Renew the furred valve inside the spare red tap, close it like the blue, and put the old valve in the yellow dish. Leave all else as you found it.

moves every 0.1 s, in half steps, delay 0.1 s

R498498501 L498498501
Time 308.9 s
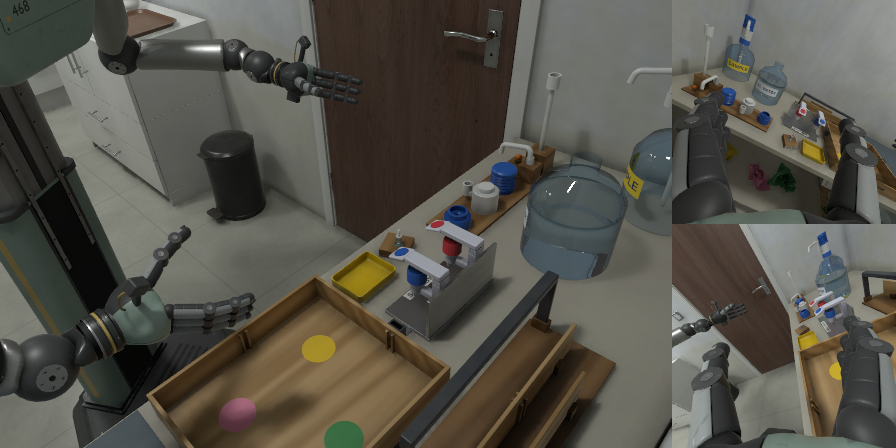C539 R446627384569507572564541435126t500425645i523574647m500574647r477574647e329594357 L489623523581507441447463423126t500576645i523426647m500426647r477426647e356607563

R505494502492496491500t500503500i500496500m500496500r500496500 L509496492511504495500t500496500i500504500m500504500r500504500
R516488506479492476500t500507500i500493500m500493500r500493500 L527494476527508486500t500492500i500508500m500508500r500508500
R530480509465488463500t500510500i500491500m500491500r500491500 L546492461543512478500t500490500i500510500m500510500r500510500
R539474514453482450500t500510500i500490500m500490500r500490500 L561490448556518472500t500490500i500510500m500510500r500510500
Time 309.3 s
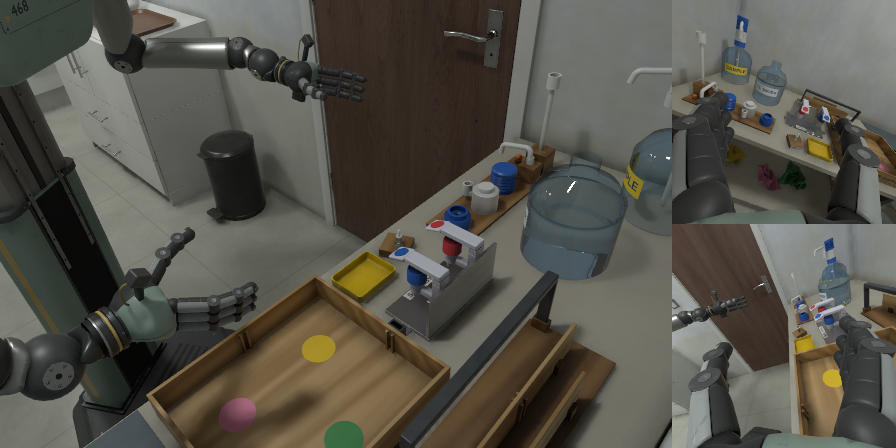C539 R448626385566506574571527435120t500430646i523568647m500568647r477568647e331593355 L493622520579509439442478422120t500570645i523432647m500432647r477432647e359607565

R540470513448480444500t500509499i500490499m500490499r500490499 L566486446561520470500t500491500i500510500m500510500r500510500
R538470512447480442500t500507499i500489499m500489499r500489499 L563484449565522468500t500492500i500510500m500510500r500510500
R531472513447480442500t500506500i500490500m500490500r500490500 L556482459565522468500t500494500i500511500m500511500r500511500
R530470513445478443500t500506500i500490500m500490500r500490500 L553478467564524466500t500494500i500511500m500511500r500511500
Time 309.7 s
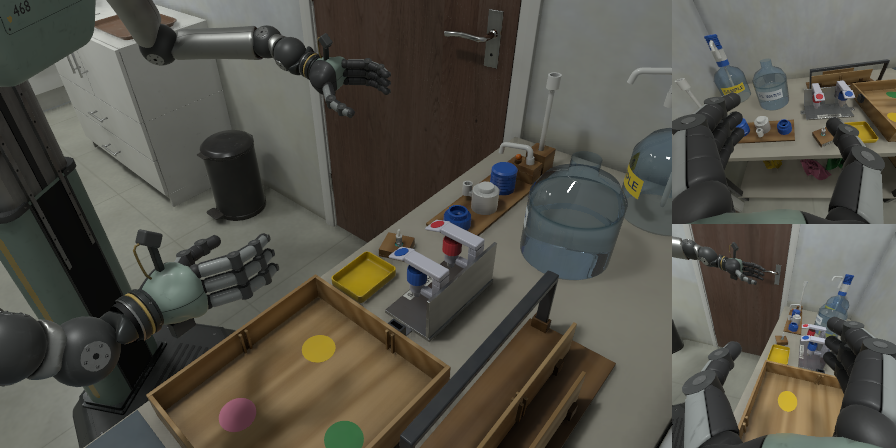C539 R457620388558510581579470446097t500440645i523554646m500554646r477554646e341588347 L508620508573521435431528433097t500560646i523445647m500445647r477445647e378606571

R528472514446478445500t500507500i500489500m500489500r500489500 L549478473563526465500t500493500i500511500m500511500r500511500
R527474512448478444500t500509500i500488500m500488500r500488500 L549478477563526465500t500492499i500510500m500510500r500510500
R524478511448478444500t500510500i500495500m500495500r500495500 L548476484563528465500t500491499i500505500m500505500r500505500
R522480510448478444500t500510500i500495500m500495500r500495500 L543472493561530465500t500491500i500504500m500504500r500504500
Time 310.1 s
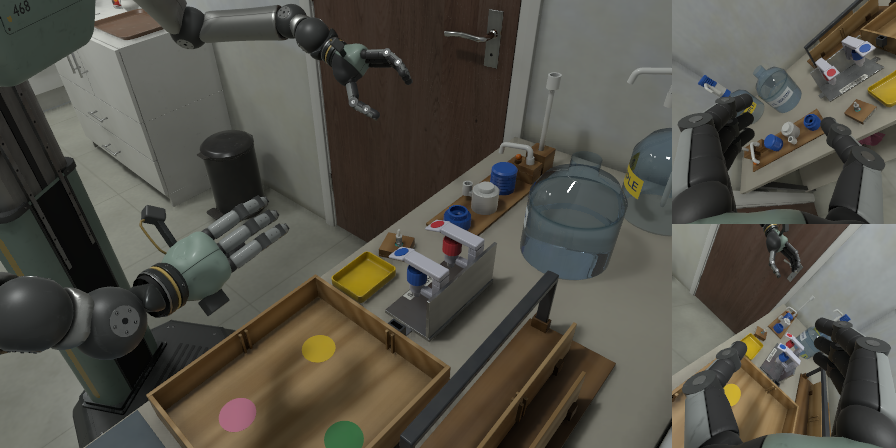C539 R464615390551519584562424480076t500447645i523542647m500542647r477542647e351580340 L519616502568534435435570470077t500552645i523458647m500458647r477458647e398599577

R518482512449476446500t500510500 L541468500563532465500t500494500i500500499m500500499r500500499
R516484513448474448500t500498500i500499500m500499500r500499500 L538468501561532463500t500490500i500508499m500508499r500508499
R514488512448474448500t500510499i500493499m500493499r500493499 L535466505561534463500t500501500i500501500m500501500r500501500
R511490511448472450500t500501499i500499500m500499500r500499500 L531464506561536463500t500499499
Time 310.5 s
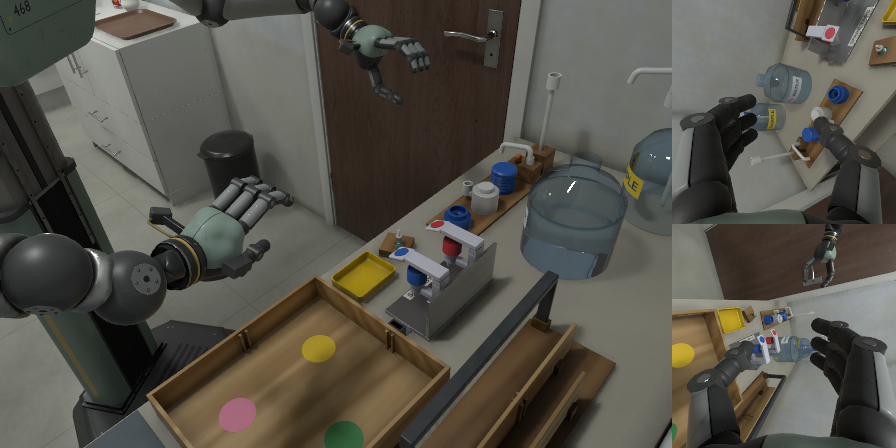C539 R468612393546532583526406522067t500454645i523539646m500539646r477539646e358573336 L528610502564547438456587521064t500543645i523462646m500462646r477462646e414588581

R509494511450470454500t500504499 L528462510559538464500t500497499i500499500m500499500r500499500
R508496509449468452500t500502500 L526462511561540463500t500497500i500498500m500498500r500498500
R508498509450468454500 L523464508559540466500i500499500m500499500r500499500
R506500508452466458500 L518464506559542466500
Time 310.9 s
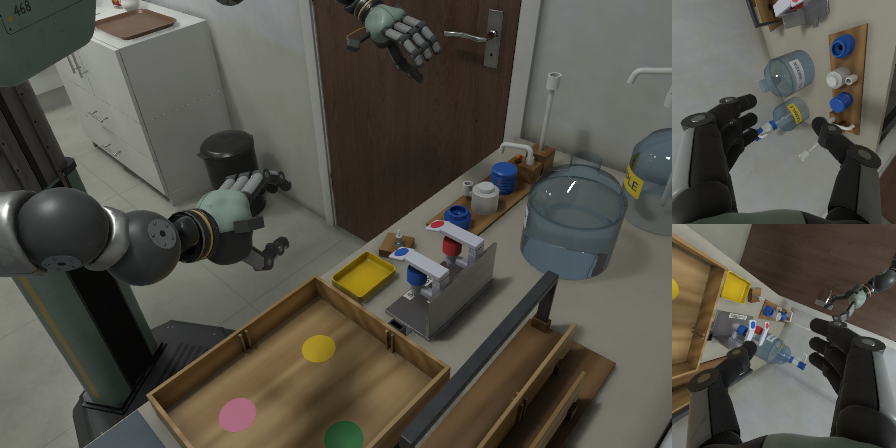C539 R470611394542545579489416554061t500458645i523538646m500538646r477538646e364567334 L534603504561556444487577562064t500542645i523461646m500461646r477461646e426576583

R503504507452464459500 L512466503558546467500
R504506509452464459500 L510468502558548467500
R503508507453462461500 L503470497556550468500
R501508506452460464500 L496474491556552468500
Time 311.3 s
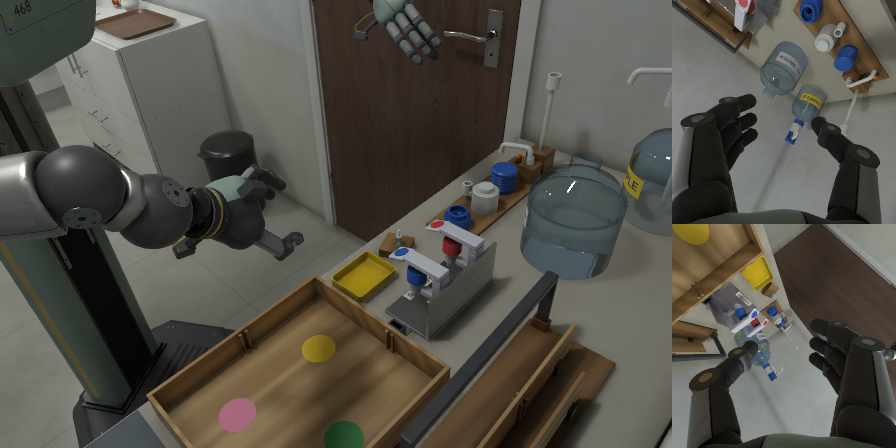C539 R472613396539561569446454570060t500460645i523538646m500538646r477538646e369563333 L538596504558565451534536587064t500542645i523460646m500460646r477460646e435566582

R500510504453458466500 L492480486557554469500
R500512504451456466500 L489484483557556469500
R499514503452456468500 L482490479553556471500
R497514503455454471500 L472500475552558474500
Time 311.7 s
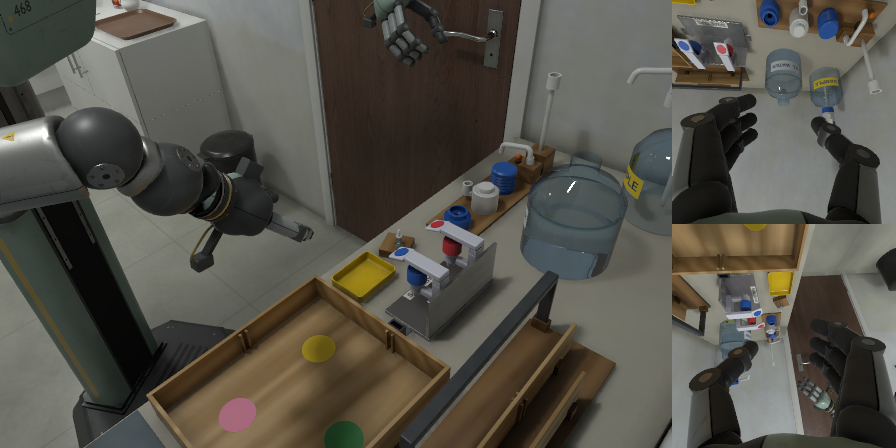C539 R473616397536574557418496557060t500460645i523538646m500538646r477538646e374560334 L536593502555571457570489571064t500542645i523460646m500460646r477460646e441559579

R496514502454452474500 L465506474552560474500
R494516502455450476500 L461510471551562476500
R494516501456448478500 L454516469549564477500
R493516499456448479500 L447524468547564478500
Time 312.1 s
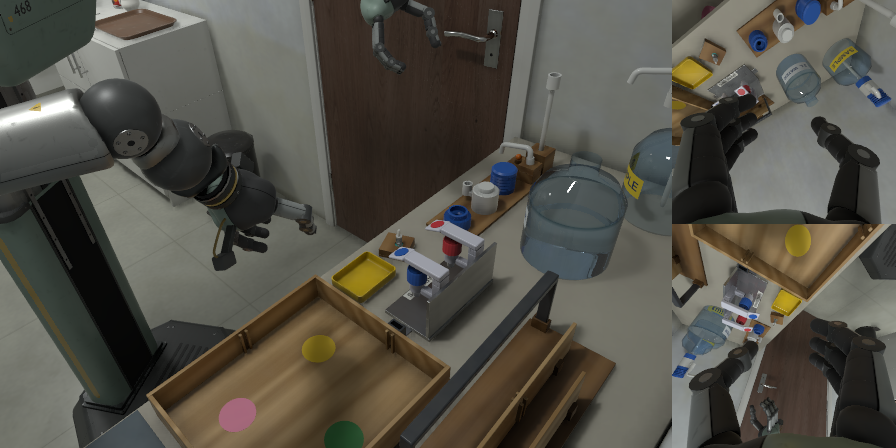C539 R472620397533584543406527519060t500460645i523538646m500538646r477538646e380558335 L529595495551577462586455522064t500542645i523460646m500460646r477460646e444554577

R493516499455446480500 L439532469546564480500
R493518499456444484500 L435534471545566483500
R492516497457444486500 L430540478545566483500
R491516495457444486500 L425544482544568486500
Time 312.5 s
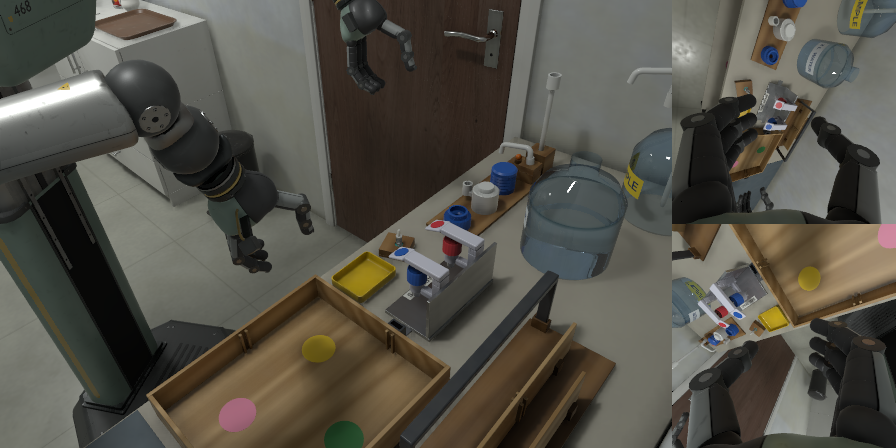C539 R471624395530591527413538469060t500460645i523538646m500538646r477538646e386556337 L516602489545583467575445463064t500542645i523460646m500460646r477460646e446553575

R490516496457442490500 L419548489543568488500e508486494
R489516494457442492500 L414552493543568488500e508484494
R490514496460444493500e529486512 L413554500541566489500e507482497
R489512494464446496500e530474509 L412554507540568492500e508482494
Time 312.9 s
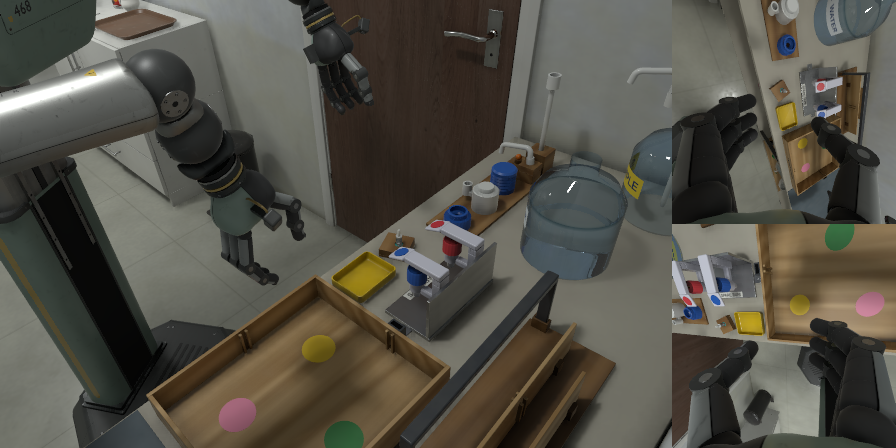C539 R469628394530595511439527425060t500460645i523538646m500538646r477538646e391555339 L499614487538589474539460417064t500542645i523460646m500460646r477460646e447551574

R491508493469454498500e528476510 L419548515536562493500e507478497
R491508495473460498500e524484510 L424544521533556497500e507482497
R494508496478468499500e521482508 L436536523528548499500e507482495
R495506498482474499500e518482507 L443532520523542499500e506490493
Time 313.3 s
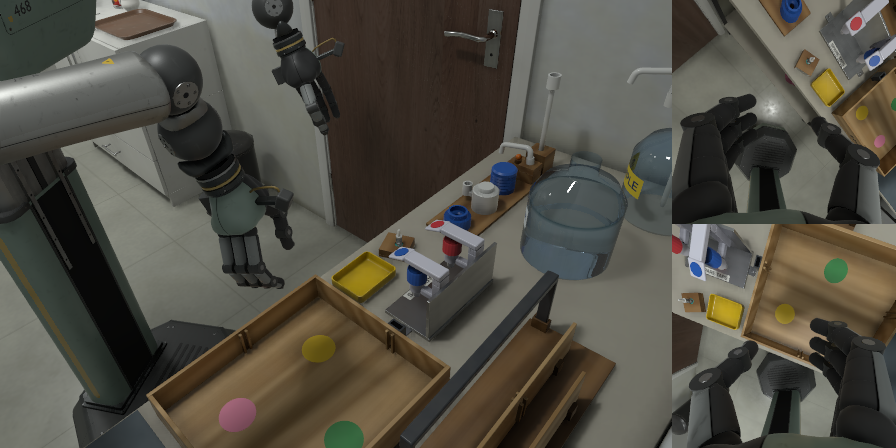C539 R468631392530595499469509405060t500460645i523538646m500538646r477538646e396550340 L482625490532593483495484401064t500542645i523460646m500460646r477460646e448547574

R495502498487482499500 L452526516519536498500e506492493
R496502500491488499500 L461522515517528499500e511486489
R497500499496494500500 L472514510513520499500e509488492
L481510506508512499500e506498493
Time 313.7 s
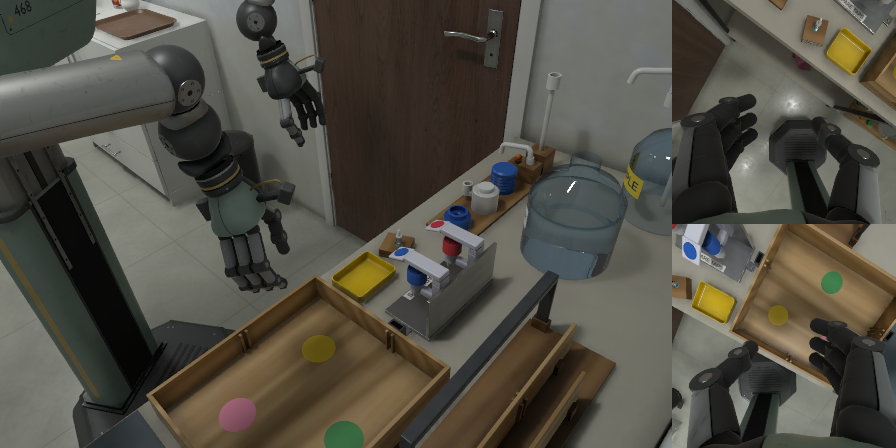C539 R468631391531595494481500402060t500460645i523538646m500538646r477538646e398548341 L472630494530595489471498404064t500542645i523460646m500460646r477460646e450544573

L488506503504506500500
R496498502500500500500
hold
hold
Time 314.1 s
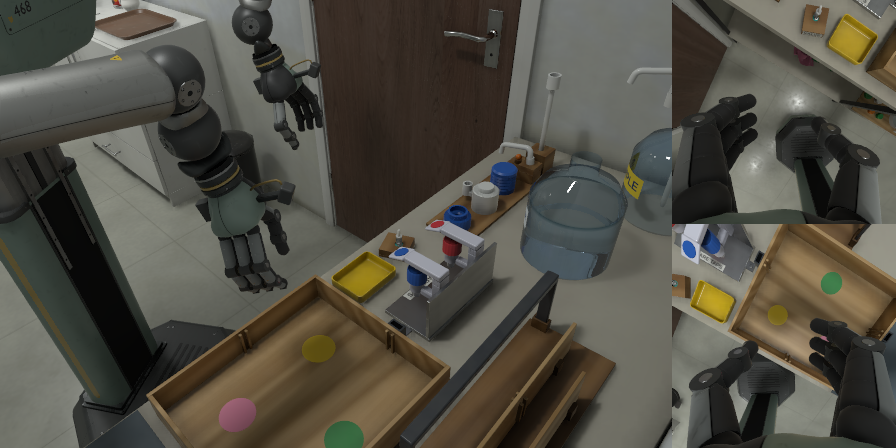C539 R468631391531595494482500402060t500460645i523538646m500538646r477538646e398548341 L471632494529595490467500406064t500542645i523460646m500460646r477460646e450544572

hold
hold
L498498501
R496498500 L496496502
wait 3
B501502498
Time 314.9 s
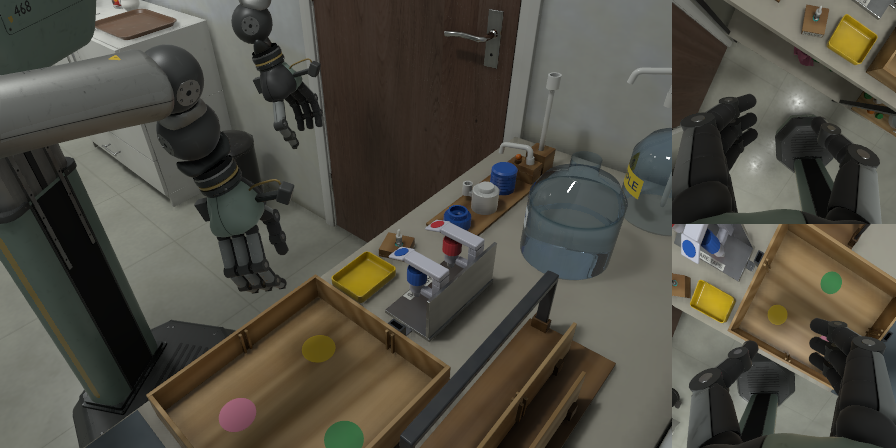C539 R467631391531595494482500402060t500460645i523538646m500538646r477538646e398548341 L470631494529595490467500406064t500542645i523460646m500460646r477460646e450544572

B505508493
R499498503 B511516486
B517524479
B522531472
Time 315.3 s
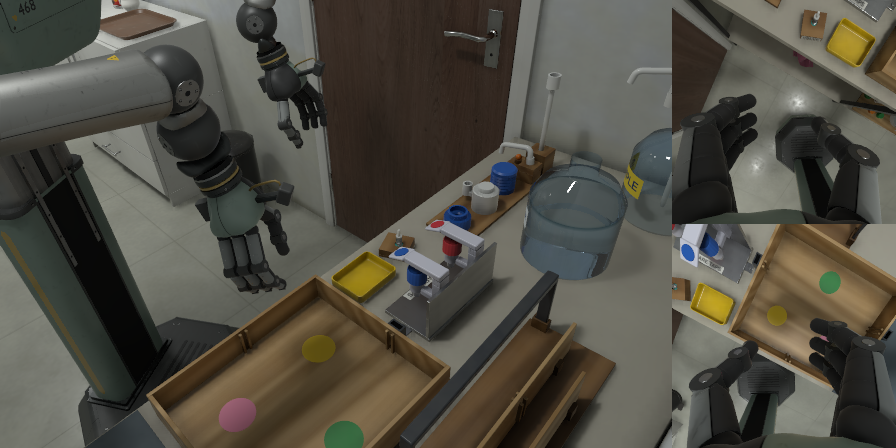C539 R467631391531595494479500402060t500460645i523538646m500538646r477538646e398548343 L473631494529595490465501406064t500542645i523460646m500460646r477460646e455544573

B527538466
B531543461
B535548457
B538551453
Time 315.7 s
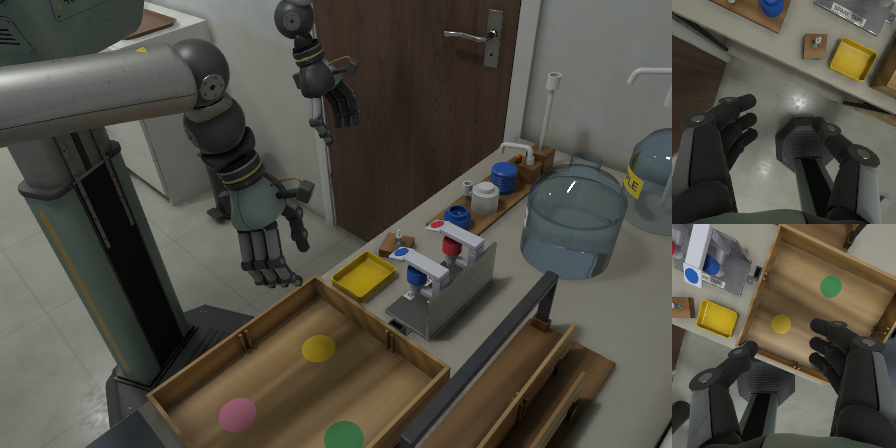C539 R475631393530595490469500405060t500460645i523538646m500538646r477538646e400548351 L492631494528595486455500411064t500542645i523460646m500460646r477460646e479544574

B540554451
B540555450
B541556449
B540555449
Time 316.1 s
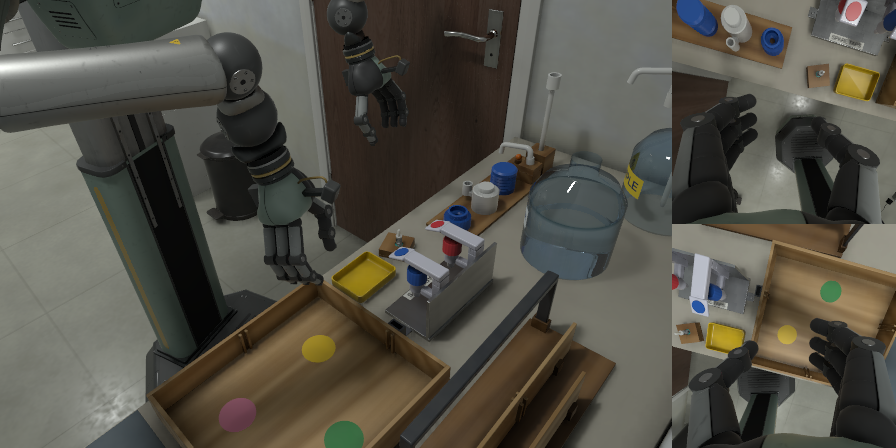C539 R484631393528595486455500411060t500460645i523538646m500538646r477538646e404548362 L517631491525595482442500419064t500542645i523460646m500460646r477460646e514544572

B539553451
B537550454
B534546459
B530541462
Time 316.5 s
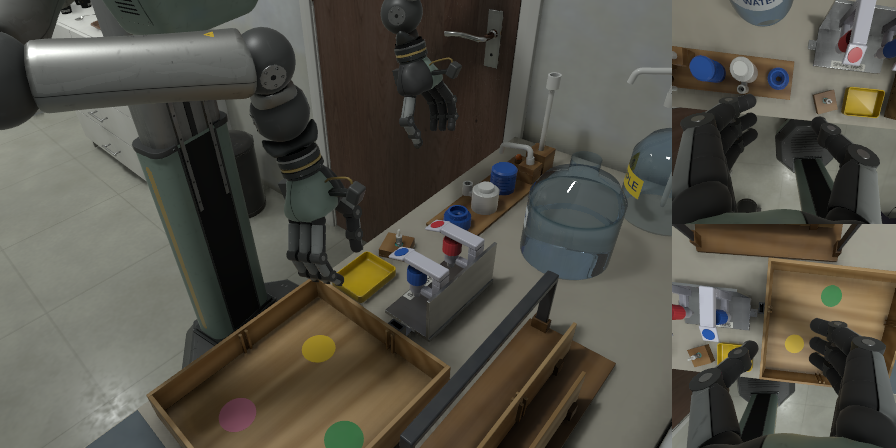C539 R493631392525595482442500418060t500460645i523538646m500538646r477538646e409548373 L539631484522595479431500428064t500542645i523460646m500460646r477460646e549544564

B525535467
B520529474
L493496499 B515522481
B510515487
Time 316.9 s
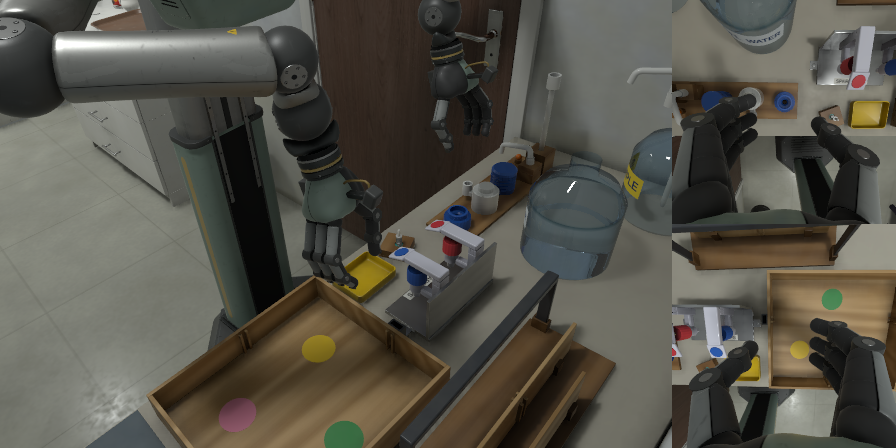C539 R498631391524595480436500423060t500460645i523538646m500538646r477538646e413548380 L552631479520595477425500434064t500542645i523460646m500460646r477460646e572544556

B504507494
hold
hold
hold
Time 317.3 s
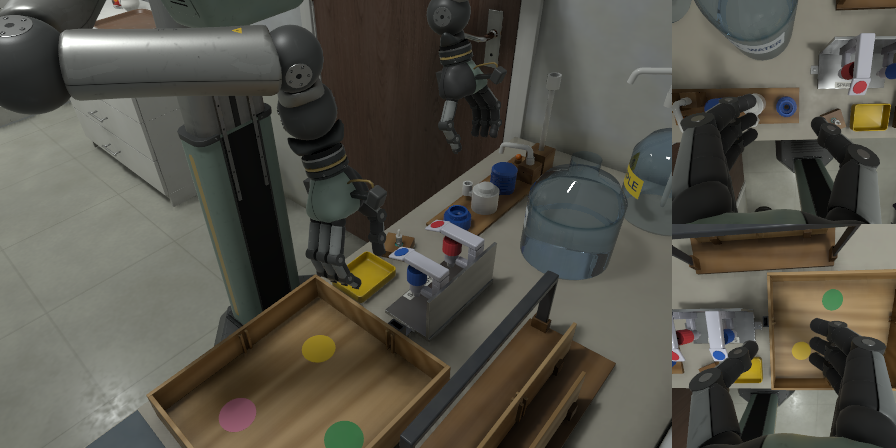C539 R499631390523595479434500425060t500460645i523538646m500538646r477538646e414548382 L555631477520595476423500436064t500542645i523460646m500460646r477460646e577544554

hold
hold
hold
hold
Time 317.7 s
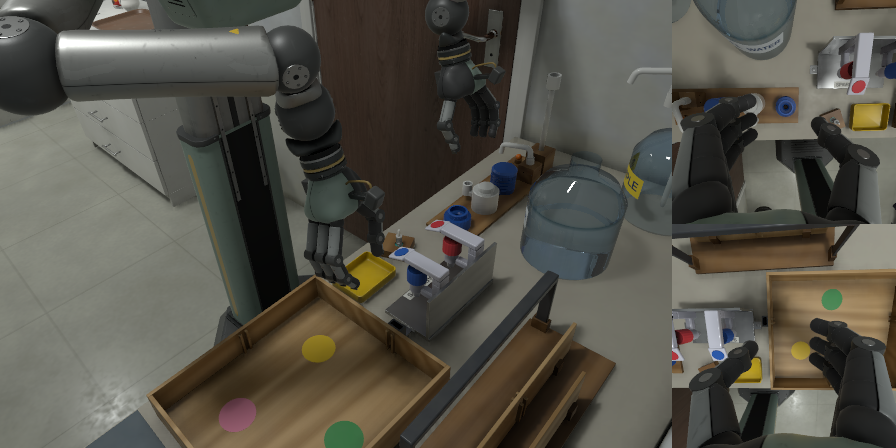C539 R499631390523595479434500425060t500460645i523538646m500538646r477538646e414548382 L555631477520595476423500436064t500542645i523460646m500460646r477460646e577544554

hold
hold
R519496520503500503500e539486501
R543494540505502507500e581466502
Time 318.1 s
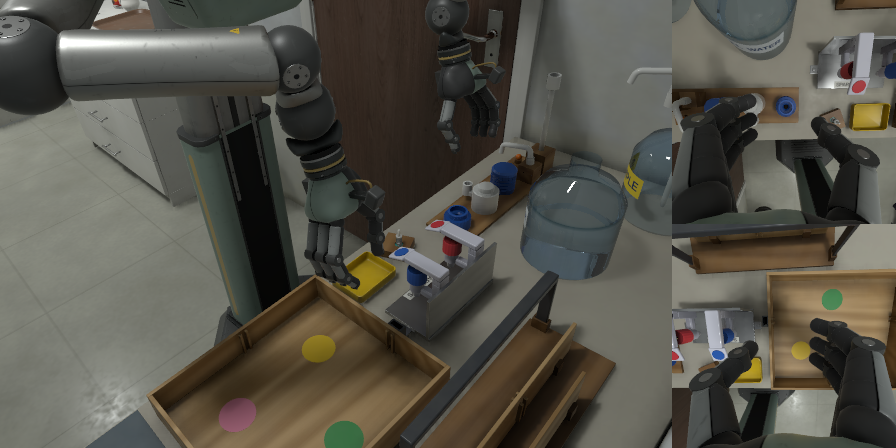C539 R499631391523595480434500425060t500460645i523538646m500538646r477538646e414548382 L555631477520595476423500436064t500542645i523460646m500460646r477460646e577544554

R566490559507504510500e616456512
R577490569510504513500e629446523
R580490575510504513500e636442540
R579488573508504514500e625454549
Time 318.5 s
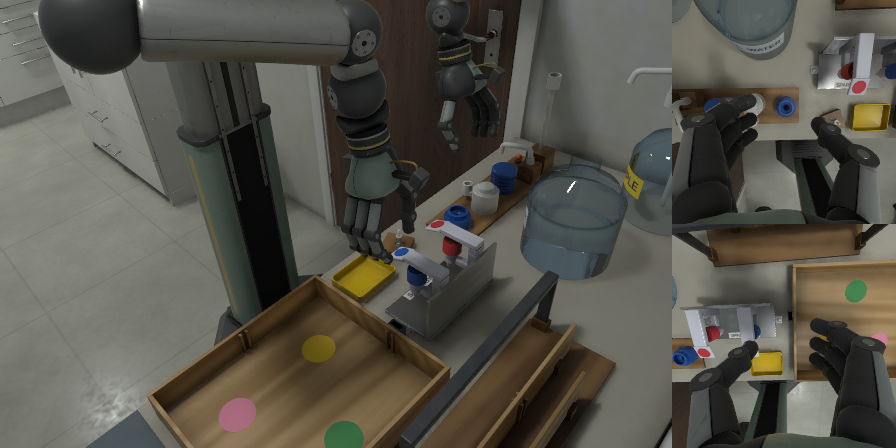C539 R514630403515598485432499427060t500460645i523538646m500538646r477538646e436539385 L555631477520595476423500436064t500542645i523460646m500460646r477460646e577544554

R579488573510504513500e620466562
R579490573510504513500e614474569
R580488570509504511500e605474579
R575498570509504511500e599480590
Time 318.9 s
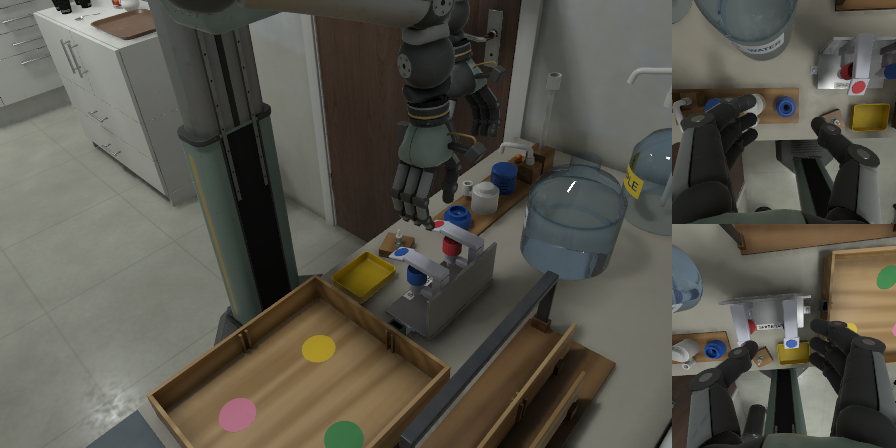C539 R531628419504600491430497429060t500460645i523538646m500538646r477538646e462530398 L555631477520595476423500436064t500542645i523460646m500460646r477460646e577544554

R571510559508502509500e587490593
R559530542506502508500
R540546522
R519554505502500499500
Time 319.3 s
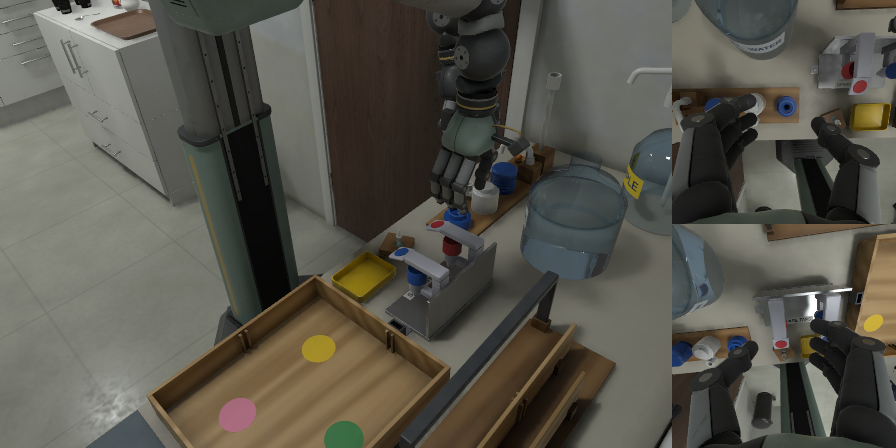C539 R545631430497600496428495430060t500460645i523538646m500538646r477538646e481529417 L555631477520595476423500436064t500542645i523460646m500460646r477460646e577544554

R509550496
R507540495
R504526498
R503514501
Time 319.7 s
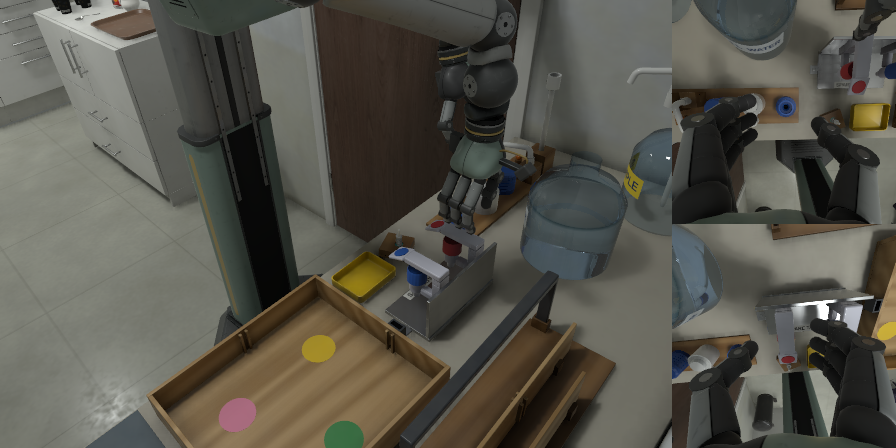C539 R549642431497600497428496430060t500460645i523538646m500538646r477538646e485537423 L555631477520595476423500436064t500542645i523460646m500460646r477460646e577544554

R498508501
hold
hold
hold
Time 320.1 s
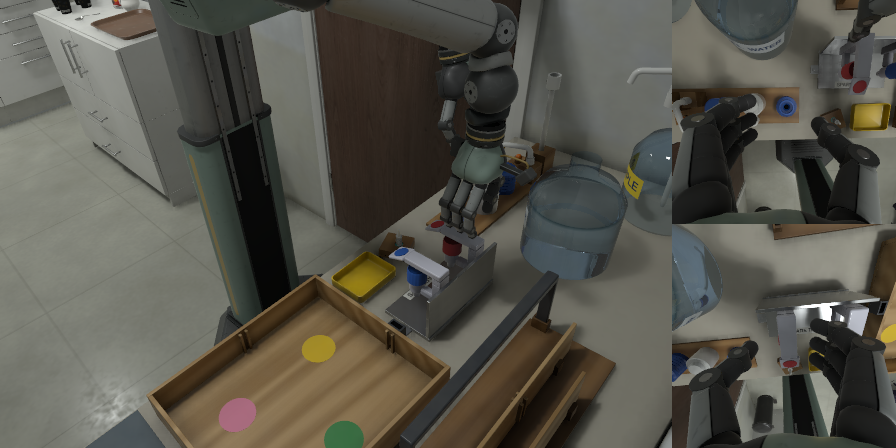C539 R550644431497600497428496430060t500460645i523538646m500538646r477538646e485539424 L555631477520595476423500436064t500542645i523460646m500460646r477460646e577544554

hold
hold
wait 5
R489512500t500504500i500497500m500497500r500497500
R487528499500498500500t500505500i500495500m500495500r500495500
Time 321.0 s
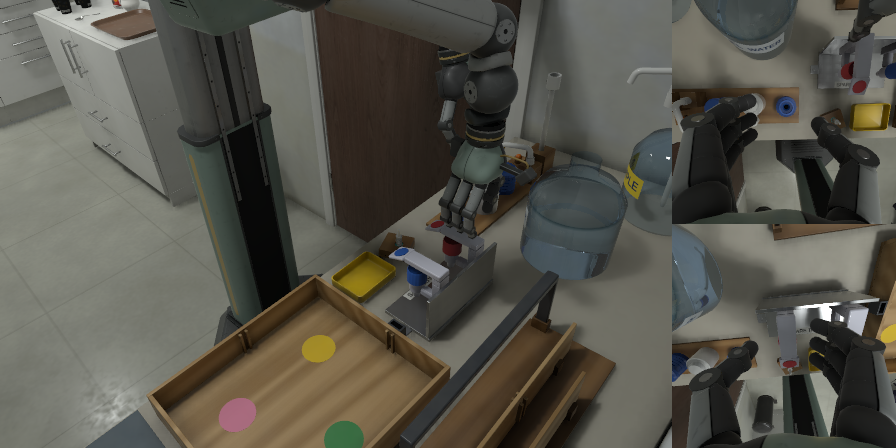C539 R550644431497600497428496430060t500460645i523538646m500538646r477538646e485538424 L555631477520595476423500436064t500542645i523460646m500460646r477460646e577544554

R487534499t500505500
R489532500500498500500t500505500i500495500m500495500r500495500
R494528501t500505500i500495500m500495500r500495500
R496524502t500505500i500495500m500495500r500495500
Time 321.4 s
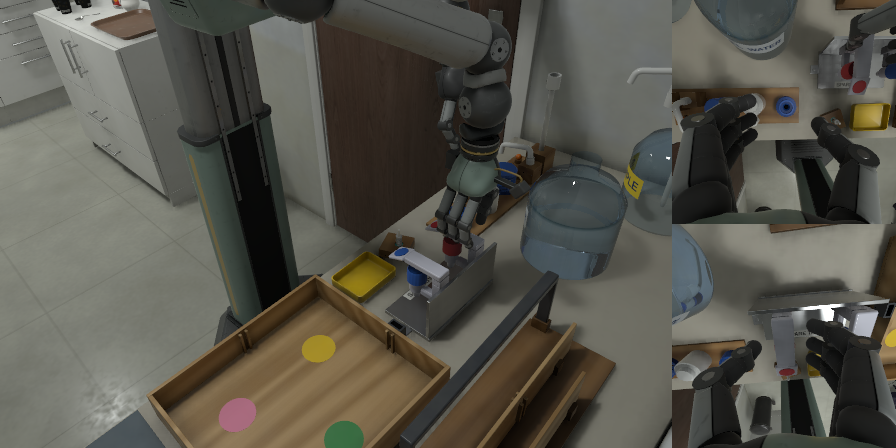C539 R548651430497600497429496429050t500465645i523533647m500533647r477533647e485542424 L555631477520595476423500436064t500542645i523460646m500460646r477460646e577544554

R496516502t500505500i500495500m500495500r500495500
R496510500t500505500i500495500m500495500r500495500
Rt500505500i500495500m500495500r500495500
R496500500t500505500i500495500m500495500r500495500
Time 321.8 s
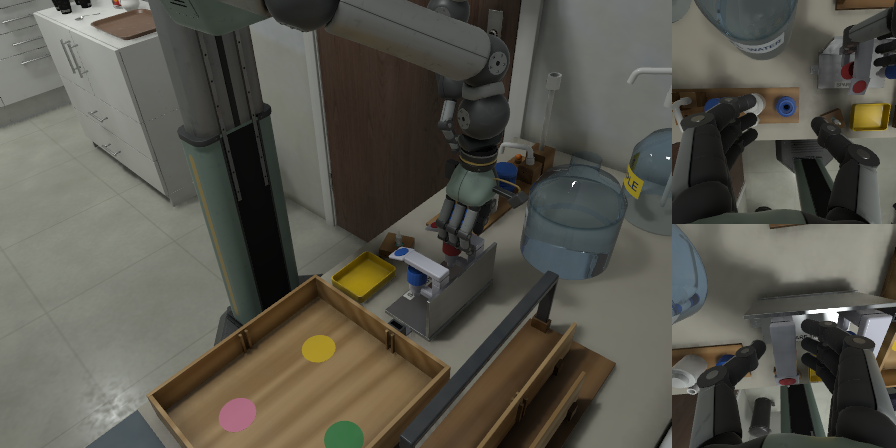C539 R548655431497600497430496429039t500470645i523527647m500527647r477527647e485545426 L555631477520595476423500436064t500542645i523460646m500460646r477460646e577544554

Rt500505500i500495500m500495500r500495500
Rt500505500i500495500m500495500r500495500
Rt500505500i500495500m500495500r500495500
Rt500505500i500495500m500495500r500495500
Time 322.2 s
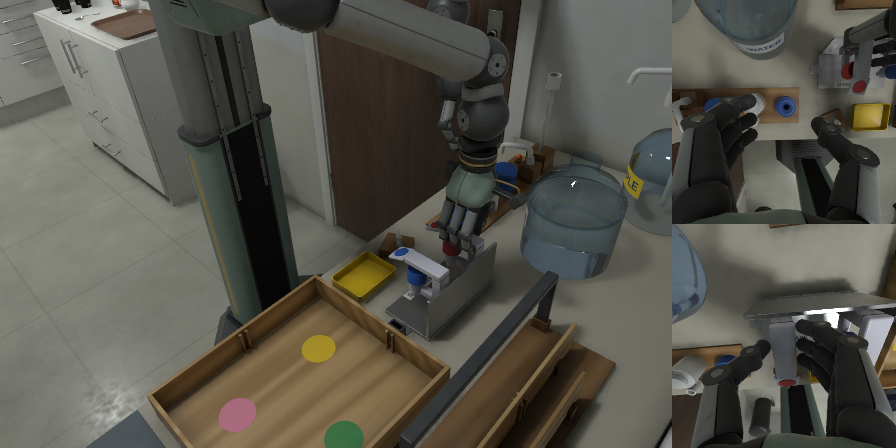C539 R548655431497600497429496429028t500476645i523521647m500521647r477521647e485546426 L555631477520595476423500436064t500542645i523460646m500460646r477460646e577544554

Rt500501500i500499500m500499500r500499500
Rt500512496i500494498m500494498r500494498
Rt500523489i500488495m500488495r500488495
Rt500531484i500484493m500484493r500484493
Rt500529485i500484494m500484494r500484494
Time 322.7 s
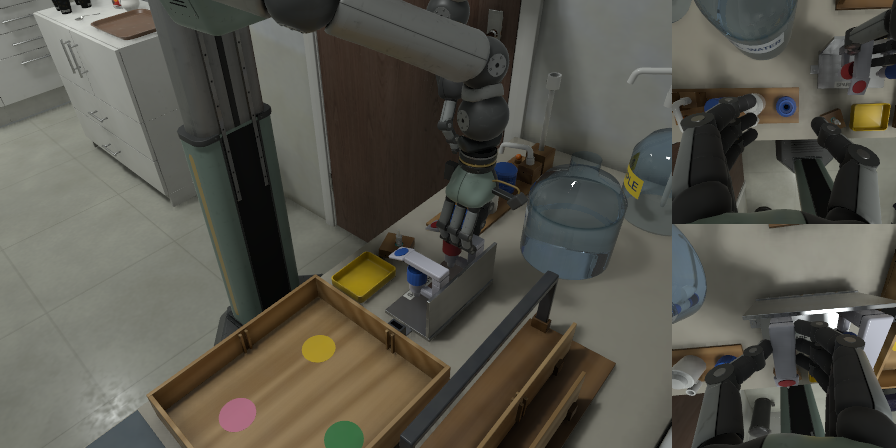C539 R548655430497600497429495429023t500479645i523519646m500519646r477519646e485546426 L555631477520595476423500436064t500542645i523460646m500460646r477460646e577544554

Rt500529485i500483494m500483494r500483494
hold
R496492502
R496488502
R496484502
R496478502
R496480500
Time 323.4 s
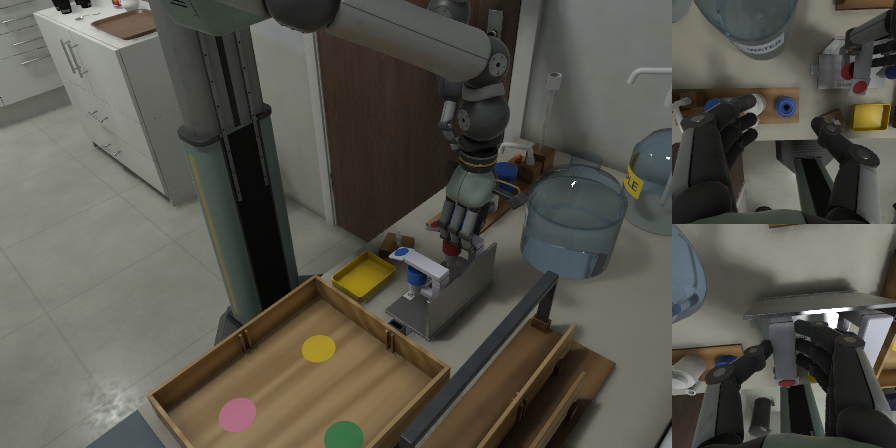C539 R548655431497600497429495429022t500480644i523519646m500519646r477519646e485545426 L555631477520595476423500436064t500542645i523460646m500460646r477460646e577544554

R497484499
R497482499
R496480500
R496482500t500527487m500481493r500487496
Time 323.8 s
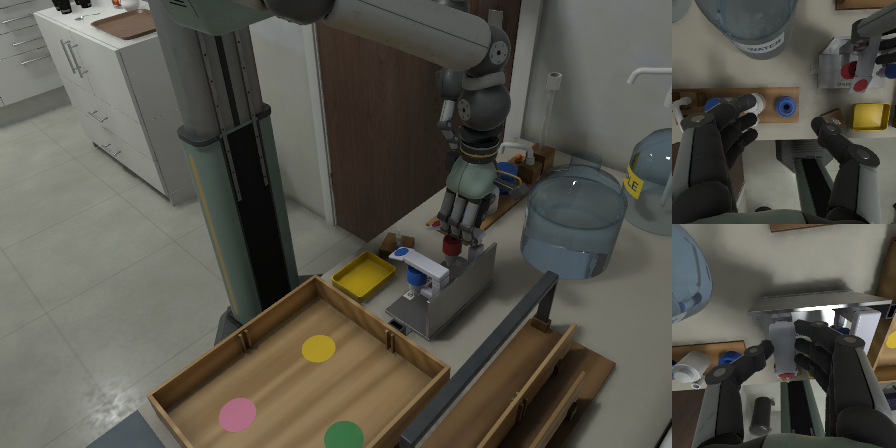C539 R548651431497600497429496429022t500481644i523519646m500520647r477517646e485542424 L555631477520595476423500436064t500542645i523460646m500460646r477460646e577544554

R496486500
hold
R496496500
hold
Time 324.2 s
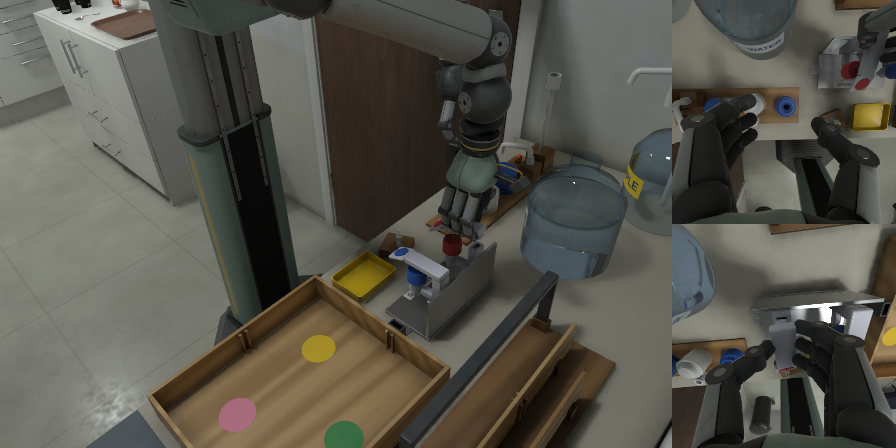C539 R548648430497600497429496429022t500481643i523519647m500520647r477516646e485540423 L555631477520595476423500436064t500542645i523460646m500460646r477460646e577544554

hold
R491472499t500522490i500484494m500482493r500490496
R481444497t500519493i500486495m500484494r500492497e488472472
R469426489499500498500t500516494i500488496m500486494r500494497
R455426480498498496500t500515495i500489496m500487495r500495498
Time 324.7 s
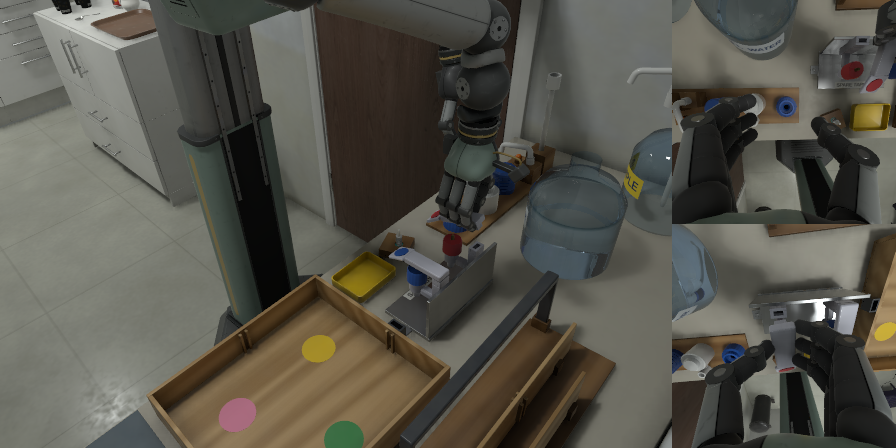C539 R546642430497600497429495429022t500481644i523519646m500520647r477516646e483537420 L555631477520595476423500436064t500542645i523460646m500460646r477460646e577544554

R437450459494496492500t500514496i500490497m500488496r500496499
R424484443493496488500t500513496i500491497m500489496r500497499 L496498495
R417506433493496488500 L491500478505506502500e502490469
R419512432491496489500t500513495i500492497 L484504457509514505500e500478439
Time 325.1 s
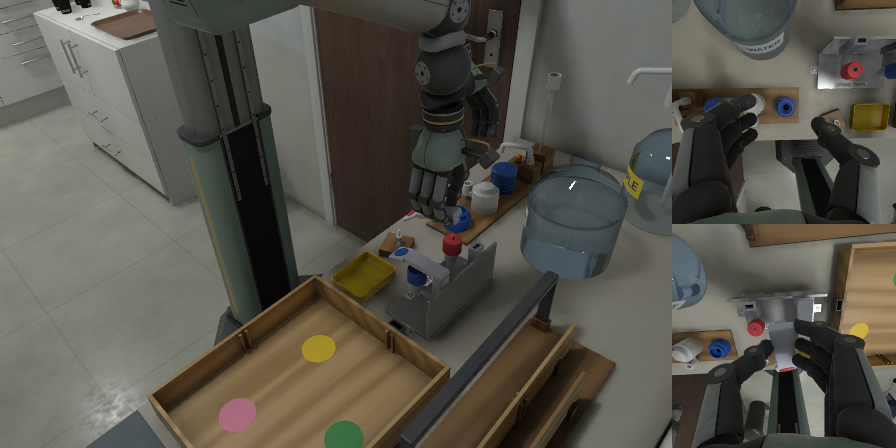C539 R532633420504600492431497428023t500479645i523519646m500520647r477516646e469528404 L555631476520595477423500436064t500542645i523460646m500460646r477460646e577544553

R419514432490496487500t500512496i500492498r500498500 L478506438514520507500
R421514436492496486500i500493498m500490497 L472508425517522508500e486486395
R427512440493496488500m500490496 L469508416517524510500e478480386
R434512448493496490500 L470508415517526510500e469482387
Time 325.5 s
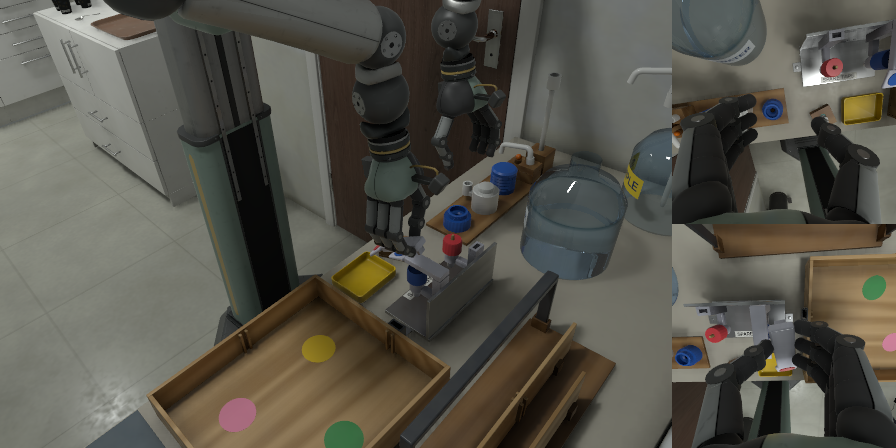C539 R516636405514598486433499426023t500479645i523519646m500520647r477516646e450528390 L550633462511598485414502449064t500542645i523460646m500460646r477460646e576540536

R444510456493496490500 L472510418517526510500e459494389
R453506461492498492500 L472514423517524508500e452494397
R463504470495498493500 L477526436512520508500e450496404
R469506478496498495500 L483538449509514505500
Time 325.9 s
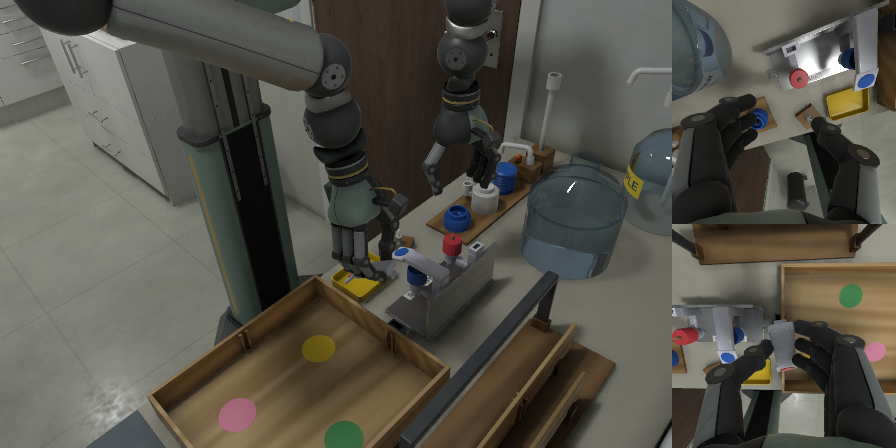C539 R506638396521596482435500424023t500479645i523519646m500520647r477516646e433528384 L545636446503600496407501464064t500542645i523460646m500460646r477460646e568537512

R479502487 L490546467
R491496493499500498500 L496544480500502500500
R496500500 L499542492
L499532494
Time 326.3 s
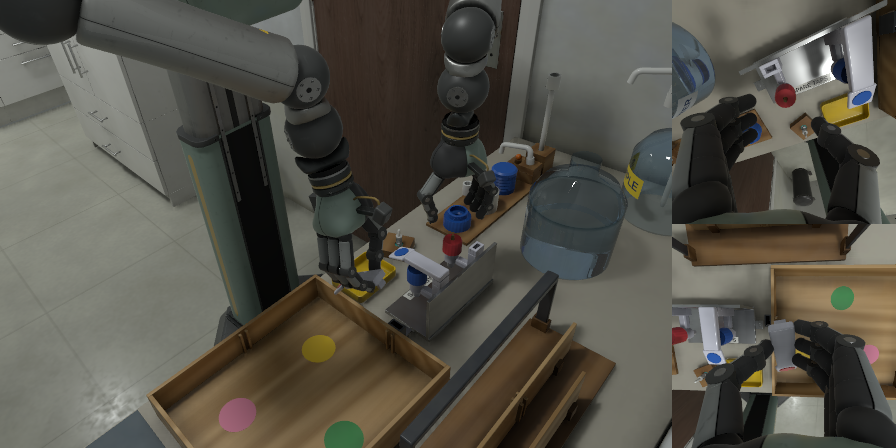C539 R501639392524595481436500424023t500479645i523519646m500520647r477516646e426529382 L542647437500600500405500470064t500542645i523460646m500460646r477460646e560541501

L498520496
R498498501 L497512499
hold
L499500503
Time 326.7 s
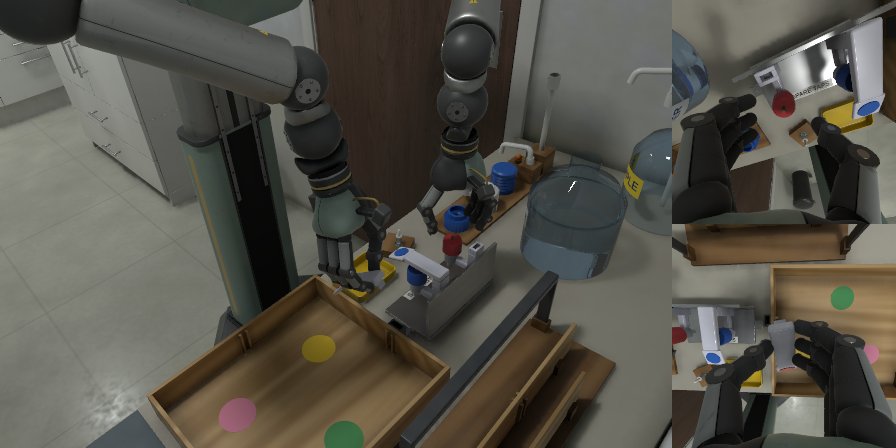C539 R501639392523595481436500424023t500479645i523519646m500520647r477516646e426529382 L542651436500600500405500470064t500542645i523460646m500460646r477460646e558545499

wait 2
Rt500511496r500499499
hold
R502498504 L500498504
R504498505
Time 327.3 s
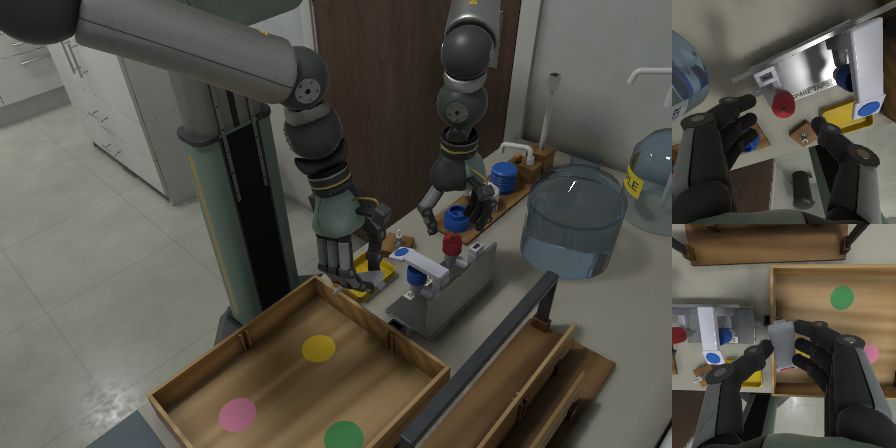C539 R501639392523595481436500424023t500479645i523519646m500520647r477516646e426529382 L542651436500600500405500470064t500542645i523460646m500460646r477460646e558545499

hold
hold
hold
L499516503t500497500i500503500m500503500r500503500
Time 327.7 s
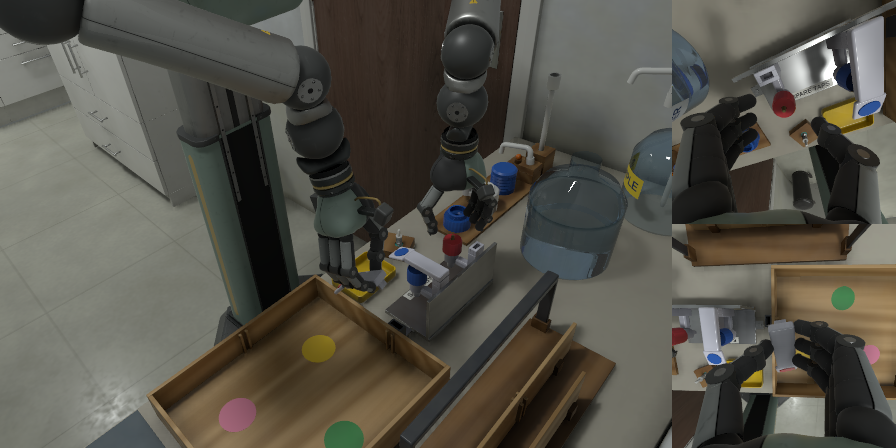C539 R501639392523595481436500424023t500479645i523519646m500520647r477516646e426529382 L542651436500600500405500470064t500542645i523460646m500460646r477460646e558545499

L499534503t500493500i500507500m500507500r500507500
R499498503 L499540503t500490500i500510500m500510500r500510500
L501534502t500488500i500511500m500511500r500511500
L501524502t500488500i500512500m500512500r500512500
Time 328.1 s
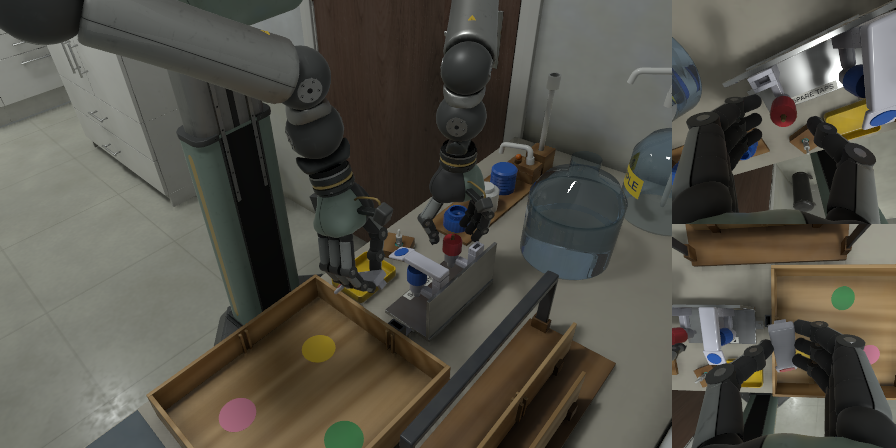C539 R501639392523595481436500424023t500479645i523519646m500520647r477516646e426529382 L542658436500600500405500470050t500535645i523468647m500468647r477468647e557548498

L499514503t500488500i500512500m500512500r500512500
L499506503t500488500i500512500m500512500r500512500
Lt500496498i500501499m500501499r500501499
L497500503t500482492i500506497m500509496r500506497
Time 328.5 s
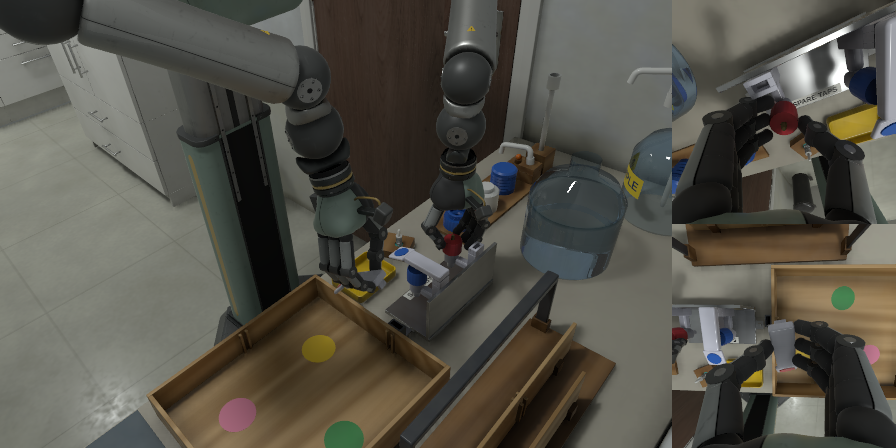C539 R501639392523595481436500424023t500479645i523519646m500520647r477516646e426529382 L542661436500600500405500470030t500524646i523481647m500477647r477481647e555551498

L497500503t500468483i500513494m500518493r500513494
Lt500463478i500517493m500524491r500517493
L502498504t500467480i500512495m500526490r500512495
Lt500466480i500508498m500534487r500511496
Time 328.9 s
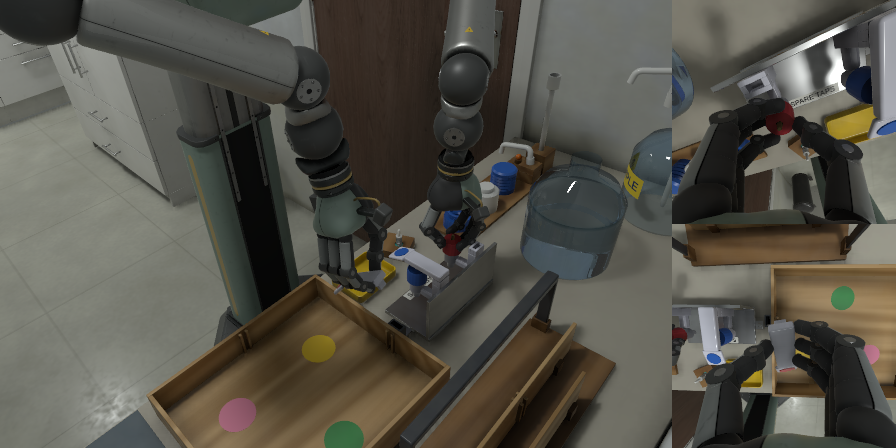C539 R501639392523595481436500424023t500479645i523519646m500520647r477516646e426529382 L541661435500600500404500470026t500516642i523494640m500473647r477492641e555551497

L506498504500500500500t500470483i500505499m500538485r500503500
Lt500472484m500537486r500504499
L507500506t500472484i500503499m500538486
hold
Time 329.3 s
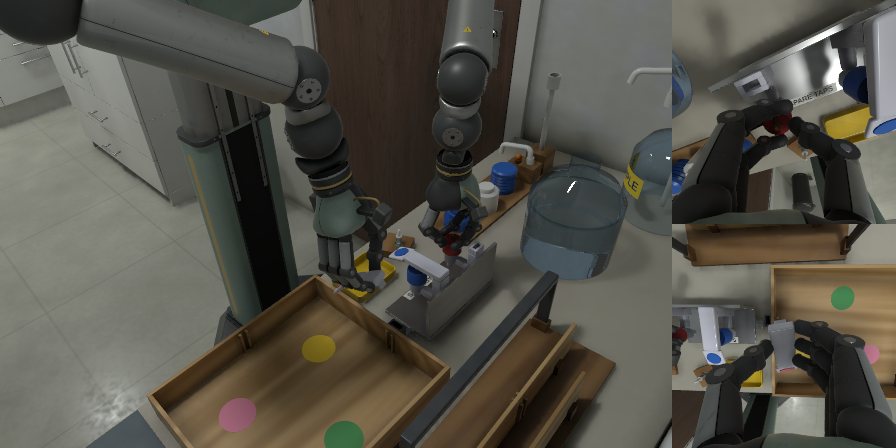C539 R501639392523595481436500424023t500479645i523519646m500520647r477516646e426529382 L540661435500600500404500470026t500514641i523501639m500471647r477500639e555551497

L507500506500494500500
Rm500489496r500500501 L506500504500454500500
L508500503500412500500m500539485r500501500
L509500505500392500500
Rr500496498 L508502508500388500500
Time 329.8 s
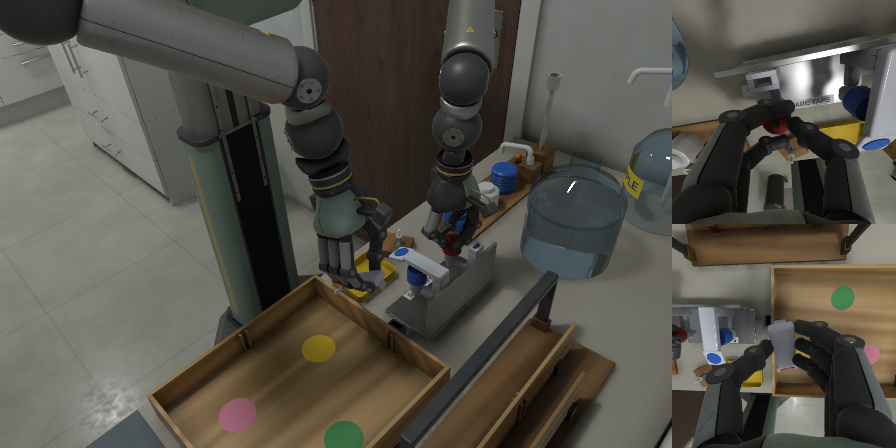C539 R501639392523595481436500424023t500479645i523519646m500520647r477516646e426529382 L540661435500600500419500442025t500513641i523502638m500470648r477501638e555553498

L508502509500388500500
L507502510501386502500
L505502511503388501500t500473485m500541484r500501500
L501502513503388501500
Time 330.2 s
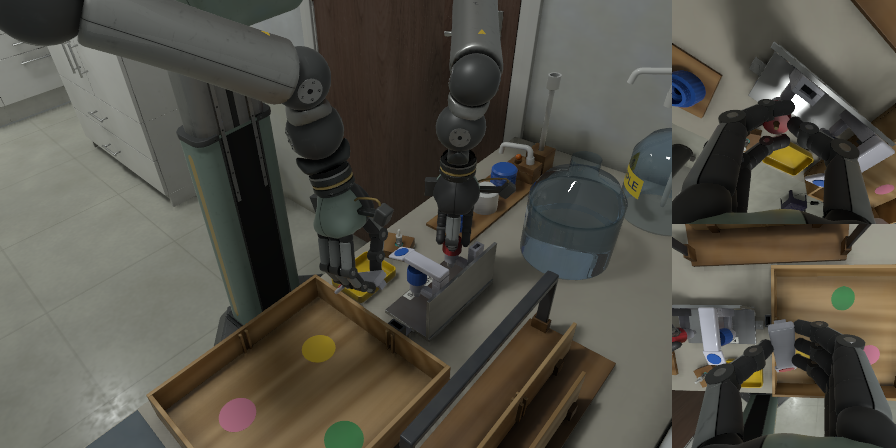C539 R501639392523595481436500424023t500479645i523519646m500520646r477516645e426529382 L542661434500600499477499403025t500513641i523502638m500470648r477502638e555559501

L499502513500388500500
L499502513500388500500e497514508
L497502512501390502500t500473486i500500501m500540484r500499501e497500499
L494502511501390502500t500474487i500499501m500539484e497502499
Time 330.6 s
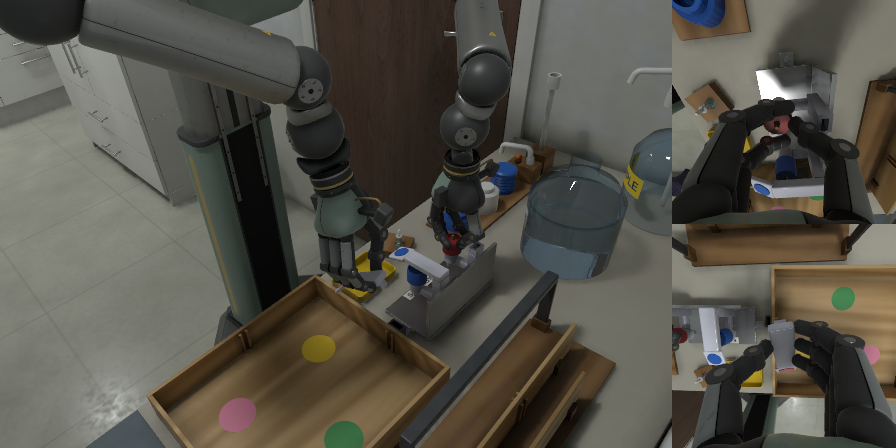C539 R502639392523595481436500424023t500479645i523519646m500519646r477516645e426529382 L543661434500600499557499418025t500514642i523502638m500471648r477502638e554564503

Rt500512496r500498500 L494502511500388500500t500475488m500538485r500498501e499504498
L491502510500388500500t500476488i500498501r500498501e499500498
L491502508501388502500t500478489m500536486r500497501e497504497
L492504506501388502500t500479490i500497501e496502495
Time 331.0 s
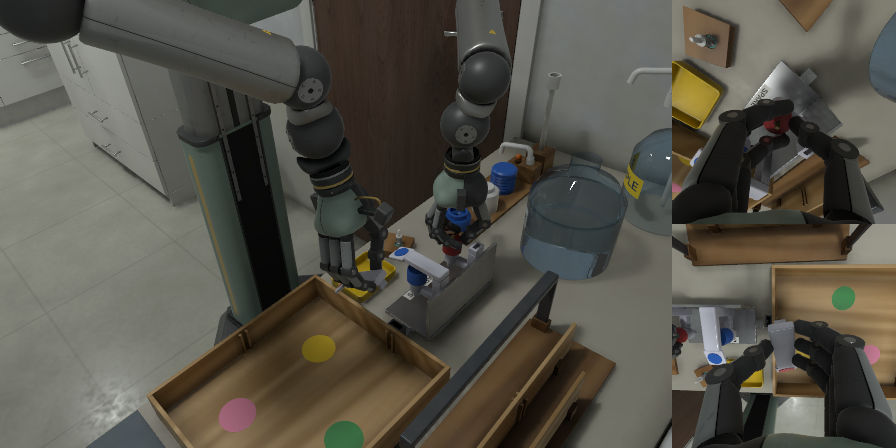C539 R502639392523595481436500423023t500479645i523519646m500520646r477516646e427529382 L544660436501600499599499485026t500514643i523501639m500471648r477501639e555563504

L491502504501388502500t500480491i500498501m500535486r500498501e497504497
L491502504500390500500r500498501e497504497
L490502502500388500500t500479490r500499500e497502497
L491502499500396500500t500478490m500536485r500501500e494504496
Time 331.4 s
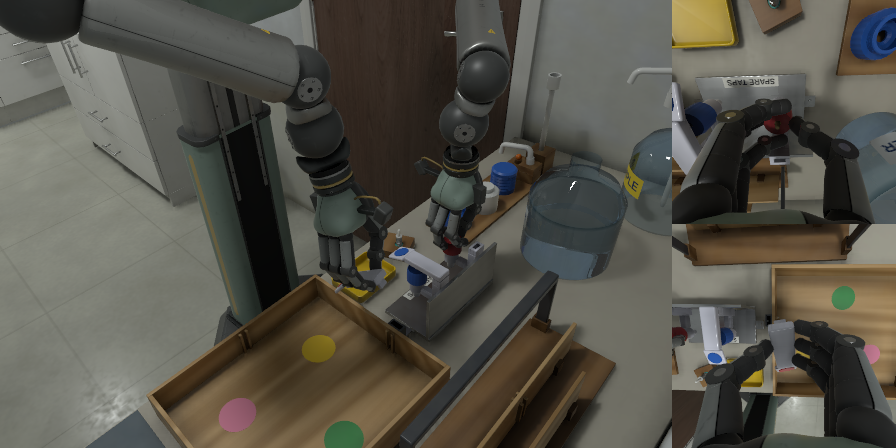C539 R501639392523595481436500424023t500479645i523519646m500520646r477516646e426529382 L543660437500600500578500562026t500515643i523499640m500471648r477499640e555563504

L493502499498434501500e495506498
hold
hold
Lt500479490r500499500
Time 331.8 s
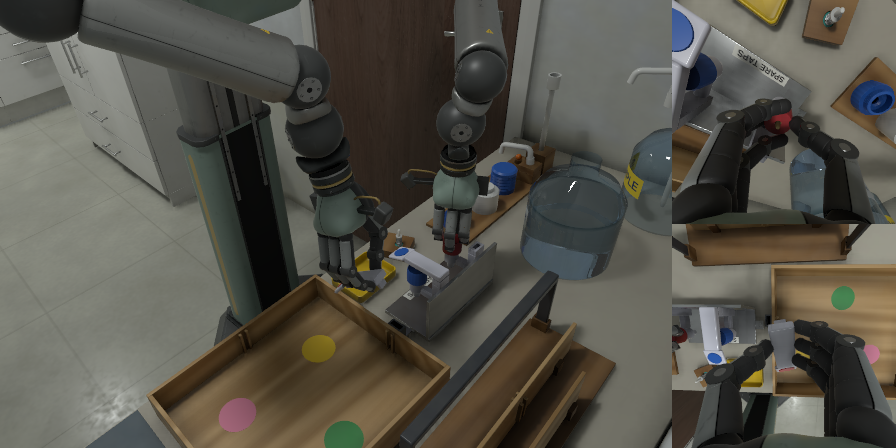C539 R501639392523595481436500424023t500479645i523519646m500520646r477516646e427529382 L542660437501600500530500595026t500515643i523498641m500472648r477499640e555564504

Lt500484493m500528490
L497504497500504500500t500495498m500510498r500499500
L498502496498508501500t500501500m500499500
L497502497498506501500i500499500
L497502497i500498500m500499500r500499500
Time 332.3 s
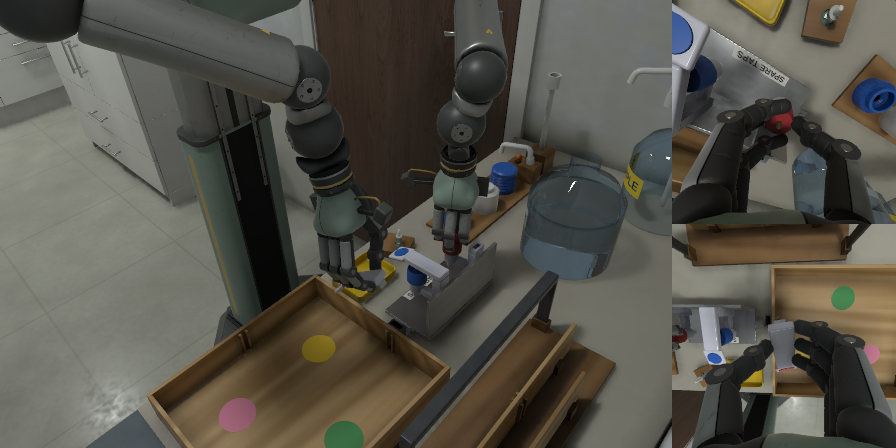C539 R501639392523595481436500424023t500479645i523519646m500520646r477516646e427529382 L543660437500600500533500595029t500518643i523498641m500471648r477499640e555563504

Lt500499500i500498500m500499500r500498500
L497500497t500501500i500496501m500497500r500496501
L496500495t500507501i500488503m500494500r500485504
Lt500513501i500480504m500493499r500473505
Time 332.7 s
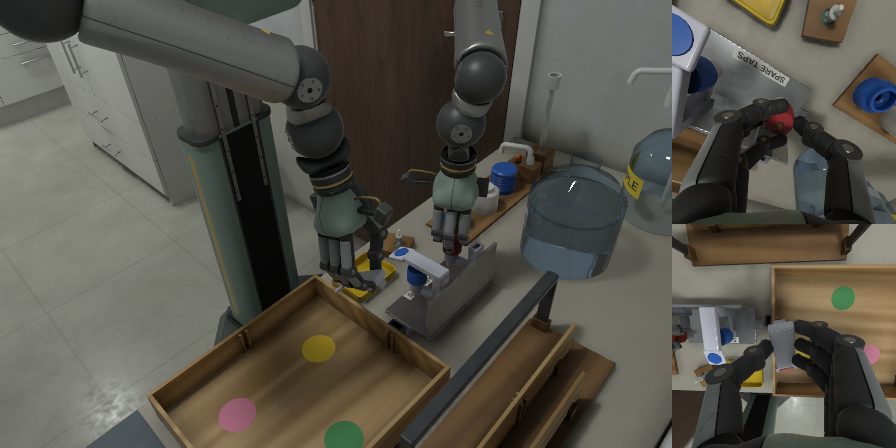C539 R501639392523595481436500424023t500479645i523519646m500520646r477516646e427529382 L542660437500600500533500594033t500520644i523495641m500469648r477497640e555563504

L497498497t500514501i500481504m500496499r500468505
L498496501500508500500i500486503m500499499r500475504
L501494502500546500500t500503501i500492502m500502500r500493502
L501494502500586500500t500499500r500503501
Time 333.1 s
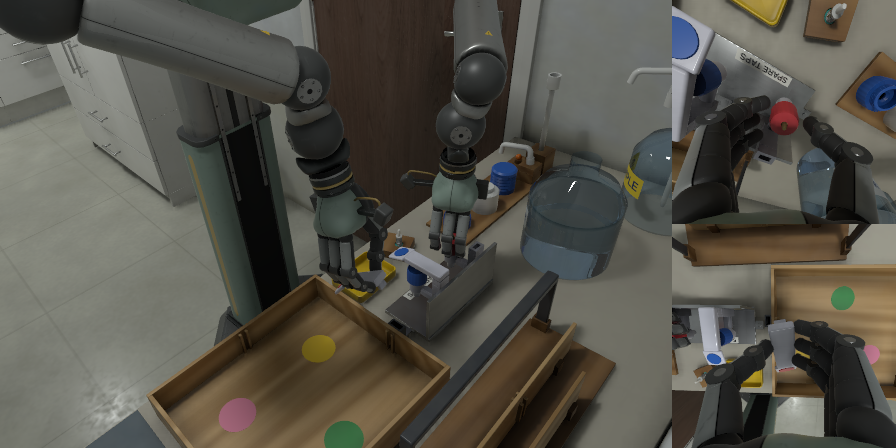C539 R501639392523595481436500424023t500479645i523519646m500520646r477516646e426529382 L542660436500600500539500592051t500533645i523475646m500464647r477466646e555563503

L499494503498604501500m500503500r500506500
L499494503498608501500t500498500i500499500m500503500
L502494504500610500500i500499500m500503500e502466484
L501492502500608500500m500503500
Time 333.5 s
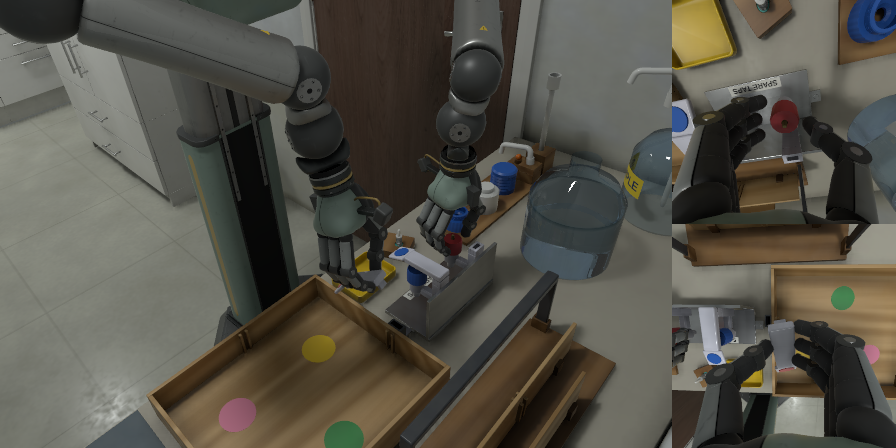C539 R501639392523595481436500424023t500479645i523519646m500520646r477516646e426529382 L542660436500600500592500539046t500531645i523472646m500467647r477471647e556559502

L501494502500610500500m500503500
L499496503500608500500m500503500
L499498503500608500500
L499498503498608501500
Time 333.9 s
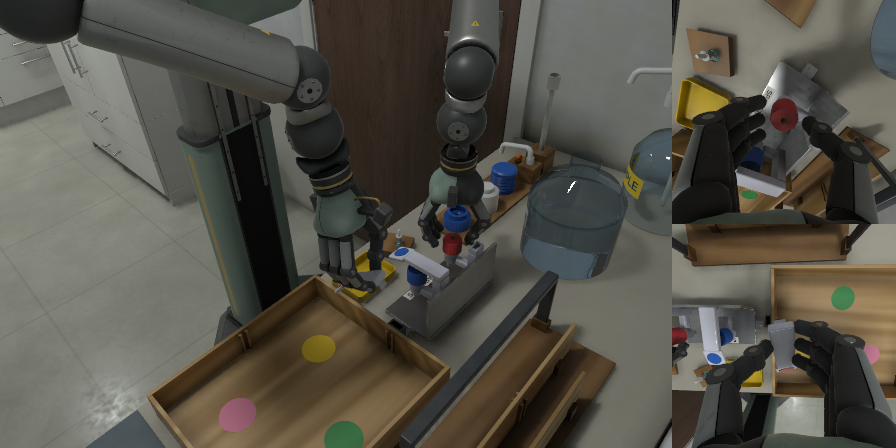C539 R501639392523595481436500424023t500479645i523519646m500520646r477516646e426529382 L542659436500600500592500460042t500530645i523472646m500471647r477471647e556551499

L501498502498610501500e493466479
L499498503500610500500
L499500503500610500500
L501502502500610500500
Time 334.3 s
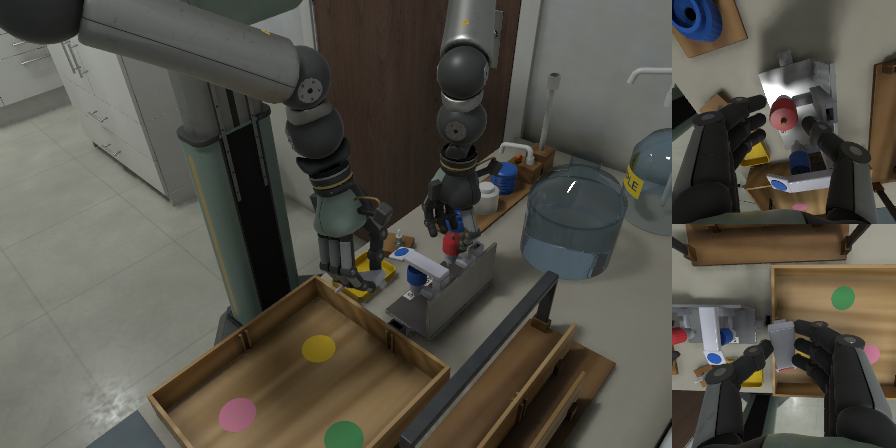C539 R501639392523595481436500424023t500479645i523519646m500520646r477516646e426529382 L542659436500600500533500405042t500530645i523472646m500471647r477471647e555544495

L501502502500608500500e487484486
L499502503498608501500e492490492
L497504503498608501500e495502493
L499502503500610500500e495504498
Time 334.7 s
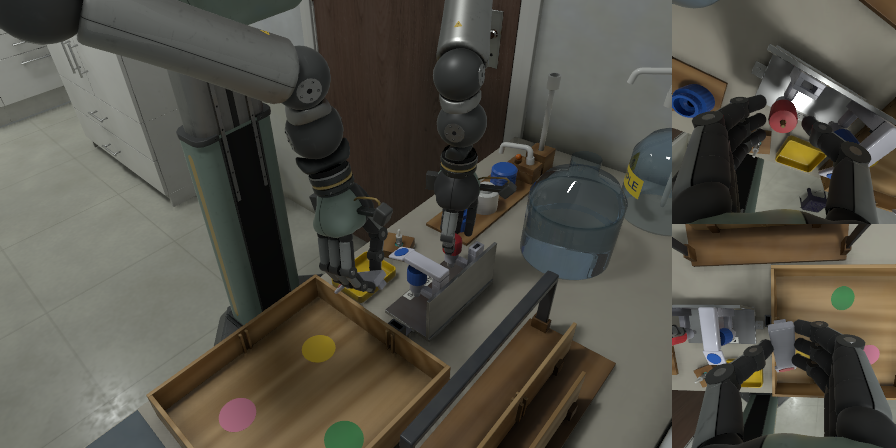C539 R501639392523595481436500424023t500479645i523519646m500520646r477516646e426529382 L542660436500600500463500407042t500530645i523472646m500471647r477471647e553540493

L500502504500608500500e499510503
L499502503500600500500
L502502504500562500500
L501498502500524500500
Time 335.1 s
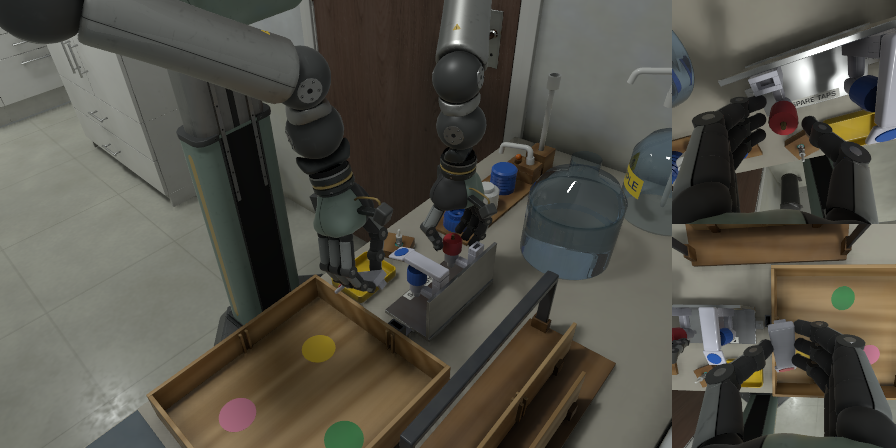C539 R501639392523595481436500424023t500479645i523519646m500520646r477516646e426529382 L542661436500600500406500466042t500530645i523472646m500471647r477471647e553540492

hold
hold
L499498503498494501500t500498500i500501500m500503500r500502500
L497498503498490501500t500495500i500505500m500506500r500505500
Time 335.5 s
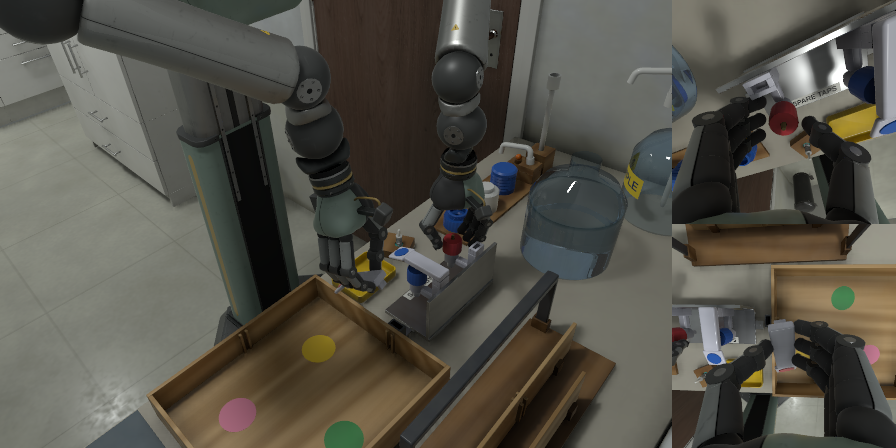C539 R501639392523595481436500424023t500479645i523519646m500520646r477516646e426529382 L542661436500600500404500471042t500530645i523472646m500471647r477471647e552539491

L496498502500492500500t500492500i500508500r500509500
L496498502t500495500i500505500m500506500r500505500
Lt500495500i500505500m500501499r500505500
L496498502500492500500t500499500i500499500m500502499r500501500
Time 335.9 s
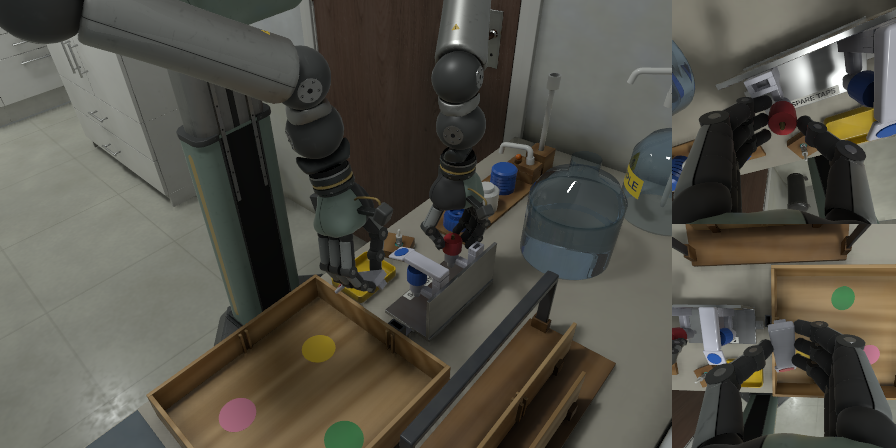C539 R501639392523595481436500424023t500479645i523519646m500520646r477516646e426529382 L542661436500600500406500466032t500524645i523478646m500475648r477478647e552539492

L496498500500456500500t500485495i500507498m500511497r500508498
L498500501500416500500t500470485i500515494m500520493r500516494
L499500503500394500500t500463477i500521492m500527490r500521491
L502498504500390500500t500468480i500515494m500529489r500515493
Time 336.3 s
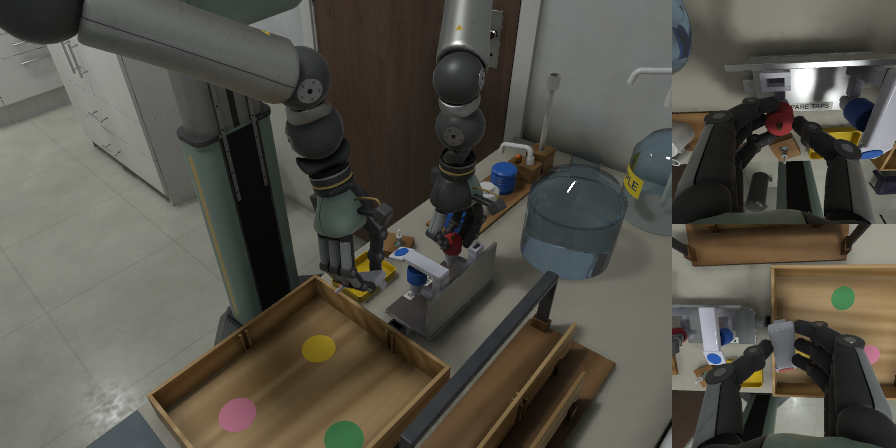C539 R501639392523595481436500424023t500479645i523519646m500520646r477516646e426529382 L541661435500600500421500438027t500518643i523485644m500473647r477485645e553542493

L504500505500392500500t500470483i500508498m500532489r500514495
L504500509502392499500t500476487i500501501m500537487r500499502
L503500512502390499500t500479490i500497502m500530491r500492505
L501502513500390500500t500485494i500495503m500526493r500497502
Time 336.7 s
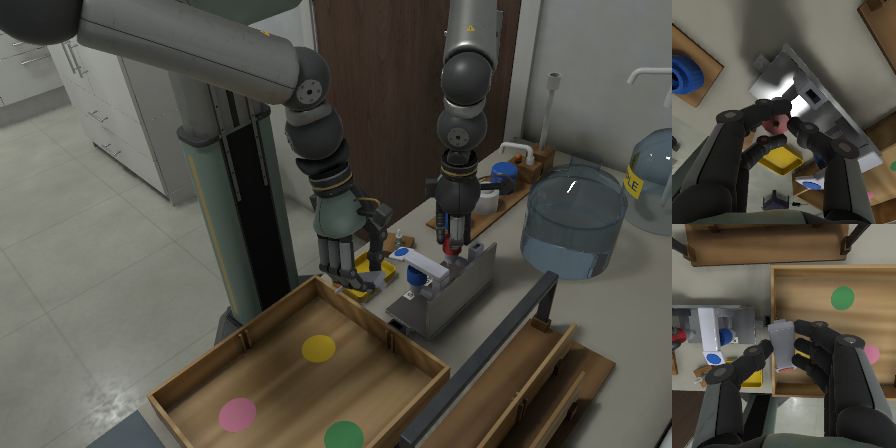C539 R501639392523595481435500424023t500479645i523519646m500520646r477516646e426529382 L542660434500600500491500400025t500512641i523499640m500470648r477498640e555549496

L499502513500390500500t500489496i500494503m500523494
L498502512501390502500t500492498i500493503m500521495r500499501
L496502510501392502500t500495498i500493502m500518495r500496501
L496502510500392500500t500497499i500493502m500516496r500493502
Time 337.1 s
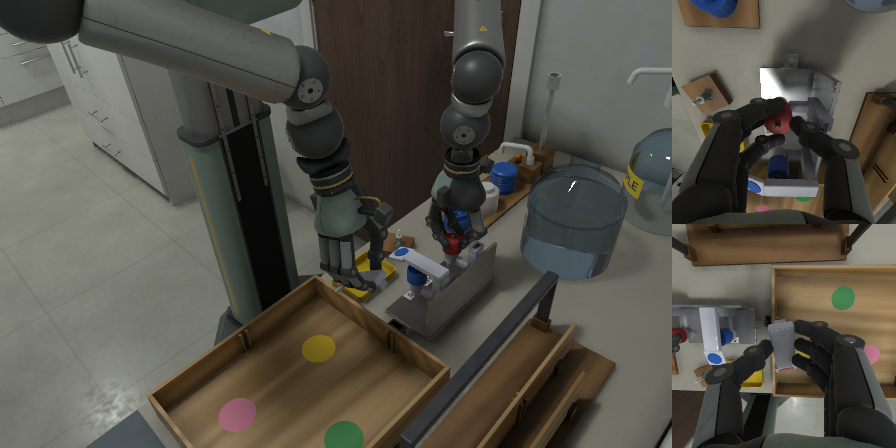C539 R501639392523595481436500424023t500479645i523519646m500520646r477516646e426529382 L543660435500600500567500426027t500515643i523493643m500471648r477496642e556556500

L495504509500390500500t500499500i500494502m500514497r500492503
L494504507501390502500t500497499i500497501m500515496r500495501
L496502506501390502500t500491498i500501500m500517496r500501500e494516501
L496504506501390502500t500487496i500504499m500517495r500503499e497504497
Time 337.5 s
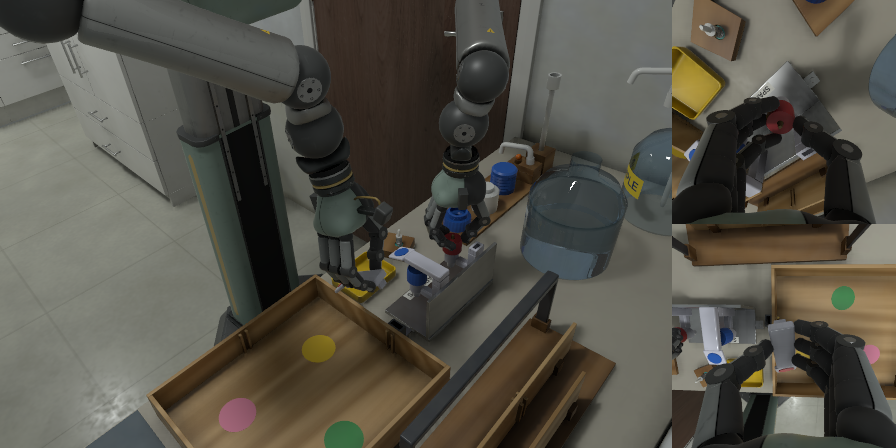C539 R501639392523595481436500424023t500479645i523519646m500520646r477516646e426529382 L543660436500600499600500508028t500519644i523486645m500474648r477491643e555563503

L496504506500392500500t500485494i500505498m500518494r500504498e498498496
L496502506500392500500t500487496i500503499m500518495
L495502504501390502500t500489496i500500499m500516495r500501499e495506498
L494504502501396502500t500491497i500499500m500517495r500499500e497494493
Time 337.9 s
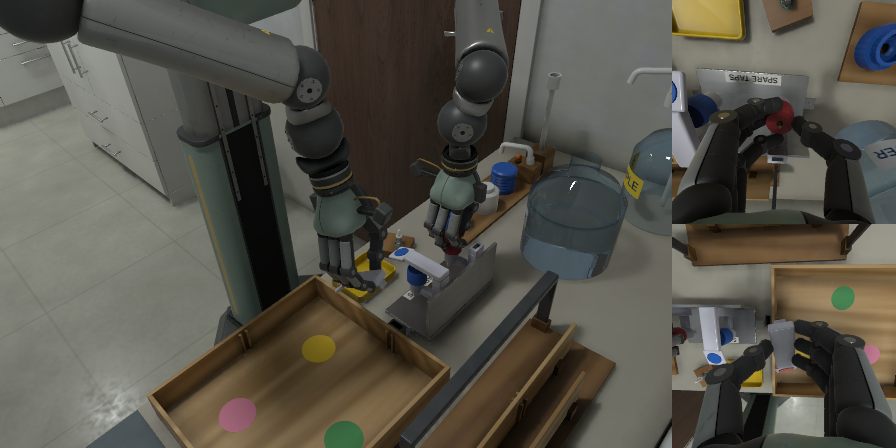C539 R501639392523595481436500424023t500479645i523519646m500520646r477516646e427529382 L543660437500600500563500578027t500518643i523490644m500473648r477494641e555563504

L496504502500436500500t500492498i500498501r500499501
hold
Lt500490497
Lt500490497
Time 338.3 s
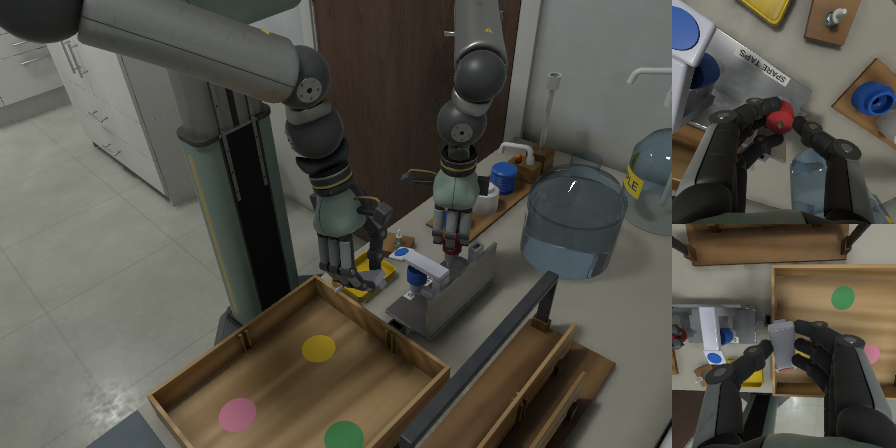C539 R501639392523595481436500424023t500479645i523519646m500520646r477516646e427529382 L542660437500600500529500596027t500518644i523488644m500473648r477494642e555562504

Lt500493498m500512497
L498504501500504500500t500498499m500504499
L497504499500508500500t500501500m500499500
L497502499498508501500i500499500r500499500
L497502499t500501500i500498500m500499500r500498500
L497500497m500499500r500497501
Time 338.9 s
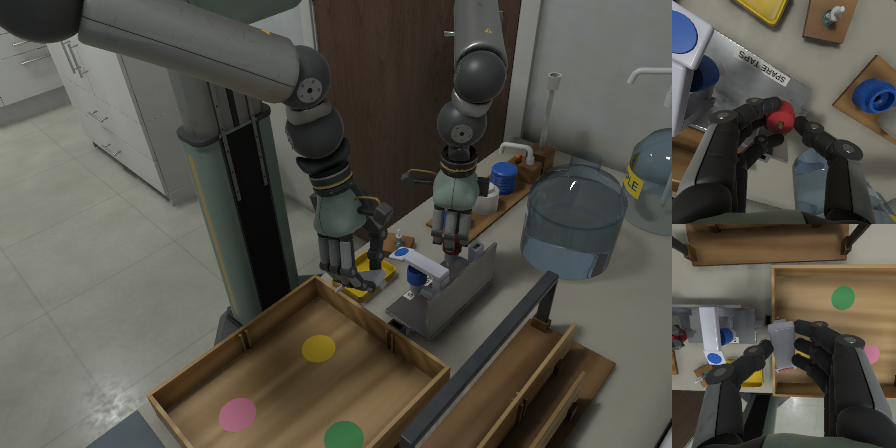C539 R501639392523595481436500424023t500479645i523519646m500520646r477515646e427529382 L542660437500600500532500595030t500520644i523488645m500472648r477494642e555562503

L497500497500510500500t500502500i500496500m500497500r500495501
L497498497500548500500t500507500i500490501m500495499r500485503
L497496499498588501500t500510500i500487501m500495499r500476504e503470486
L498494501498606501500t500510501i500489502m500498499r500476504
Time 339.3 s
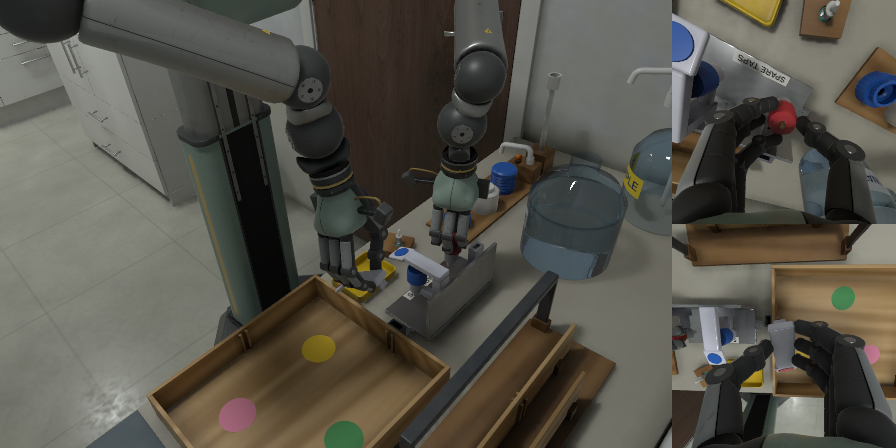C539 R501639392523595481436500424023t500479645i523519646m500520646r477515646e427529382 L542660436500600500539500592035t500523644i523485644m500470648r477492642e555561502

L501494502500608500500t500508500i500493501m500501499r500489502
L499494503500608500500t500502501m500502500r500498501
L499494503498610501500t500499500m500503500
L501494502498610501500m500503500
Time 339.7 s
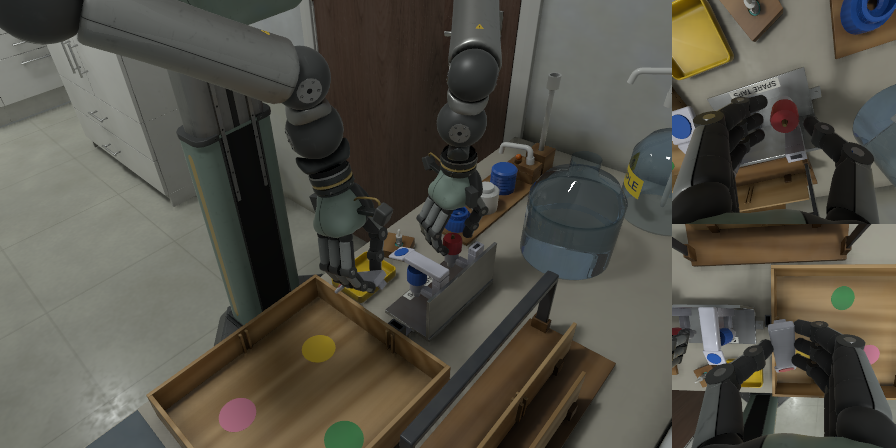C539 R501639392523595481436500424023t500479645i523519646m500520646r477515646e426529382 L542659436500600500596500529047t500533645i523472646m500468646r477470646e556554500

L502496504500608500500t500498500
L499496503500606500500e493466483
L499498503498608501500
L501498502498608501500
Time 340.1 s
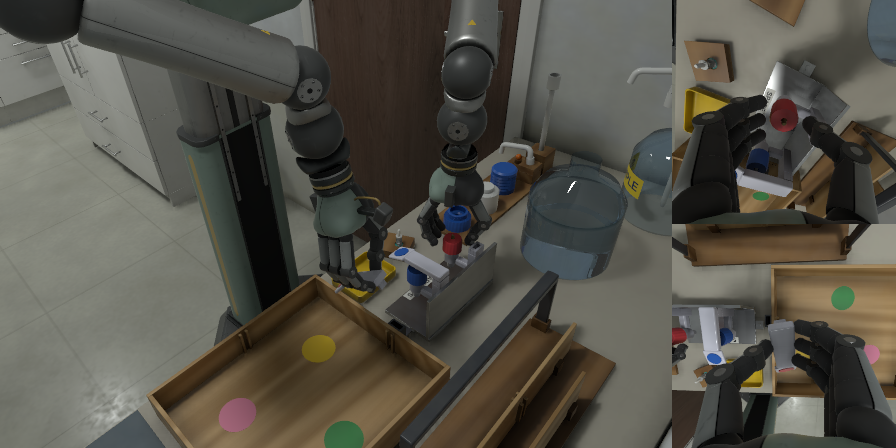C539 R501639392523595481436500424023t500479645i523519646m500520646r477515646e426529382 L542659436500600500587500450043t500531645i523472646m500471647r477471646e556548497

L501498502500608500500
L501498502499610498500
L499500503499610498500
L500502504500608500500e493492494
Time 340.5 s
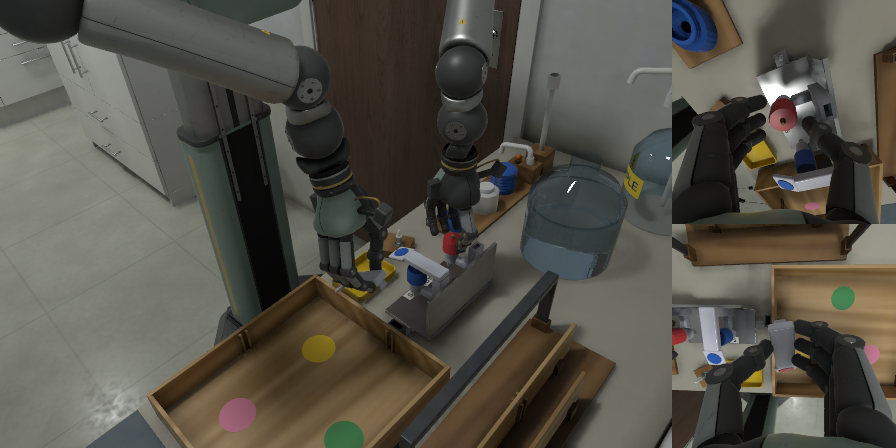C539 R501639392523595481436500424023t500479645i523519646m500520646r477515646e426529382 L542659436500600500523500403042t500530645i523472646m500471647r477471646e554541494

L499502503500608500500e497508497
L500504504500608500500e497508499
L499504503500610500500e495504498
L499502503500610500500e496508495
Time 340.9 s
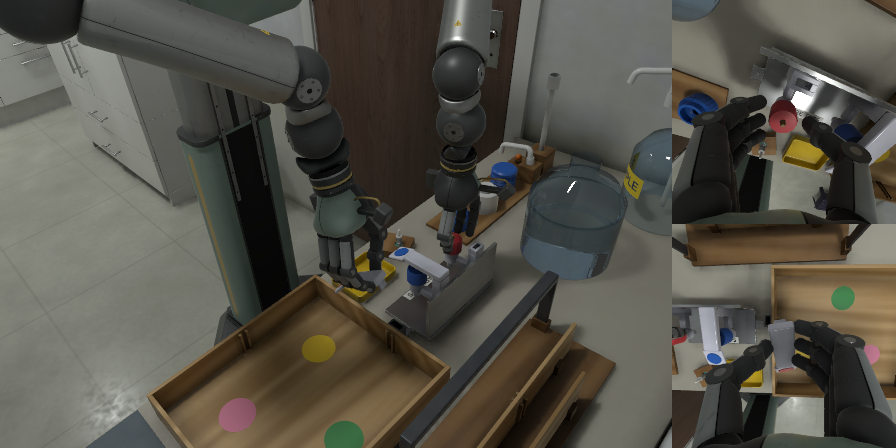C539 R501639392523595481436500424023t500479645i523519646m500520646r477515646e426529382 L542660436500600500445500416042t500530645i523472646m500471647r477471646e553540493

L499502503500600500500
L499502503499564503500
hold
hold
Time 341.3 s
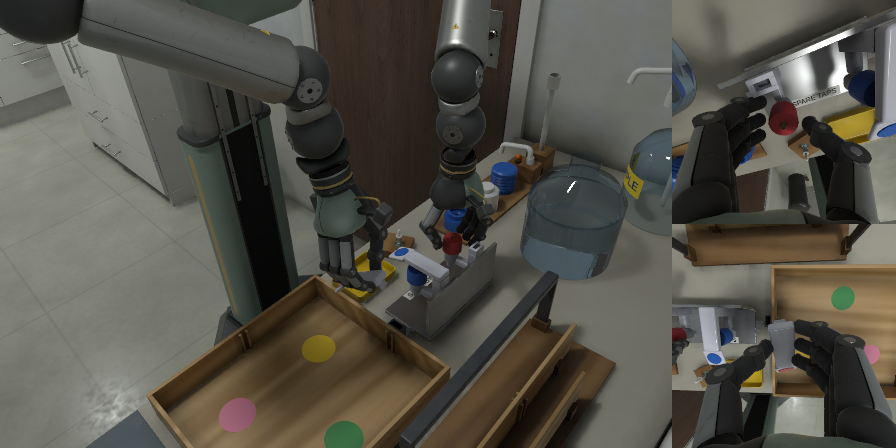C539 R501639392523595481436500424023t500479645i523519646m500520646r477515646e426529382 L542661436500600500405500469042t500530645i523472646m500471647r477471646e552539492

hold
L499498503499494498500t500497500i500503500m500503500r500503500
L497498503499492498500t500493500i500506500m500507500r500506500
L497498503500494500500t500490500i500509500m500510500r500509500
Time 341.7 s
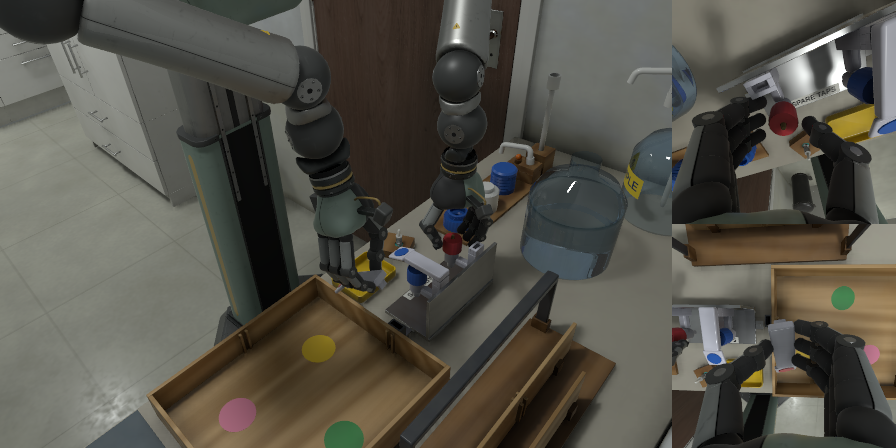C539 R501639392523595481436500424023t500479645i523519646m500519646r477515646e426529382 L542661436500600500405500469041t500530645i523472646m500472647r477472646e553539492

L496498502t500495500i500504500m500505500r500504500
Lt500495500i500504500m500499499r500504500
L496498500500492500500t500493498i500503499m500506498r500503499
L496498500500454500500t500478491i500511497m500516496r500511497
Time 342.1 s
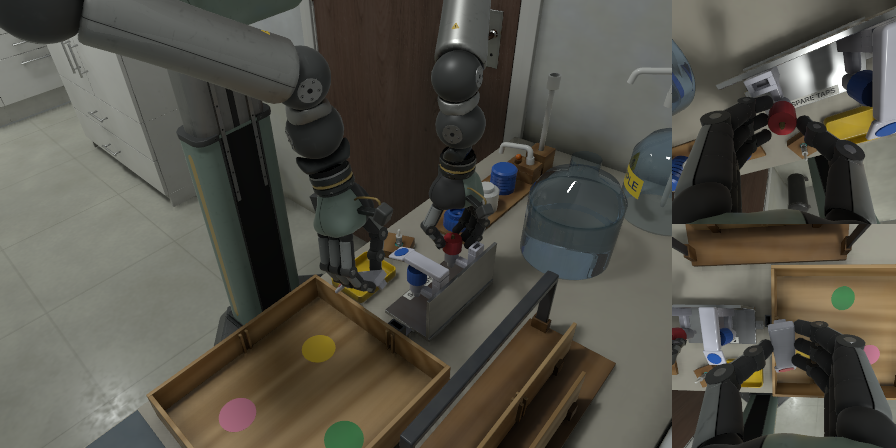C539 R501639392523595481436500424023t500479645i523519646m500519646r477515646e426529382 L542661436500600500406500467031t500524645i523479646m500475647r477478646e553539492

L500498500500414500500t500466481i500518493m500525491r500518493
L501498502500394500500t500466479i500518493m500530489r500518493
L503498503500392500500t500469481m500533487
L505500507500392500500t500474486i500503500m500534488r500504500
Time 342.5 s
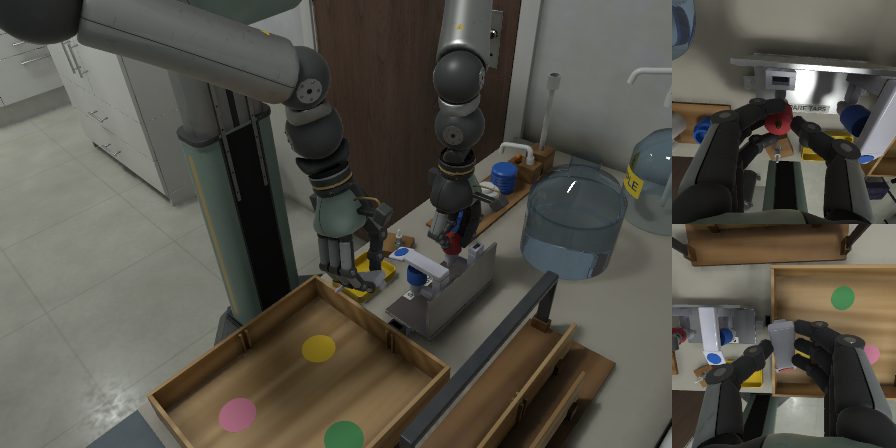C539 R501639392523595481436500424023t500479645i523519646m500519646r477515646e426529382 L541660435500600500436500423026t500515642i523495641m500471647r477491642e554544494

L506500508500390500500t500481491i500497502m500528492
L502500510500390500500t500485494i500494503m500525493r500496502
L500502511501390502500t500489496i500493503m500523494r500496501
L500502511501392502500t500492498i500493503m500520495r500495502
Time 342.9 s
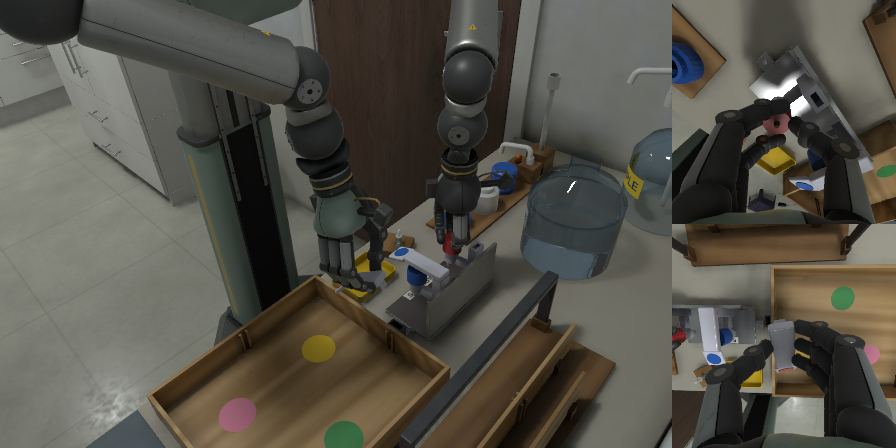C539 R501639392523595481436500424023t500479645i523519646m500519646r477515646e426529382 L542660434500600499512499401026t500514642i523496641m500471648r477496641e555551498

L498502512502392499500t500495499i500494503m500518496r500495502
L498502510502392499500t500496499i500495502m500516496r500495502
L497502508501390502500t500496499i500496502m500514497r500495502
L497504508501390502500t500497499i500496501m500513497r500495502
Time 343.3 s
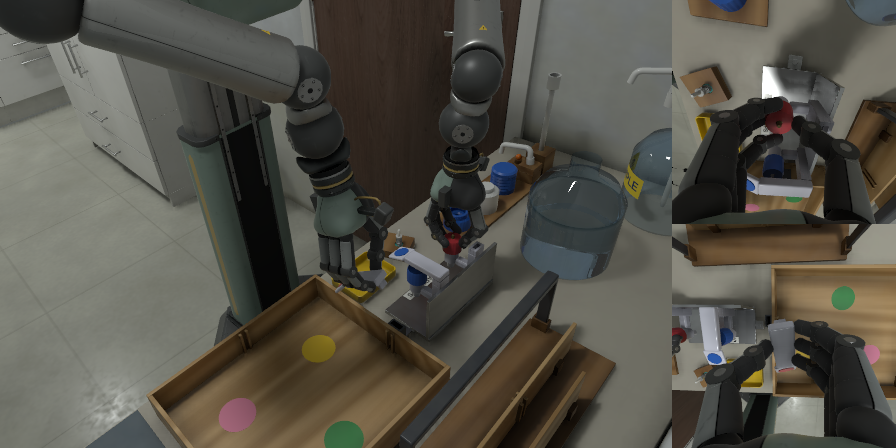C539 R501639392523595481436500424023t500479645i523519646m500519646r477515646e426529382 L543660435501600500574499432027t500517644i523490644m500472648r477493642e556557501

L497504508500392500500t500497499i500496501m500512497r500497501
Ri500494499r500499500 L496502506500392500500t500497500e496510502
L496502506500392500500t500496499i500499500m500514496r500498500
L496502506501390502500t500493498i500502499m500517495r500501499e497504499
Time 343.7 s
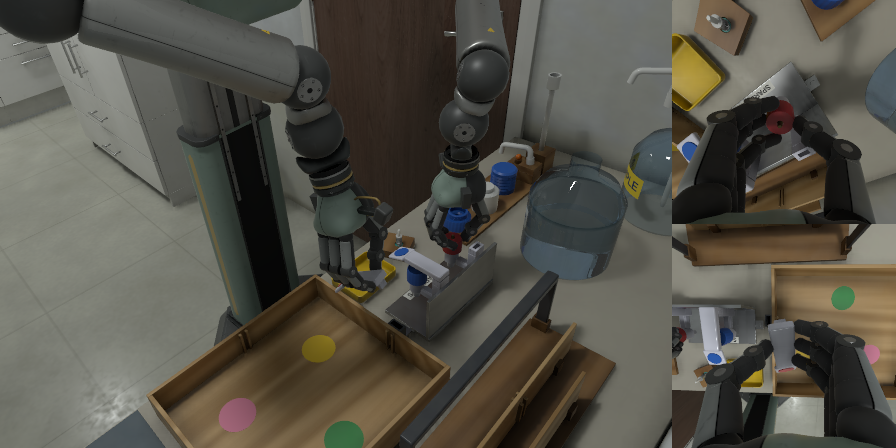C539 R501639392523595481436500424023t500479645i523519646m500520646r477515646e426529382 L543660436500600499598500517028t500519644i523485646m500473648r477491643e556562504

L496504506501392502500m500516496e498498494
L495502504500392500500t500491497i500503499m500517495r500502499e498498494
L495502504500398500500t500490497i500503499m500518495r500503499e498498494
L497502503500436500500
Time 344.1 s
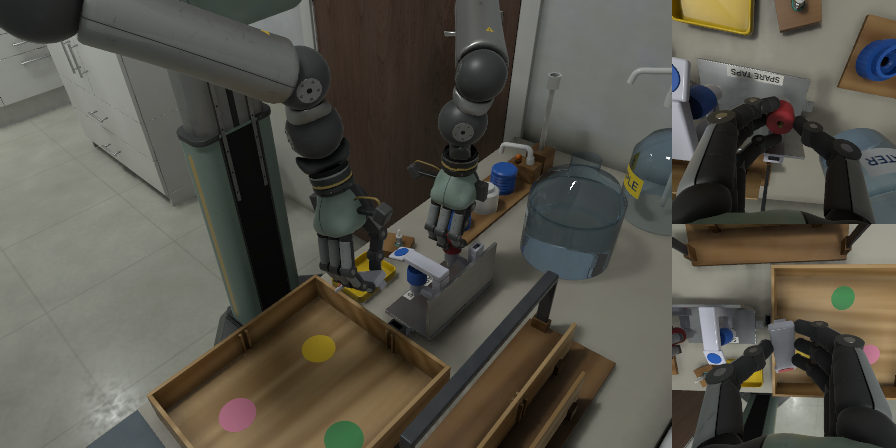C539 R501639392523595481436500424023t500479645i523519647m500520646r477515646e426529382 L543660437500600500563500578028t500519644i523486645m500474648r477492642e556562504

hold
hold
Lt500491497i500499500m500517495r500500499
Lt500494498m500513497r500500499
L498504501498504501500t500498499i500500501m500504499r500500501
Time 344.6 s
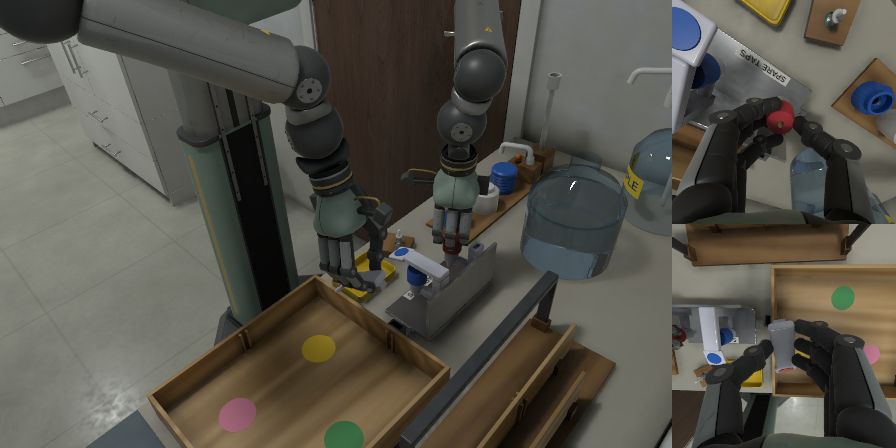C539 R501639392523595481436500424023t500479645i523519647m500520646r477515646e426529382 L542660437500600500529500596027t500519644i523488644m500474648r477493641e556562504

L498502501498508501500t500501500i500501500m500499500r500500501
Ri500493498 L497502499500508500500i500499500r500499501
Lt500501500m500499500r500498500
L497500497t500501500i500498500r500497500
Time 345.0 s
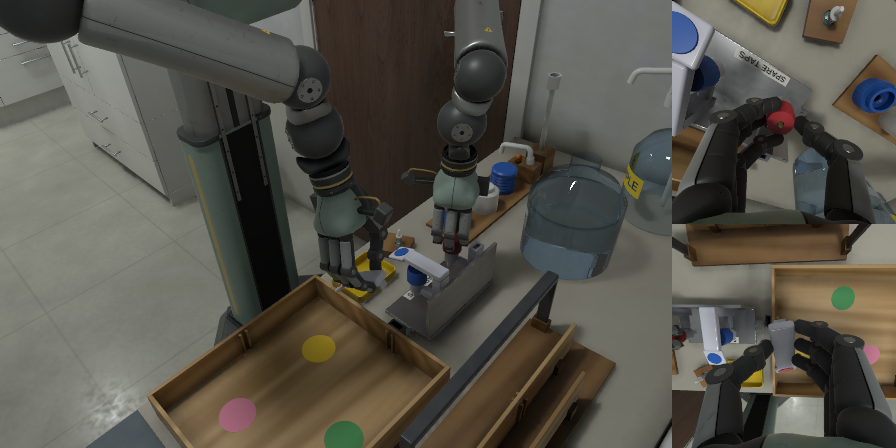C539 R501639392523595481436500424023t500479645i523519647m500520646r477515646e427529382 L542660437500600500532500595031t500520644i523488644m500472648r477494641e556562503

L497500497498510501500t500503500i500496500m500497500r500494501
L497498499498548501500t500507500i500490501m500495499r500485503
L497496499498588501500t500510500i500487501m500495499r500477504
L498494501500606500500t500510500i500489501m500498499r500480504e500464480
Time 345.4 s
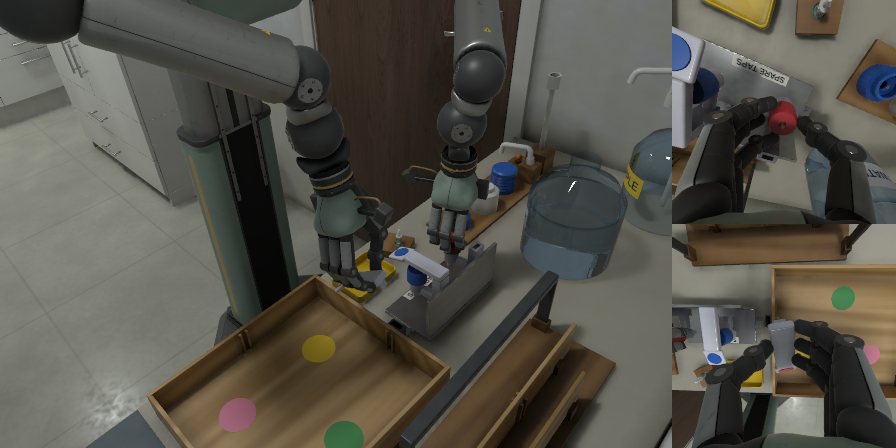C539 R501639392523595481436500424023t500479645i523519647m500520646r477516646e427529382 L542660436500600500553500585039t500526644i523481645m500469647r477485643e555561503

L499492503500610500500t500505500i500493501m500501499r500490502
L501492502498610501500t500501500i500496501r500498501
L499494503498608501500t500498501m500503500r500501501
L499496503500608500500
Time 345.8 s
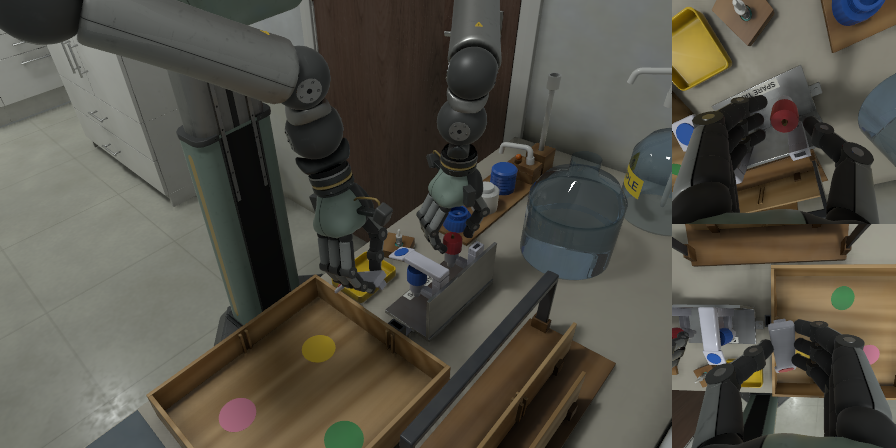C539 R501639392523595481436500424023t500479645i523519647m500520646r477516646e426529382 L542659436500600500596500529046t500532644i523473646m500469646r477471646e556554500

L499496503500608500500t500499500
L501496502500610500500
L501496502498608501500e493466483
L499498503498610501500
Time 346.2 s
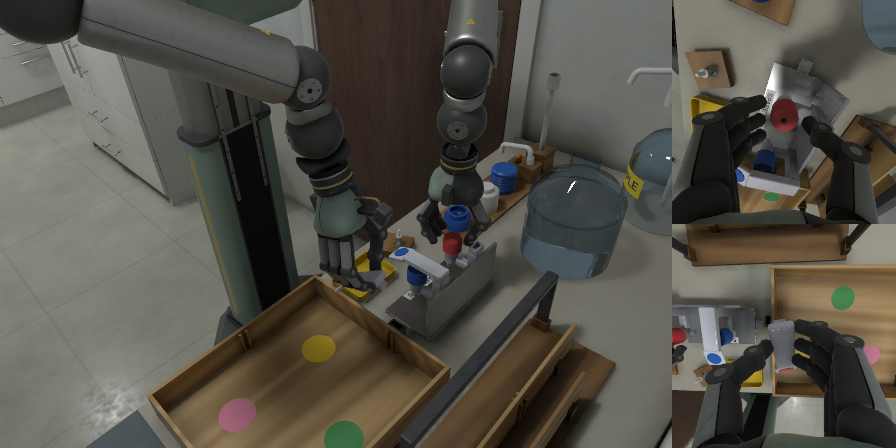C539 R501639392523595481436500424023t500479645i523519647m500519646r477516646e426529382 L542658436500600500581500441042t500530645i523472646m500471647r477472647e556548497

L499498503499608498500
L501500502499608498500
L501500502500610500500
L500502504501608502500e492490491
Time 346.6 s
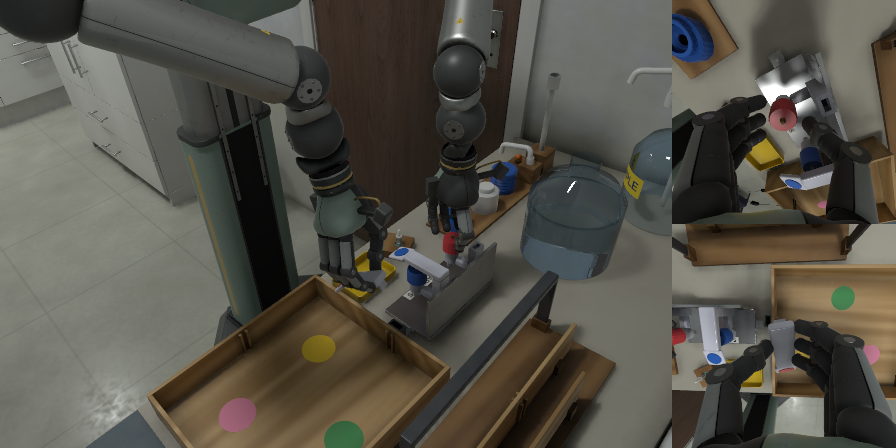C539 R501639392523595481436500424023t500479645i523519647m500519646r477516646e427529382 L542659436501600500523500403042t500530645i523472646m500471647r477472647e554540493

L499502503500608500500e497508499
L502502504498608501500e502508504
L500502504498608501500e499506498
L499504503500608500500e495506498
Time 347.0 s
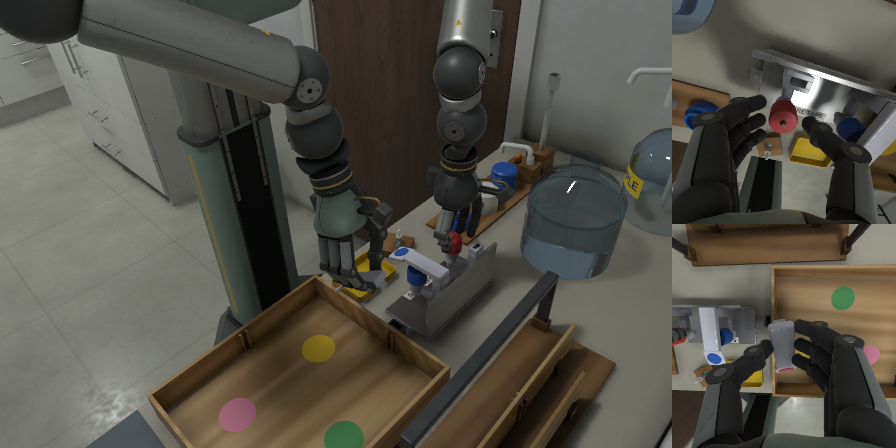C539 R501639392523595481436500424023t500479645i523519647m500519646r477516646e426529382 L542659436500600500445500416042t500531645i523472646m500471647r477472647e553539493

Ri500492497 L498502501500602500500e493504494
L499502503500564500500
hold
hold
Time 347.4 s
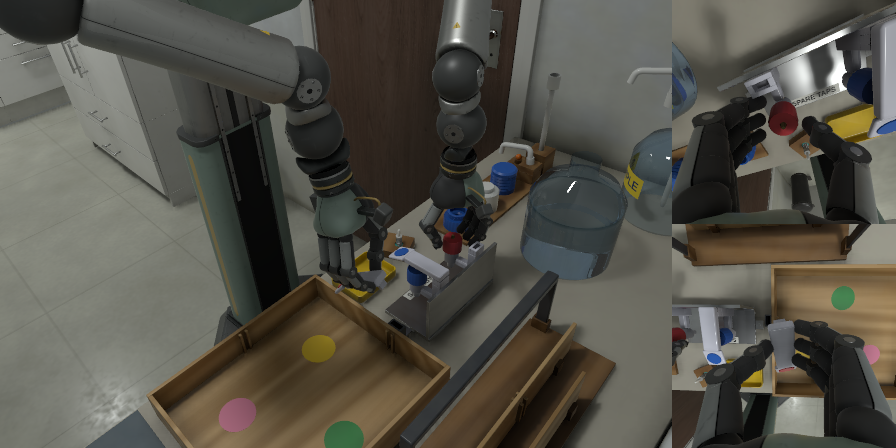C539 R501639392523595481436500424023t500479645i523519646m500519646r477516646e426529382 L542660436500600500405500469042t500531645i523472646m500471647r477472647e553539492

L500498504500500500500
Lt500499500i500501500m500502500r500502500
L499498503500496500500t500495500i500505500m500505500r500505500
L498498501500490500500t500492500i500508500m500508500r500505500
L496498502t500490500i500504500m500505500r500505500
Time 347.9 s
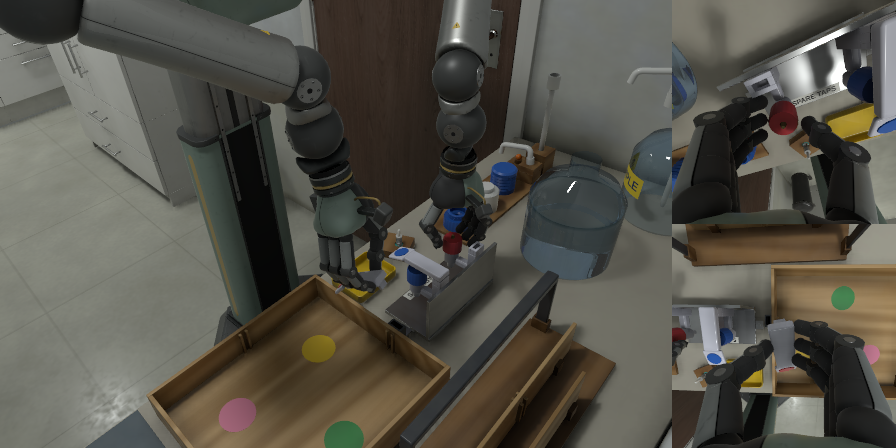C539 R501639392523595481436500424023t500479645i523519646m500519646r477516646e426529382 L542660436500600500405500469037t500528645i523474646m500474647r477474647e553539492

L496498502t500496500i500504500m500500499r500505500
Lt500501500i500504500m500500499r500505500
L496498502498494501500t500493498i500503499m500507498r500503499
L496498502498462501500t500477490i500510496m500516496r500510496
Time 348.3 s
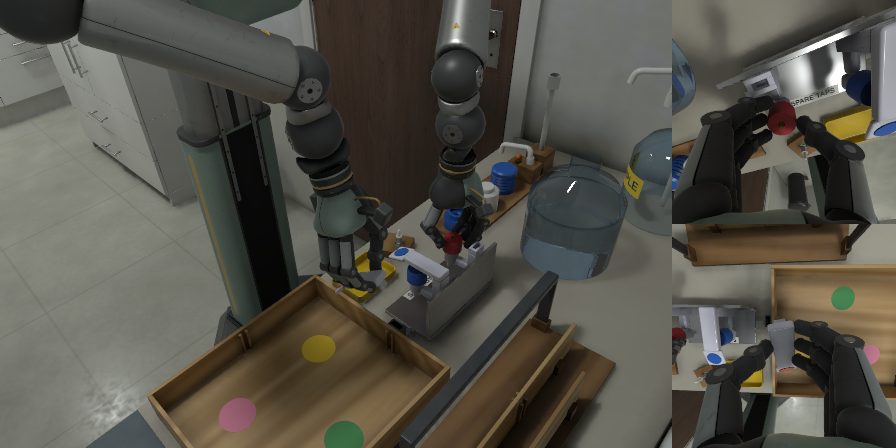C539 R501639392523595481436500424023t500479645i523519646m500519646r477516646e426529382 L541660436500600500406500466033t500524645i523480646m500473647r477480647e553540492

L498498501500426500500t500464480i500517493m500524493r500517493
L501498502500410500500t500464478i500517493m500527490r500517493
L503498503500408500500t500467480i500512496m500532489r500514495
L507500506502406499500t500472484i500505499m500536487r500506498
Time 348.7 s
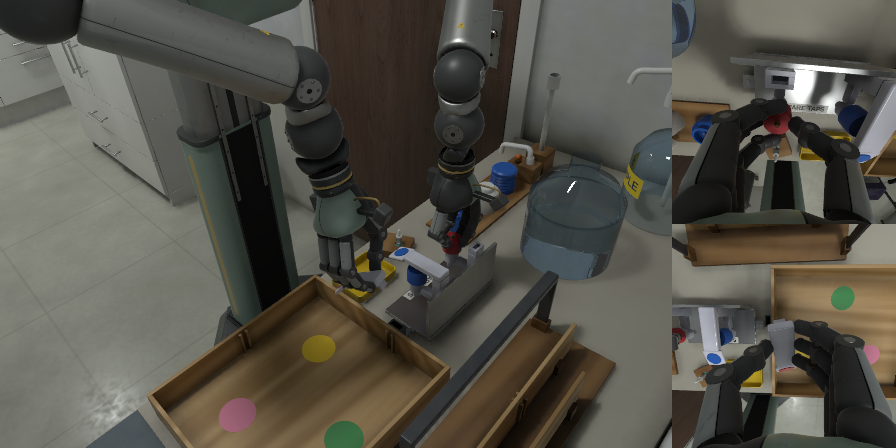C539 R501639392523595481436500424023t500479645i523519646m500519646r477516646e426529382 L541660434500600499436499423025t500513641i523496639m500470647r477494641e554544494

L506502508502408499500t500479489i500499502m500530491
L505502511500408500500t500485493i500495503m500528492r500496502
L503502512500412500500t500491497i500493503m500525493r500494503
L501500513500446500500t500496500i500492504m500522495r500492504
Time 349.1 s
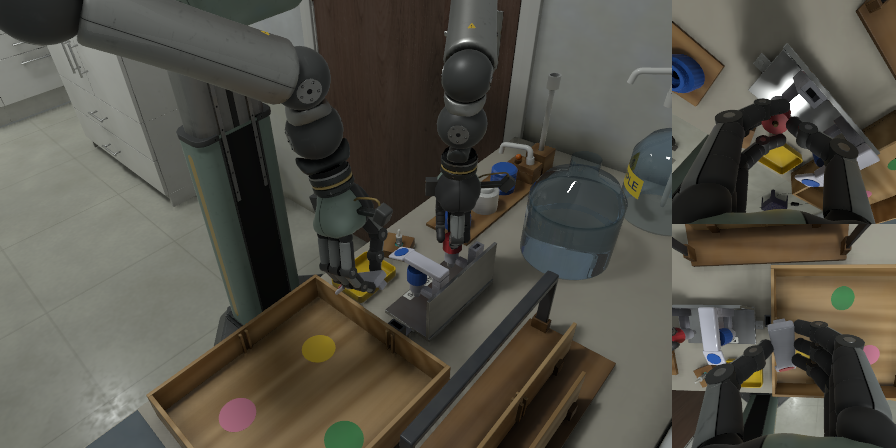C539 R501639392523595481436500424023t500479645i523519646m500519646r477516646e426529382 L542660434500600499500499400026t500512641i523496641m500469648r477496641e555550497

L498496510t500496499i500492503m500519495
L497496508503498501500t500496499i500494502m500516496r500495502
Lt500497499i500495501m500514496r500493502
Lt500498499i500496501m500512496r500495501
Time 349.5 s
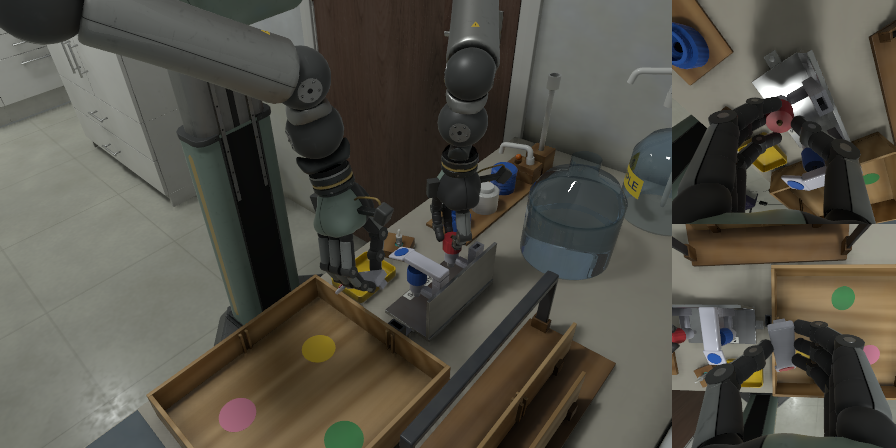C539 R501639392523595481436500424022t500479645i523519646m500519646r477516646e426529382 L542659435500600500516500401027t500517644i523488644m500473648r477491643e556551498

Lt500498500i500497501m500511497r500497501
Lt500493498i500499500m500514496r500497501
L498494501t500486495i500504499m500516496r500501500
L500488500t500483493i500505498m500517495r500503499
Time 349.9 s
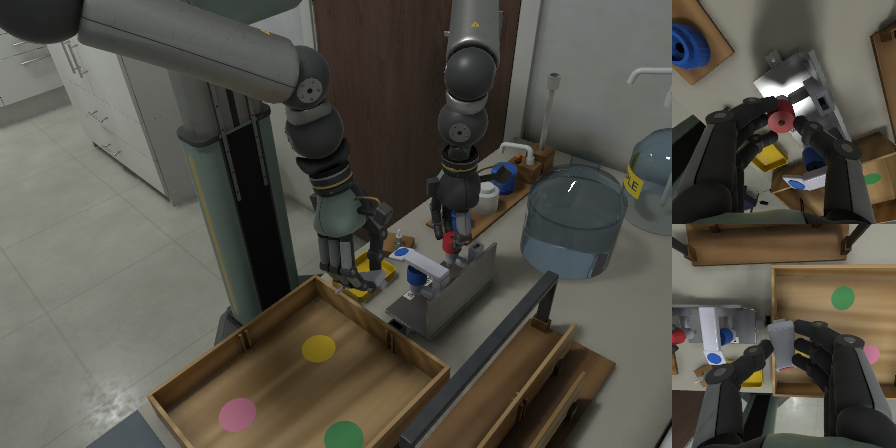C539 R501639392523595481436500424022t500479645i523519646m500519646r477516646e426529382 L542659435500600500516500401027t500520645i523485645m500475647r477486645e556551498

L500474500t500484494i500505499r500504499
L499462503t500487496i500502500
L497458508498506501500t500490496i500500501m500516495r500501500
L495462515500514500500t500493498i500498501m500515496r500498501
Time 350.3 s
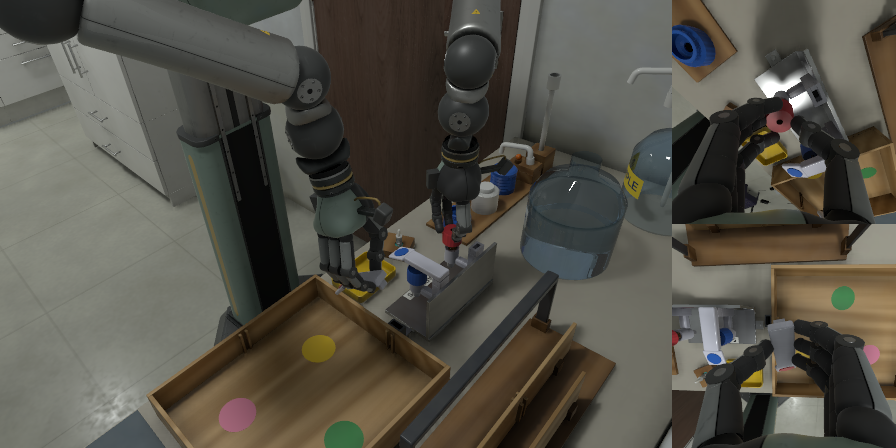C539 R501639392523595481436500424022t500479645i523519646m500519646r477516646e426529382 L542653435500600500515500401026t500517644i523490644m500473648r477489644e557549498

L492476523500524500500t500496499i500496501m500513497r500496502
L488490529500530500500t500498500i500496501m500512497r500495502
L488498533500534500500t500498499i500496501m500511497
L488498533500536500500t500499499i500497501m500510498
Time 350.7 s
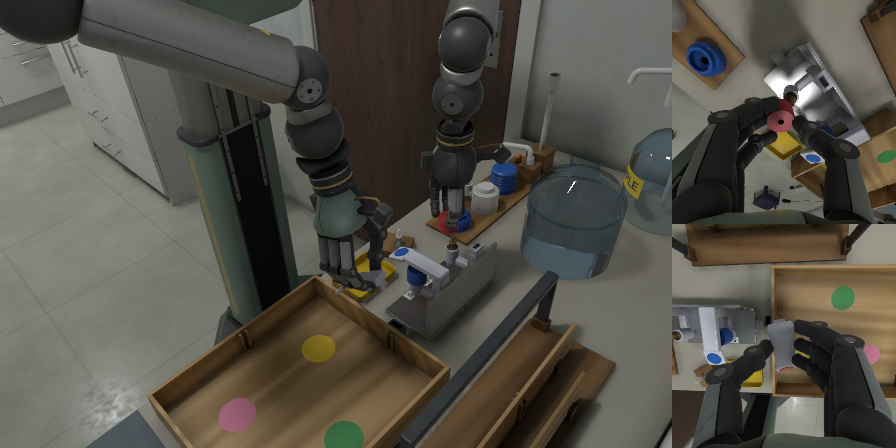C539 R501639392523595481436500424022t500479645i523519646m500519646r477516646e426529382 L540649439500600500496500400028t500519645i523486645m500474648r477485646e560545501

L487500536500534500500i500497501m500508498r500498500
L486500534500534500500t500496498i500499500m500509498r500499500
L487498536500536500500t500491498i500501500m500509498r500501500
L486498534500536500500t500487496i500504499m500511497r500504499
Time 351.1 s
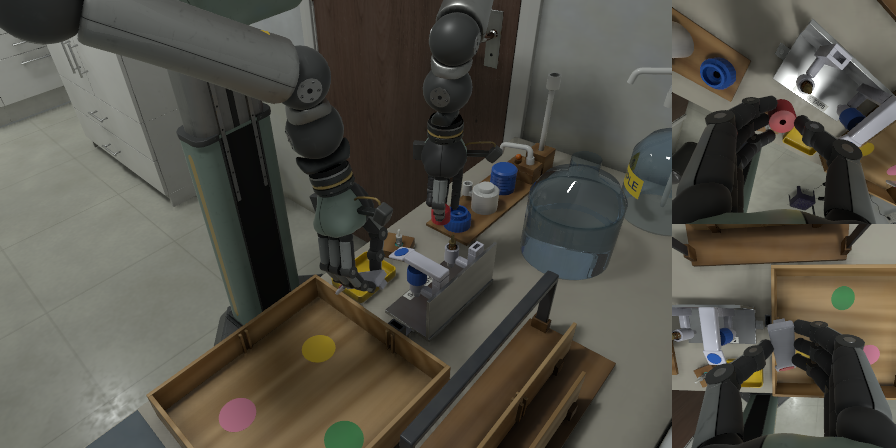C539 R501639392523595481436500424022t500479645i523519646m500519646r477516646e426529382 L538649446500600500473500404028t500521645i523483646m500476647r477483646e563543505

L486506534501536502500t500483494i500506498m500514496r500506498
L488518533501532502500t500487495i500504498m500514496r500504498
L491546525500524500500t500491497i500501500m500513497r500501500e499516503
L494572516498516501500t500495498i500498501m500513497r500498501
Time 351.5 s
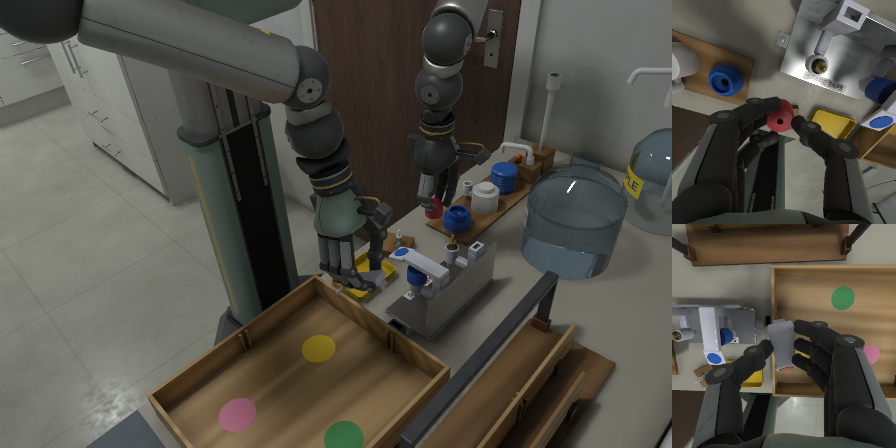C539 R501639392523595481436500424022t500479645i523519646m500519646r477516646e426529382 L535652453500600500447500415026t500517644i523488644m500474648r477488644e565542508

L497580508500508500500t500497499i500496501m500512497r500497501
L500576504t500499500m500511497r500497501
L499564503i500497501m500510498r500497501
L499552503
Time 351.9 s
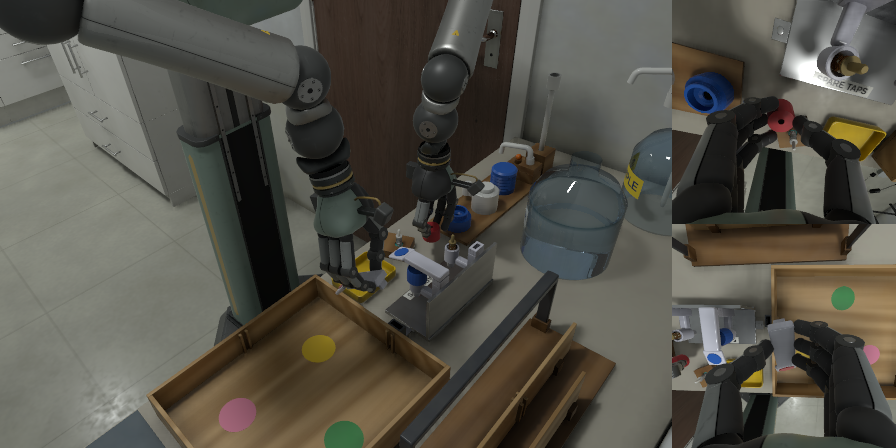C539 R501639392523595481436500424022t500479645i523519646m500519646r477516646e426529382 L534669454500600501443501418028t500520645i523485645m500475648r477485646e562551506

L499540503
L499532503m500508498
L499522503t500497499i500499500r500499500
L501516502m500507498
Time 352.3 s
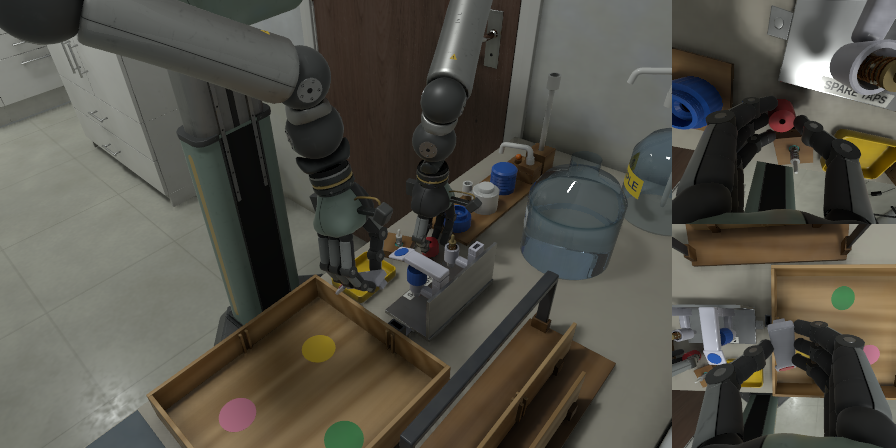C539 R501639392523595481436500424022t500479645i523519646m500519646r477516646e426529382 L534678455500600501443500418028t500521646i523484646m500475648r477484646e559557505

L499512503
L499510503
Lt500495498i500501500m500509498r500501500
Lt500492497i500502499m500511497r500502499
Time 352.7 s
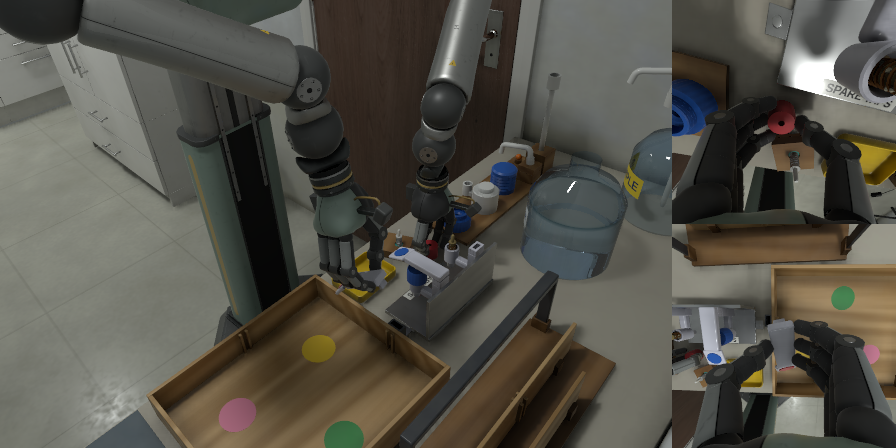C539 R501639392523595481436500424022t500479645i523519646m500519646r477516646e426529382 L534680454500600500443500418028t500521645i523483646m500475648r477483646e558559505

Lt500489496i500504499m500513497r500504499
L500504504t500487496i500504499m500514497r500504499
Lt500490497m500511497
Ri500493498m500491497r500498499 Lt500497499i500499500m500504499r500499500
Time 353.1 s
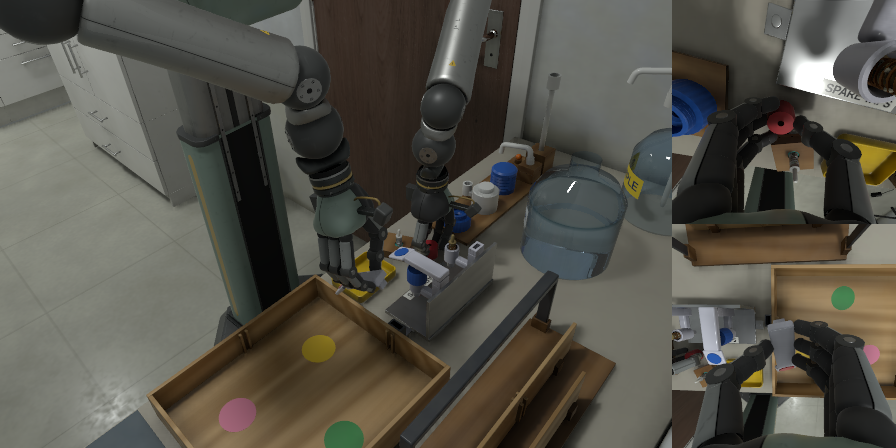C539 R501639392523595481436500424022t500479645i523519646m500519646r477516646e426529382 L534680454500600500443500418027t500519645i523486645m500474648r477486645e558559505

Lt500501500i500497500m500501500r500498500
Lt500502500m500499500r500498500
Li500497500r500498500
Lt500501500i500497501r500498500
Lt500503500i500496500m500498499r500496500
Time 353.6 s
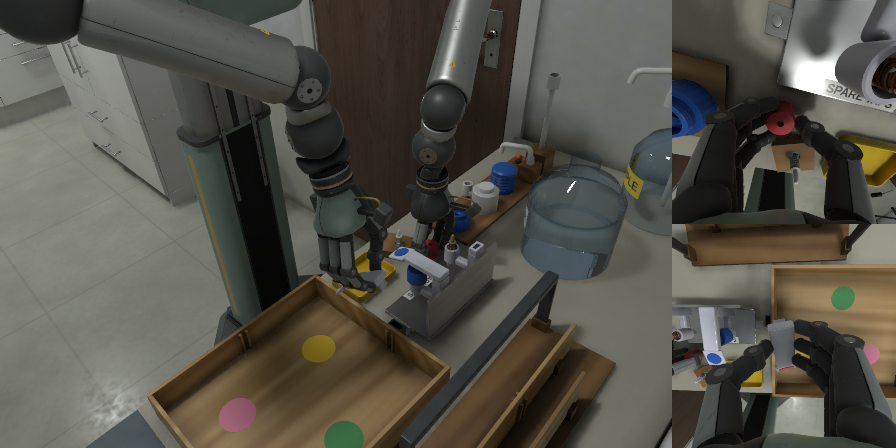C539 R501639392523595481436500424022t500479645i523519646m500519646r477516646e426529382 L534681454500600500443500418032t500521645i523484645m500472648r477484645e558559505

Lt500508500i500491501m500495499r500491501
Lt500509500i500490501m500494499r500490501
Lt500506500m500497500
Lm500501500
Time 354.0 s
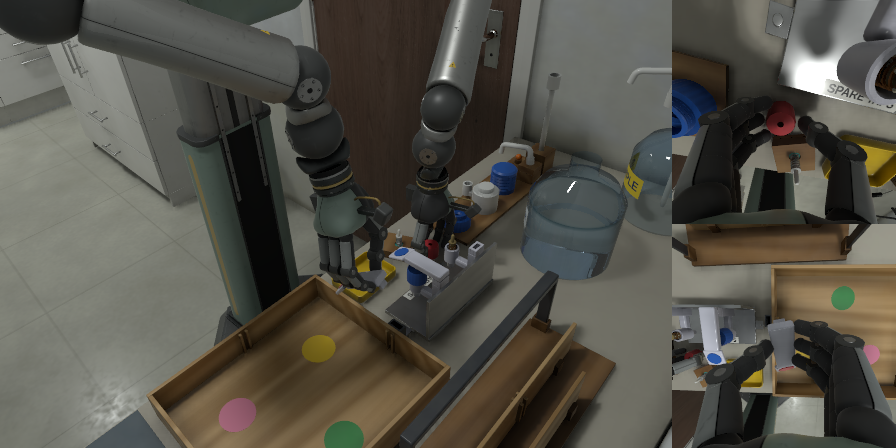C539 R501639392523595481436500424022t500479645i523519646m500519646r477516646e426529382 L534681454500600500443500418041t500527645i523476646m500468647r477476646e558559505

Li500498500m500503500r500498500
L501494502m500504500
L501472502i500499500r500499500
L499444503
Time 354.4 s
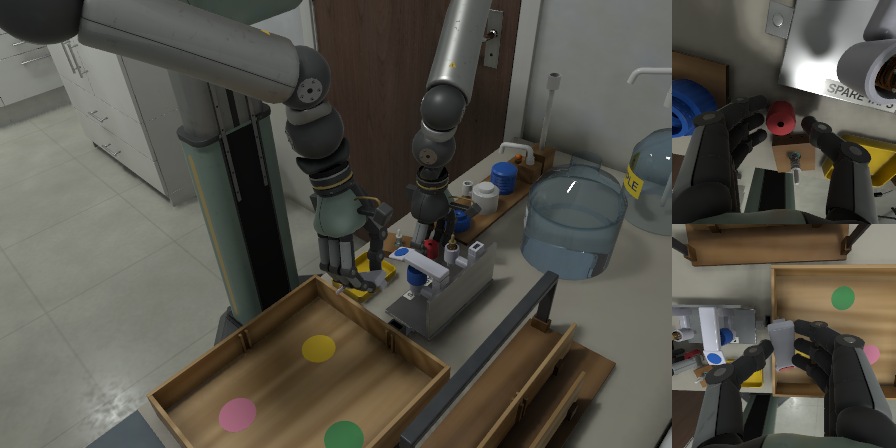C539 R501639392523595481436500424022t500479645i523519646m500519646r477516646e426529382 L534680454500600500443500418043t500530645i523472646m500470647r477472646e558559505

L499418503
L500402500
L501394497499504498500
L502398495497510497500
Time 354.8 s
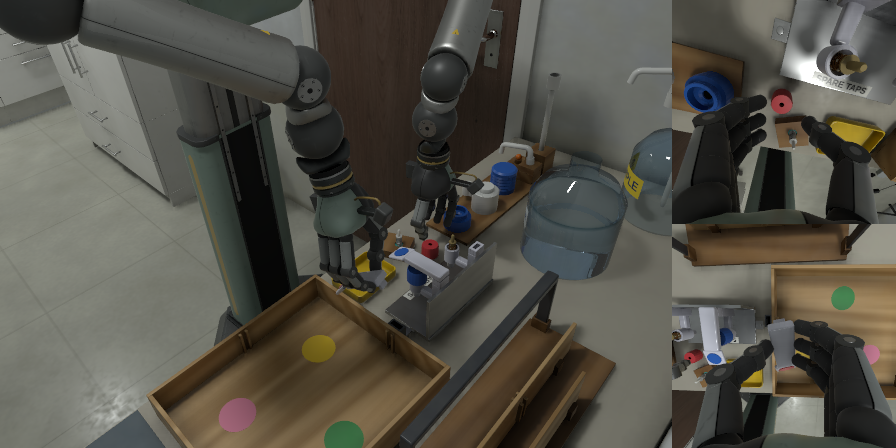C539 R501639392523595481436500424022t500479645i523519646m500519646r477516646e426529382 L534667454500600500443500418041t500530645i523472646m500471647r477472646e563549507

L505424487495520493500
L507458482493530490500
L507484475491534489500
L509498475491534489500
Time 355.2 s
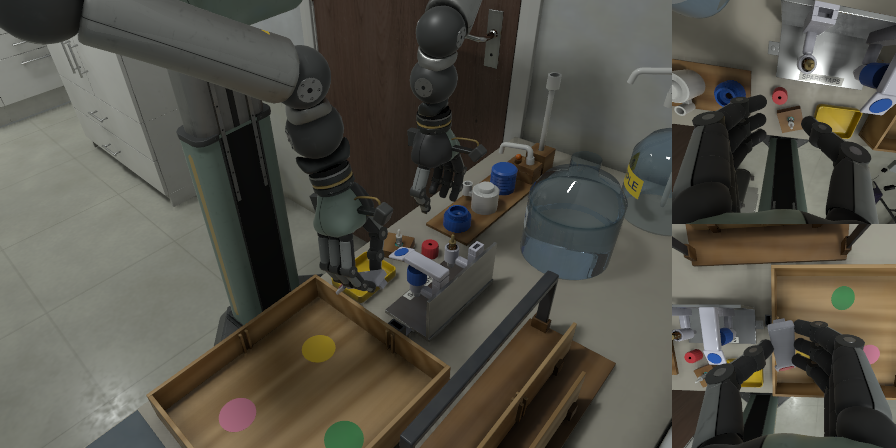C539 R501639392523595481436500424022t500479645i523519646m500519646r477516646e426529382 L536648451505600496432500427041t500530645i523472646m500471647r477472646e565538508

L511502476493534488500e492490486
L511502476491534489500e493488488
L510504478491534489500
L508502479491532489500
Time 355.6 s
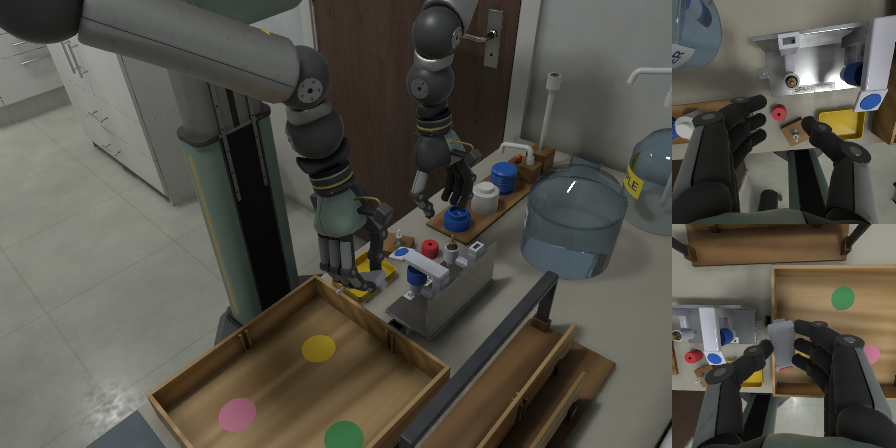C539 R501639392523595481436500424022t500479645i523519646m500519646r477516646e426529382 L538648445511599487415503447041t500530645i523472646m500471647r477472646e564535505

L508502479491530489500
L507502482492528491500
L508502483492524491500
L505500487492520492500
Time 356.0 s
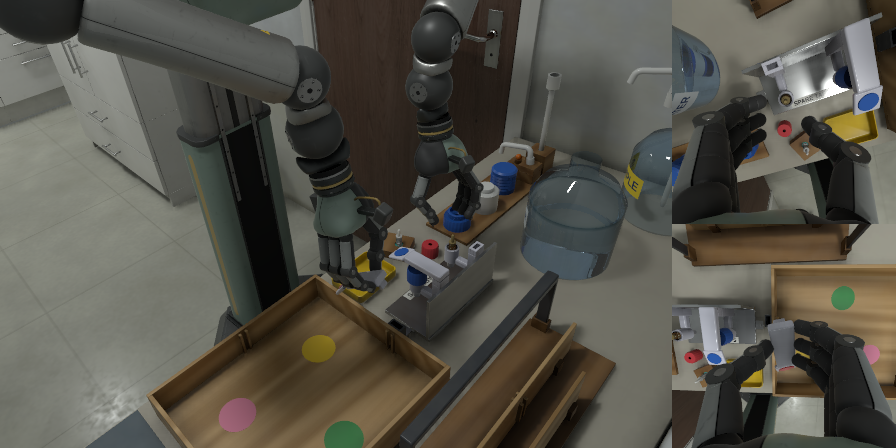C539 R501639392523595481436500424022t500479645i523519646m500519646r477516646e426529382 L540649441515597479407507465041t500530645i523472646m500471647r477472646e563534504

L505500491495516493500
L504500494496512495500
L502500495497508497500
L502500499497506499500
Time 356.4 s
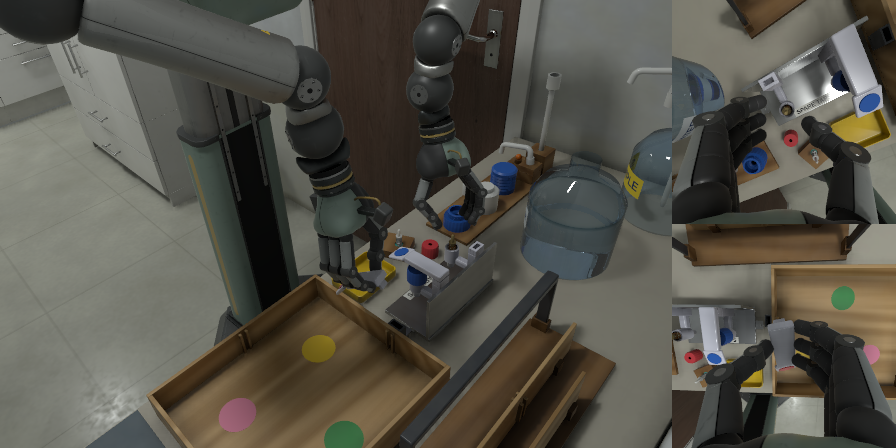C539 R501639392523595481436500424022t500479645i523519646m500519646r477516646e426529382 L541649437517595473403511478041t500530645i523472646m500471647r477472646e563534504

L500498500
hold
hold
hold
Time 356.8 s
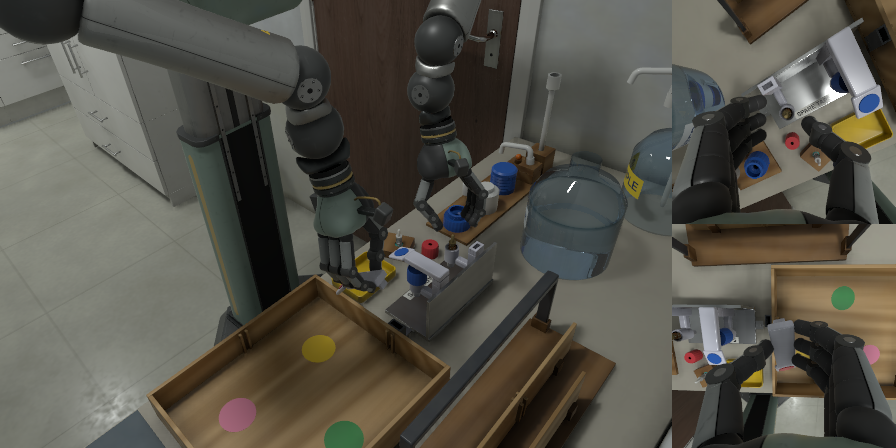C539 R501639392523595481436500424022t500479645i523519646m500519646r477516646e426529382 L542650436517594471402511481041t500530645i523472646m500471647r477472646e563534504

L499510503t500497500i500503500m500504500r500503500
L499520503t500495500i500505500m500506500r500505500
L497524503
L499522503t500495500i500505500m500506500r500505500
L499522503t500495500i500505500m500506500r500504500
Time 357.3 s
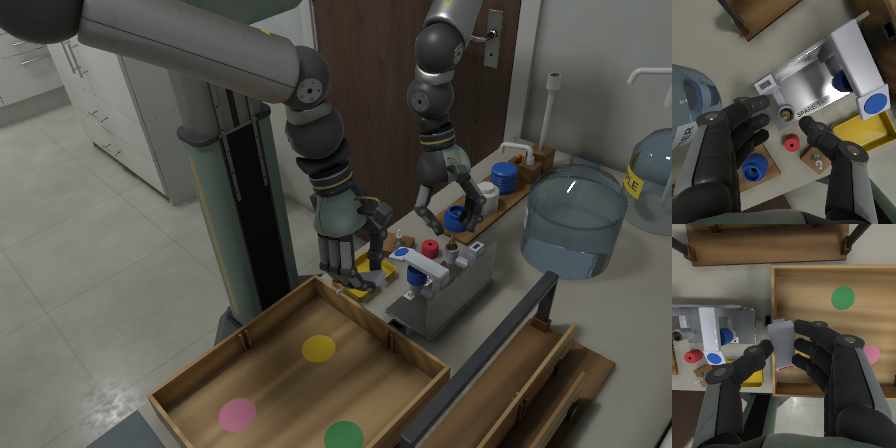C539 R501639392523595481436500424022t500479645i523519646m500519646r477516646e426529382 L541653436517594471402511481034t500527645i523475646m500475647r477475646e563536504

L497520503t500495500i500505500m500506500r500504500
L497514503t500495500i500505500m500506500r500504500
L499508503t500495500i500505500m500506500r500504500
L499504503t500496500i500505500m500506500r500504500
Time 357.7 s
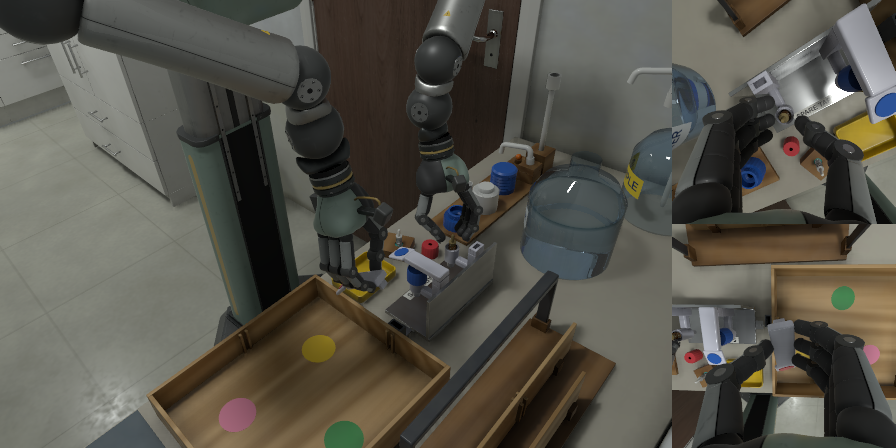C539 R501639392523595481436500424022t500479645i523519646m500519646r477516646e426529382 L541658437517594471402511481021t500521645i523481646m500483647r477480646e562540503

Lt500496500i500505500m500506499r500504500
Lt500496500i500505500m500506499r500504500
Lt500496500i500505500m500505500r500504500
Lt500496500i500505500m500505500r500505500
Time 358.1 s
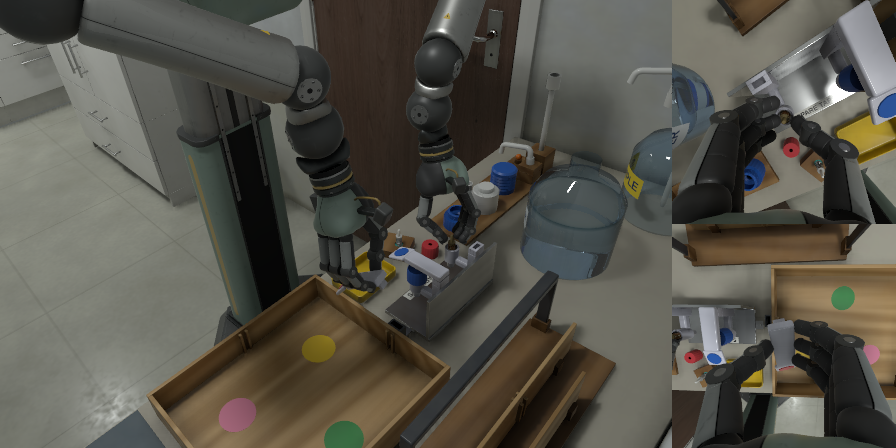C539 R501639392523595481436500424022t500479645i523519646m500519646r477516646e426529382 L541658437517594471402511481009t500516645i523487647m500490646r477485646e562540503

Rt500510496i500492497m500495499r500497499 Lt500496500i500505500m500505500r500505500
Rt500508498i500490497r500496499 Lt500498500i500505500m500501500r500505500
Rt500507498i500489496 Lt500501500i500505500r500505500
Lr500505500
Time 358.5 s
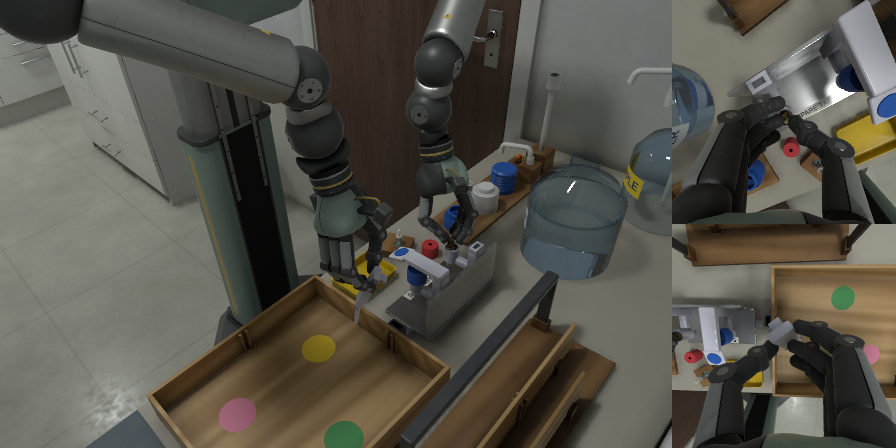C539 R501639392523595481436500424009t500485643i523519646m500511644r477513645e426529382 L541658437517594471402511481003t500514645i523492647m500493647r477490646e562540503

Rt500508497i500487496m500498500 Lt500498499i500500499m500503499r500500499
Lt500494498i500501499m500504499r500500499
Lt500491497i500502499m500506498r500501499
Lt500491497i500503499r500502499
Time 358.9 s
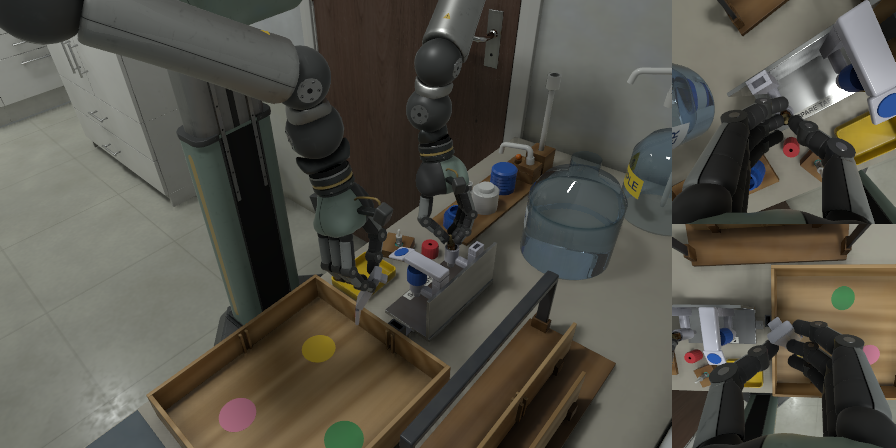C539 R501639392523595481436500424008t500485644i523518646m500510644r477511644e426529382 L541658437517594471402511481003t500514645i523495646m500493647r477493646e562540503

R496500500503508501500 Lm500507497
R491504499510516502500 Lm500508496r500502499
R488508498515522505500
R485508495518528506500 Lm500509496r500501500
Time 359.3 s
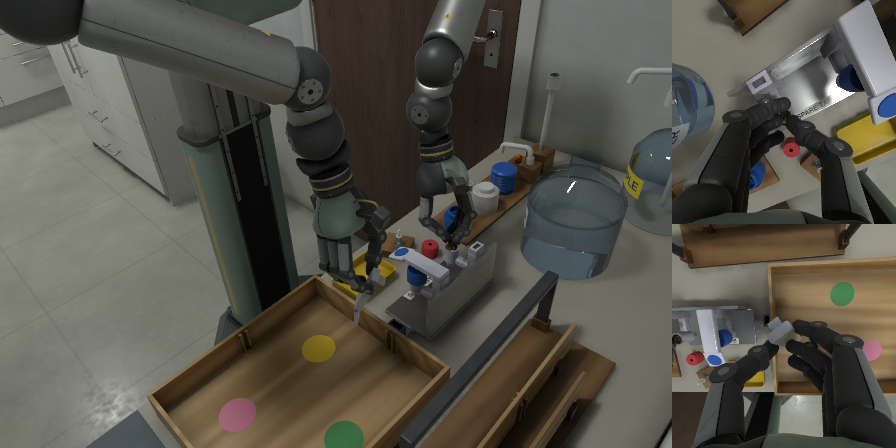C539 R501639392522596481433501426007t500485644i523518646m500510644r477511644e426529382 L541658437517594471402511481001t500511644i523498645m500492648r477495645e562540503

R485510495518532506500
R485510495518532506500
R485508495520530507500
R482508494520532507500
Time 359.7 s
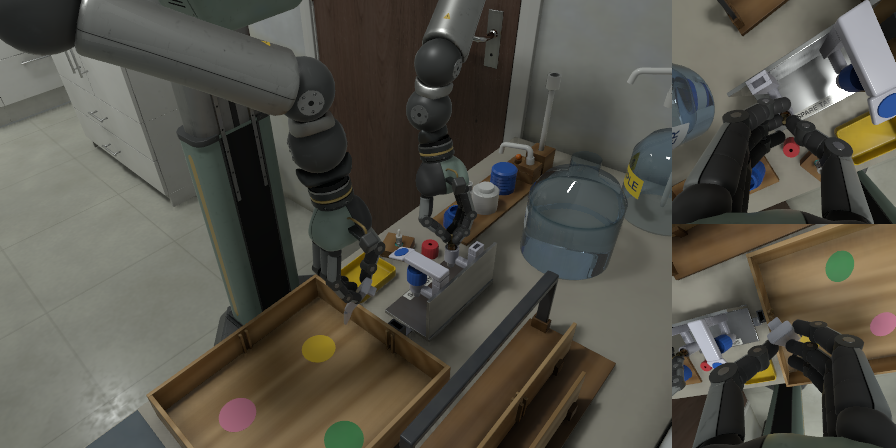C539 R497642391515599491417507445007t500485644i523518646m500510644r477511644e425532382 L541658437517594471402511481001t500511644i523498645m500492647r477496645e562540503

R482510494518532507500
R485510495518532506500
R485510495519532505500e500508500
R482512494519530505500e496510500
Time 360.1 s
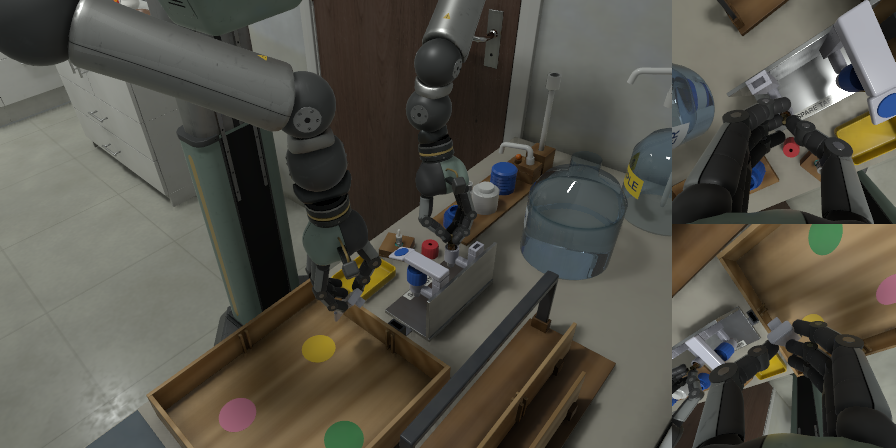C539 R494645389509600503406509468007t500485644i523518646m500510644r477511644e423534382 L541658437517594471402511481001t500511644i523498645m500492647r477496645e562540503

R482510494518530506500
R482510494518532507500
R485508495520532507500
R483512496520532507500
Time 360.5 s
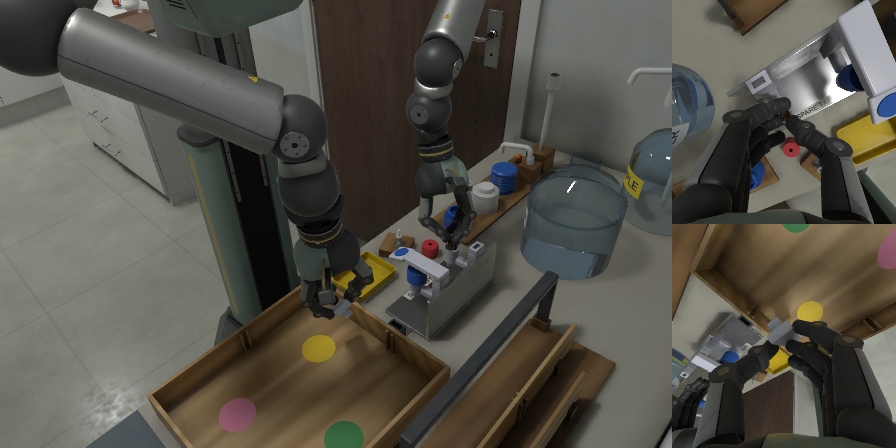C539 R491647388507599514401509490007t500485644i523518646m500510644r477511644e421537381 L541658437517594471402511481001t500511644i523498645m500492647r477496645e562540503

R482510494519530505500
R482510494518530506500
R483510496518532506500
R483510496520532507500
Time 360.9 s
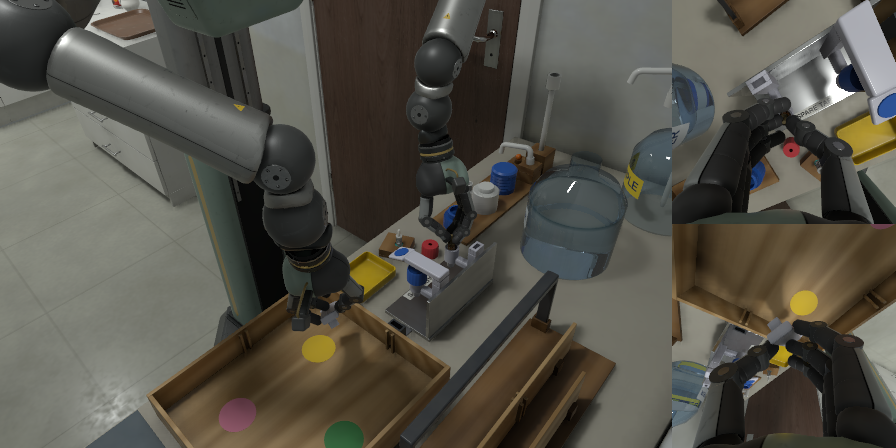C539 R487650387507596527401503514007t500485644i523518646m500509644r477511644e419541381 L541658437517594471402511481001t500511644i523498645m500492647r477496645e562540503

R482510494520532507500t500507498r500499500
R483510496518532506500
R481512497518532506500
R482510494519532505500 Lt500495498m500510496
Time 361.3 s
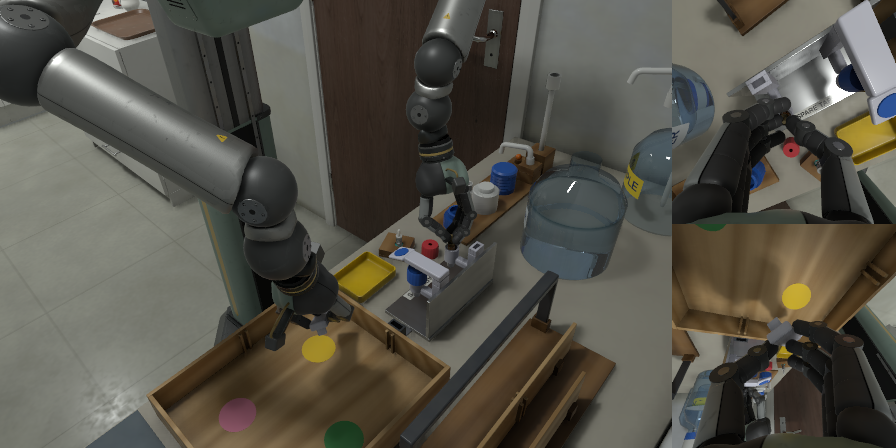C539 R484652385511592539408495538007t500484644i523518646m500509644r477510644e416545382 L541658437517594471402511481001t500511644i523498645m500492647r477496645e562540503

R483510496519530505500
R481510497520530507500
R481510497518532507500
R483512496518532506500
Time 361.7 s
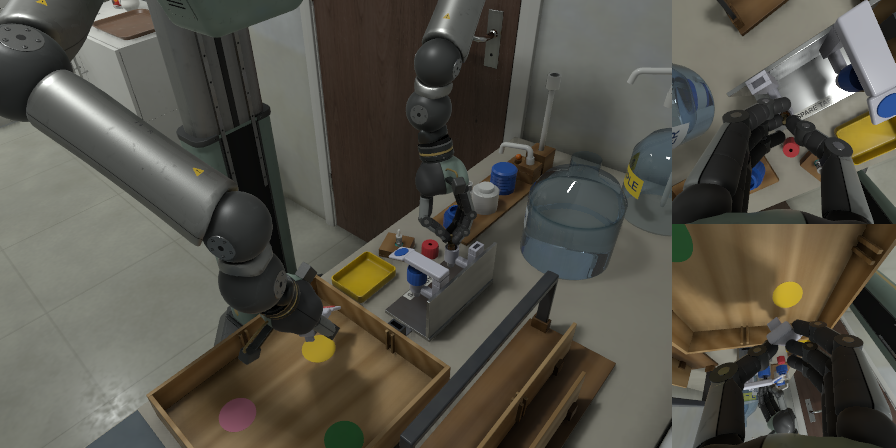C539 R480655384518585550421482559008t500484644i523518646m500509644r477510644e413550382 L541658437517594471402511481001t500511644i523498645m500492647r477496645e562540503

R483512496519532505500
R481510497519530505500
R481512497518530506500
R481520497516528506500
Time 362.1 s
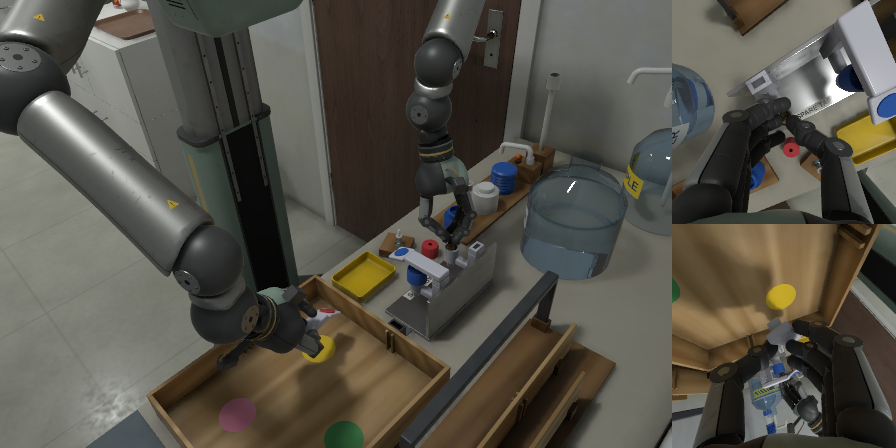C539 R477658383526579555436471571008t500484644i523518646m500509644r477510644e409554384 L541658437517594471402511481001t500511644i523498645m500492647r477496645e562540503

R488540498512522503500
R494558501507514501500
R497562503
R500550504t500509497i500487495r500499500
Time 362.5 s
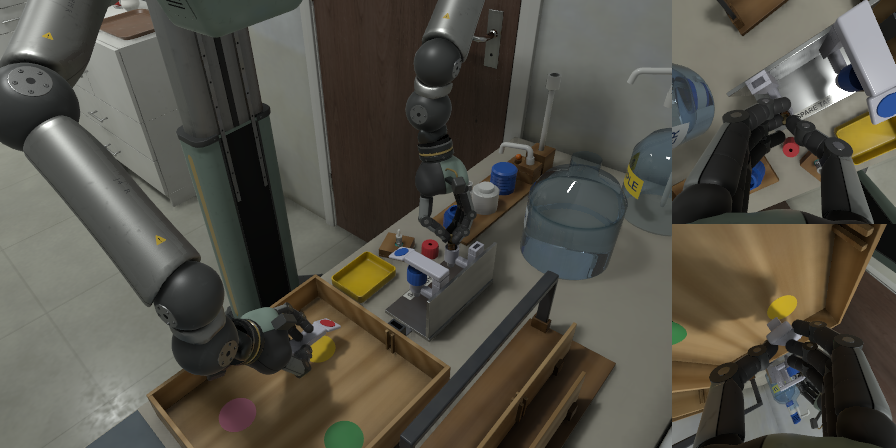C539 R474665382534574558451461578008t500484644i523518646m500509644r477510644e410562386 L541658437517594471402511481001t500511644i523498645m500492647r477496645e562540503

R500538504
R499528503
R499518503500500500500
R499512503
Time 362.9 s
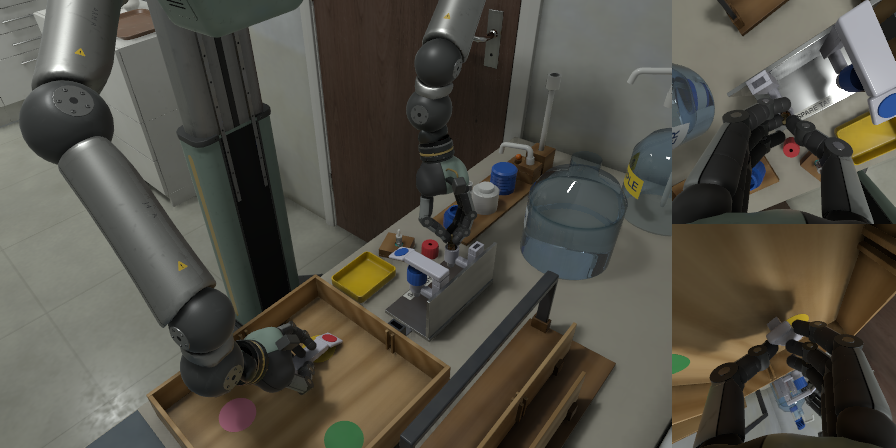C539 R474675382534574558452460578007t500484644i523517646m500509644r477509644e416568389 L541658437517594471402511481001t500511644i523498645m500492647r477496645e562540503

R500510504
R500508504
R498506505t500506498i500489497m500501502r500502501
R498506505t500507497i500489496m500500501r500501500 Lm500511495
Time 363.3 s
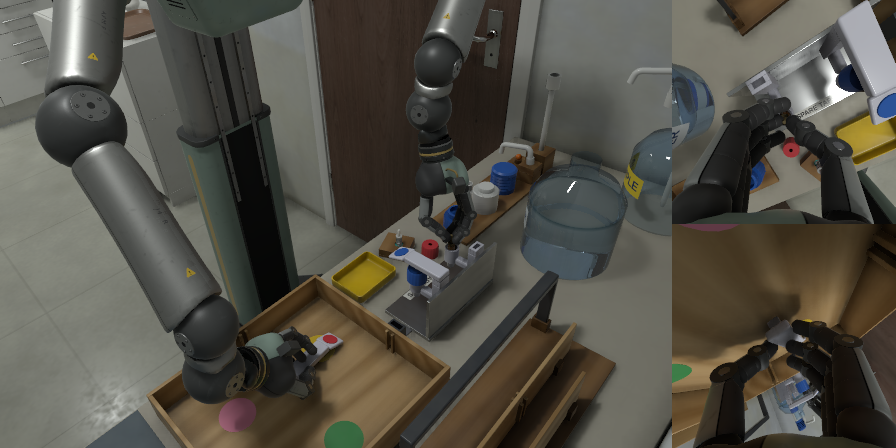C539 R474678382535573559452460578008t500484645i523517646m500510643r477509644e419570390 L541658437517594471402511481001t500511644i523498645m500492647r477496645e562540503

Rt500508497i500488496
Rt500510496i500487496m500499501r500499500
Rr500499500
hold
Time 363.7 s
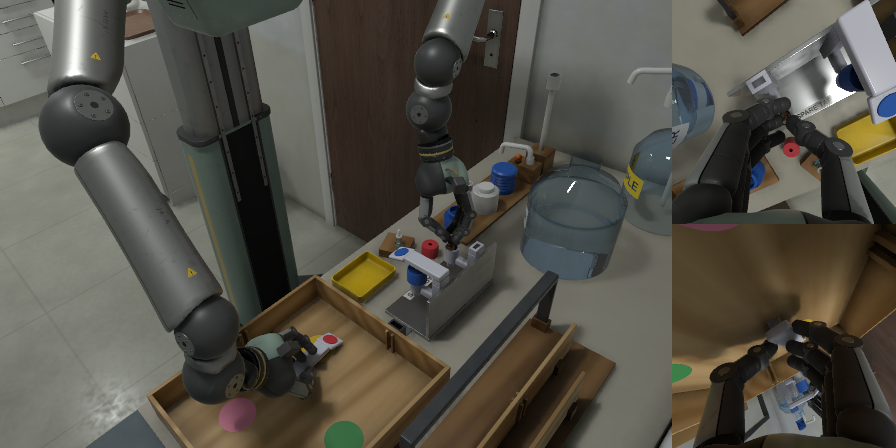C539 R474678382535573559452460578008t500483645i523517646m500510643r477510645e420570390 L541658437517594471402511481001t500511644i523498645m500492647r477496645e562540503

Rt500507498i500490497
R498502505t500502499i500497499m500500501
R498500505t500499500i500501500m500501500r500501500
R498498505
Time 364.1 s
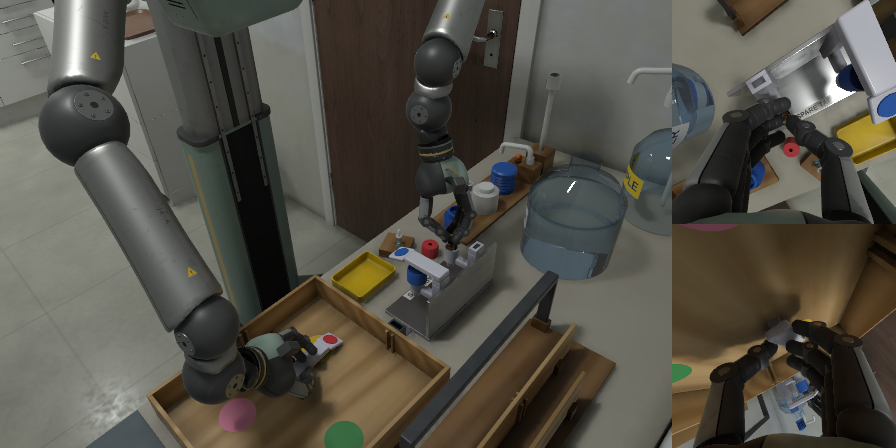C539 R474678382535573559452460578008t500483645i523517646m500509644r477509645e419570390 L541658437517594471402511481001t500511644i523498645m500492647r477496645e562540503

Rt500499500i500501500m500502500r500502500
Rr500502500
R500496504t500497500i500503500m500504501r500504501
Rt500492500i500507500m500510502r500510501
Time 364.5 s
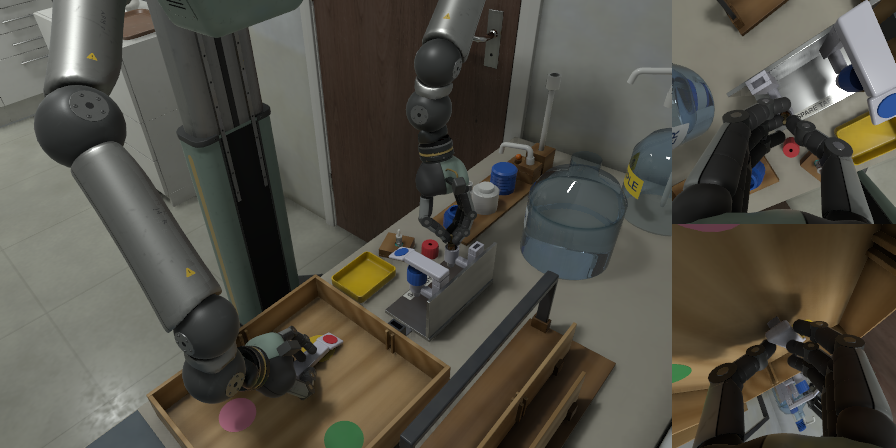C539 R474678382534573558452460578011t500482645i523519647m500510643r477510645e418570390 L541658437517594471402511481001t500511644i523498645m500492647r477496645e562540503

R499494503t500489500i500510500m500514503r500514502
R499488503t500488500i500511500m500516502r500516501
R500482504498500501500t500489500i500511500m500515501r500515501
R502468504494498502500t500489500i500511500m500514501r500514501
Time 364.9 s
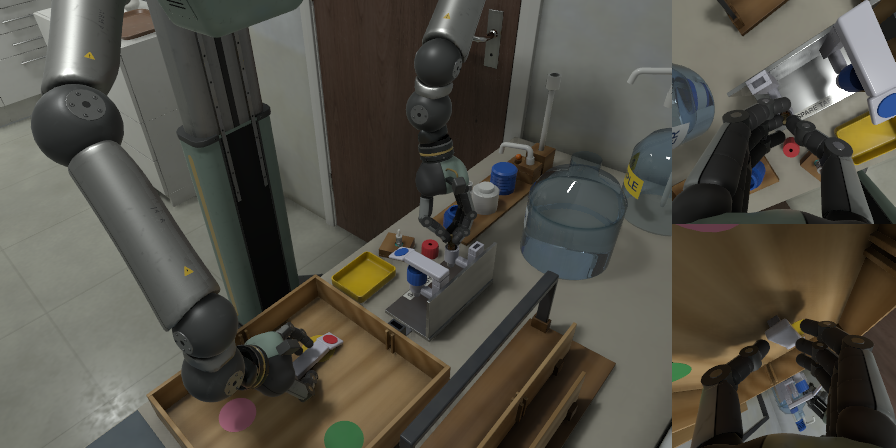C539 R473677382534574558452460578034t500472645i523529647m500524646r477524646e418569389 L541658437517594471402511481001t500511644i523498645m500492647r477496645e562540503

R500454504489494505500t500491500r500510500 Lt500496499m500511495
R501454506483490507500i500503500
R501462506478488509500
R503478507474486511500
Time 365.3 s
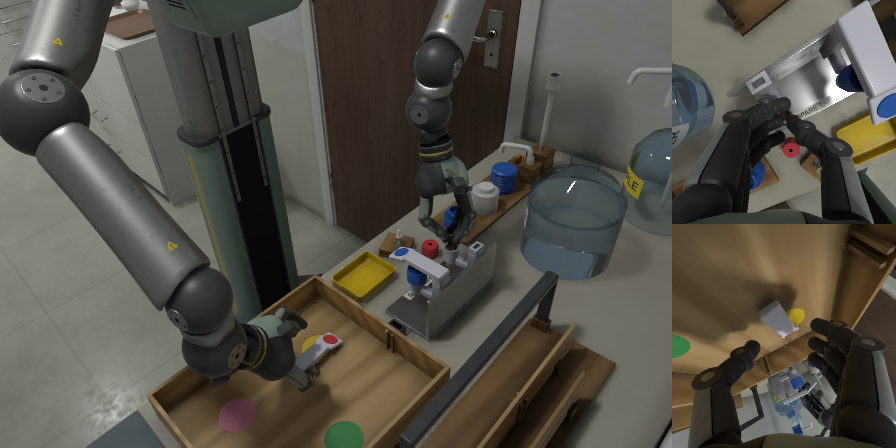C539 R473670382530579554450465579057t500462645i523538647m500537647r477537647e410562386 L541658437517594471402511481001t500511645i523498645m500493647r477496645e562540503

R503490507472484512500
R501498508472484512500
R501500508471484513500
R501500508471484513500
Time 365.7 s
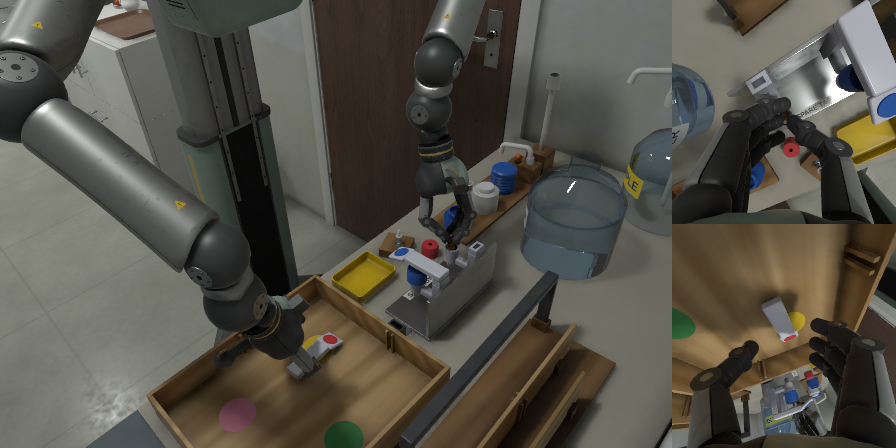C539 R474668382517590539443477579059t500460645i523538647m500537647r477538647e408556384 L541658437517594471402511481001t500512645i523498645m500493647r477496645e562540503

R501498508472484512500
R501498508474486511500
R501500506476486510500e528490499
R501500506480488509500
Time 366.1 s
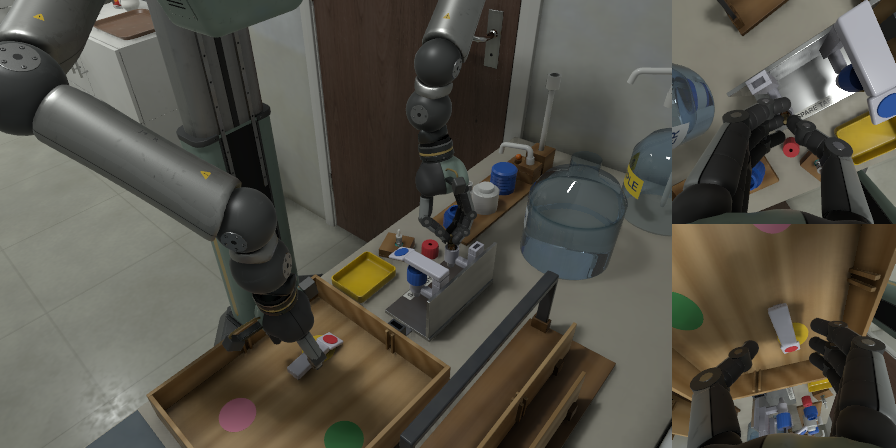C539 R473668383506598520436488576059t500460645i523538647m500537647r477538647e410554383 L541658437517594471402511481001t500512645i523498645m500493647r477496645e562540503

R501498506482490508500
R499500507485494506500
R500498504489494505500
R500498504493496505500 Lt500494498i500501500
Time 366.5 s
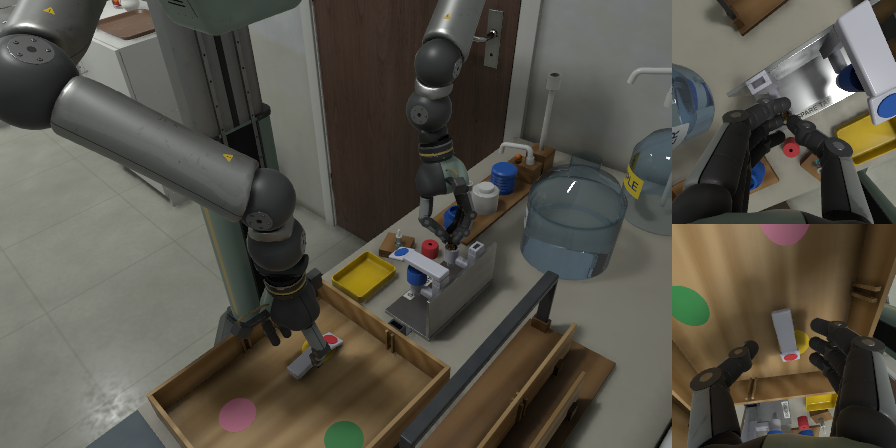C539 R473668383499600507431494572059t500460645i523538647m500537647r477538647e414552383 L541658437517594471402511481001t500512645i523498645m500493647r477496645e562540503

R500498504
R500498504498498501500
R499498503
hold
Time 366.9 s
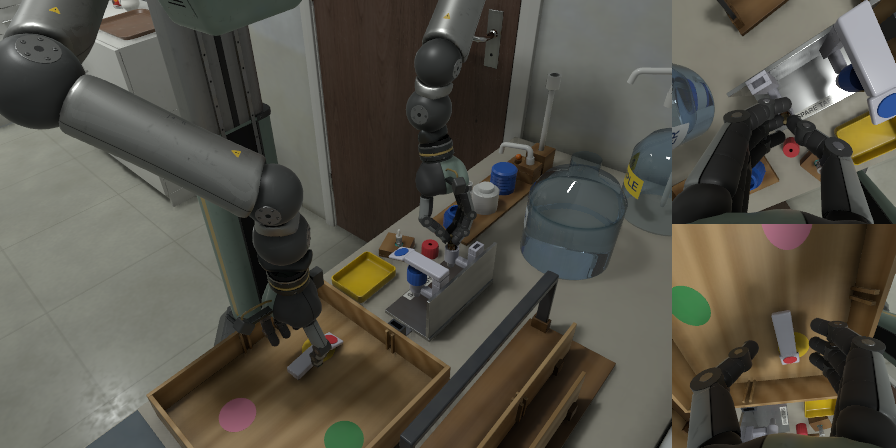C539 R473668384497600504429495570059t500460645i523538647m500537647r477538647e415552383 L541658437517594471402511481001t500511645i523499645m500493647r477496645e562540503

hold
R501498502 L501486502
L501474502
L499470503
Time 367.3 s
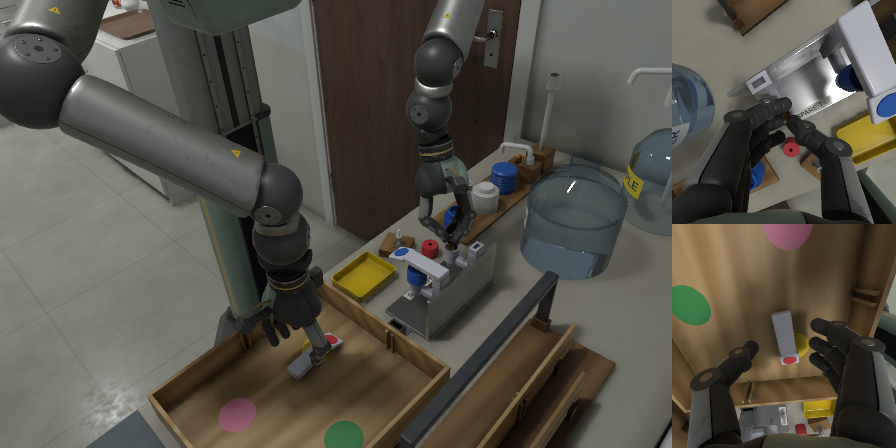C539 R473668383497600503429495570059t500460645i523538647m500537647r477538647e415552383 L541658437517594471402511481001t500511645i523499645m500493647r477496645e562539503

L499470503
L499464503
L496458502
L476464504
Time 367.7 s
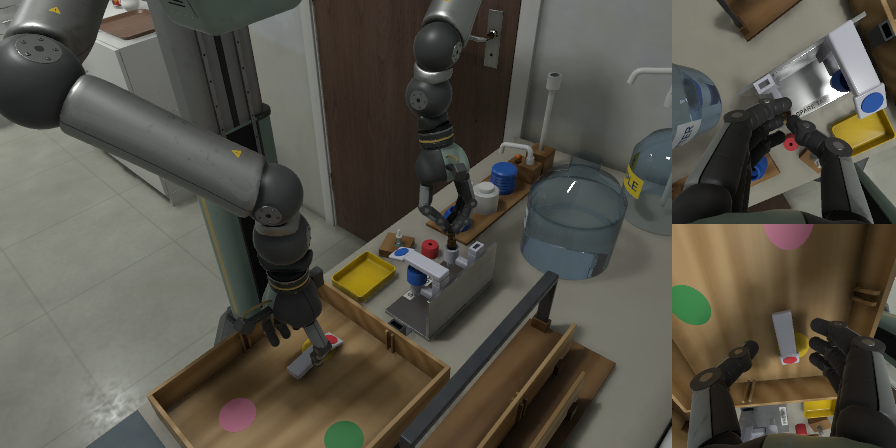C539 R473668383497600504429495570059t500460645i523538647m500537647r477538647e415552383 L541651436517594471402511481001t500511645i523499645m500493647r477496645e563535504

L450476506
L427502507
L414528506502498499500
L407540507
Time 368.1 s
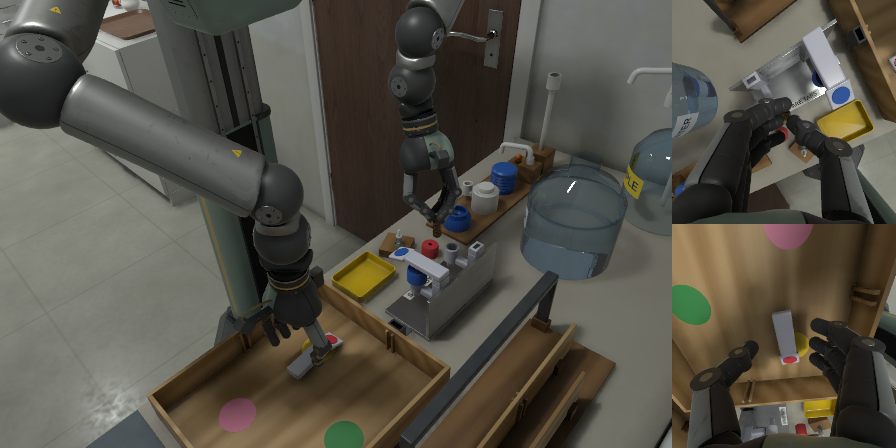C539 R473668384497600503429495570059t500460645i523538647m500537647r477538647e415552383 L531646437516594471402511481001t500511645i523499645m500493647r477496645e561533501

L407540507
L414538508
L425532508
L438526507
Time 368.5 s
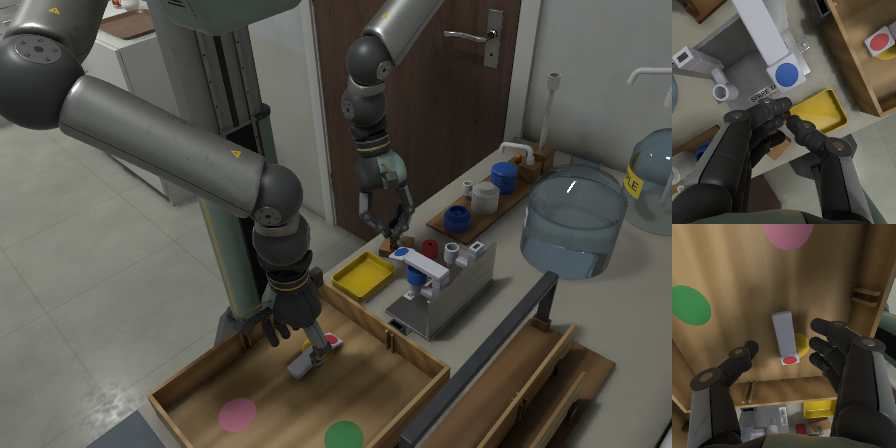C539 R473668383497600504429495570059t500460645i523538647m500537647r477538647e415552383 L512655438517595472403512481001t500511645i523499645m500493647r477496645e550543490

L446524506
L463526505
L482526503
L493522503
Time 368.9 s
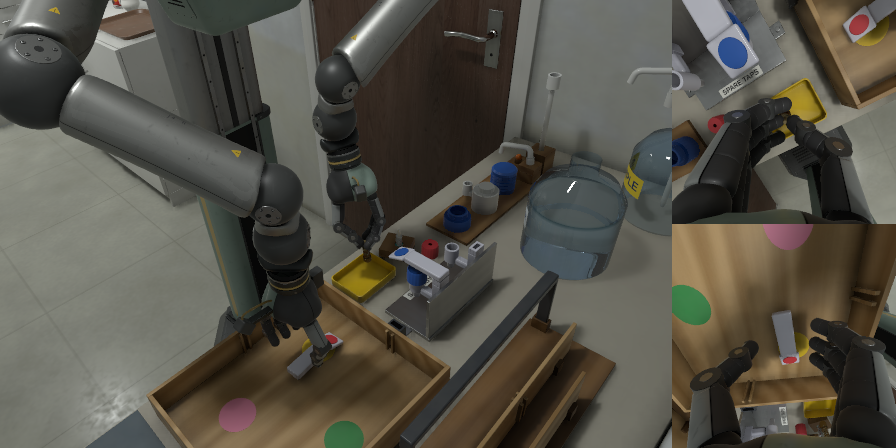C539 R473668383497600504429495570059t500460645i523538647m500537647r477538647e416552383 L500661439517594472403512481001t500511645i523499645m500493647r477496645e543549485

L497514503
L499506503
hold
hold
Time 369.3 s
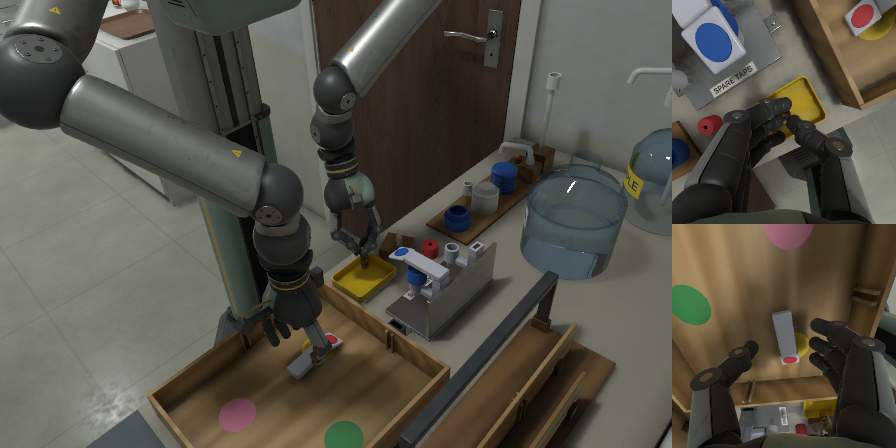C539 R473668383497600504429495570059t500460645i523538647m500537647r477538647e416552383 L499665439517595472403512481001t500511645i523499645m500493647r477496645e541552485

hold
L502512504
L502526504
L501530502
L501524502e497526508
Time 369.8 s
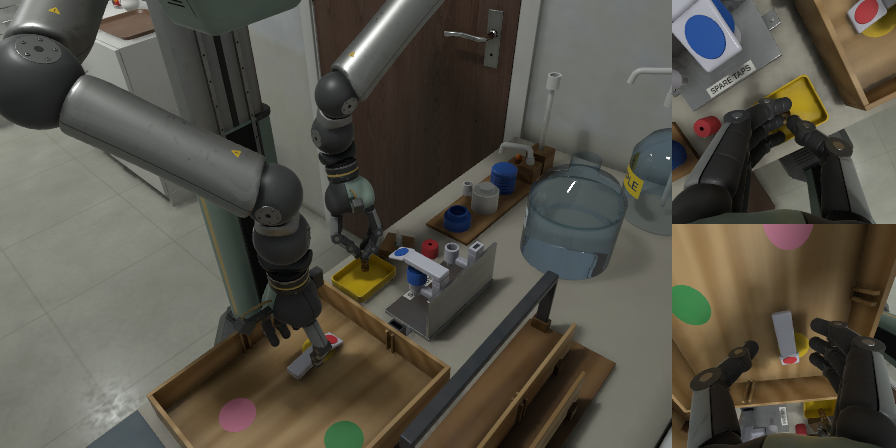C539 R473668383497600504429495570059t500460645i523538647m500537647r477538647e416552383 L500667439517595472403512481001t500511645i523499645m500493647r477496645e541554485

L501518502e504528514
L500512504e503524512
L500508504
L499506503
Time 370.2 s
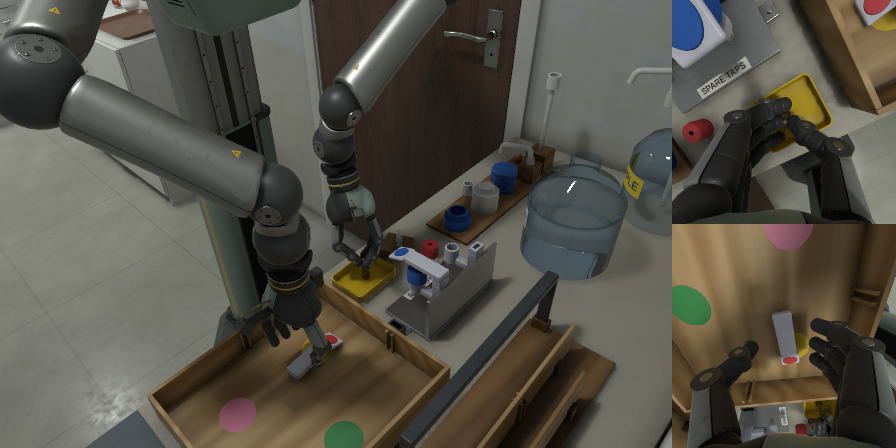C539 R473668383497600504429495570059t500460645i523538647m500537647r477538647e416552383 L500673439517595472403512481001t500511645i523499645m500493647r477496645e541559487

hold
hold
hold
hold
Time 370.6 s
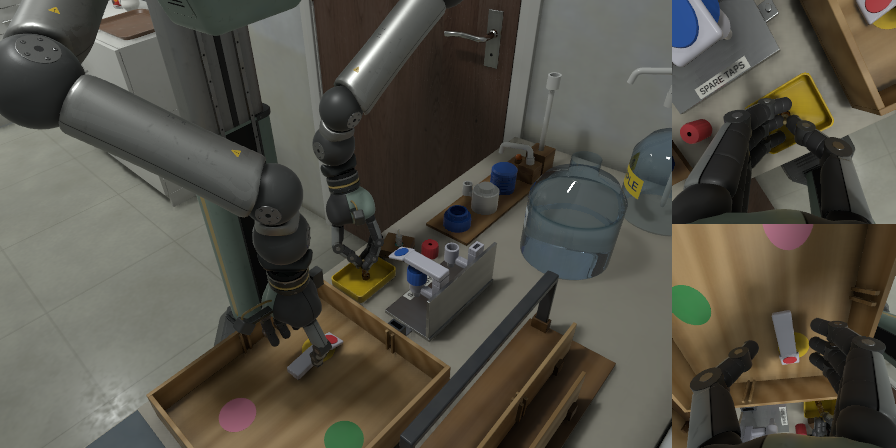C539 R473668383497600503429495570059t500460645i523538647m500537647r477538647e416552383 L500673438517594472403512481001t500511645i523499645m500493647r477496645e540560487

Lt500497499m500505498
L500500504t500501500m500501500
Li500499500m500499500r500499500
Lt500501500
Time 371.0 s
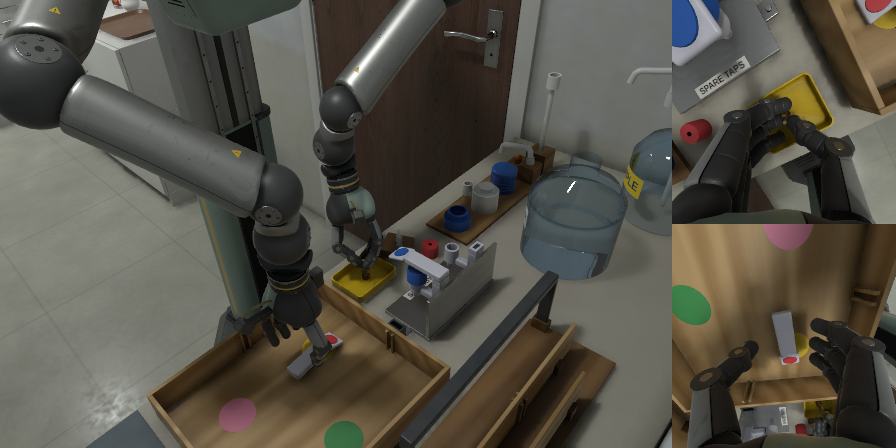C539 R473668383497600504429495570059t500460645i523538647m500537647r477538647e416552383 L500673439517594472403512481003t500512645i523499645m500492647r477496645e541560487

L501498502t500501500i500498500m500499500r500498500
Lt500501500i500498500r500498500
Lt500505499i500494500m500495499r500494500
L499496503t500508500i500486501m500491499r500490501
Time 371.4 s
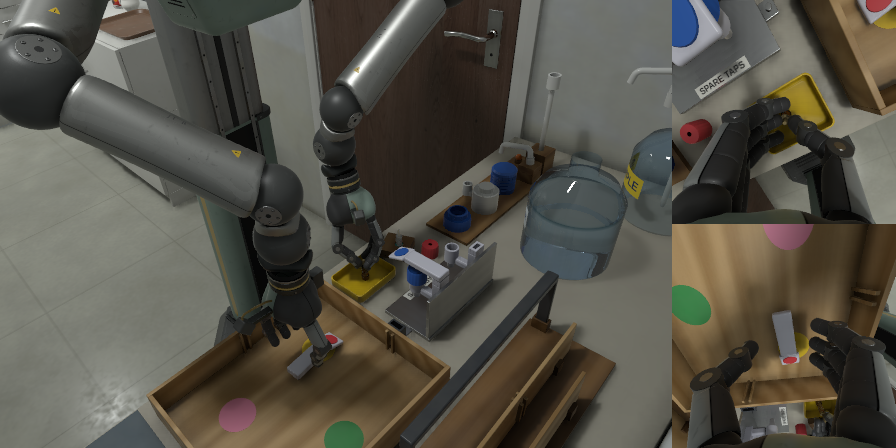C539 R473668383497600504429495570059t500460645i523538647m500537647r477538647e416552383 L500673439517594472403512481006t500513645i523497645m500490647r477494645e541560487

L499492503t500511500i500483502m500489500r500487502
L499482503t500512500i500483501m500488500r500486501
L502462504i500488501m500491500r500488501
L506446508t500505500i500493500m500494500
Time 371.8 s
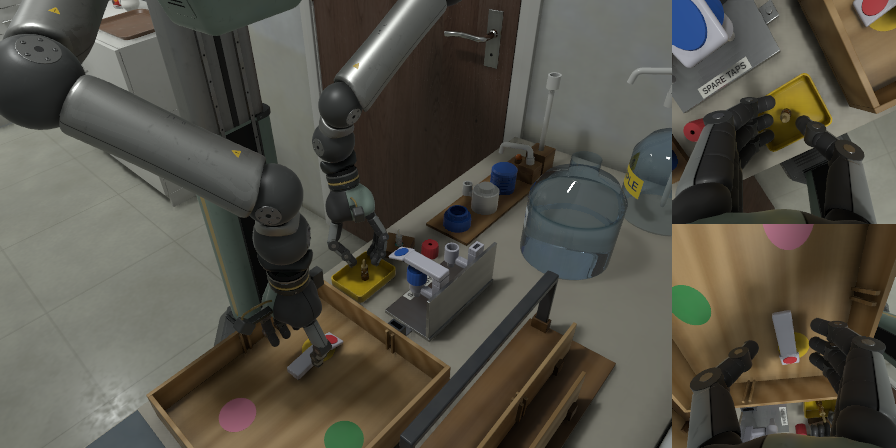C539 R473668383497600504429495570059t500460645i523538647m500537647r477538647e415552383 L500671439517594472403512481029t500525645i523479646m500478647r477480646e541559487

L523452534500504500500t500502500
L542464558500508500500
L554482571500510500500
L553494569500512500500
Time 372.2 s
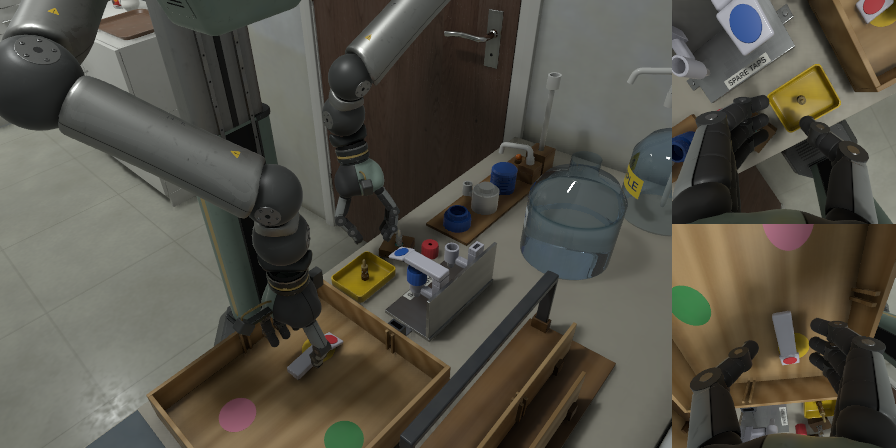C539 R473668383497600504429495570059t500460645i523538647m500537647r477538647e416552383 L504662445516594471402512484036t500528645i523475647m500474647r477474647e549551491

L546500563500510500500
L538500553500508500500e550498561
L529502542500506500500e542514563
L523504534500506500500e528514551
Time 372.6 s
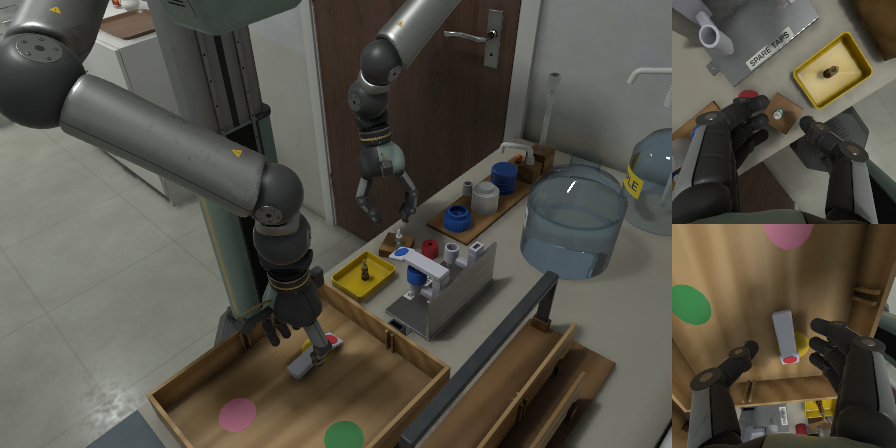C539 R473668383497600504429495570059t500460645i523538647m500537647r477538647e415552383 L515661459514594470401512491036t500528645i523474647m500474647r477474647e561548503

L513508521e515506526
L506510508
L501508502
hold
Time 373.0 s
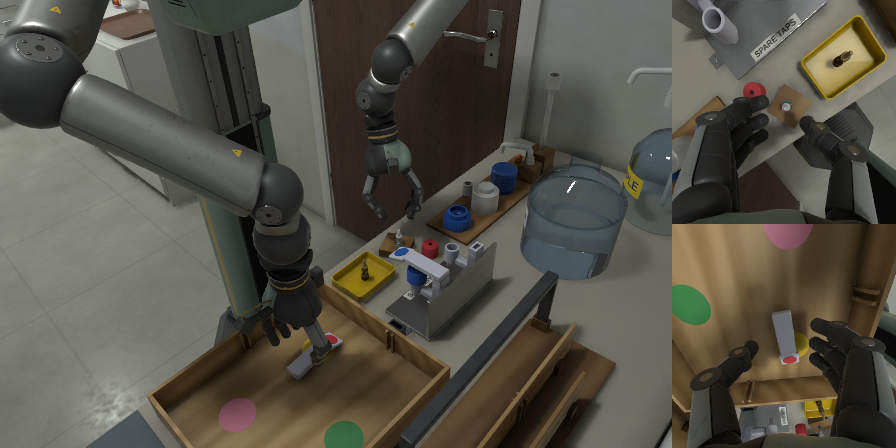C539 R473668384497600503429495570059t500460645i523538647m500537647r477538647e415552383 L518663462513594470401512494036t500528645i523474647m500474647r477474647e565550510

hold
hold
L500508500t500498500i500502500m500502500r500502500
L500520496t500495500i500505500m500505500r500505500
L499524494t500495500r500505500
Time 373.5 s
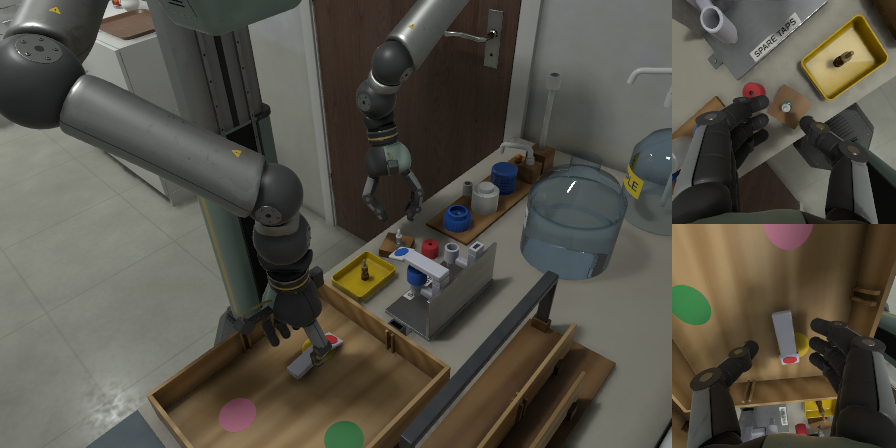C539 R473668384497600503429495570059t500460645i523538647m500537647r477538647e415552383 L518664462513594470401512493036t500527645i523475647m500474647r477475647e564551510

L500522496t500495500i500505500m500505500r500505500
L500522496t500495500i500505500m500505500r500505500
L501522497t500495500i500505500m500505500r500505500
L499516498t500495500i500505500m500505500r500505500
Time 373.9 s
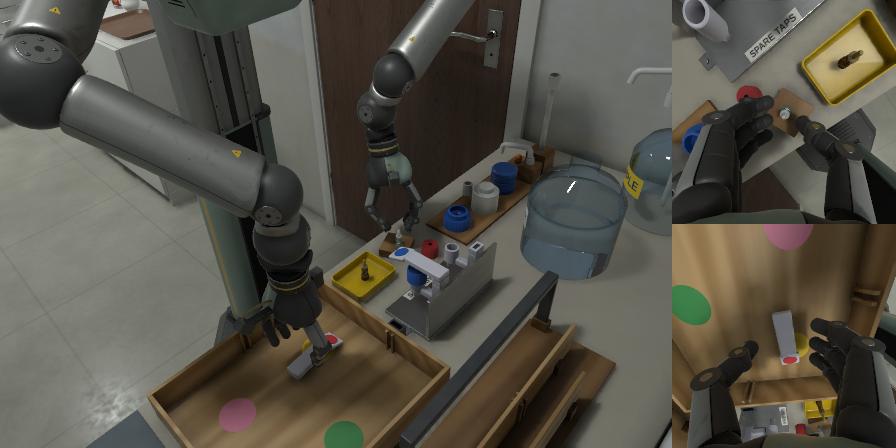C539 R473668383497600504429495570059t500460645i523538647m500537647r477538647e415552383 L518670460513594470401512493024t500522645i523481647m500480647r477481647e563554509

L500510500t500495500i500505500m500505500r500505500
Lt500495500i500505500m500505500r500505500
Lt500495500i500505500m500505500r500505500
Lt500495500i500505500m500505500r500505500
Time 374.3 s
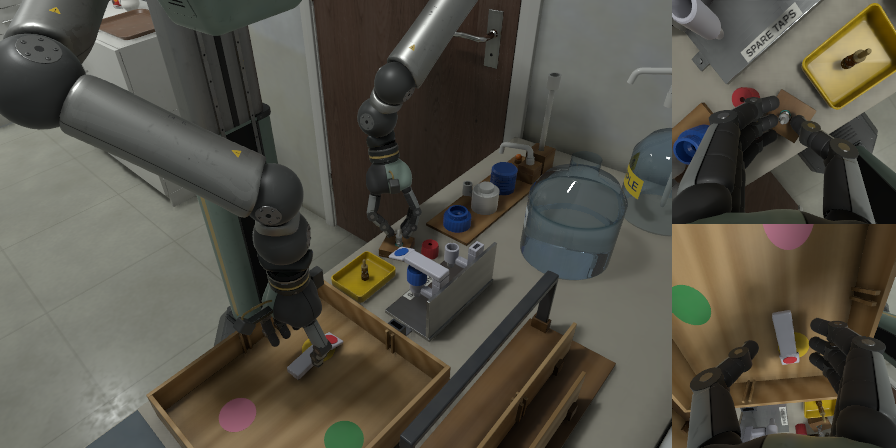C539 R473668383497600504429495570059t500460645i523538647m500537647r477538647e415552383 L518673460513594470401512493013t500516645i523486647m500486647r477486647e562556509

Lt500495500i500505500m500505500r500505500
Lt500495500i500505500m500505500r500505500
Lt500495500i500505500m500503500r500505500
Lt500498499i500501499m500502499r500501499
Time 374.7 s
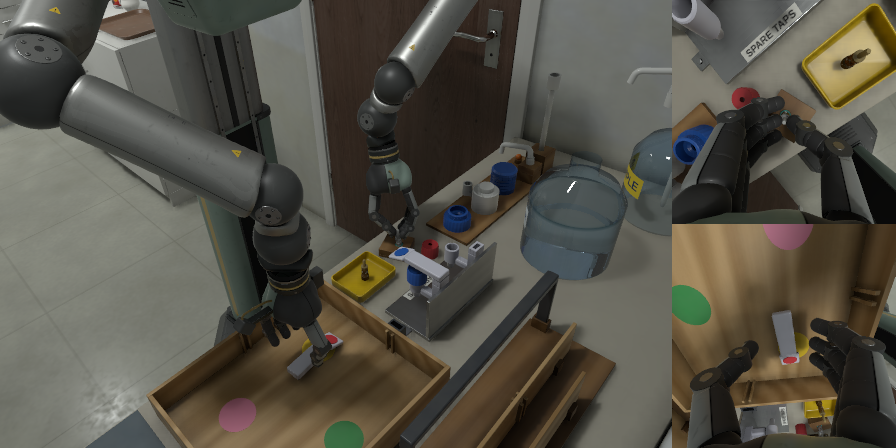C539 R473668383497600504429495570059t500460645i523538647m500537647r477538647e415552383 L518673460513594470401512493004t500512645i523491647m500491647r477491647e562556509

Lt500495497i500501498m500504497r500501498
Lt500493496i500502498m500506497r500502498
hold
Lm500507498
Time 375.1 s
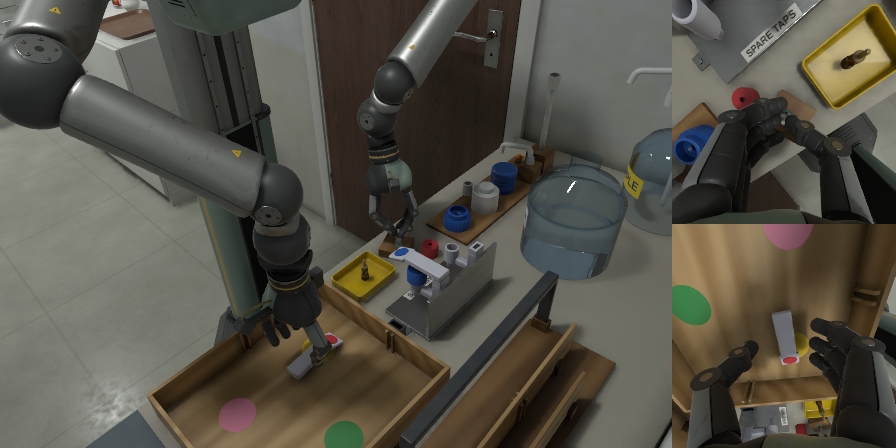C539 R473668383497600504429495570059t500460645i523538647m500537647r477538647e415552383 L518672460513594470401512493002t500510645i523495645m500490647r477495645e562556509

L498490501m500508497
L499480503r500501500
L501476502
L501474502
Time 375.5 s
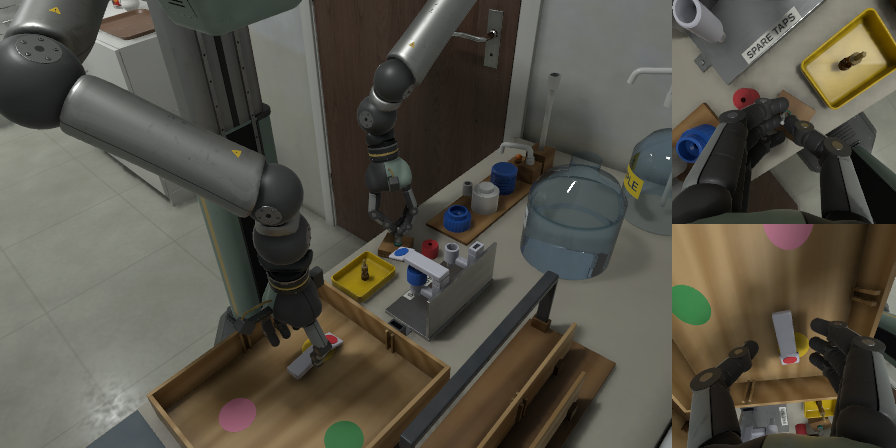C539 R473668383497600504429495570059t500460645i523538647m500537647r477538647e415552383 L518671460513594470401512493001t500509644i523496645m500490647r477496645e562555509

L501462502
L504448498
L522438480500496500500
L540438461500494500500
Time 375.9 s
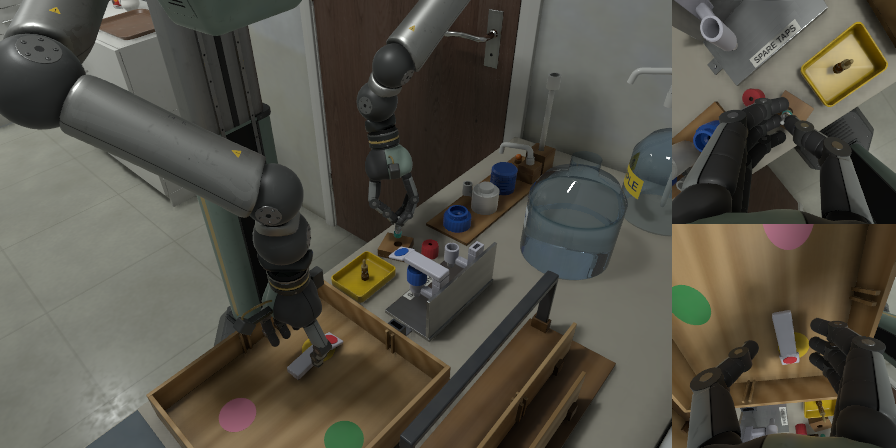C539 R473668383497600504429495570059t500460645i523538647m500537647r477538647e415552383 L518663459513594470401512493001t500509644i523496645m500490647r477497645e564550509

L555442446500492500500
L565448438500490500500
L564454440500490500500
L556460448500492500500
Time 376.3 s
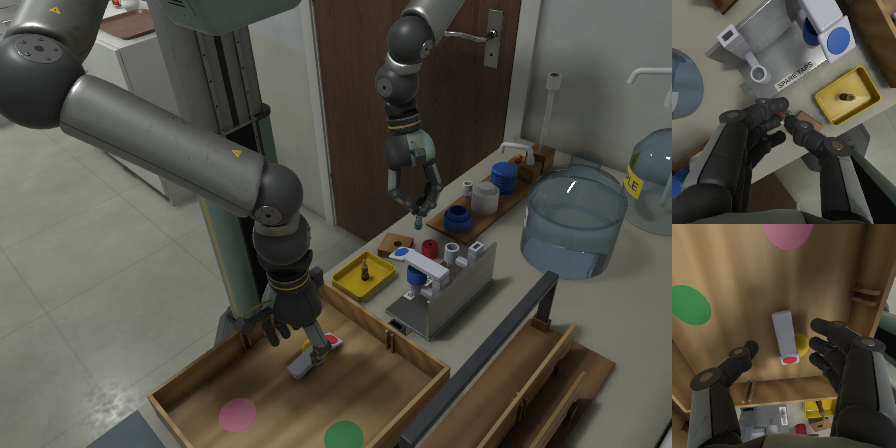C539 R473668383497600504429495570059t500460645i523538647m500537647r477538647e415552383 L527652450515594470401512489001t500509644i523496645m500490647r477497645e566540510

L548474454500492500500
L539492464500494500500
L522512480
L507528495
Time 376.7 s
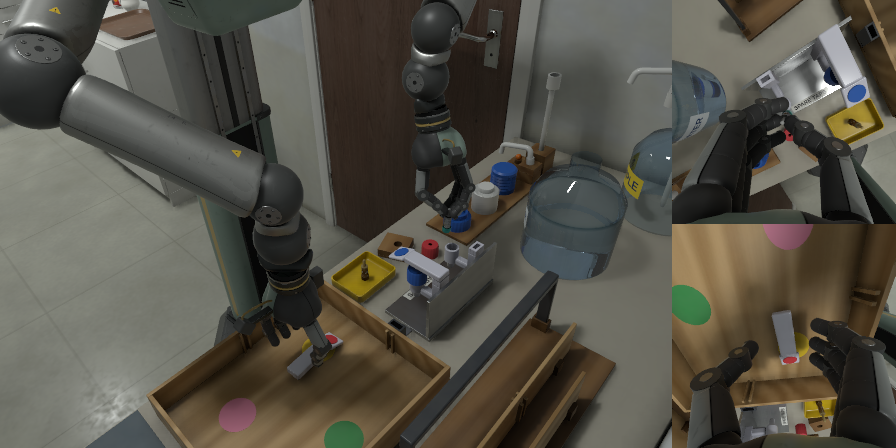C539 R473668383497600504429495570059t500460645i523538647m500537647r477538647e415552383 L540645438516595472402511482001t500509644i523496645m500490647r477497645e566536508

L499526503497500499500
L499516503
hold
L499502503
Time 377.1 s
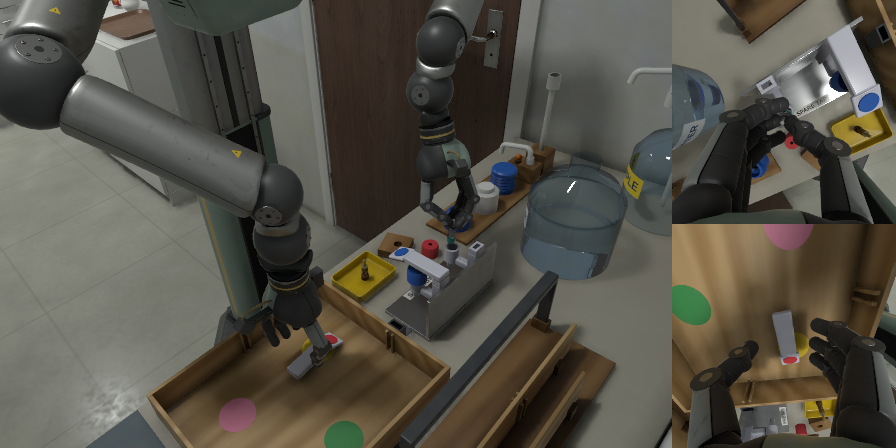C539 R473668383497600504429495570059t500460645i523538647m500537647r477538647e415552383 L541650437517594471402511482001t500509644i523496645m500490647r477497645e565539508

hold
hold
hold
L502504506t500496498m500509496
L502508506
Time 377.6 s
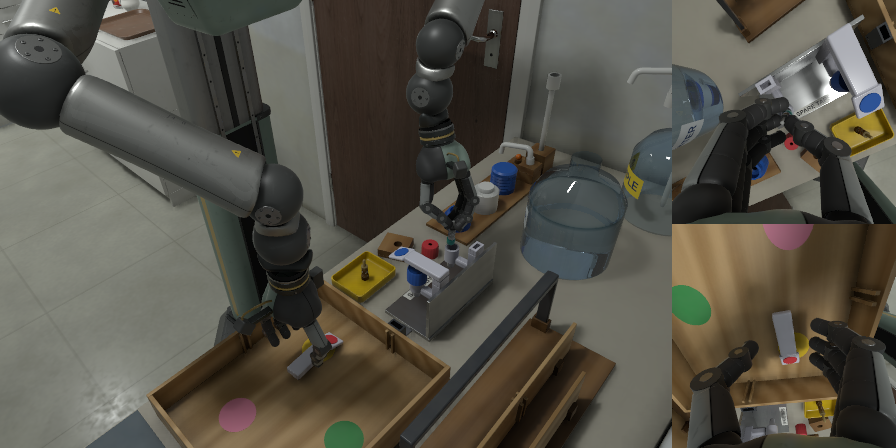C539 R473668383497600504429495570059t500460645i523538647m500537647r477538647e415552383 L541651436517594471402512482001t500509644i523496645m500490647r477497645e565540508

L502510506
L502508504
L501510502
L501512502
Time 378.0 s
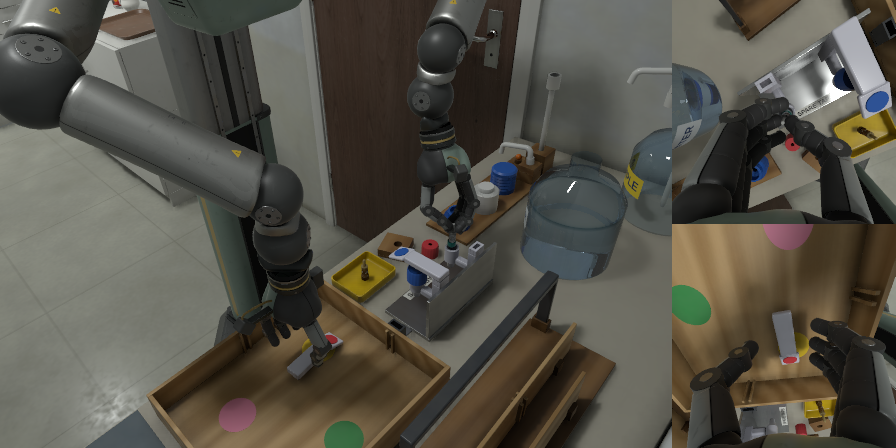C539 R473668383497600504429495570059t500460645i523538647m500537647r477538647e415552383 L542653437517594471402512482001t500509644i523496645m500491647r477497645e565541508

L499514503
L499516503
L499516503
L499512503
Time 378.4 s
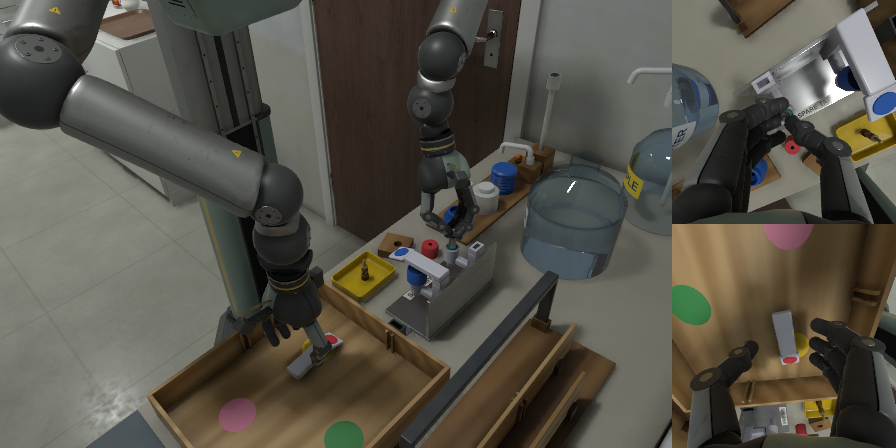C539 R473668383497600504429495570059t500460645i523538647m500537647r477538647e415552383 L542656437517594471402512482001t500510644i523496645m500491647r477497645e564543507

L499506503
hold
hold
Lt500496499m500506498
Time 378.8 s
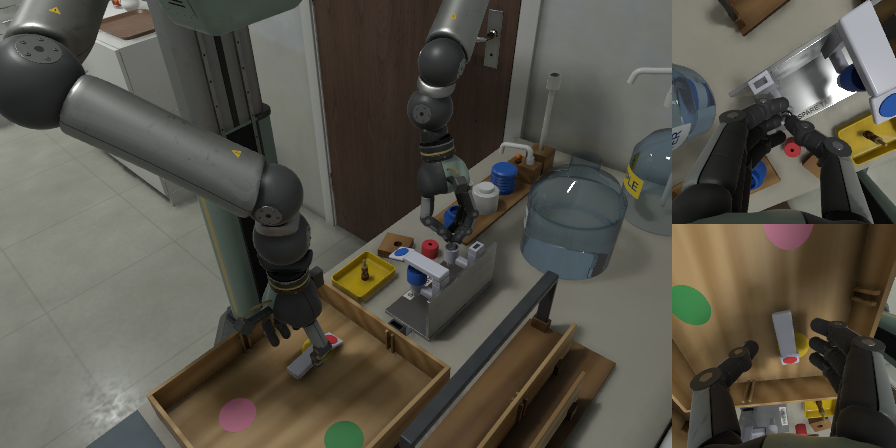C539 R473668383497600504429495570059t500460645i523538647m500537647r477538647e415552383 L542658437517594471402512482001t500510644i523496645m500491647r477497645e564545507

Lt500499500m500502499
Lt500501500m500499500
Li500499500r500499500
Lt500501500i500498500m500499500r500498500
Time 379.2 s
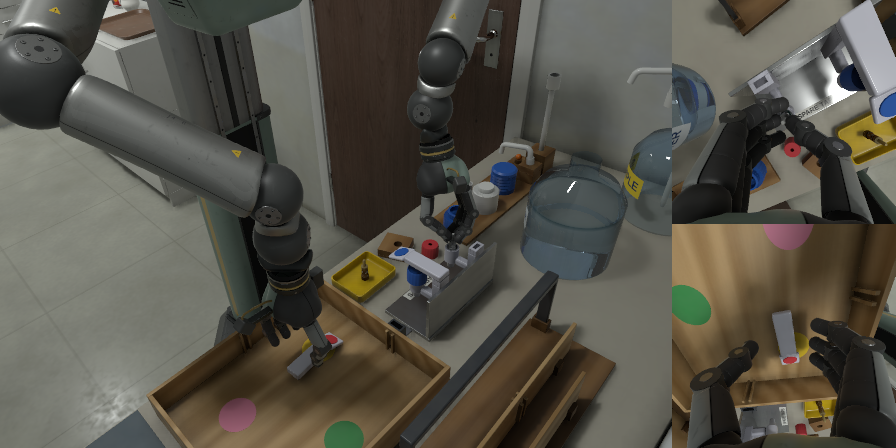C539 R473668383497600504429495570059t500460645i523538647m500537647r477538647e415552383 L542658437517594471402512482004t500511645i523496645m500489647r477497645e564545507

Lt500501500
Lt500503499i500496500m500497499r500496500
L501496502t500507500i500491501m500494500r500490501
L499490503t500511500i500487501m500491500r500486501
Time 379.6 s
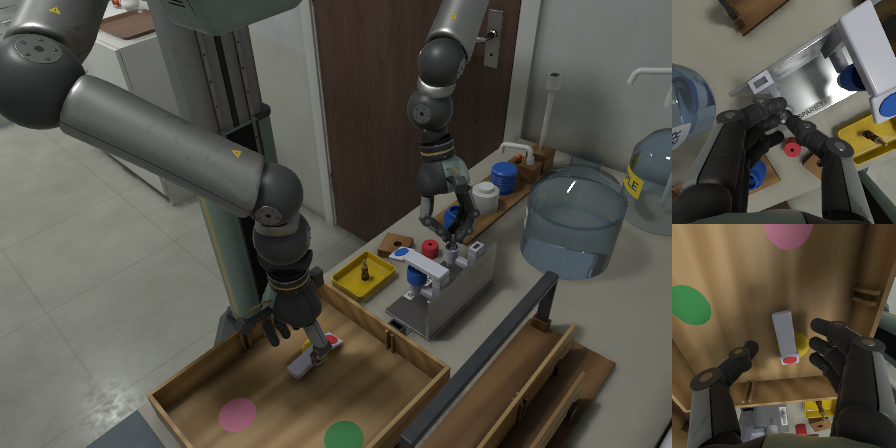C539 R473668383497600504429495570059t500460645i523538647m500537647r477538647e415552383 L542658437517594471402512482007t500512644i523493645m500487646r477494645e564545507

L499482503t500513500i500485501m500489500r500485501
L500462504t500513501i500486501m500489500r500486501
L500446504501498502500t500513501i500487501m500488500r500487501
L497450512504486505500t500513501i500487501m500488500r500487501
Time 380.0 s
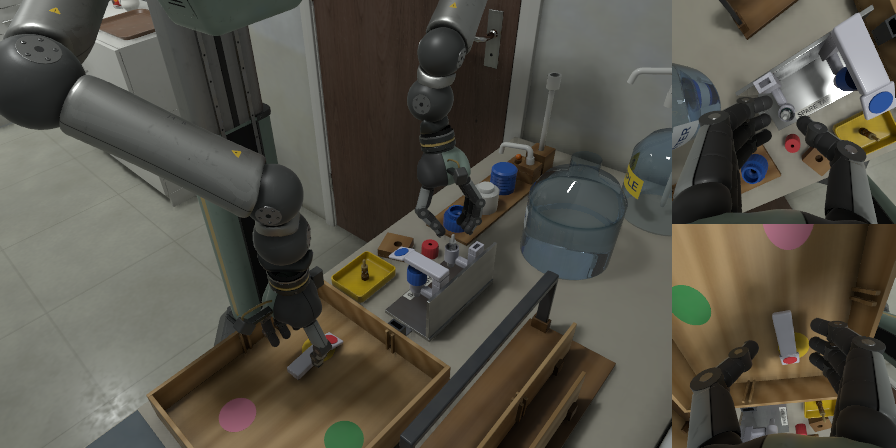C539 R473668383497600504429495570059t500460645i523538647m500537647r477538647e415552383 L542652437517594471402511481033t500526645i523476646m500475647r477477646e565542508

L494466522508476508500t500513500i500487500m500488500r500487500
L489482526509470511500i500490500r500490500
L492494527509466511500m500495500
L491500530509466511500
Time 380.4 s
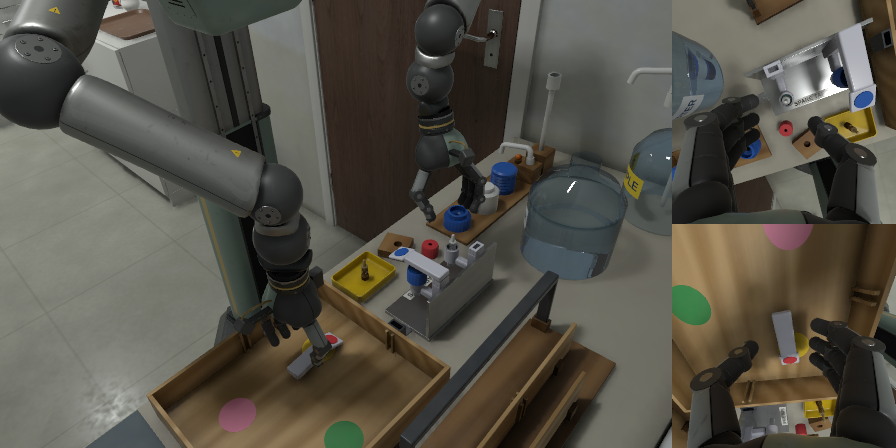C539 R473668383497600504429495570059t500460645i523538647m500537647r477538647e415552383 L540646441515596478406507467057t500538645i523464647m500463647r477464647e566538509

L491500530509466511500
L491500530509466511500
L491500530509466511500
L490500528509468511500
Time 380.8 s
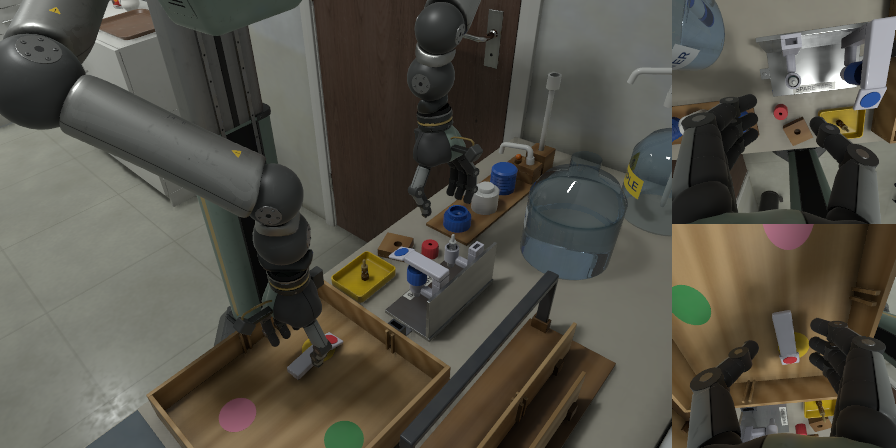C539 R473668383497600504429495570059t500460645i523538647m500537647r477538647e415552383 L538647447510599489419502442061t500540645i523461647m500462647r477461647e566540509

L490500528509468511500
L491508530509466511500
L493520529509468511500e501516506
L494546522506476508500
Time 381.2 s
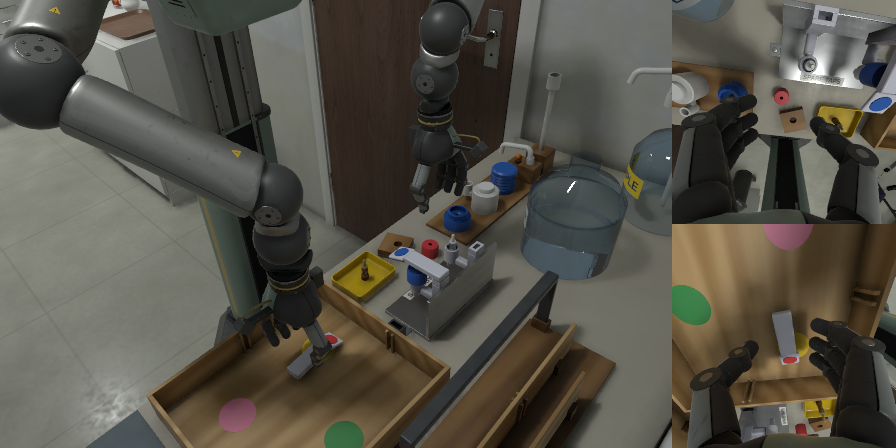C539 R473668383497600504429495570059t500460645i523538647m500537647r477538647e415552383 L536648452505600496433500426061t500540645i523461647m500462647r477461647e567543511

L495568515502486506500
L497572508502494504500
L499562503
L499550503
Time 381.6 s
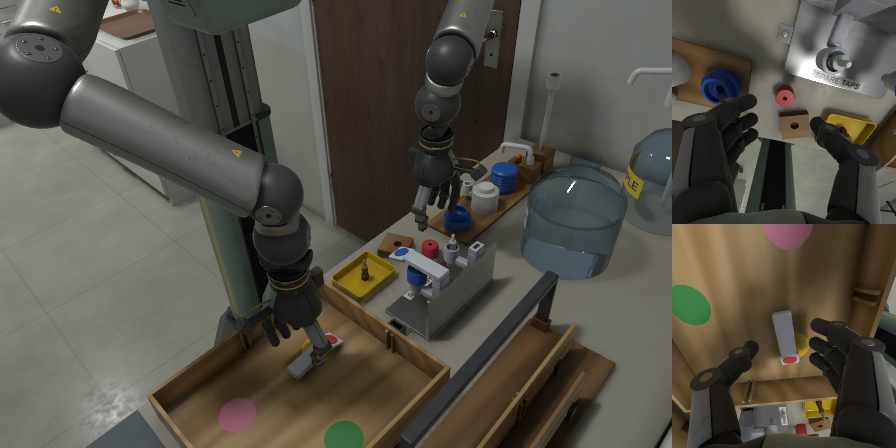C539 R473668383497600504429495570059t500460645i523538647m500537647r477538647e415552383 L535662455499600500443500418061t500540645i523461647m500462647r477461647e565551511

L499540503
L501526502
L501514502
L499506503
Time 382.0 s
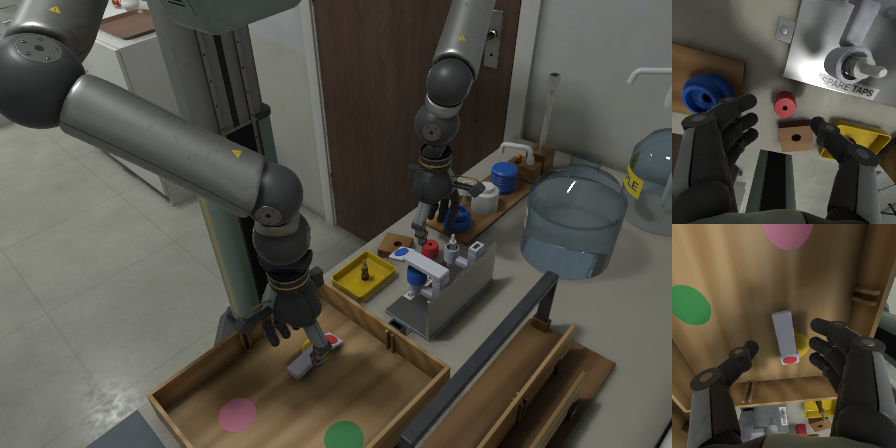C539 R473668383497600504429495570059t500460645i523538647m500537647r477538647e415552383 L535670455500600500443500418061t500540645i523461647m500462647r477461647e563556510

hold
L499500503
hold
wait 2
L499510503
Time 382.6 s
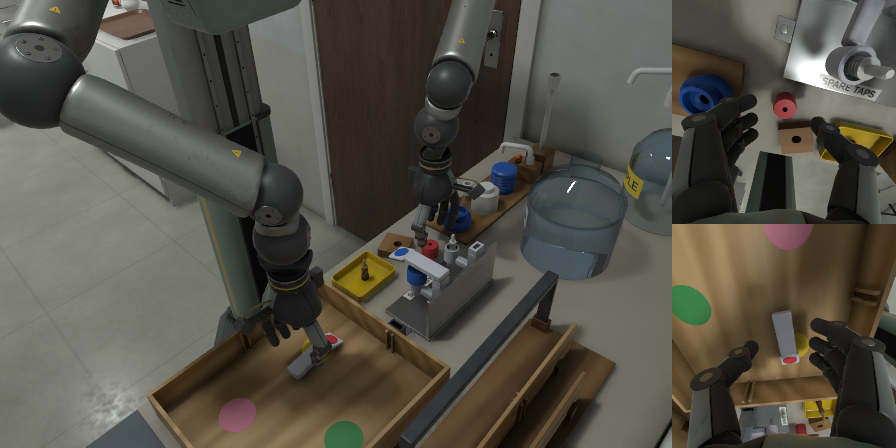C539 R473668383497600504429495570059t500460645i523538647m500537647r477538647e415552383 L535671455500600500443500418061t500540645i523461647m500462647r477461647e562557510

L499522503
L498528501
L498526501
L498524501
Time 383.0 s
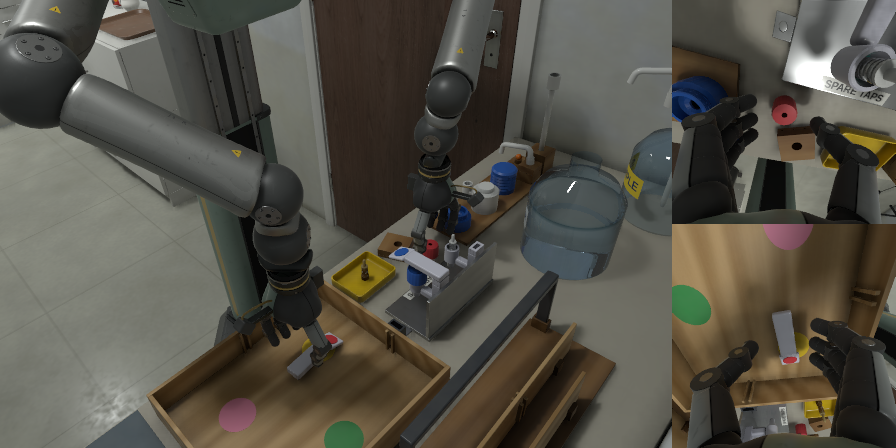C539 R473668383497600504429495570059t500460645i523538647m500537647r477538647e415552383 L535675455500600500443500418061t500540645i523461647m500462647r477461647e561559509

L498522501
L498516501
L499510503
L499504503
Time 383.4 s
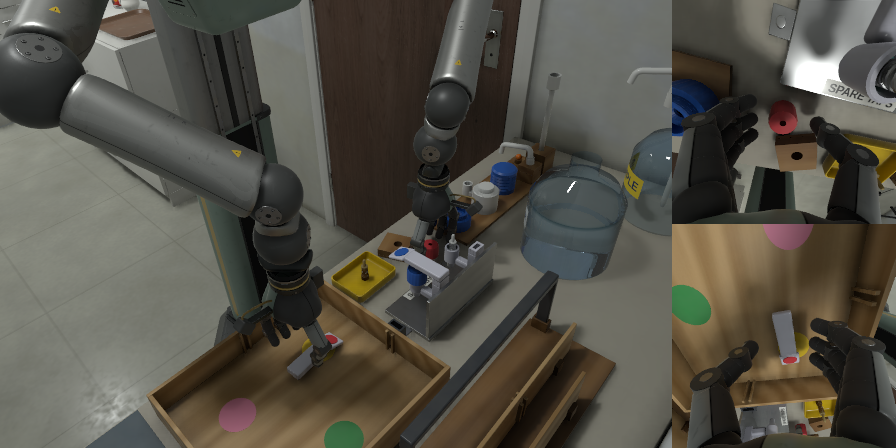C539 R473668383497600504429495570059t500460645i523538647m500537647r477538647e415552383 L535680455500600500443500418061t500540645i523461647m500462647r477461647e559562509

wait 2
Lt500498500i500502500m500502500r500502500
Lt500495500i500505500m500505500r500505500
Lt500491500i500509500m500509500r500509500
Lt500489500i500511500m500511500r500511500
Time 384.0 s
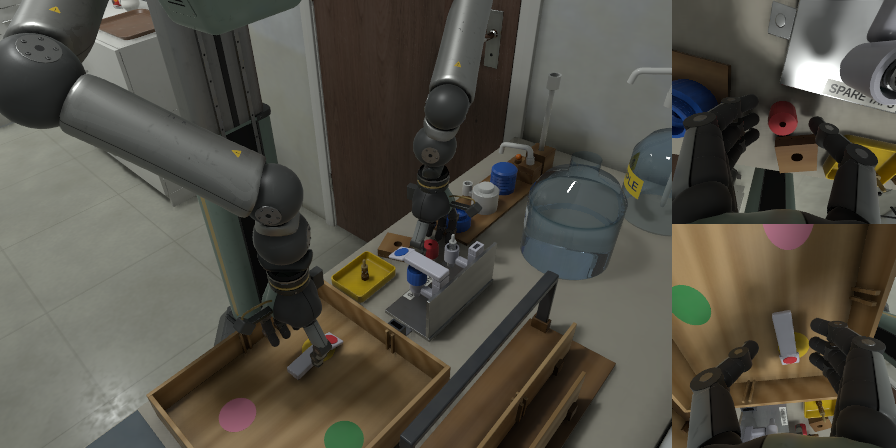C539 R473668383497600504429495570059t500460645i523538647m500537647r477538647e415552383 L534680455500600500443500418056t500538645i523464647m500464647r477464647e559563508

Lt500488500i500511500m500511500r500511500
Lt500488500i500511500m500512500r500512500
Lt500498500i500501500m500501500r500502500
Lt500491498i500505499m500505499r500505499
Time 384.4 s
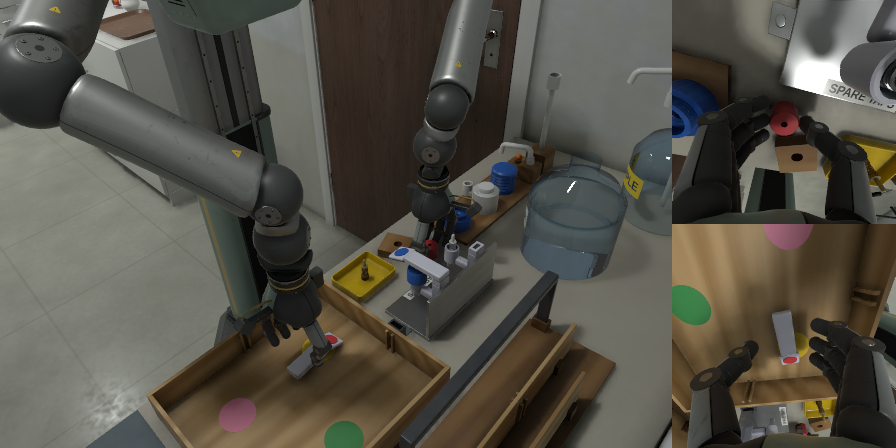C539 R473668383497600504429495570059t500460645i523538647m500537647r477538647e415552383 L535680455500600500443500418031t500525645i523477647m500477647r477477647e559563508

Lt500484494i500508497m500509497r500507497
Lt500479492i500511497m500512497r500511497
Lt500483493m500514496
Lt500484495i500506499m500519495r500506499
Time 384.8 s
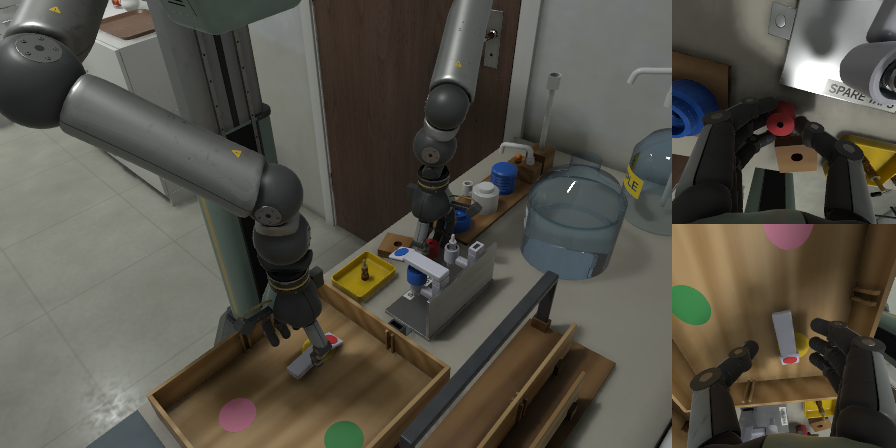C539 R473668383497600504429495570059t500460645i523538647m500537647r477538647e415552383 L535680455500600500443500418028t500519643i523485644m500474647r477485644e559563508

Lm500522493r500505498
Lt500485494i500504499m500523493r500506498
Lt500484494r500506498
hold
Li500500501m500523493
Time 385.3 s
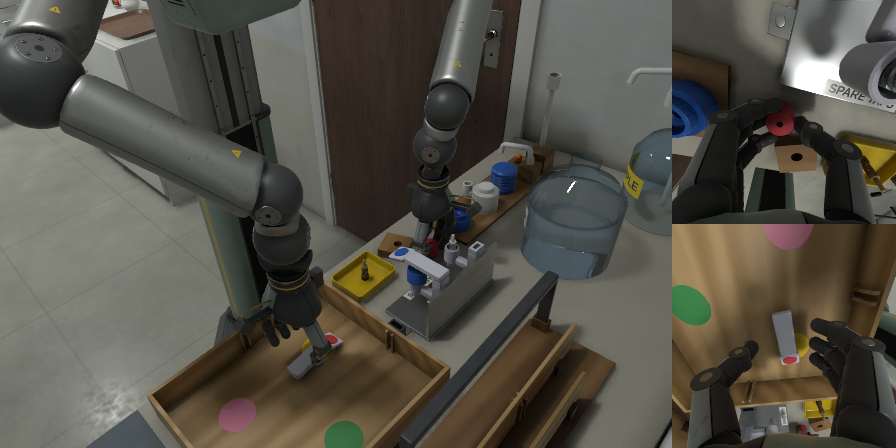C539 R473668383497600504429495570059t500460645i523538647m500537647r477538647e415552383 L534680455500600500443500418027t500519644i523490643m500474647r477486644e559563508

L499486503500496500500
L499462503500488500500
L501432502500480500500
L501412502500474500500
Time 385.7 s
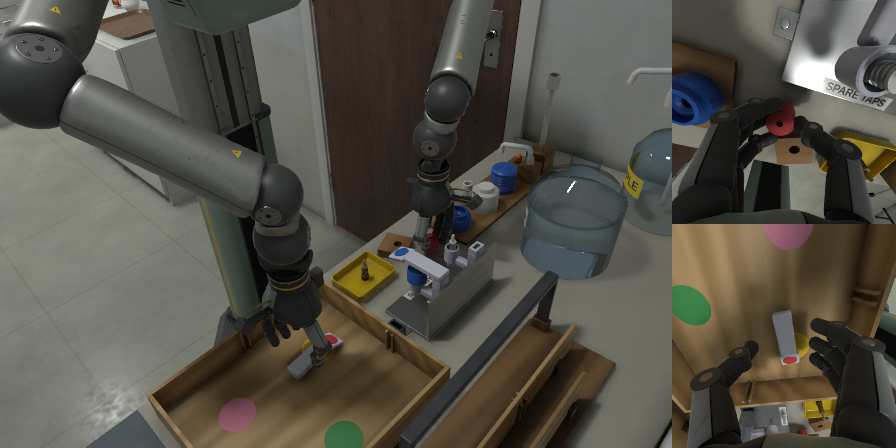C539 R473668383497600504429495570059t500460645i523538647m500537647r477538647e415552383 L534677455500600500446500416027t500519644i523489644m500474648r477487644e560561509

L500402500500470500500
L500398500500468500500
L503412492500468500500
L508438479502468499500
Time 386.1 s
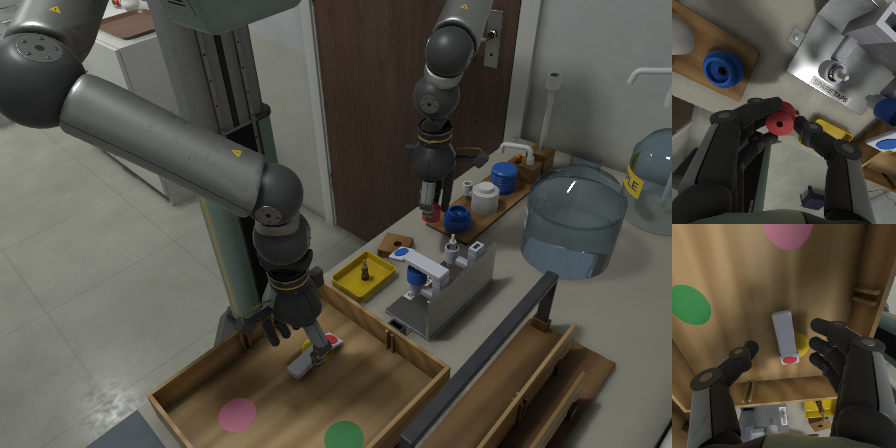C539 R473668384497600504429495570059t500460645i523538647m500537647r477538647e415552383 L535656455500600499466499406027t500519644i523490644m500474648r477487644e565551513

L512464467502468499500
L515486459500470500500
L516498456500472500500i500501499m500524492
L517500458500472500500
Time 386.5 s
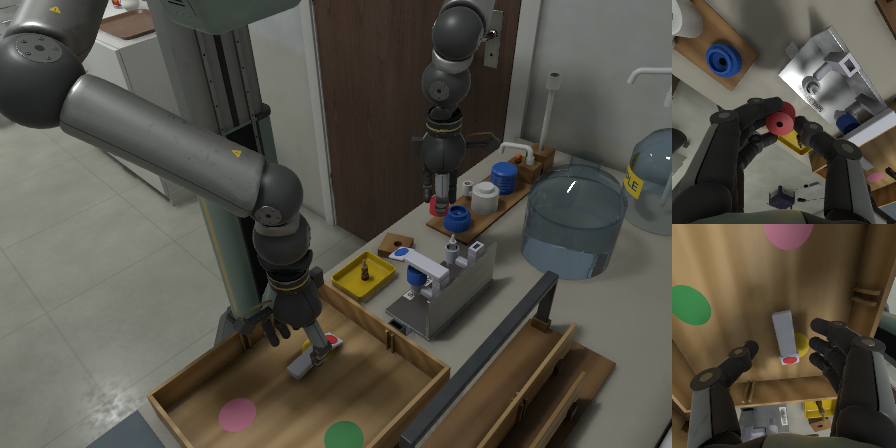C539 R473668383497600504429495570059t500460645i523538647m500537647r477538647e415552383 L537648448500600500489500401027t500519644i523490644m500474648r477487644e565548509

L516498461500474500500
L514500466500478500500
L512502471499482498500
L508504479497486499500
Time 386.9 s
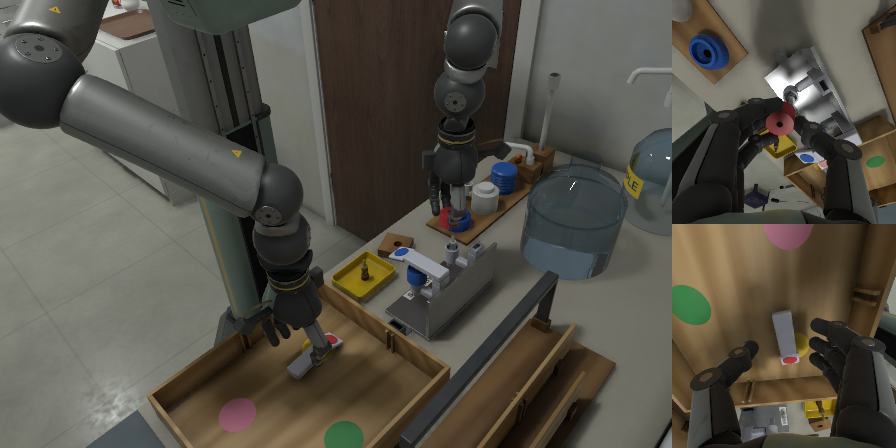C539 R473668383497600504429495570059t500460645i523538647m500537647r477538647e415552383 L541648438500600501510501401027t500519644i523490643m500474648r477487644e560549503

L506508489498490501500
L503510497
L501508502
L500504504
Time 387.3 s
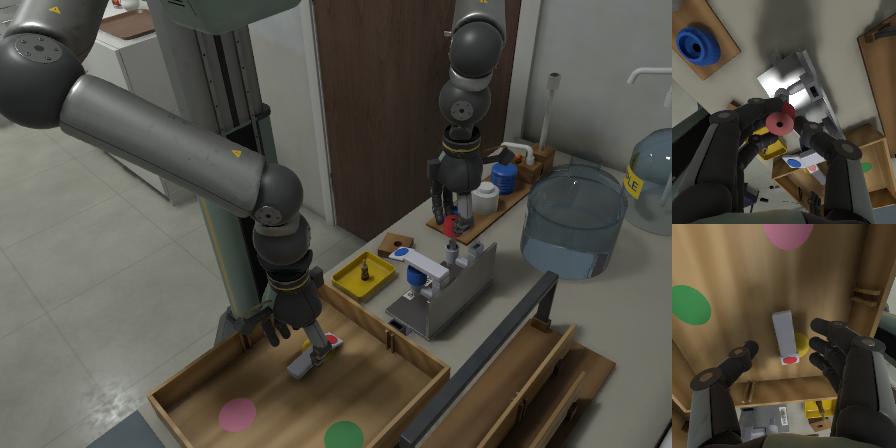C539 R473668383497600504429495570059t500460645i523538647m500537647r477538647e415552383 L542650435500600500516500401027t500519644i523490643m500474648r477487644e558550501

hold
hold
hold
L499502503502500499500
L499504503504500500500
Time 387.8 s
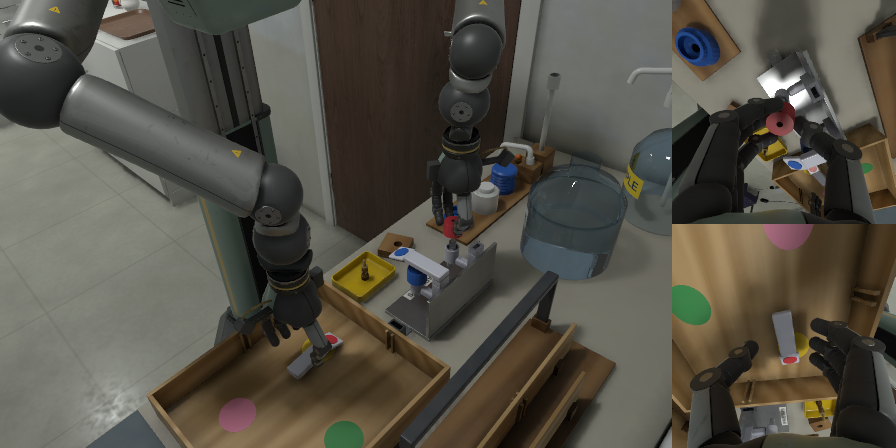C539 R473668383497600504429495570059t500460645i523538647m500537647r477538647e415552383 L542650435500600500516500401027t500519644i523490643m500474648r477487644e558551501

L499504503506500499500
L502504504506500499500
L499508503504500500500
L499510503504500500500
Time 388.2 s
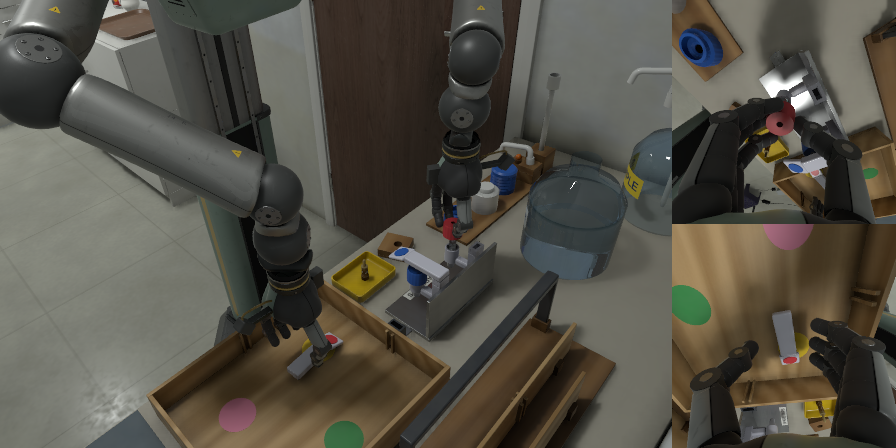C539 R473668383497600504429495570059t500460645i523538647m500537647r477538647e415552383 L542652435500600504516504401027t500519644i523490643m500474648r477487644e555551498

L499514503t500485494i500499500
L502516504
L502518504
L499518503
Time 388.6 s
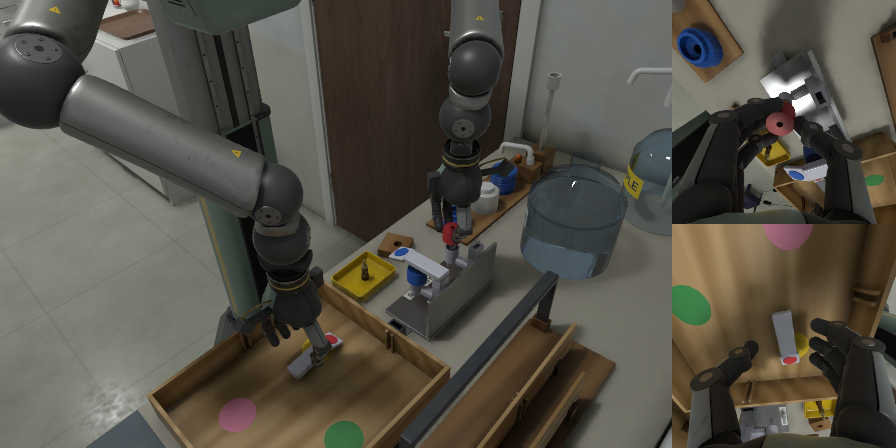C539 R473668383497600504429495570059t500460645i523538647m500537647r477538647e415552383 L542655435500600506516506401027t500519644i523490643m500474648r477487644e553553496

L499514503
L500512504
L500510504
L499508503
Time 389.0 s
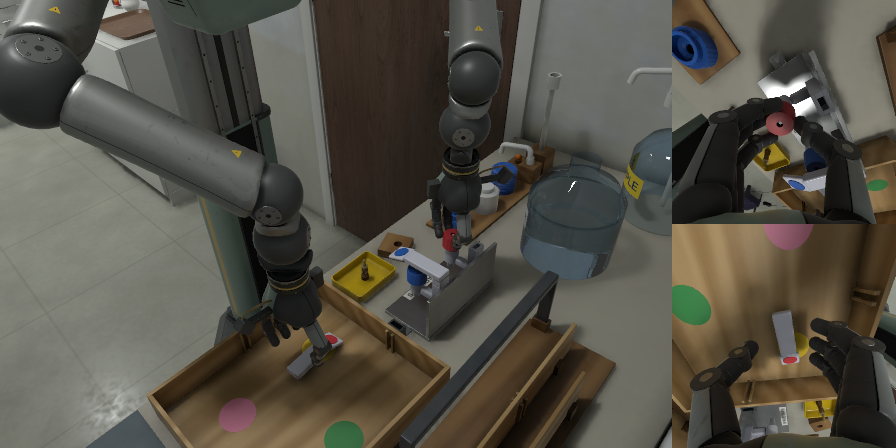C539 R473668383497600504429495570059t500460645i523538647m500537647r477538647e415552383 L542658435500600506516506401027t500519644i523490643m500474648r477487644e552555496

L501506502
L500506504t500485495i500502500m500525491r500503499
L500506504
Lt500484494r500499501
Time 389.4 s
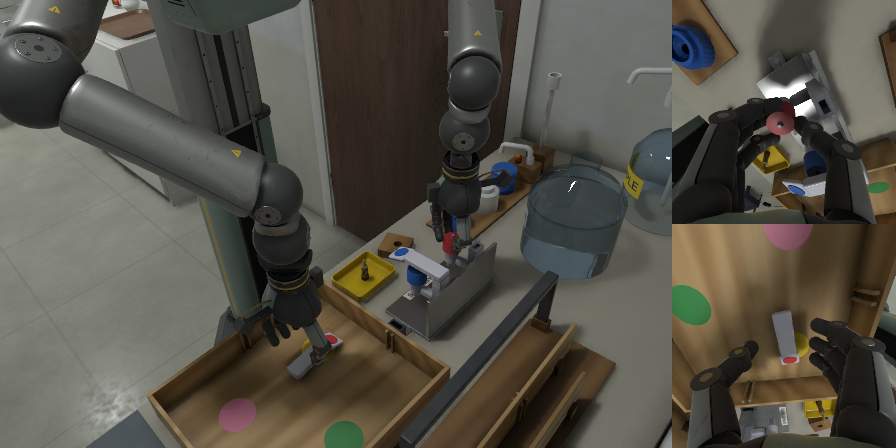C539 R473668383497600503429495570059t500460645i523538647m500537647r477538647e415552383 L542660435500600506516506401027t500520644i523490643m500475647r477490643e551556495

hold
hold
L500502504491504499500t500485495i500499500m500522493r500498501
L500502504487514499500t500486495m500521493
L497502503490546502500m500520493
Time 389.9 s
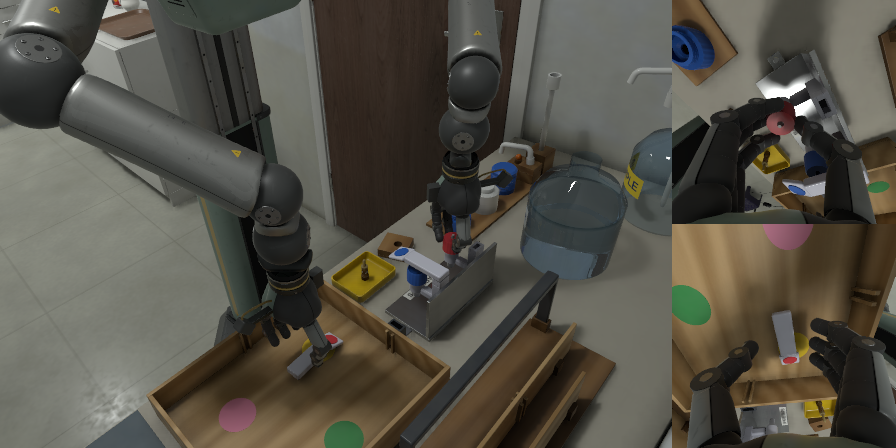C539 R473668383497600504429495570059t500460645i523538647m500537647r477538647e416552383 L542660435500600504515504401027t500520644i523491643m500475647r477490643e553556497

L497502503496576502500t500487496m500518495r500497502
L497504503498590501500m500522494
L497504503498594501500e498472486
L497502503498594501500i500499501m500518495r500498501
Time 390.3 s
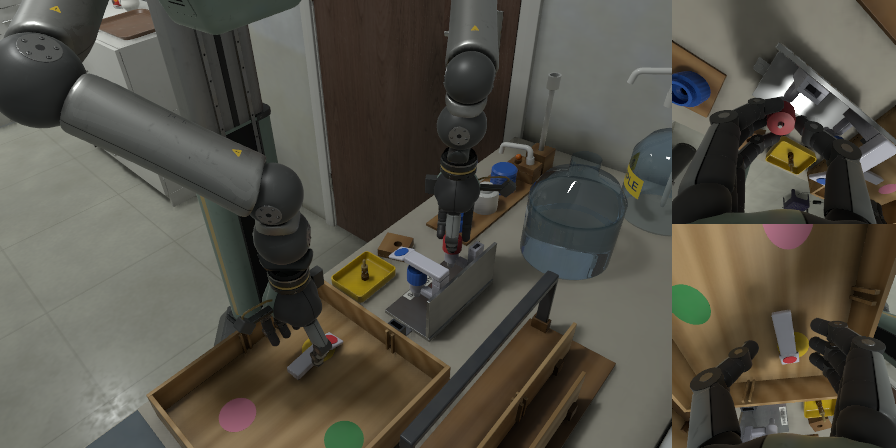C539 R473668384497600503429495570059t500460645i523538647m500537647r477538647e416552383 L542660435500600501468501405028t500520645i523491643m500475647r477489644e555552498

L497502503498594501500t500489496i500498501m500517495r500498501
L498502505498596501500t500490497i500497501m500516496r500497501
L498502505498588501500t500492497
L500502504498556501500m500515496r500496501
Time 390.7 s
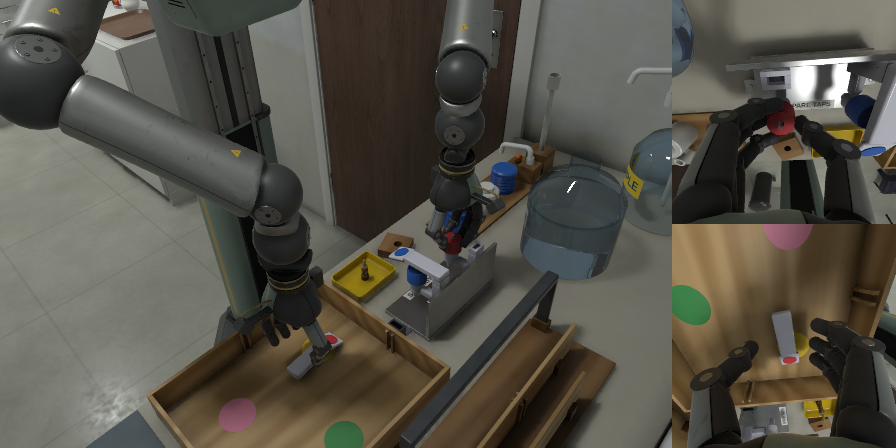C539 R473668384497600504429495570059t500460645i523538647m500537647r477538647e415552383 L541660435500600501420501440028t500520645i523490643m500475647r477489644e554545495

hold
Lt500491497m500518495r500498501
L499502503t500488496i500501500m500519495r500502500
Lt500489496m500515496r500503499
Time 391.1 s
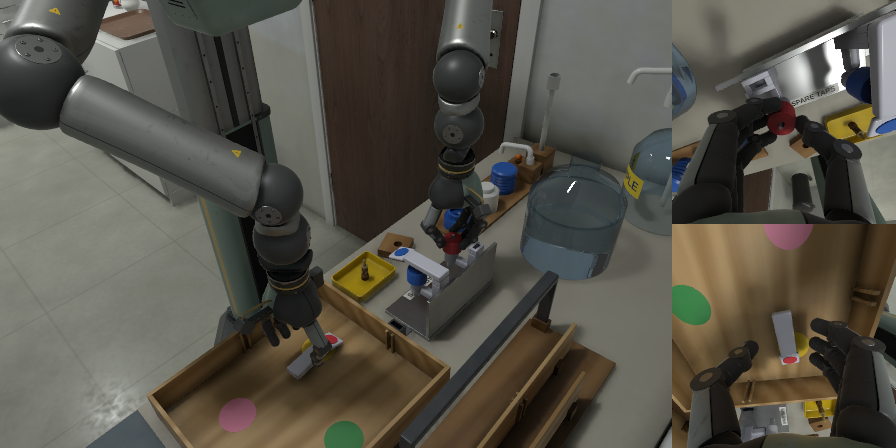C539 R473668383497600504429495570059t500460645i523538647m500537647r477538647e415552383 L541660436500600500405500470028t500521645i523488644m500475646r477485645e554543494

L499502503500496500500t500496499m500505499r500501499
L501502502500492500500t500501500i500499500m500499500r500499500
L502502504r500498500
L503500503t500501500i500498500m500499500r500498500
L504498505t500501500i500497500r500498500
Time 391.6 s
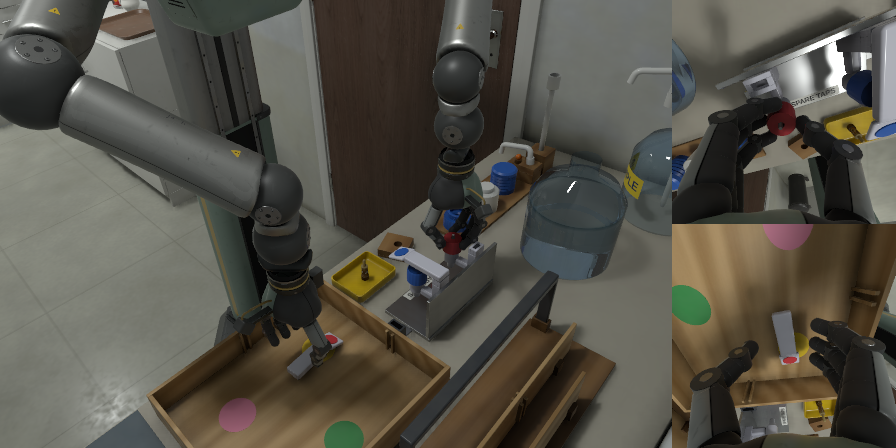C539 R473668383497600504429495570059t500460645i523538647m500537647r477538647e415552383 L541661436501600500406501467031t500522645i523489644m500474647r477485645e554544494

L504498505500492500500t500503500i500496500m500497500r500496500
L502496506500454500500t500507499i500490501m500494500r500491501
L502496504500414500500t500509499i500488502m500494500r500489501
L500496504500396500500t500507499i500489502
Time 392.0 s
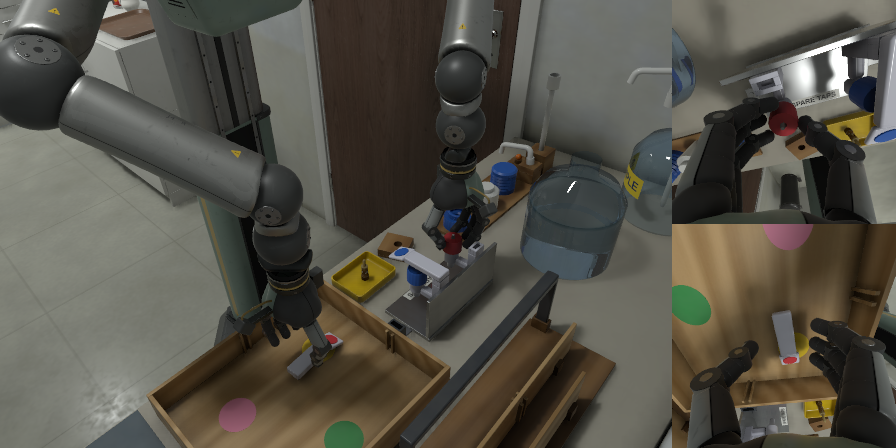C539 R473668383497600504429495570059t500460645i523538647m500537647r477538647e415552383 L542660436500600500412500453038t500526645i523484644m500471647r477481645e555545495

L497494503500392500500t500502500i500493502m500499500r500495501
L499494503500390500500i500496501m500501500r500497501
L499494503500392500500m500502500
L500496504500392500500m500503500
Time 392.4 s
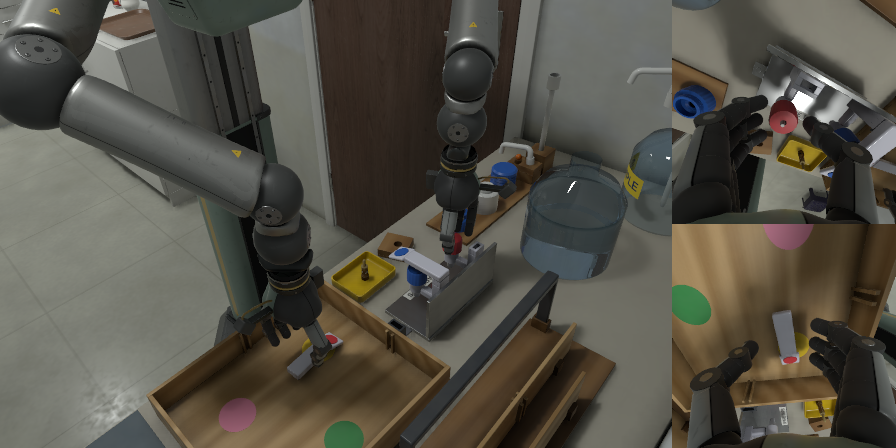C539 R473668383497600504429495570059t500460645i523538647m500537647r477538647e415552383 L542659436500600500472500404046t500531645i523473646m500468647r477472646e556551498

L500496504499390498500i500499500m500503500
L499498503499390498500
L499498503500390500500
L500498504500390500500
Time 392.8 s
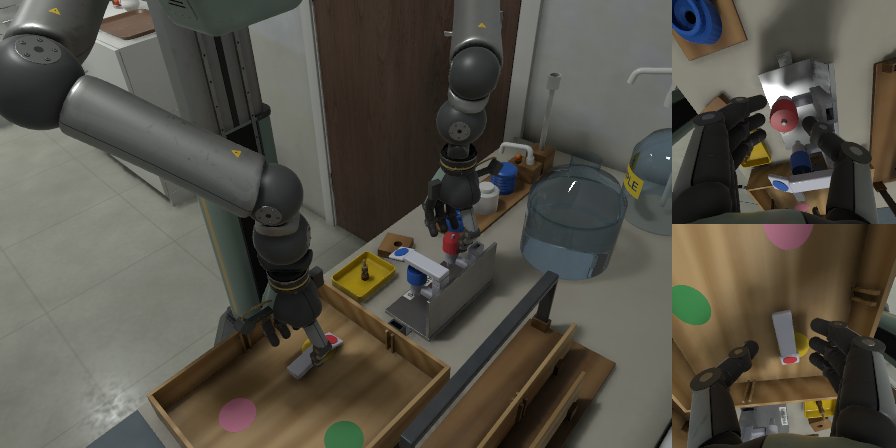C539 R473668383497600504429495570059t500460645i523538647m500537647r477538647e415552383 L542659436500600500550500413043t500531645i523472646m500471647r477472647e556557501

L500498504500392500500e494512501
L499500503500390500500e494504496
L499500503500390500500e495500493
L499502503500392500500
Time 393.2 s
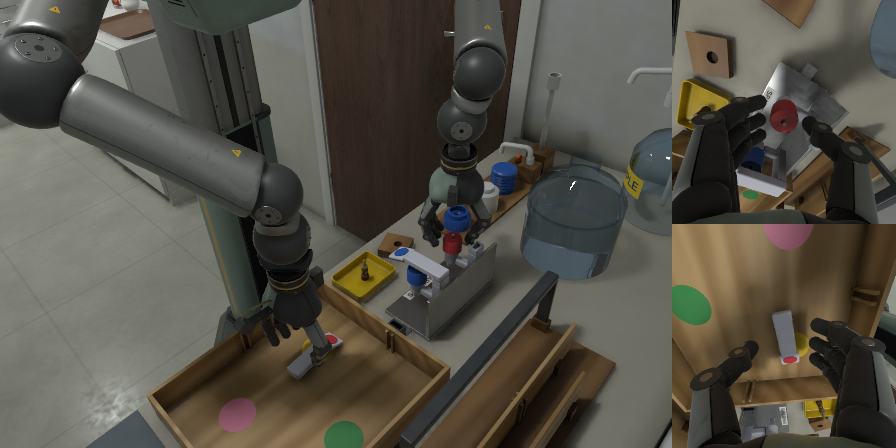C539 R473668383497600504429495570059t500460645i523538647m500537647r477538647e415552383 L542659436500600500595500468042t500531645i523472646m500471647r477472647e556561503

L501500502500392500500e496502495
L500504504500392500500
L499502503499390498500e496502495
L500504504500392500500
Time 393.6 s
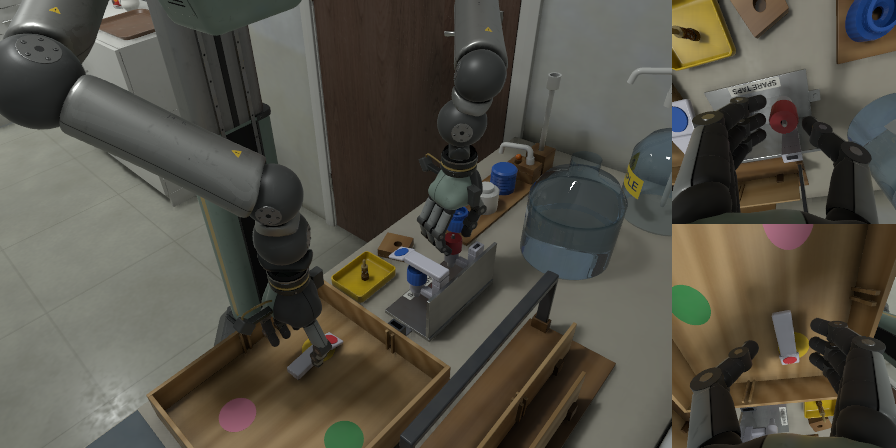C539 R473668383497600504429495570059t500460645i523538647m500537647r477538647e415552383 L542660436500600500583500555042t500531645i523472646m500471647r477472647e555562503

L499500503500398500500e495500493
L500502504500436500500
L501498502500478500500
hold
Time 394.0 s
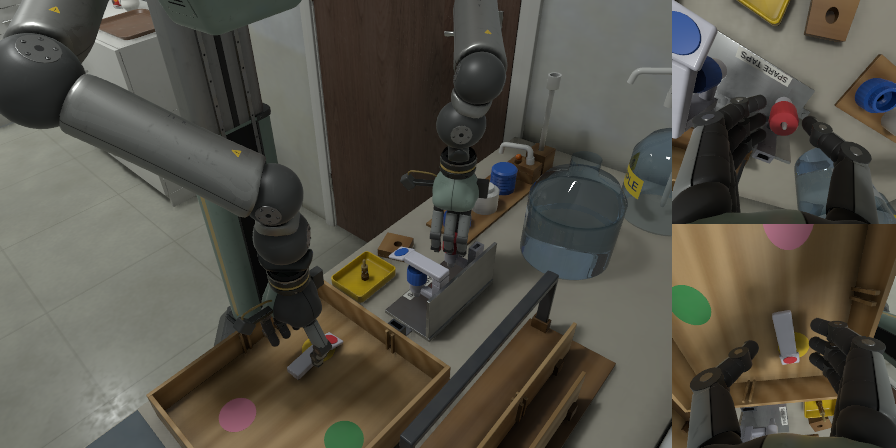C539 R473668383497600504429495570059t500460645i523538647m500537647r477538647e415552383 L542660436500600500530500595042t500531645i523472646m500471647r477472647e555562503

hold
L500498504500506500500t500498500i500501500m500502500r500502500
L500498504500510500500t500495500i500505500m500505500r500506500
L501498506t500492500i500508500m500508500
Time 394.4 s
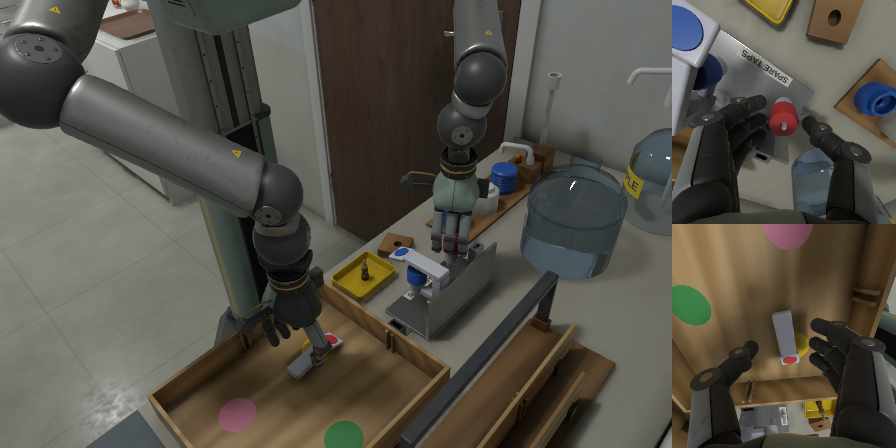C539 R473668383497600504429495570059t500460645i523538647m500537647r477538647e415552383 L542661436500600500530500595042t500530645i523472646m500471647r477472647e555563503

Lt500495500i500505500m500505500r500505500
L502498506t500495500i500505500m500500499r500505500
L502498506500508500500t500495500i500504500m500500499r500505500
L502498506500546500500t500485495i500507498m500510498r500507498
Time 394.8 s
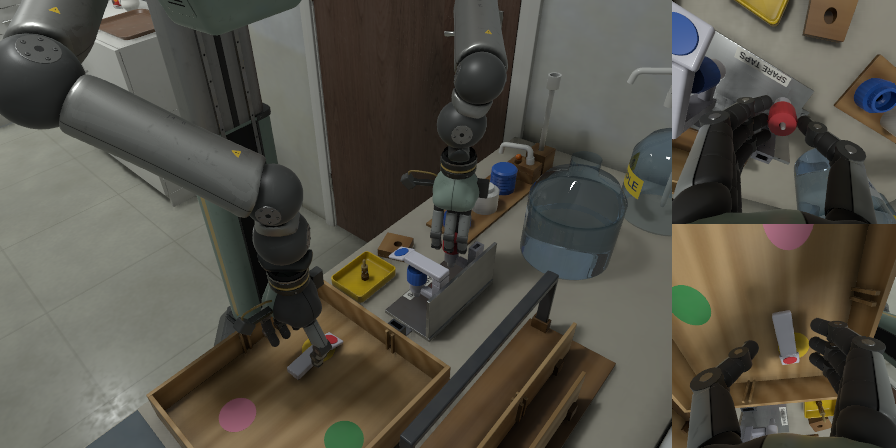C539 R473668383497600504429495570059t500460645i523538647m500537647r477538647e415552383 L542660436500600500533500594032t500524645i523478646m500474647r477478647e555562503

L503498503498586501500t500472486i500514494m500519494r500514494e503474488
L503498501498606501500t500464478i500519492m500527491r500519492
L499496498498608501500t500468481i500513495r500513495
L498496496500610500500i500507499m500532489r500506499
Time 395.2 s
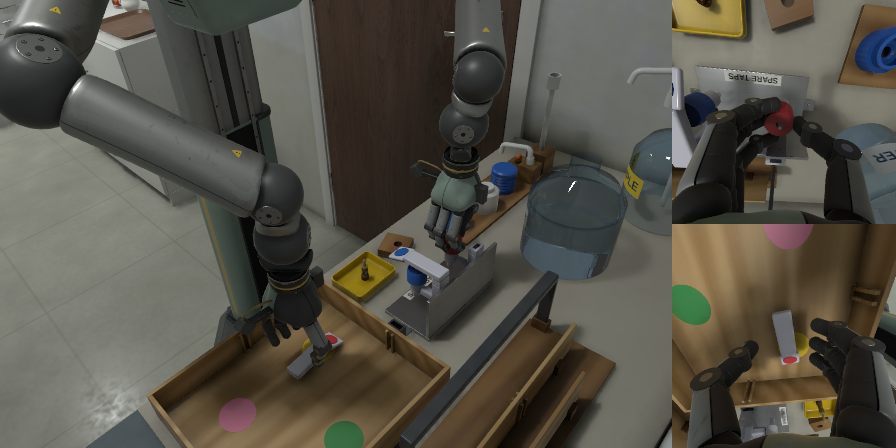C539 R473668384497600504429495570059t500460645i523538647m500537647r477538647e415552383 L543661437500600500576500565027t500516643i523491642m500472647r477491642e556558502

L494496496500608500500t500473486i500497503m500532490r500498502
L492496497500610500500t500478489i500493504m500526493r500495503e491468480
L492496497500610500500t500482492i500491504m500524494r500493503
L491498499500610500500t500487494i500491503m500521494r500491503
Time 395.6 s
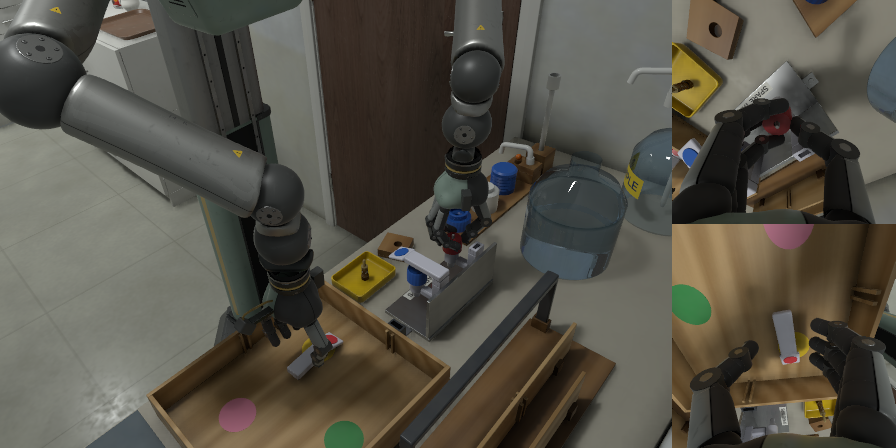C539 R474668383497600504429495570059t500460645i523538647m500537647r477538647e415552383 L544661436500600500599500489027t500515642i523495642m500470648r477495642e556552499

L490498502500610500500t500491497m500520495r500491503
L491500504500610500500t500494498i500493502m500518496
L491500504500610500500t500494498m500522494r500495502e485468476
L493498505500610500500m500518496e485468476
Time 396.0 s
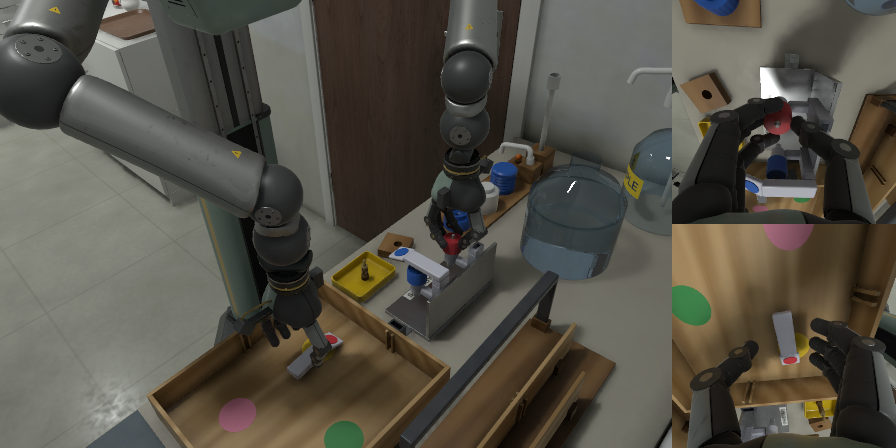C539 R473668383497600504429495570059t500460645i523538647m500537647r477538647e415552383 L543660435500600500561500420028t500516643i523489644m500471648r477489644e554546495

L493500505500610500500m500519495e487480486
L495500504500610500500m500520494e492496492
L496500506501608502500e497506497
L499500507500608500500m500519494e499506498
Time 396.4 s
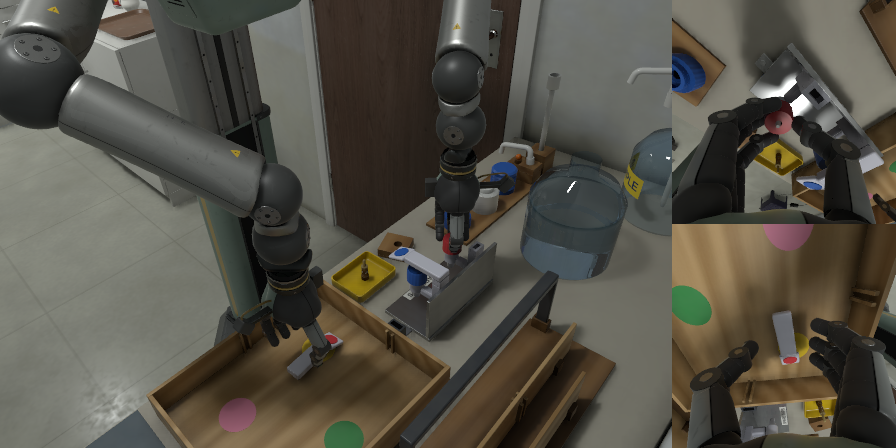C539 R473668383497600504429495570059t500460645i523538647m500537647r477538647e415552383 L542661435500600500483500401028t500517644i523488644m500472648r477487645e552541492

L499500507500610500500e497502497
L499500507500610500500e497502497
L501500506500600500500t500490497i500498501m500520494r500499501
L502500506500564500500t500490496r500499500
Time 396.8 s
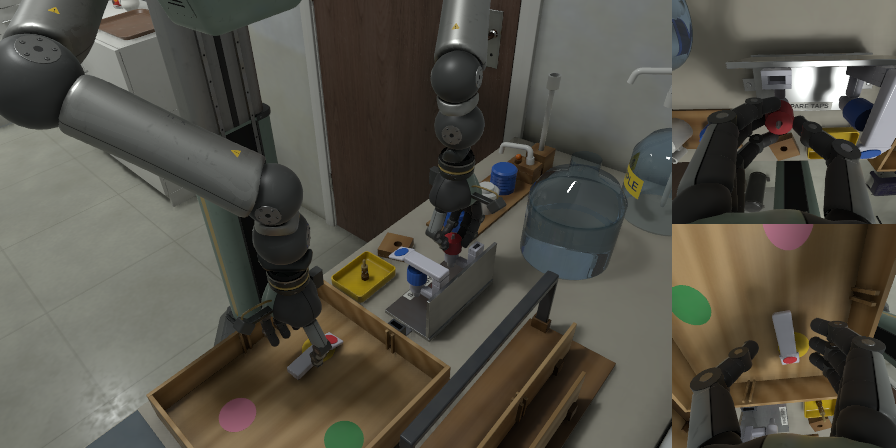C539 R473668383497600503429495570059t500460645i523538647m500537647r477538647e415552383 L541661435500600500417500445028t500518644i523487644m500473648r477487645e553540492

L503500503499524498500t500489496i500499500m500520493
Li500499501
Lt500490497r500498501
Lt500492498m500515496
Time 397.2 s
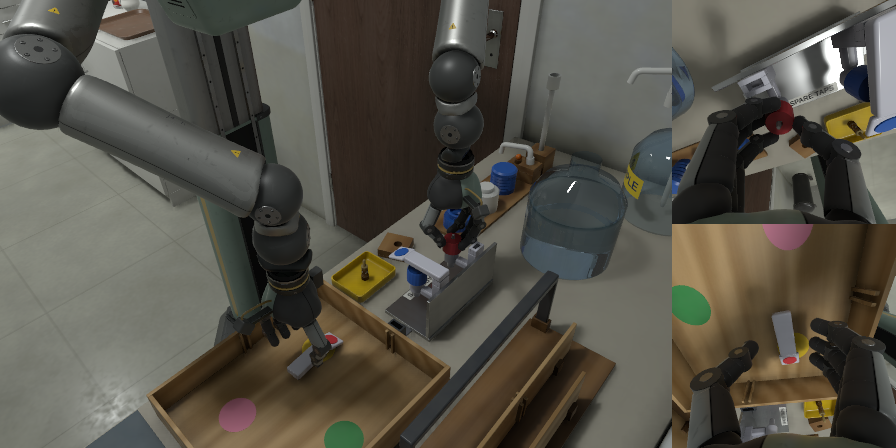C539 R473668383497600504429495570059t500460645i523538647m500537647r477538647e415552383 L541661436500600500404500471028t500518644i523487644m500473648r477488645e552539491

L503498503500494500500t500497499i500499500m500505499r500499500
L505500502500490500500t500500499m500499500
L506500504t500501500
L506498504i500498500m500499500r500498500
L506498504t500501500i500497500m500499500
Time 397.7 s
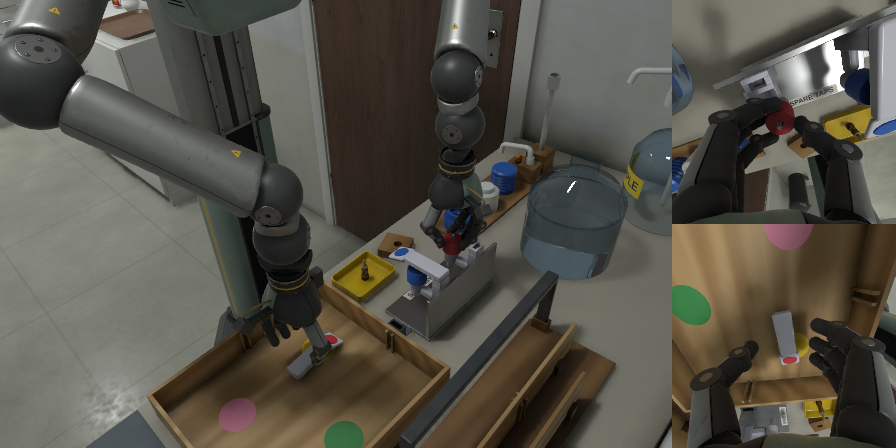C539 R473668383497600504429495570059t500460645i523538647m500537647r477538647e415552383 L541661436499600500405499467031t500520644i523488644m500472648r477488644e553539492

L506498504501490497500t500502500i500495501m500497500r500495501
L506496504501452497500t500507500i500489501m500494499r500487501
L503496503500412500500t500509500i500488502r500487502
L502496504500394500500t500509500i500490501m500498499r500490501
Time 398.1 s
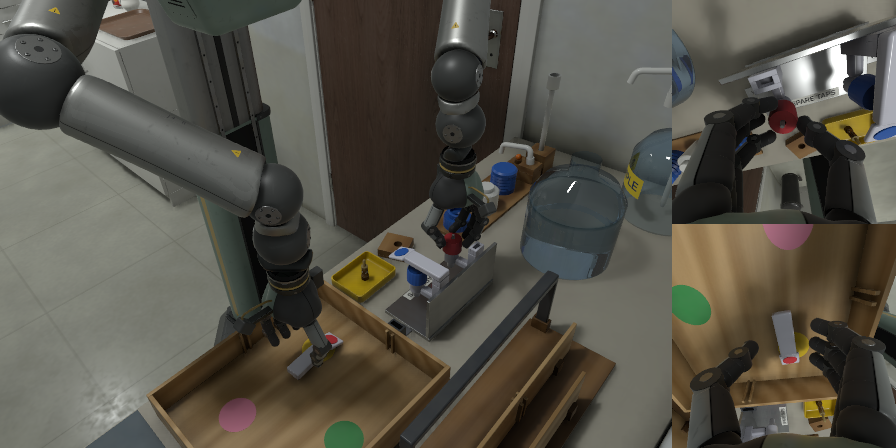C539 R473668383497600504429495570059t500460645i523538647m500537647r477538647e415552383 L542660436500600500408500461036t500523645i523484645m500470648r477484645e553540492

L499496503500390500500t500505500i500494501m500501500
L499494503499392498500t500501500m500503500r500497501
L499494503499390498500i500498500
L499496503500392500500t500499500m500503499
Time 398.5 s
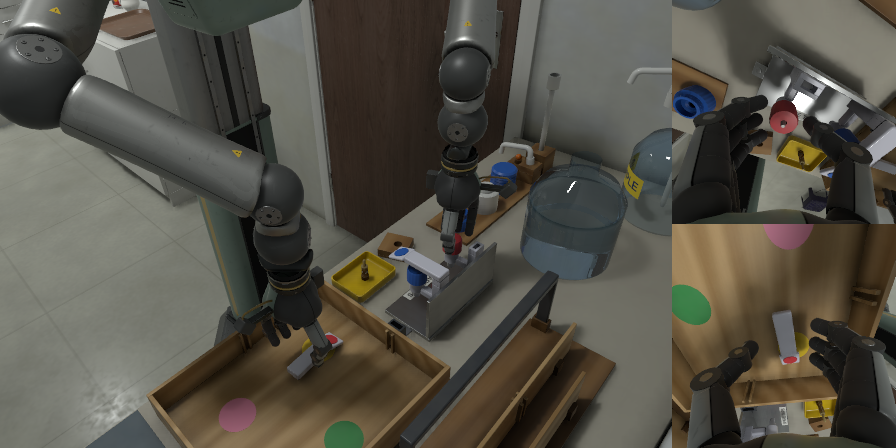C539 R473668383497600504429495570059t500460645i523538647m500537647r477538647e415552383 L542659436500600500472500404046t500532645i523473646m500468647r477473646e556547497

L499498503500392500500i500499500m500503500
L500498504500392500500m500502500
L500498504500390500500
L499498503500392500500
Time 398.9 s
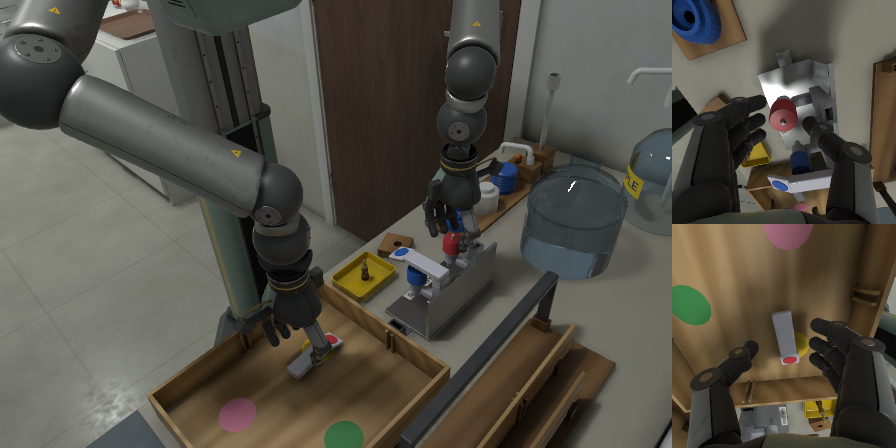C539 R473668383497600504429495570059t500460645i523538647m500537647r477538647e415552383 L542659436500600500541500409043t500531645i523472646m500471647r477471647e556553500

L499500503500390500500
L499502503500390500500
L500502504500390500500
L500502504502392499500e492510497
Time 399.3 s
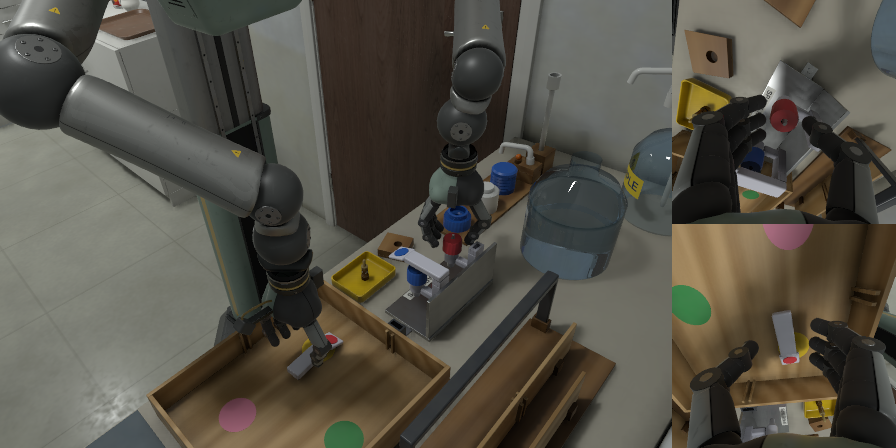C539 R473668383497600504429495570059t500460645i523538647m500537647r477538647e415552383 L542659436500600500595500468042t500531645i523472646m500471647r477471647e556560502

L499502503502390499500
L498500501499392498500e496500495
L500504504499390498500
L502502504500390500500e497502497
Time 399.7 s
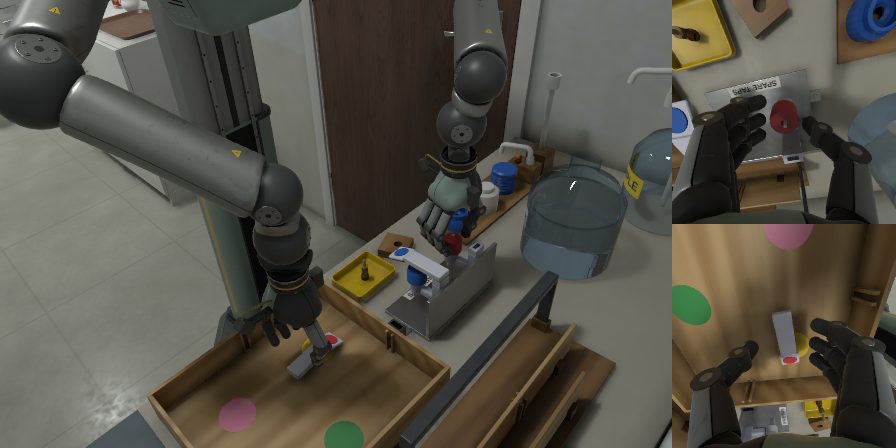C539 R473668383497600504429495570059t500460645i523538647m500537647r477538647e415552383 L542660436500600500584500555042t500531645i523472646m500471647r477471647e555562503

L500502504500400500500
L501498502500436500500
hold
L499498503
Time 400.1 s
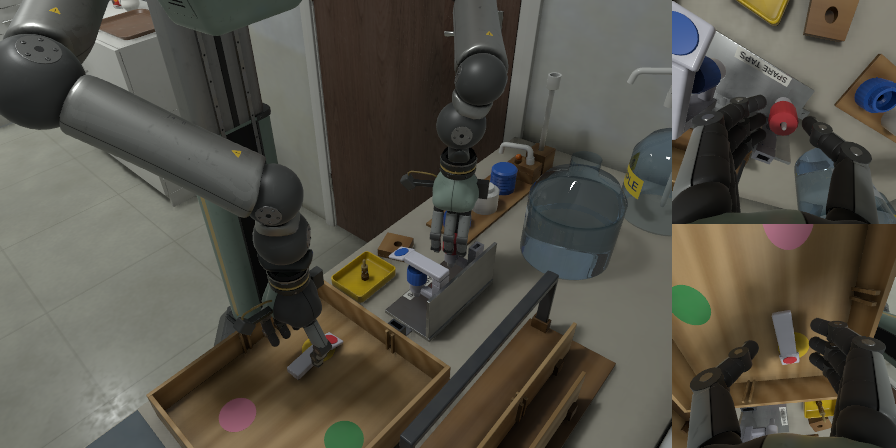C539 R473668383497600504429495570059t500460645i523538647m500537647r477538647e415552383 L542661436500600501530500595042t500531645i523472646m500471647r477471647e554564503

hold
Lt500499500i500501500m500502500r500503500
L502498504499504498500t500495500i500505500m500505500r500506500
L502498504500508500500t500492500i500508500m500509500
L501498506t500490500i500504500m500505500r500506500
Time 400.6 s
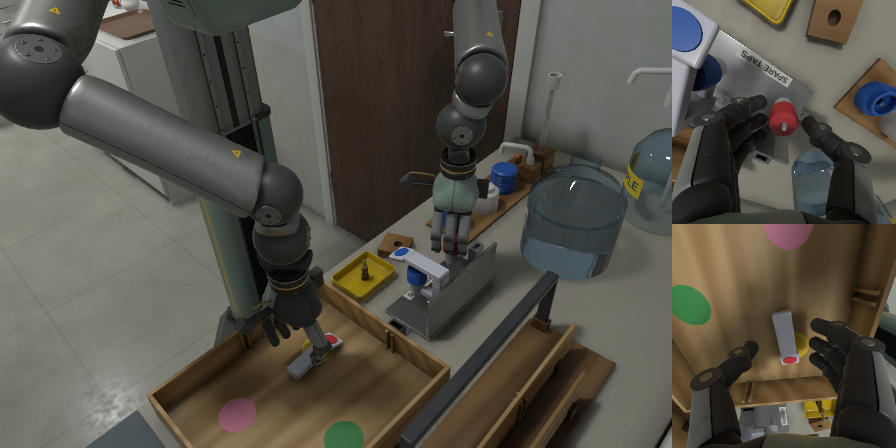C539 R473668383497600504429495570059t500460645i523538647m500537647r477538647e415552383 L542661436500600500530500595039t500529645i523473646m500473647r477474647e554564503

Lt500495500i500504500m500500499r500506500
L501500508t500501500i500504500m500500499
L501500506498508501500t500486495i500507498m500512497r500507497
L502498504498546501500t500471486i500514495m500520494r500514494e503484492
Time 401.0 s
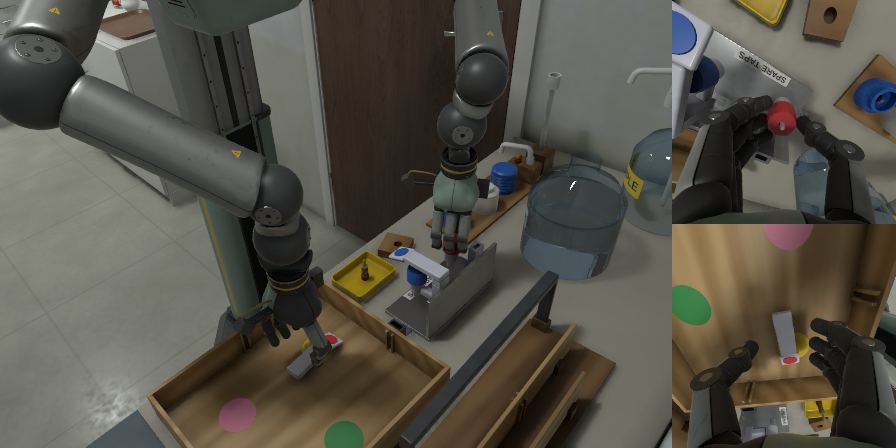C539 R473668383497600504429495570059t500460645i523538647m500537647r477538647e415552383 L542661436500600501532500595033t500523645i523479646m500473647r477481647e555564504

L503498503500586500500t500465480i500517493m500525492r500517492
L502496499500606500500t500468482m500527491r500512495
L499496498498610501500t500468482m500532489r500506499
L496498495498610501500t500471484i500502501m500535488r500501502
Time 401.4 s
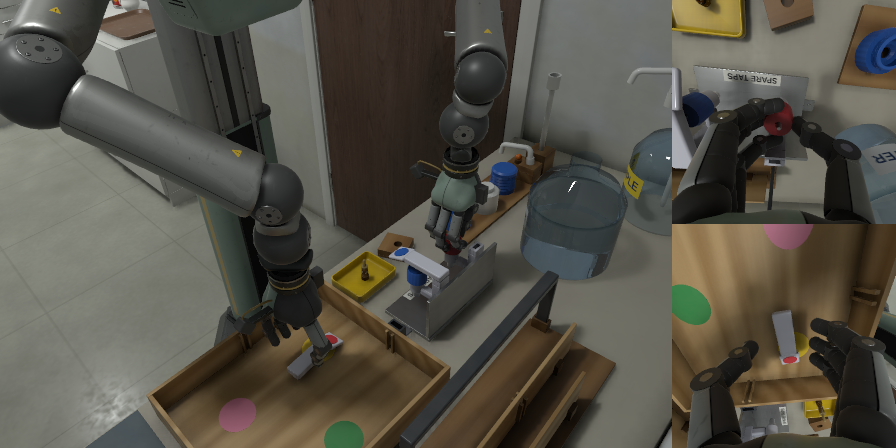C539 R473668384497600503429495570059t500460645i523538647m500537647r477538647e415552383 L543661437500600500569500572027t500517643i523491642m500472647r477493641e556560503

L494498496500610500500t500475486i500500501m500529491r500497502e492468477
L492498497500610500500t500479490i500497502m500526493r500495502
L493498499500610500500t500484494i500496502m500523494r500493503
L491498499500610500500t500489496i500495502m500521495r500493503
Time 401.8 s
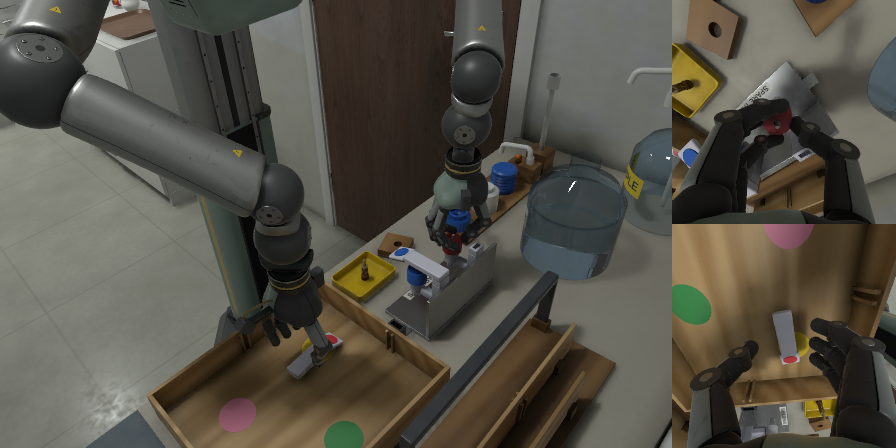C539 R474668383497600503429495570059t500460645i523538647m500537647r477538647e415552383 L544661436500600500599500489027t500515642i523496641m500470648r477494642e556553499

L490500502500610500500t500491497i500495502m500520495r500493503
L493500503500610500500t500494498i500495502m500518496
L493500503500610500500t500495498i500494502m500516496r500496501e485468476
L493500503500610500500t500496499
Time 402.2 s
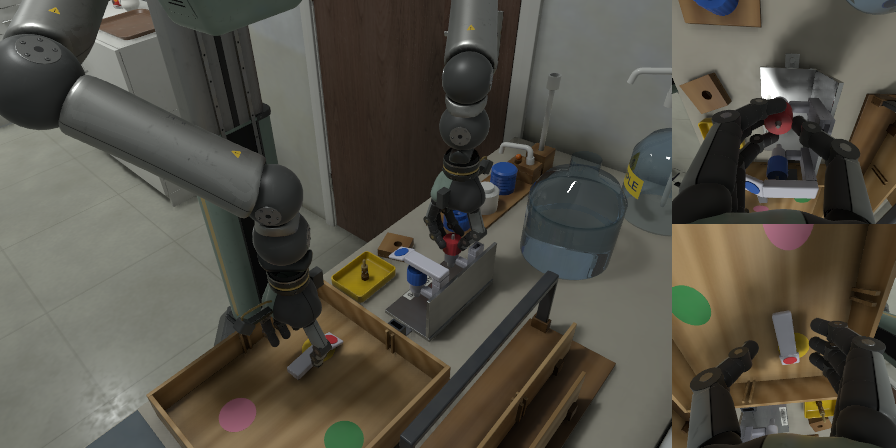C539 R473668383497600504429495570059t500460645i523538647m500537647r477538647e415552383 L543661435500600500560500420028t500517644i523493642m500472648r477487645e555547496

L495500504500608500500t500497499m500514497r500497501
L495500504500608500500t500495498m500518495r500499500e489486485
L496500506500610500500i500497501e495500493
L498500505500610500500t500493498i500498501e497504499
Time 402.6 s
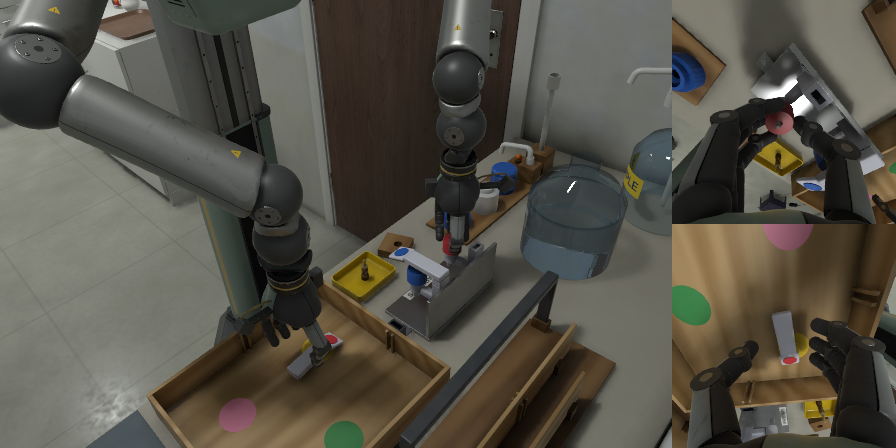C539 R473668383497600504429495570059t500460645i523538647m500537647r477538647e415552383 L542661435500600500484500401029t500519644i523491643m500473648r477485646e552541492

L498500505500608500500t500490497i500499500m500518495r500501500e497502497
L498500505500608500500t500489496i500501500m500519494r500502500e496502495
L501500506500600500500e499506498
L502500504500564500500t500489496m500520494
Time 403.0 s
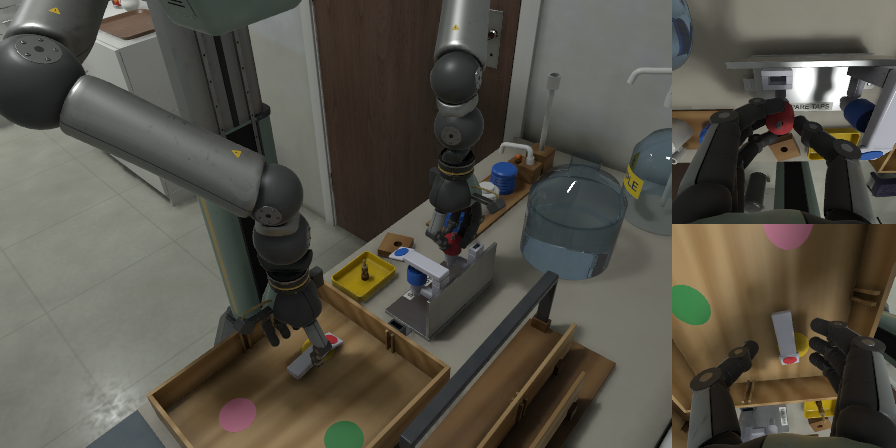C539 R473668384497600504429495570059t500460645i523538647m500537647r477538647e415552383 L541661435500600500417500444028t500519644i523492642m500473648r477486646e553541492

L502500504500524500500t500489497m500519495
hold
Lt500491497i500499500m500516495r500499500
Lt500494498m500512497
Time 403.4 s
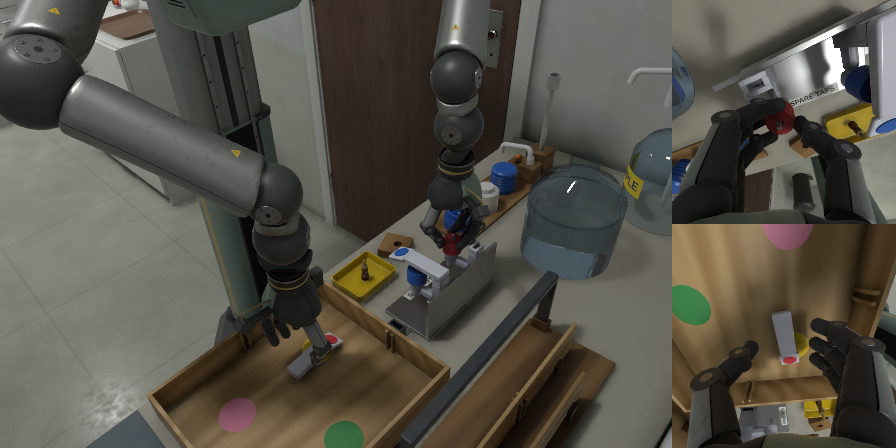C539 R473668384497600504429495570059t500460645i523538647m500537647r477538647e415552383 L541661436500600500404500471028t500519644i523493642m500474648r477487646e553541492

L503500503500494500500t500498499m500504499r500499500
L503500503500490500500t500500499m500499500r500501500
L503500503t500501500r500499500
L506498504i500498501m500499500
Lt500501500m500499500r500498500
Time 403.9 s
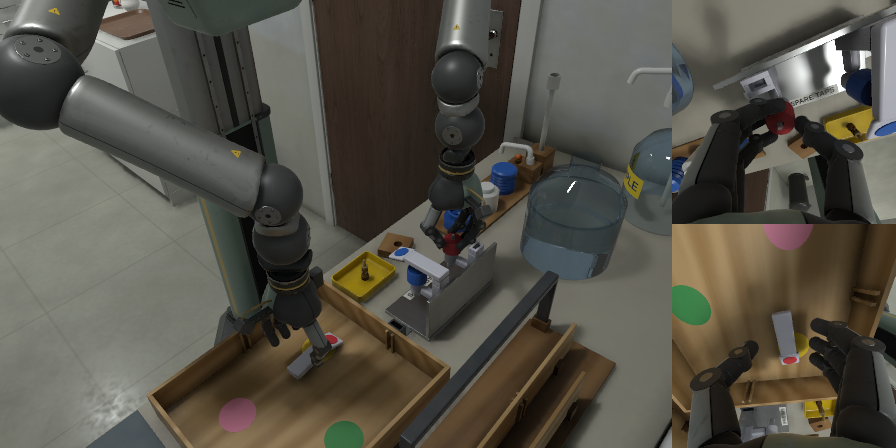C539 R473668383497600504429495570059t500460645i523538647m500537647r477538647e415552383 L541661436500600500405500467031t500521644i523493642m500472648r477486646e553541492

L506498504499490498500t500502500i500495501m500497500r500496500
L503498503499452498500t500506500i500486502m500495499r500490500
L502496504500412500500t500509500i500481503m500495499r500487501
L502494504500394500500t500509500i500485503m500498499
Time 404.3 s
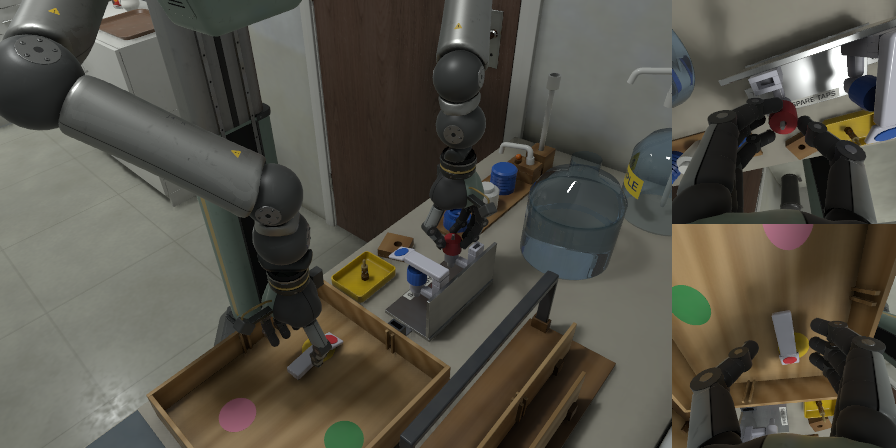C539 R473668383497600504429495570059t500460645i523538647m500537647r477538647e415552383 L542661436500600500408500461036t500524645i523489643m500470648r477484646e554542493

L500494504500392500500t500505500m500501499
L497494503500392500500t500501500m500502499
L499494503500392500500t500499500i500498501m500503500
L499496503500392500500
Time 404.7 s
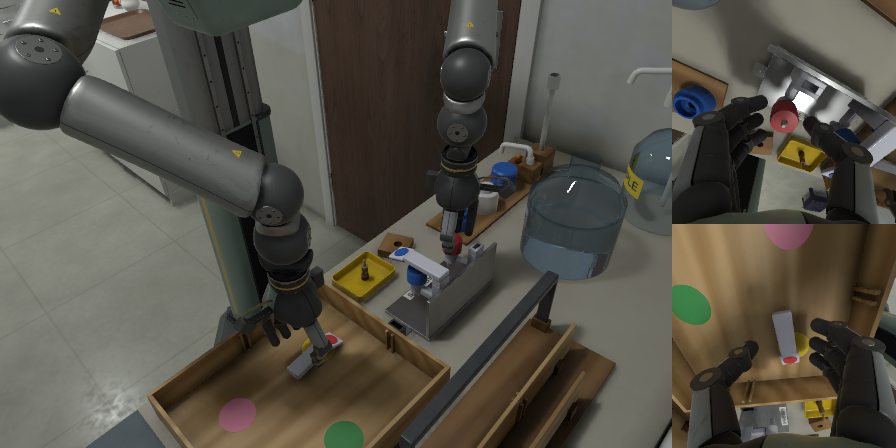C539 R473668383497600504429495570059t500460645i523538647m500537647r477538647e415552383 L542660436500600500462500408046t500532645i523473646m500468647r477472646e556548497

L499498503500390500500m500502500
L499498503500390500500t500499500
L499498503500392500500
L499500503500392500500
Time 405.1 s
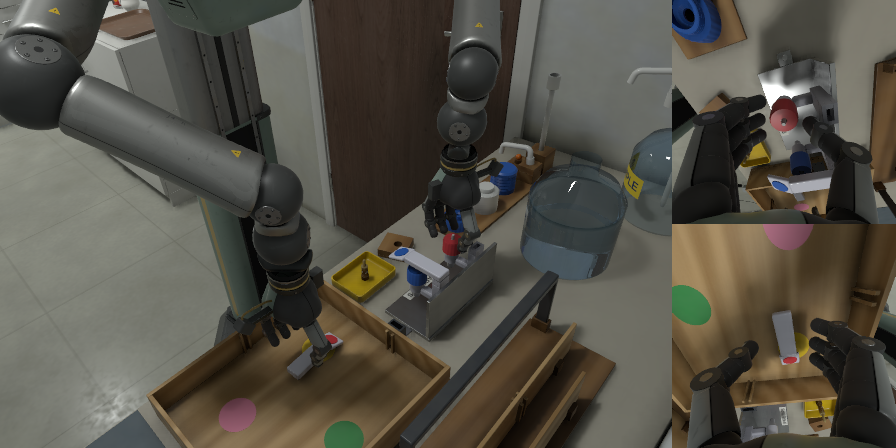C539 R473668383497600504429495570059t500460645i523538647m500537647r477538647e415552383 L542659436500600500550500414043t500531645i523471647m500471647r477472647e556555501

L500500504502392499500
L500500504502390499500
L499502503500390500500e493510499
L499504503500392500500
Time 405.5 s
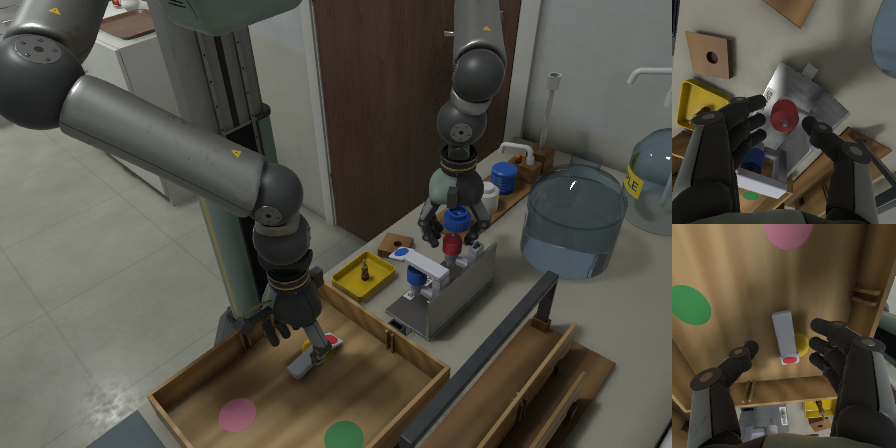C539 R473668383497600504429495570059t500460645i523538647m500537647r477538647e415552383 L542659436500600500597500478042t500530645i523471647m500471647r477472647e555561503

L501500502499392498500e496502495
L500502504499392498500
L499502503500390500500e496502495
L498504505500392500500
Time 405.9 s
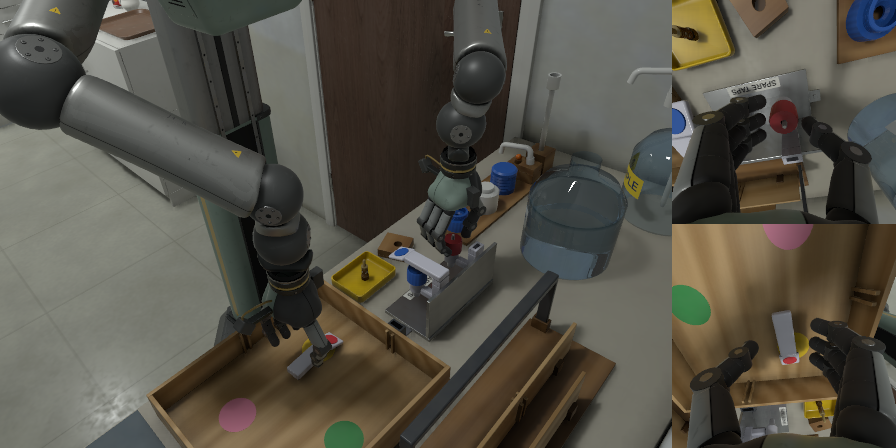C539 R473668383497600504429495570059t500460645i523538647m500537647r477538647e415552383 L542660436501600500583500555042t500530645i523471647m500471647r477472647e555563503

L501500502500400500500e496500495
L500502504500436500500
hold
L499500503500496500500
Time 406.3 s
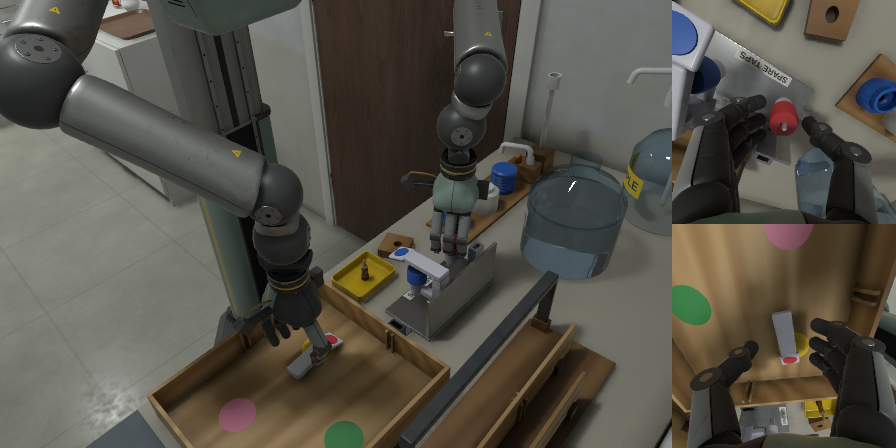C539 R473668383497600504429495570059t500460645i523538647m500537647r477538647e415552383 L542661436500600500533500594042t500530645i523471647m500471647r477472647e555563503

hold
L500498504
hold
L500498504500502500500t500499500i500502500m500502500r500502500
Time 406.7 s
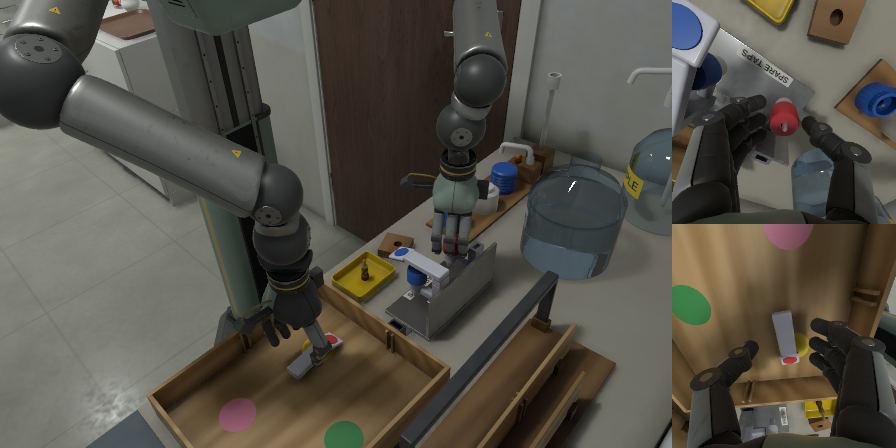C539 R473668383497600504429495570059t500460645i523538647m500537647r477538647e415552383 L542661436500600500528500596042t500530645i523471647m500471647r477472647e554563503

L500498504500506500500t500495500i500506500m500505500r500505500
L502498504500508500500t500492500i500509500m500508500r500508500
L502498504500506500500t500489500i500511500m500510500r500510500
L501498506t500490500i500506500m500501500r500505500
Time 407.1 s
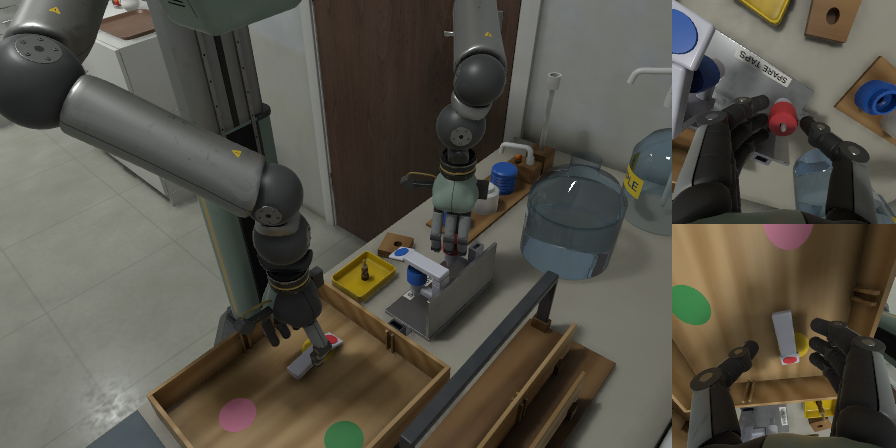C539 R473668383497600504429495570059t500460645i523538647m500537647r477538647e415552383 L542661436500600500531500595037t500528645i523475647m500474647r477475647e555563503

Lt500501500i500505500m500499500r500505500
L501498506498508501500t500493498i500504499m500507498r500503499
L502498504498546501500t500478490i500511496m500518495r500511496
L503498503500586500500t500464480i500518492m500526491r500518492e501474487
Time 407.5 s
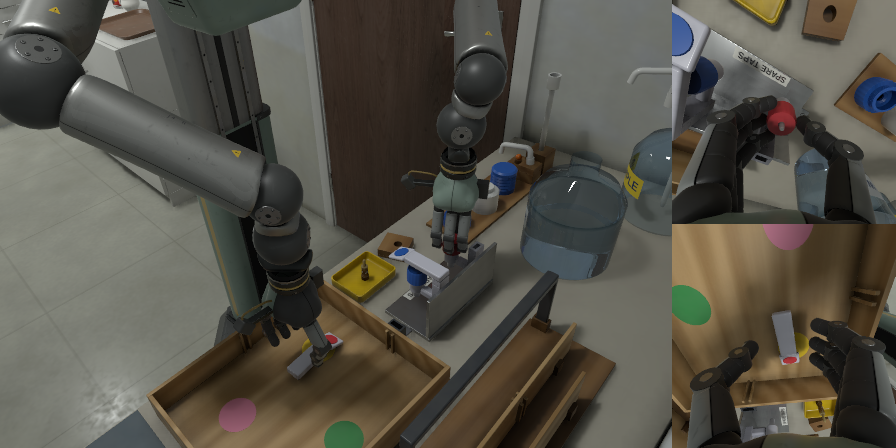C539 R473668383497600504429495570059t500460645i523538647m500537647r477538647e415552383 L542661437500600500535500594032t500523645i523484647m500474647r477483646e555563504

L502498499500604500500t500463477i500518491m500530488r500518492
L501498497500608500500t500464477i500515493m500534487r500511495
L497498497498610501500t500466478i500503500m500538485r500503500
L494496496500608500500t500468479i500502500m500541484r500497503
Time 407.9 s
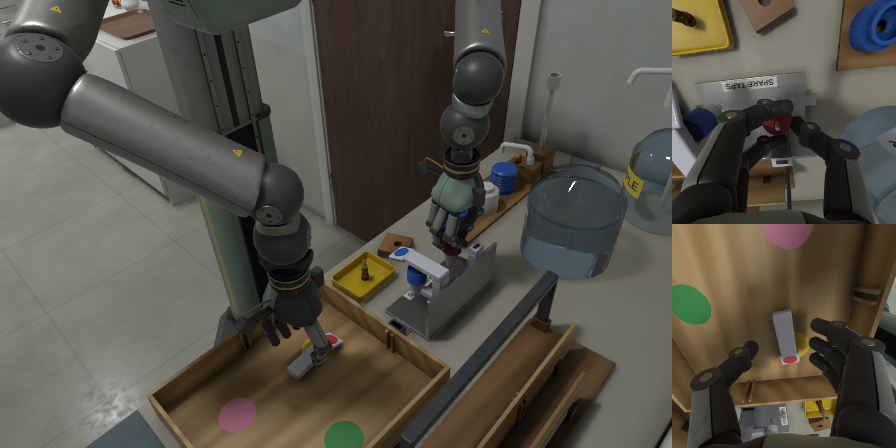C539 R474668384497600503429495570059t500460645i523538647m500537647r477538647e416552383 L544661437500600500588500548027t500515642i523502638m500471647r477500639e556558502

L492496497500610500500t500468481r500496504e491468473
L490498498500610500500t500470482r500496503
L489498500500610500500t500473484i500500501m500541484
L488500503500610500500t500476487i500498502m500535488r500495502
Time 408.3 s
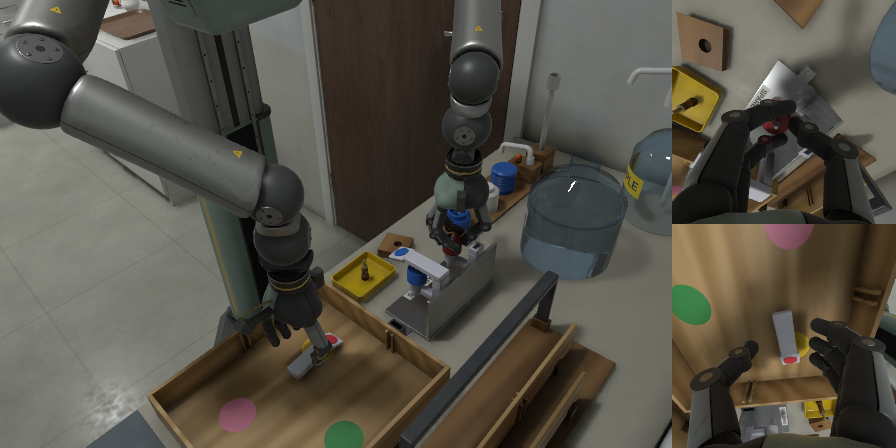C539 R474668383497600504429495570059t500460645i523538647m500537647r477538647e415552383 L544661435500600500598500480026t500513642i523503639m500470648r477499641e556551498

L489500505500610500500t500477489i500497502r500494503
L490500507500612500500t500479489i500497501m500536487e486466478
L492500508502610499500t500480490i500497501m500537486r500495502
L493500509502608499500t500481491m500534488e487482486
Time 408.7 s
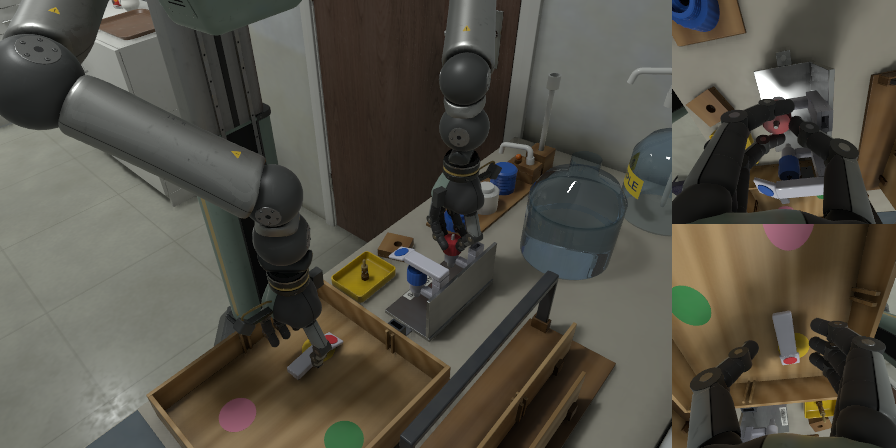C539 R473668383497600504429495570059t500460645i523538647m500537647r477538647e415552383 L543661434500600499542499409026t500514643i523501641m500470648r477495643e554544494

L495500509500610500500t500482491i500498501e495498493
L498500510500610500500e498504496
L499500509500608500500t500482492e496500495
L500500511502608499500m500533488e496504495
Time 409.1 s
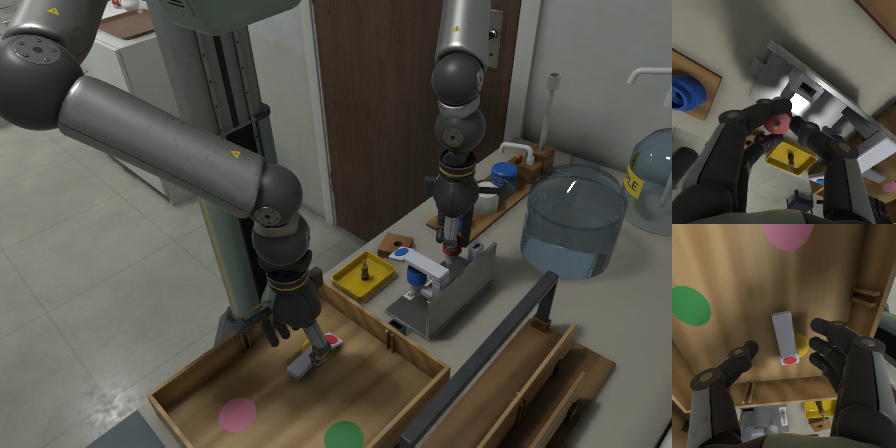C539 R473668383497600504429495570059t500460645i523538647m500537647r477538647e415552383 L541661434500600499473499404026t500515643i523499641m500471648r477494644e553541492

L502500510502610499500e497506499
L503502507500604500500e497500497
L505504507500566500500t500480491i500502499m500526492r500494503
L506504504499526498500m500533488
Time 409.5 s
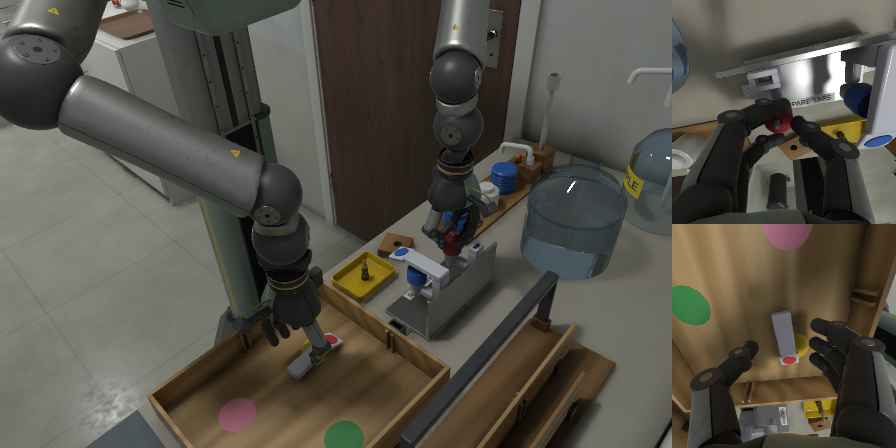C539 R473668383497600503429495570059t500460645i523538647m500537647r477538647e415552383 L540661435500600500408500460028t500516644i523498642m500471648r477496643e553540492

Lt500481492i500498501m500530489r500503498
hold
Lt500486494i500499500m500522493
L505502502500494500500t500495498m500508498r500498501
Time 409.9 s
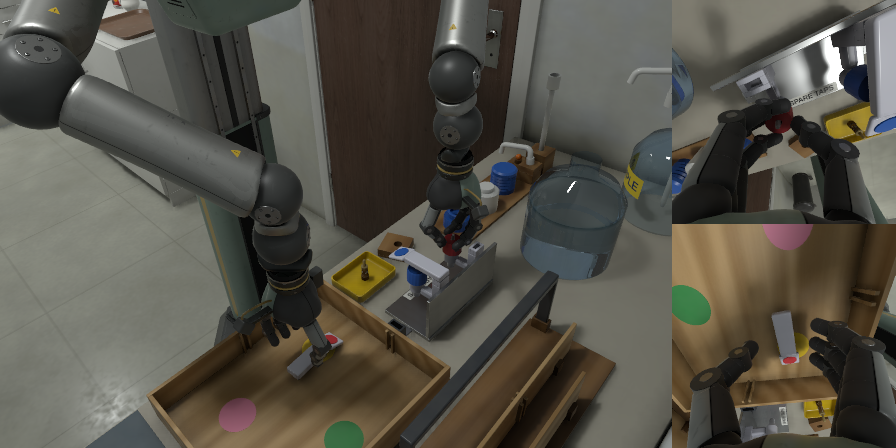C539 R473668384497600504429495570059t500460645i523538647m500537647r477538647e416552383 L540661436500600500404500471027t500516644i523498642m500472648r477494643e552540492

L505502502500490500500t500501500i500501499m500499500r500495503
L506502504499492498500i500500499
L506502504i500499500m500499500r500496502
L506502504t500500499m500499500r500496501
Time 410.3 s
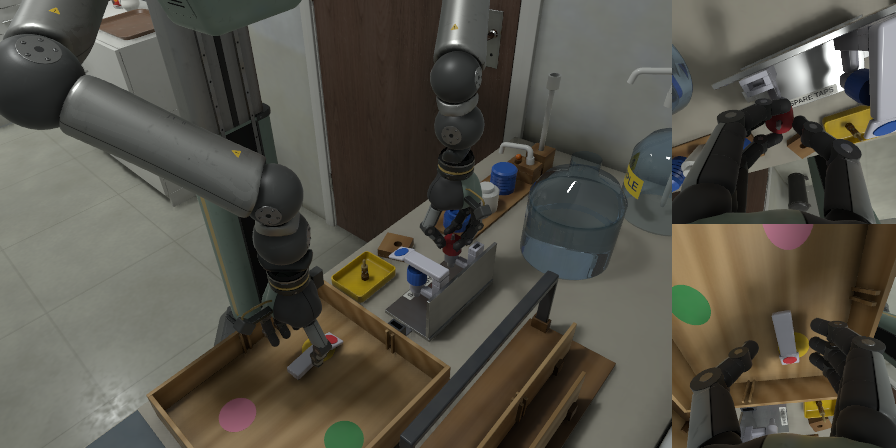C539 R473668384497600504429495570059t500460645i523538647m500537647r477538647e416552383 L541661436499600500406499467030t500518644i523498641m500471648r477493644e553540492

L506500504t500501500i500496501m500497500r500494501
L506500504t500506500i500488503m500495499r500487501
Lt500511501i500479504m500493499r500479501
L504500505t500513501i500477504m500496499r500485501
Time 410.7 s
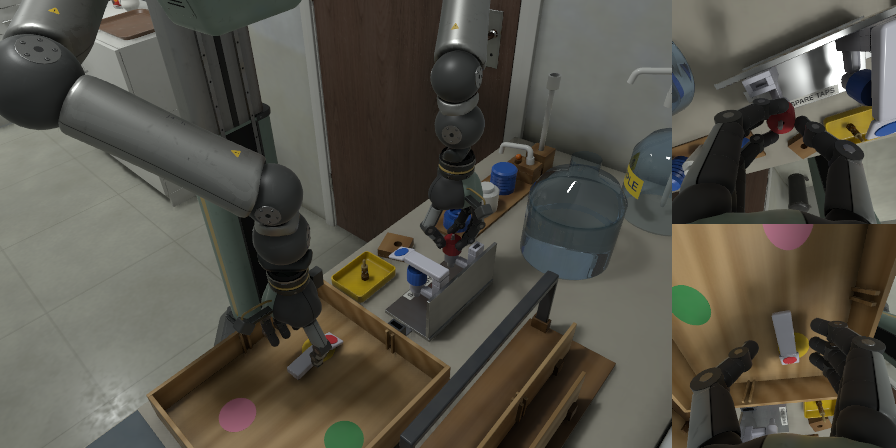C539 R473668383497600504429495570059t500460645i523538647m500537647r477538647e415552383 L541661436500600500406500467035t500521644i523496642m500469648r477488646e553540492

L502498504500492500500t500511500i500484502m500499499r500492500
L499498503500454500500t500503500i500492501m500502499
L499500503500412500500t500499500i500497501m500503500
L500502504500392500500t500497500m500503500
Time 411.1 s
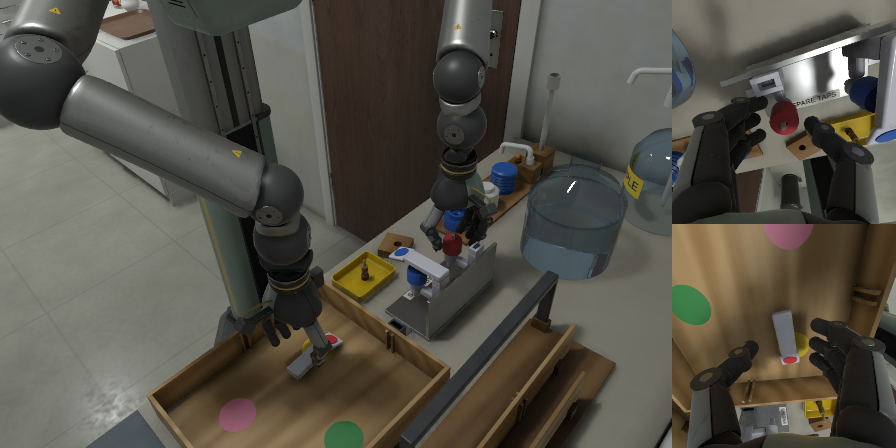C539 R473668383497600504429495570059t500460645i523538647m500537647r477538647e415552383 L542661436500600500411500454051t500533645i523472646m500465647r477471646e553541493

L500500504500396500500m500503500
L499500503500434500500m500503500
Lm500503500
Lm500503500
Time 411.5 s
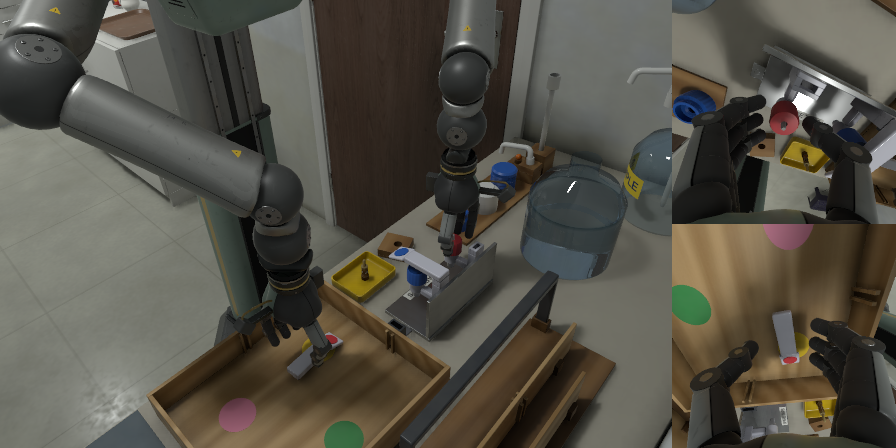C539 R473668383497600504429495570059t500460645i523538647m500537647r477538647e415552383 L542661436500600500458500409046t500531645i523471647m500468647r477471646e555548496

hold
Lt500499500i500502500r500501500
L501498502500504500500t500495500i500505500m500504500r500505500
L501498502500508500500t500492500i500508500m500508500r500508500
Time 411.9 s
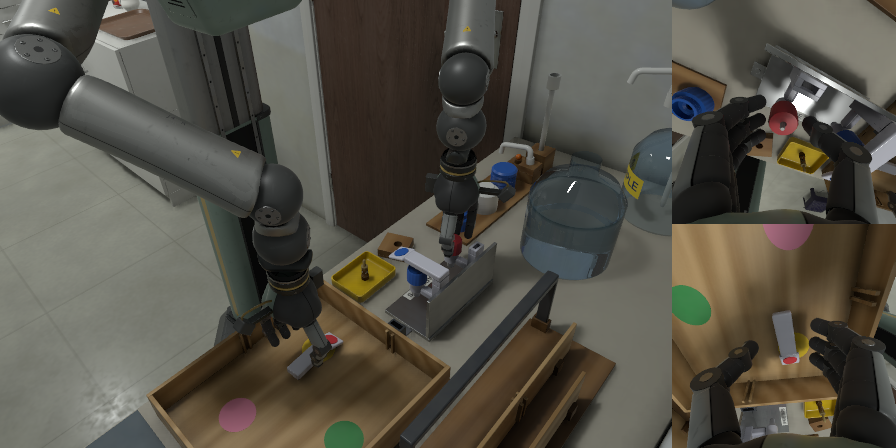C539 R473668383497600504429495570059t500460645i523538647m500537647r477538647e415552383 L542661436500600500461500408042t500531645i523472647m500471647r477471646e555548496

L498498501t500489500i500510500m500510500r500510500
Lt500489500i500505500m500511500r500510500
Lt500501500i500505500m500500499r500504500
L498498501t500499499i500501500m500503499
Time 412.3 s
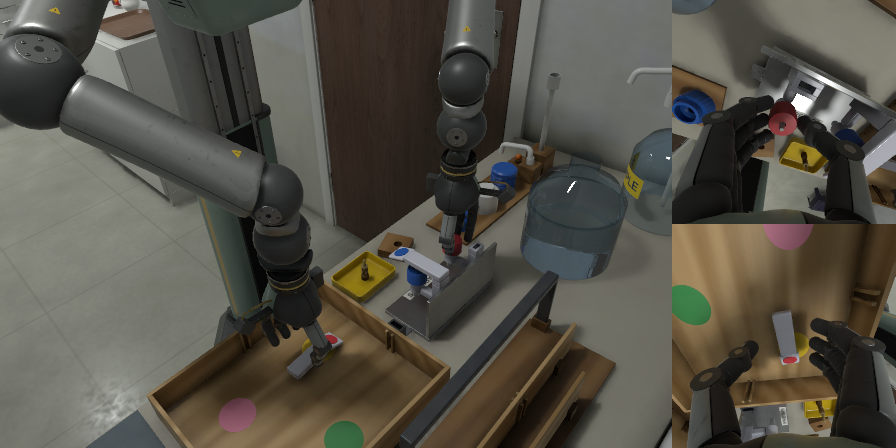C539 R473668383497600504429495570059t500460645i523538647m500537647r477538647e415552383 L542661436500600501458501409031t500524645i523480647m500476647r477480646e554547495

L498500501t500483493i500508497m500512496r500506498
L496500502498508501500t500468484i500515494m500521493r500514494
L496498502498548501500t500460476i500520491m500528489r500520491
L498498505500588500500m500531488r500514494
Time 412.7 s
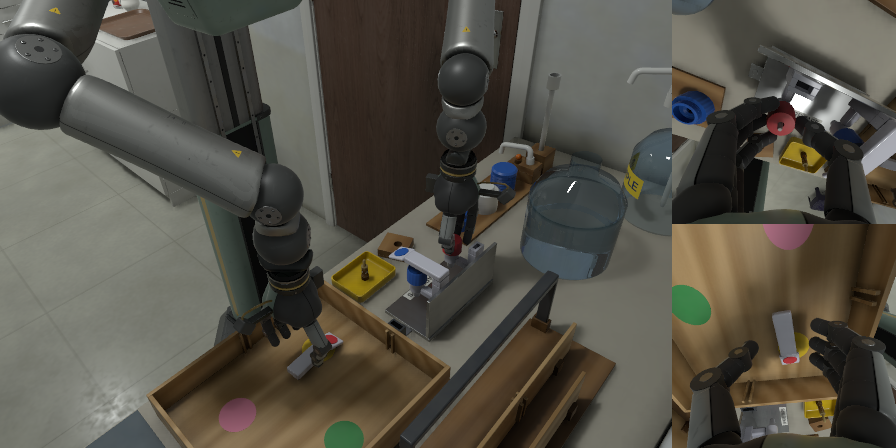C539 R473668383497600504429495570059t500460645i523538647m500537647r477538647e415552383 L542661435500600500456500410028t500519644i523488644m500474647r477488644e554547495

L501498508499606498500t500466479i500507497m500537485r500506498
L507500510499604498500t500473484i500503499m500539485r500503499
L509502511500570500500
Lt500475485m500537488
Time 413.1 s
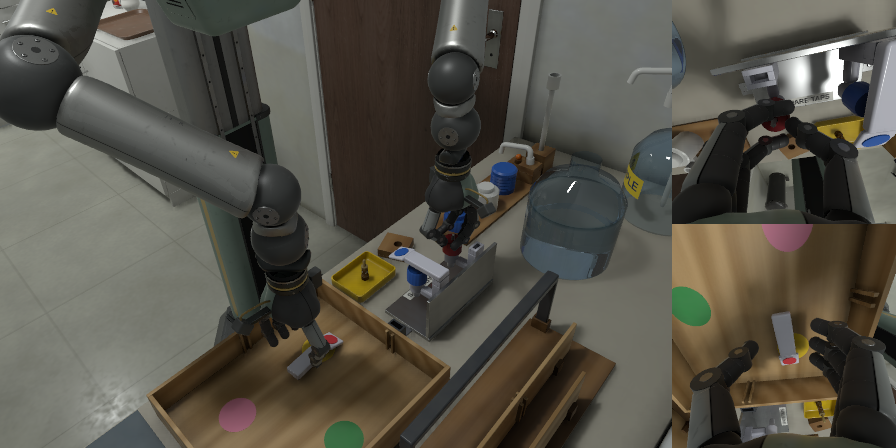C539 R473668383497600503429495570059t500460645i523538647m500537647r477538647e415552383 L539661436500600501409500459023t500508639i523502638m500467649r477501639e553541492

L514506498499506498500
Lt500478487i500500501m500536488r500500501
Lt500484491m500528493
L517506499498496496500t500495497m500510498r500499500
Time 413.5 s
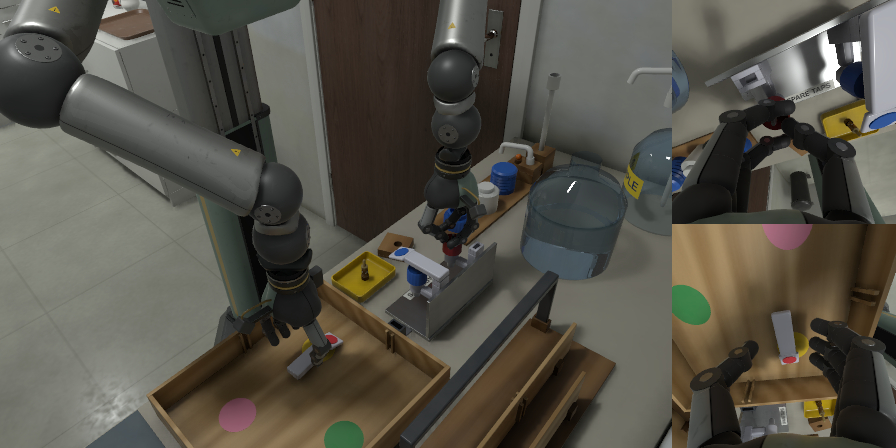C539 R473668384497600503429495570059t500460645i523538647m500537647r477538647e416552383 L539660436499600501405499470022t500506638i523502638m500467649r477502639e552540492

L517506499498492496500t500501500i500500499m500501500r500500499
L517506499i500499499m500499500r500499499
Lt500501500i500498500
L515504500m500498499r500498500
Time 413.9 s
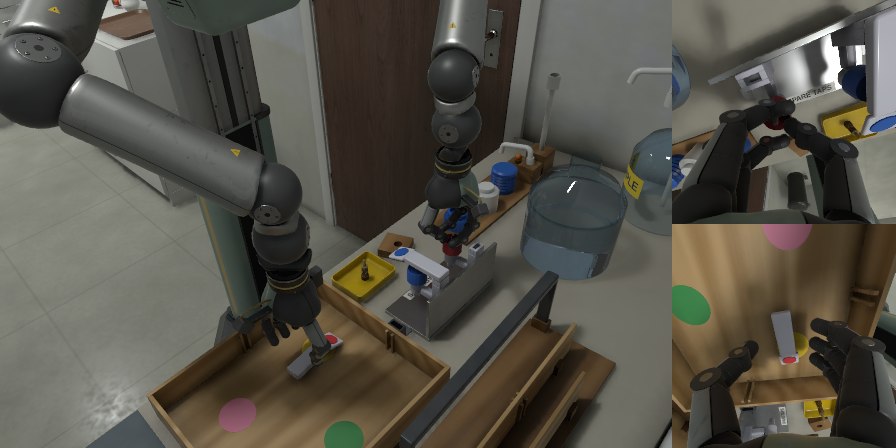C539 R473668384497600503429495570059t500460645i523538647m500537647r477538647e416553383 L540660436499600500406499467025t500509638i523502638m500466649r477502638e553540492

L515504500499498498500t500501501i500496501m500497500r500496501
Lt500509503i500487504m500495499r500487504
L513504501t500518506i500477506m500495499r500477507
Lt500523506i500475506m500498498r500478506
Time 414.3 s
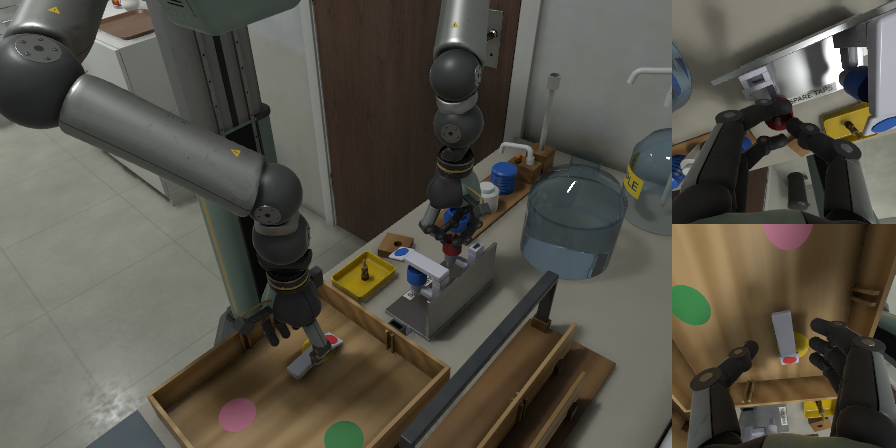C539 R473668384497600503429495570059t500460645i523538647m500537647r477538647e416552383 L540660436499600500406499467031t500512639i523497639m500463649r477497640e553540492

L507506501499492498500t500524506i500477505m500501499r500484504
L503504503499454498500t500518504i500489503m500503500r500491502
L500498504500412500500t500503501i500497501m500504500r500495501
L498498505500392500500t500495500
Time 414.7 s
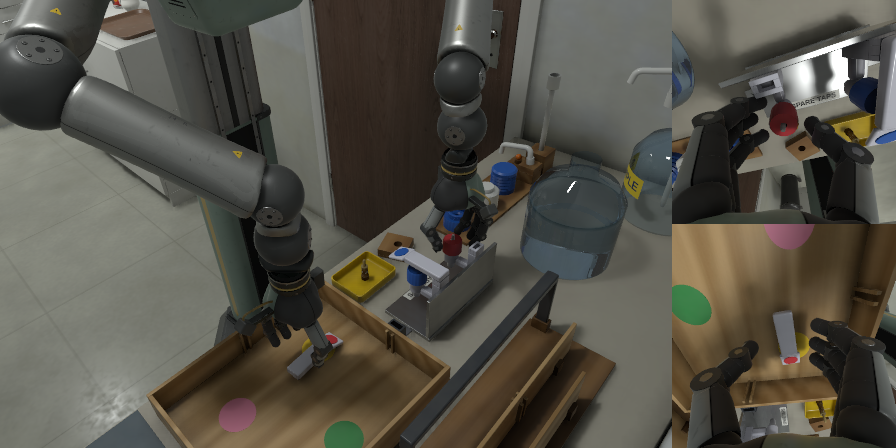C539 R474669383497600504429495570059t500460645i523538647m500537647r477538647e415552383 L542661436500600500411500454056t500536645i523471646m500462647r477474646e554542493

L500500504500396500500i500501500m500503499
L500500504500436500500m500503499r500499500
L502500504500478500500m500503500
Lm500503500
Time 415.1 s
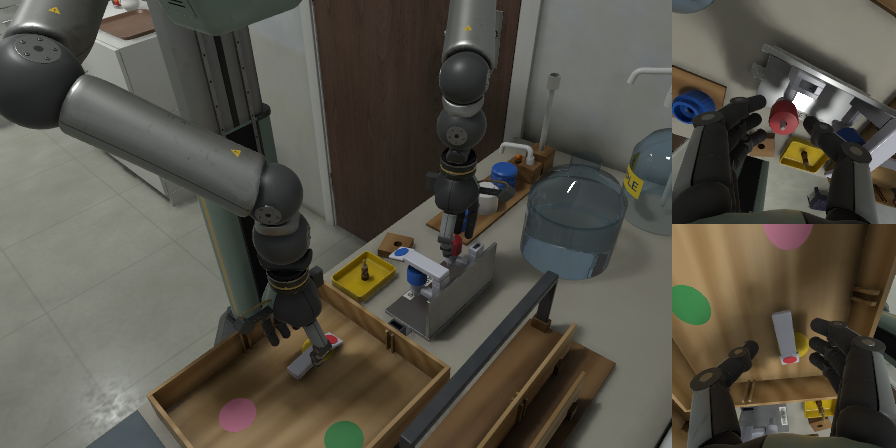C539 R473668383497600503429495570059t500460645i523538647m500537647r477538647e415552383 L542661436500600500460500408048t500532645i523471647m500466646r477472646e555548497

Lm500503500
Lt500497499i500502500m500501500r500501500
L498498501500506500500t500494499i500505500m500504500r500505500
L498498501500508500500t500491500i500508500m500507500r500508500
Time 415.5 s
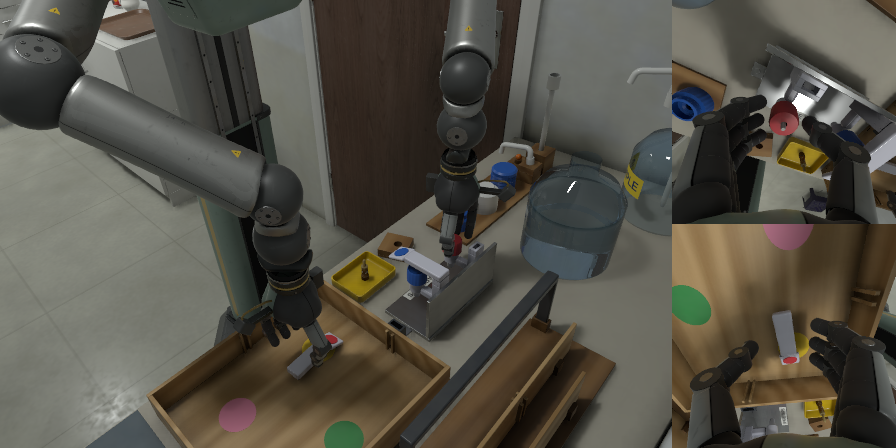C539 R473668383497600504429495570059t500460645i523538647m500537647r477538647e415552383 L542661436500600500461500408044t500531645i523472647m500469646r477472646e555548497

L500498500500506500500t500489500i500510500m500510500r500510500
L500498500t500490500i500505500m500511500r500506500
L498498501t500501500i500505500m500499500r500505500
L498498501499508498500t500498499i500501500m500502499r500499500
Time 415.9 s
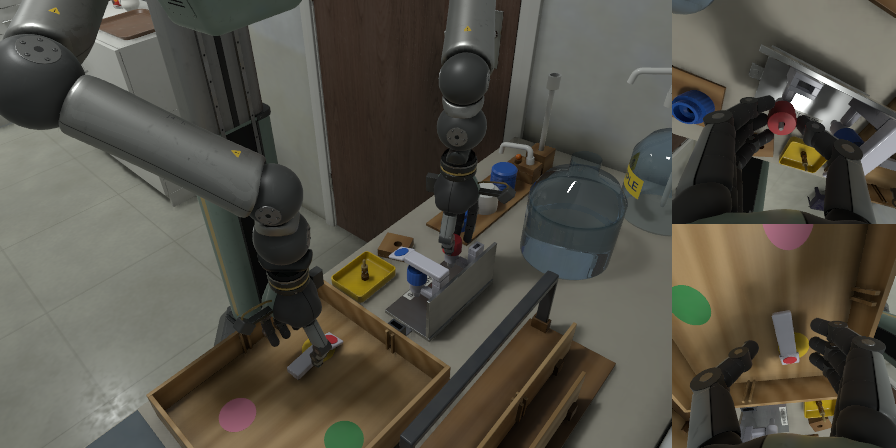C539 R473668383497600504429495570059t500460645i523538647m500537647r477538647e415552383 L542661435500600500458500409031t500522646i523481647m500474647r477481646e555548496

L496500502500546500500t500482493i500508497m500511496r500507497
L497500503500588500500t500468484i500515494m500520494r500515494
L497498503500606500500t500461475i500520491m500527490r500520491
L499498507500604500500t500464477m500530489r500516493
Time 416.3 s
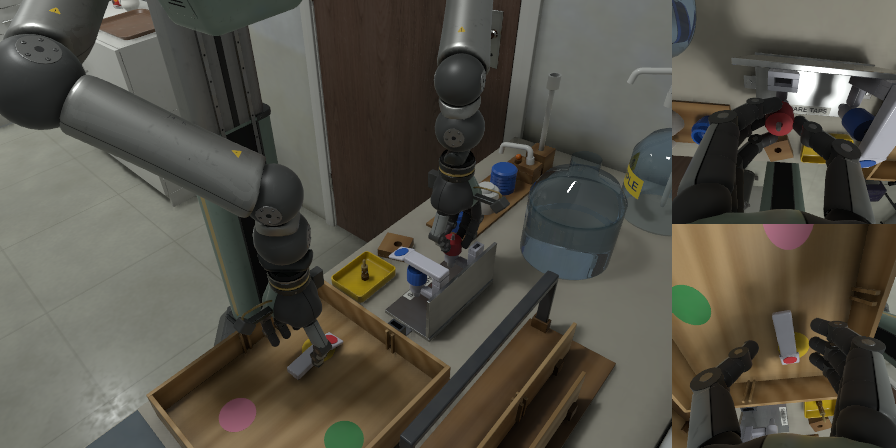C539 R473668383497600504429495570059t500460645i523538647m500537647r477538647e415552383 L541661435500600500423500436028t500517644i523492643m500472647r477488644e553545494

L504498509500566500500i500507497m500536486r500514494
L510500504497524499500t500471482i500502500m500541484r500506498
Lt500474485m500539486r500503500
L513500501
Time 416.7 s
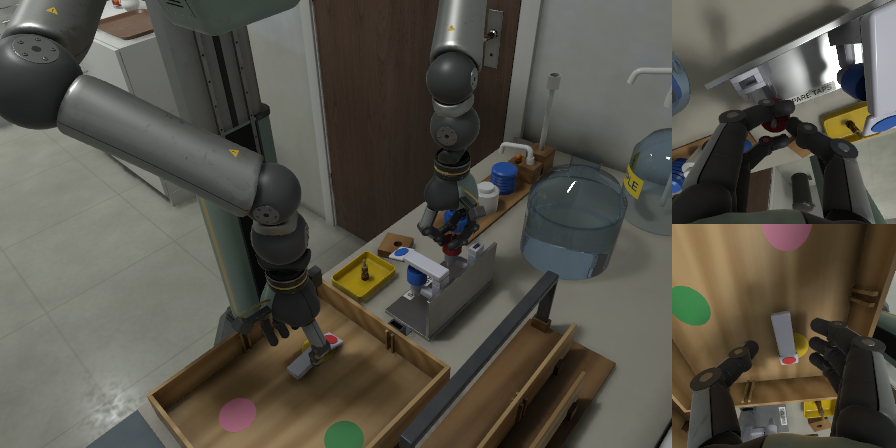C539 R473668384497600503429495570059t500460645i523538647m500537647r477538647e415552383 L539661436500600500405500470026t500510640i523502638m500467648r477501639e552541492

Lt500480490m500530491r500501500
L514500503500494500500t500493497m500511498r500499500
L514500503499490498500t500500499i500499500m500499500r500498500
Lt500500499r500498500
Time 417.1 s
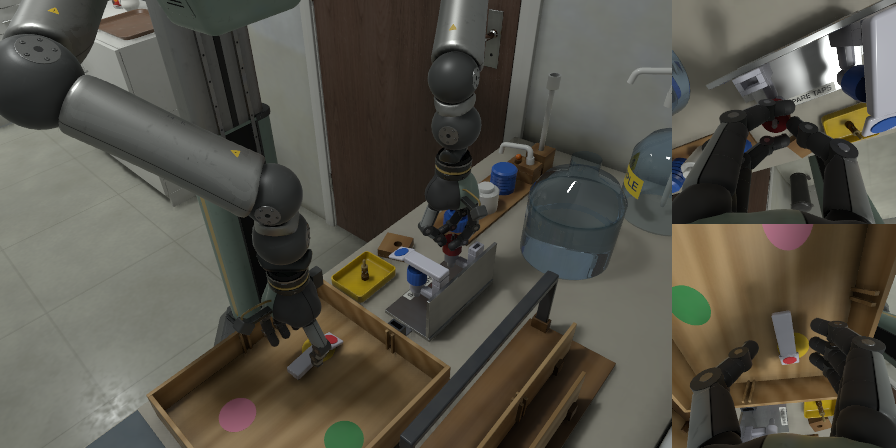C539 R473668383497600504429495570059t500460645i523538647m500537647r477538647e416552383 L540661436499600500405499469027t500512641i523502639m500468648r477502639e553541492

L512502503i500498500m500498500r500498500
L512500503t500498499i500498500m500498500r500498500
Lt500499499i500496501m500496500r500496501
L510500504t500505501i500487504m500494500r500487504
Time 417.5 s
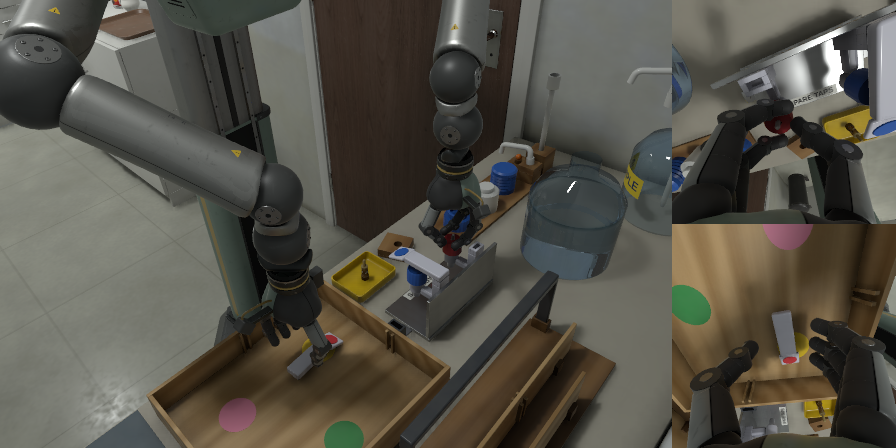C539 R473668384497600503429495570059t500460645i523538647m500537647r477538647e416552383 L541661436500600500405500467033t500517642i523500639m500466648r477499639e553541492

L510500504t500511502i500478506m500494499r500478506
Lt500514503i500478506m500498499r500479506
L504500505500490500500t500513502i500482504m500501499r500485503
L500498504500452500500m500503499r500491501
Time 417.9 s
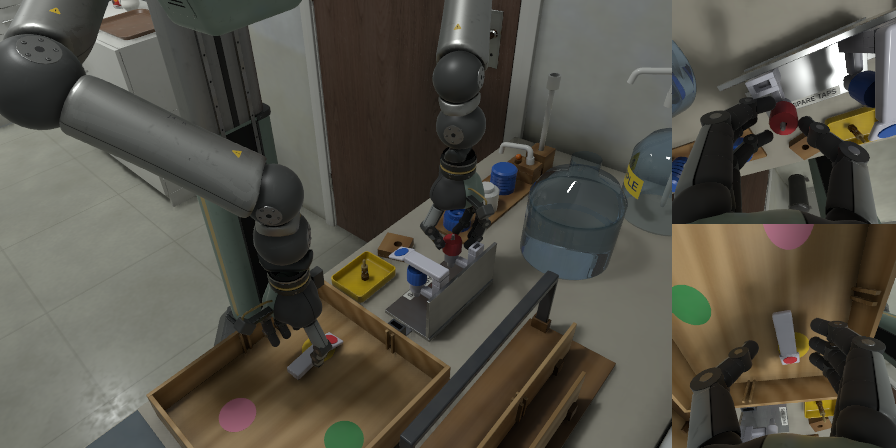C539 R473668383497600504429495570059t500460645i523538647m500537647r477538647e416552383 L542661436500600500406500467048t500526644i523482644m500461647r477481645e553541493

L499498503500412500500t500502501r500495501
L500500504500392500500t500498501m500503500
L500502504500398500500t500497500m500503500
L500500504500436500500m500503500
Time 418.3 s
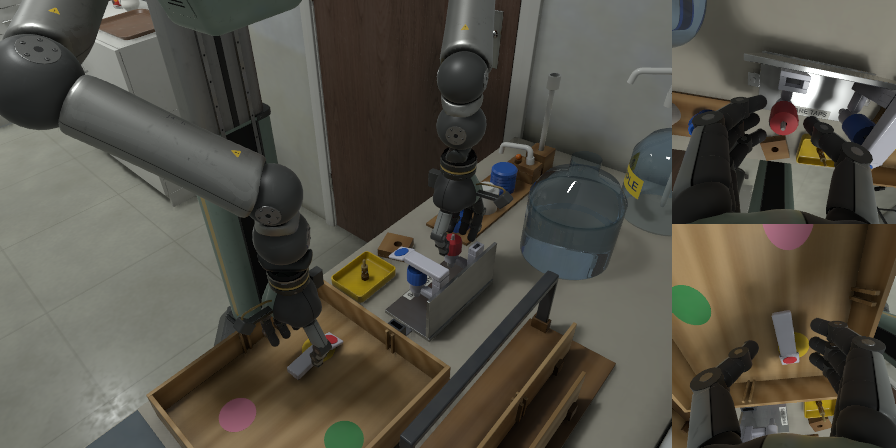C539 R473668383497600504429495570059t500460645i523538647m500537647r477538647e415552383 L542661436500600500445500417050t500532645i523472646m500464647r477472647e555546495

L502498504500476500500m500503500
Lm500503500
Lm500504500
L499498503500502500500t500498500i500501500m500502500r500502500
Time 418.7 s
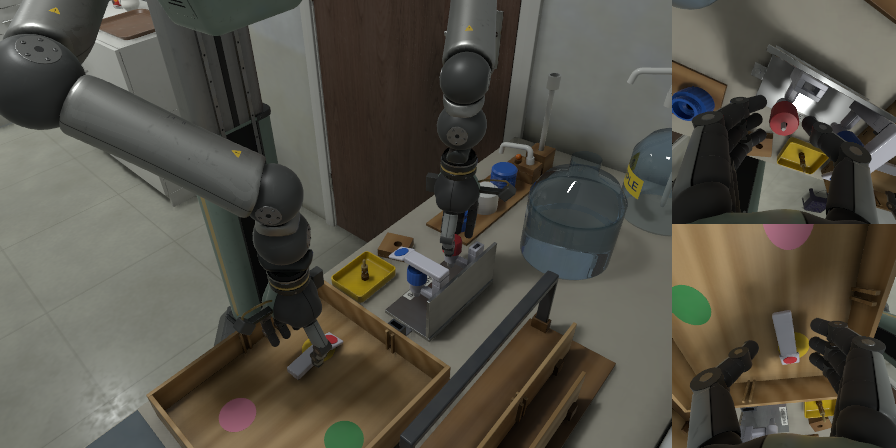C539 R473668383497600504429495570059t500460645i523538647m500537647r477538647e415552383 L542661436500600500462500408046t500531645i523472646m500467647r477472647e555548497

L498498501500506500500t500495500i500504500m500504500r500505500
L498498501500508500500t500492500i500508500m500507500r500509500
L498498501500506500500t500489500i500510500m500510500r500510500
Lt500490500i500509500m500511500r500505500
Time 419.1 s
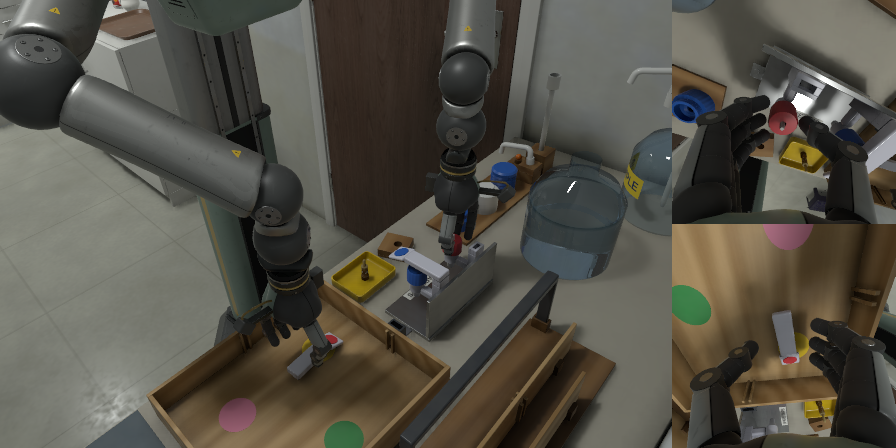C539 R473668383497600504429495570059t500460645i523538647m500537647r477538647e415552383 L542661436500600500459500409038t500527645i523476646m500472647r477476647e555548496

Lt500501500i500504500m500501500r500505500
L499500503t500498499i500499500m500503499r500501500
L498500501t500482493i500506498m500511496r500508497
L498500501500508500500t500467484i500514495m500519494r500515494
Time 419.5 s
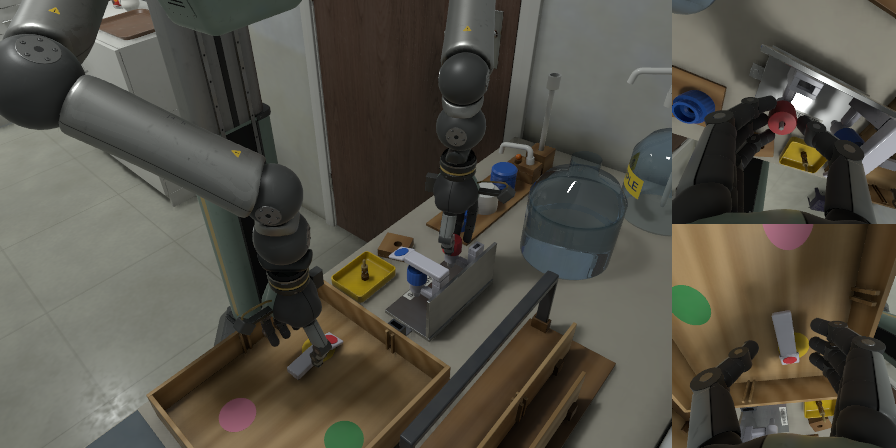C539 R473668383497600504429495570059t500460645i523538647m500537647r477538647e415552383 L542661435500600500458500409032t500524645i523483646m500474647r477483647e555548496

L498498501500546500500t500460475i500520491m500527490r500520491e490480487
L498498505500588500500t500463477i500515493m500530489
L499498509500608500500t500465478i500510496m500535486r500508497
L507502512499604498500t500471482i500499502m500542483r500503499
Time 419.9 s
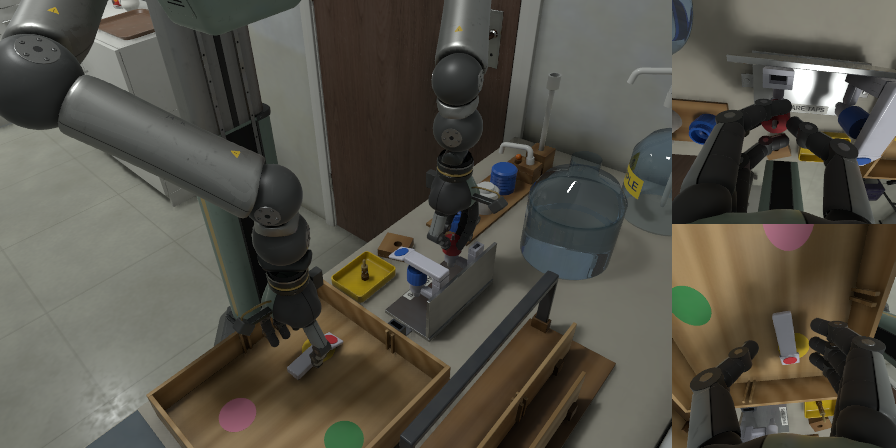C539 R473668383497600504429495570059t500460645i523538647m500537647r477538647e415552383 L540661434500600500424500435026t500511641i523500639m500468648r477502638e553544493

L511502511499570498500t500474484i500501500m500540485r500501500
L518504501497528499500t500477486m500536489
Lt500478487i500501500m500534489r500500501
Lt500479488i500500501m500533490r500499502
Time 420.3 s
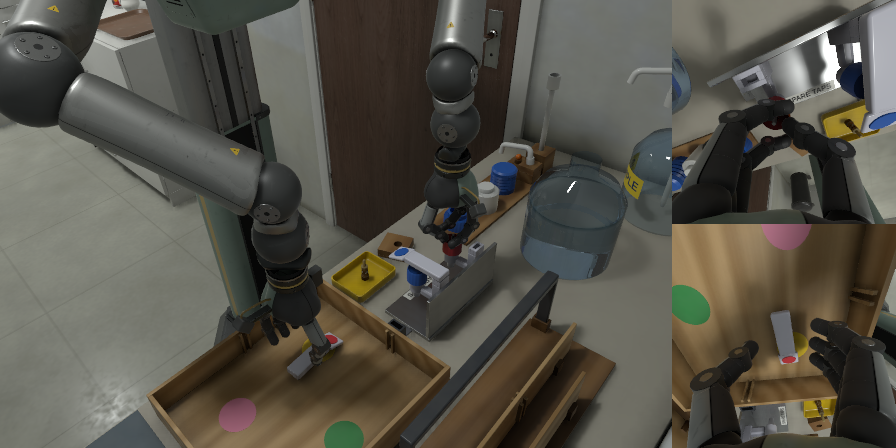C539 R473668384497600503429496570059t500460645i523538647m500537647r477538647e416552383 L539660436499600500405500470022t500507639i523501639m500468648r477503638e552540492

Rt500502500i500498500m500498500r500498500 L513508501t500484492m500525494r500499501
Rt500505500i500495500m500495500r500495500 L507502501t500495498i500500499m500509499r500500499
Ri500495500 L502498504t500501500i500500499m500499500
Rt500505500i500495500m500495500r500495500 L500496504i500499499r500500499
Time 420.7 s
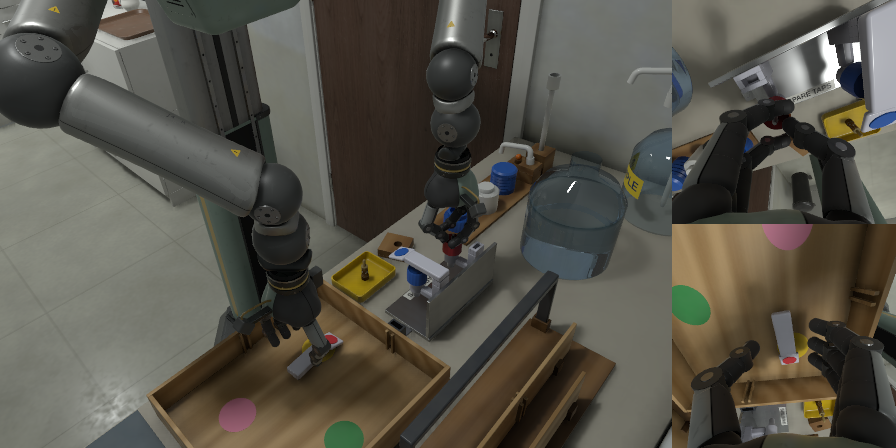C539 R473668384497600504429495570054t500463645i523535647m500535647r477535647e416552383 L539660436500600500404500470022t500507639i523502639m500467649r477503639e552539492

Ri500498500m500498500r500498500 L499492503t500501500i500498500m500499500r500499500
Rt500511498i500495499m500494499r500495499 L499478503t500501500m500499500r500498501
Rt500502500i500499500m500498500r500499500 L498462505t500504500i500495501m500497499r500495501
Ri500499500m500500499r500499500 L502450510t500512504i500483505m500496499r500482505
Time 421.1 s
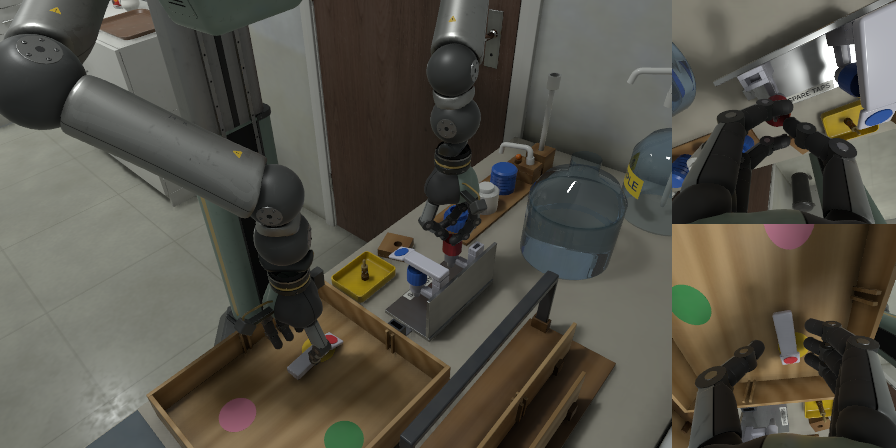C539 R474668383497600504429495570045t500468645i523532647m500531647r477532646e416552383 L540658436500600500405500470024t500508639i523500639m500466649r477502639e553537492

Rm500502500 L507444517t500518505i500476507m500494499r500475507
Rt500498500 L514436529498496501500t500520505i500475506m500492499r500474506
L520432542496490500500t500516503i500482503m500494499r500481503
L521450554492480497500t500511501i500489501m500498499r500488501
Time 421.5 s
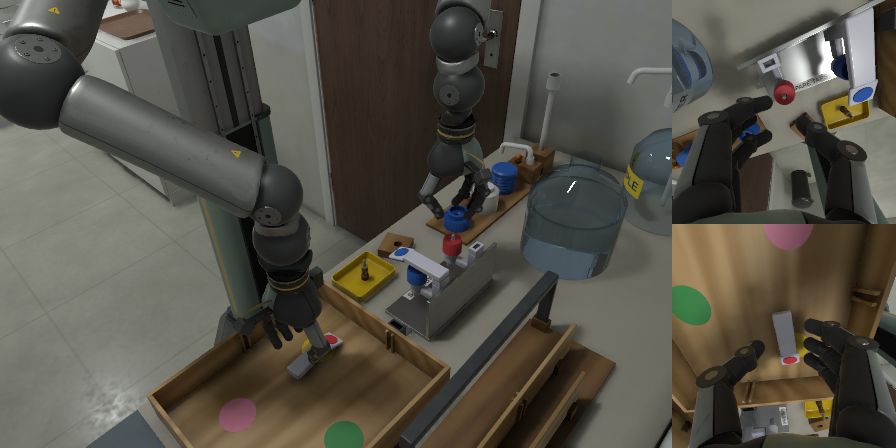C539 R473668383497600504429495570045t500468645i523531647m500531646r477531646e415552383 L542644440500600499405500468050t500526644i523475646m500459647r477476646e558529497

L518478564490472496500m500501499
L519494566488468497500m500502499
L519496566488468497500t500502500m500503500
L518498564487468495500m500503500
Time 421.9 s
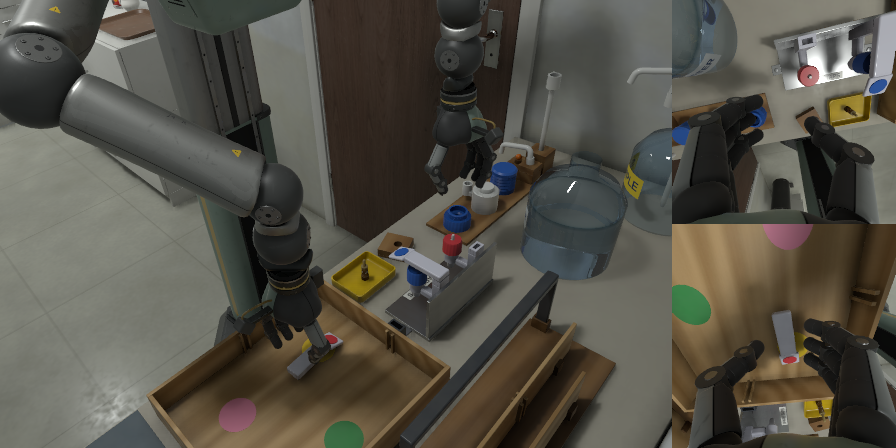C539 R473668384497600504429495570046t500467645i523531647m500531647r477531646e415552383 L545639451504600492412500452057t500533645i523468646m500459646r477468646e568524512

L516498563487468495500m500503500
L516498563487470495500m500503500
R499500503498500501500 L515496561490470496500m500503500
R499510503496496502500 L513498557490472496500m500503500e519524566
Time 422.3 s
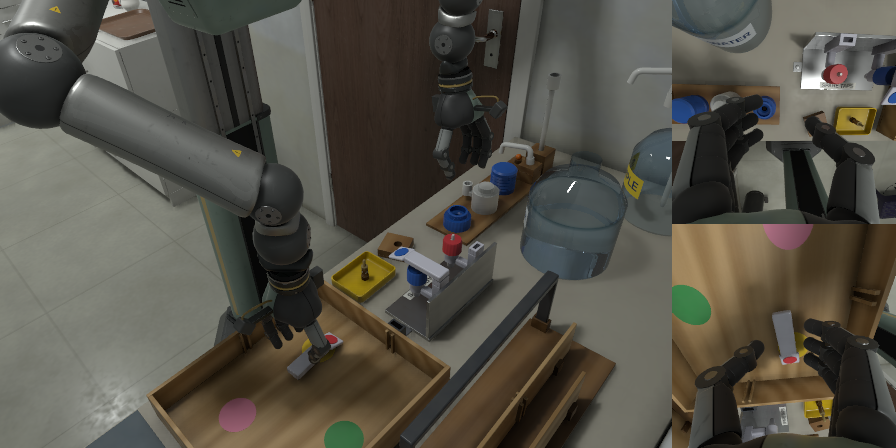C539 R473668383497600503429495570046t500467645i523531647m500531647r477531646e415552383 L550639466511598483428496431054t500534645i523468646m500463646r477468646e574524527

R500520504495490504500 L514498553490476496500m500503500e517524565
R500528504495488504500 L512498545492480497500m500503500e510514550
R500532504495490504500 L511498537492482497500
R497532503496494502500 L506500530495486498500
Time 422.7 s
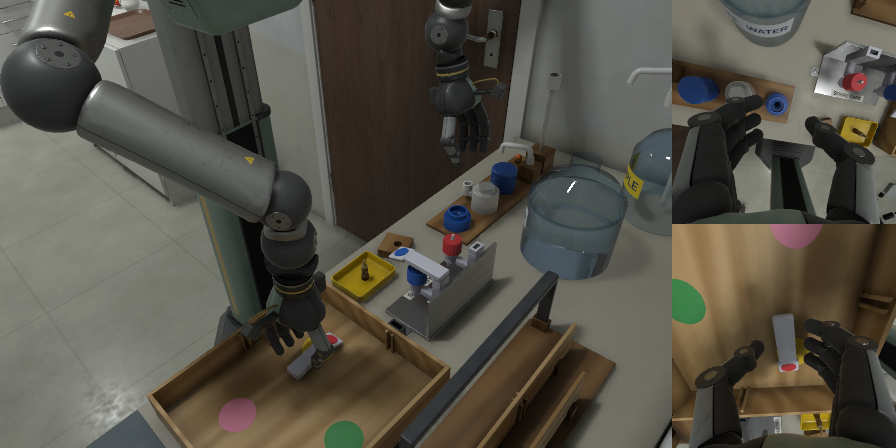C539 R473673384494600500425496565046t500467645i523531647m500531647r477531646e419554384 L553638476517596478441493420051t500534645i523468646m500466646r477468646e577528540

R499528503 L503498523495488498500
R496520502 L502498514497492499500
R498512501 L502498510499496498500
R500506500 L501498506500498500500
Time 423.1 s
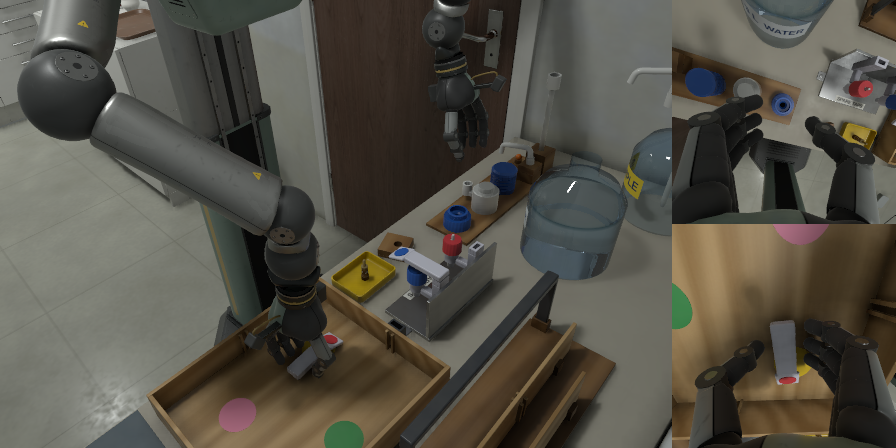C539 R473679384494600499423496564046t500467645i523531647m500531647r477531646e421558386 L554638480520595477447491416050t500534645i523468646m500466646r477468646e578529546

hold
R499500503
hold
hold
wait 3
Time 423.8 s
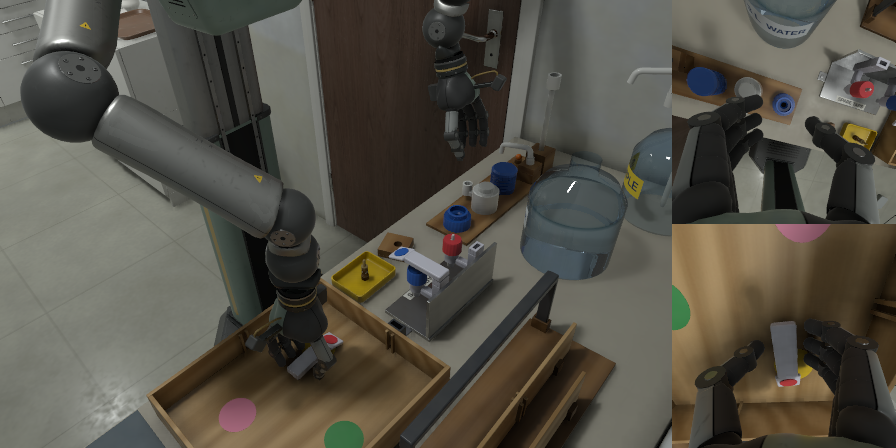C539 R473680384494600499423496564046t500467645i523531647m500531647r477531646e421559386 L554638480520595477448491415050t500534645i523468646m500466646r477468646e578529547

R498498501 L498500501
hold
R498498501
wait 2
Rt500502500i500498500m500498500r500499500
Rt500505500i500495500m500495500r500495500
hold
Rt500505500i500495500m500495500r500495500
Rt500505500i500495500m500495500r500495500
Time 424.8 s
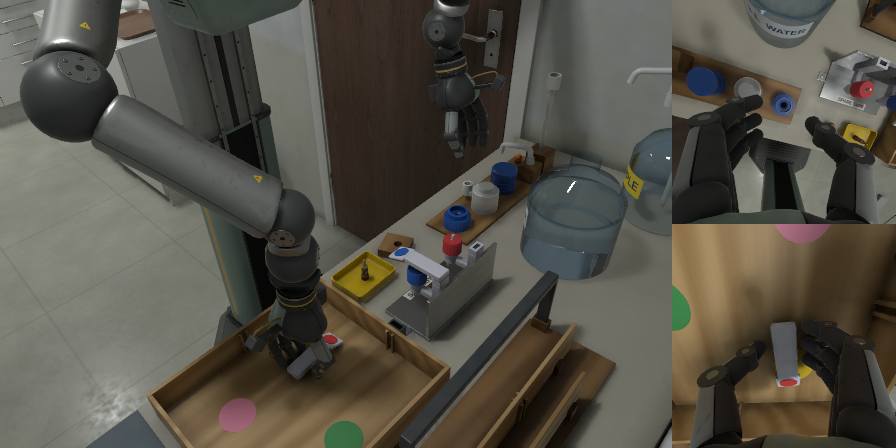C539 R473680384494600499423496564041t500470645i523528647m500528647r477529646e421559386 L554638480520595477448491415050t500534645i523468646m500466646r477468646e578529546

Rt500505500i500495500m500495500r500496500
Rt500505500i500495500m500495500r500496500
Rt500505500i500495500m500495500r500496500
Rt500505500i500495500m500495500r500496500
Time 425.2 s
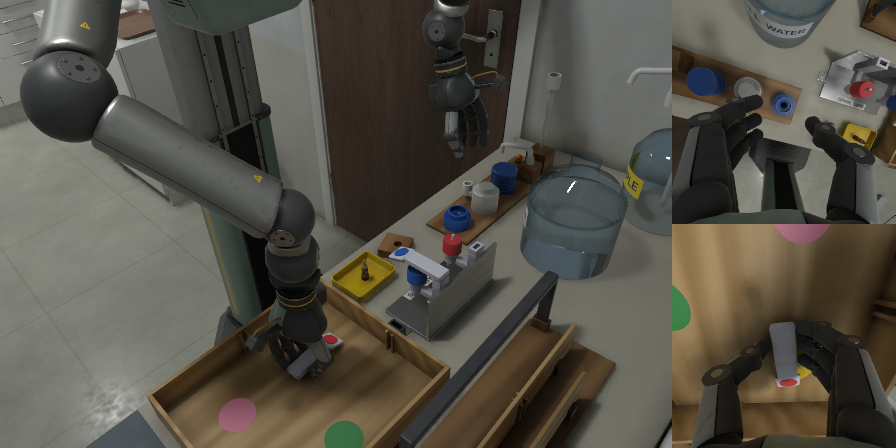C539 R473680384494600499423496564029t500475645i523523647m500522647r477523646e421559386 L554638480520595477448491415050t500534645i523468646m500466646r477468646e578529546

Rt500501500i500495500m500500499r500496500
Rt500504498i500498499m500498499r500499499
Rt500513495i500495498m500494498r500495498
Rt500520492i500491497m500490497r500492497
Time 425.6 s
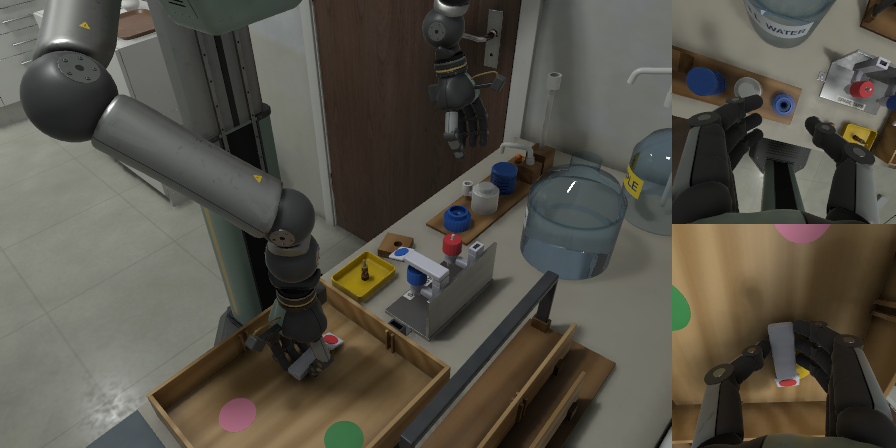C539 R473680384494600499423496564026t500477645i523519647m500520646r477520647e421558386 L554638480520595477448491415050t500534645i523468646m500466646r477468646e578529546

Rt500522491i500489496m500489497r500490497
Rt500520492
Rm500488497r500489497
hold
hold
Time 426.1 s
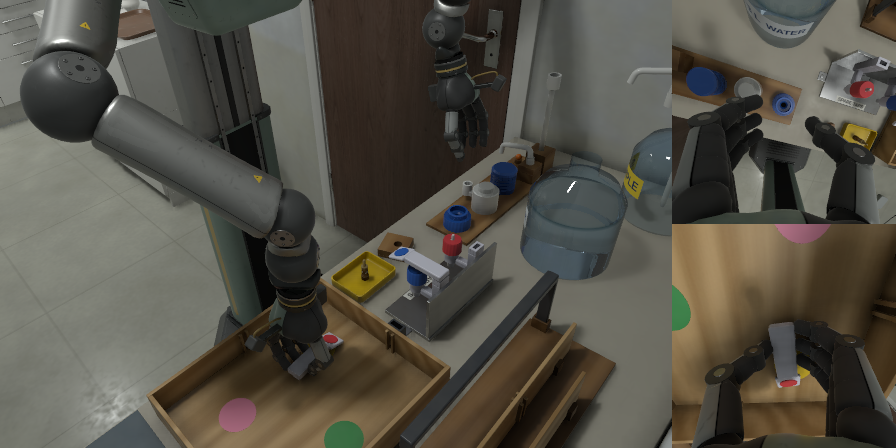C539 R473680384494600499423496564022t500479644i523519646m500519646r477520646e421559386 L554638480520595477448491415050t500534645i523468646m500466646r477468646e578529546

R498478501
R499458503500498500500
R503440503500490500500
R505430507500480500500
R510416509500470500500
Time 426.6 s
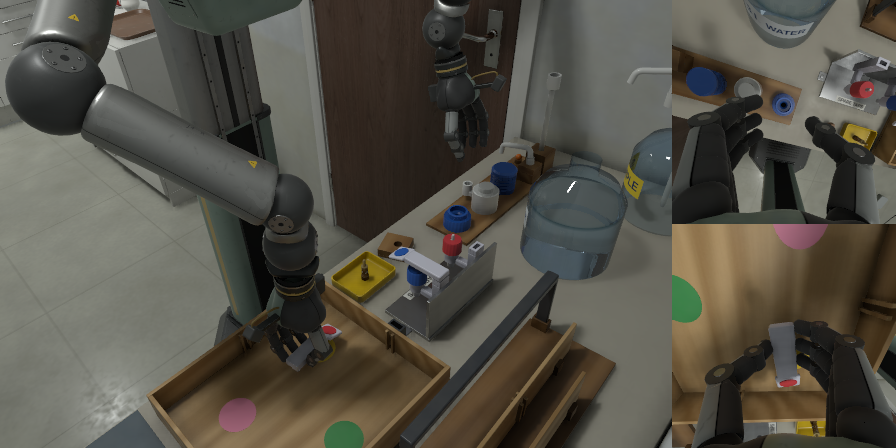C539 R473672384494600499421496562022t500479644i523519646m500519647r477520646e419554384 L554638480520595477448491415050t500534645i523468646m500466646r477468646e578529546

R511410511501466502500e500448489
R516408513503464501500e507444491
R517412515503462501500
R523422518501464502500
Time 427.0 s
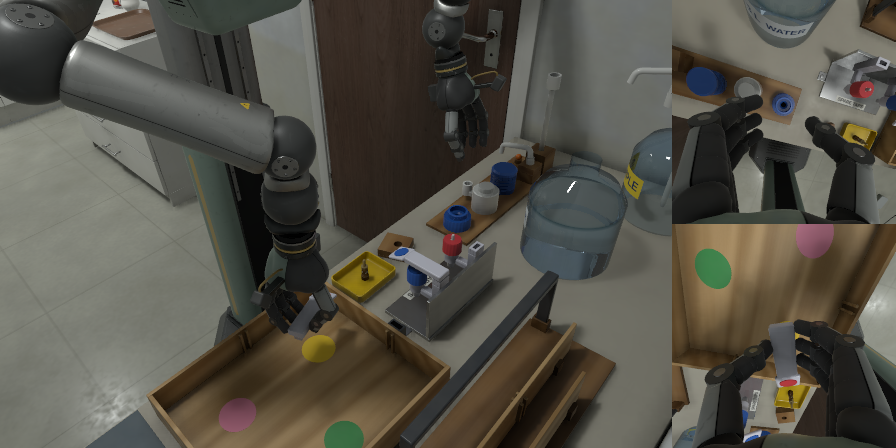C539 R476654386494600498409496541022t500479644i523519646m500519647r477520646e417543382 L554638480520595477448491415050t500534645i523468646m500466646r477468646e578529546

R534434525501464502500
R549448534501462502500
R558462540502464499500
R572476548502464499500
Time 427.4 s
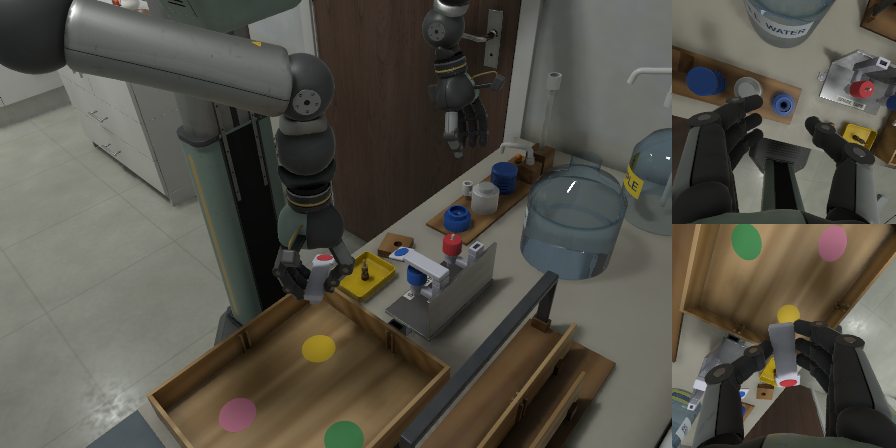C539 R484639391494600497401495514022t500479644i523519646m500519647r477520646e423536382 L554638480520595477448491415050t500534645i523468646m500466646r477468646e578529546

R580488555501464502500e597476524 Le499498498
R585494557500464500500e603472532
R587494557500464500500
R586494559502462499500
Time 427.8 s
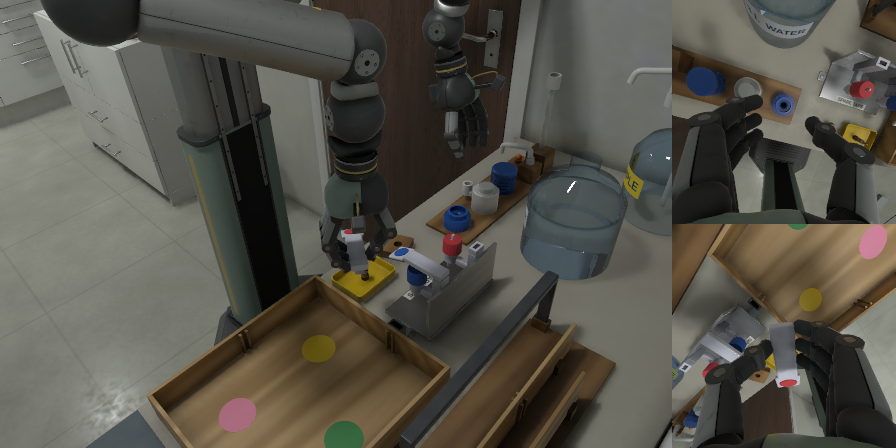C539 R501636402495600496401495487022t500479644i523519646m500519647r477520646e441531386 L554638480520595477448491415050t500534645i523468646m500466646r477468646e578528546

R586496559502462499500
R585496557502464499500
R585496557502464499500
R585494557500464500500
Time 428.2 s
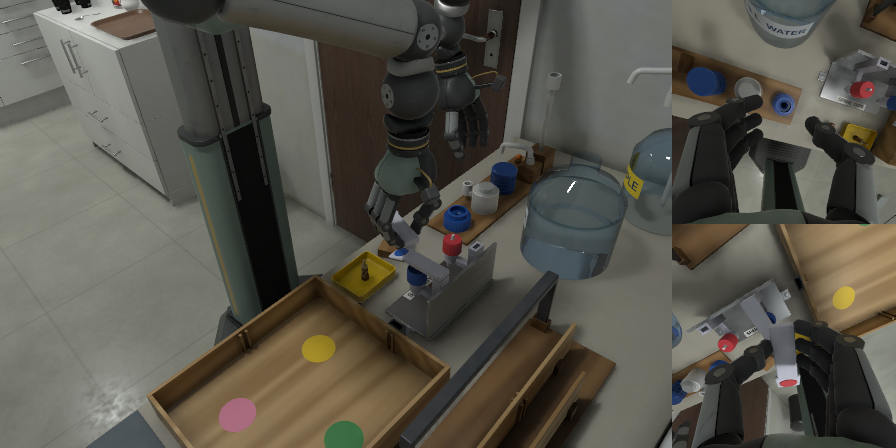C539 R520635414496600496409494460022t500479644i523519646m500519647r477520646e460531396 L554639480520595477448491415050t500534645i523468646m500466646r477468646e578528546

R584496555499464498500
R578504550501468497500
R566516542502474499500
R546532526500484500500
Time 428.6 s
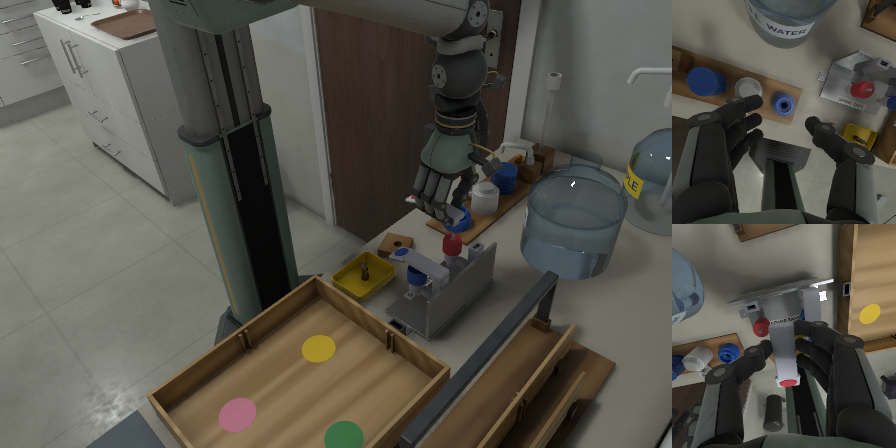C539 R539635426497600496422495437022t500479644i523519646m500519647r477520646e476532411 L554639481520595477448491415050t500534645i523468646m500466646r477468646e578528546

R530544513499492498500
R518546506
R510536502
R504524500
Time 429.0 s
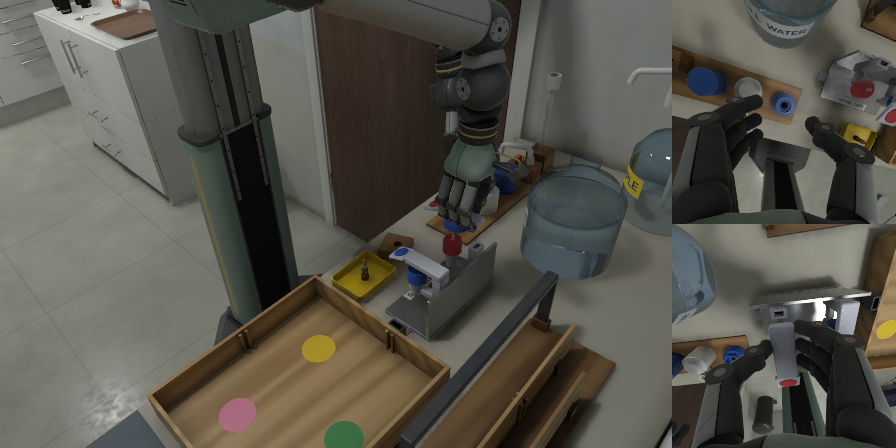C539 R547644430497600496428495431022t500479644i523519646m500519647r477520646e484538422 L554639481520595477448491415050t500534645i523468646m500466646r477468646e578528546

R501514502
R498506501
hold
hold
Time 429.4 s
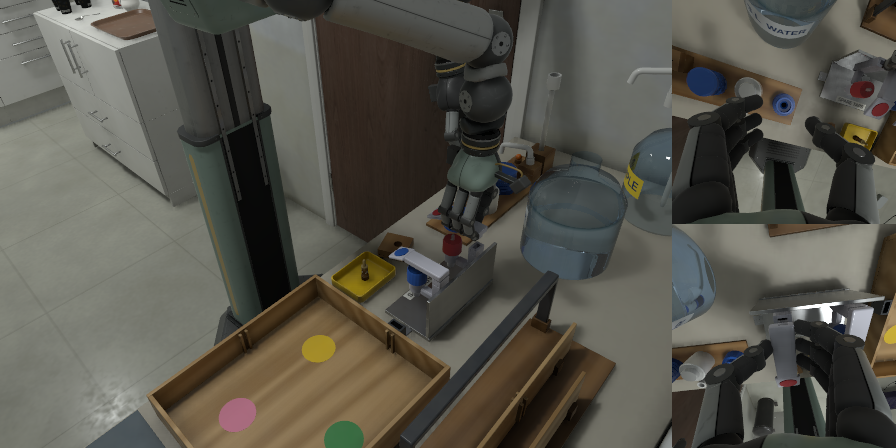C539 R548648431497600496428495431022t500479644i523519646m500519647r477520646e485541424 L554639481520595477448491415050t500534645i523468646m500466646r477468646e578528546

hold
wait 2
R495498498
hold
hold
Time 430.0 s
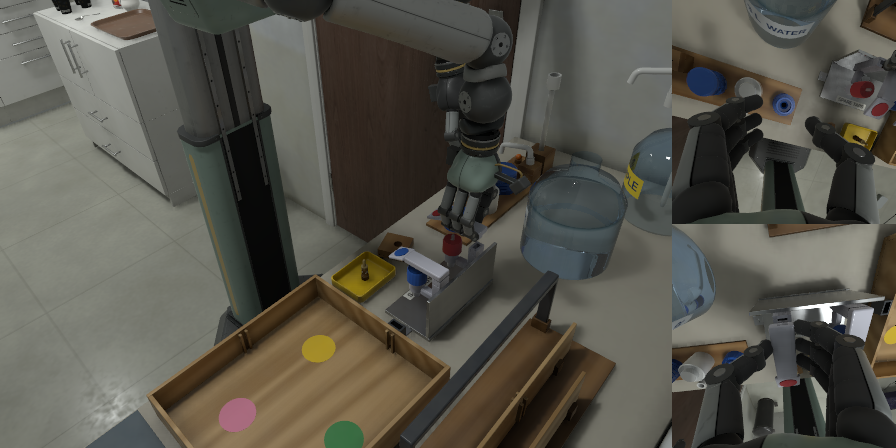C539 R548648430497600496428495431022t500479644i523519646m500519647r477520646e485541424 L554639481520595477448491415050t500534645i523468646m500466646r477468646e578528546

hold
R494504501t500526488i500485494m500484494r500485494
R494510501t500528487i500484494m500483493r500484494
R494514501i500483494m500482493
R496512500r500484494
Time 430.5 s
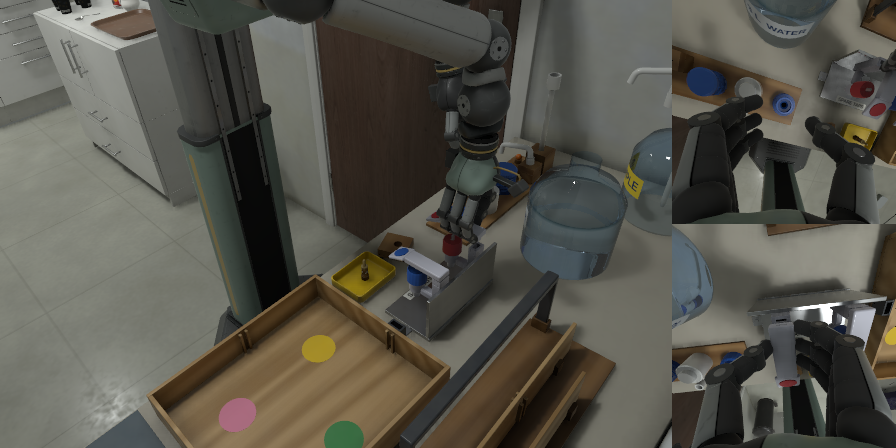C539 R548650430497600496428495431022t500479644i523518646m500519646r477520646e485542424 L554639481520595477448491415050t500534645i523468646m500466646r477468646e578528546

R496510500
R496508502
R496506502
R496506500
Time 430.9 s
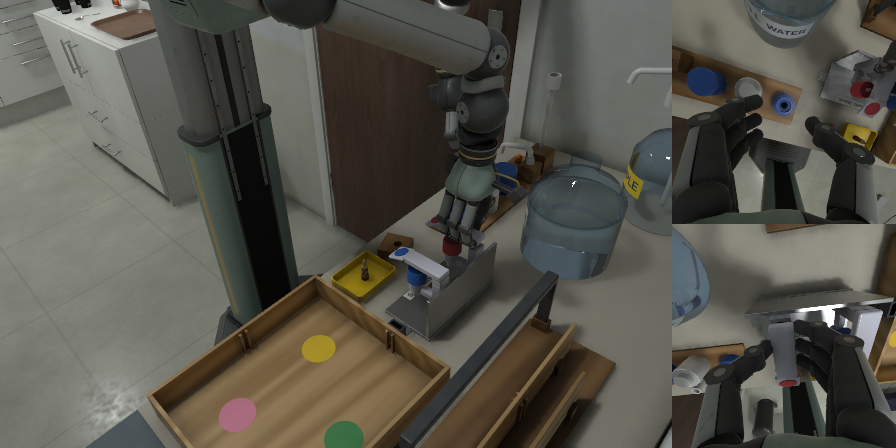C539 R548653430497600496428495431022t500479644i523518646m500519646r477519646e485544425 L554639481520595477448491415050t500534645i523468646m500466646r477468646e578528546

R496508500
R496508500
R496506502
R498504501
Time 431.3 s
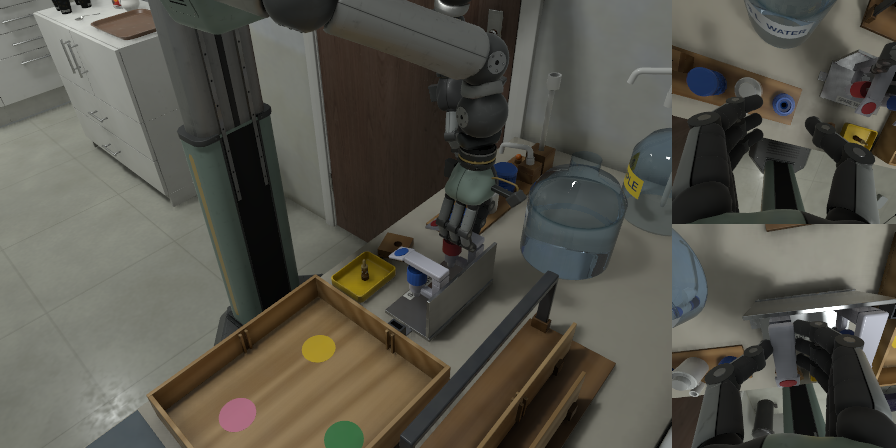C539 R548654430497600496428495431022t500479644i523518646m500519646r477519646e485545425 L554639481520595477448491415050t500534645i523468646m500466646r477468646e578528546

R497502499
hold
R496498500
hold
Rt500522491i500488496m500487496r500488496
Rt500508498i500496499m500495499r500496499
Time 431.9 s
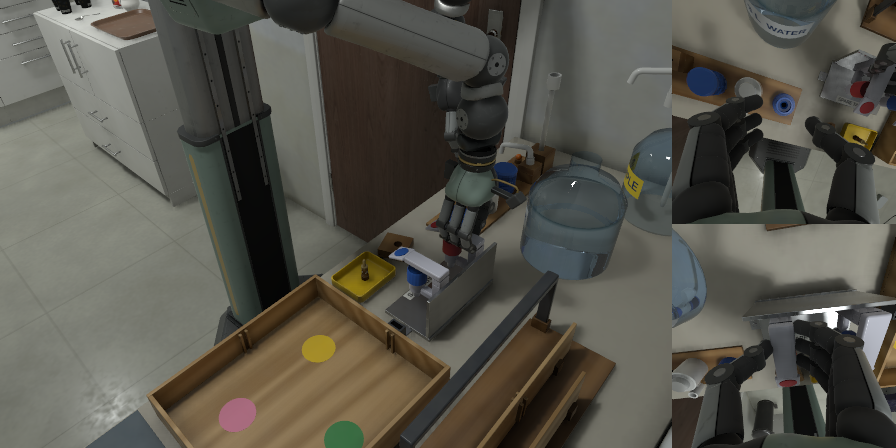C539 R548655430497600496428495431022t500479644i523518646m500519646r477520646e485546426 L554639480520595477448491415050t500534645i523468646m500466646r477468646e578528546

Rt500499500i500501500m500501500r500501500
hold
Rm500501500r500501500
Rt500500499i500501500
Rt500498500i500503500m500503500r500503500
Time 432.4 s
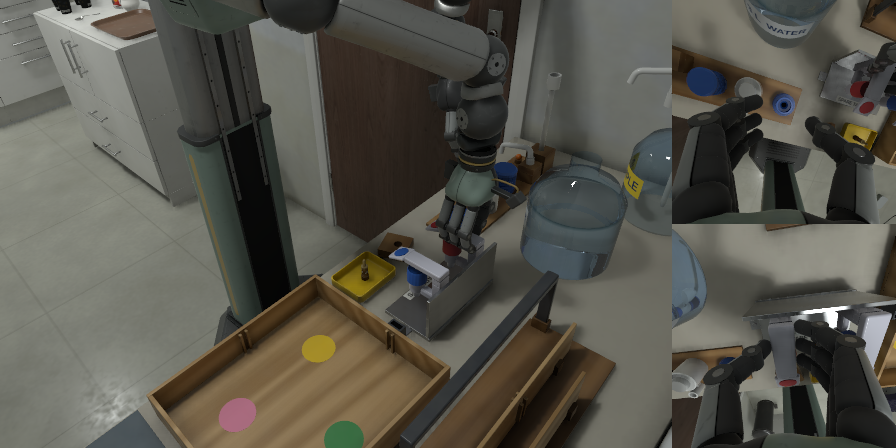C539 R548655430497600496428495431026t500477645i523520647m500521647r477521646e485546426 L554639481520595477448491415050t500534645i523468646m500466646r477468646e578528546

Rt500494500i500507500m500507500r500506500
Rt500493500r500505500
Rt500496500m500504500r500503500
R496496500m500501500
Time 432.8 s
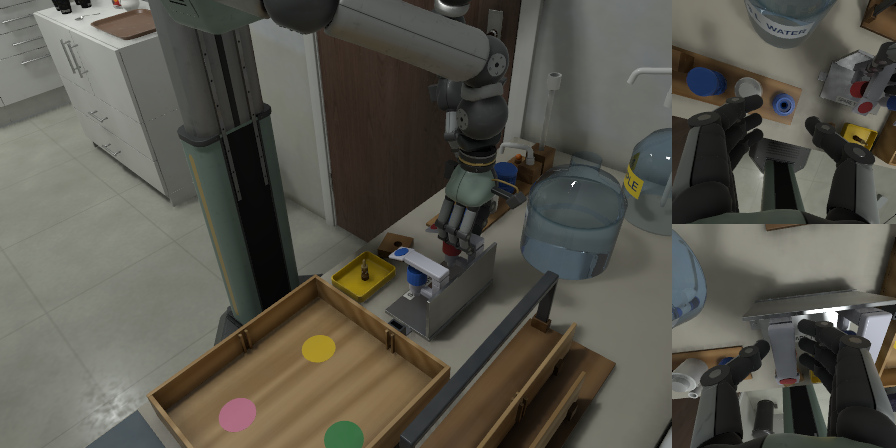C539 R548655430497600496428495431035t500473645i523525647m500526647r477526646e485546426 L554639481520595477448491415050t500534645i523468646m500466646r477468646e578528546

R496480500
R497466497
R494470485502498499500
R489480474504498498500
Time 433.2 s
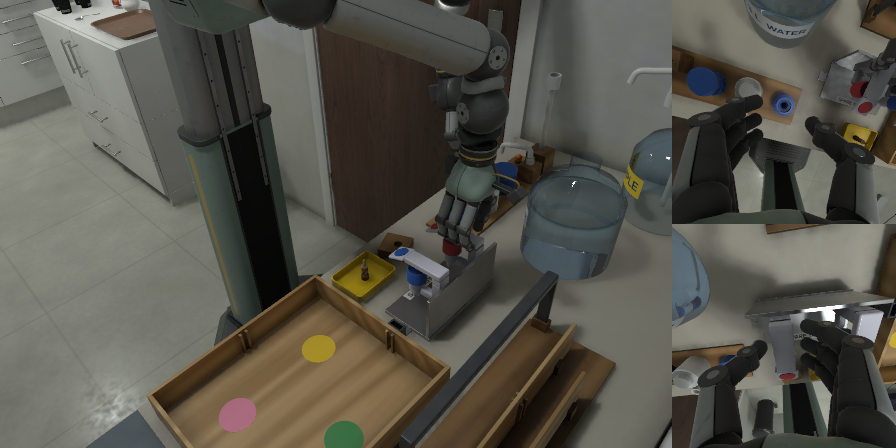C539 R548653430497600496428495431038t500471645i523527647m500527647r477527646e485543424 L554639481520595477448491415050t500534645i523468646m500466646r477468646e578528546

R489490463505498496500
R489498463505496496500
R491506473506496498500
R494510485
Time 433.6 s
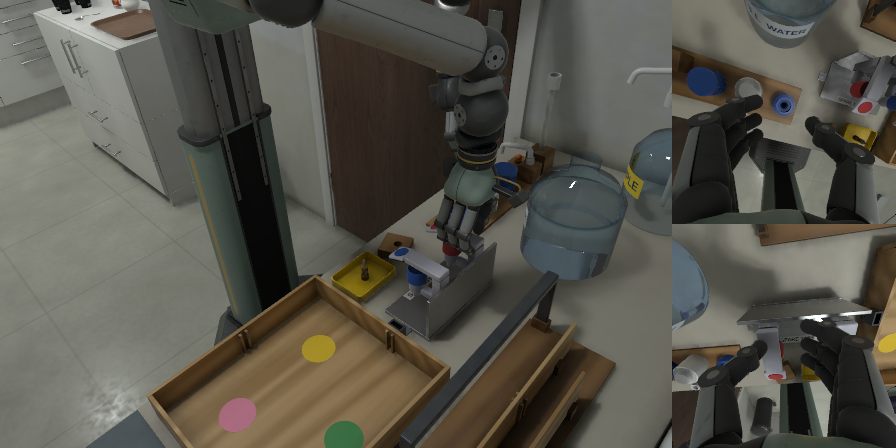C539 R546649424499600498429498430038t500471645i523527647m500527647r477527646e481541418 L554639481520595477448491415050t500534645i523468646m500466646r477468646e578528546

R496514495
R496512502
R496512502
R494518501t500499501
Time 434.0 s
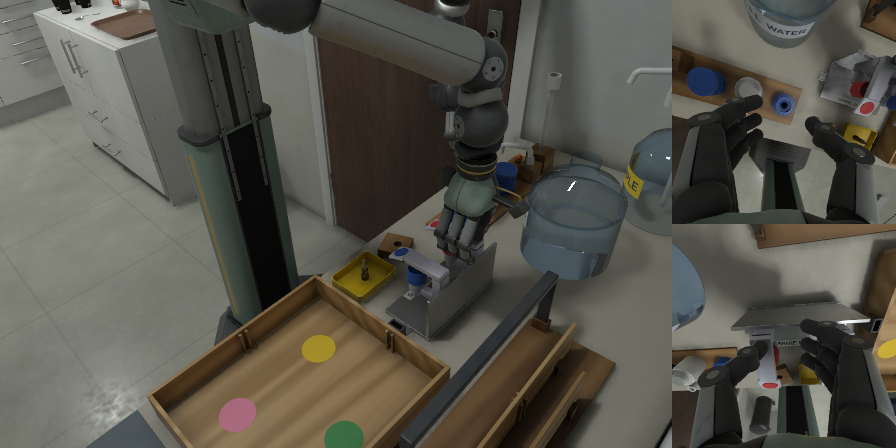C539 R546652421500600500430500429037t500472644i523527647m500527647r477527646e480543418 L554638481520595477448491415050t500534645i523468646m500466646r477468646e578528546

R493524499
R493528499t500497502
R492532497t500496503
R490534498t500495503
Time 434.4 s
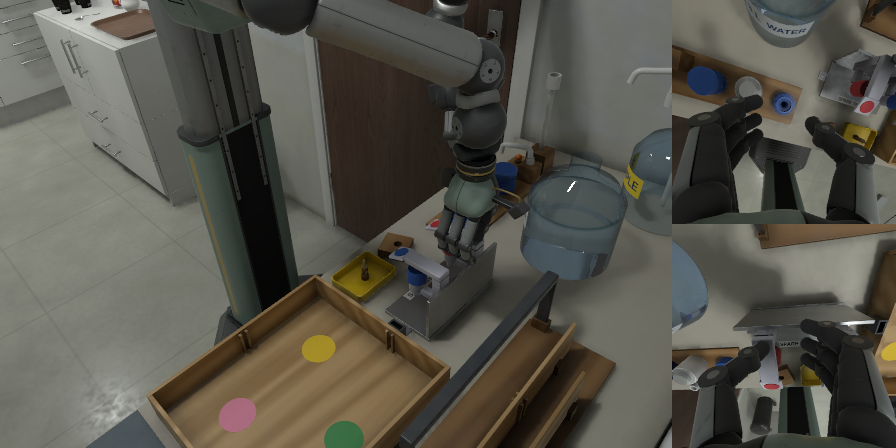C539 R547652422502600501430502429035t500474643i523527647m500527647r477527646e480544418 L554638481520595477448491415050t500534645i523468646m500466646r477468646e578528546

R490534498t500494504
Rt500492504
Rt500491505
Rt500490505
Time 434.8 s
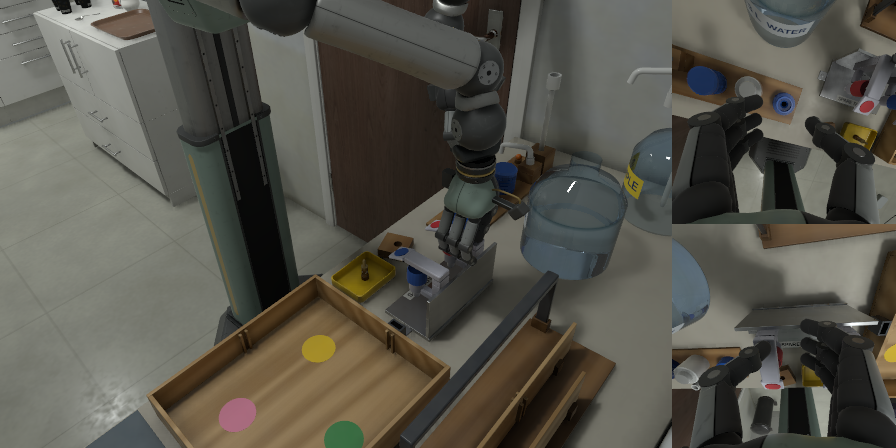C539 R547653422503600502430503429033t500476643i523527647m500527647r477527646e480544418 L554638481520595477448491415050t500534645i523468646m500466646r477468646e578529546

R490530496t500487505i500502500m500502500r500502500
R490516496t500482505i500505500m500505500r500506500
R490500498t500476504i500508500m500509500r500509500
R494484502t500473502i500510500m500510500r500510500
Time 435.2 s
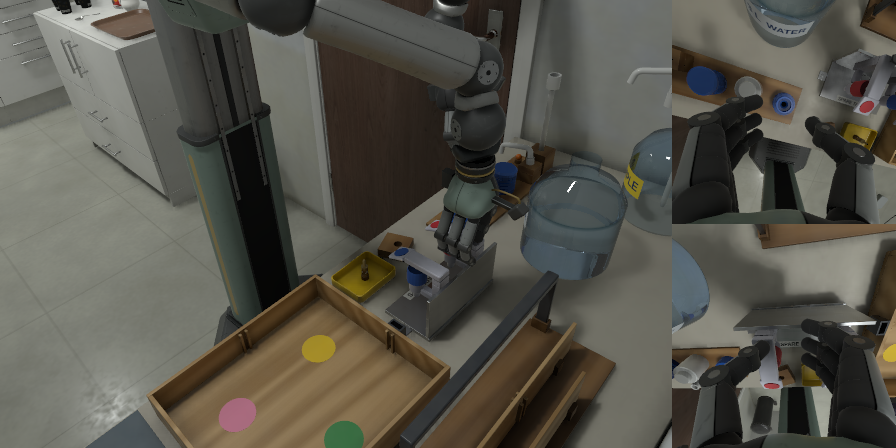C539 R547652422502600502430503429036t500474644i523528647m500528647r477528646e480544417 L554638481520595477448491415050t500534645i523468646m500466646r477468646e578529546

R497466508494502501500t500475500
R497448519489502494500t500494498
R495440528486500488500t500506498
R494442531486500487500t500510499
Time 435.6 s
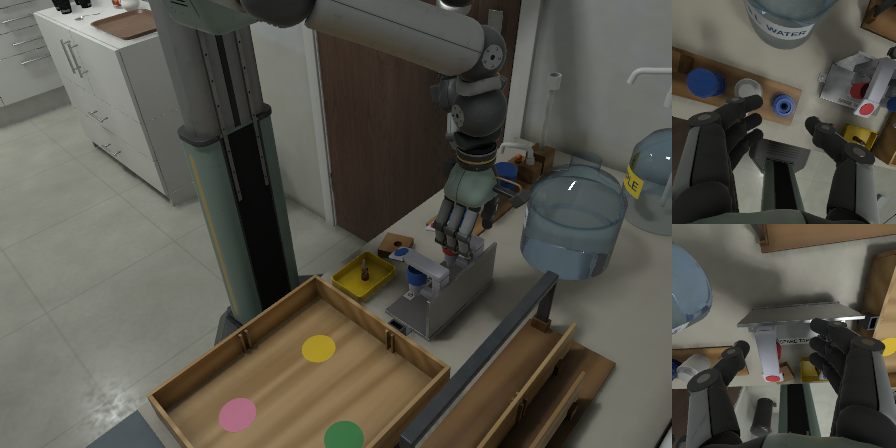C539 R547648422502600499429501429071t500449647i523538647m500538647r477538646e479539414 L555639480520595477448491415050t500534645i523468646m500466646r477468646e578528546

R497452523486500488500t500508499
R500462520490500491500
R501470517492500492500
R498478512495500493500
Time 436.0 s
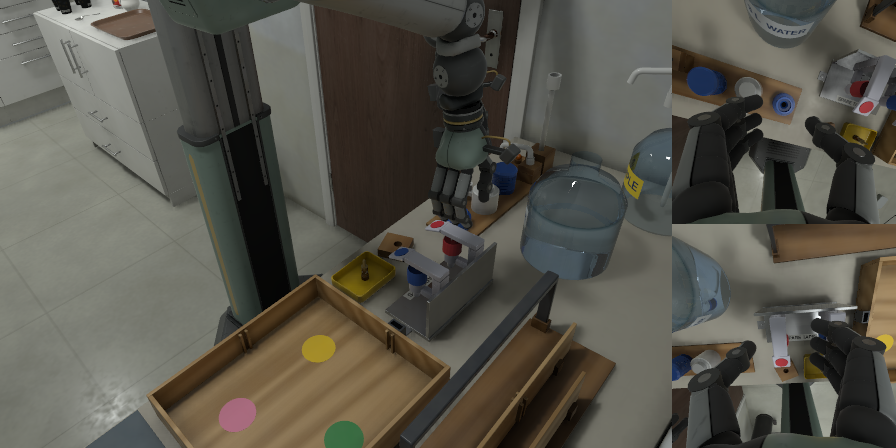C539 R546636428512599488429500429063t500458645i523539647m500538647r477538646e477531411 L554638481520595477448491415050t500534645i523468646m500466646r477468646e578528546

R497486508
R497492503499500498500
hold
hold
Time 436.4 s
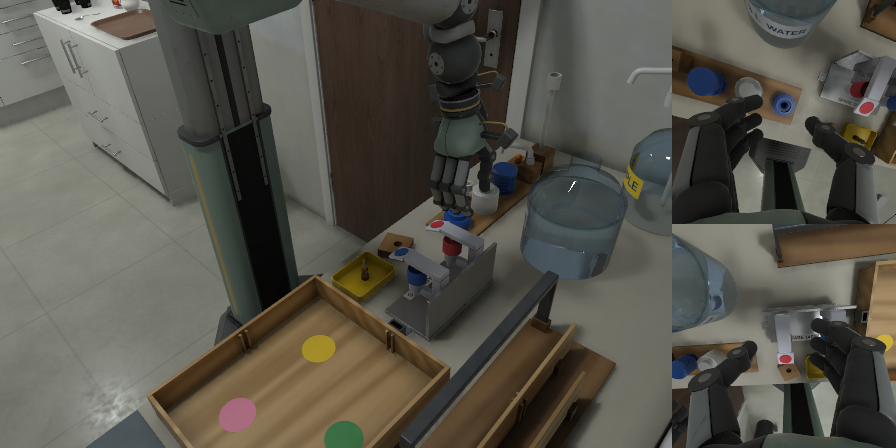C539 R547632430515598486429500429062t500459645i523539647m500538647r477538646e476529411 L554638481520595477448491415050t500534645i523468646m500466646r477468646e578528546

hold
hold
hold
R496500502
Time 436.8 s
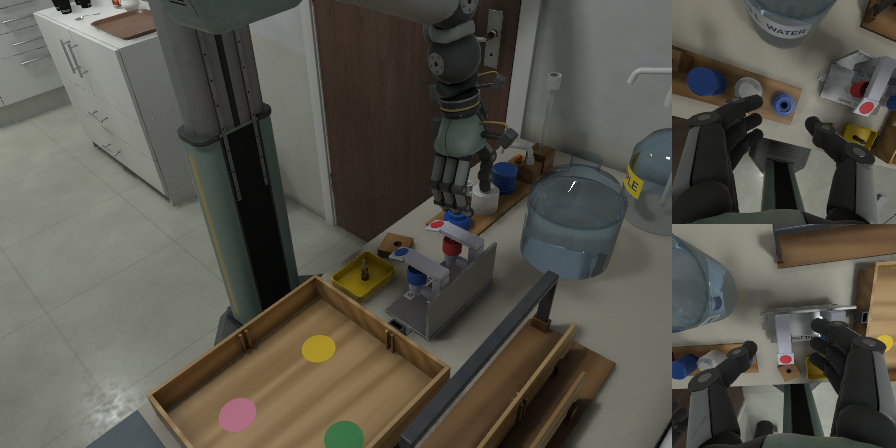C539 R547632430515598486429500429062t500459645i523539647m500538647r477538646e476529411 L554639480520595477448491415050t500534645i523468646m500466646r477468646e578528546

hold
hold
hold
hold
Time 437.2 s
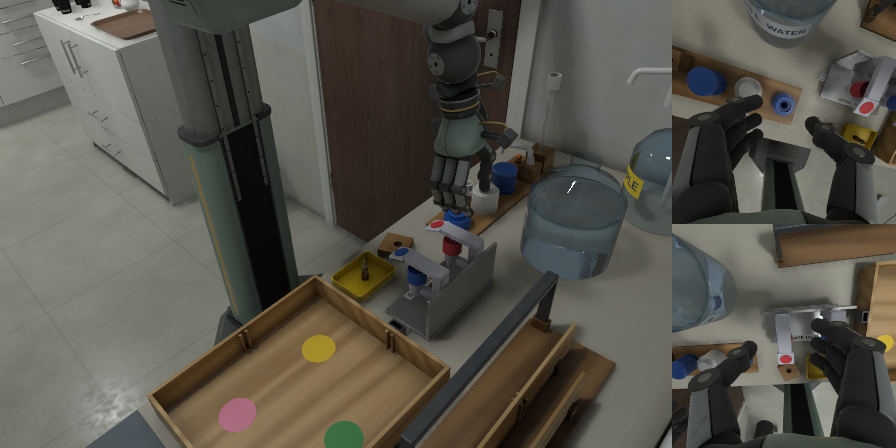C539 R547633430515598486430500429062t500459645i523539647m500538647r477538646e476529411 L554638481520595477448491415050t500534645i523468646m500466646r477468646e578528546

done
